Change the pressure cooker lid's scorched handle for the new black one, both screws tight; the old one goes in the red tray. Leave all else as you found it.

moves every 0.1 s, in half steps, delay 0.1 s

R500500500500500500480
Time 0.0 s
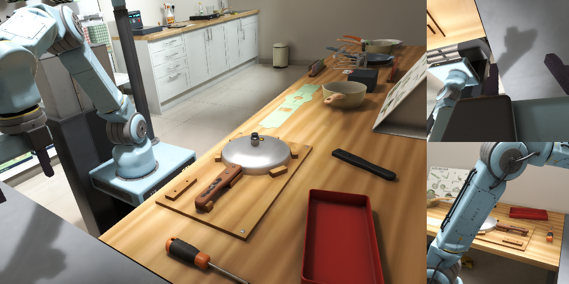C528 R415570361500600501443501418072e402514442

R518510500
R548528500
R578544502500498500500
R594554503
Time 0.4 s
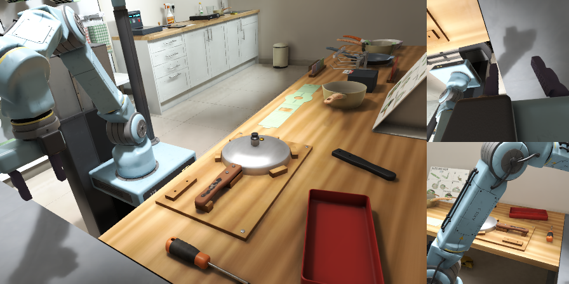C528 R422574361500600501443501418052e403514441

R603558502500498500500
R605558502
R604558504498498500500
R604558504
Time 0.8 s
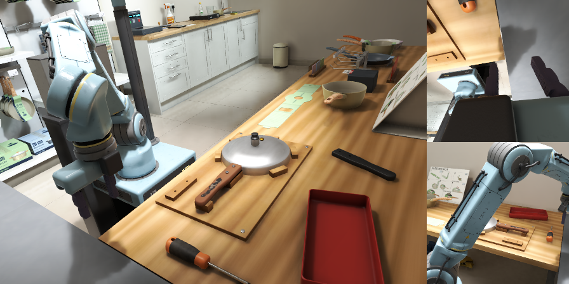C528 R444587362500600501445501417052e410517435

R603558502
R603558502500498498500
R589556502e541534463
R570552501500498500500e535532468
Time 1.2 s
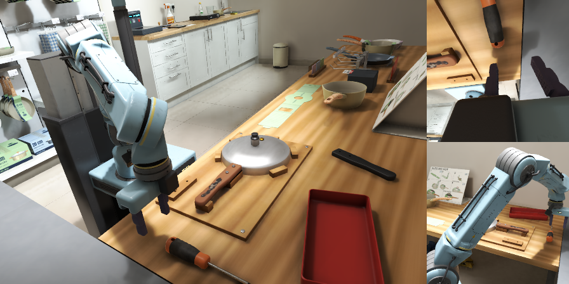C528 R466600362500600501446501416052e421523427

R542536502e523520481
R516514502
hold
hold
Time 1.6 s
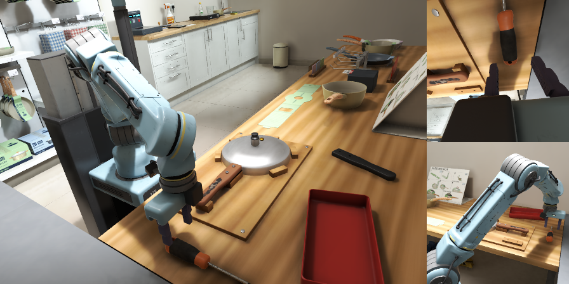C528 R474606362500600500446500416052e426528423

R498502500
R492520503
R485542504
R488554502
R494556501
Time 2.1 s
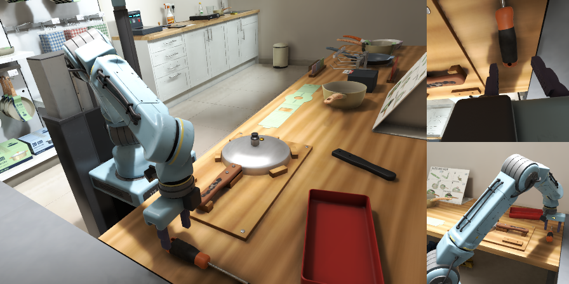C528 R472610363500600500446500416052e425528422

R500546500498500500500
R500534500
R498518498
R495504493
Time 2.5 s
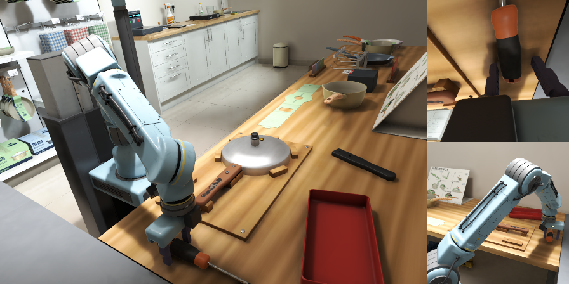C528 R472621363500600500446500416052e426531419

hold
R498500498
R500500498500500500475
hold
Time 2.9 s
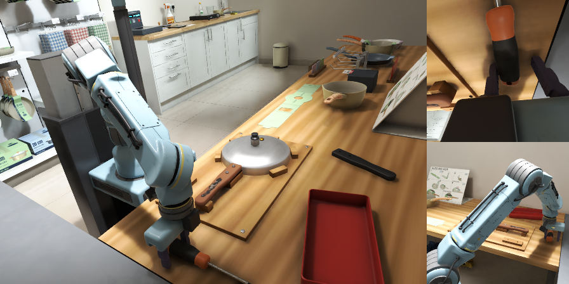C528 R471621362500600500446500416052e426531418

hold
hold
hold
hold
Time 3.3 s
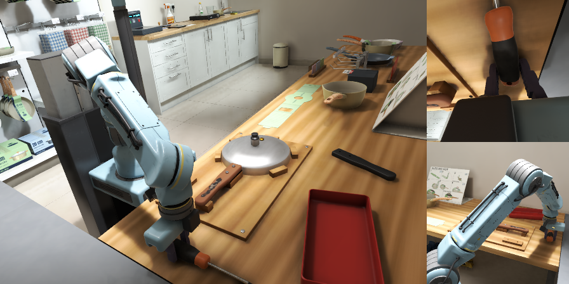C528 R471621362500600500446500416032e426531418

hold
R500500502500500500490
hold
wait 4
R500488500
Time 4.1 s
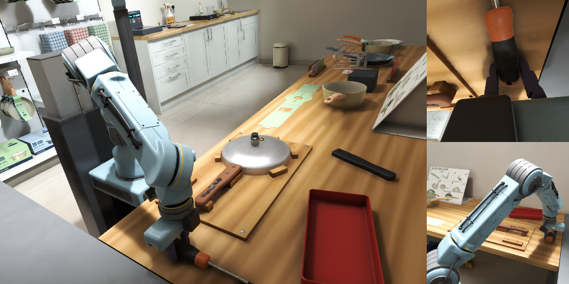C528 R471621362500600500446500416032e426531418

R500474500
R500454500502500502500
R499438504505500507500
R491420519507500511500
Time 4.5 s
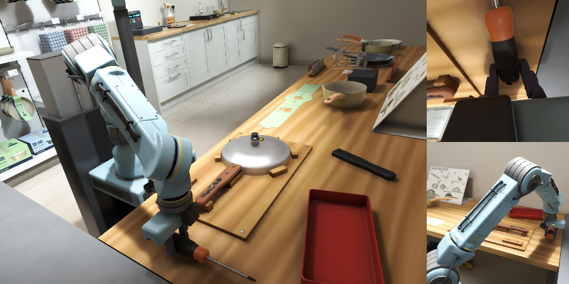C528 R471616362499600500446500416032e426530420

R479412538508502513500
R465428564508502513500e485456552
R457452583510500515500
R449464592512500518500
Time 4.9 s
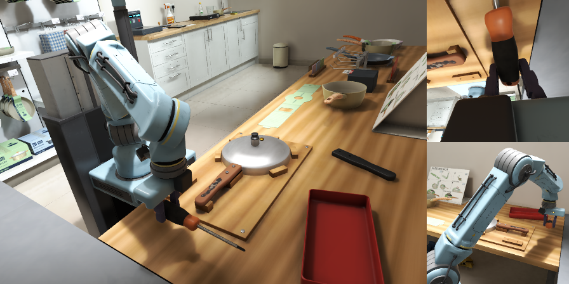C528 R467599370490599506445500416032e425522429

R449470594512500518500
R449472594512500518500
R449472592510500515500
R451474592510502515500
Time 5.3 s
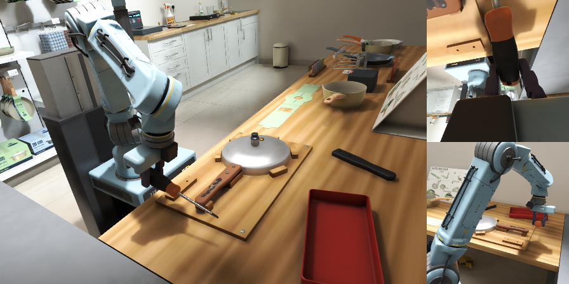C528 R456592391478597514445500416032e422513444

R451474592512502518500
R453474591512500518500
R453474591512500518500
R455474591512500518500
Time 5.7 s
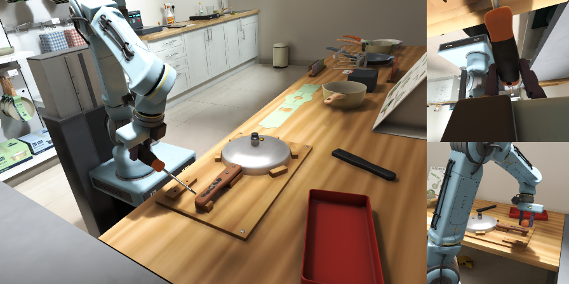C528 R446586411467592522445500417032e419506461

R456478589512502518500
R459494583512502516500
R464514574512500516500
R479536548510500515500
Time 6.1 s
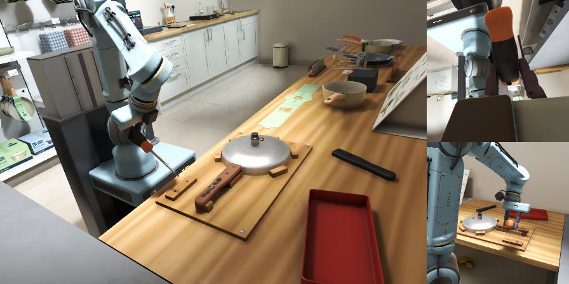C528 R436582430456585530444500417032e417503475

R495548522506500513500
R501544506505500507500
R502528502502500500505
R507516495
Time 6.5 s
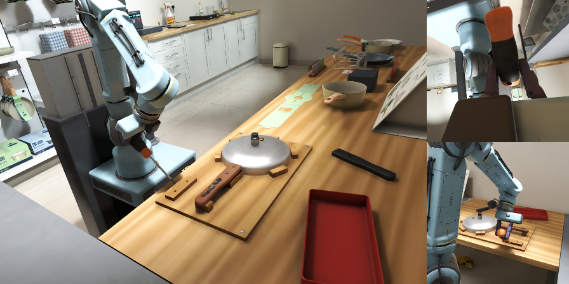C528 R434591437449579535444500417032e418504471

R513506490
R520492487495500493500
R522480487490500487500
R526476483488500482500
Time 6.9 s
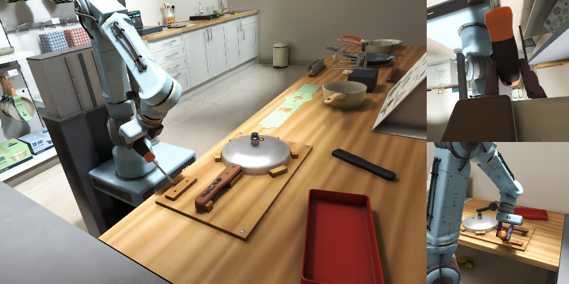C528 R436591435450580534444500417033e419504469

R524478483490498483500
R527478481490498483500
R526480483490500485500
R529482482488500484500
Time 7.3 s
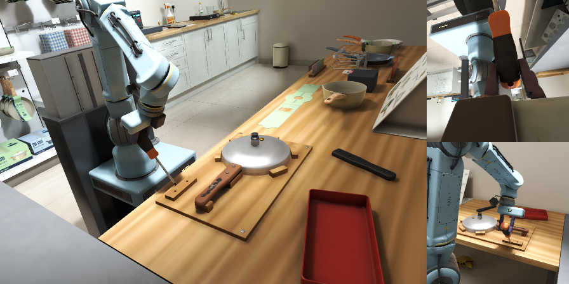C528 R443586431462589526444500417032e417503475

R529484480486500482500
R527486477486500482500
R529486478488502484500
R531488480488502484500
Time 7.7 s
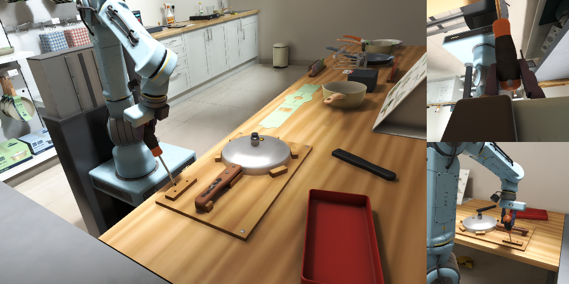C528 R449582427473595518444500417031e417503478

R529490480488500482500
R531492480488500482500
R531494480488500482500
R531496480488500482500
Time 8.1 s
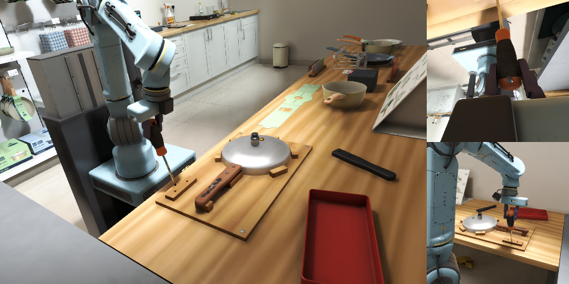C528 R454580423483598511444500417031e417502479

R531496478488500482490
R533498478488500482500
R531500480490500485500
R518504488493500489500
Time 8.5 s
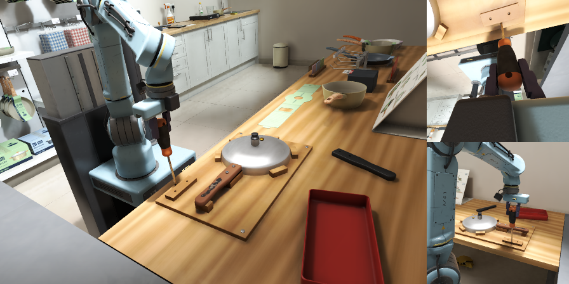C528 R461579418496600503444500417031e417502479

R507506495
hold
hold
R500490500
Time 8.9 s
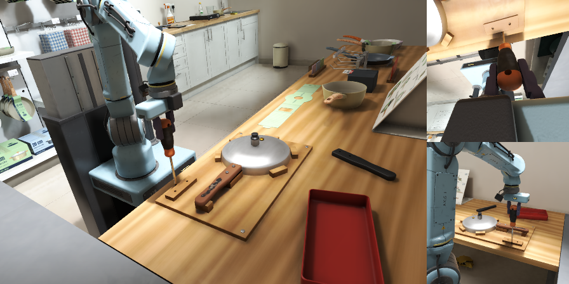C528 R463579417499600500443500418031e417502479

R502472500500506498500
R510456497498540498500
R521452495500578500500
R529458494502592500500
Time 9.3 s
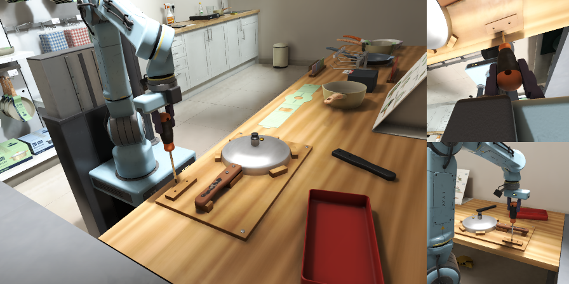C528 R464574416500600500433500426031e416502480

R535468495502590500500
R541476497500586500500
R543484496500586500500
R543490494500588498500e511506465
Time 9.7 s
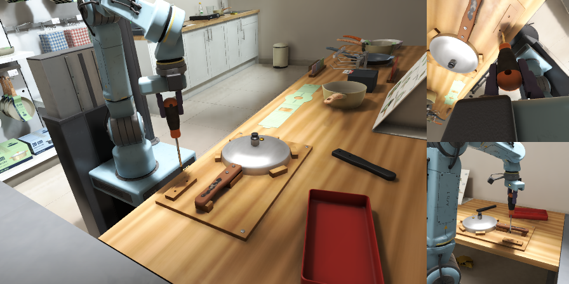C528 R472566415500600500401500484031e418503476

R543494494500586498500
R539496495502586498500
R540500499502586498500
R538500499500588498500
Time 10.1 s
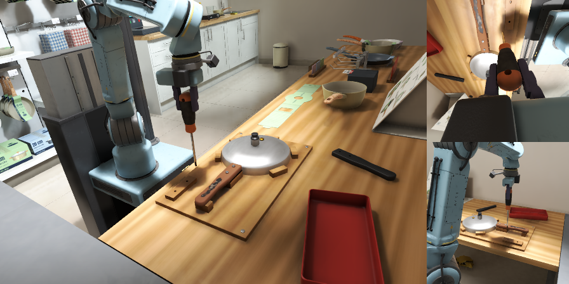C528 R482564414500600501417500555031e422505468

R536498499500590498500
R534498501500590498500
R534498503500590498500
R534498505500590498500
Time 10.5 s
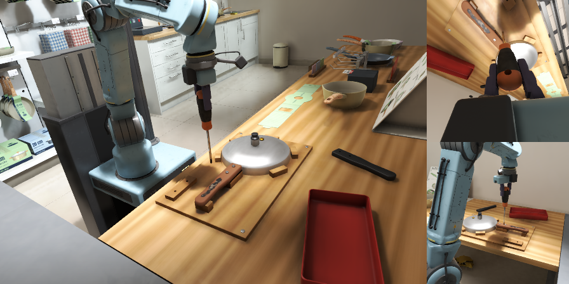C528 R490564414501600500471500596031e427506465

R531498506500590498500
R531500510500588498500
R529498512500582498500
R519498509500552498500
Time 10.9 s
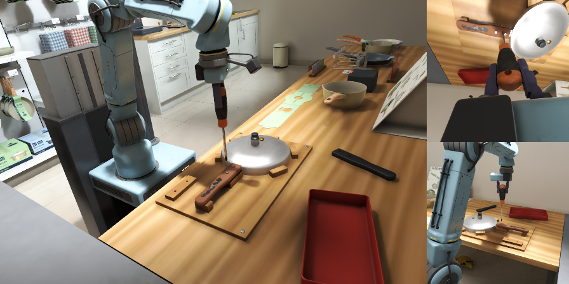C528 R498564416502600499537500593031e431507464

hold
R500500500500502500500
hold
R500502500
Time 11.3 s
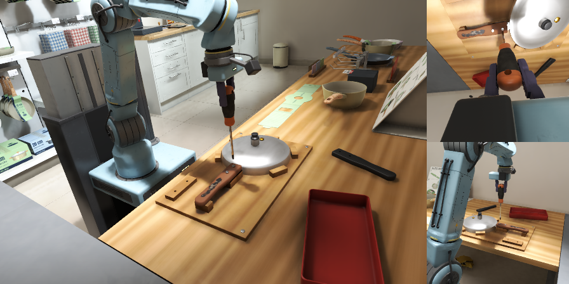C528 R499564416502600499550500586031e432507464

R500514502
R500528502
R500530500
R500520500
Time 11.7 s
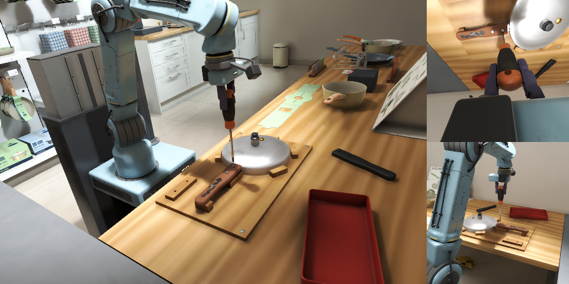C528 R499568416502600499550500586031e432507464

R500510500
hold
hold
R506504499500456500500
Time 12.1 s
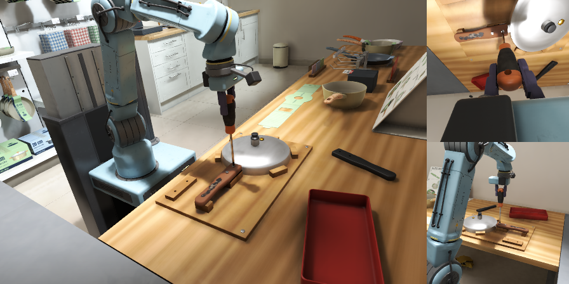C528 R499570416502600499550500586031e432507464

R511504495500414500500e501506478
R514504498500398502500e501508474
R514504500502396500500e503508476
R514504504500396502500e505508480
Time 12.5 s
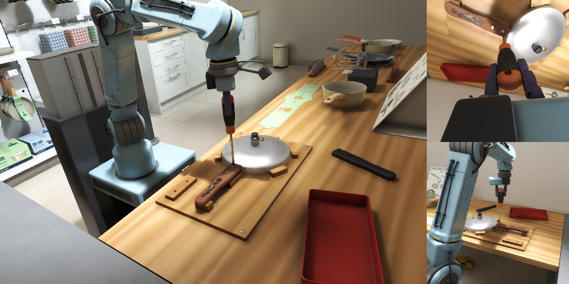C528 R501570416502600500491500600031e432508460

R513504508502398502500e503506480
R511504510502396502500e502506482
R509504511502394502500e500506484
R506504513502394502500e498506484
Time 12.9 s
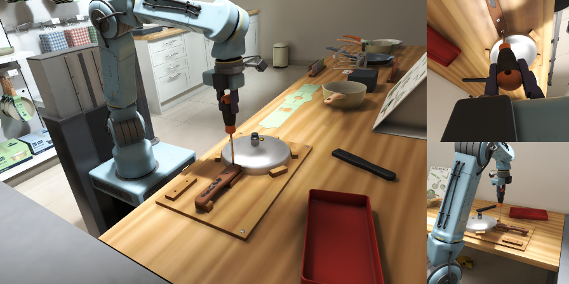C528 R504570417501600501423500564031e433509457

R504504515502392502500
R502504516502392502500
R498504516502392502500
R494504515502392502500
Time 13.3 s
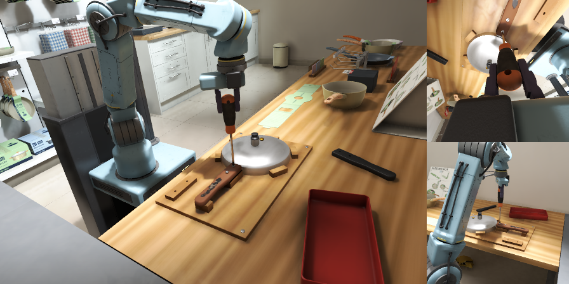C528 R505570420500600501401500489031e432510455

R492504515502392502500e487502488
R490504513499396504500e486502486
R487504510501396504500e485502488
R485504506502396502500e483500492
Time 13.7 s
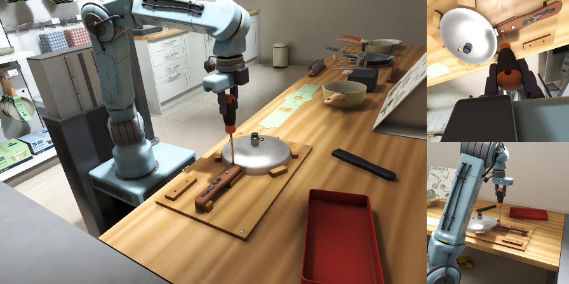C528 R504570423499600500447500415031e428510453

R483504504500396502500e483500492
R484504502499398504500e483502490
R484504500499398504500e482502487
R484504496499398504500e480504483
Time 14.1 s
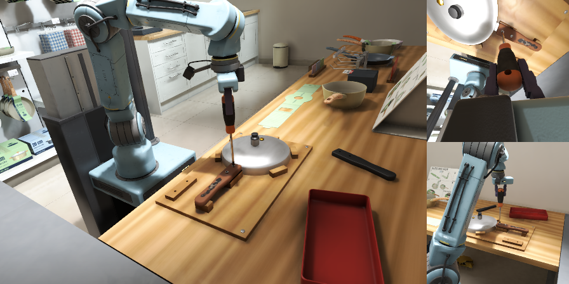C528 R501570424499600499522499402031e424510451

R485504492500396502500e481506479
R485504490500396502500e481508475
R487504488500398502500e482510471
R492502487500404502500e484512470
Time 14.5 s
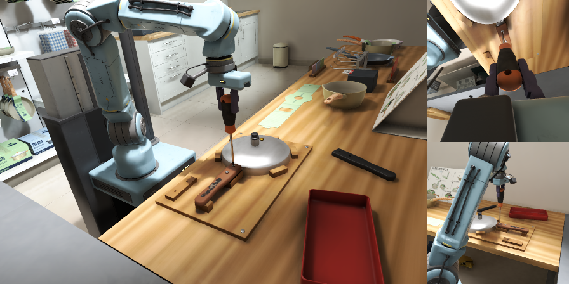C528 R498570423500600498579499438031e421511448

R493496491500440502500e491508481
R496490497500486502500
R501490504500540502500
R507496509500580500500
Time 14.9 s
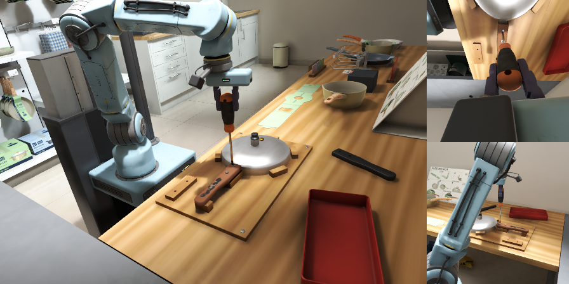C528 R497568421500600499593500464031e419512444

R509498511498598500500
R511498512498602500500e517492524
R513498508500600498500
R514500504500602498500
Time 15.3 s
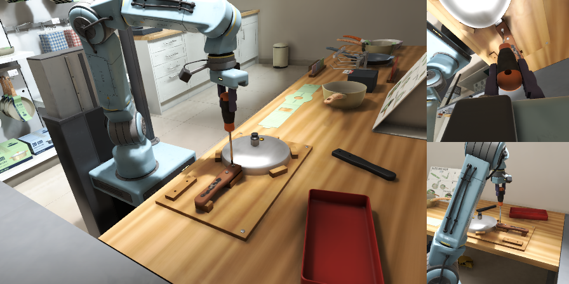C528 R500568424499600499536499407031e423510451

R514500502500602500500
R514500500500602500500
R512500498500600498500e516502502
R513500494500600500500
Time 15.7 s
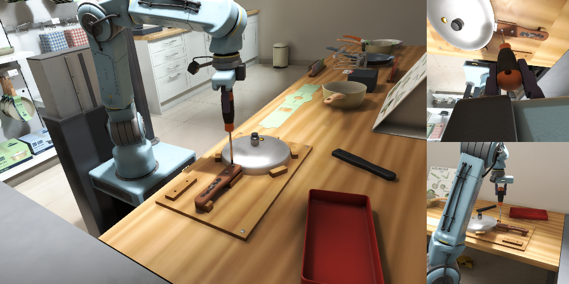C528 R502568424498600500469499405031e427510453

R512500489502602500500
R512498489500604498500
R506498489500604498500
R504500486500606500500
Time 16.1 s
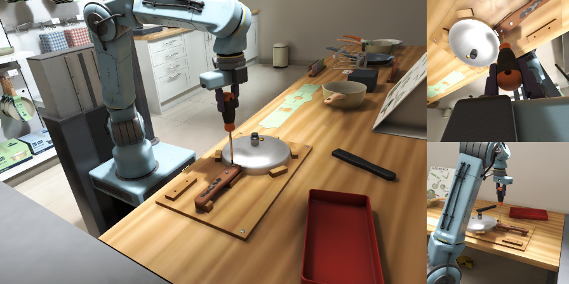C528 R505568421499600501407500464031e431510455

R502500484500608500500e508502501
R500500486502608500500
R494500485502606498500
R494500487500606498500
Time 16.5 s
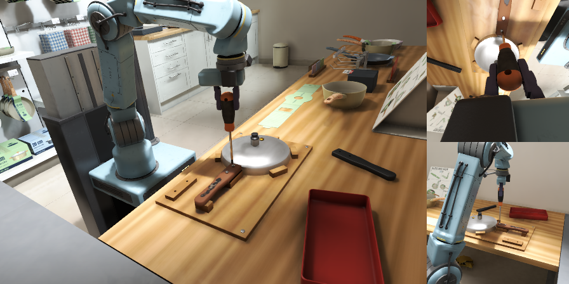C528 R505568418500600502410499544031e433510456

R491500491500604500500
R489500490500604500500
R487498494500602500500
R486498496500600500500e494494511
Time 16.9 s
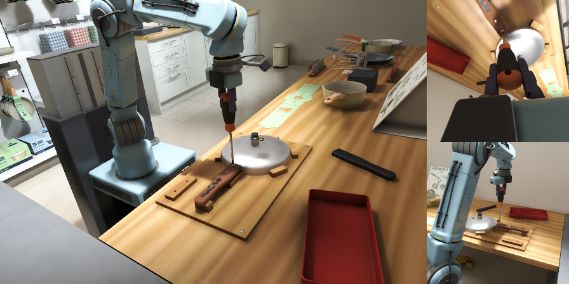C528 R502568416501600501468499595031e433509459

R486500498500602498500
R486500500500602498500
R487500504500596500500
R494508503500560500500
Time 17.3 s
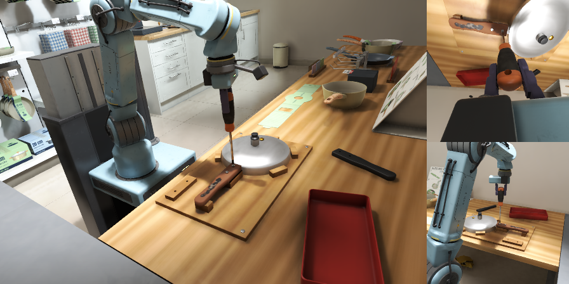C528 R499568416502600500542500591031e432507463

R496512501
R498510500500502500500
hold
hold
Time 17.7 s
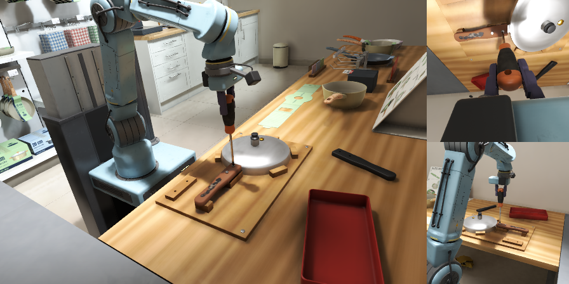C528 R499569416502600499550500587031e432507464

R506504497500456500500
R513504496500414502500
R514504498500398502500
R514504500500396500500e501508476
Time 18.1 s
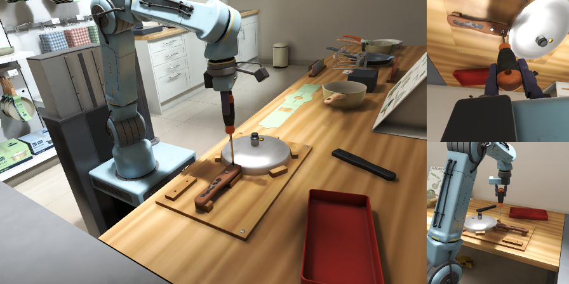C528 R501569416502600500502500600031e433508461

R514504502500394500500e500508474
R513504506502396502500
R513504510500396502500
R511504512500394502500
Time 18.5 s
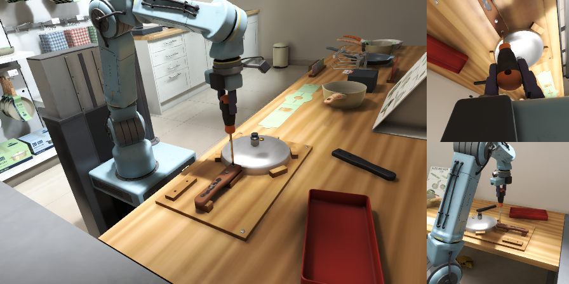C528 R504569417501600501431500572031e433509457

R508504513502390502500
R504504515502390502500e494506483
R502504516502392502500e492504483
R498504516502392502500e492502487
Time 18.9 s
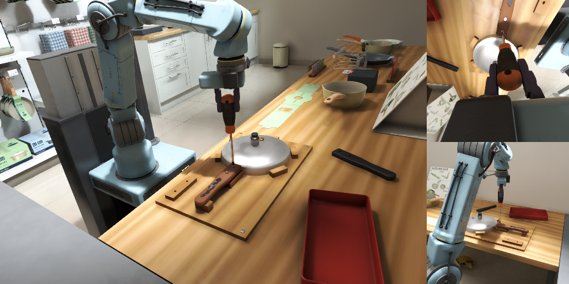C528 R505569419500600501400500509031e432510455

R496504516502390502500e491502491
R492504513502392502500e489502492
R488504513500394502500e487500492
R487504510500396502500e485500492
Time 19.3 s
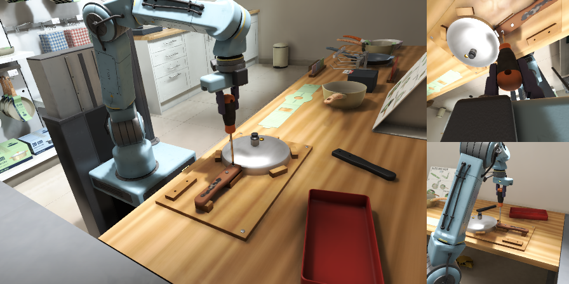C528 R504569422500600501425500434031e430510454

R487504508499398504500e485500490
R485504506499396504500
R484504502499394504500
R482504498499394504500
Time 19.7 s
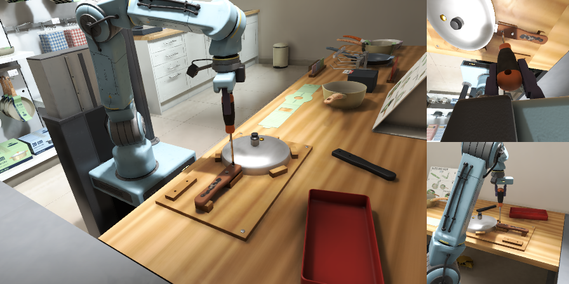C528 R502569424499600499493499400031e426510452

R484504496499396504500e480506481
R485504492500398502500e481508475
R487504490500396502500e481510473
R489504488500396502500e482512469
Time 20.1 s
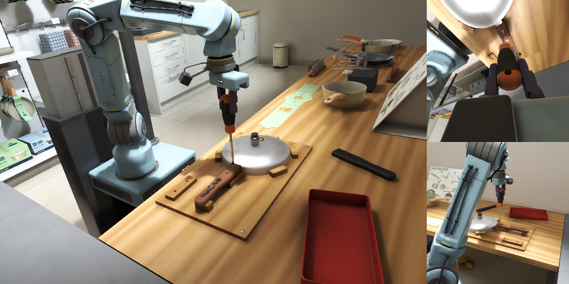C528 R499569423500600499565499424031e422510449

R492502487500402502500e484512468
R493496491500440502500e491508481
R496490497500486502500
R501490504500540502500
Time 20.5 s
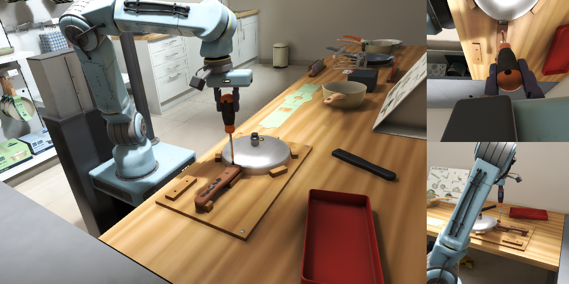C528 R497568421500600499595500468031e419513444

R507494509498580500500
R508498513500598500500
R511498512500602498500e517492521
R513500506500602498500
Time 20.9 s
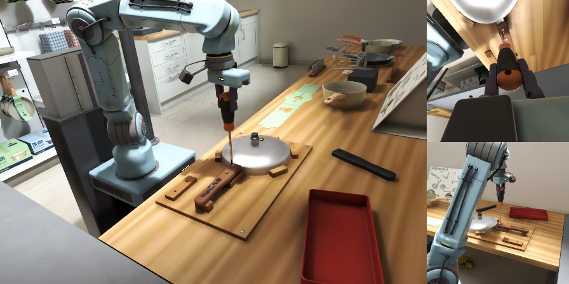C528 R498568423499600499561500421031e422510449

R514500504500602500500
R514500504500602500500
R514500500500600500500
R515498496500602500500e518502502
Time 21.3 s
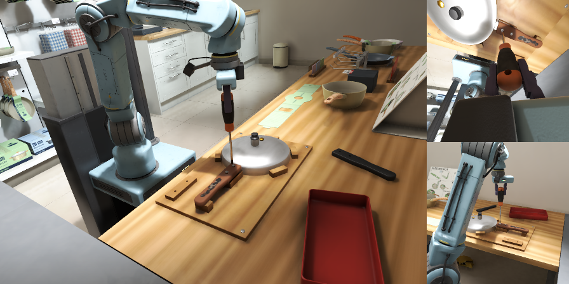C528 R501568424498600500488499401031e426509453

R513500494500602500500e514504500
R509500491500602498500e514502502
R510500489500604498500
R508500487500606500500
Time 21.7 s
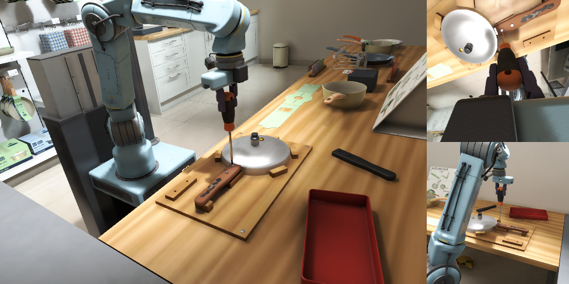C528 R504568422499600501422500438031e429510453

R506500487502606500500
R502498486500606498500
R498500484500608498500
R496500487502606500500e501500504
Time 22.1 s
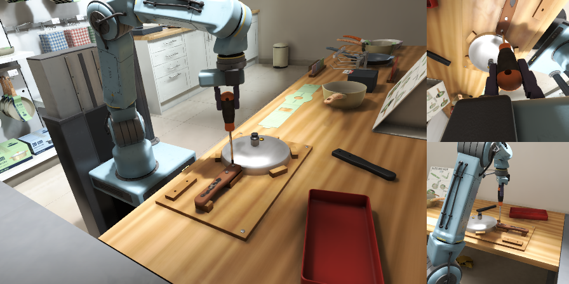C528 R505568419500600502403500524031e432510456

R494500487502608500500e501500504
R490500487500606500500e499496510
R489500490500602500500
R487500494500602500500
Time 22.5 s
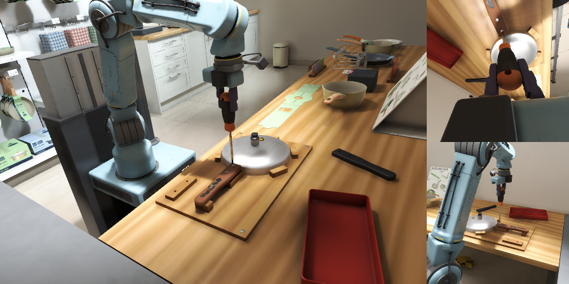C528 R503568416501600501442499581031e433509457

R486500496500602498500
R486498498500602498500
R486498502500602500500
R487500504500594500500
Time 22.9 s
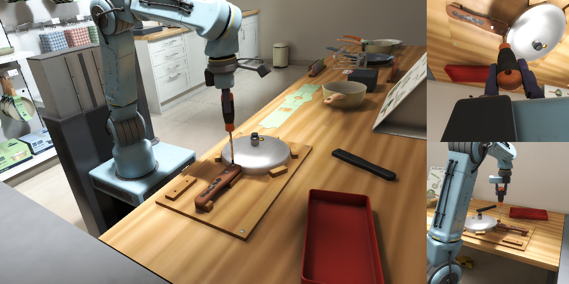C528 R500568416502600500516499599031e432508461

R492508503500558498500
R496514499500520500500
R500510500
hold
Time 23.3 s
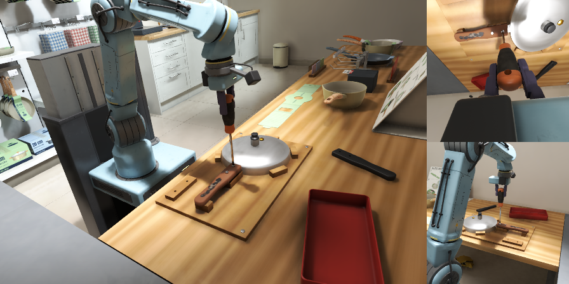C528 R499569416502600499550499587031e432507464

hold
R506504499500456500500
R513504496500412500500e501508478
R514504498500396502500e502508472
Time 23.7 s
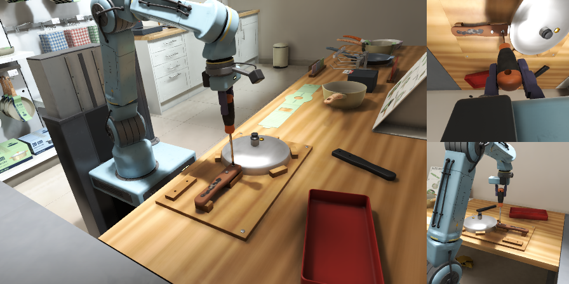C528 R500569416502600500521500598031e432508462

R514504500500396500500
R514504504500396500500
R515504506502394502500
R513504508502394502500
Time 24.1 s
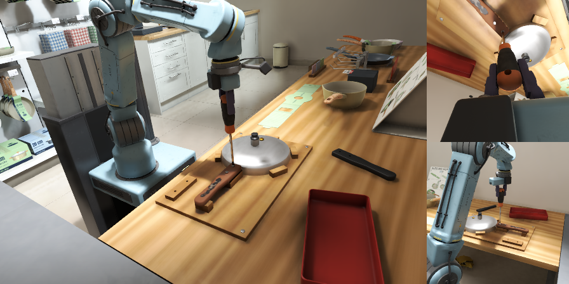C528 R503569416502600500454500589031e432509459

R509504511502394502500
R508504515500392502500e496506481
R504504517502392502500
R500504514502392502500
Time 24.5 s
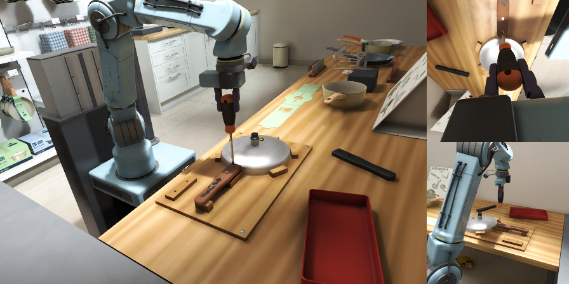C528 R505569419500600500404500530031e432510456

R498504516502390502500
R496504516501390504500
R492504515501392504500e489502488
R488504513500394502500e485502488
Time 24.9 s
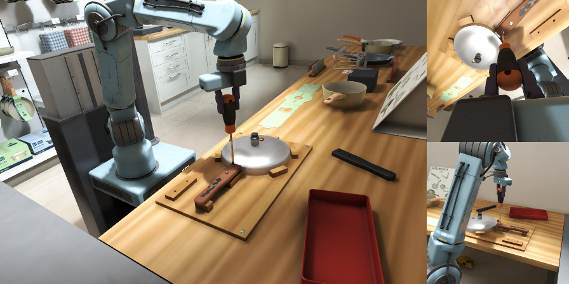C528 R505569422500600501413500451031e431510454

R487504510500394502500e483500490
R485504508499394504500
R485504504499396504500
R484504502499396504500
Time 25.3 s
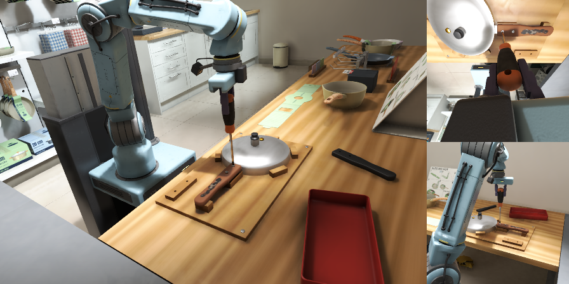C528 R502569424499600499484499401031e426510453

R484504498499396504500e482504483
R482504496499394504500e479506479
R485504492500396502500e481508477
R485504490500396502500e481508475
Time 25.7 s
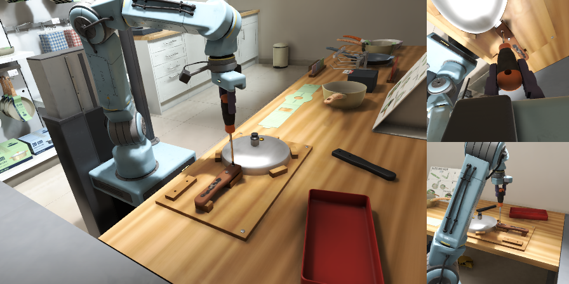C528 R499569423500600499558499418031e422510449

R489504488499396504500e484512470
R492502487500402502500e484514468
R493496491500440502500e491508481
R496490497500484502500
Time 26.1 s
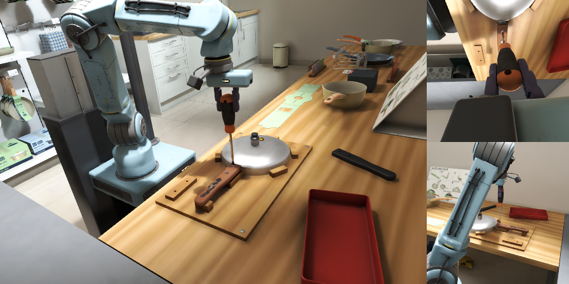C528 R497569421500600499594499467031e419512445

R501490504500540502500
R507496511500582500500
R509498511500600500500
R511498510500600500500e517492522
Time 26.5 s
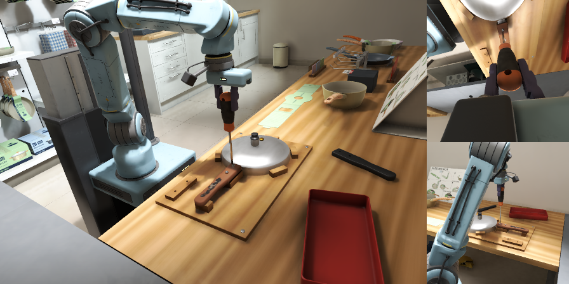C528 R498568423499600499568500427031e422510449

R513500506500600498500e516496516
R514500504498602498500e518498515
R514498504500602500500e519498511
R514498500500600500500e519500509
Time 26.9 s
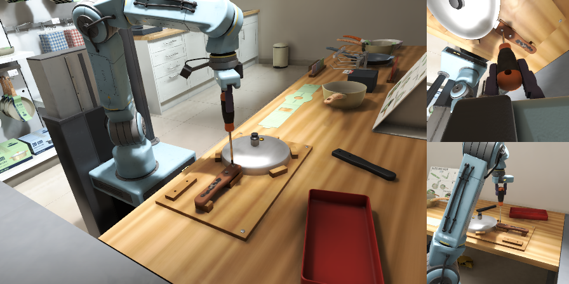C528 R501568424499600499507499400031e424510452

R515500496500602500500e519500507
R513500496500602500500e518502504
R511500491500602500500
R510500489500602498500
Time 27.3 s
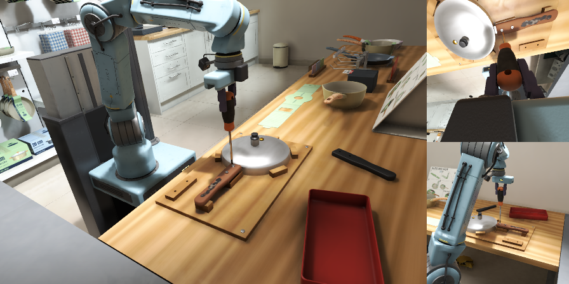C528 R503568423498600500435499424031e429510453

R508500487500604498500
R504500486500608500500
R502500486502606500500
R498500486502606498500
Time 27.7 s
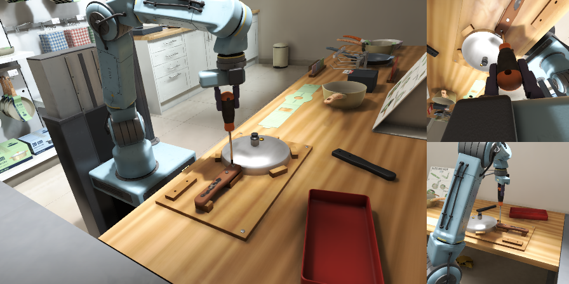C528 R505568420499600501400499494031e432510455

R494500485500606498500e501498504
R494500487500606500500e499498506
R492498487500606500500e501496510
R489498490500602500500e498494514
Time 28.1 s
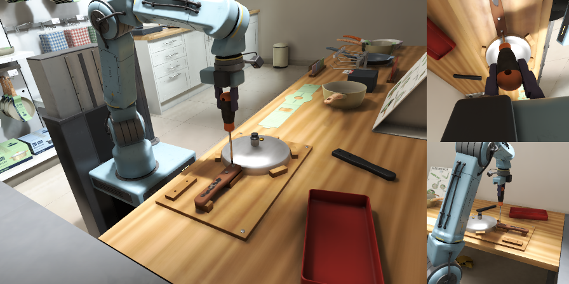C528 R504568417501600501434499575031e433509457

R487500494500602498500e496494518
R486500496500602498500e496494518
R486498500500602500500
R486500502500602500500
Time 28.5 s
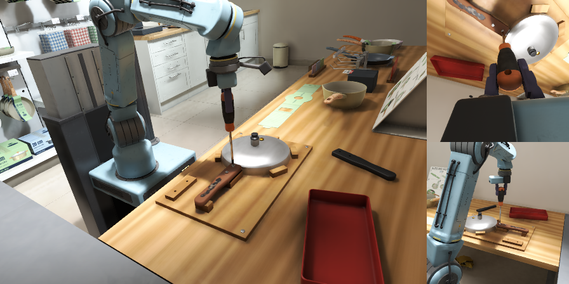C528 R501568416502600500496500600031e432508460

R487502504500596498500
R492506503500560498500
R496512499
R500510500
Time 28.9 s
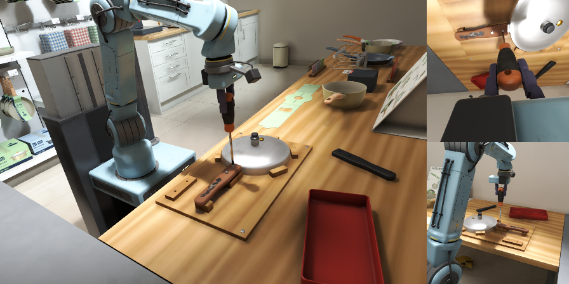C528 R499569416502600499550500587031e431507464

hold
R500504500500500502500
hold
R500504498500492502500
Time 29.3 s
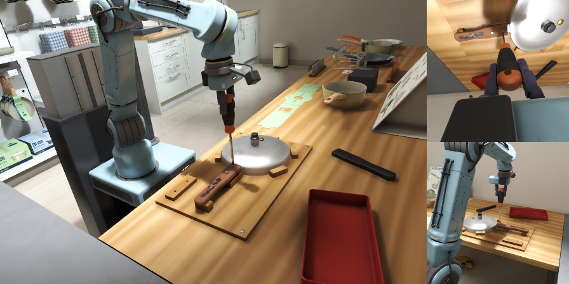C528 R499569416502600499550500587031e431507464

R506504497500456502500
R511504495500418502500
R514504498500400502500
R514504500500396502500e501508476
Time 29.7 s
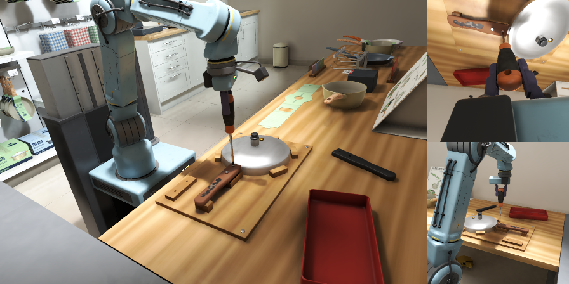C528 R500569416502600500511500599031e432508462

R514504504500394502500e501508474
R511504506502394502500
R511504510500394502500
R511504512500394502500
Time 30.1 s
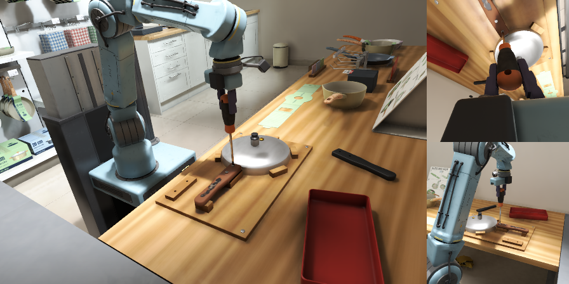C528 R504569417502600501430501571031e432509457

R508504513502394502500
R504504515502390502500e496506481
R502504516502392502500e492504483
R498504516502390502500e492502487
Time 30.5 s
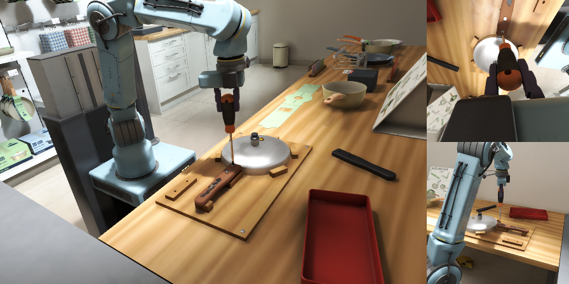C528 R505569419501600501400501509031e432510455

R496504516501390504500e491502489
R492504513500394502500e489502490
R488504511500394502500
R487504510500394502500
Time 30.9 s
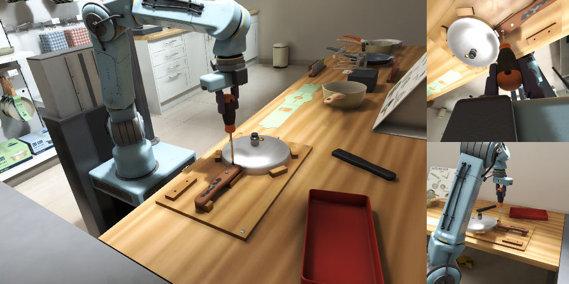C528 R504569422500600501424500434031e430510453

R487504508499396504500
R485504504499396504500e485502488
R484504500499394504500e482504483
R482504498500396502500e480504483
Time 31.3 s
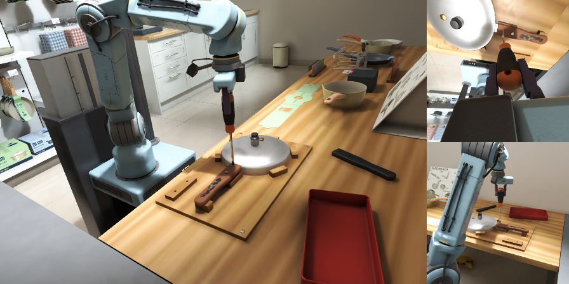C528 R501569424499600500493499400031e426510452

R484504496500396502500e480504483
R485504492499396504500e483506479
R487504490499396504500e483508474
R487504488500394502500e482510469
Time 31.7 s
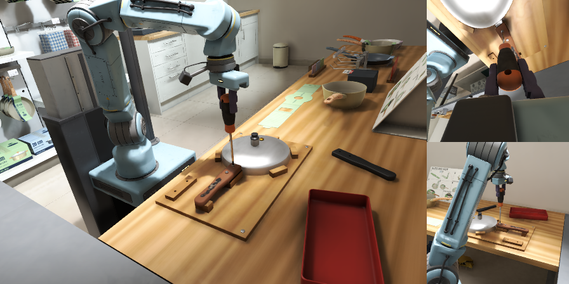C528 R499569423499600499565499424031e422511449

R490502487500404502500e484512470
R495496491500440502500e491508481
R498490498500486502500e500502498
R501490504500540502500e508494517
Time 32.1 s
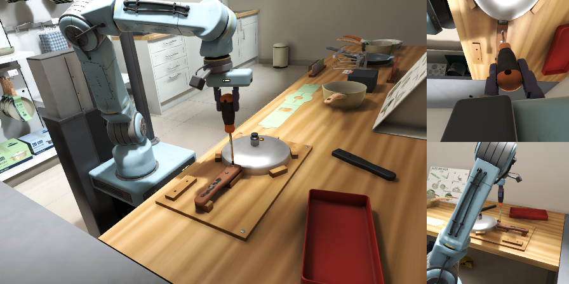C528 R497569421500600499595499470031e419513444

R507494511500582500500e514488528
R509498511500598500500e516488528
R511498510498602500500e519492525
R513500506498600500500
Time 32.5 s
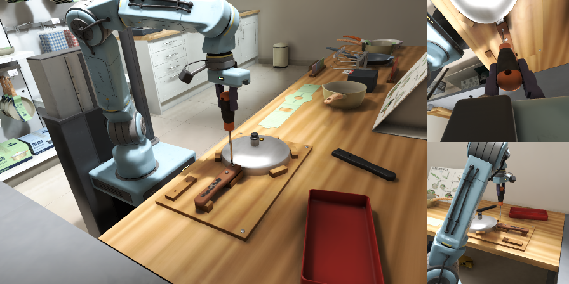C528 R498568423498600499561500421031e421511448

R513500506500602498500
R514500504500602498500
R514498500500604500500
R515498496500602500500e518502500
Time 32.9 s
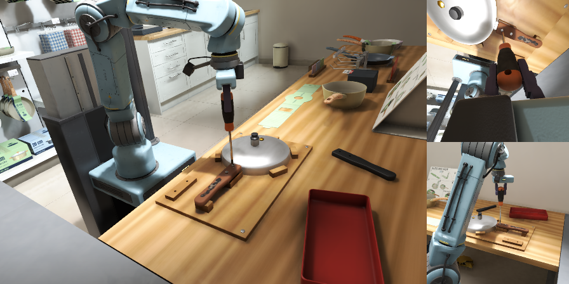C528 R501568424498600500488499401031e426510453

R513500494500602498500e514502498
R509502491500602498500
R509500491500602500500
R508500487502606500500
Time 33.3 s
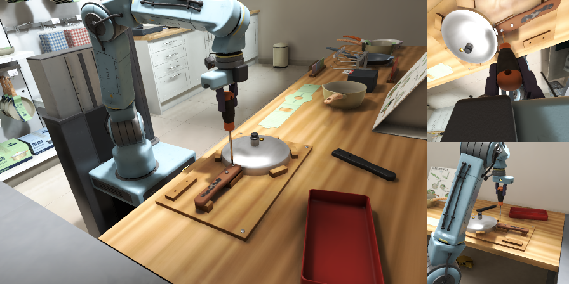C528 R504568422499600501416499446031e430510454

R506500485502606498500
R502498484500606498500
R498498486500606500500e505500505
R496500485500608500500e501500504
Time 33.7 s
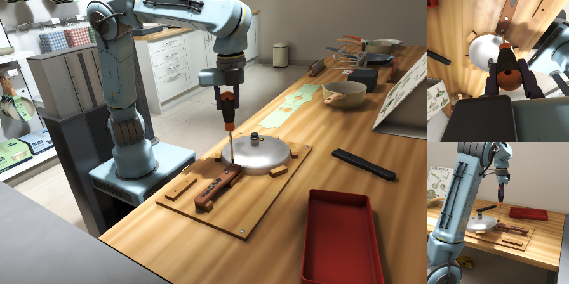C528 R505567419500600502401500514031e432510455

R494502487500608500500
R491500491502606500500
R487498490500602498500
R487498492500602498500
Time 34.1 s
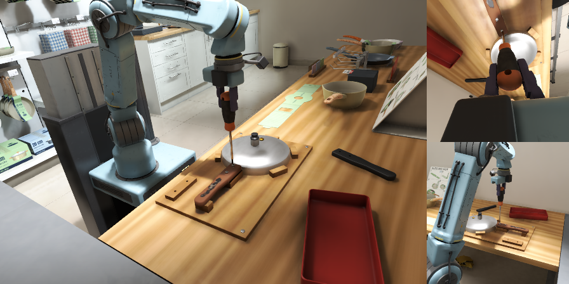C528 R503568416501600502442499581031e433509457

R486500498500602500500
R486500498500602500500
R486498502500602498500
R486502502500594498500
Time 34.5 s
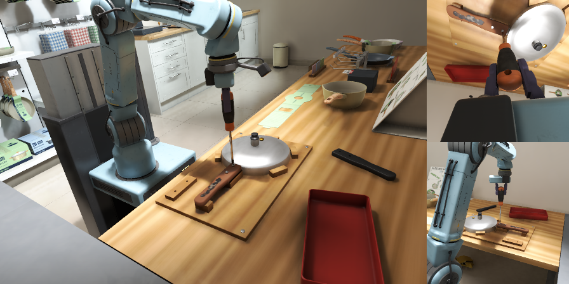C528 R500567416502600500515500599031e432508461

R492508503500560500500e493498505
R498512502500522500500
R500510498
hold
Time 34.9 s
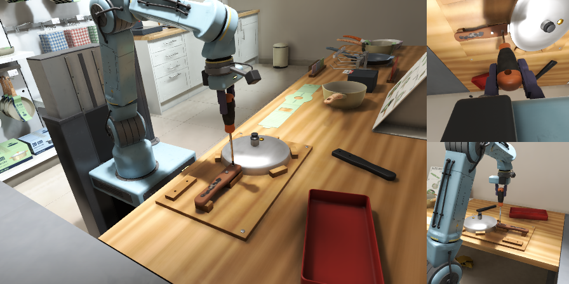C528 R499569416502600500550499586031e431507463

R500504500
hold
R500504500500492500500
R506504497500456502500
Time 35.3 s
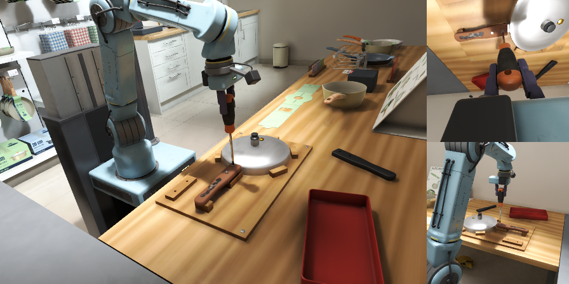C528 R499569416502600499550499587031e431507463

R511504495500416502500
R514504498500400502500
R514504500500396502500
R514504502500396502500
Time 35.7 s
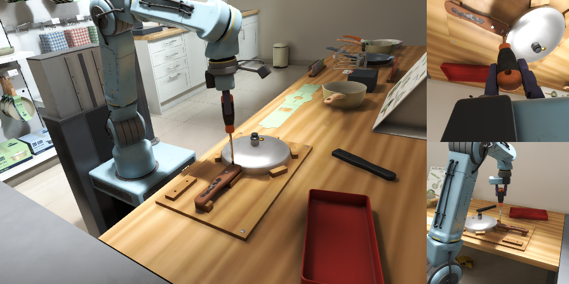C528 R501569416502600500492500600031e432508461

R511504506502394500500e501506476
R511504510500394502500e499506478
R511504512500394502500e500506482
R508504513500392502500e500506484
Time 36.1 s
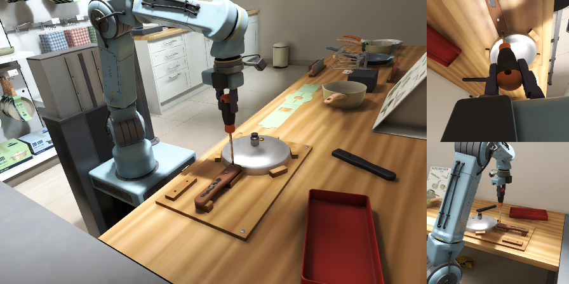C528 R504569417501600501424500565031e432509457

R504504515502392502500
R502504514502390502500
R498504516500390502500
R496504516500390502500
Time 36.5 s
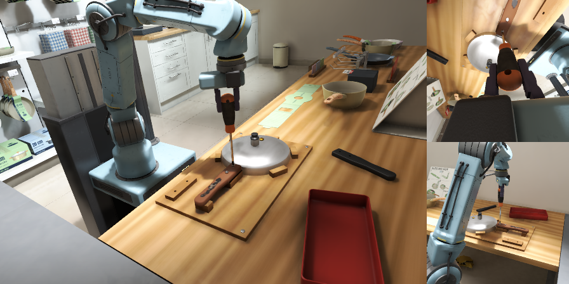C528 R505569420500600501402500479031e431510454

R492504513500392502500e488502486
R490504511499394504500
R488504511500396502500
R487504508499396504500
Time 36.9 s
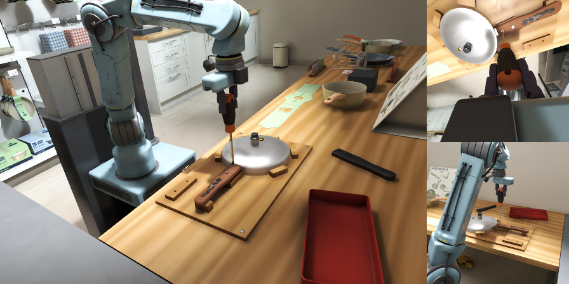C528 R504569423499600500439500421031e429510453

R485504504499394504500e483502490
R484504500500394502500e480502485
R482504498500396502500e480502485
R484504496500396502500e482504483
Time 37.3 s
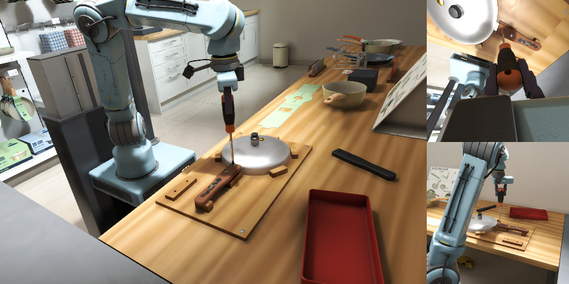C528 R500569424499600499521499402031e424510451

R485504492499394504500e483506479
R487504490500396502500e481508473
R489504488500396502500e482512469
R492504487500402502500e484514470
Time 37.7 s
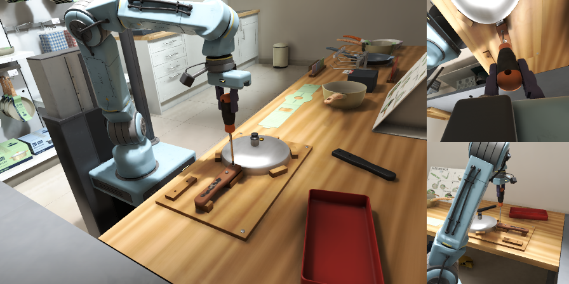C528 R498569422500600498579499438031e421511447

R495504491500440502500e491510479
R496504497500478502500
hold
hold
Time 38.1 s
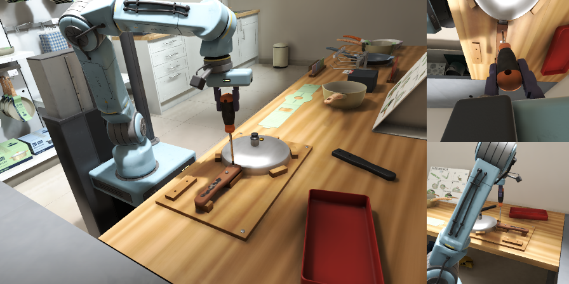C528 R497569421500600498596499471031e418513443

R498494498500500502500
R498486500500508502500
R501484504500544500500
R507490509500584500500
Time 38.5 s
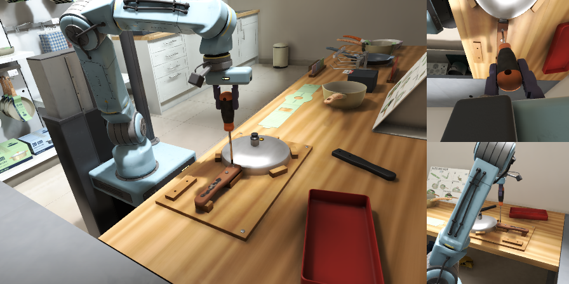C528 R497567421500600498593500464031e419512444

R509494509500604500500
R509494507500606500500e515492522
R510494503500606498500e516496514
R510496499500606498500e517498512
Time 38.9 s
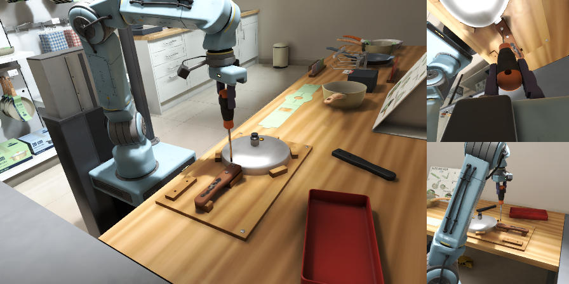C528 R499566423498600499541500409031e422510450

R510498497500604500500
R513498494500606500500
R512498489500606500500
R510498487500606500500
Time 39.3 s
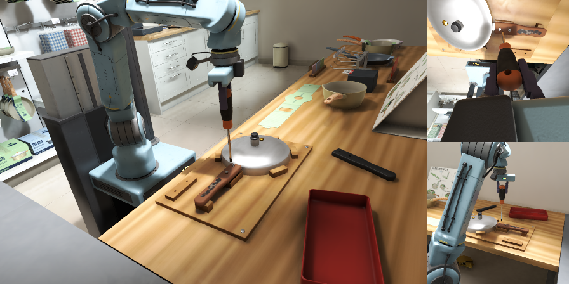C528 R501565422498600500463499407031e426510453

R508498485500608500500e512502498
R506498485500606498500e510502497
R503498480500606498500
R500496482500606500500
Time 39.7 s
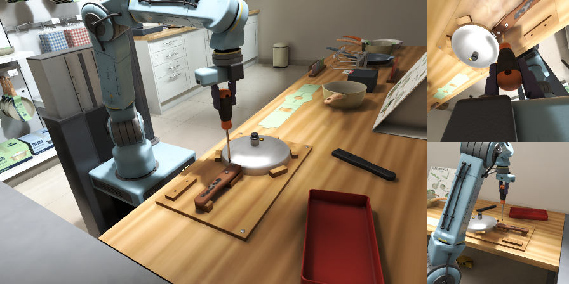C528 R503565418499600501404500473031e430510453

R497498479502606500500
R494500481500604498500
R491498481500606500500
R488498482500608500500e499498504
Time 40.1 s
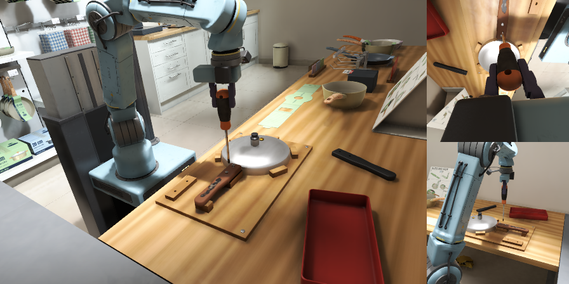C528 R502565414500600502409500542031e432510455

R488498482500606498500
R484498486500606498500
R483498490500604500500
R483500492500602500500
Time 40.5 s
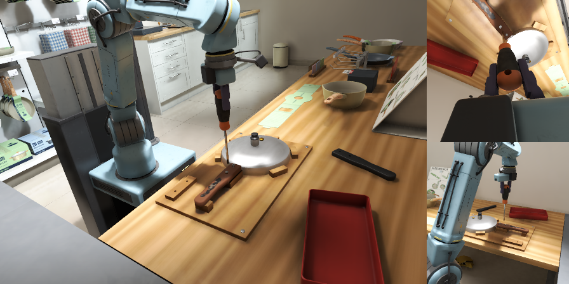C528 R498564410501600501478500598031e431509458

R483500494500602498500
R482498500500602498500
R482498502500600500500
R488498500500576500500
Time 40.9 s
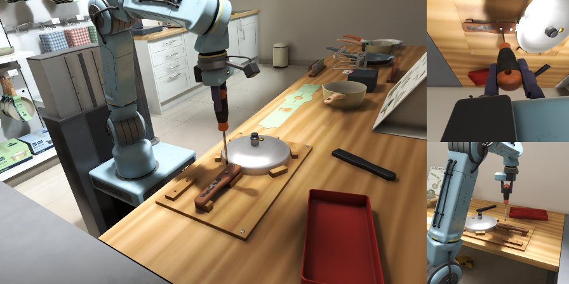C528 R495564410502600500544500590031e431508461

R494498499500534498500
R500500500
hold
hold
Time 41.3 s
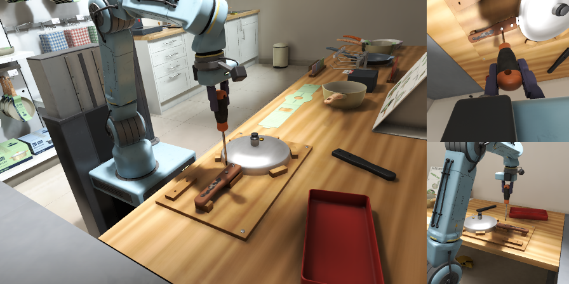C528 R494564410502600499565499576031e430507463

R498510500
R498526500500502500500
R498530500e497502492
R500524502
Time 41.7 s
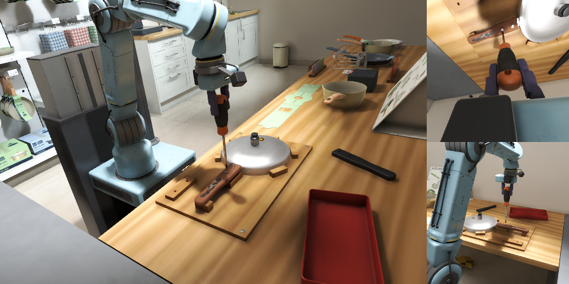C528 R494568410502600499565499576031e430507463

R500514502
hold
hold
R502506498502492500500
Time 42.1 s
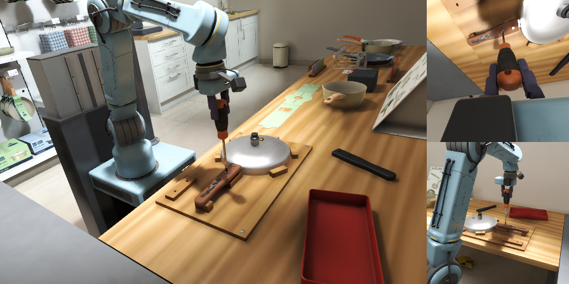C528 R494569410502600499565500576031e430507462

R506506497502456500500
R511504495500418502500
R515504496500400502500
R514504498502398500500
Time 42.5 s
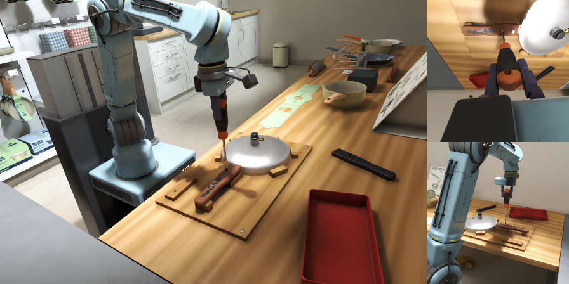C528 R495570409502600499528500596031e430508460

R514504500502398500500
R516504504500396500500e499508476
R515504506500394502500
R513504508502396500500
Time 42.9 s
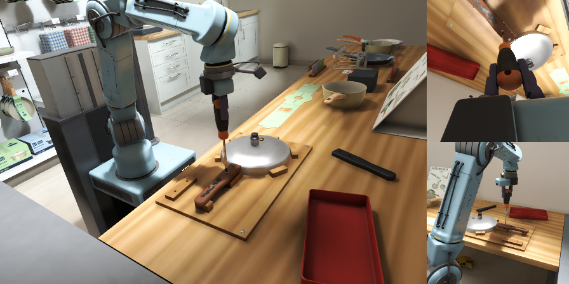C528 R499570409501600501444500583031e431510455

R511504512500392500500
R508504515500392500500
R506504517500392500500e494504485
R504504517502392502500e490504485
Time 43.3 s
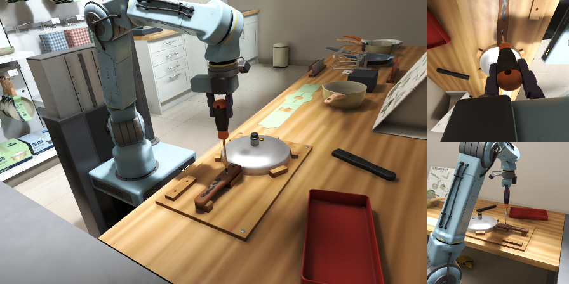C528 R500570412500600501404500527031e431510454

R500504516502392500500e489502488
R496504516502392500500e487500494
R492504515502392500500e487500494
R490504513500392502500e485498494
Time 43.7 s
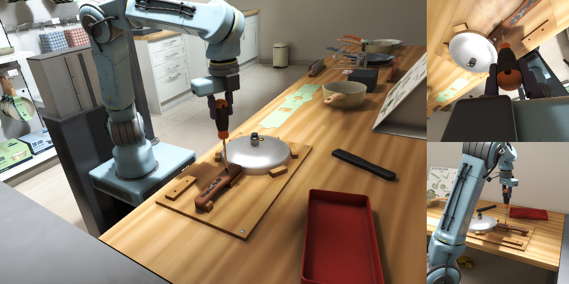C528 R500570415499600501420499440031e428511451

R488504511500394502500e483498494
R487504508502396502500e483500494
R485504504502396502500e481500493
R484504502500396502500e479502491
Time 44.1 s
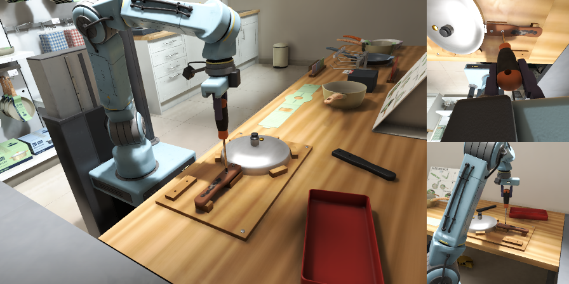C528 R498570417498600499477499403031e425510451

R484504500502396502500e478504487
R484504496502396502500e478504483
R485504492502396502500e479506479
R487504490500398502500e477510473
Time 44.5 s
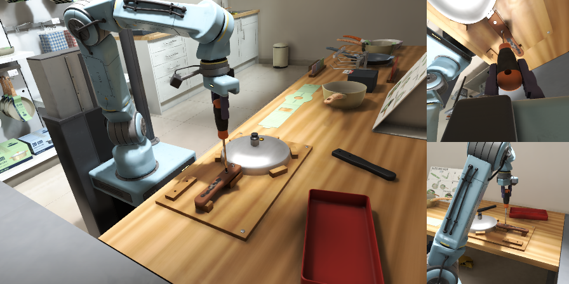C528 R494569417499600498553499415031e420510448

R489502490500408502500
R493496493502444500500
R498490498502492500500
R503490506500544502500
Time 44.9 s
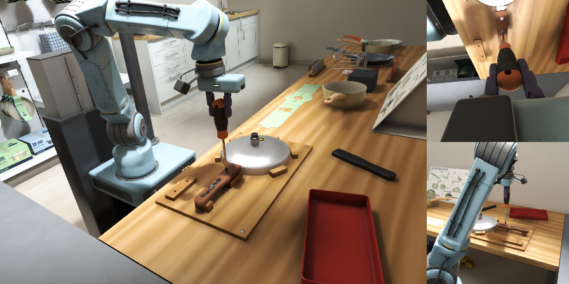C528 R492569415500600499588499452031e416512444

R509496511500584500500
R513498510500600500500
R513498506500600500500e520496515
R516498504500602500500e519498511
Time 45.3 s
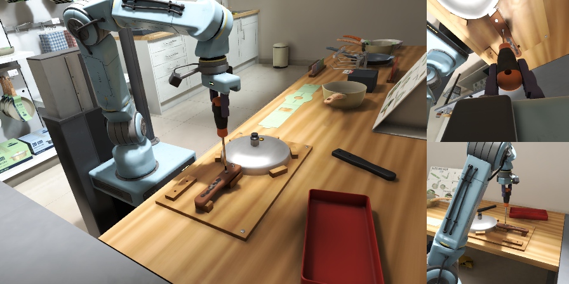C528 R495568417498600499536500407031e421510449

R514500502500602500500e519498511
R516500500500602500500e519500509
R513500496500602500500e519500507
R513500494500602500500e518500504
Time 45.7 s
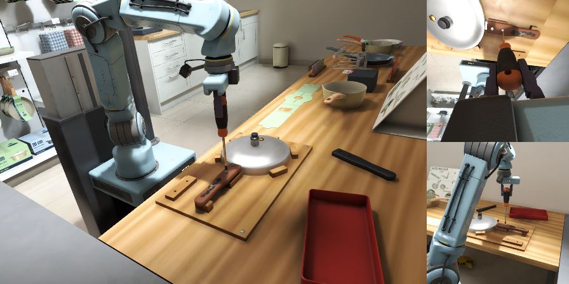C528 R498568417498600501459500409031e425510451

R513500492500602500500e516502504
R510500487500606500500e516502504
R508500487500606500500e514502504
R504498486500606498500e512502504
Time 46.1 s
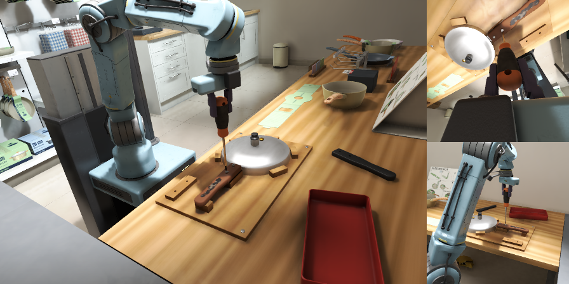C528 R500568414499600502406499465031e429510452

R502500484500608498500e509500505
R498500484500606500500e507498507
R496500485500608500500e507498509
R492498487500606500500e503498510
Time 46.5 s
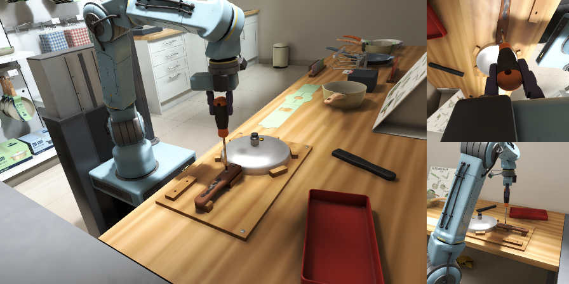C528 R500568411500600502407499536031e430510453

R489498488500606498500
R487500490500604498500
R487500494500602500500
R486500496502602500500
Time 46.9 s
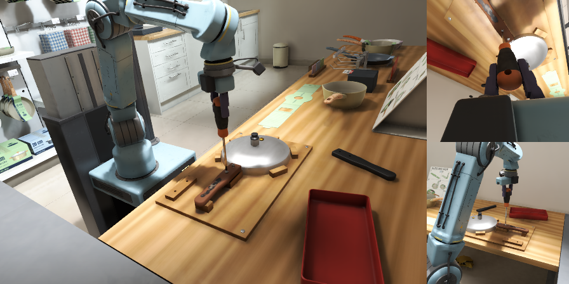C528 R498568409501600501470500595031e431509457

R486500500500602498500
R484500502500604498500
R485498506500602500500
R489502505500588500500
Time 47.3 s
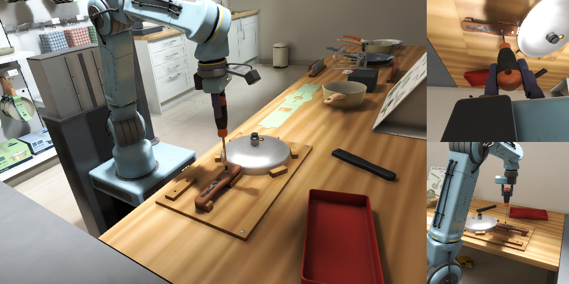C528 R495568409502600500538499593031e431508460

R494508503500548500500
R498512502500516500500
R500510500
R500504500500500500500e495500493
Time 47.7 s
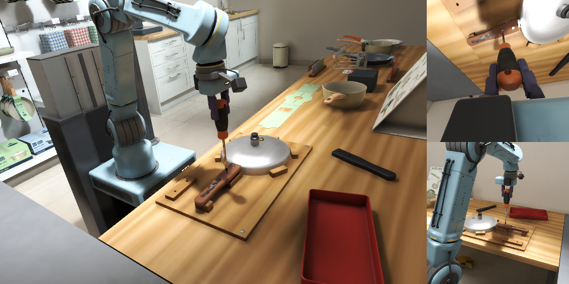C528 R494569410502600499565500576031e431507463

hold
hold
R500504500
R502504498500486502500
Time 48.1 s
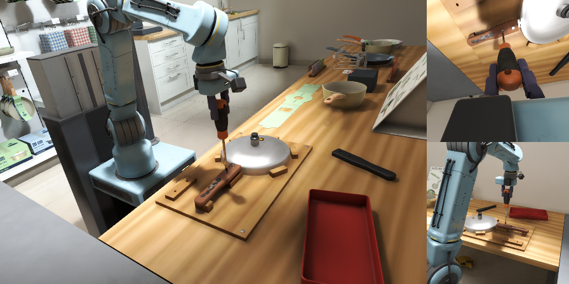C528 R494569410502600499565499576031e430507462

R506504497500448502500
R511504493500412502500
R513504496500398500500
R514504498500396502500
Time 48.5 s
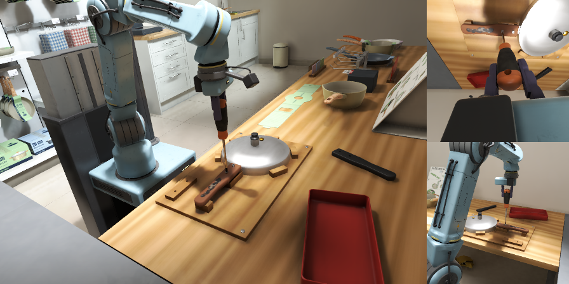C528 R495569409502600500516500599031e431508459

R516504502500396502500
R516504504500396502500e501510474
R513504506502394500500
R513504508502394500500
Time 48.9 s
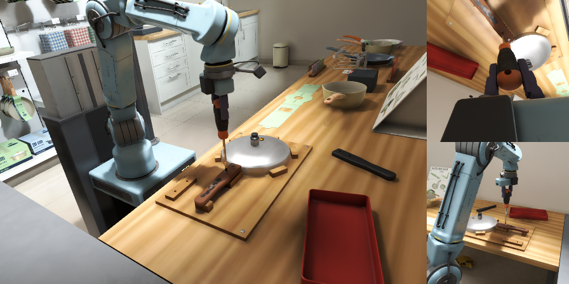C528 R499569409501600501441500581031e431510455

R511504512500392500500
R508504515500390500500
R506504515500392500500e492502485
R502504516500392502500
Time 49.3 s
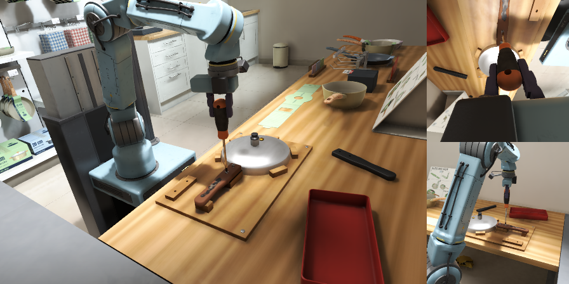C528 R500569412500600501401500513031e430510452

R500504516502390500500
R496504516502390500500
R492504515502392502500
R490504513500392502500e481500491
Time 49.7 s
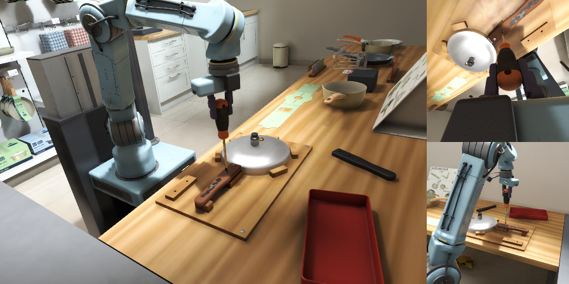C528 R500569415499600500422499437031e428510452

R488504511500394502500e479502489
R485504506502394502500e479502491
R485504504502394502500e479500491
R484504502502396502500e479502489
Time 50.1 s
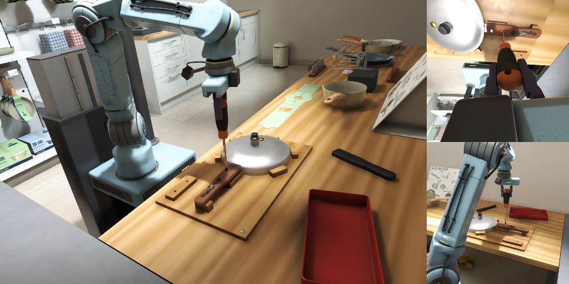C528 R497569417499600499481499402031e424510451

R484504498502396502500e478504485
R484504496502396502500e478506481
R487504492502396502500e479508477
R487504490500396502500e477510473
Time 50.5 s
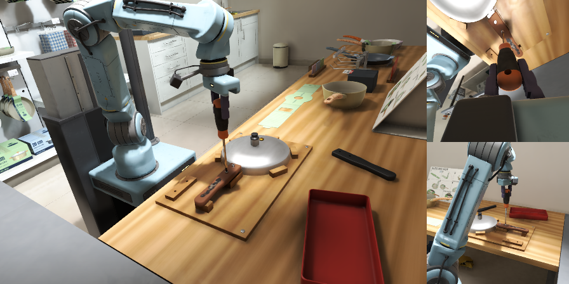C528 R494569416499600498555499416031e420511448

R489500490500410502500
R495494493502452500500
R498490500502502500500
R505492507500554500500
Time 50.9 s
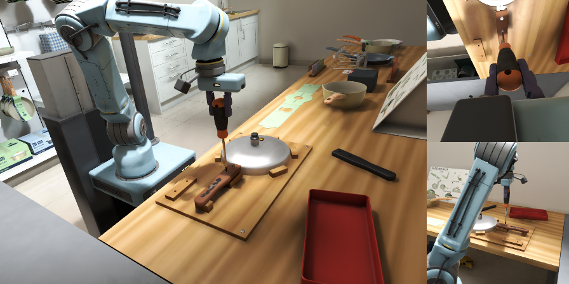C528 R493569415500600499588499452031e416512444

R511496512500588500500
R513498510500600500500e521492521
R513498506500602500500e520496515
R514500504500602500500e520498513
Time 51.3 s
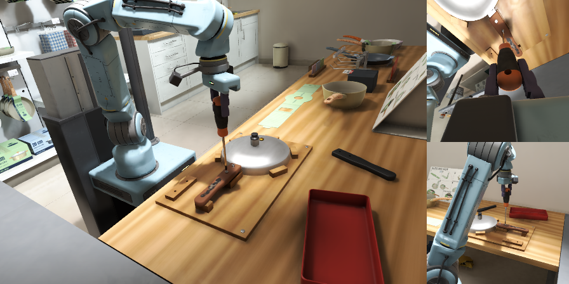C528 R495568417499600499540500409031e420510448

R514500502500600500500e521498511
R514500498500602500500e521500509
R515500494500602500500e520500505
R513500494500602500500e518502504
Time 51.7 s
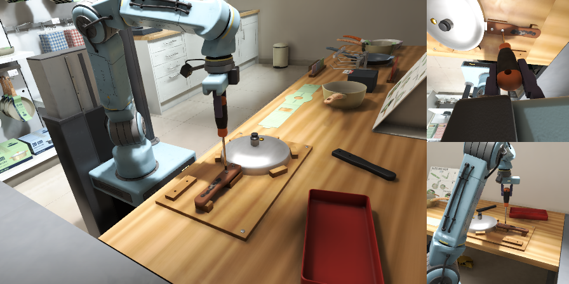C528 R498568417498600500465500406031e424510451

R511498491500604500500e516502504
R510498489500606498500e516502504
R508500487500608498500e514502504
R504500484500606500500e512502504
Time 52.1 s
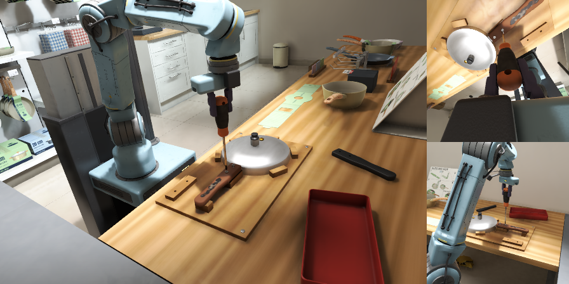C528 R500568414499600502405500470031e429511452

R500500484500606500500e510500503
R498500484500606500500
R494500485500608498500
R492500487500606498500
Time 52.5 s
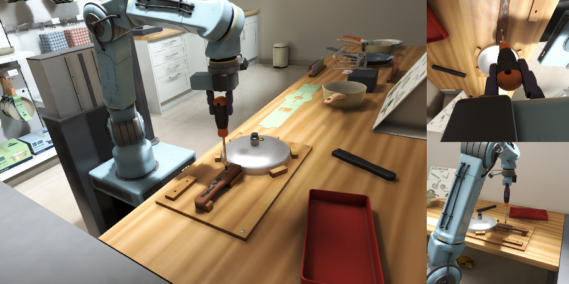C528 R500568411500600502408499539031e431511453

R489498490502606500500
R489500492502604500500
R487500494500604500500
R484498496500602498500e494492515
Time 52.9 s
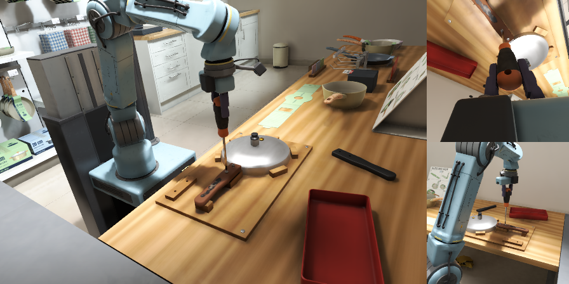C528 R497568409501600501474499597031e431509457

R484500498500602498500e492492515
R484500502500602500500e494494517
R487500506500602500500
R489504507500584500500
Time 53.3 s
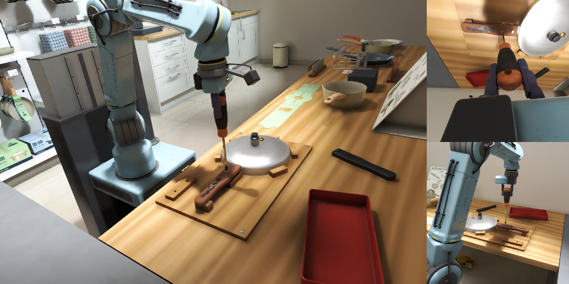C528 R494568409502600500550499587031e430508461

R494510503500542500500
R498512500
hold
R500504500
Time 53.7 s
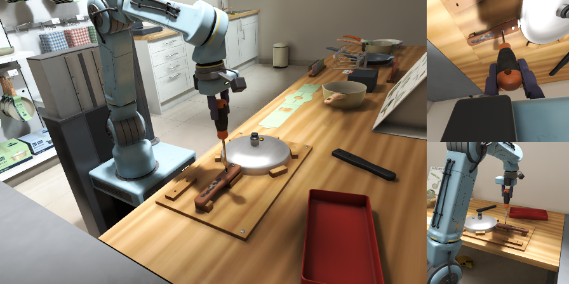C528 R493569410502600499565499576031e430507462

hold
hold
R506504497500456502500
R511504493500412502500
R515504494500398502500
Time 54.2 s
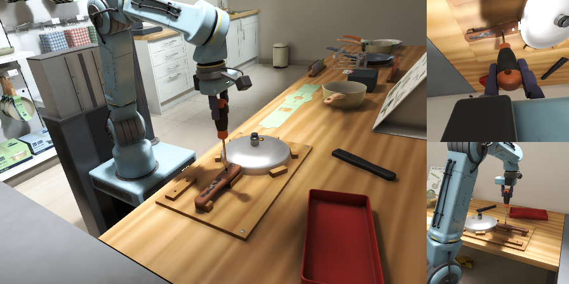C528 R494569409502600499546500589031e430508461

R514504498500398500500
R516504500500396500500e499508476
R516504504500396500500e497508475
R513504506500394500500
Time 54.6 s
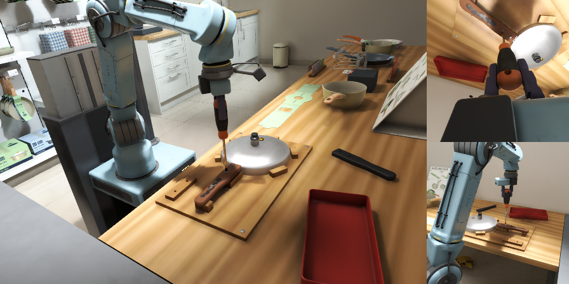C528 R497569409501600500471500596031e431509457

R513504510500394500500
R513504512502390502500
R508504513502392502500
R506504515502392500500e492504485
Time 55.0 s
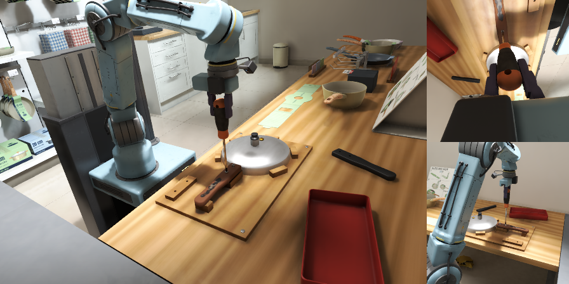C528 R500569411500600501411499546031e431510454

R502504516502392500500e488502484
R500504516502390500500e489502488
R496504518500390500500e487500494
R494504515502390502500
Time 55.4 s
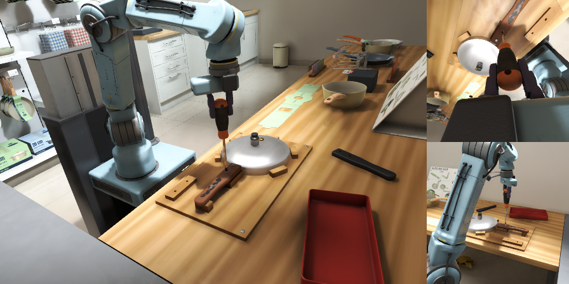C528 R500569414499600501406499466031e429510452

R490504513502392502500
R488504511502394502500
R487504508502396502500e479500491
R485504506502394502500e478502487
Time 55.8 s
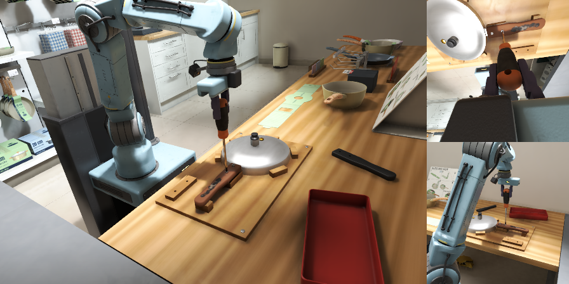C528 R498569417498600499468499405031e425510451

R484504502502396500500e477502489
R484504500502396502500e478504485
R484504496502396502500
R485504494502396502500
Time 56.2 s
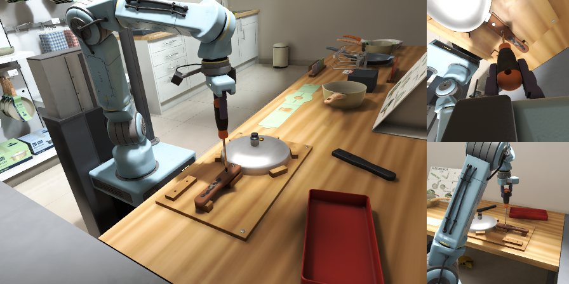C528 R495569417499600498543499410031e420510449

R487504490502396502500
R489502490502406502500e480512469
R493496493502442502500
R498490500502488500500
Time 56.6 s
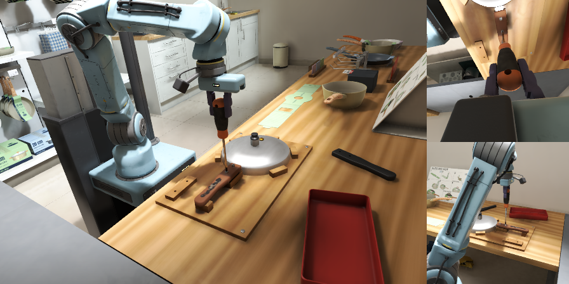C528 R493569415500600498587499451031e417512445

R503490506500544500500
R509496509500584500500
R513498510500600500500
R513498506500602500500e520496515
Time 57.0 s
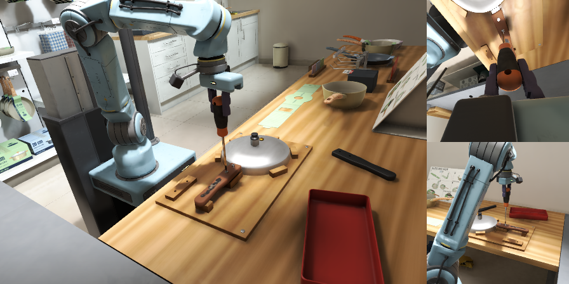C528 R494568416499600499561500421031e418511447

R514498504500602500500e519498511
R514500502500600500500e521498509
R516500500500602500500e521500509
R515500496500602500500e519502507
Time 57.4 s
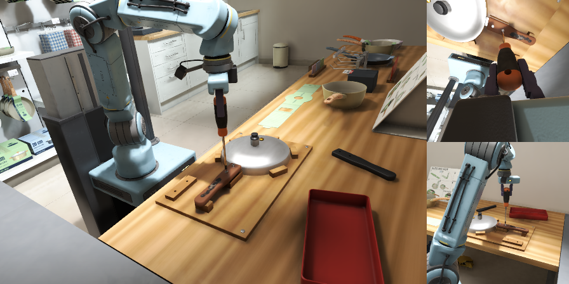C528 R497568417498600500478500403031e424510451

R513500494500602500500e518502504
R511500491500604498500e516500504
R510500489500604498500e516502504
R508500487500606500500e514502502
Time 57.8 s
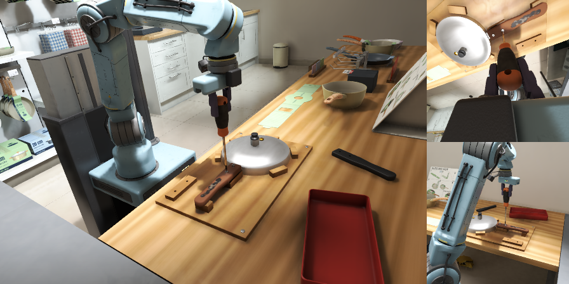C528 R500568415499600501415500447031e428510452

R506500485500608500500
R500500484500608500500
R498498486500606500500
R496498485500608498500
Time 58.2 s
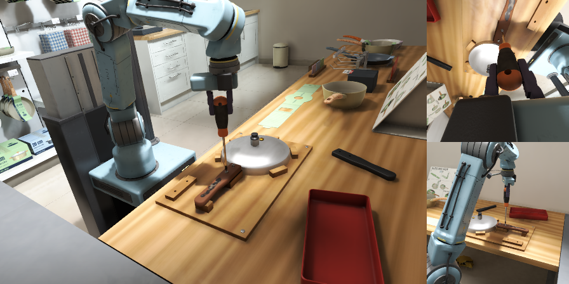C528 R500568412500600502404499527031e431510453

R492500487500606498500
R489500488502606498500e499498508
R489500490500604500500e497496508
R485500492500602500500e498494514
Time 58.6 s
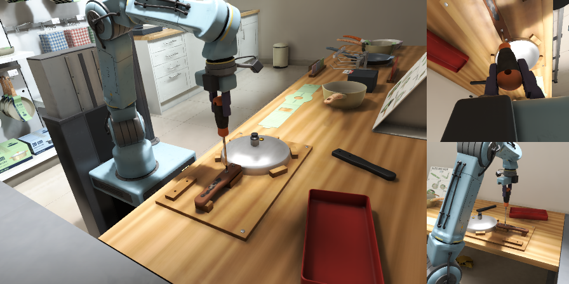C528 R498568409501600501452499588031e431510455

R484498498500602498500e498494518
R486500500500602498500
R486500500500604500500
R487498504500602500500
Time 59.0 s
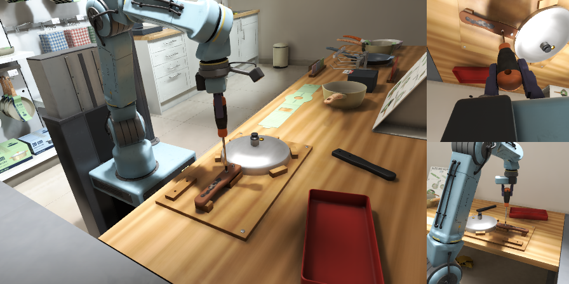C528 R495568409502600500528500596031e430508460

R487502506500590500500
R491510505500550498500
R498512502500516498500
R500508500
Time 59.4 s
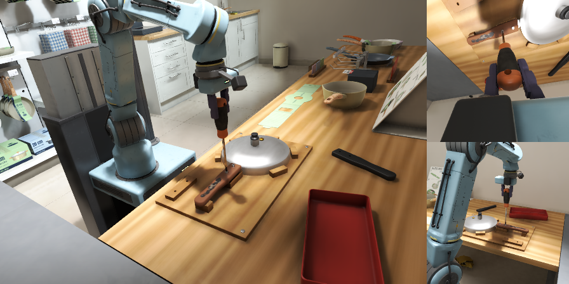C528 R493569410502600499565499576031e430507462

hold
hold
R506504497500456502500
R511504493500412502500
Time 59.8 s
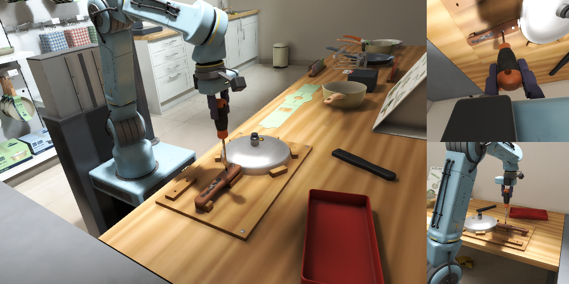C528 R494569410502600499562500578031e430507462

R515504494502396502500e502508472
R515504496502396500500
R514504500500396500500
R516504504500396500500
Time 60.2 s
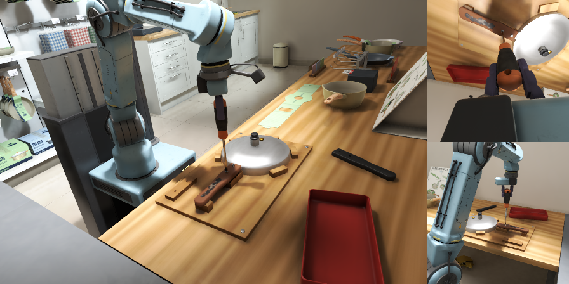C528 R497569409502600501481500598031e431509457

R515504506500394502500
R513504508502394500500e499508480
R511504512500394500500e494506481
R508504515500390500500e494504485
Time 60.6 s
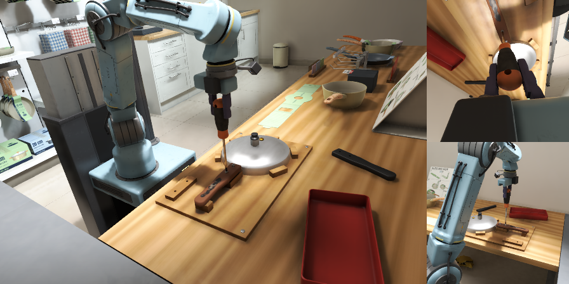C528 R500569411500600501417500555031e431510454

R506504515500390500500e496502487
R504504517502392500500e493502489
R500504516502390502500e491502491
R496504516502392500500e489500492
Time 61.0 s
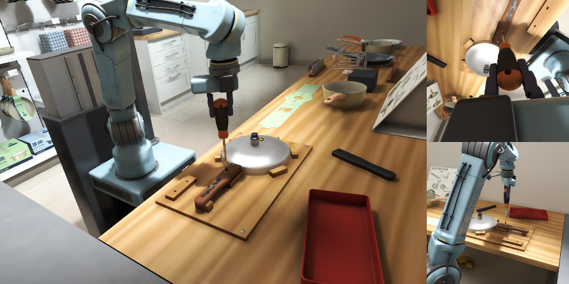C528 R501569413499600501401499487031e430510452

R492504515502392500500e485500494
R492504515502390502500e485500494
R488504513502394502500e483500494
R487504508502394502500e481500491
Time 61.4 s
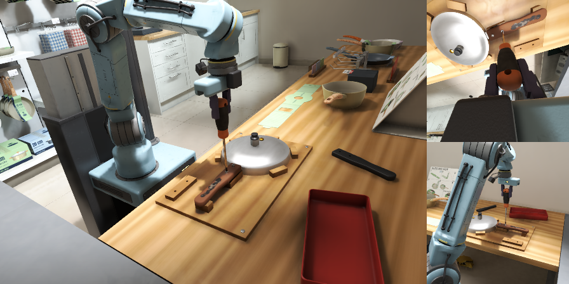C528 R499569416498600500441499419031e427510451

R485504504502394502500e479502489
R486504502502396502500e480502487
R484504500502396502500e478502487
R484504496502396502500e478504483
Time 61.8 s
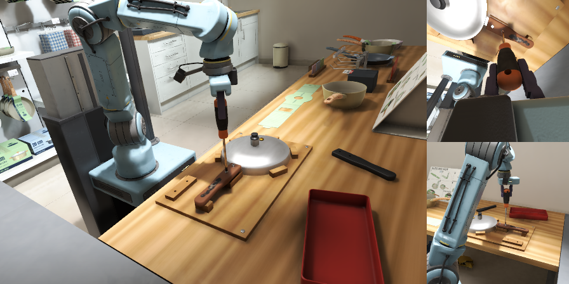C528 R496569417499600498515499401031e423510450

R485504492502396502500e477508477
R487504490502396502500e477512473
R489502490500406502500e481512473
R493496493502442500500
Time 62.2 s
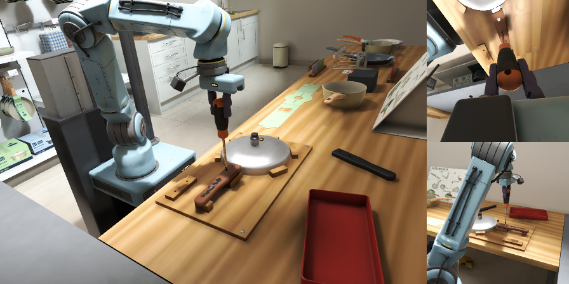C528 R493569416500600498580499440031e418511446

R498490498502490500500
R503490506500544500500
R509496511500584500500
R511498510500600500500
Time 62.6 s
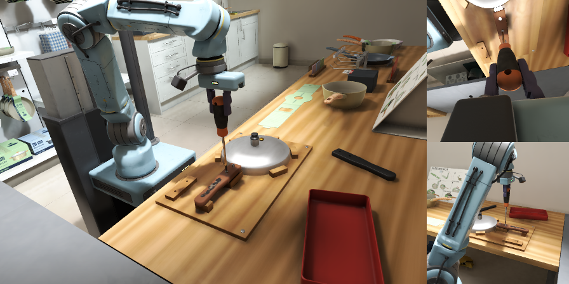C528 R493568416499600498575499434031e417512445

R513498506500602500500e522496517
R515498506500602500500e521498511
R514500502500600500500e521498509
R516500500500602500500e519498507
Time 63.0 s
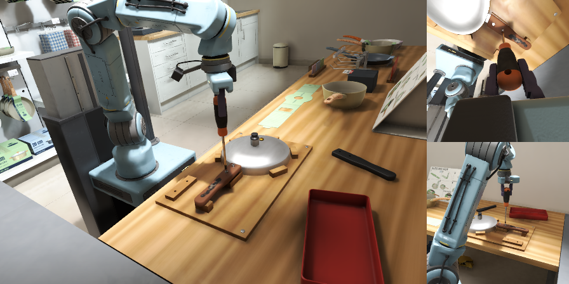C528 R496567417498600499507500400031e422510450

R515500496500602498500e520500505
R513500492500602498500e518502504
R512500489500604500500e518502504
R510500489500606500500e518502502
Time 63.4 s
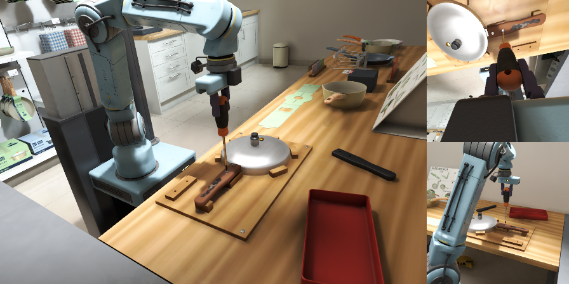C528 R499568416498600501427499431031e427510451

R508500487500606500500
R504498484500606500500
R502500484500608498500
R498500486500608498500
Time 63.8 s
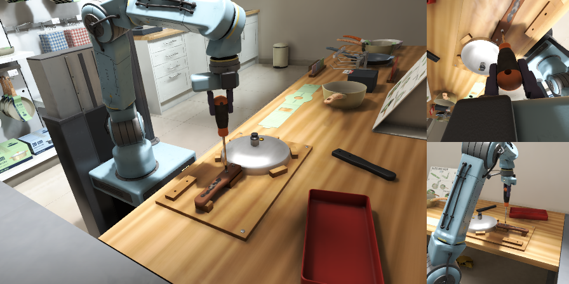C528 R501568413500600501400499506031e430510453

R496498485500606500500
R492500487502606500500e501498504
R489500488502608498500e497498508
R487500490500604498500e498496514
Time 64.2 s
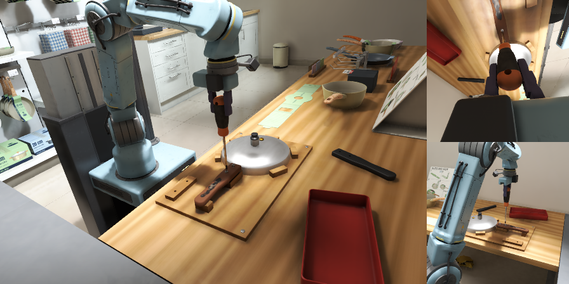C528 R499568410501600502429499570031e431510454

R489500494500600500500e498494516
R484500496500602500500e498492518
R484500500500602500500e495492520
R486498502500602500500
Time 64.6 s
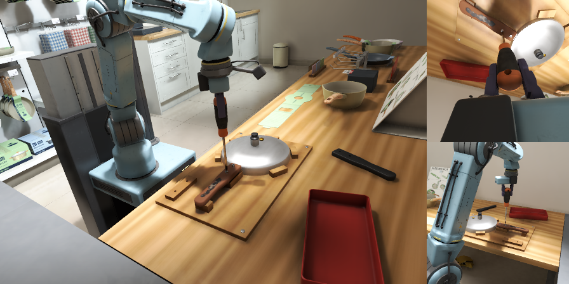C528 R496568409501600501499499600031e431509457

R487498504500602498500
R487502506500588498500
R491510505500550500500
R498512500
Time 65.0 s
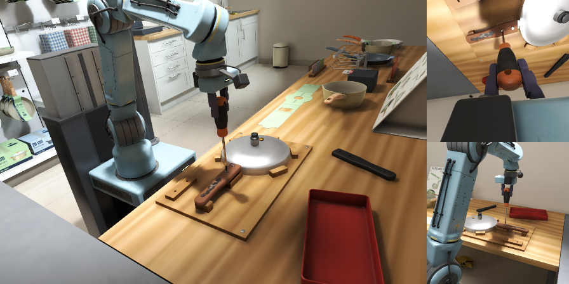C528 R493568410502600499564499577031e430507462

hold
R500504500
hold
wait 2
R506504497500456500500
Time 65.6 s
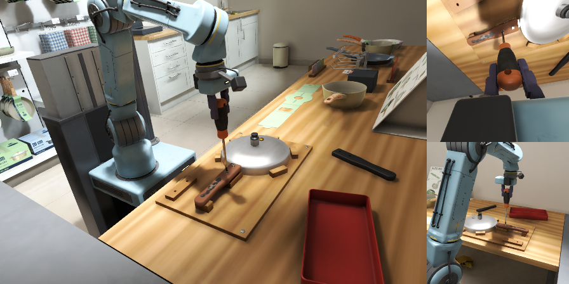C528 R494569410502600499565499576031e430507462

R511504493500414502500
R515504494500396502500
R514504498500394500500e501508474
R516504500500396500500e500508474
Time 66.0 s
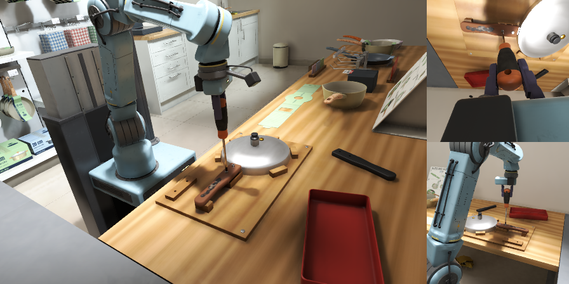C528 R496569409502600500509500600031e431509458

R516504502500398500500e501508478
R515504506500396500500
R513504510500392500500
R513504512500390500500
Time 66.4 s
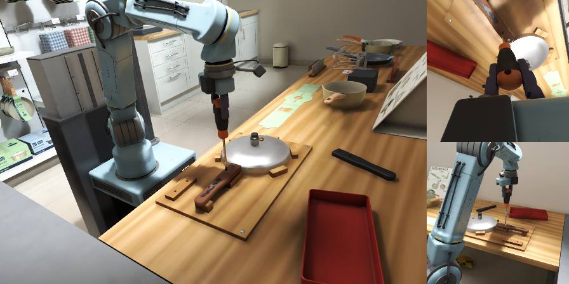C528 R499569409501600501445500584031e431510455

R508504513502390500500
R506504515502392500500e492504483
R504504517502392500500e490504485
R500504516502390500500e489502488
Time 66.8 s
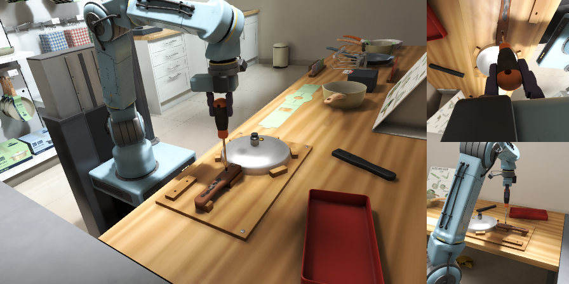C528 R500569412500600501402500518031e430510453

R496504518502390500500e487500492
R492504515502390500500e485500494
R492504515502392502500e485500494
R488504511502394502500e483500494
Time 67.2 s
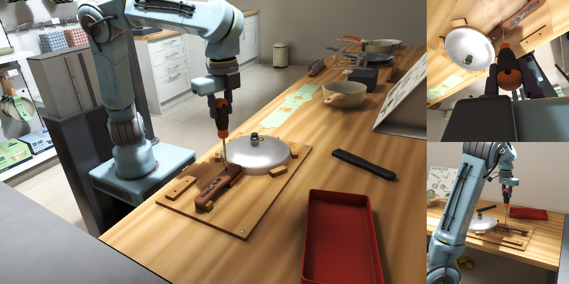C528 R500569415499600500420499440031e427510451

R487504508502396500500e481500493
R485504506502396500500e479500491
R485504504502396502500e479502489
R484504500502394502500e478504485
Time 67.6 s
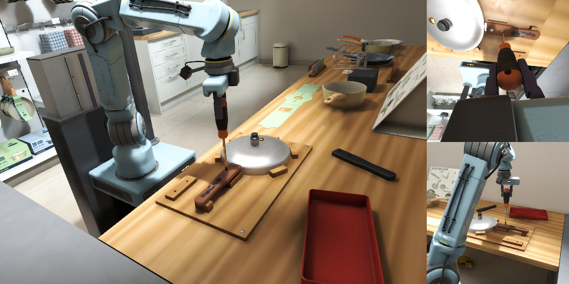C528 R497569417499600499496499400031e422510450

R484504496502394502500e476506481
R485504494502396502500e479508477
R487504490502396502500e480510471
R489504490502406502500e482512471
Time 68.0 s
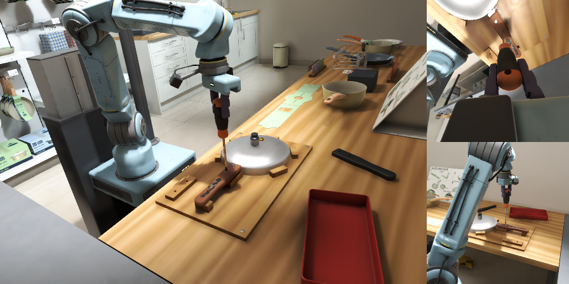C528 R494569416499600498560499420031e419511447

R493504493502444502500
R496504497502480500500
hold
hold
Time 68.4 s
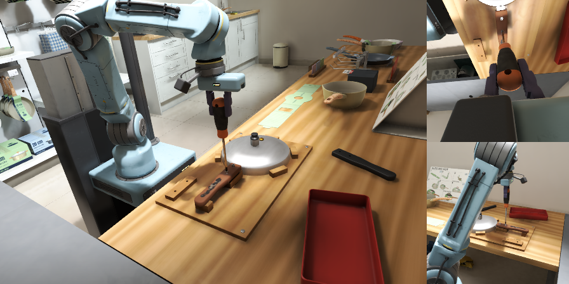C528 R493569415501600498589499454031e416512444

R500494502
R501482496502502502500
R500472474504514501500
R501474446507530495500
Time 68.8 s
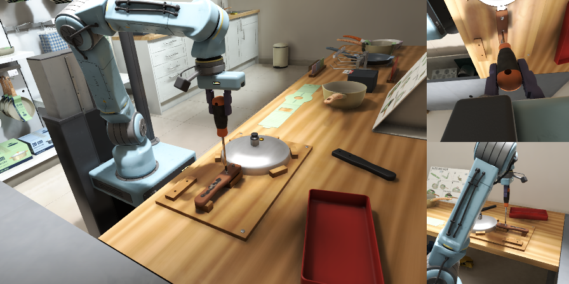C528 R493567415500600499588500453031e416512444

R501484415509546493500
R502492395509554491500
R501500387510558489500
R497502389508560487500e512542439
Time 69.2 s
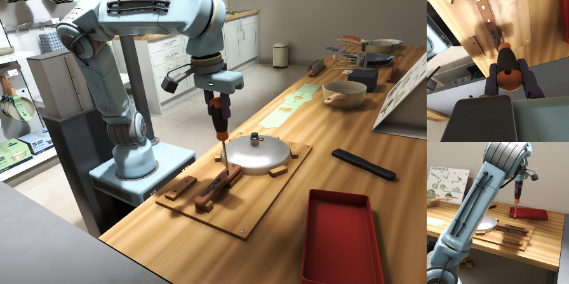C528 R493563398505600504569500428031e419517436

R499502391506560487500e512542443
R496504393506560487500e513540449
R497504399504560486500
R499504403502560484500
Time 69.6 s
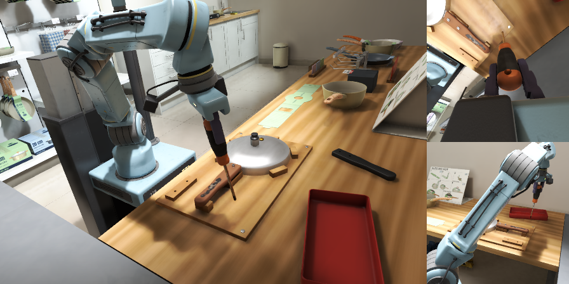C528 R492564373516599505530500405031e422526423

R502504407500560484500
R504512412498560484500
R507540430498558486500
R507564450496558487500
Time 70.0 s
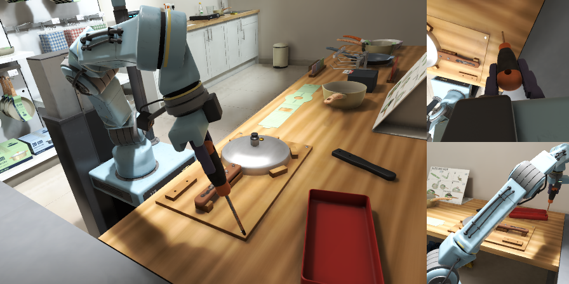C528 R493567351529596493479500402031e426535415

R507576481495550489500e462496499
R505572507495540489500
R502550512497522494500
R499532508
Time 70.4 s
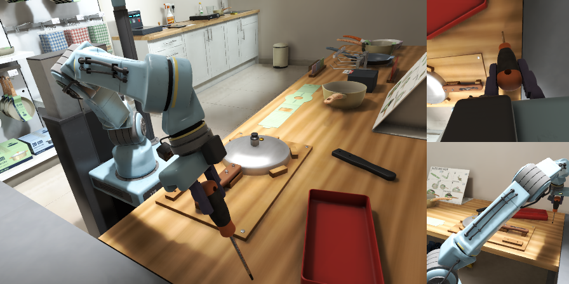C528 R494583348531593480447500415031e419534415

R485524510502500502500
R468526516503500506500
R461530523507500511500
R461536523508500513500
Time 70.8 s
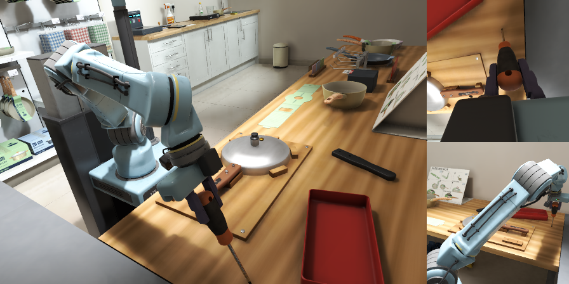C528 R489588350530593481446500416031e415532417

R463538523508498513500
R465542521510498515500
R467544520510500515500
R471546520508500515500
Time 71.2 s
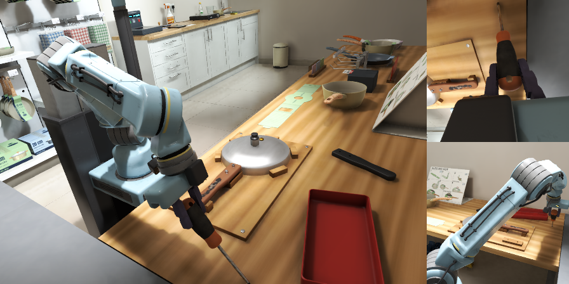C528 R482594355523596485446500416031e413530418

R473544519508500513500
R476546517510500513500e497510490
R478550515508500513500e500514486
R480550511508500513500
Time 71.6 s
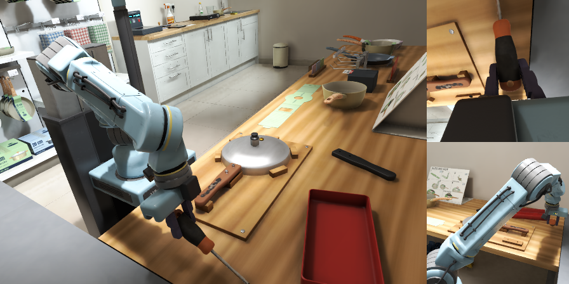C528 R476605359513599492446500416031e412532417

R483550510508498513500
R485552508508500513500
R489554509508500513500
R493550505508500513500
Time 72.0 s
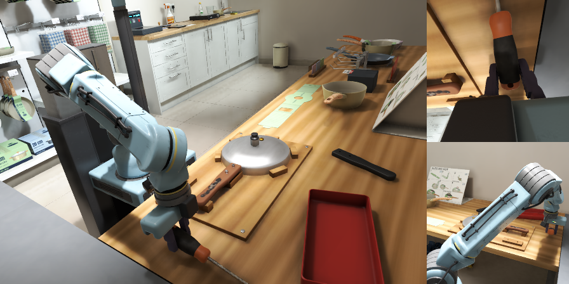C528 R472615361506600496446500416031e413534414

R496530503
hold
hold
hold
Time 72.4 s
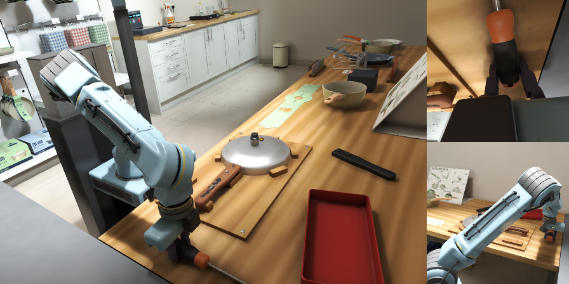C528 R471621362501600499446500416031e415537412

R502500498502500500513
hold
R500502500
hold
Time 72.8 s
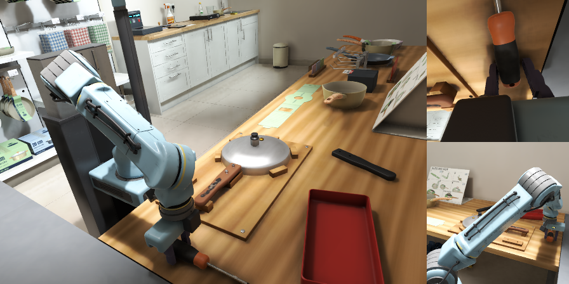C528 R471621362500600500446500416043e416537412

hold
R502496502
R503496504
hold
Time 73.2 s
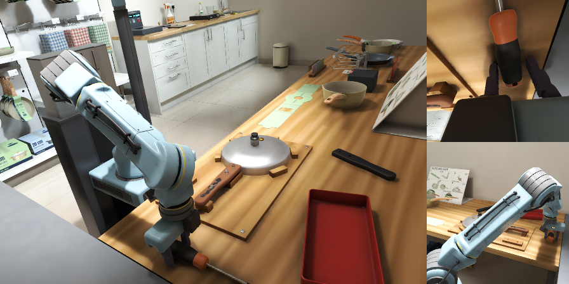C528 R471621362500600500446500416044e416537412

hold
hold
R500486500
R500470500500506500500
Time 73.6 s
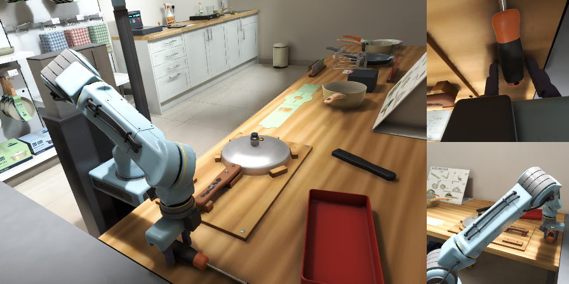C528 R472620362500600500446500416044e416536412

R501450506500534500500
R506440513500566500473
R518442533500588500500e539450558
R527450552500598500500e553444574
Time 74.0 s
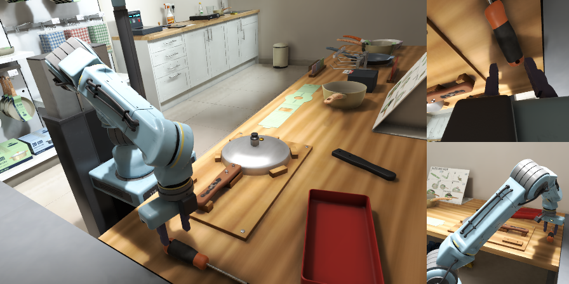C528 R473608366500600500415500447030e420528421

R532470565500594500500e558448576
R531488567502590500500e557460570
R535498567502588500500e544470560
R533500567500586500500
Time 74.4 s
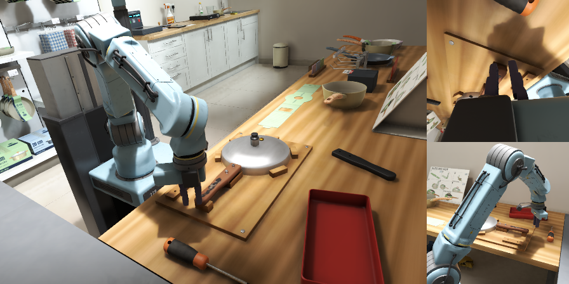C528 R481604380500600500401500515017e432519436

R531500567500586500500
R533500567500586500500
R533500567502588500500
R533500567502588498500
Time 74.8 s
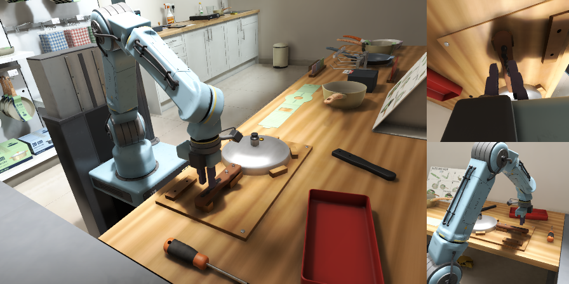C528 R488604395499600500432500573017e438515447

R531500567500586498500
R530498563500582500500
R529500556500574500500
R522500543500556500500
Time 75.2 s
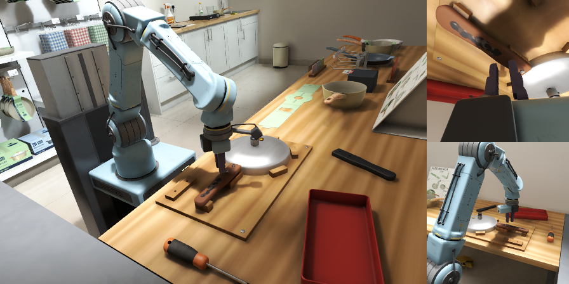C528 R495604409499600500487500599017e442512456

R509500521502528498500
hold
R498500498500500500500
hold
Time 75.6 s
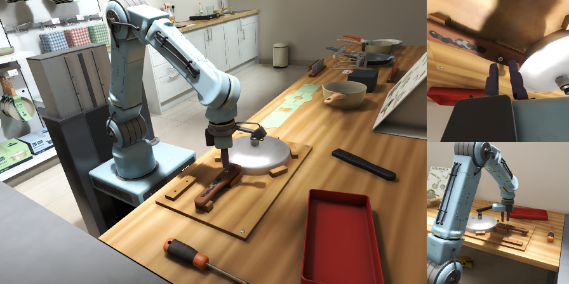C528 R496604411500600500500500600017e442512458

hold
R500514500e500504488
R500528498
R500528498
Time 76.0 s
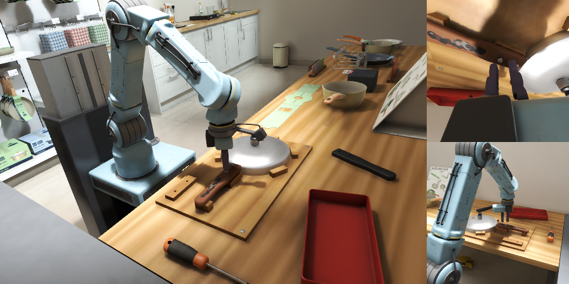C528 R496606411500600500499500600017e442512457

R500520500
R500512502
hold
R500500502
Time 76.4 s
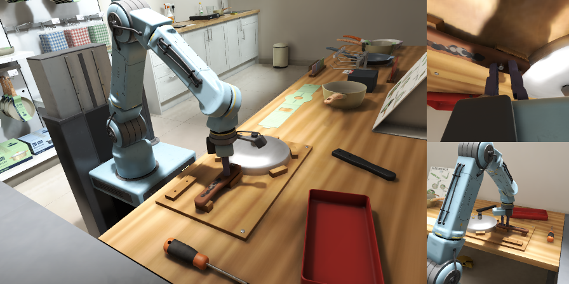C528 R496610411500600500499500600017e444513455

hold
R500500502500500500483
hold
hold
hold
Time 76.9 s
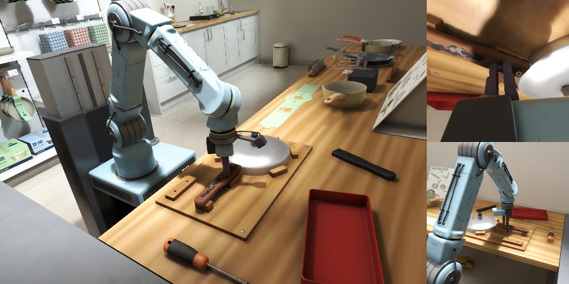C528 R496610412500600500499500600008e444513455

hold
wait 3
R502500500500454500500
R504500501500408500500
R504500503500392500500
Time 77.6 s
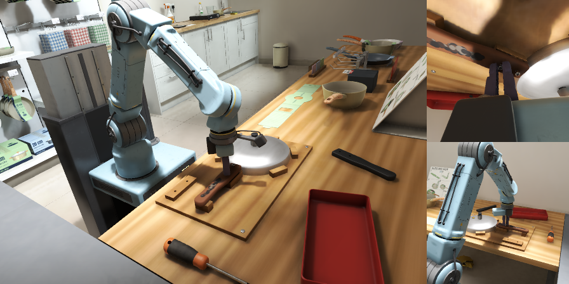C528 R497610412500600500475500597007e443514454

R504500503500390502500
R502500502500392502500
R501500504500392500500e483502479
R501500504498392500500
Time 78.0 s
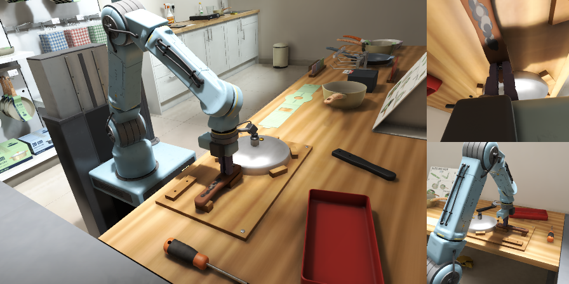C528 R497610412500600500412500547007e440514450

R499500504498392502500
R499500504500392502500
R499500504500392500500e481506477
R497500504500390500500
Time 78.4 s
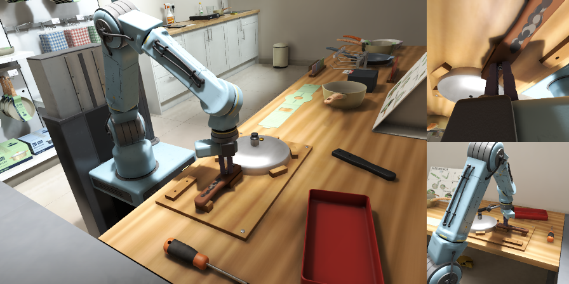C528 R497610413500600500406500467007e436515446

R497500504500390500500
R498500502500390500500
R496500501498392500500e479508475
R496500501498394500500
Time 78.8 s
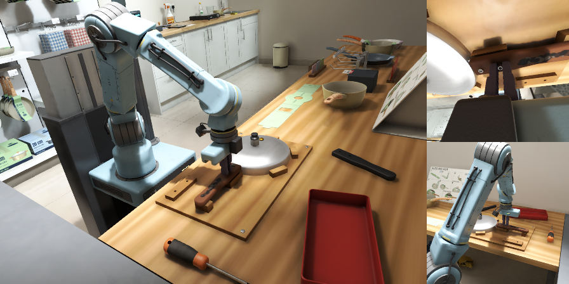C528 R497610413500600500452500412007e433516442

R496498499500392500500
R496500499500390502500
R496500497498392500500
R496500497500394500500e478516469
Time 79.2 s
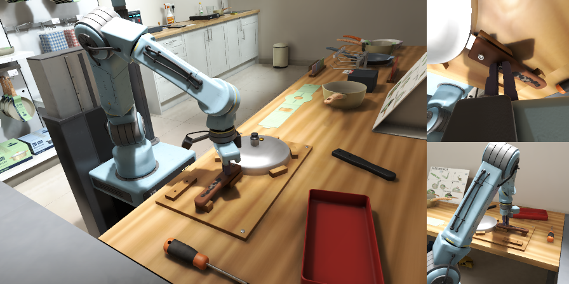C528 R496610414500600500533500406007e429518437

R496500497500394500500
R499500496500400500500
R498488498500436500500
R500480500500476500500
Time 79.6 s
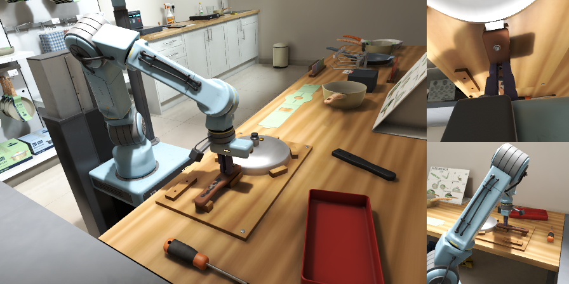C528 R496610413500600500590500457007e425521430

R500482500
R500494500
hold
hold
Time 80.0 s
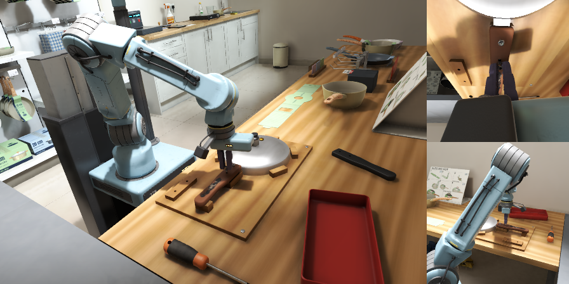C528 R495607413500600500594500467007e424521431

R480492497500540500500
R459486492500580500500e477472537
R447488491500594500500e474470543
R445496489500596500500e480472546
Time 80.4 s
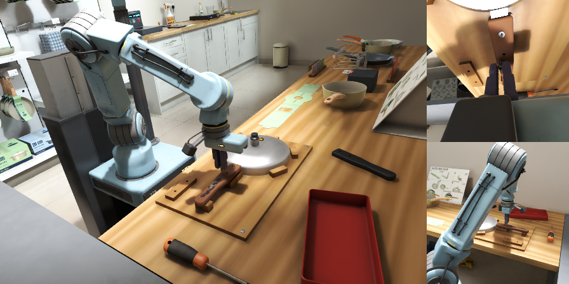C528 R491605412501600500580500440007e421518435

R443498490500598500500e484472546
R441500488500600500500
R443502486500598500500
R443502486500598500500
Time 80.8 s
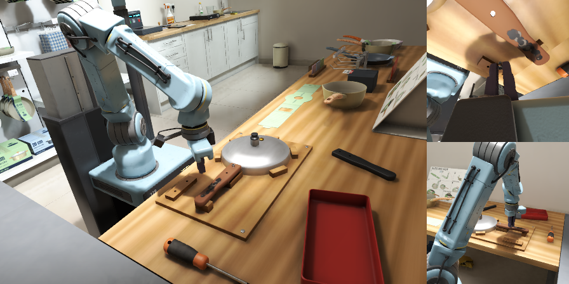C528 R477604410500600500508500400007e417510448

R445506487502598500500
R447514487502598500500
R459526488500590500500
R475532493500578500500
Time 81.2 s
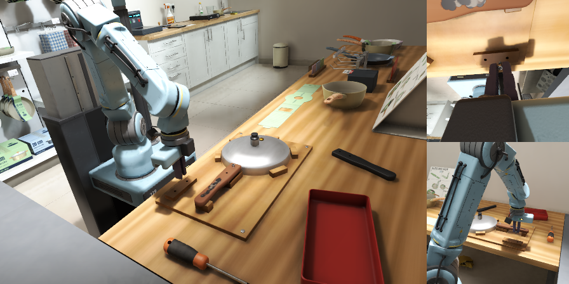C528 R465607407500600500439500421007e417508453

R488522496500546500500
R496508499500514500500
hold
hold
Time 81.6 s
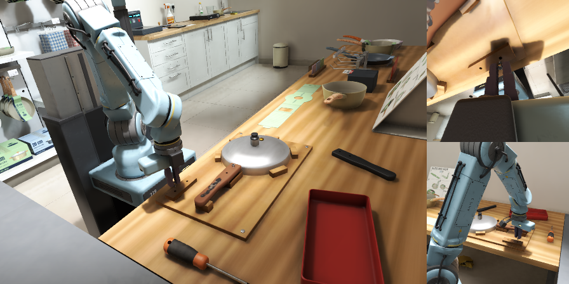C528 R463611406500600500419500442007e418509452

R500508500e495504491
R498518500
R498520500
R500518500
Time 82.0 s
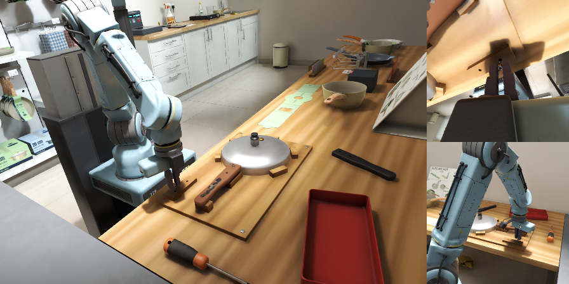C528 R462613406500600500419500442007e417509450

R500518500
R500518500
hold
hold
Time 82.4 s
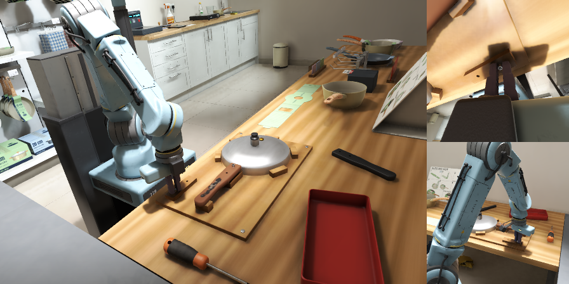C528 R462616406500600500419500442007e418511448

R500504500500500500510
R500504500500500500509
hold
hold
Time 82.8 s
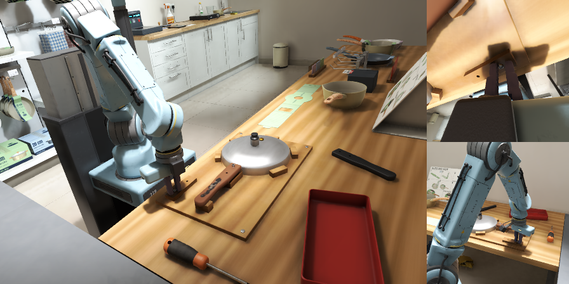C528 R463616406500600500419500441015e418511448

R500504500
hold
R502502502
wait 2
R502488502
R504472503500506500500
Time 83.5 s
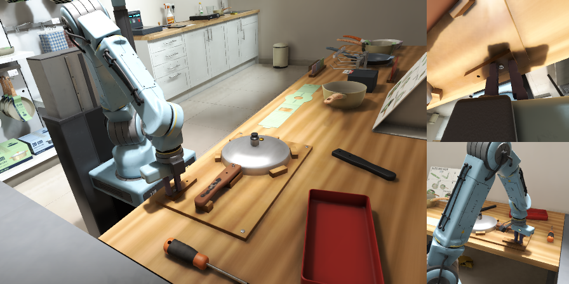C528 R463616406500600500419500442017e418510449

R510456503500536500500
R519452507500568500500
R539460511500582500500
R554472517500588500500
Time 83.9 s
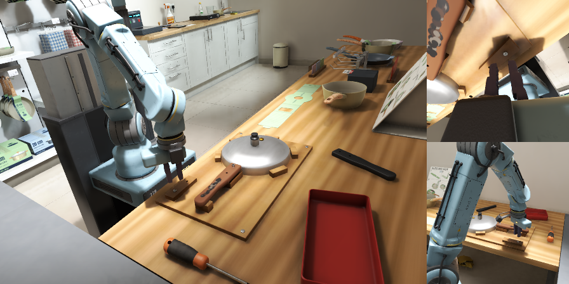C528 R467606408500600500402500481017e420508456

R560486518500588500500
R560494520500586498500e527506496
R558500518500582498500
R560500520500584498500
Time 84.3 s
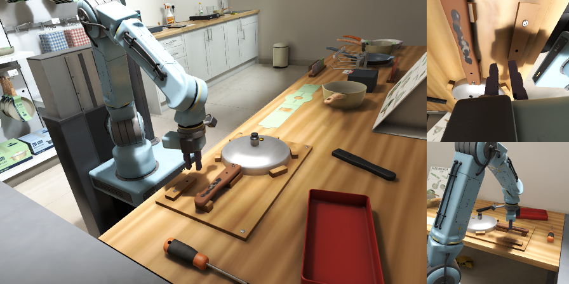C528 R480604412500600500410500544017e427509455

R564500521500586498500
R562500520502586498500
R560500520502586498500
R556500518500580500500
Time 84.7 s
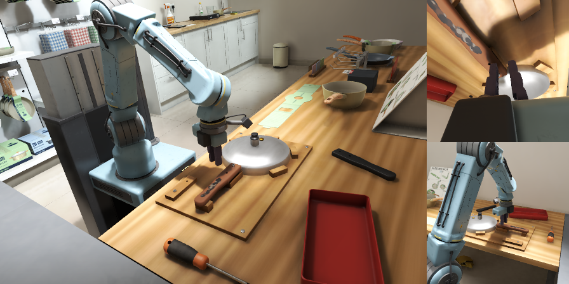C528 R493604416500600500449500586017e434510455

R550500515500568500500
R531500510500544498500
hold
R500500500
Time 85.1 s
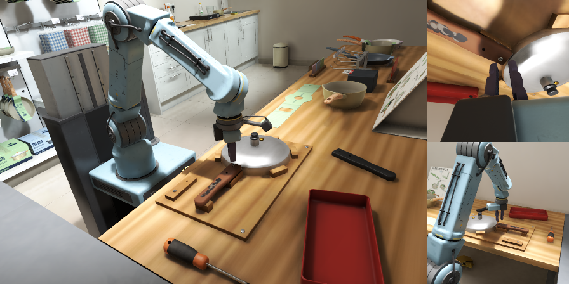C528 R501604418500600500489500599017e441512456

hold
hold
R500510498
R500524498
R500528498
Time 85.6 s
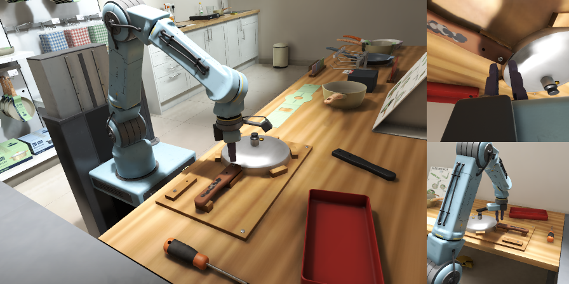C528 R501606418500600500489500599017e442513455

R500522500e504506486
R500512502
hold
R499500504
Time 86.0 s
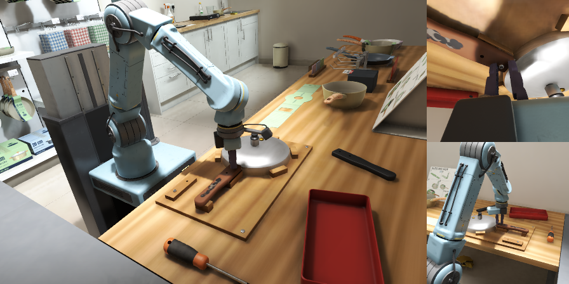C528 R501610418500600500489500599017e442514454

R500500502500500500483
hold
hold
hold
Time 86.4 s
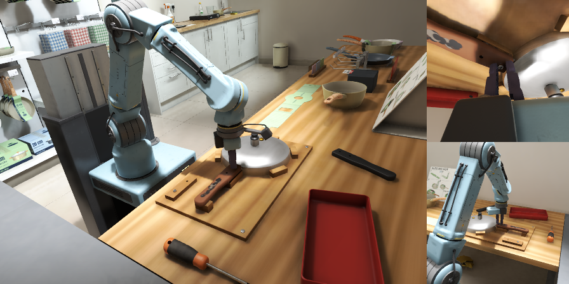C528 R501610418500600500489500599008e442513454

hold
hold
R502500500500454502500
R504500501500408502500
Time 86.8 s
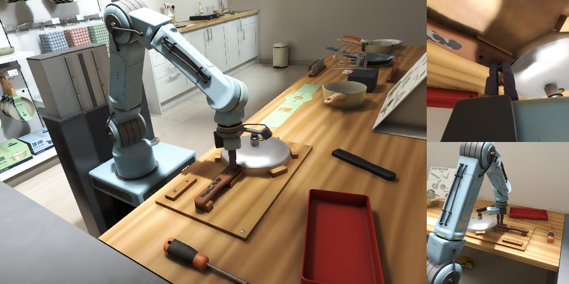C528 R501610419500600500489500599007e442513454

R504500503500394500500
R504500503500392500500e485504476
R501500504500392500500
R501500504500392500500
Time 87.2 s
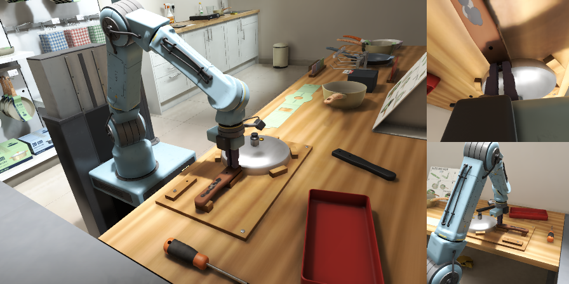C528 R502610419500600500423500564007e440514450

R499500504498392502500
R499500504498392502500e485508476
R499500504500392502500
R497500504500390500500
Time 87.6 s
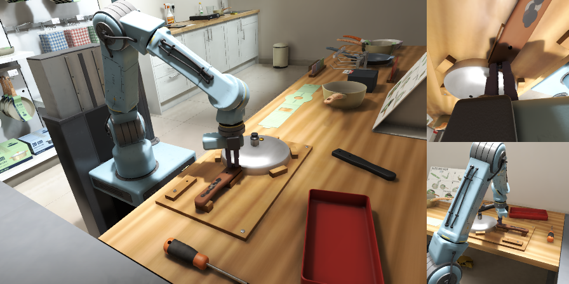C528 R502609420500600499401500487007e437515445

R497500504500390500500
R498500502500390500500e484510472
R496500501500392500500
R496500501498394500500
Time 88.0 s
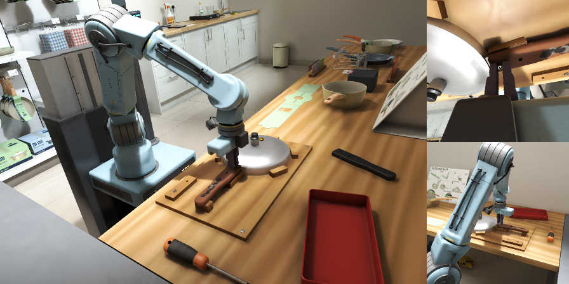C528 R502609420500600500443500418007e434517439

R496500501498392500500e482514469
R496500499500390502500
R496500497500392502500
R496500497500394500500
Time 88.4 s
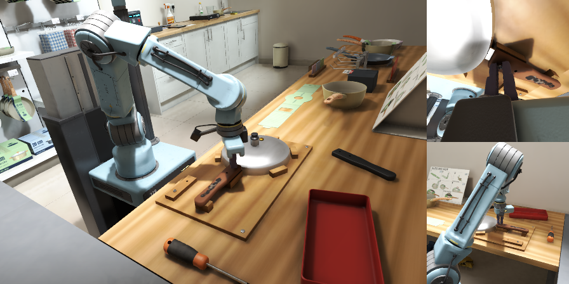C528 R501609421500600500532500405007e429521432

R496500497500394500500e480520467
R496502497500396500500e479528459
R499500496500400500500
R498490498500432500500e487514480
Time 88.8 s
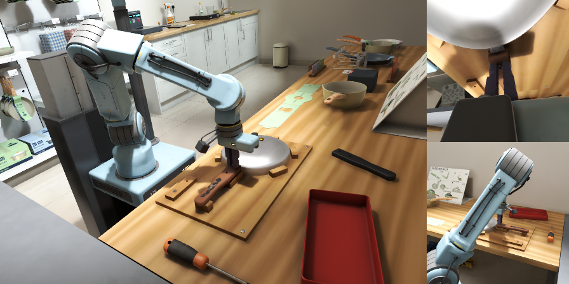C528 R500610420500600500590500457007e426526424

R498480500e490500497
R500482500500496500500e496496503
hold
hold
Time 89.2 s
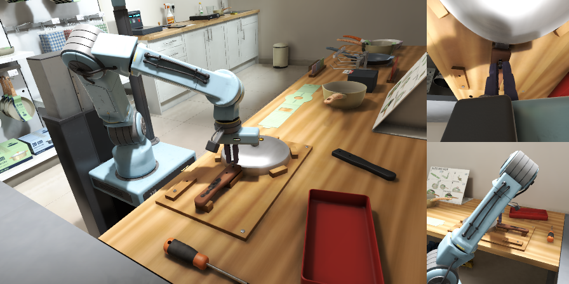C528 R500606420500600500597500477007e424526424

R476494499500538500500
R452486496500576500500
R438486494500592500500
R434496493500596500500e459462551
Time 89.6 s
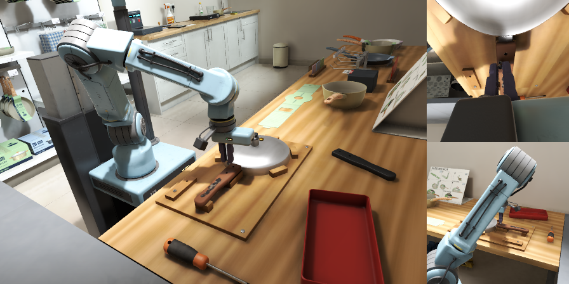C528 R495605419500600500587500451007e420522428

R432500495500598500500
R430502493500600500500
R434506493500598500500
R436514493500598500500
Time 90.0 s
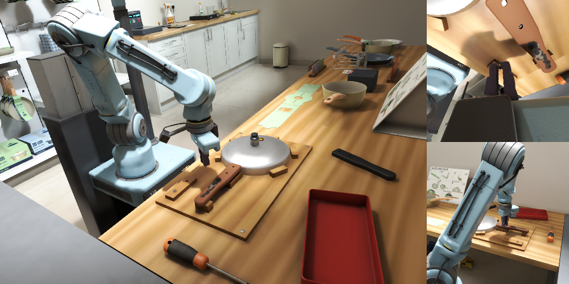C528 R480604418500600500530500405007e413514441

R452526494500588500500e496488530
R471532494500572500500e503498506
R486522496500540500500
R496506499500512500500
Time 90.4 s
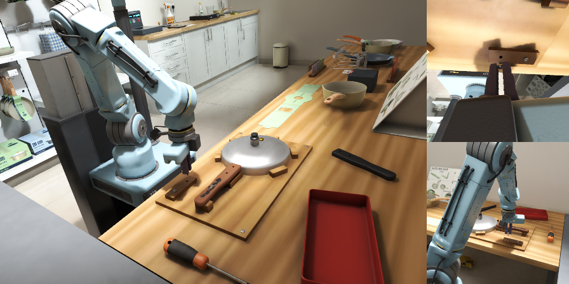C528 R469610417500600500462500408007e412510448

hold
hold
R502510502
R502520502
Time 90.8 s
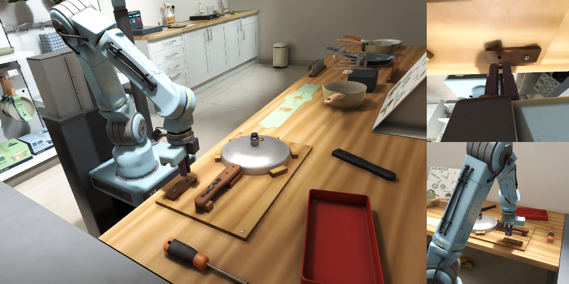C528 R469610417500600500460500409007e412510448

R500520500
R498516500
R500518500
R502518500
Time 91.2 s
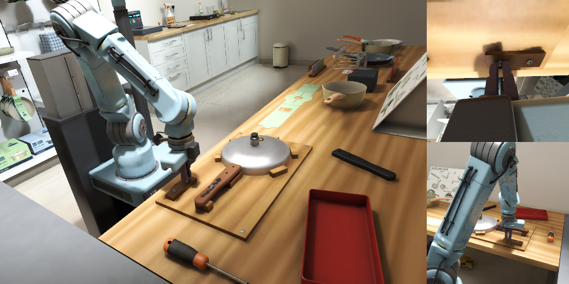C528 R469614417500600500460500408007e413511446

R500510500
hold
hold
R500502500500500500510
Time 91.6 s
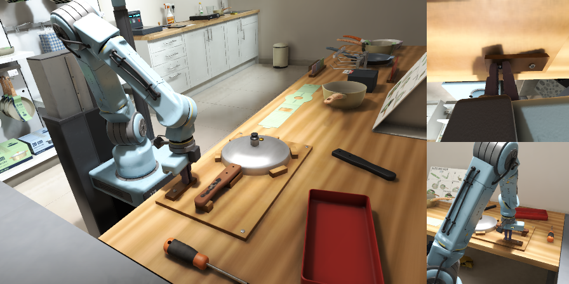C528 R469616417500600500460500408007e413512444

R500502500500500500509
hold
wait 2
R500500502
hold
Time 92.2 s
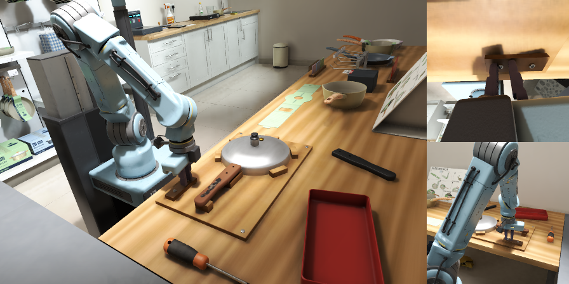C528 R469616417500600500460500408017e413512444

hold
hold
hold
R502488500
R502474500500506500500
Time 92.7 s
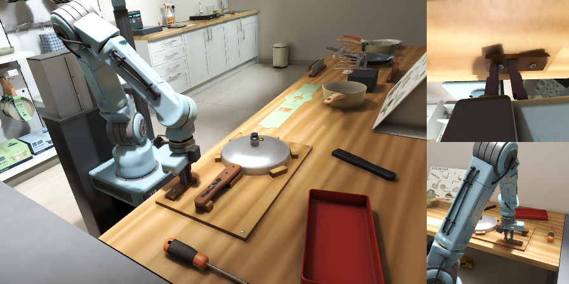C528 R469615417500600500460500408017e413512445

R510460497498538498500
R523454491497572494531
R540460487495586493500
R553470483495592495500e533500507
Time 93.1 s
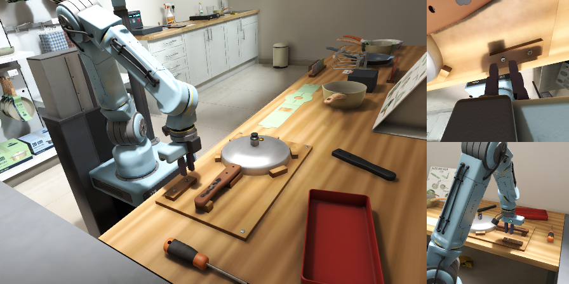C528 R473607416502600497430500429021e415509451

R559482482495588495500e538506491
R555490481494584497500e542510486
R557492481494586497500
R559492482494588499500
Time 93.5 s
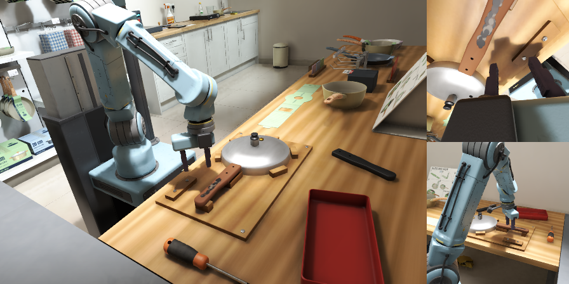C528 R487603411500600491400500496048e426511450

R559492482494588499500
R559492482494586501500
R547494484494568501500
R525498491496536501500
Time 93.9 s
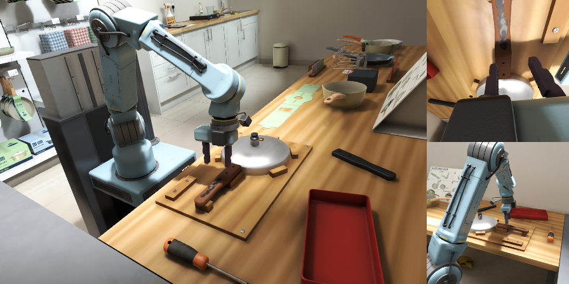C528 R499602407492599489416500554048e438515447

hold
R498500500
hold
hold
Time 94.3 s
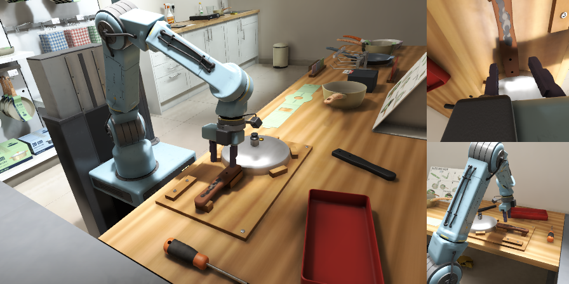C528 R499602407491599488418500558048e439515447

R498526500500498498500e498506486
R496548501500496498500
R498552500
R500540502
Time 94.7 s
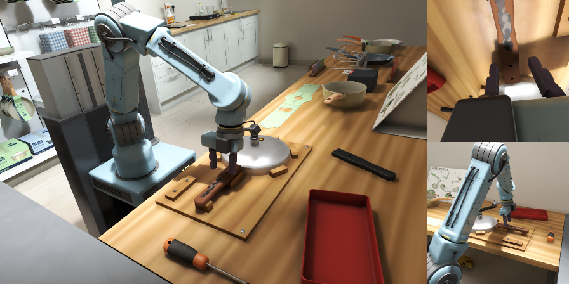C528 R499608407492599488417500556048e439516445

R496522501
R493508505
R496500503
hold
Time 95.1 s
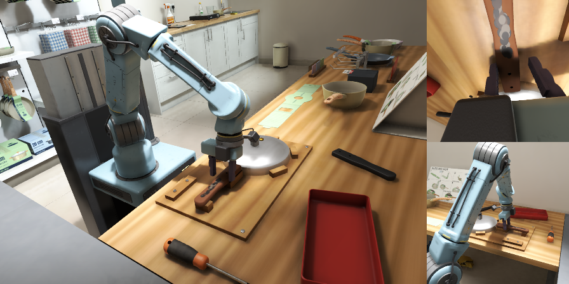C528 R498613408493599488417501556048e440517443

hold
R500500500502500500460
R500500500502500500460
R500500500500500500460
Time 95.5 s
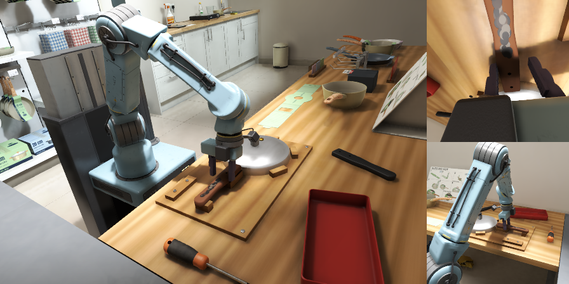C528 R498613408492599489417500556039e440517443

R500500500498500500461
hold
hold
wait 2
R500488500
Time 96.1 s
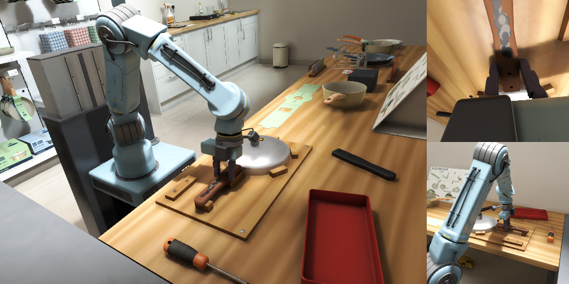C528 R498613408493599488417500556033e440517443

R500474500
R507464495500496500500
R520462485498494498500
R547468466497492496500
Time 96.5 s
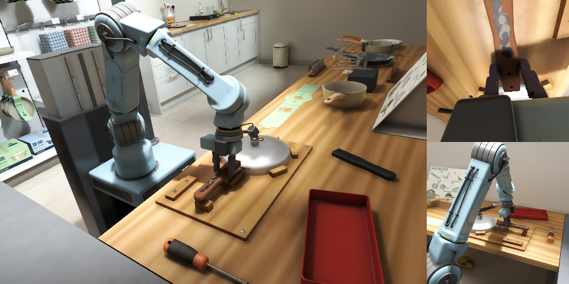C528 R499607407493599488416501555033e439516445

R570478447497490494500
R585490435495488493500e543546449
R588496431495488491500
R590500431495488491500
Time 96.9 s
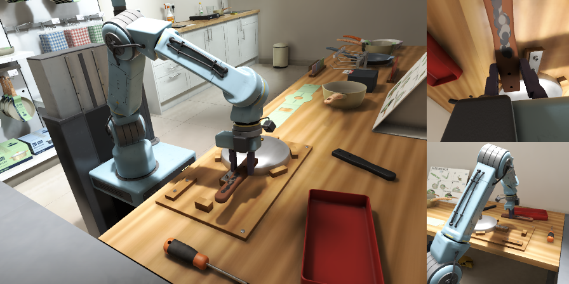C528 R512603397498599485413505549033e445522438

R590500431495486491500
R588498433495486491500
R583498435495488491500
R573500441495490491500
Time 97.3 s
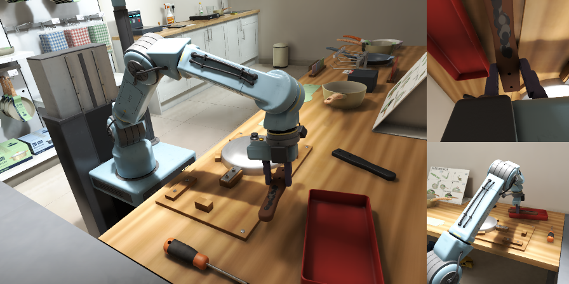C528 R532602382505598483409512540033e459536429

R561502452497492494500
R554500457497492494500
R552512461497492494500
R545526466497492494500
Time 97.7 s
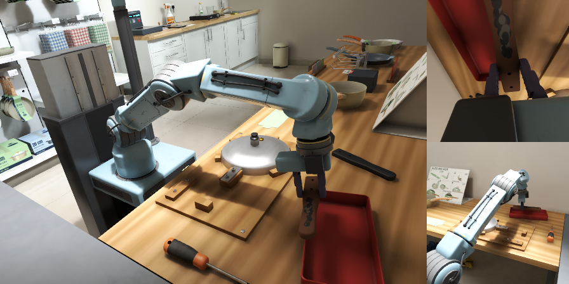C528 R546602370511598482407517533033e472553425

R530526476
R512512489
R503500496
hold
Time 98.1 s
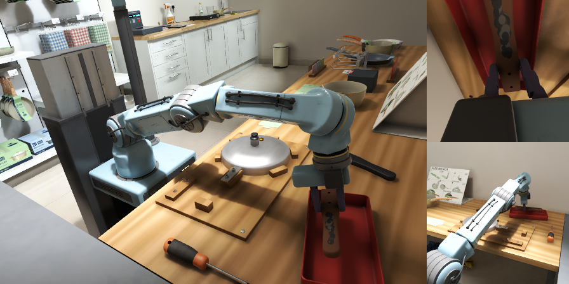C528 R552607365515597481407520529033e480567424

hold
hold
hold
R514510518
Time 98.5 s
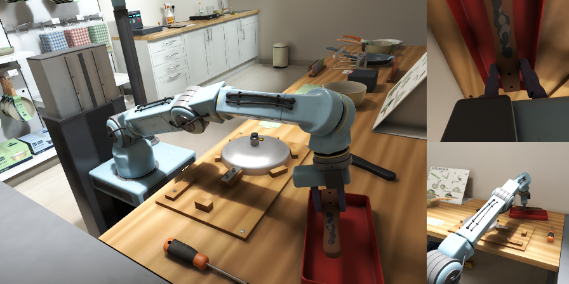C528 R553607365515597481406520529033e480567424

R524520533500502500500
R522536529
R509544511
R504542503
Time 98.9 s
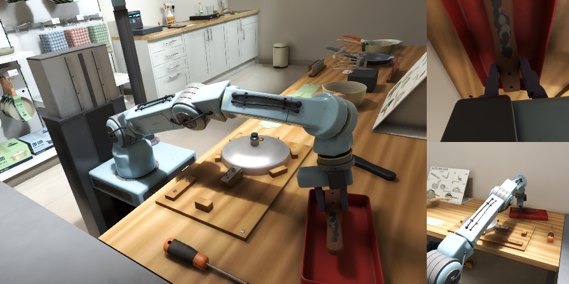C528 R556613370515597480407520530033e481566426

R500530500
R500516500
hold
hold
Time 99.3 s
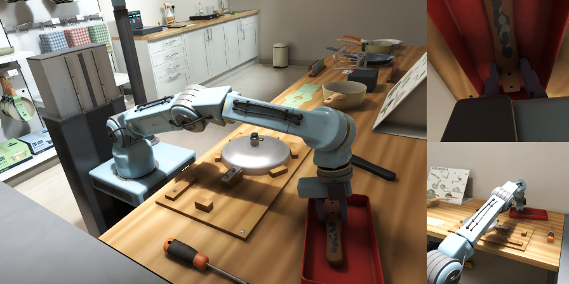C528 R557618370515597481407520530033e480567425

hold
R498500500500500500510
R498500500500500500507
R500500500
hold
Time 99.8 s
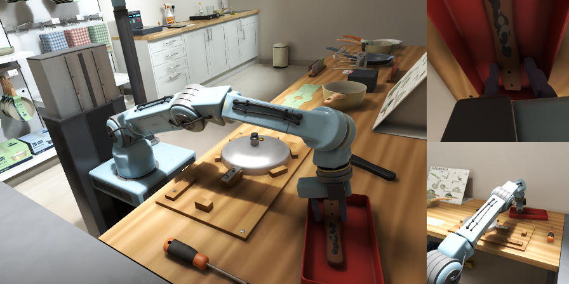C528 R556618370515597481407520530041e480566424

hold
R502498498
R504496499
hold
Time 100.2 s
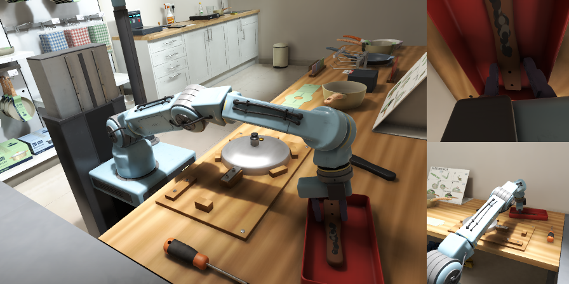C528 R557618370515597481407520530040e481567425

hold
hold
R500488500
R502474502
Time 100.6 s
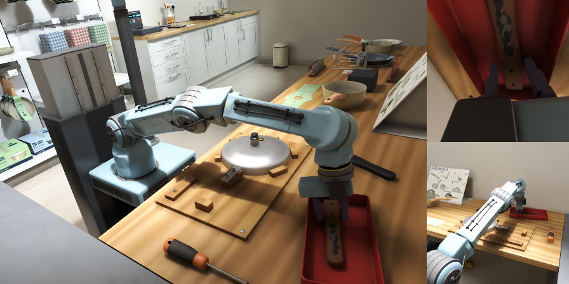C528 R557617370515597481407520530040e481568425

R508454513498490502500
R516444530497478504507
R532456563497472506500
R547476589495468505500e515474536
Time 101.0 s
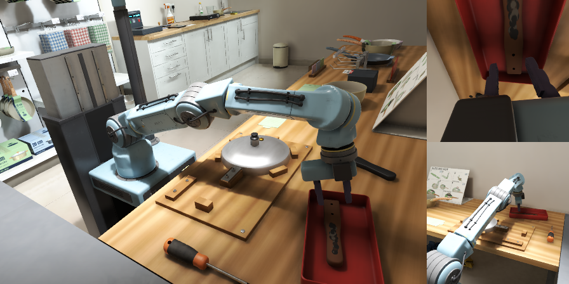C528 R560607375515597481404519520047e483566428

R553492602493464505500
R553496604493464505500
R555500604495464507500
R555502604495464505500
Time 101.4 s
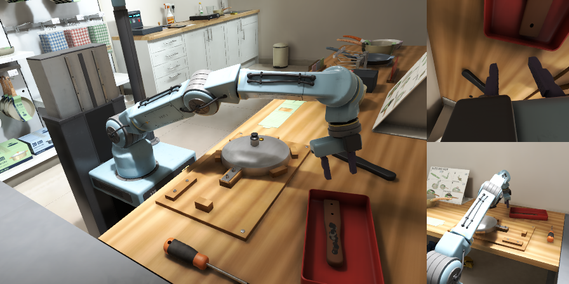C528 R573605400516597481402514489047e489561440

R555502602494466503500
R553498604492466503500
R553502604493464505500
R551506598494466503500
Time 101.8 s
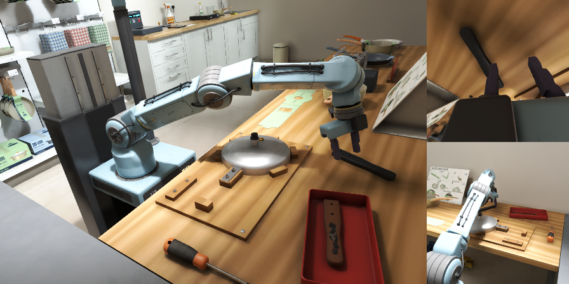C528 R585606423518596480408509462047e497564453

R542520578494472501500
R529526554494478501500
R515520526498488502500
R505508509500496500500
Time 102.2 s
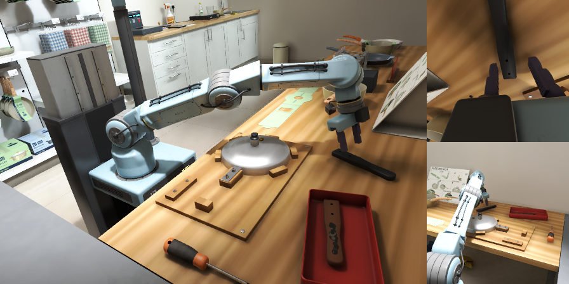C528 R592610435520596480415506447047e502568461

hold
hold
R506526499504498499500
R511548495508496497500
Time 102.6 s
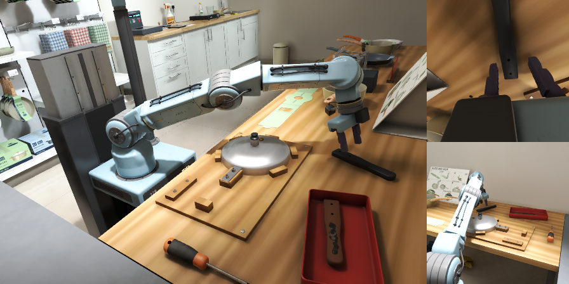C528 R592612435521596481416508446047e502569460

R509554495508496499500
R502542498
R496522497e492496481
R493506495e489490480
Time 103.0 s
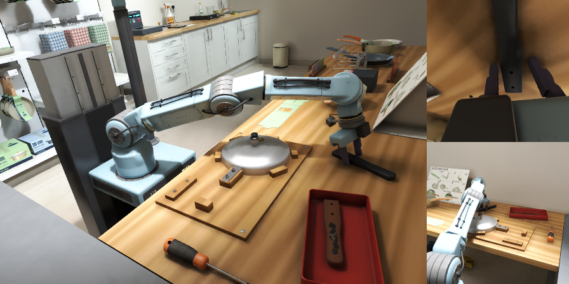C528 R593621435521597485417510445047e502572457

Re493494491
hold
hold
R500502500500500500460
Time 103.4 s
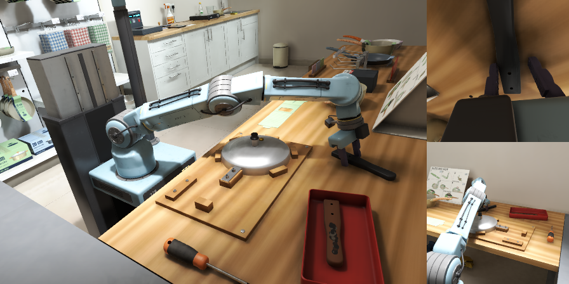C528 R592621434521597485417510445047e501571455

R500502500500500500460
R500502500500500500460
R500500500500500498462
hold
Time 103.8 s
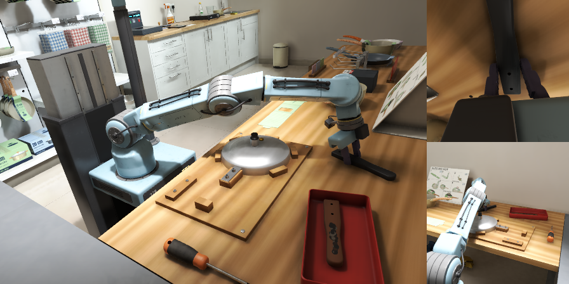C528 R592621434521597485417510445034e501571455

hold
hold
hold
R500492500
R500482500500502500500
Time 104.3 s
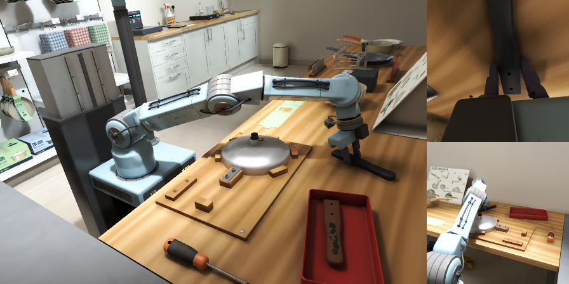C528 R592621434522596485417510445034e500570455

R500462498500508500500
R496448497500516500500
R471440488500524500500
R446440479500530500500
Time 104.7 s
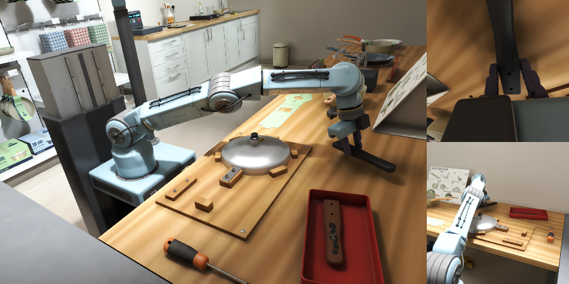C528 R590611433520596483411511455034e499565456

R431458471500532500500
R429484472500530502500
R423498469500528502500
R412500466500532500500
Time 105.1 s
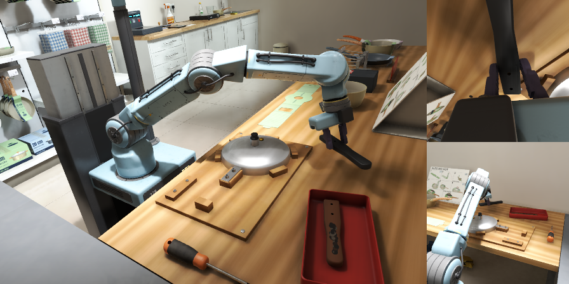C528 R574605427515596478403510477034e486547450

R402498461502536500500e429434472
R399498458502538500500e429440476
R399500458500538502500e433446485
R397500458500538502500e437452491
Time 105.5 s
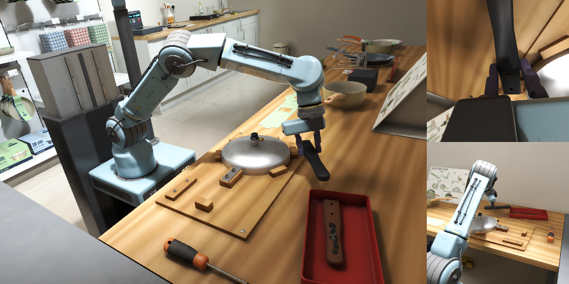C528 R552605418509596475401511506034e470533445

R399500454500536500500
R397500454500538500500
R397498456502538502500
R397500454502536502500
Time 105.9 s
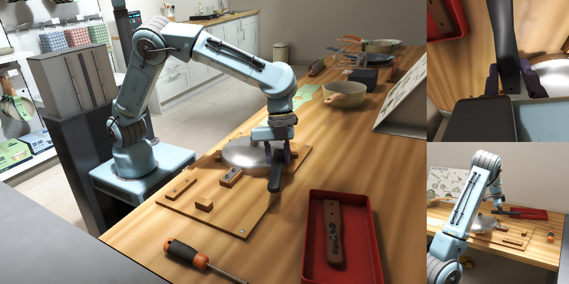C528 R532605409503596474405511531034e460526445

R403502457500534500500
R418508463500530500500
R441512474500522502500
R472508486500512502500
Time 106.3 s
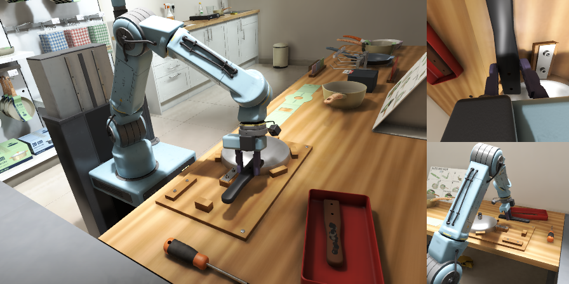C528 R511607400496597474416510554034e448519446

R492502497
hold
hold
R482500514
R462502525e472480514
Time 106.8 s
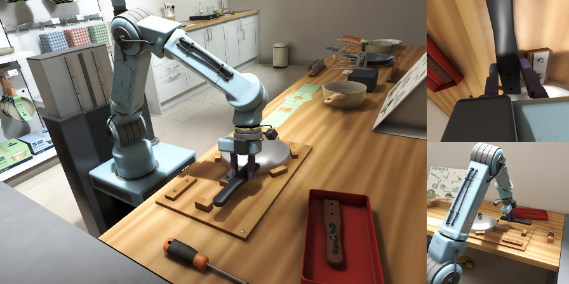C528 R510607400495597474417510555034e448519446

R454502530
R456506526
R467508524
R478510515
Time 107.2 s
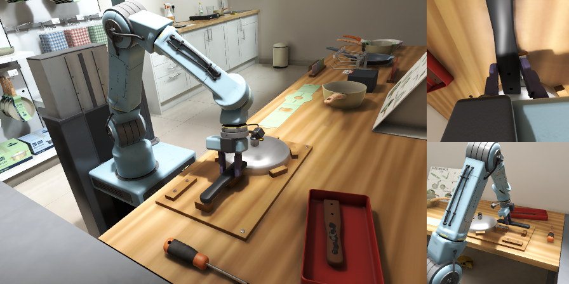C528 R500608406495596474417511555034e441514451

R489510507
R496506501
R500506500
R500508500
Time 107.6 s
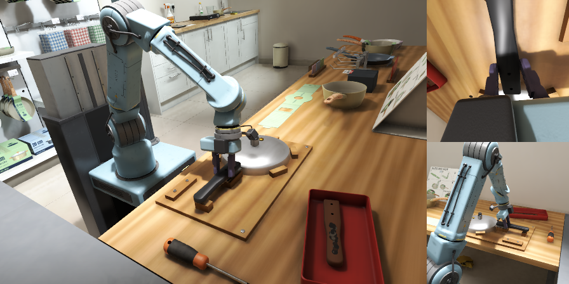C528 R498610408495597474417510555034e441514451

hold
hold
hold
R502504500
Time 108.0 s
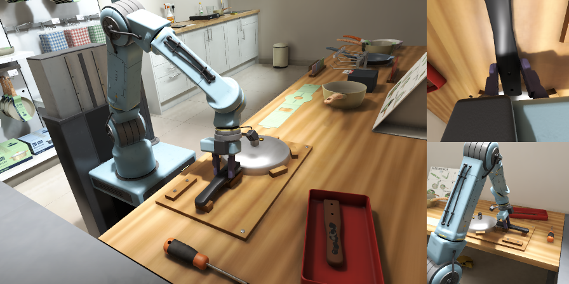C528 R498611408495596474417510555034e441514451

R502502498
R504502501
hold
R500500502
hold
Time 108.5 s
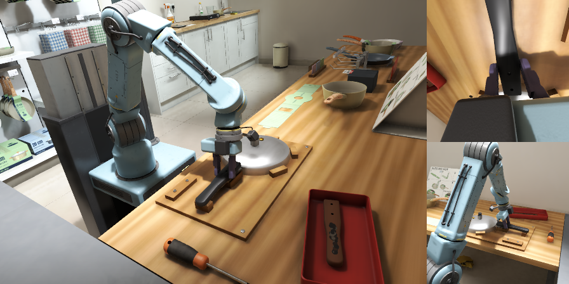C528 R498611408495596474417510555034e441514451

R498500502
hold
R498500500
hold
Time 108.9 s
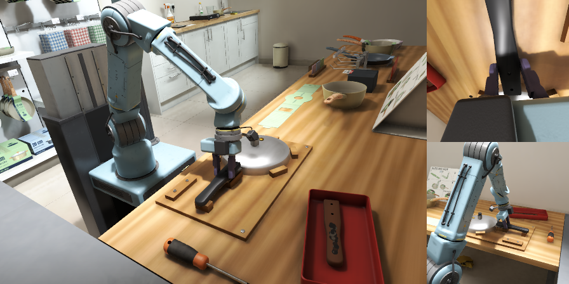C528 R498611408495596474417510555034e441514451

R498500498
hold
R501500496
hold
R502500498
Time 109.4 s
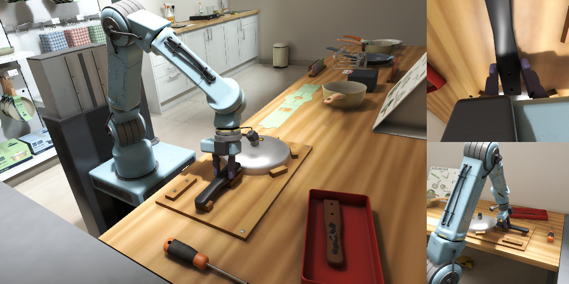C528 R498611407495597474417510555034e441514451

R502500500
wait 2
R500502500
R500506500
R500510500
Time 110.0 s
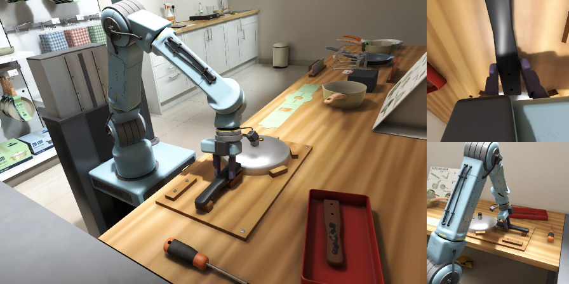C528 R498611407495596474417510555034e441514451

R500510500
hold
hold
R500504498500500500510
hold
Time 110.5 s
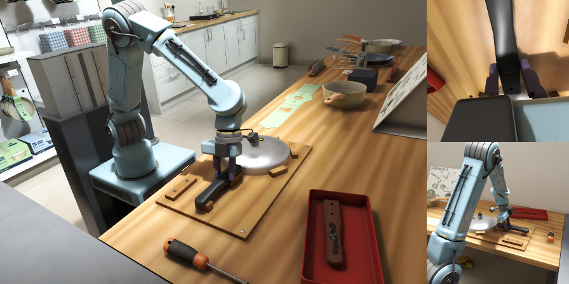C528 R498612407494596474417510555033e442515450

hold
hold
hold
R502496498
R504494499
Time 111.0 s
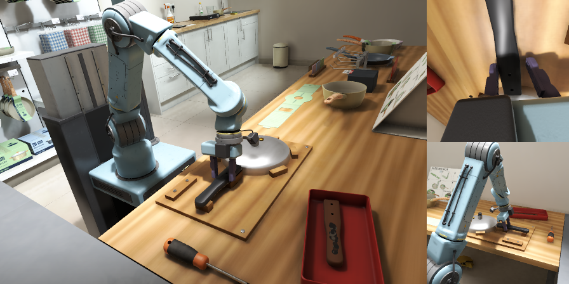C528 R498613407494596474417510555044e442515450

hold
hold
hold
R500488500
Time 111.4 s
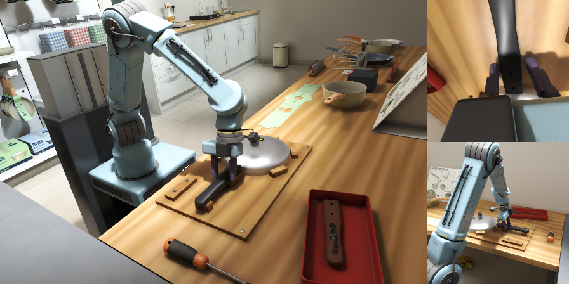C528 R499612407495596474417510555044e442515450

R498474500500496500500
R485470504504470499500
R473476508508440499500
R464480511510428501473e439482506
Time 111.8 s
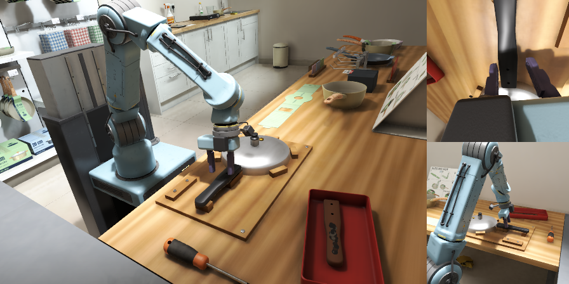C528 R496606408501597477407509535044e435512452

R462488513508426503500e443486502
R458496512508424503500
R458498514509424505500
R456500514509424507500
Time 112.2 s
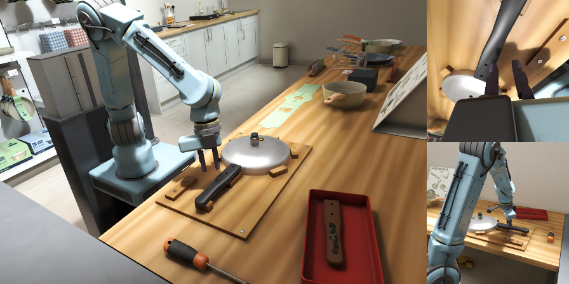C528 R487605411509599487402506479017e424509453

R455500516507424509500
R455502516505420509500e462498495
R451506516505414511500e463500491
R449508515504410513500e467502491
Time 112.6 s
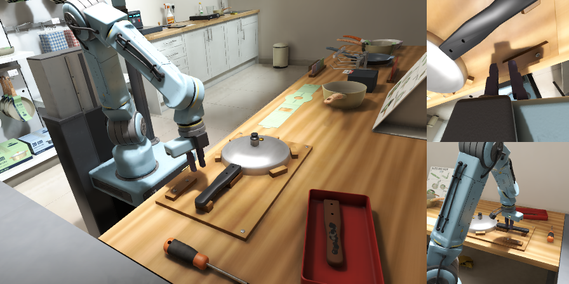C528 R477605415508600497431503427017e416508452

R455520516502408514500e474506484
R464530513500410512500
R479526507499438508500
R492510503499474504500
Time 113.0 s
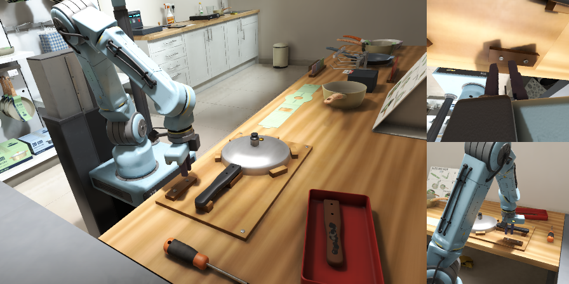C528 R469610417500600500486500401017e412510449

hold
hold
R500516498
R500528498
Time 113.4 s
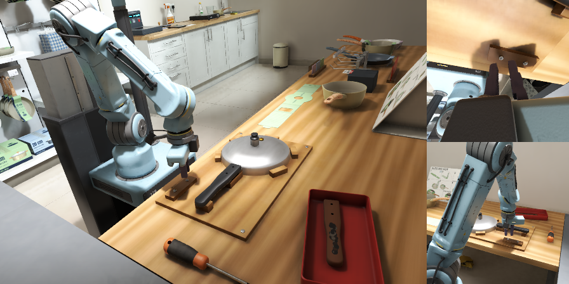C528 R469611417500600500488500401017e412510447

R502530500
R500522500
R500512498
hold
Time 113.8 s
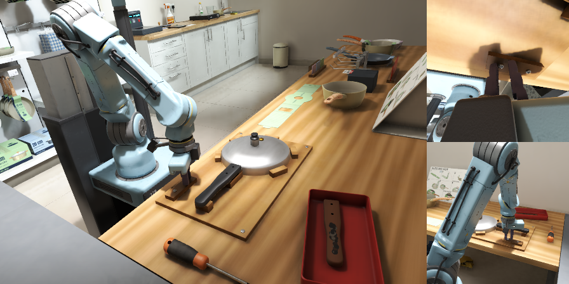C528 R469616417500600500488500401017e413512444

R500500498
R500500498500500500483
hold
hold
hold
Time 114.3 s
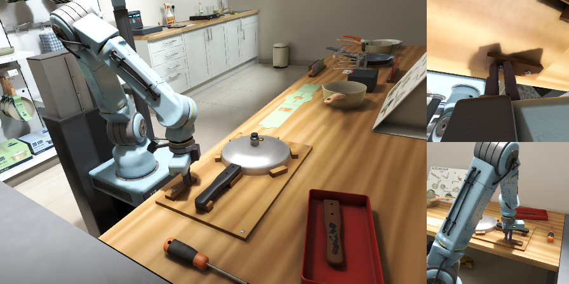C528 R469616417500600500488500401008e413512444

hold
hold
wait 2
R500486500
R500472500500494500500
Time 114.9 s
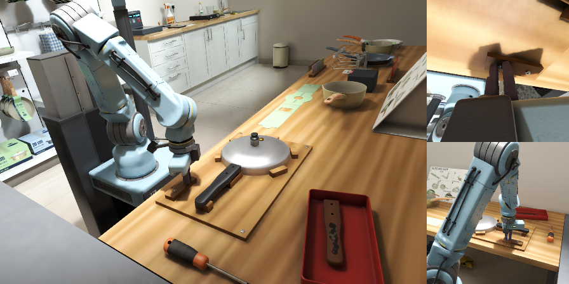C528 R469615417500600500488500401008e413512444

R508460501500460500500
R518452500500422500500e478500499
R534458503500402500500e483512476
R552470505500392500500e498522455
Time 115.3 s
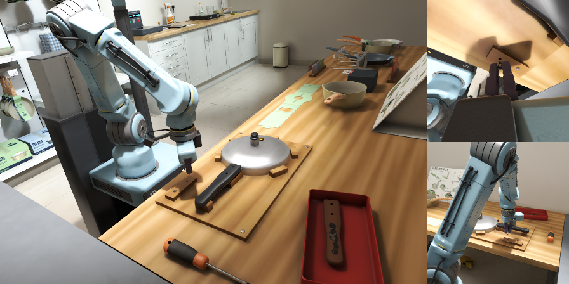C528 R472607417500600500527500404008e410511446

R566484505500386500500e512532439
R568494505500386500500e523540432
R568500503500386500500e533544434
R570500503500388500500e540544441
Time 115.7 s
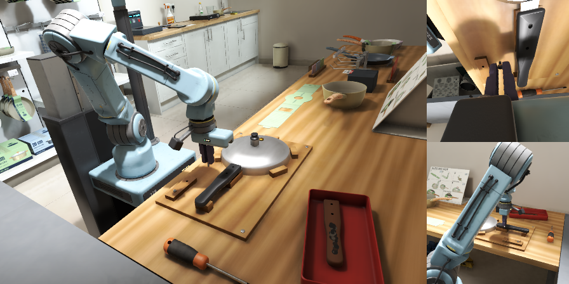C528 R486604418500600500591500458008e412518434

R566500503500394500500e543542449
R560500504500406500500e542536461
R538500503500438500500e529522478
Re511508491
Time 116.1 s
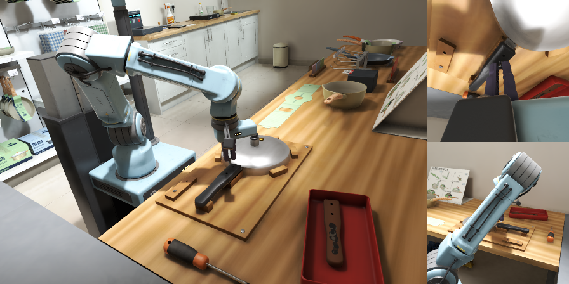C528 R500604419499600500594500534008e423527422

R500500498
hold
R500502500
R500508502
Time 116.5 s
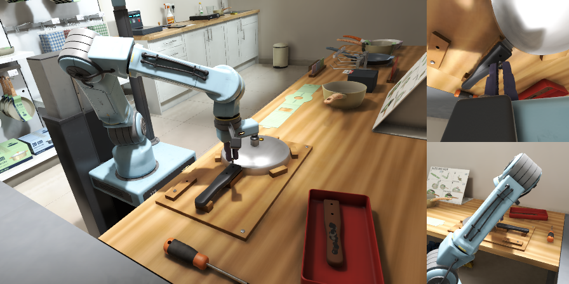C528 R500604419500600500594500535008e423528422

R501516504
R501520504
R500518502
R500516500
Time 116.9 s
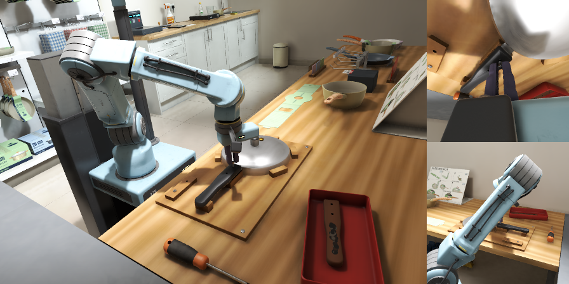C528 R500607419500600500594500535008e424529421

R500514500
R500508500
hold
hold
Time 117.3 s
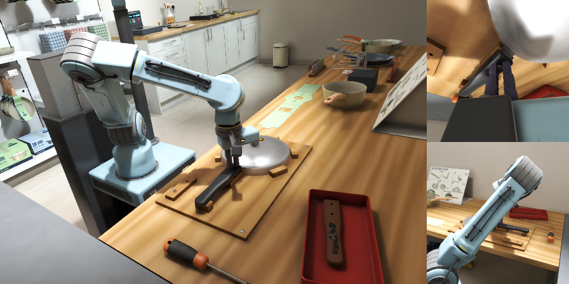C528 R500610419500600500594500535008e424530420

R500502500500542500500e508478527
R500502502500586500500
R499502504500604500500
R499502504500604500500
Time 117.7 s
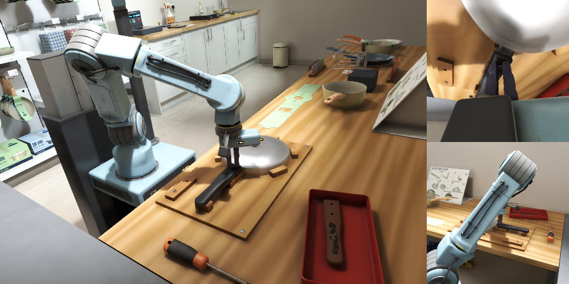C528 R500610420500600501600500495008e426526424

R499502504500604500500
R502502502500604500500
R502502502500606500500e514484528
R502502502500608500500
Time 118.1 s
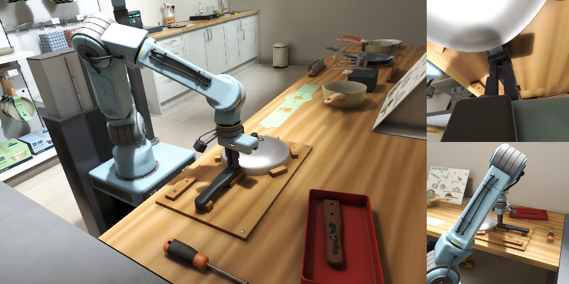C528 R501610420500600500558500418008e429520433

R502502502500608500500
R502502502500610500500
R504502501502608500500e517490522
R504502501502610500500
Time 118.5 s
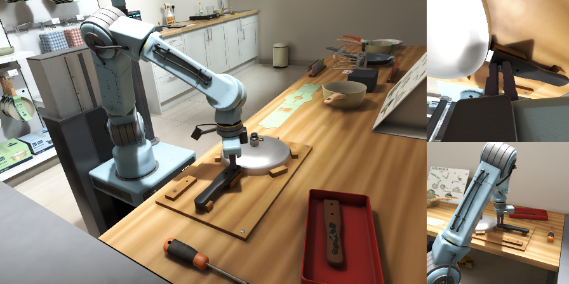C528 R501610420501600500489500401008e432518439

R502502500502608500500
R502502500502608500500
R502502500502606500500e516496518
R502502500502610500500
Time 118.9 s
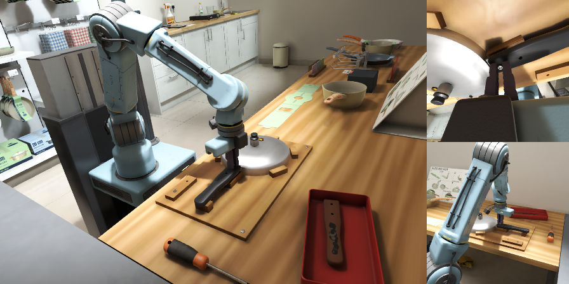C528 R502610420501600500419500441008e436516444

R502502500502608500500
R500502500502608500500
R500502500502608500500
R500502500502610498500e512498516
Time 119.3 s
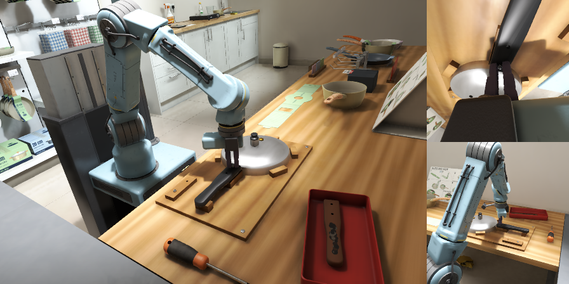C528 R502610419500600500404500529008e441514450

R500502500502610498500
R498502500502608500500
R498502500500608500500
R498502500500608498500
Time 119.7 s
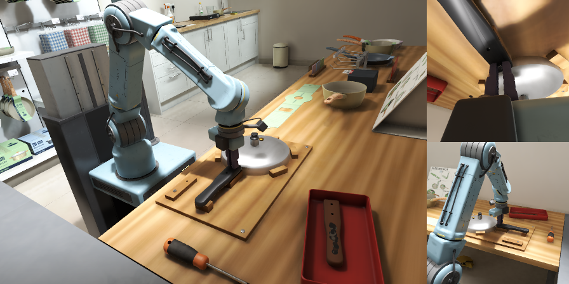C528 R501610419500600500456500590008e443514454

R498502500500578498500
R500502500500532500500
hold
hold
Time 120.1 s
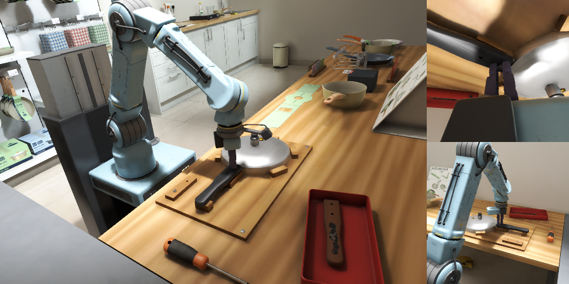C528 R501610419500600500490500600008e444513456

R500502500500500500510
R500502500500500500509
hold
hold
hold
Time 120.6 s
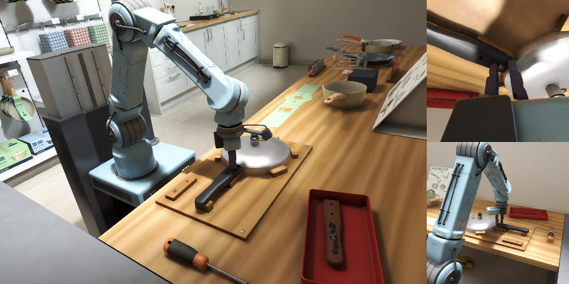C528 R501610418500600500490500600017e445513456

R500500498
R500498498
hold
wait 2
R500486500
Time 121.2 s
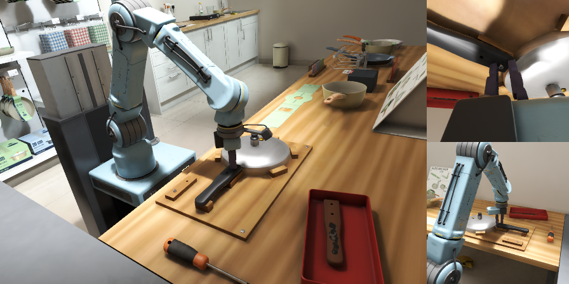C528 R501610418500600500490500600017e444513456

R498474500500492500500
R479474493500462500500e470490498
R457480486500428500500
R446488483500414500500
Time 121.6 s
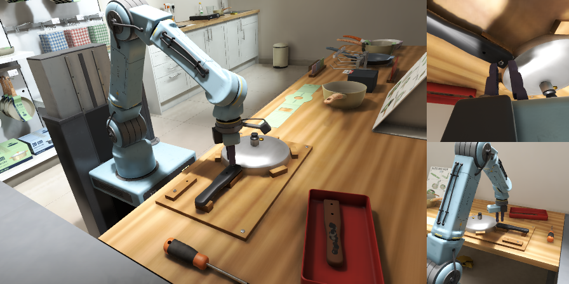C528 R498605417500600500470500595017e438511457

R448496485500412500500
R446502483500414502500
R444502482500412502500
R444502482500412502500
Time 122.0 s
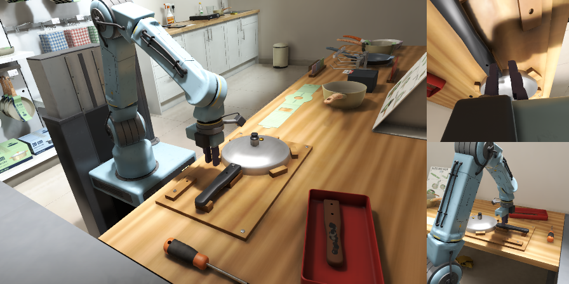C528 R487604414500600500423500563017e432509457

R444502482500412500500
R446502483500414500500
R444504482500412502500e466496495
R446508483500412502500e467498493
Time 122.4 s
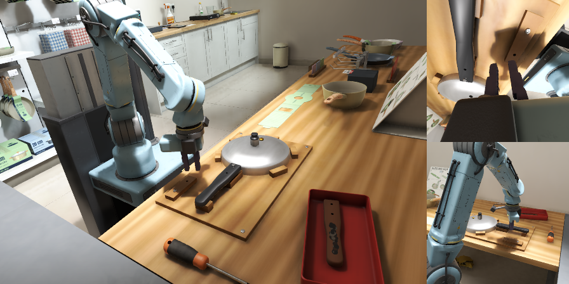C528 R474604410500600500400500493017e423508457

R450516485500414502500e473500492
R459528488498416500500
R471530490500432500500
R487516494500464500500
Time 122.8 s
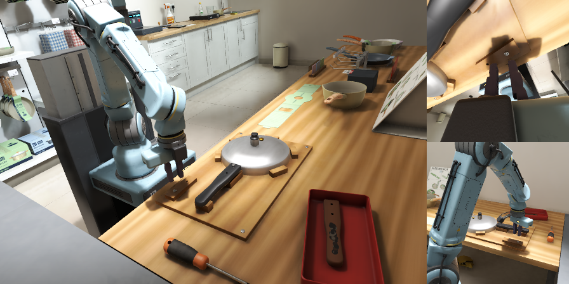C528 R464608407500600500420500440017e419508455

hold
hold
hold
R500514500
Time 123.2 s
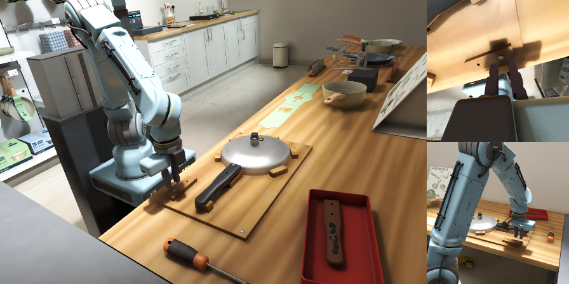C528 R463610407500600500431500428017e418508453

R500528498
R500530498
R500522500
R498512500
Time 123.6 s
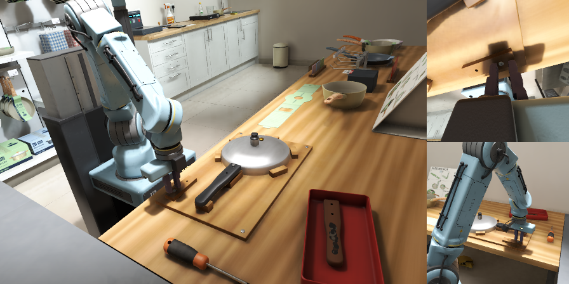C528 R463615406500600500430500428017e419510450

R498504498
R498500498
R498500498500500500483
hold
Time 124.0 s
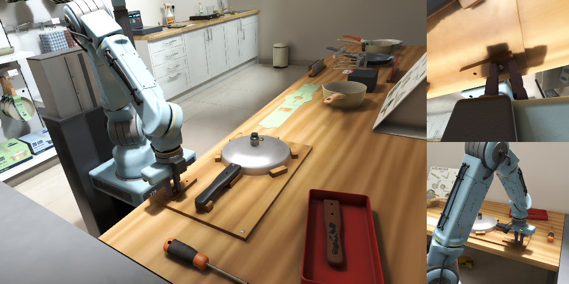C528 R462616406500600500430500428017e419510449

hold
R500500500
hold
hold
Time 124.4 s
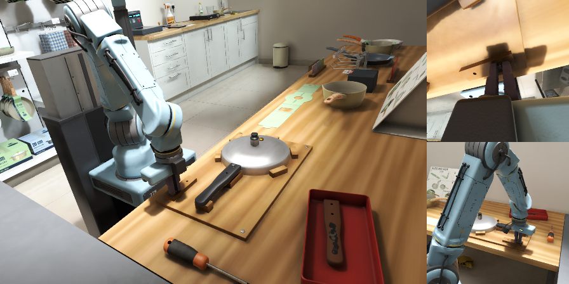C528 R462616406500600500430500428007e419510449

R500488500
R500474500500494502500
R506460503500462502500
R515452506500426500500
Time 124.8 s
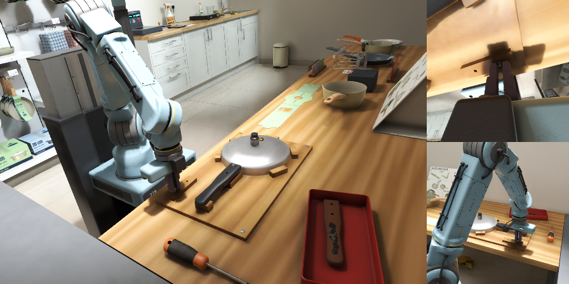C528 R462614406500600500432500427007e419509451

R529458508500406500500
R545470510500398500500e493504489
R555484511500398500500e500510472
R559492512500396500500e505514464
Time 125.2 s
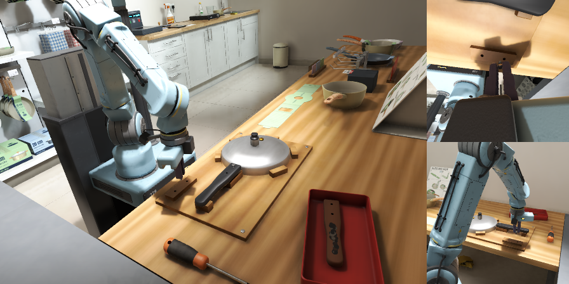C528 R470604408500600500501500400007e417509451

R559498512500398500500
R559500510500398500500
R561500510500396500500
R561500510500398500500
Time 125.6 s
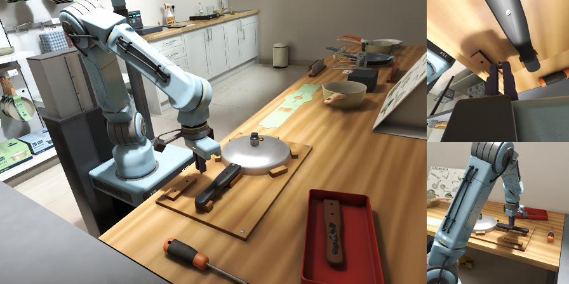C528 R483604410500600500571500430007e420514442

R555500509500404500500
R549500509500416500500e516528458
R532500504500448500500
R510500499500482500500
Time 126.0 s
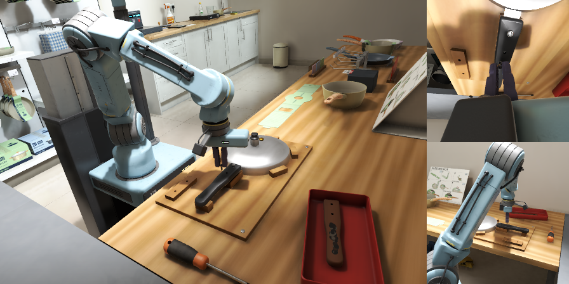C528 R495604412500600500599500490007e424519433

hold
R500502500
hold
R499510504
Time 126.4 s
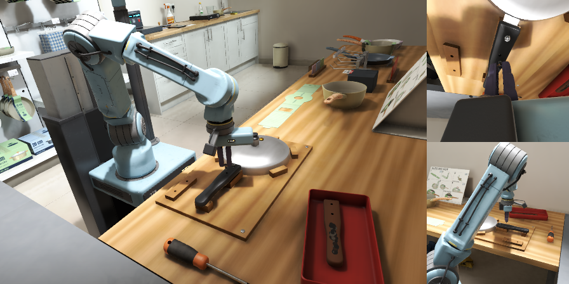C528 R495604412500600500600500493007e424519433

R501518504
R502520502
R500518502
R500514500
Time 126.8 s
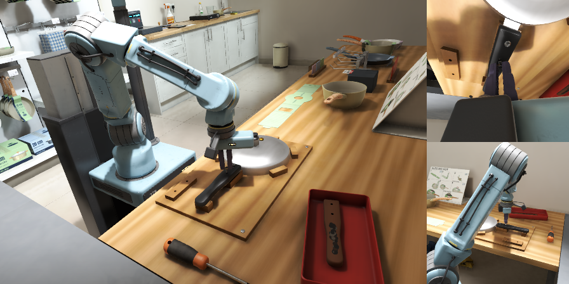C528 R495607413500600500600500493007e425520432

R500514500
hold
hold
hold
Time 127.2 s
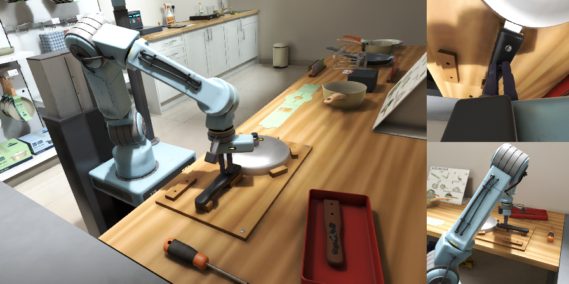C528 R495609413500600500600500493007e425521431

R500504502500546498500
R501504504500592498500
R501504504500608500500
R501504504502608500500
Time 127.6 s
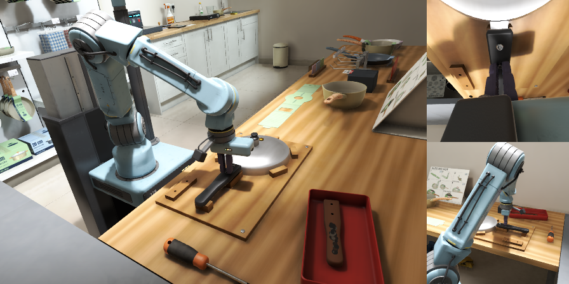C528 R496609413500600500582499443007e428518436

R504504503502612500500e519490523
R504504503500612500500
R504504503500610500500
R504504503502608500500
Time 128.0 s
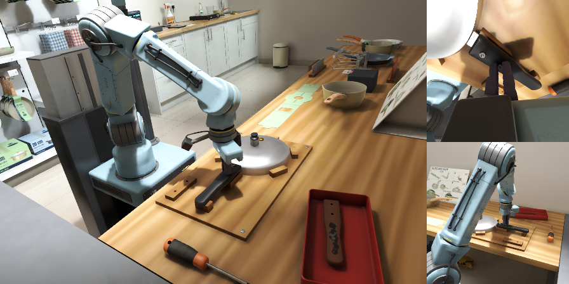C528 R496609413500600499512499401007e432516442

R504504501502610500500
R504504501502610500500
R504504501502610500500e516496514
R502504500502610500500
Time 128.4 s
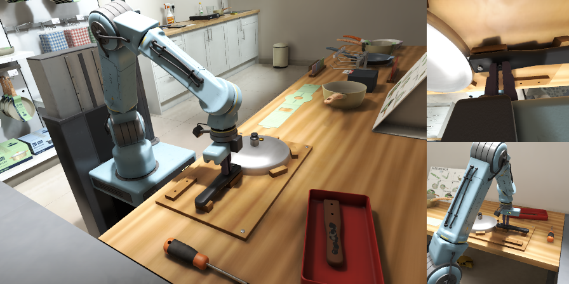C528 R497609413500600500444500417007e436515446

R502504500502612498500
R502504500500610500500
R502504500502610500500
R500504500502610498500
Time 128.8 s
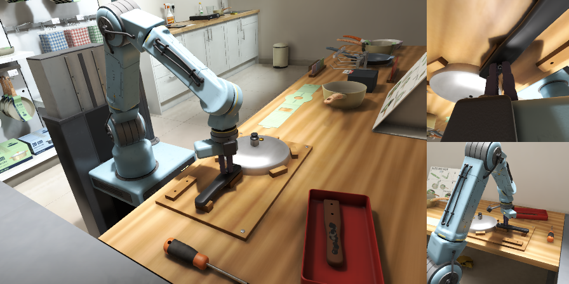C528 R497609412500600499400500495007e440514451

R500504498502612498500e513500512
R500504500502612500500
R500504500502610498500
R500504500502610498500
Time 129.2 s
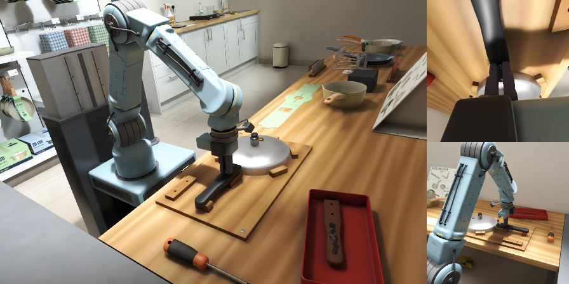C528 R497609412500600500423500563007e442514453

R498504500502608498500
R498504500500610498500
R498504502500612500500
R498504502502602500500e511500512
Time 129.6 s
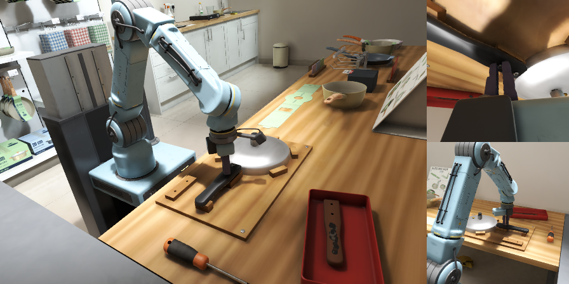C528 R496609412500600500494500600007e445513457

R500504502500564498500
R500504502500524498500
hold
hold
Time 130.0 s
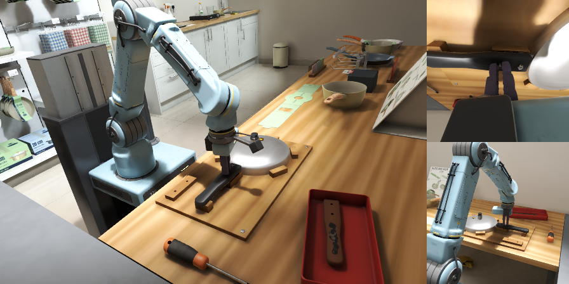C528 R496609412500600500533500595007e447513459

R502504500500500500510
hold
hold
hold
hold
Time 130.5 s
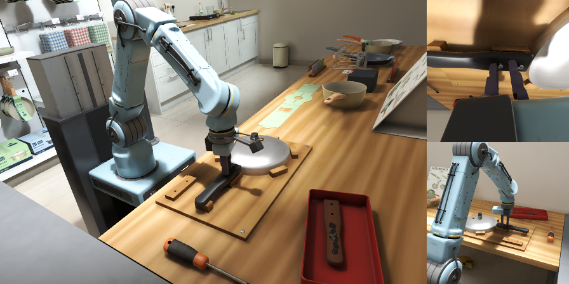C528 R496609411500600500533500595017e447513459

R500502500
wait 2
R500488500
R499474496500494500500
R491472481500464500500
R485480462500430500534
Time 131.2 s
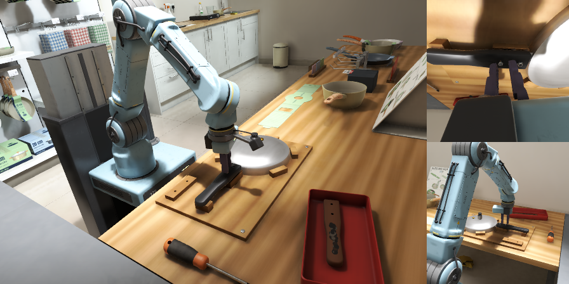C528 R496607411500600500531500595017e446512460

R478488451500414502500
R479494449500414502500
R477500446500412500500
R477502444500410500500
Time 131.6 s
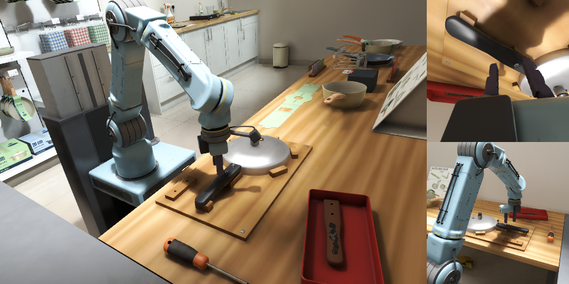C528 R492603402500600500473500596046e442513454

R477500442500406502500e480514455
R479500445500408502500e478516455
R475502444500408500500
R477502446500410500500
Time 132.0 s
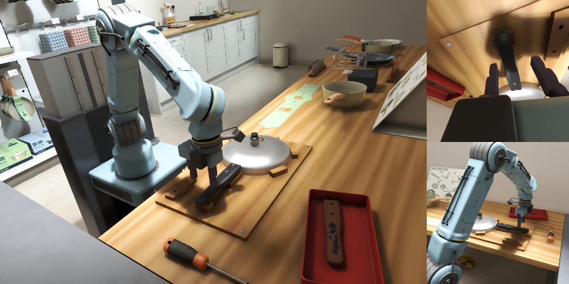C528 R486604389500600500417499556051e438516444

R477500446498408500500
R477500444498408500500
R475500444500408500500
R477502444500408502500
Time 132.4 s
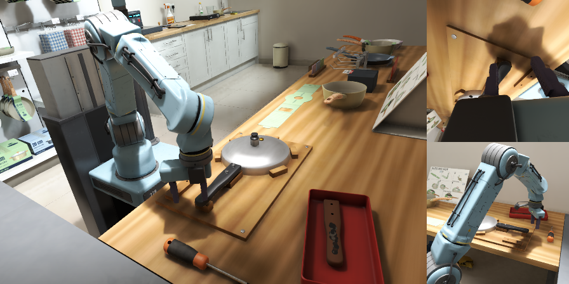C528 R481604377500600500401500490051e434520435

R477504446498408502500e474524456
R479510449498410500500
R480512455500422500500
R491506477500456500500
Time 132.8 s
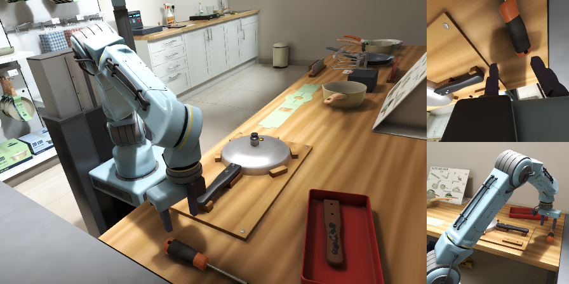C528 R475605364500600500436500423051e427527424

R497500494
hold
hold
R488522502500500500500
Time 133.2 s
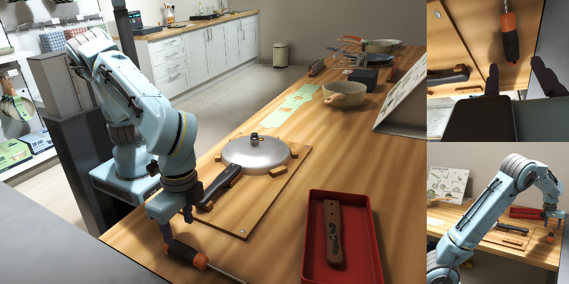C528 R475606362500600500446500416051e427527423

R475542503500498500500
R480554499
R492556499
R498548500
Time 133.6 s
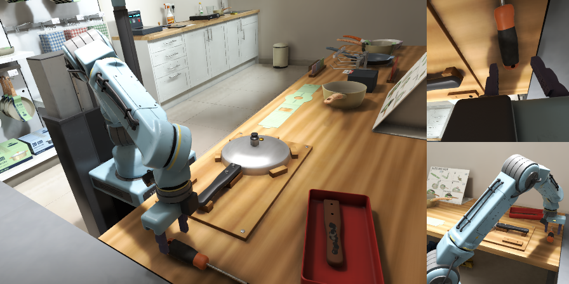C528 R471615363500600500447500415051e426529420

R498536500
R496520497
R495506493
R497498494
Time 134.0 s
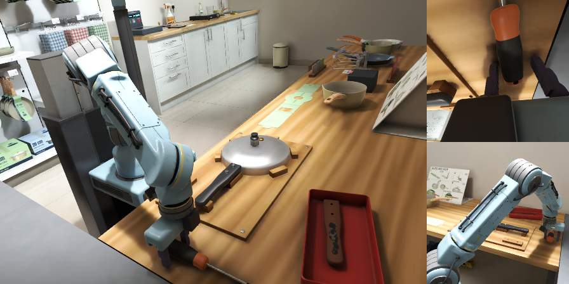C528 R471621362500600500447500415051e426531419

hold
hold
R500500500500500500475
hold
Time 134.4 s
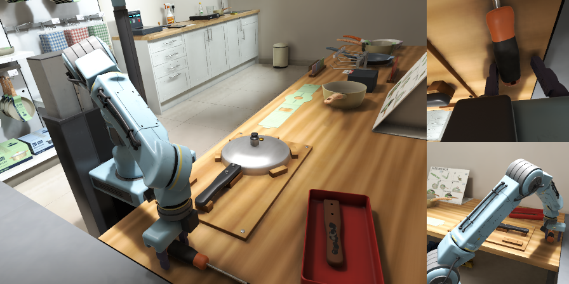C528 R470621362500600500446500416051e426531418

hold
hold
hold
hold
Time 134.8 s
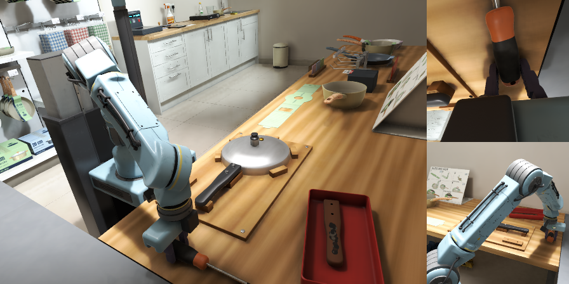C528 R470621362500600500446500416033e426531418

hold
R500500500500500500490
hold
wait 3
R500488502
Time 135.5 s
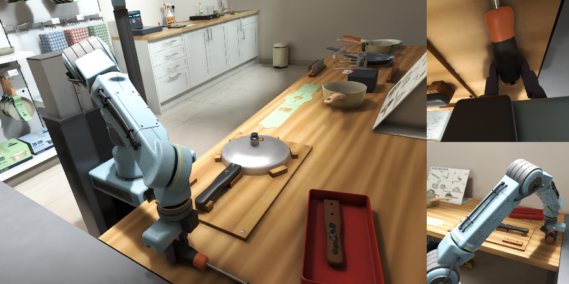C528 R470621362500600500446500416032e426531418

R500472502
R500450502501500504500
R497432508505500509500
R486416528507500511500
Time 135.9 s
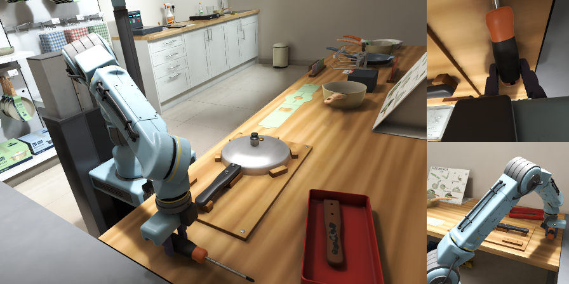C528 R470613362498600501446500416032e426528422

R473408553508502513500e489458549
R461428580512502516500
R451454594512500518500
R446466604511500520500
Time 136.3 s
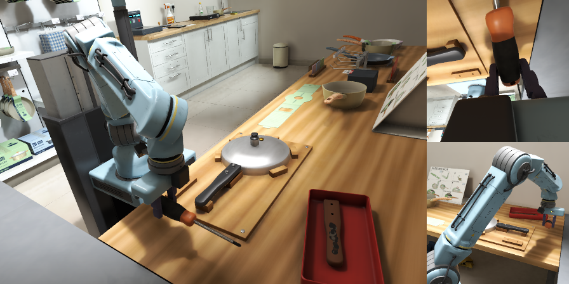C528 R464597375487599508446500416032e423518435

R446468604511502520500
R446470604513502520500
R448470602514502518500
R448472602514502518500
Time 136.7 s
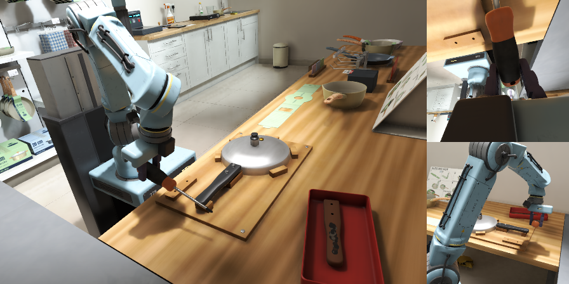C528 R453590395475596516445499417032e421511448

R450472602511500520500
R452472601511500520500
R452474601513502520500
R453486597514502518500
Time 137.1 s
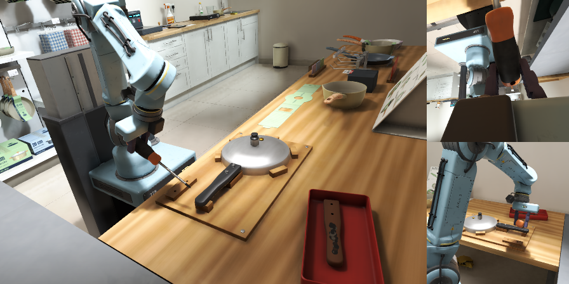C528 R443584418463590524444499417032e418505466

R460502589514502518500
R476528559512502518500
R492550527510500513500
R499548510
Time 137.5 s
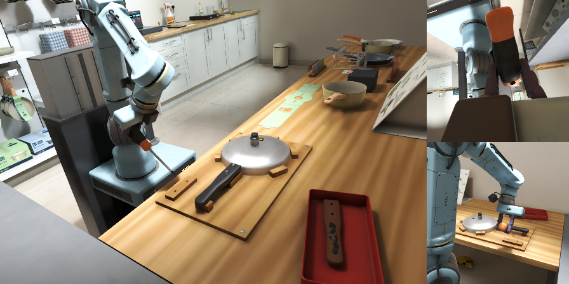C528 R435584436452581533443500418032e417503476

R499532504502500502504
R507514495
R515506490498500500500
R520492487495500493500
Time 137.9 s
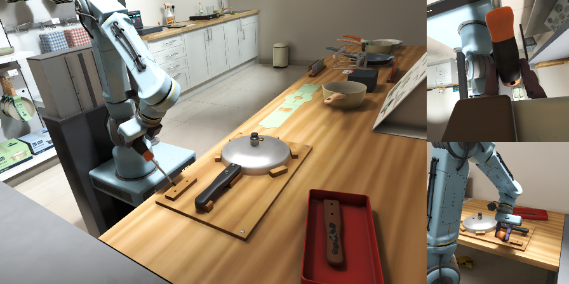C528 R436592436449579535443500418033e419504469

R522480485490500487500
R527478481488500482500
R527478479488500482504
R527480477486500482500
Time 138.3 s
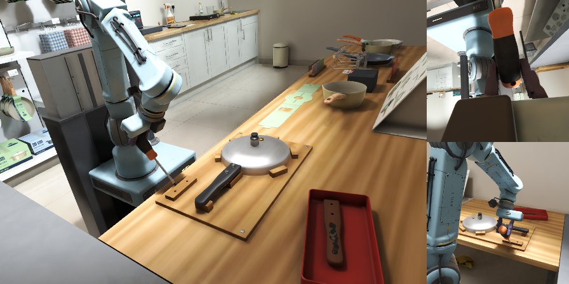C528 R440589434455584531443500418033e418504472

R527482479486500482500
R527484479486500484500
R529484478486500484500
R529486478486502482500
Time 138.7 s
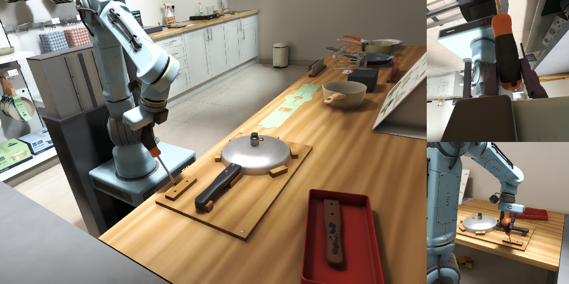C528 R445584430466591524443500418034e417503476

R529486478486502482500
R529488478488500482500
R531490476488500484500
R531492478486500484500
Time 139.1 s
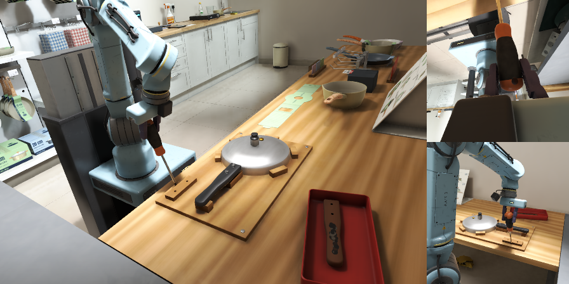C528 R452581425479597515443501418034e417503478

R531492478486500482500
R529494478488500482500
R529494478488500482490
R531496480488500482500
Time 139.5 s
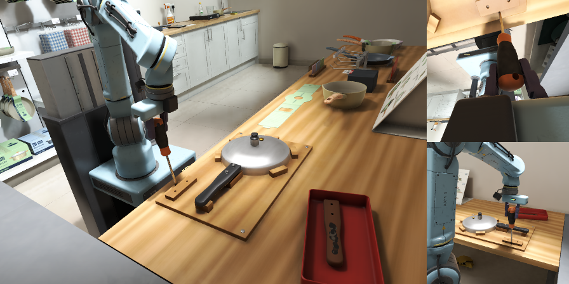C528 R458580420489599507443500418033e417503478

R529498482488500484500
R520502487493500489500
hold
R502502498
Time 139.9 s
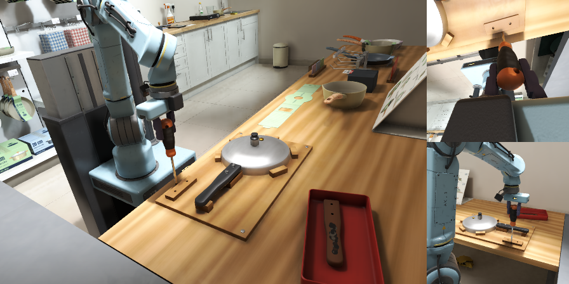C528 R464579417499600501443500418032e417503478

R500502500498500498500
hold
hold
R502504500
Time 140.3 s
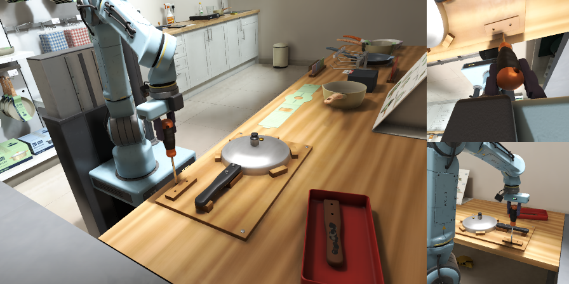C528 R464579417499600500443500418032e417503478

R502506500
hold
hold
R500490500
R500472500500494498500
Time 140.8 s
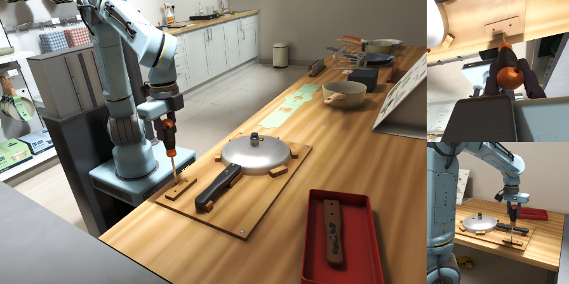C528 R464579417499600500443500418032e417503478

R506448503498462498500
R517440508498428500500
R541450514498406502500
R563466514500392502500
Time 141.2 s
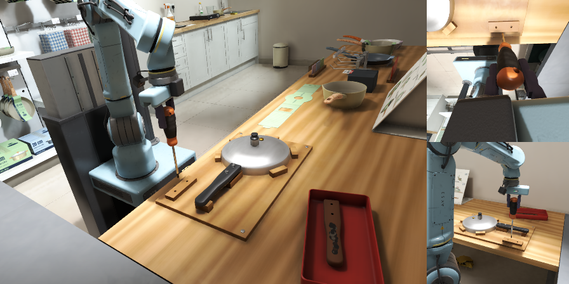C528 R467569418501600499477499403032e417502481

R575480514500388502500
R577492510500390500500e519506452
R580496509498388500500
R576496502498394500500
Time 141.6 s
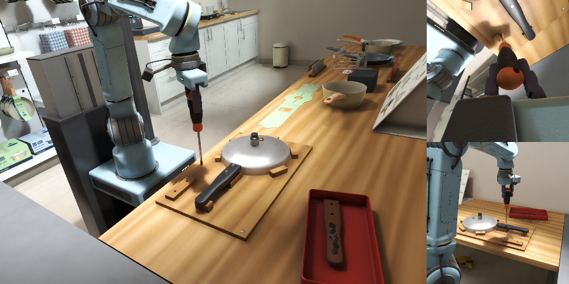C528 R483565420500600499558499419032e421504471

R568496505500408498500
R554498501500428498500
R528500500500460500500
R510500499500488500500
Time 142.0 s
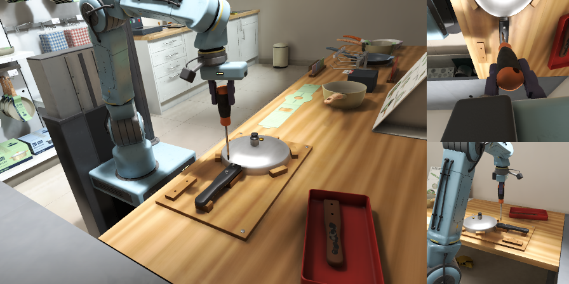C528 R496564421502600499594498465032e425506463

hold
hold
R500516502
R501528504
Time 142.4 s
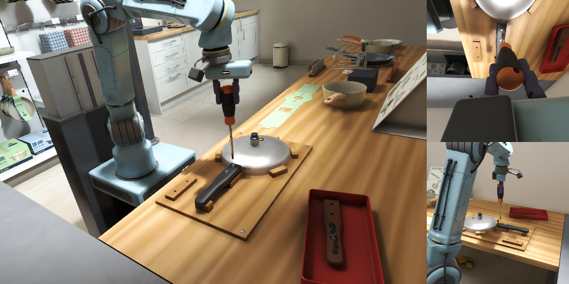C528 R497564421502600499595498470032e426506462

R502528502
R500520500
R500510500
hold
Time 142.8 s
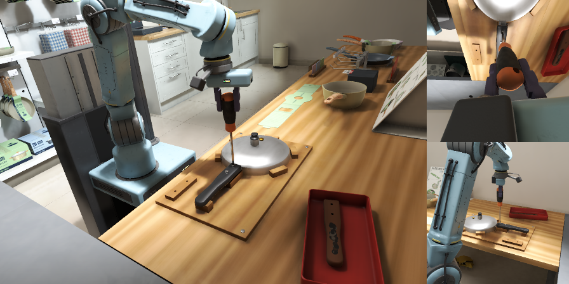C528 R497569421502600499595498470032e426507461

hold
R503506504500540500500
R507506509500582500500
R509506511500596500500
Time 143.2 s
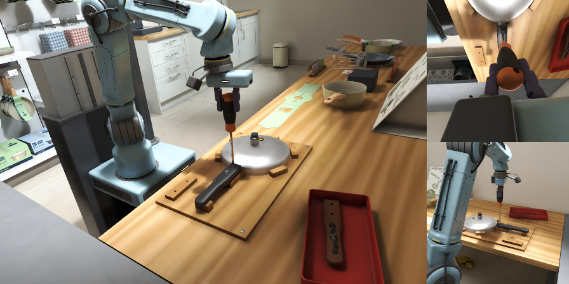C528 R498569422501600499582499443032e427506463

R511506510500598498500
R511506508502596498500
R514506504502598500500
R516506502502598500500
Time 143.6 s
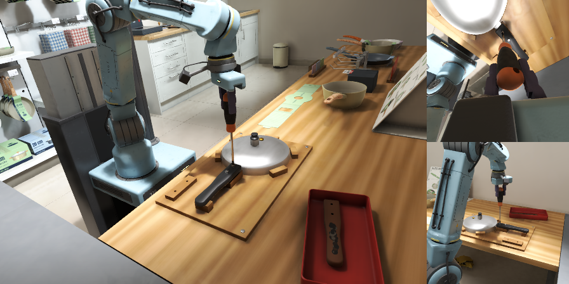C528 R500569424501600498523498403032e430507464

R516506500502600500500
R514506498502600498500
R515506496502600498500
R513504494502602498500
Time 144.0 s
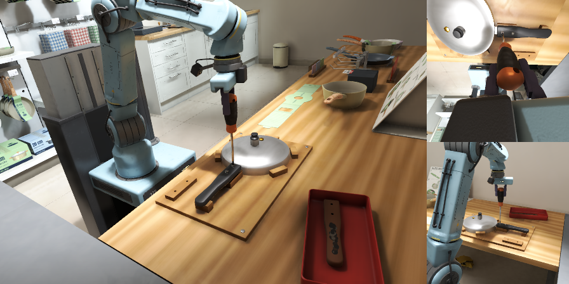C528 R503570423500600498451498413032e433507464

R511504491502604498500e514508488
R510504489502604498500e512506489
R508504487502604498500
R506504487502604498500
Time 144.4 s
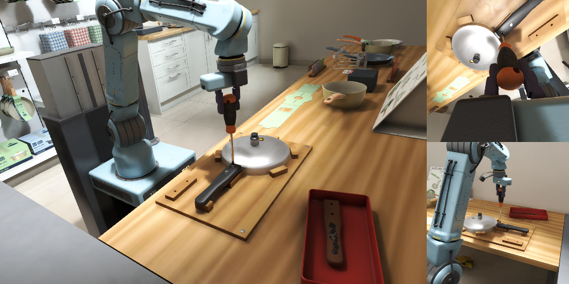C528 R505570421499600499407498463032e435508463

R502504484502608498500
R498504486503608496500
R496504485503608496500
R492504487502608498500
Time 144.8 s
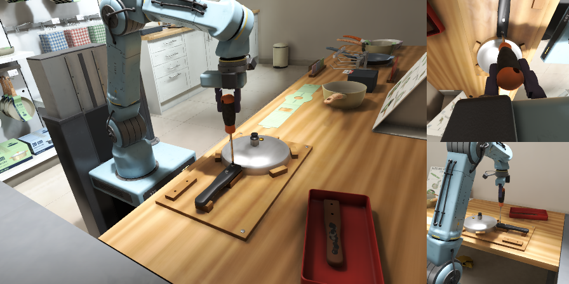C528 R505569418499600500409499542032e438509463

R491504489502608498500
R489504492500608498500
R486504496500606498500
R486506498500604498500
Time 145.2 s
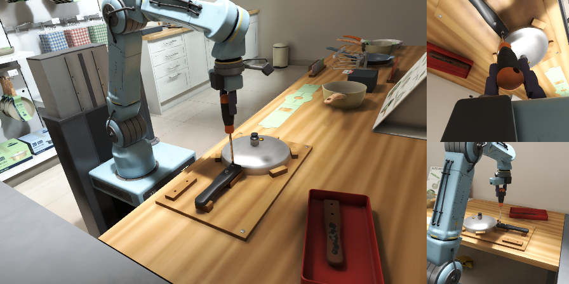C528 R503569416499600501468499595032e439509464

R486506500500602498500
R486506502502602498500
R489500505500580498500
R496494503500538500500
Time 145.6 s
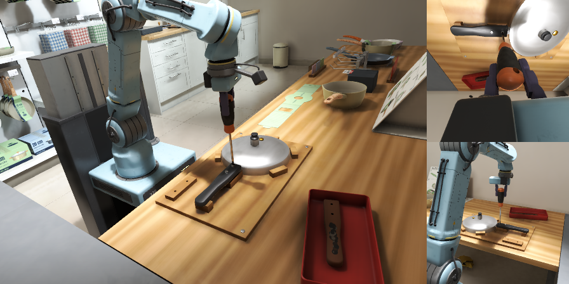C528 R499569416501600501546499589032e437507468

R502490500500488500500
R508492497500440500500
R513496496500412500500e503506480
R514500498500402500500
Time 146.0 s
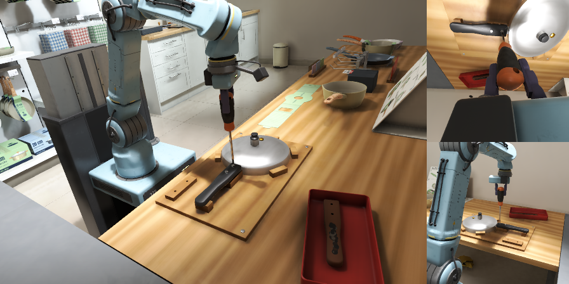C528 R501568416500600501522499598032e437508468

R514500500500398500500
R515500506500396502500
R513500508500394502500
R513498510500394500500
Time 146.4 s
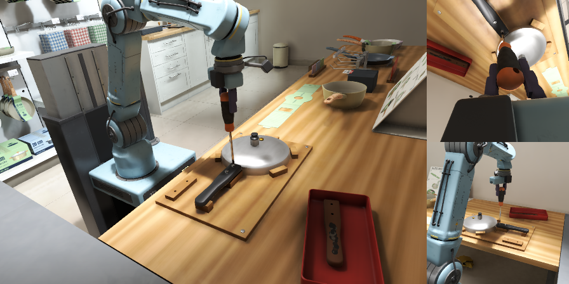C528 R504568417499600501438499578032e438509464

R511498512500394500500
R506500513500394500500
R504500517498394502500
R502500516498394502500
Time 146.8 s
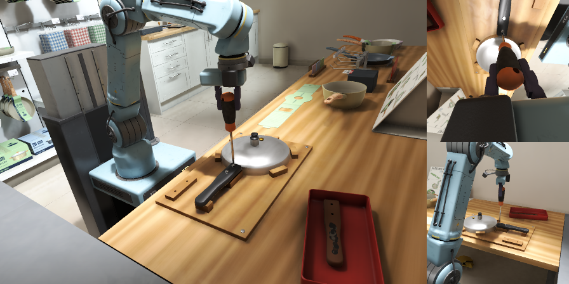C528 R506568419499600501402499520032e438509463

R498500516500396500500
R494500513500398500500
R492498513500398502500e482496498
R490500511500398502500
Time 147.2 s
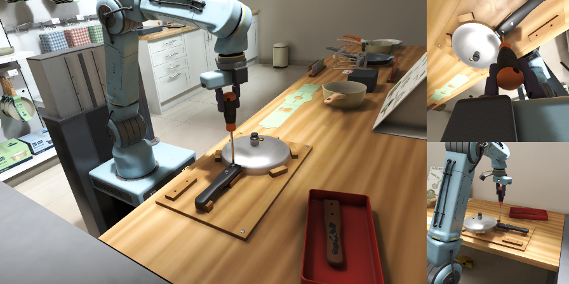C528 R505568423499600499423499436032e435508463

R487500508500398500500
R487500508498400500500
R485500504498402500500
R486500500500404500500
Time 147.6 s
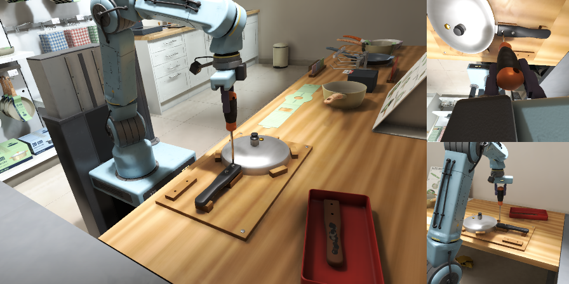C528 R502568424500600499489499401032e431507464

R486498498500402502500
R486498496500402502500
R489500494500404500500
R489500490500406500500
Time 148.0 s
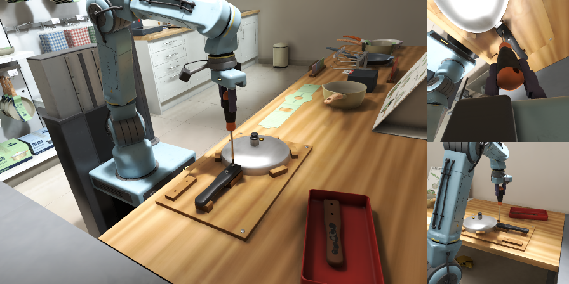C528 R499568424500600499551499414032e429507464

R491500489500406500500
R491500489500408500500e488502484
R495506493500438500500
R499512496500476500500
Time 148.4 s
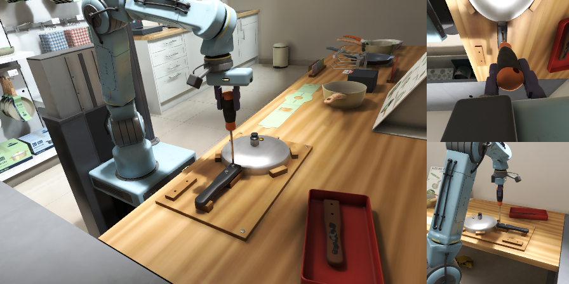C528 R497569421501600499595499468032e426507461

R502510500
R500506500
hold
hold
R503504504500542500500
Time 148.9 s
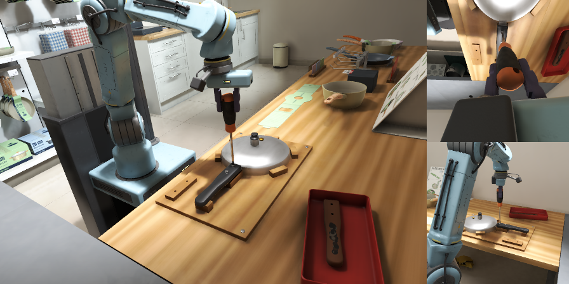C528 R497570421501600499595499470032e426507461

R507504511500584500500
R509504511500598500500
R511504510502596498500
R511504508502596498500
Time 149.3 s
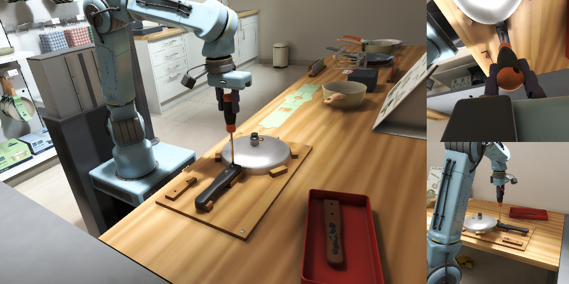C528 R499570423501600499564498423032e428507464

R513504506500598500500
R516504504502598500500
R516504500502600500500
R514504498502600498500
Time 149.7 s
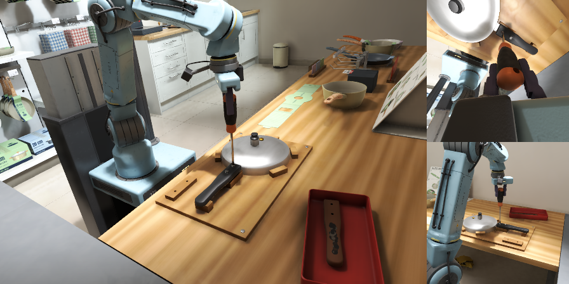C528 R501570424500600498505498400032e430507464

R513504496502602498500
R513504494502604498500
R513504492502604498500
R510504487502602498500
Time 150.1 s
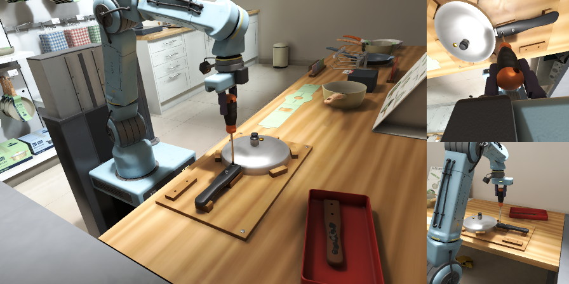C528 R504570423499600498434498424032e434508464

R508504487502604498500
R504504484502606498500
R502504484502608498500
R498504486502608498500e505502495
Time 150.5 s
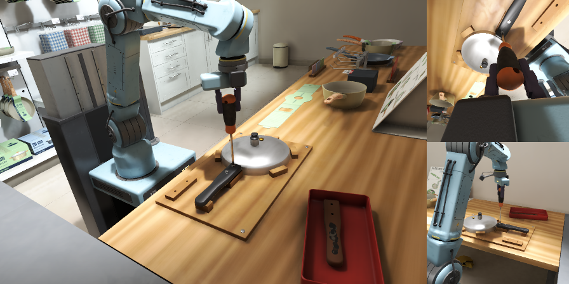C528 R505570420499600500400499503032e438509463

R496504487502608498500
R492504487502610498500
R491506489502608498500
R489506492500610498500
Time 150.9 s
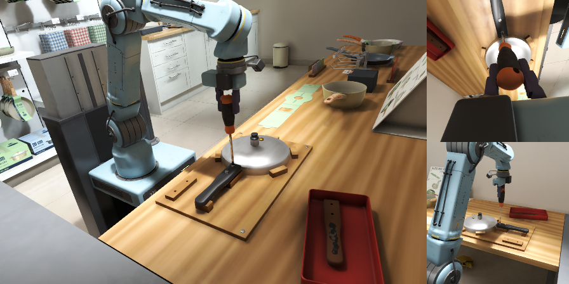C528 R504570417499600501433499574032e438509464

R487506494500608498500
R486506496500606498500
R486506500502604498500
R485506504500604500500
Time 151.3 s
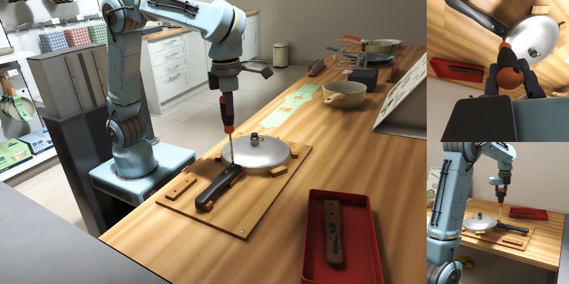C528 R501570416500600501497499600032e438508466

R489502505500580500500
R496494501502540500500
R502490498502490500500
R508492497500440500500
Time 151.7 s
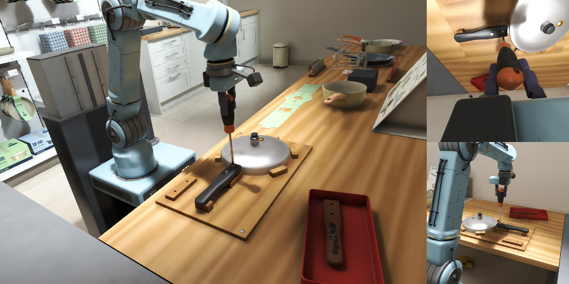C528 R499569416501600501550499587032e437507468

R512498498498412500500
R514500498500400500500
R516498502500396502500
R516500504500398502500e500504484
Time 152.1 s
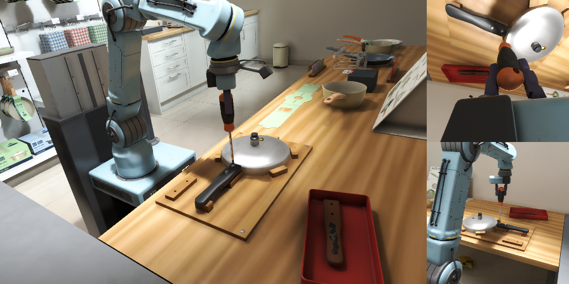C528 R502568416500600501493499600032e438508466

R513500508500396500500
R511500508500396500500
R510498513500392500500
R508500515500392500500
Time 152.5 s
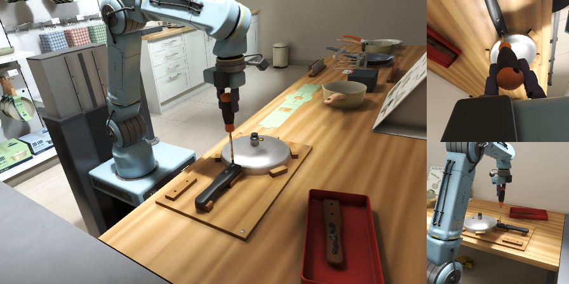C528 R505568417499600501418499557032e438509463

R504500515498394500500
R500500514498394502500
R498498516500394502500
R496500516500396502500
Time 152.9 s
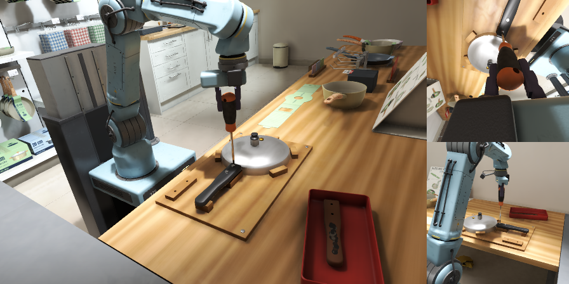C528 R506568420499600500401499489032e437509463

R492500513500398500500
R488500511500398500500
R487500508500400500500
R487498506498402500500
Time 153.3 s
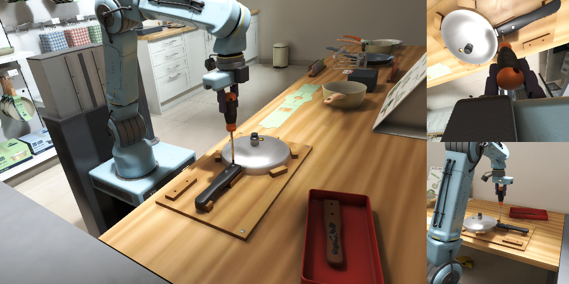C528 R504569423499600499438499422032e434508464

R487498504498402500500e480496499
R488500502500402500500
R484500498500402502500
R486500496500402502500
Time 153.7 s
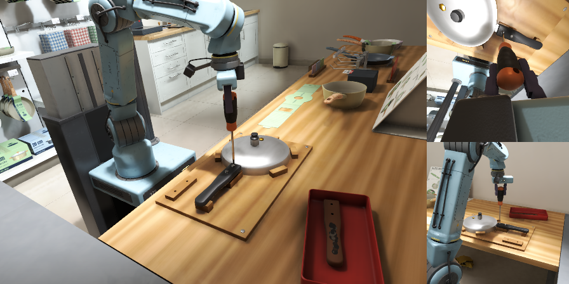C528 R501568424500600499517499401032e429507464

R489500494500404500500
R489500490500406500500
R489498490500406500500
R491500489500410500500
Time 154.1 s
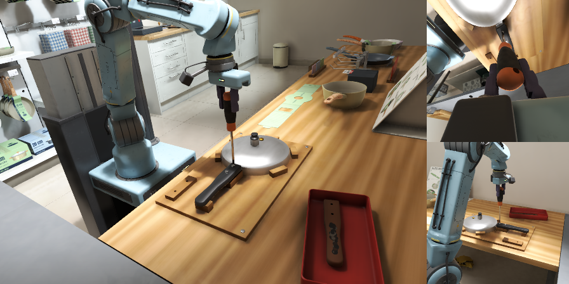C528 R498568422501600499578499438032e427506463

R495506491500440500500
R498512498500476500500
R500512500
hold
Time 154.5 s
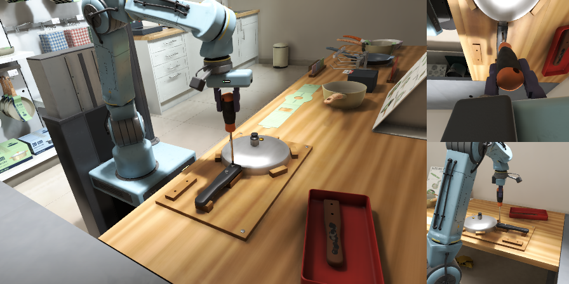C528 R497570421501600500595499470032e427506462

hold
R503506504500542500500
R507506509500584500500
R511504512500596500500
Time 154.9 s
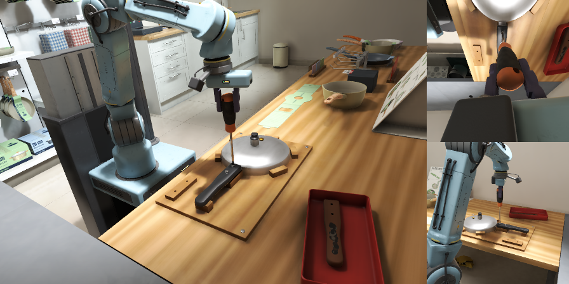C528 R497570422502600499591498458032e427506463

R511504510502596500500
R511504508502598500500
R513504506502598500500
R514504504502600500500
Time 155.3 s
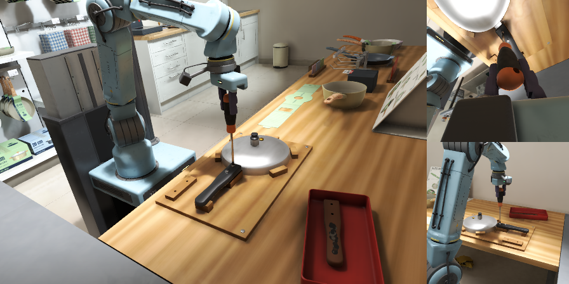C528 R500570424501600498532498405032e430506465

R514504500502600500500
R514504498502600498500e513506490
R515504496502602498500
R513504494502604498500
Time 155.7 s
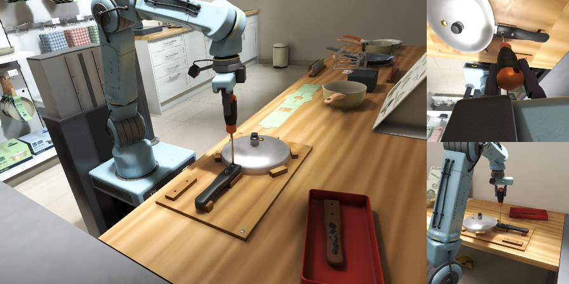C528 R503570424500600498468498405032e432507464

R513504492502604500500
R510504487502604498500
R508504487502604498500
R506504487502606498500
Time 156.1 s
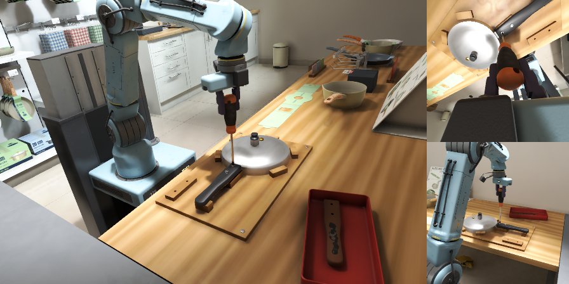C528 R505570422499600499411498454032e436508463

R502504484502608498500
R498504486502608498500
R496504485502608498500
R494504487500610498500
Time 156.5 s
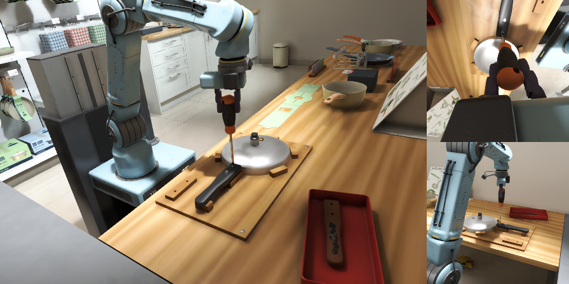C528 R505570418498600500405498532032e438509463

R491504489500608498500
R489504492500608498500
R487504494500608498500
R486504496500604498500
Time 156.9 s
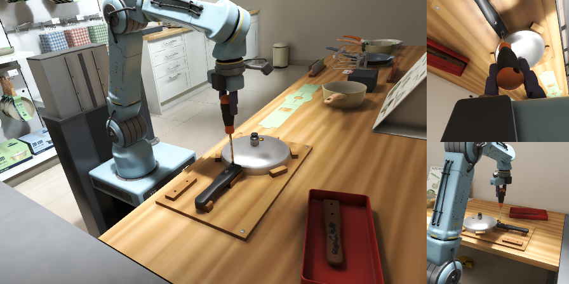C528 R503570416499600501459499591032e439509465

R486504500500604498500
R485504504500604498500e488494511
R489500505500582500500
R496492501502540500500
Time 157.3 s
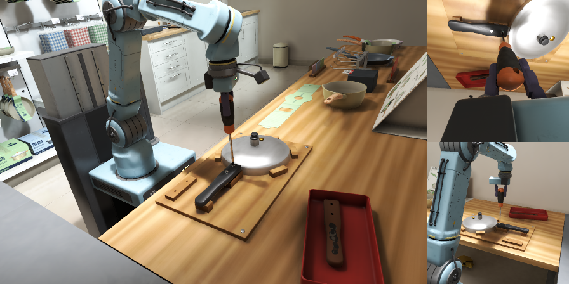C528 R500570416501600501542499591032e437508468

R502488500500488500500
R508492497500438500500
R513498496500412500500
R514500498500402500500
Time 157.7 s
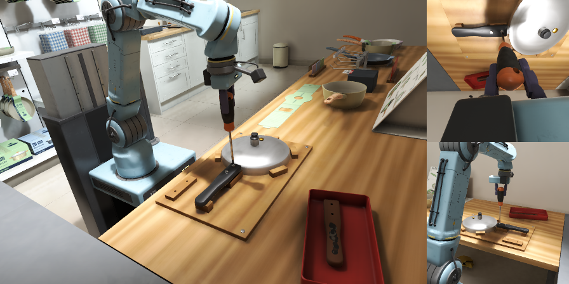C528 R500568416500600501531499595032e437508467

R514500502500398500500
R516500504500396500500
R515500506500394502500
R513500510500394502500
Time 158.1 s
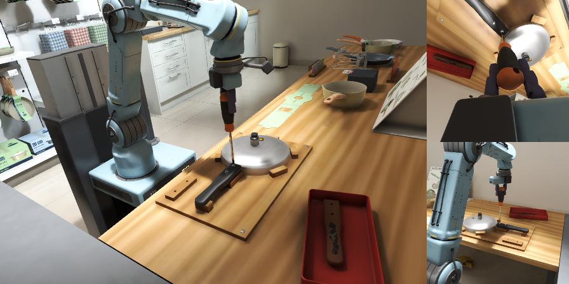C528 R503568416500600501456499590032e438509465

R510500513500394500500
R506498515500392500500
R504498515498392500500e489498494
R502500514498392500500
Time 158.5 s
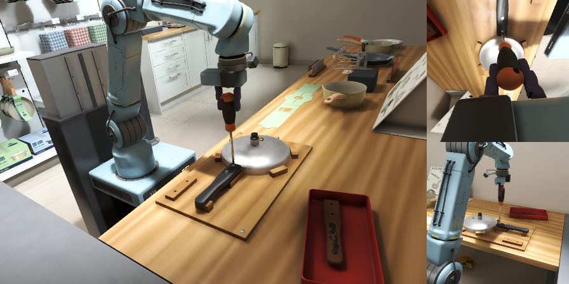C528 R506568419499600501402499520032e438509463

R496500516500396500500
R494500515500398502500
R492498513498398502500
R490500511500398500500
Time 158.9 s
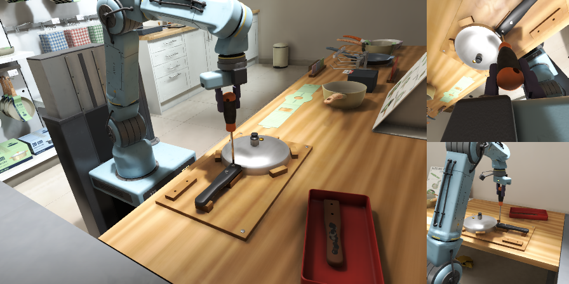C528 R505568422499600500412499452032e436508463

R489500509500398500500
R487500506500400500500
R485500506498402502500
R486500500498402500500
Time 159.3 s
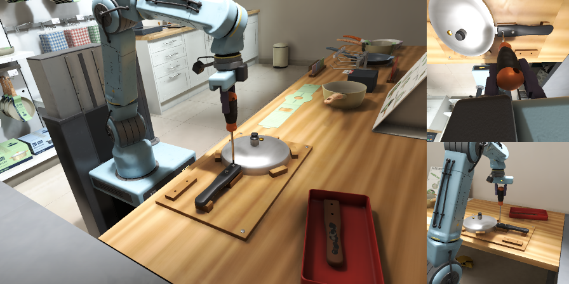C528 R503568424500600499471499404032e432507464

R486498498500404500500
R486498496500404502500
R489500494500404500500e485500492
R489500490500406500500e485500488
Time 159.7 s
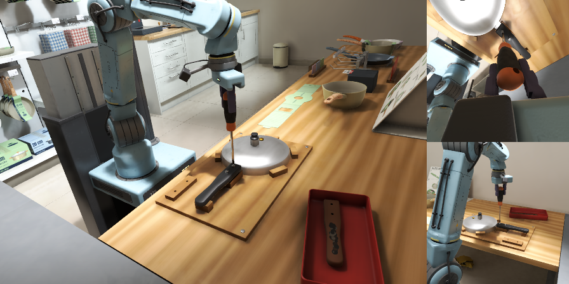C528 R500568424500600499543499410032e429506465

R489500488500408500500
R493500491500408500500
R495506491500438500500
R499512496500476500500
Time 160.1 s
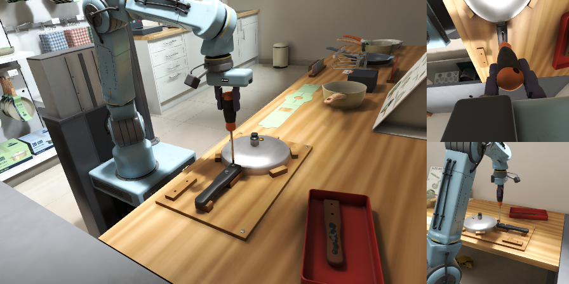C528 R498569421501600500594499465032e427507462

R500512500
hold
hold
R503504504502540500500
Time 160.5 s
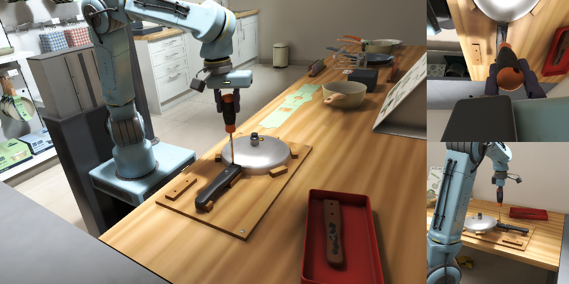C528 R497570421501600499595498470032e427507462

R507504511502580500500
R509504511500594500500
R511504510500594500500
R511504508502596498500
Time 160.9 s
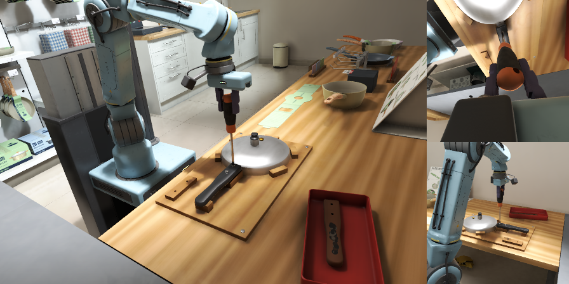C528 R499570423501600499566498425032e429506464

R513504506502600498500
R516504504502600500500
R516504502502600500500
R514504498502600498500
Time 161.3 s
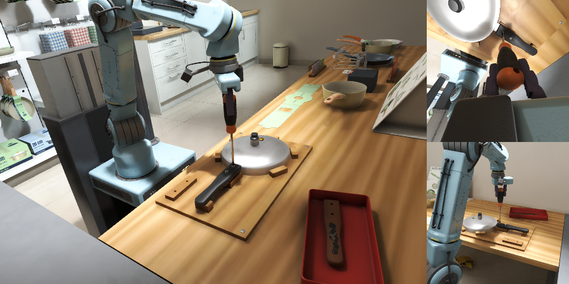C528 R501570424500600498507498400032e431507464

R515504496502600498500
R515504492502600500500
R513504492502604498500
R510504489502604498500
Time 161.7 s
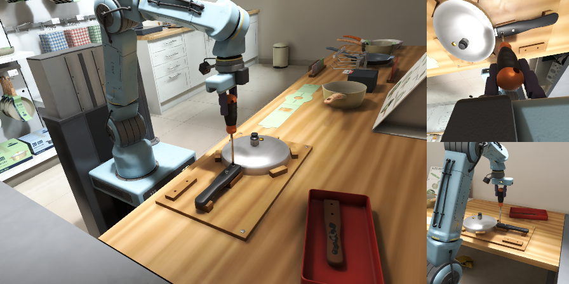C528 R504570423499600498437498423032e434508464

R508504487502602498500
R506504485502606498500e509506491
R502504484500608498500
R498504486500608498500
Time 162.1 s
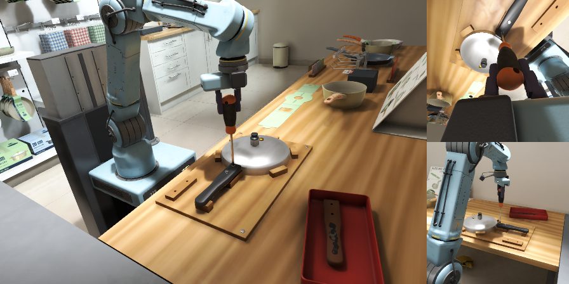C528 R506570420498600500400498500032e438509463

R496504485500608498500
R494504487502610498500
R491504489500610498500
R489504490500608498500
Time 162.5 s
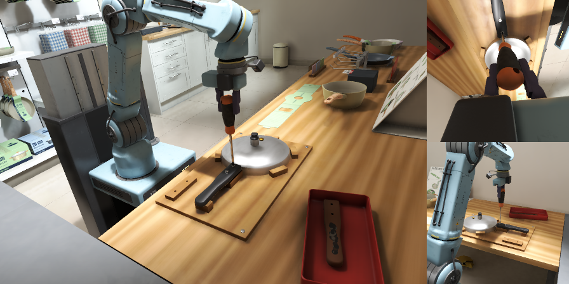C528 R504570417499600501425498566032e439509463

R487506494500608498500
R486506496500606498500
R486506500500604498500
R486506502500606498500
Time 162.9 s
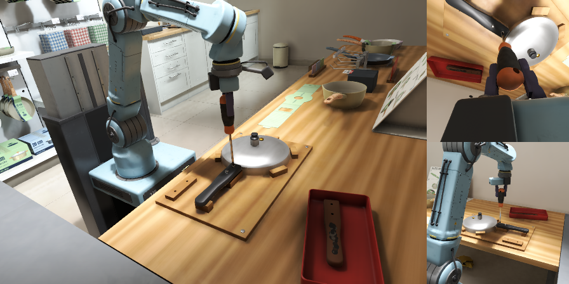C528 R501570416500600501504499600032e438508467

R490502503500586500500
R496494501500544500500
R502490500500494500500
R506492499500444500500
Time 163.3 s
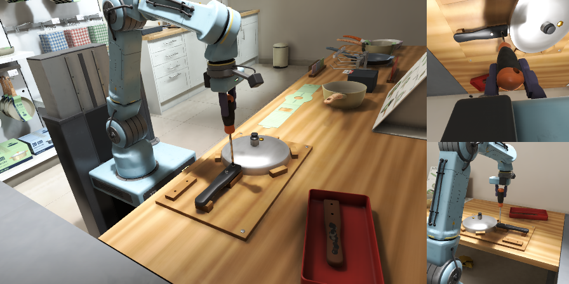C528 R499569416501600501549499587032e437508468

R513498496500414500500
R514498498500402500500
R514498502500398500500e502504482
R516500504500396502500e500504482
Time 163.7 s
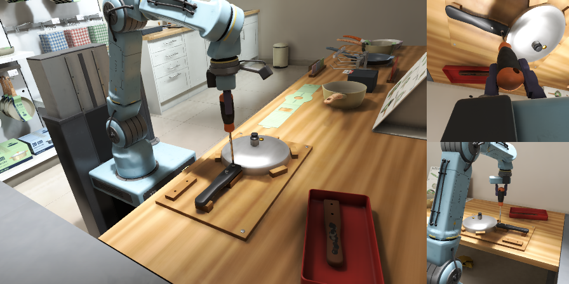C528 R502569416500600501495499600032e438508466

R513502506500394502500
R513500510500396500500
R511498512500394500500
R508500515500394500500
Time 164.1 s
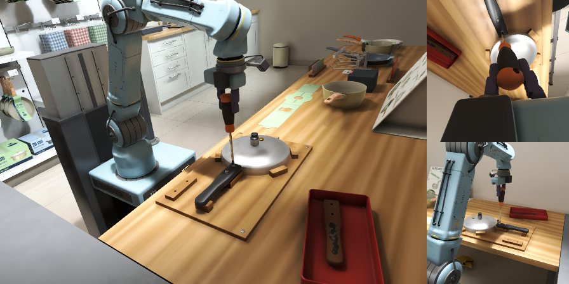C528 R505569417499600501419499558032e438509463

R504500515500394500500
R500498516498394502500
R498500516498396502500
R496500516500396500500
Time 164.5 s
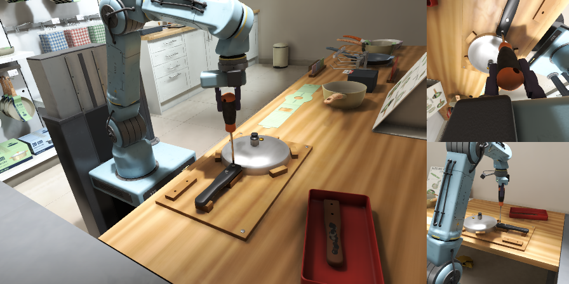C528 R506569421499600500402499481032e437508463

R492500511500396500500
R490500511500396500500
R488500511500400502500
R487498506498402500500
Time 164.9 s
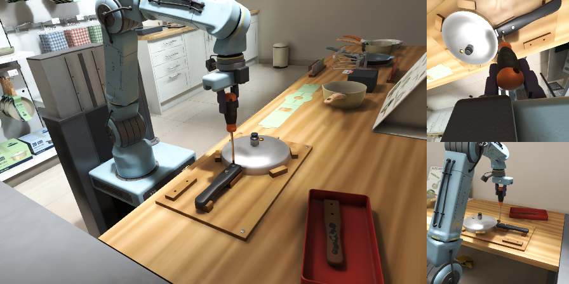C528 R504569423499600499436499423032e434508464

R485498504498402500500
R486500500500400500500e480498497
R486500498500402502500e483498494
R484500496500404502500
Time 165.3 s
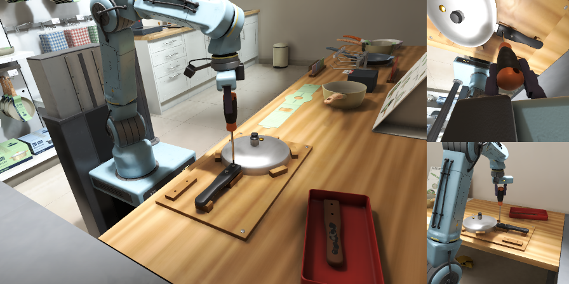C528 R501569424500600499516499401032e430507464

R488498496500406500500
R489500492500406500500
R489500488500406500500
R493500489500408500500
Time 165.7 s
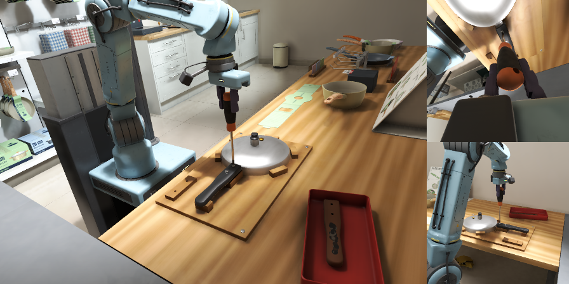C528 R498569423501600499571499430032e428506464

R495506491500434500500
R499512496500472500500
R500510500
hold
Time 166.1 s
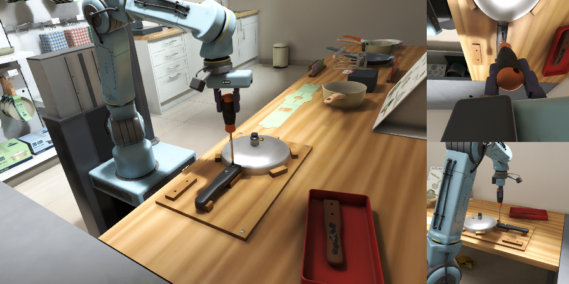C528 R497570421501600500595499470032e427506462

R500506500
hold
R500506500500502500500
R503506504500530500500
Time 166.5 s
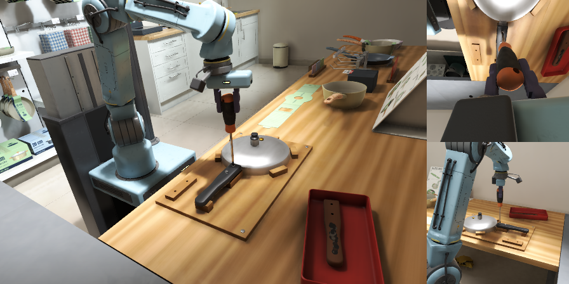C528 R497570421501600499595498470032e427506462

R507504509502570500500
R509504511502594500500
R511504512500600498500
R513504510500600500500
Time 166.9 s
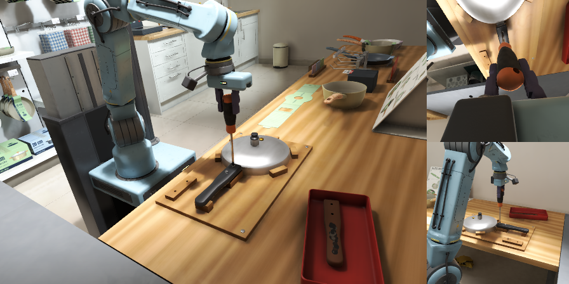C528 R498570422501600499574499433032e428506464

R515504506502600500500
R514504502502598498500
R514504502502600498500
R514504498502598498500
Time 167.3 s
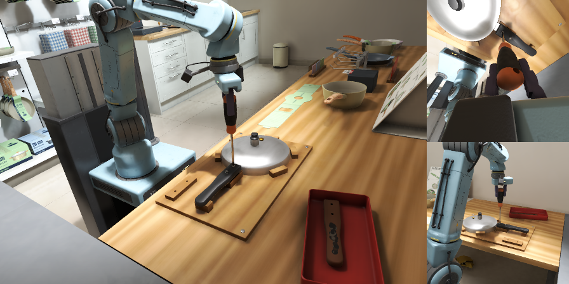C528 R501570424500600498509498400032e431507465

R515504496502600498500
R515504494502604498500
R513504492502604500500
R512504487502602498500e513506490
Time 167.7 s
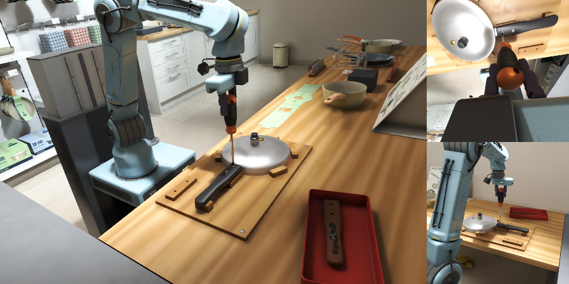C528 R504570423499600499432498427032e435508464

R508504487500604498500e512506489
R504504484500608498500
R502504484500608498500
R500504484502608498500
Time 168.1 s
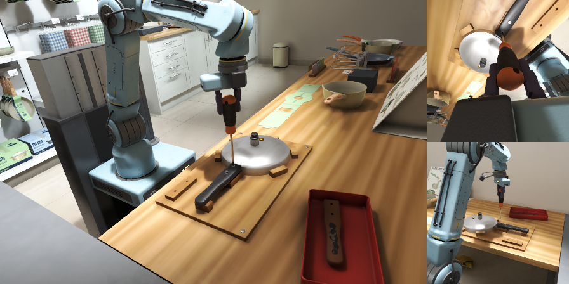C528 R505570420499600499401498487032e437509463

R496504483502610498500
R494504485500610498500
R491504489500608500500
R493504491500576500500
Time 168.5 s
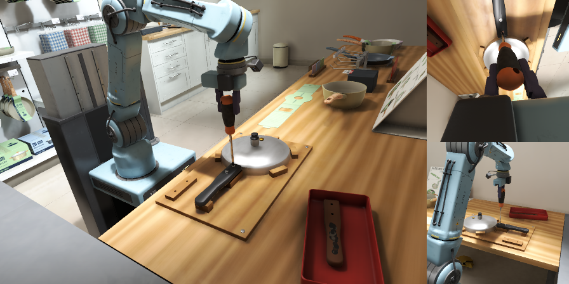C528 R505570417499600501421499562032e439509463

R497504496500534500500
hold
hold
R492504499500546500500
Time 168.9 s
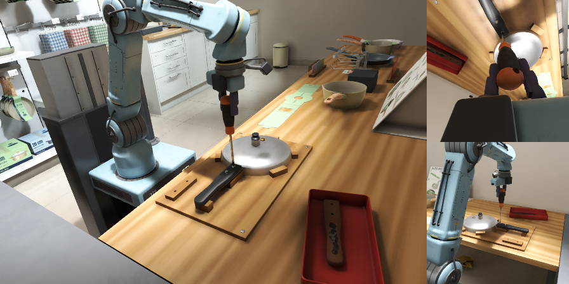C528 R504570416500600501445499583032e439509464

R486504496500590500500
R484504498500604500500
R486504498502598500500
R490504499502566500500
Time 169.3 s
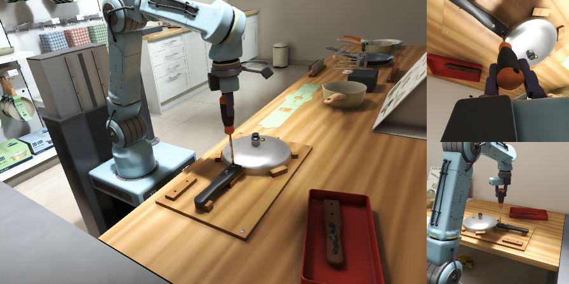C528 R502570415501600501491499600032e438508466

R496504499502530502500
hold
hold
R502504500500492500500
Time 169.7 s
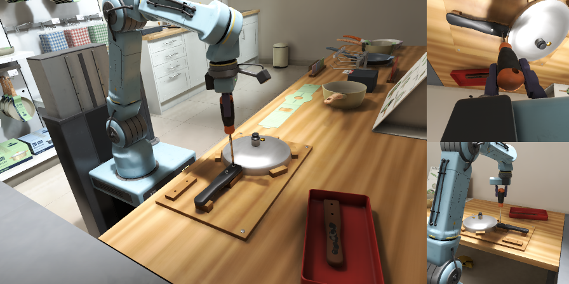C528 R501570415501600501517499598033e438508467

R504502501500482500500
R502494500500484500500
R502486500500486500500
R506482501500456500500
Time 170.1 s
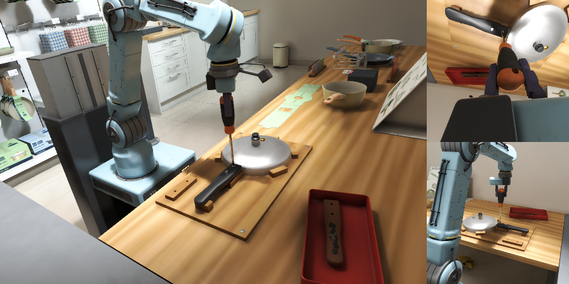C528 R501570415500600501508499600033e438508467

R512488500500418502500
R512492500500402502500
R510496501500398502500
R509496505500398500500
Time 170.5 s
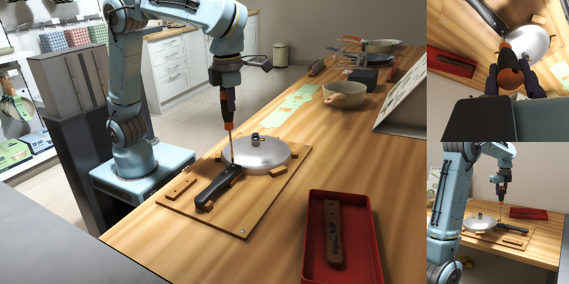C528 R503567415499600501449499586033e439509465

R507496507500398500500e492500487
R503494508500398500500
R499496508500398502500
R499496510500398502500
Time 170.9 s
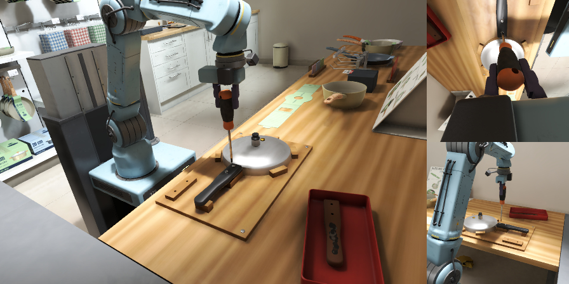C528 R504566417499600501403499525033e437509463

R495496509500398500500
R491496507500400500500
R489498507498400500500
R487498506498400500500
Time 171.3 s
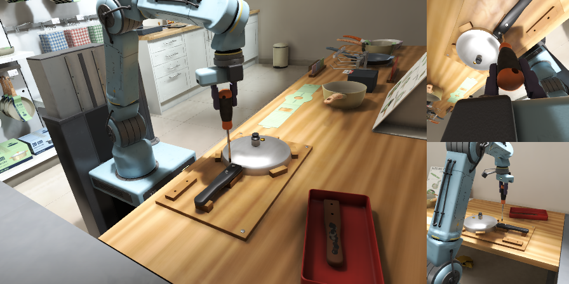C528 R503565418499600500409499459033e435508463

R485498504500402502500
R486498502500404502500
R484498500500402500500
R480496497500404500500
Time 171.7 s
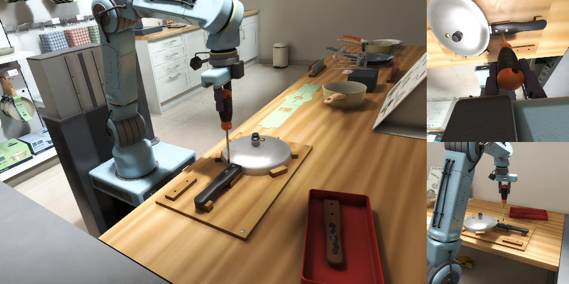C528 R500565419499600499462499408033e432507464

R483498494500406500500
R483498492498408500500
R483498490498406500500
R483498488500406500500
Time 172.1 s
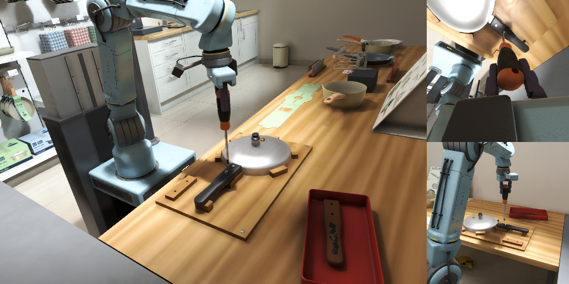C528 R496565418500600499532499405033e429506465

R486498484500406500500e488502486
R488498484500404500500
R490498485500418500500
R495498491500454500500
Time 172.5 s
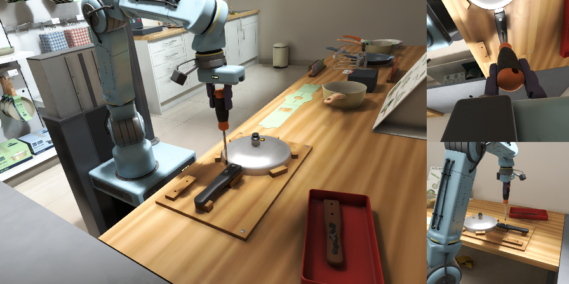C528 R493564415501600499587499450033e426506463

hold
hold
R500514500500500500500
R500528500
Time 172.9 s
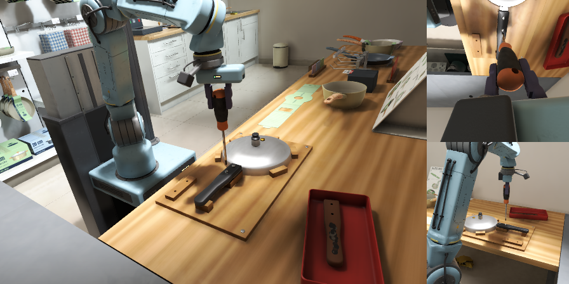C528 R492564414502600500595498469033e426507462

R500528498
R500520500
hold
hold
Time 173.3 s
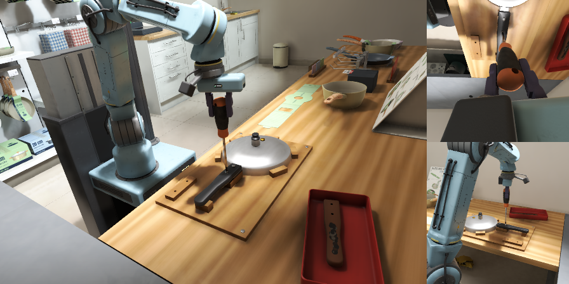C528 R492570414501600500595499469033e426507461

hold
R503504504500538500500
R507504511500578500500
R511504512500594500500
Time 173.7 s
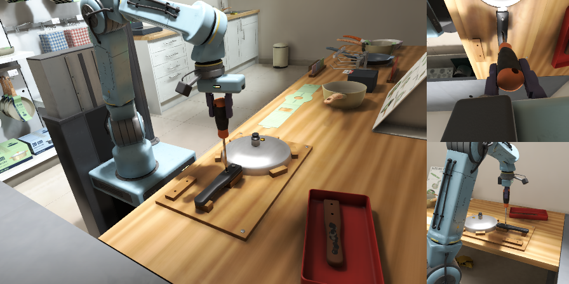C528 R493570415501600499582499443033e426507462

R511504510500596500500
R511504508500596498500
R513504506500596498500
R516504502502598500500
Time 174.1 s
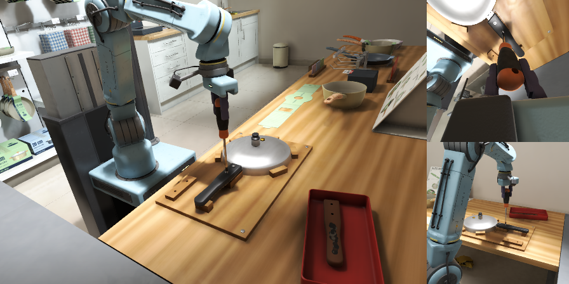C528 R495570417501600498533498406033e428506464

R516504500502600500500
R514504498500598498500
R513504496500598498500
R513504492502602498500
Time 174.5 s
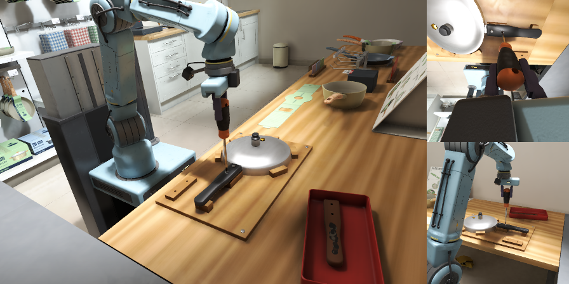C528 R498570417500600498460498408033e431507463

R512504489502604498500
R510504487502604500500
R508504487502604500500
R504504484502604498500
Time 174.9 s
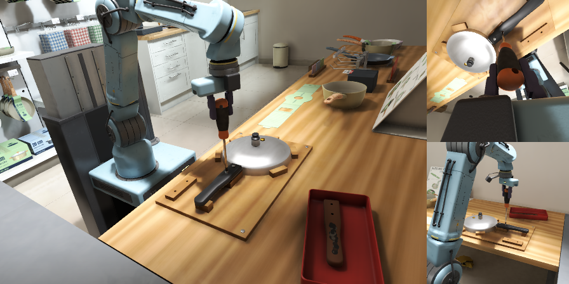C528 R501570414499600500404499472033e436509462

R502504484500606498500e507504491
R500504484500608500500
R496504485502608498500
R492504485500610498500
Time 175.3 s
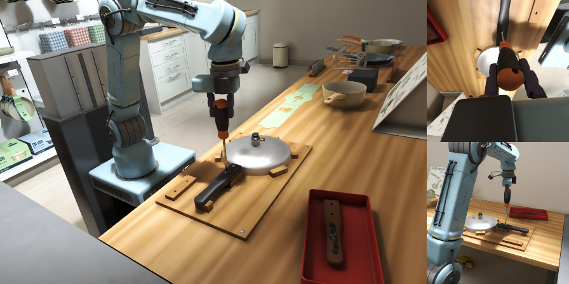C528 R501570411499600500408499540033e437509461

R489504488500608498500
R487504490500608498500
R487504494500606498500
R486506496502606500500
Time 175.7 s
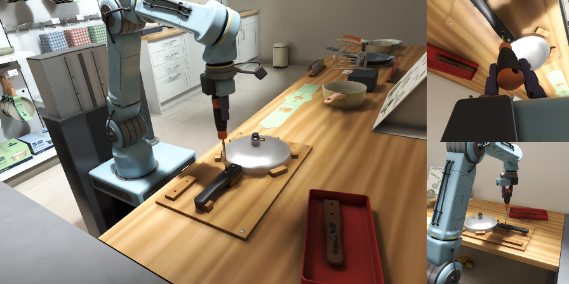C528 R498570409500600501467499594033e438509463

R486506500500604500500
R486504502500604498500
R488502502500584500500
R494494501500544500500
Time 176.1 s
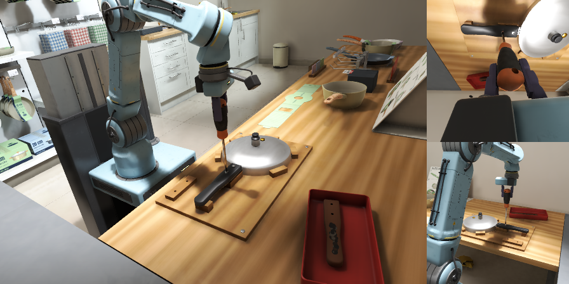C528 R495570409501600501546499589033e437508466

R500490500500494500500
R508492497500442500500
R515498496500408500500
R516500500500398500500
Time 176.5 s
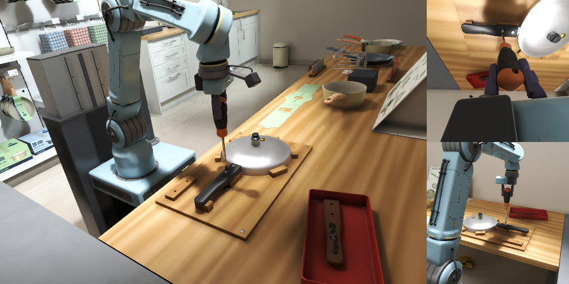C528 R496568408500600501523499597033e437508466

R514498502500398500500
R516500504500396502500
R513500508500396502500
R511498510500394500500
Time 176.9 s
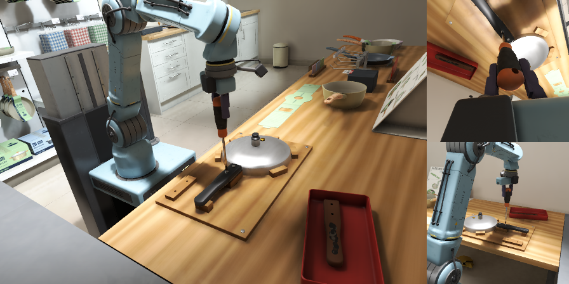C528 R499568409499600501447499585033e439509463

R509498511500394500500e491500491
R508500515500394500500e489500492
R504500517500394500500
R502500516498394500500
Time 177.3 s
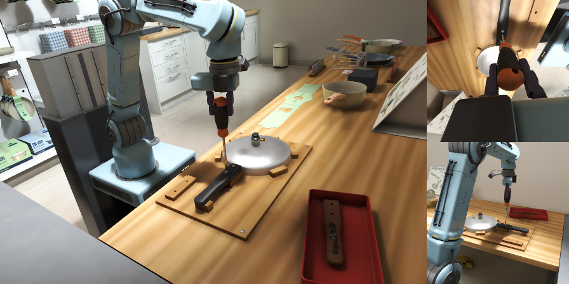C528 R501568412499600501402499520033e437509461

R498500514498396502500
R494500515500398502500
R492500513500398500500
R490498511500396500500
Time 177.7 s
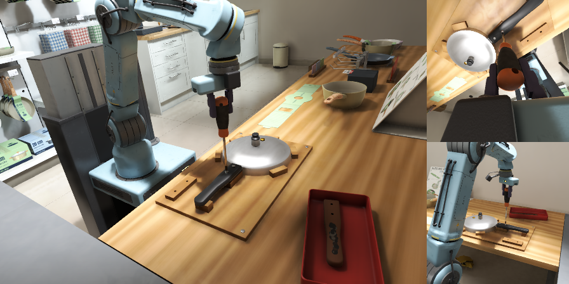C528 R500568415499600500417499445033e435508462

R489500509500398502500
R487500506498400500500
R485498504498402500500
R484498502500404500500
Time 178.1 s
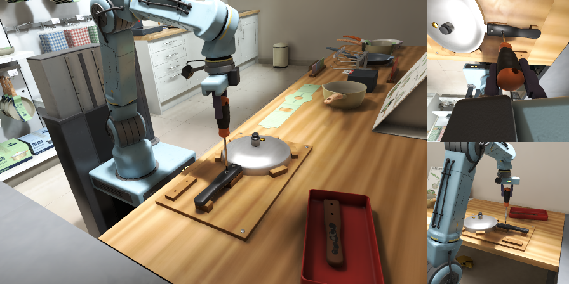C528 R497568417500600499488499401033e430507464

R486500498500402502500
R486500496500404500500
R489500494500406500500
R487498490500404500500e485500490
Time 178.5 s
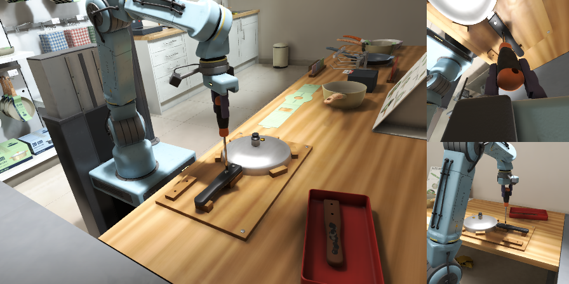C528 R494568416501600499550499413033e428507464

R491498489500406500500
R492500487500410500500
R497506494500438500500
R498514498500474500500
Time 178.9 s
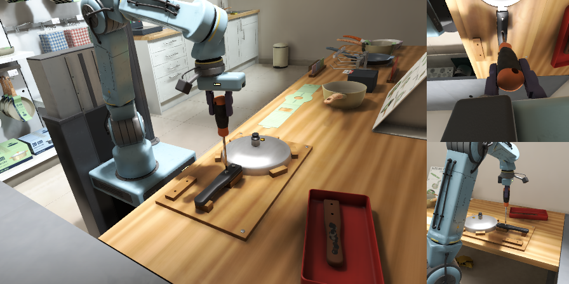C528 R492569414501600500594499467033e426507461

R500512500
hold
hold
R503506504500542500500
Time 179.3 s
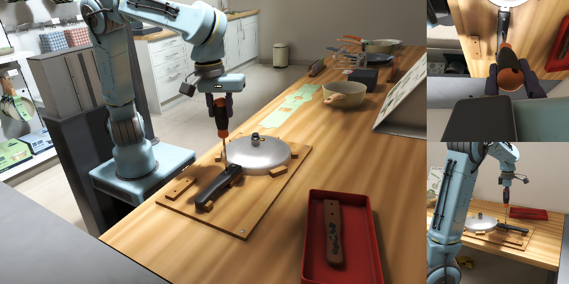C528 R492569414501600500595499469033e426507461

R507506511500582500500
R509504511500594500500
R511504510500594500500
R511504508502596500500
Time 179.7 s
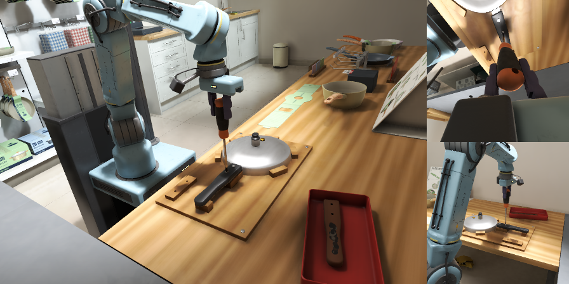C528 R494570416501600499565499424033e427507463

R513504506500598498500
R514504504500600498500
R516504500502600500500
R515504496502600500500
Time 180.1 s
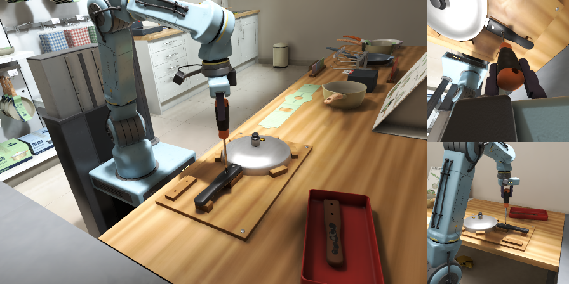C528 R497570417500600499487499401033e431507464

R515504496502600500500
R513504494500604498500
R511504491500602498500
R510504487502604498500
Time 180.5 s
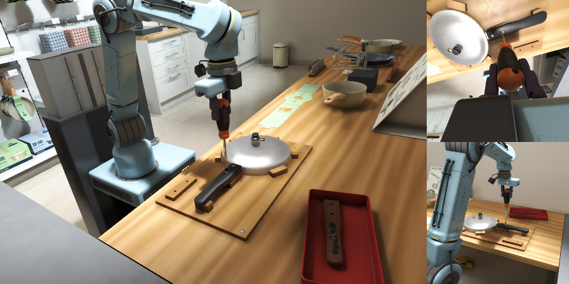C528 R500570415499600499422499437033e434508463

R508504485502606500500
R504504484502606500500
R500504484500608498500
R498504484502610498500e507504493
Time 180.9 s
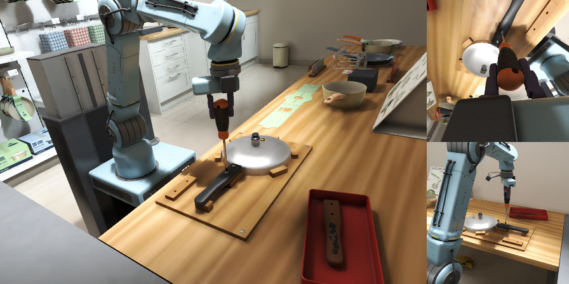C528 R501570413499600500400499501033e437509462

R496504485502608500500e505502495
R492504487500608498500e504500501
R489504488500610498500
R487504490502610500500
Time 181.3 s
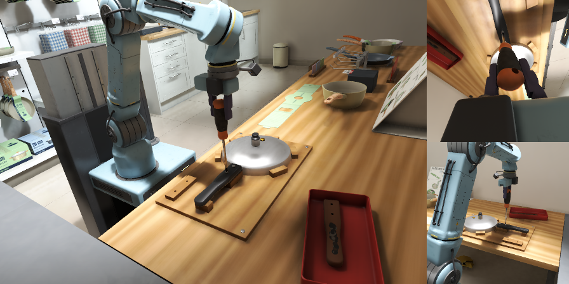C528 R499570410499600500432499573033e438509462

R487504494502608500500
R486504498500604500500
R486504500500604500500
R486504502500604498500
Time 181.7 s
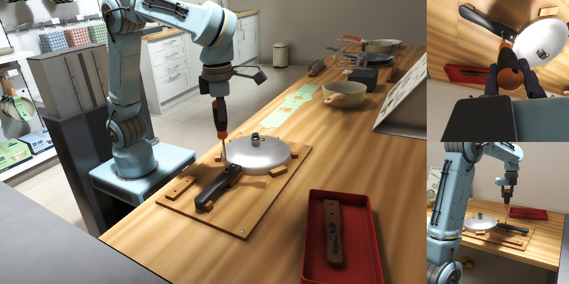C528 R496570408500600501506499600033e438509464

R487502504500584498500
R494494503500544500500
R502490500500492500500
R508490497500442500500
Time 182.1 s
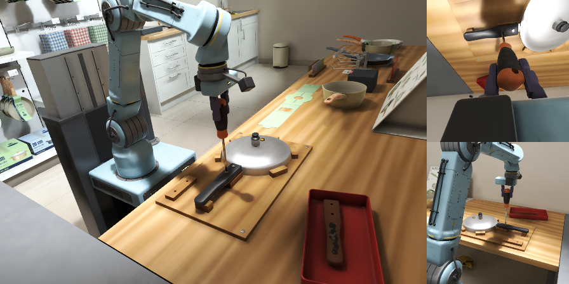C528 R495569409501600501546499589033e437508467

R513496496500410500500
R516500498500398502500
R514500500500398502500
R516500504500396500500
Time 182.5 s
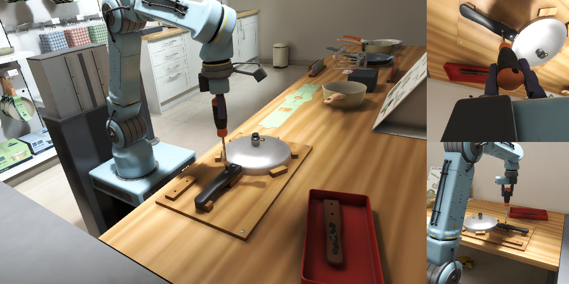C528 R497568408500600501485499599033e438509464

R513500508500394500500
R511500512500394502500
R510500513500396502500
R508500513500394500500e489500492
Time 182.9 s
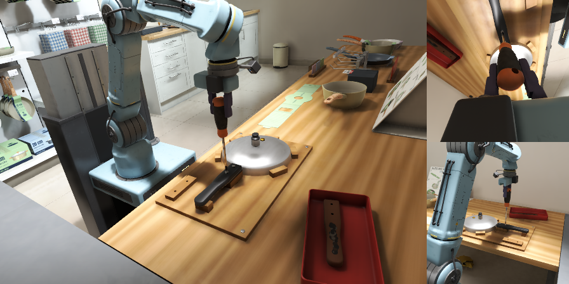C528 R500568410499600501418499557033e438509463

R504500515500392500500
R500498514500396500500
R498498516498396500500
R494500515498398502500
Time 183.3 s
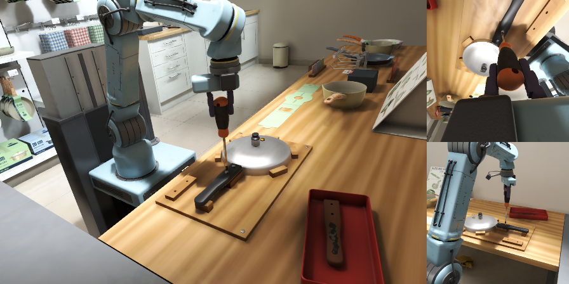C528 R501568414499600500404499471033e435509462

R492500513500398502500
R490500511500398502500
R487500508500398500500
R487498508500400500500
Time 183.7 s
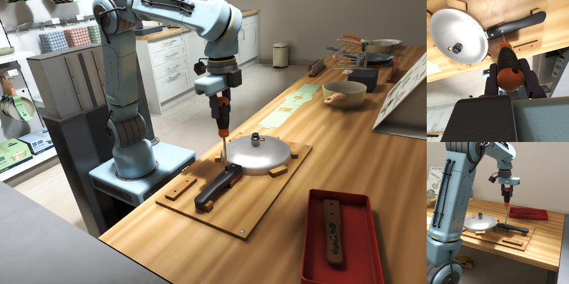C528 R499569416499600499444499417033e433508463

R487498504500402500500
R486500500500402500500
R484500498498402500500
R486500496498402500500
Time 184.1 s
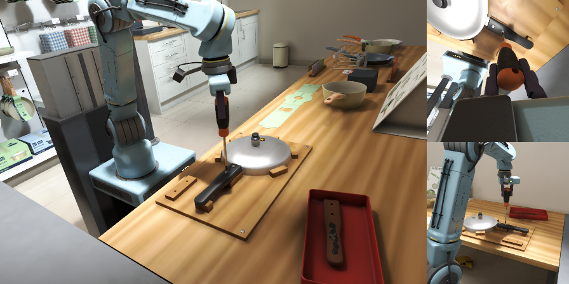C528 R496568417500600499516499401033e430507464

R487498494500404500500
R489500490500406502500e487500488
R491500491500406500500
R491500489500410500500
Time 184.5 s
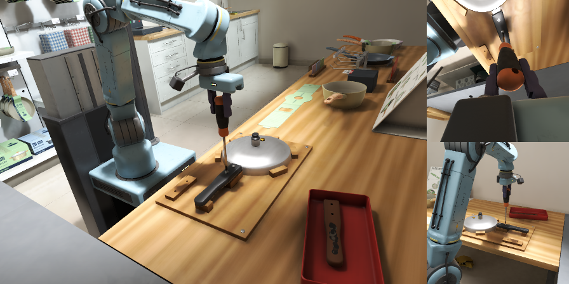C528 R493568415501600499583499444033e427506462

R495506491500438500500
R499512496500476500500
R500510500
hold
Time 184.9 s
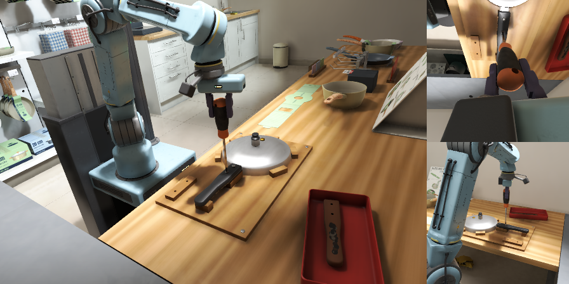C528 R492570414501600500595499469033e426507461

R500504500
hold
R500504500500502500500
R503504504500532500500
R507504509500570500500
R509504511502590500500
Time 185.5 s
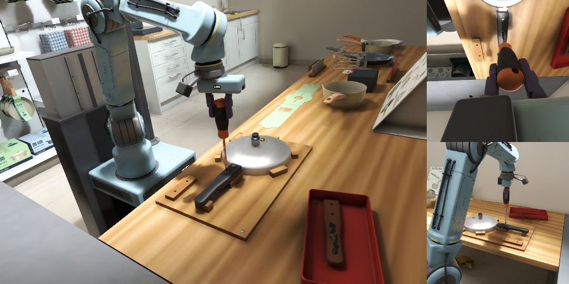C528 R493570415501600499584499446033e427507462

R509504509502594500500
R511504510500596500500
R513504506500598500500
R514504504502600500500
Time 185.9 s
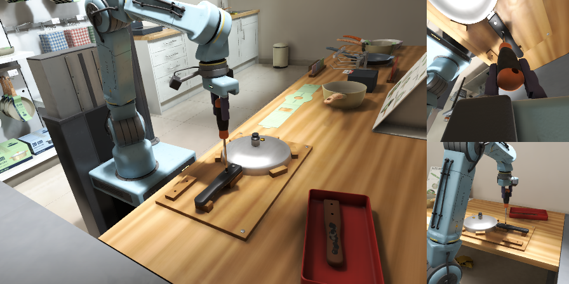C528 R495570417501600498536498407033e428506464

R514504500502600500500
R514504500500600500500
R515504496502600500500
R513504492502602498500
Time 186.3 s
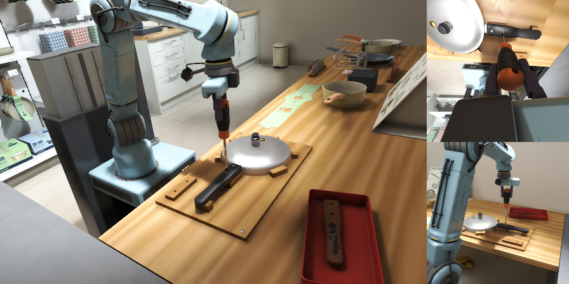C528 R498570417500600498463498407033e431507464

R513504490502604498500
R512504489500604500500
R508504487500604500500
R504504484502606498500
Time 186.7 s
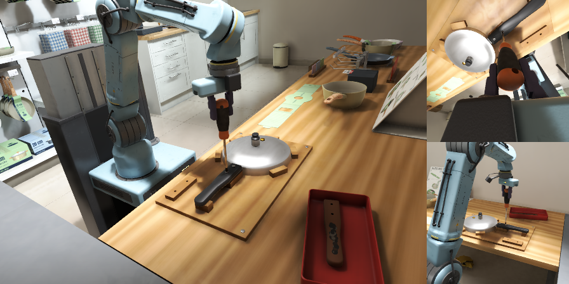C528 R501570414499600499405498468033e436508463

R502504484502608498500
R500504484500608500500
R496504485500608500500e505502495
R492504485502608498500
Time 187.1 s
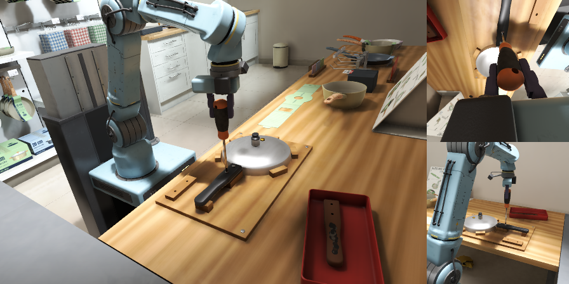C528 R501570411499600500411499546033e438509462

R490506487502610498500
R489506490500610500500
R487504494500608500500
R484506496500606498500
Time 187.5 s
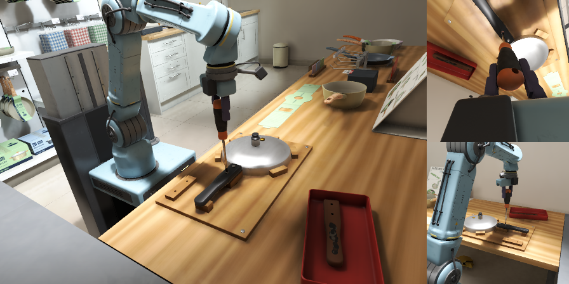C528 R498570409499600501463499593033e438509463

R486506500500604500500
R486506502500604500500
R488504502502592500500
R492496503500554500500
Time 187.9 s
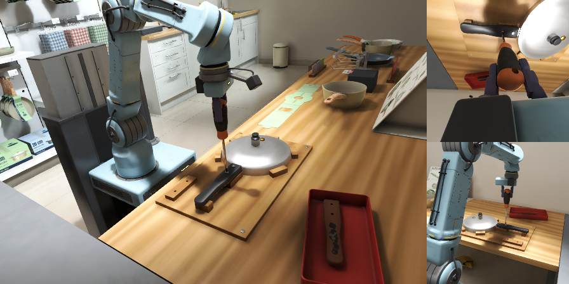C528 R495570409501600501538499592033e438508466

R500490502500504500500
R506490499500452500500
R513496496500414500500
R516500498500400502500
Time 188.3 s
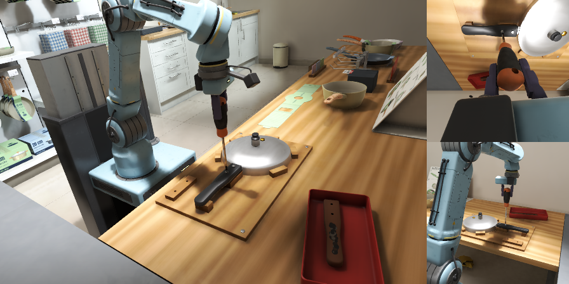C528 R496569408500600501518499598033e438508465

R516500500500398500500
R516500502500396500500
R513500506500394500500
R513500510500394502500
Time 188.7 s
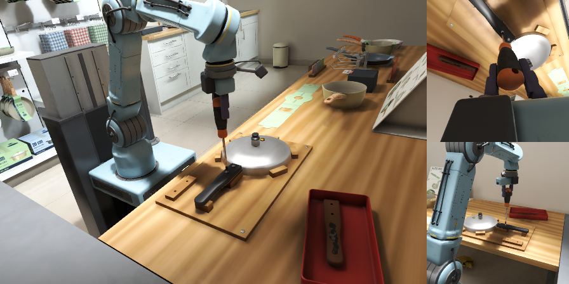C528 R499569409500600501443499582033e439509463

R510500513500394502500
R508500515500394500500
R504498515500394500500e486498496
R502498514500394500500e484498496
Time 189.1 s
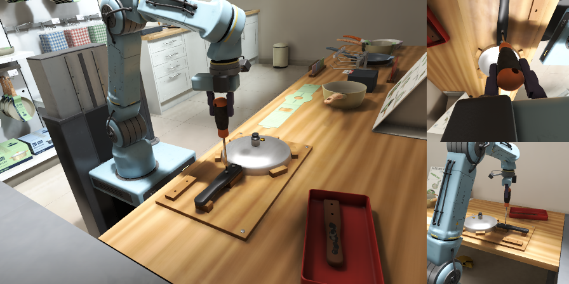C528 R501569412499600501403499524033e438509462

R498500516500394500500e484496500
R496500516498396500500
R492500513498400500500
R490500513500400502500
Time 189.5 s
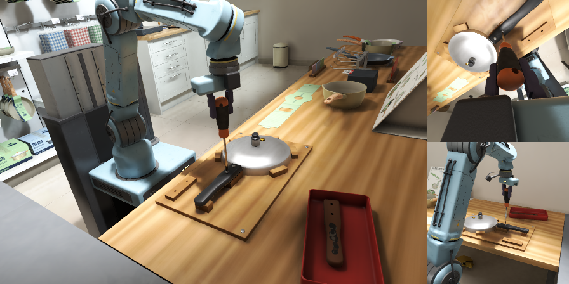C528 R500569415499600499415499448033e435508462

R488500511500398502500
R487498506500400500500
R485498504500402500500
R486500502498402500500
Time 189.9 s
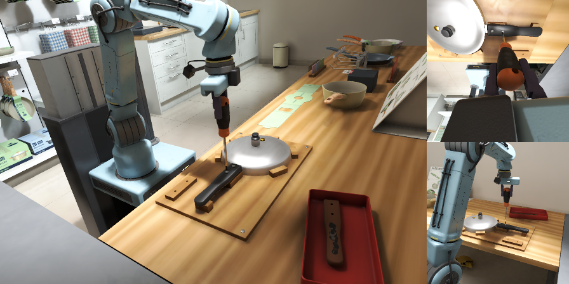C528 R497569417500600499484499401033e431507464

R486500498498402500500
R484500496500402500500
R487500494500404500500
R489498492500406500500
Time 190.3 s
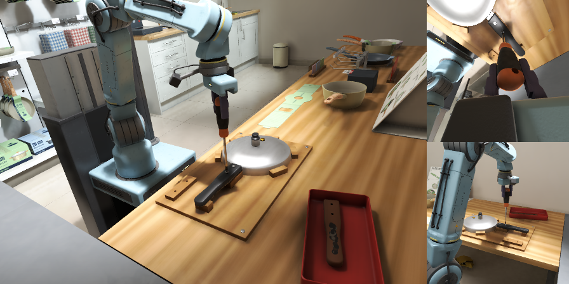C528 R494569416501600499547499412033e429506464

R491498491500406502500
R492500487500406500500
R495504491500432500500
R497512496500470500500
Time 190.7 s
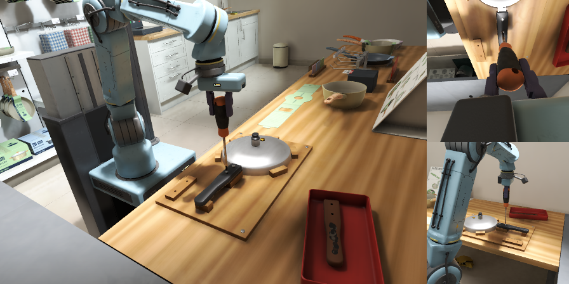C528 R493569414501600500592499462033e427506463

R500512500500492500500
hold
R500506500
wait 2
R502506502500526500500
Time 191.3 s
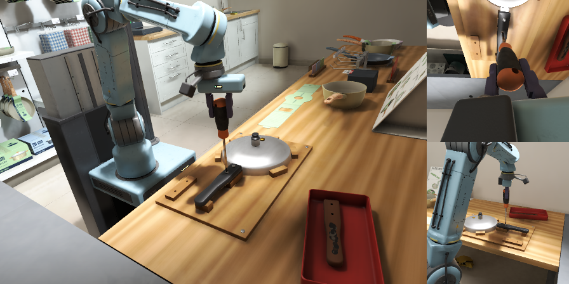C528 R492570414501600500595499469033e427506462

R505506507500564500500
R507506511500588500500
R509504511500596500500
R511504510500596500500
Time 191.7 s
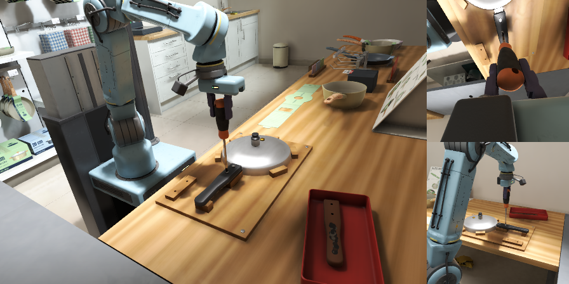C528 R494570416501600499569498428033e428506464

R513504506502596500500
R514504504502598500500
R516504502502600500500e512506489
R514504500502600500500
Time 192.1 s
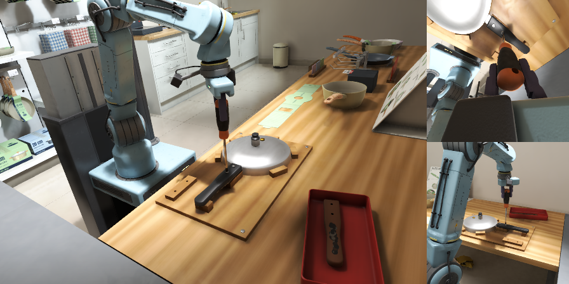C528 R496570417501600499513498401033e430506465

R513504496502600498500
R513504494502602500500
R513504492502604500500
R512504489502604500500
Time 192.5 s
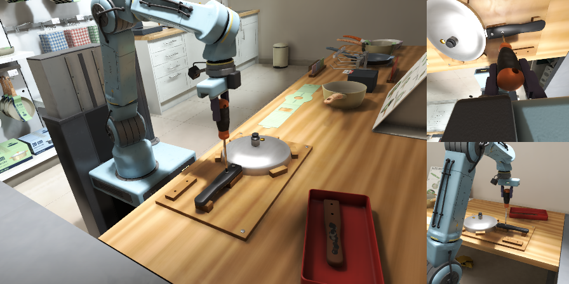C528 R499570416500600498442499419033e433508463

R508504487502606498500
R506504485502606498500
R504504486502604500500
R500504486502608500500
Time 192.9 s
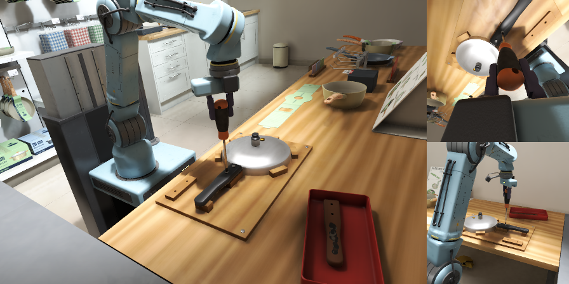C528 R501570413499600499401499484033e436509462

R496504485502610498500
R494504485502610498500
R491504489502610498500
R489504490500610498500
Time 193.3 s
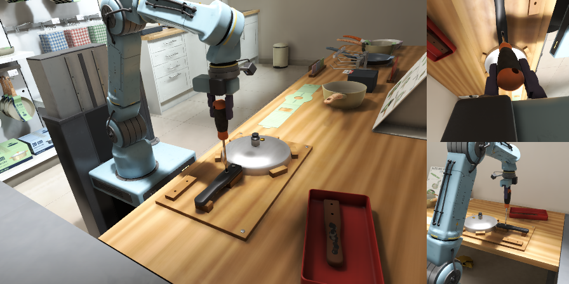C528 R500570410499600500420499560033e438509462

R487504494500608498500
R486504496502606498500
R486504498502604498500
R486504502500604500500
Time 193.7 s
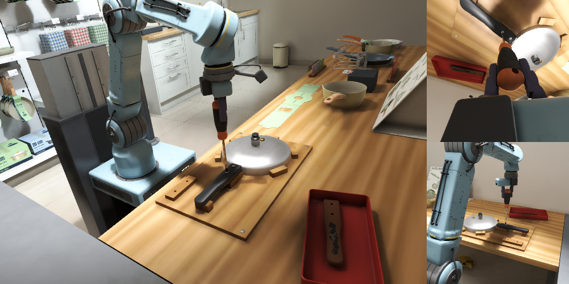C528 R497570408500600501488499599033e439509464

R487504504500596500500
R492496503500562500500
R500490500500516500500
R506490499500462500500
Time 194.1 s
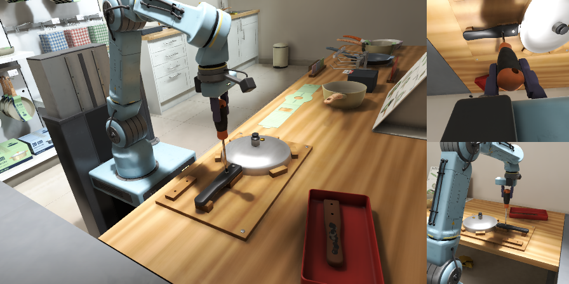C528 R494570409500600501550499587033e438508467

R510496497500418500500
R514500498500400500500e501504480
R516500500500398500500
R514500502500398502500
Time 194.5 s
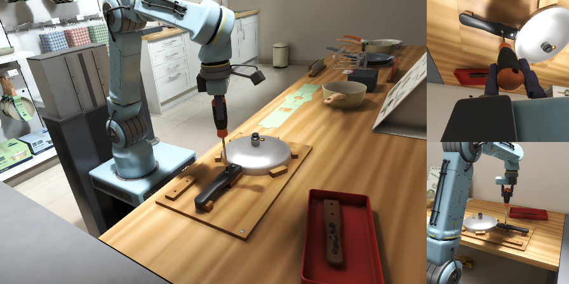C528 R497569409500600501492499600033e438509464

R515500506500396502500
R513498510500394500500
R511498512500394500500
R508500515500392500500
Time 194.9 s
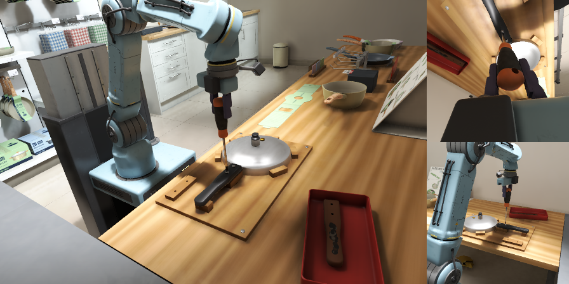C528 R500569410499600501423499564033e438509462

R504500515500394502500
R502500514498394502500
R500500516498396500500
R496500516500398500500
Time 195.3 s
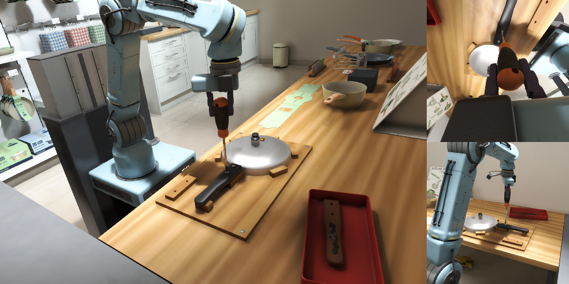C528 R501569413499600500400499498033e437509462

R492498513500398502500
R490500511500398502500
R488500511500400500500
R487500508500400500500
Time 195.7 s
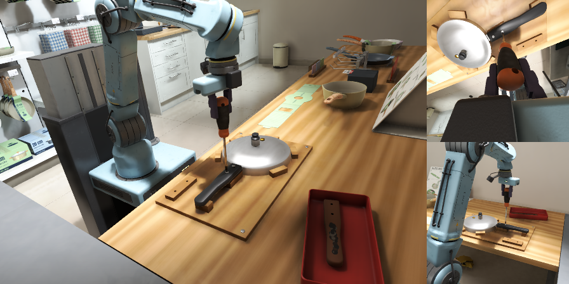C528 R499569416499600499438499422033e433507464

R487498506500400500500
R486498502498402500500
R486500498498402500500e480496497
R486500498500404500500
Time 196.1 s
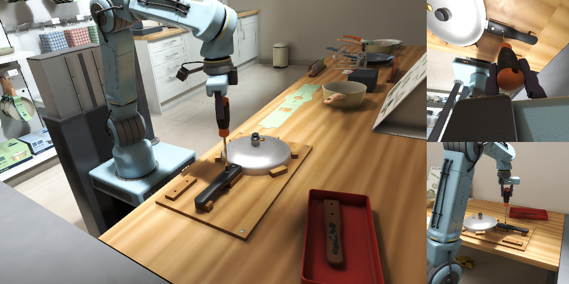C528 R497569417500600499499499400033e430507465

R487500494500406502500
R489498492500406500500
R489498488500406500500
R491500489500406500500
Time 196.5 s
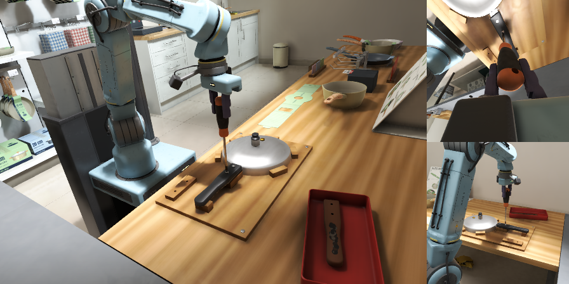C528 R494569416501600499566499425033e427506463

R493504491500424500500
R497510494500460500500
R500512498
hold
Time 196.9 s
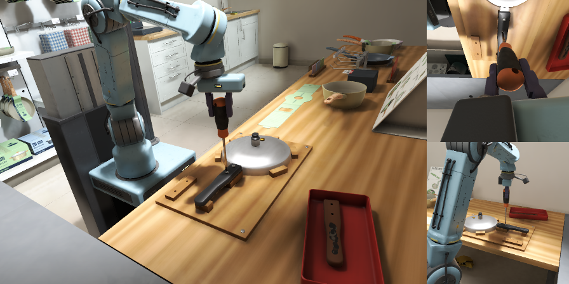C528 R492570414501600500595499469033e426507462

R500504502
R500504500
hold
R502504502500520500500
R505504509500558500500
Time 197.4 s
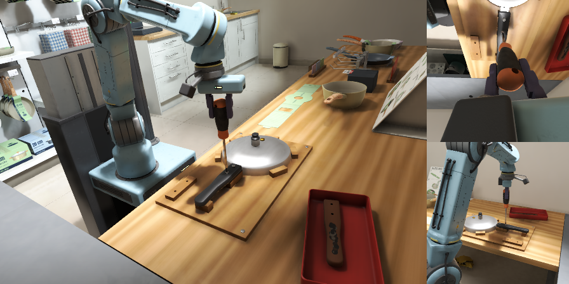C528 R492570414501600500595499469033e426507462

R507504511500588500500
R511504512502598500500
R511504510502598500500
R513504508502600500500
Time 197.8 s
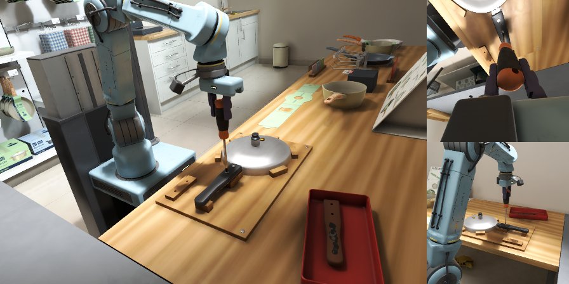C528 R494570416501600499564499423033e428506464

R514504504502600498500
R514504502502600500500
R514504500502600500500
R514504498502600500500
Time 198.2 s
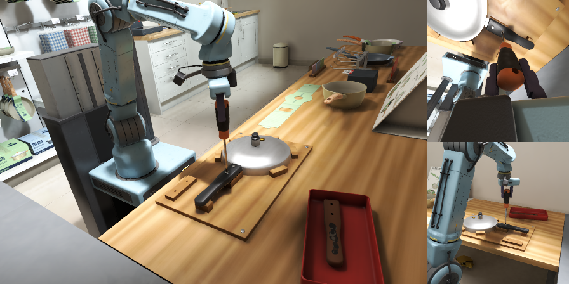C528 R497570417500600499487499401033e431507464

R515504494502602500500
R513504492502604500500
R512504489502606498500
R508504487502604498500
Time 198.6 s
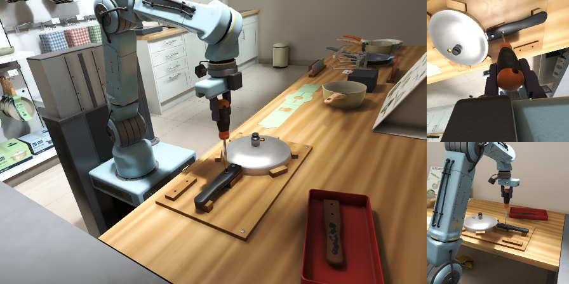C528 R500570416499600499429498430033e434508463

R506504485502608498500
R504504484502610498500e509506491
R500504484500612498500
R496504483500612498500
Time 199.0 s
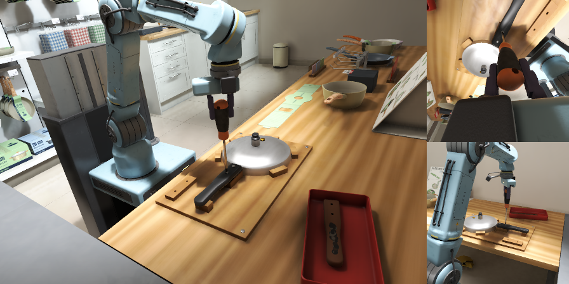C528 R501570413499600500400499500033e437509462

R494504485500612498500
R492506487500612498500
R491506491500588500500
R495504495502544500500
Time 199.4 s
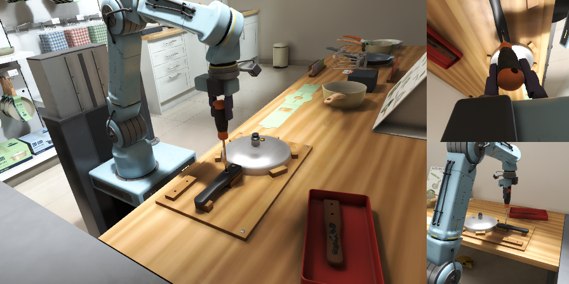C528 R500570410500600500431500573033e439509463

R496504497502516500500
hold
R500504500
R496504499500526500500
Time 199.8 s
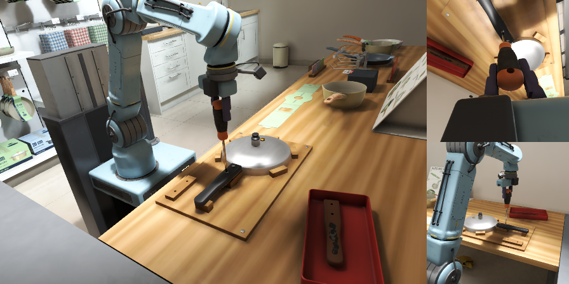C528 R499570409500600501446499584032e439509463

R490504497500564500500
R486504496500590500500
R486504498502600500500
R488504498502580500500
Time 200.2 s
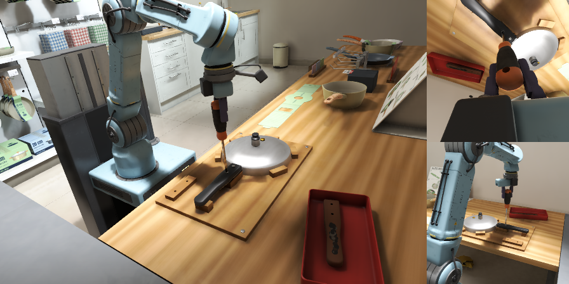C528 R497570408501600501482499598032e438509464

R492504499502542502500
hold
R498502502
hold
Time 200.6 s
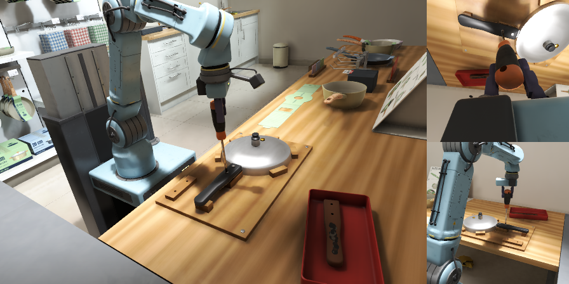C528 R496570408502600501516499599032e438508465

R500502500500498502500
R502502500502486502500
R502498500501482504500
R502486500500488502500
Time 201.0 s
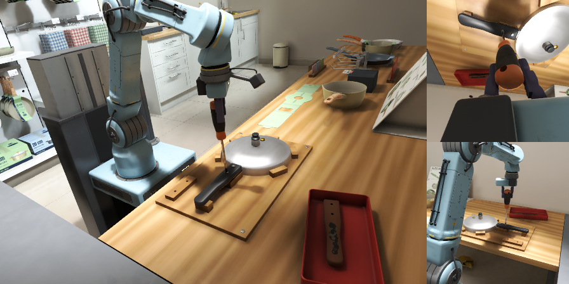C528 R496570408501600501510499600032e439509465

R506474487500482502500
R517468464499460506500
R530476441499438510500
R536488428496424512500
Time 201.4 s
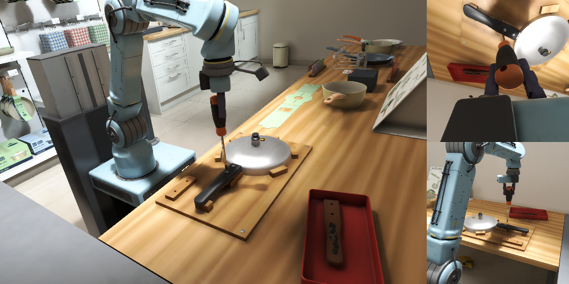C528 R499565403497600501486499599032e444512459

R535498420494416513500
R531502419490410513500
R527502419488404511500
R516502423487402508500e508528455
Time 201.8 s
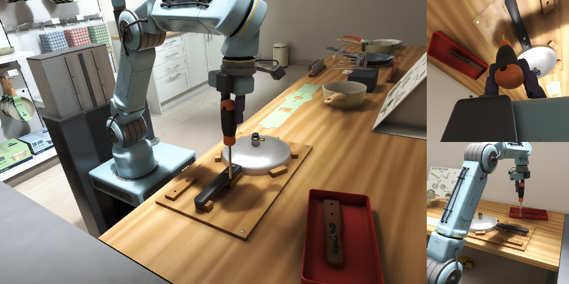C528 R505564388490599493435499576032e452520449

R506504424485402506500e489514462
R494502423483402504500
R486504421484402502500
R475508416484404498500
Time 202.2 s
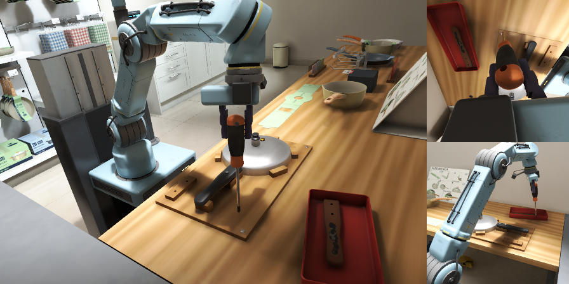C528 R507565369498597476400499502032e449524438

R467518415485406494500
R462542424487412492500
R462564440489418492500
R463572463489430492500
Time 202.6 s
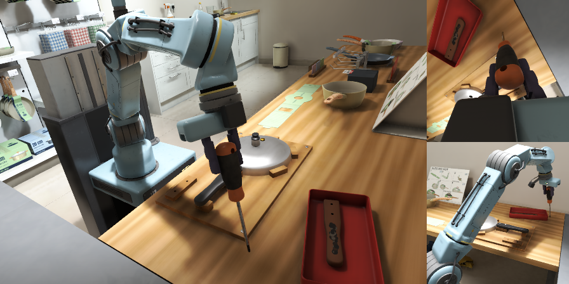C528 R500570353518595473417500444032e440525431

R470564482493448493505e438508467
R482544496497470496500e461508479
R492530501
R484524512503498504500
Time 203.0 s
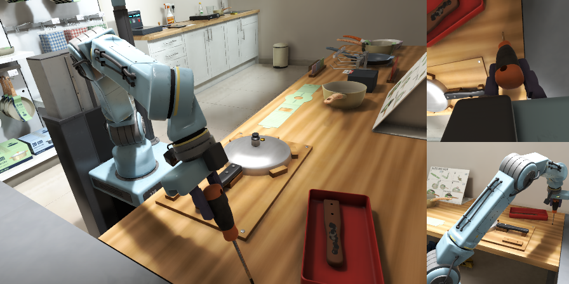C528 R494585348532592478446499416032e428527423

R469526518507500509500
R461530521509500511500
R463536523508502513500
R465536521509502511500
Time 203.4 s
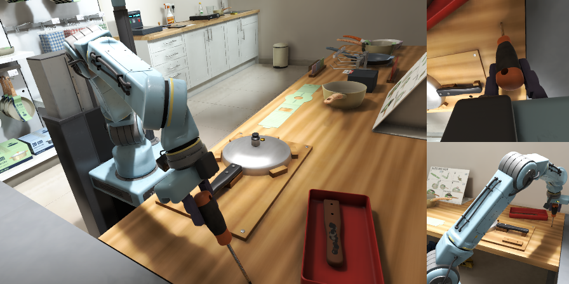C528 R488589351528594482446500416033e426526424

R467534522509500511500
R469538518509500511500
R471540518506500513500
R474542517506500513500
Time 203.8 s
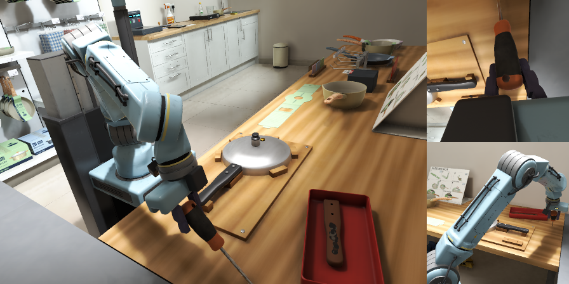C528 R481597356520597488446500416032e424525425

R476544515509500511500
R478546513509500511500
R480548511506500513500
R485548510506500513500
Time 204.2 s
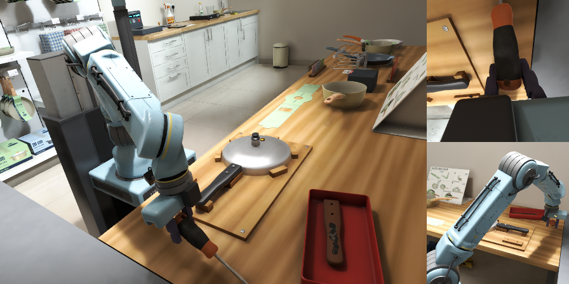C528 R475609360510599494446500416032e426527424

R487548508507500511500
R489550507507500511500
R493546505507500511500
R496528503
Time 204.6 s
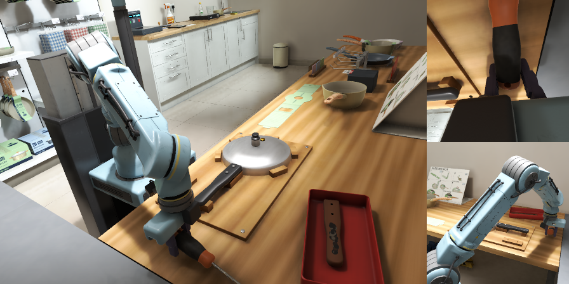C528 R472619361502600499446500416032e429531420

hold
R500498500
hold
hold
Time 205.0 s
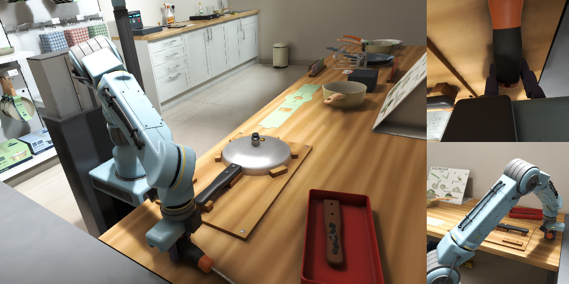C528 R472622362500600500446500416031e429531419

R500498500500500500512
hold
hold
hold
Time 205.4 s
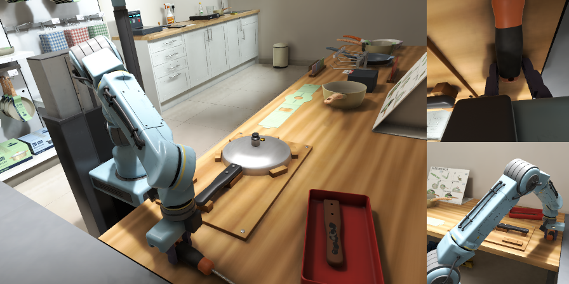C528 R472621362500600500446500416042e429531419

hold
R502500502
R503498504
hold
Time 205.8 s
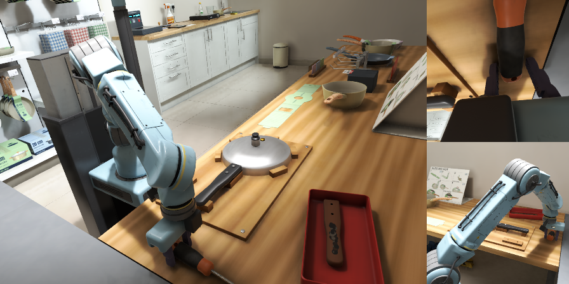C528 R472621362500600500446500416044e429531420

R502498502
hold
hold
R498496500
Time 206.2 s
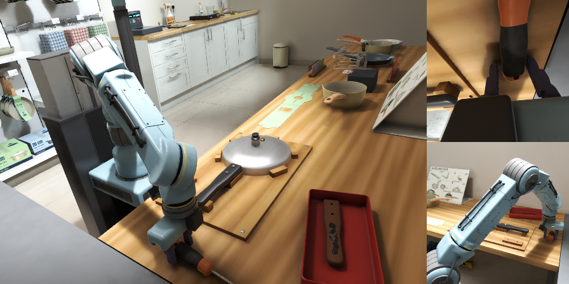C528 R473621362500600500446500416043e429531420

R498468500
R500436500e488482517
R500410500
R498402500500500500516
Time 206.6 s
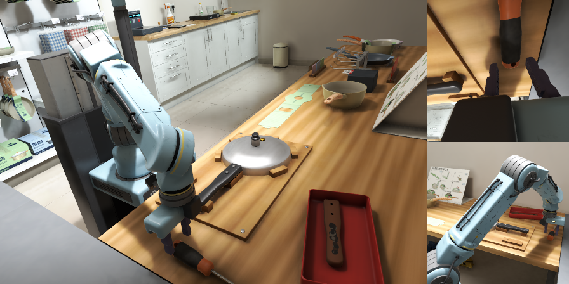C528 R472611362500600500446500416043e428529422

R500410502
R500432500
R500464498
R502488500
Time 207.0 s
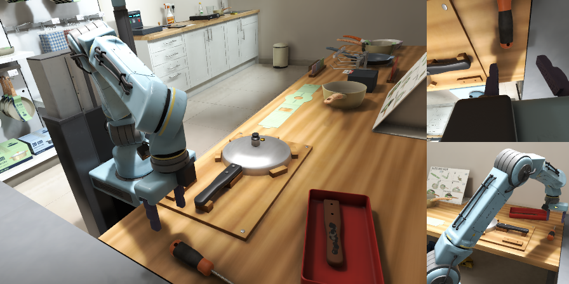C528 R472593362500600500446500416059e427524428

hold
R500502500
hold
hold
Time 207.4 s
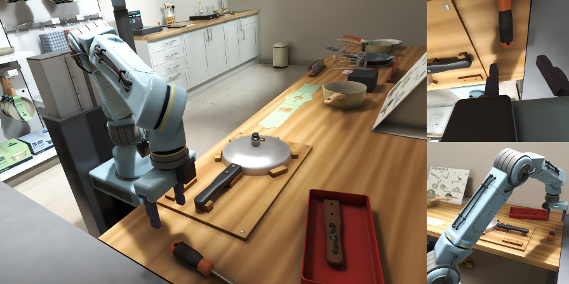C528 R472593362500600500446500416059e427524428

hold
hold
hold
hold
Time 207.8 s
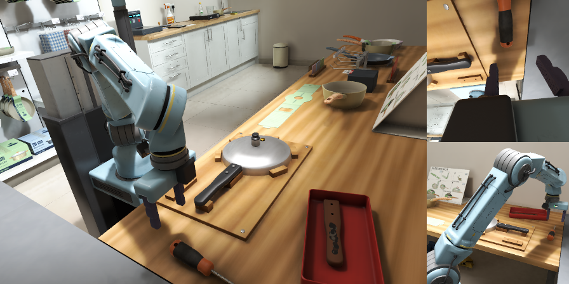C528 R472593362500600500446500416059e427524428

hold
hold
hold
hold
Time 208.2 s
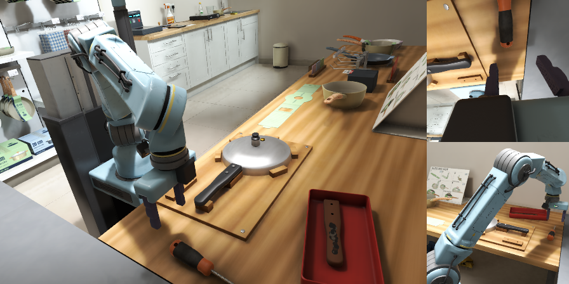C528 R472593362500600500446500416059e427524428

done
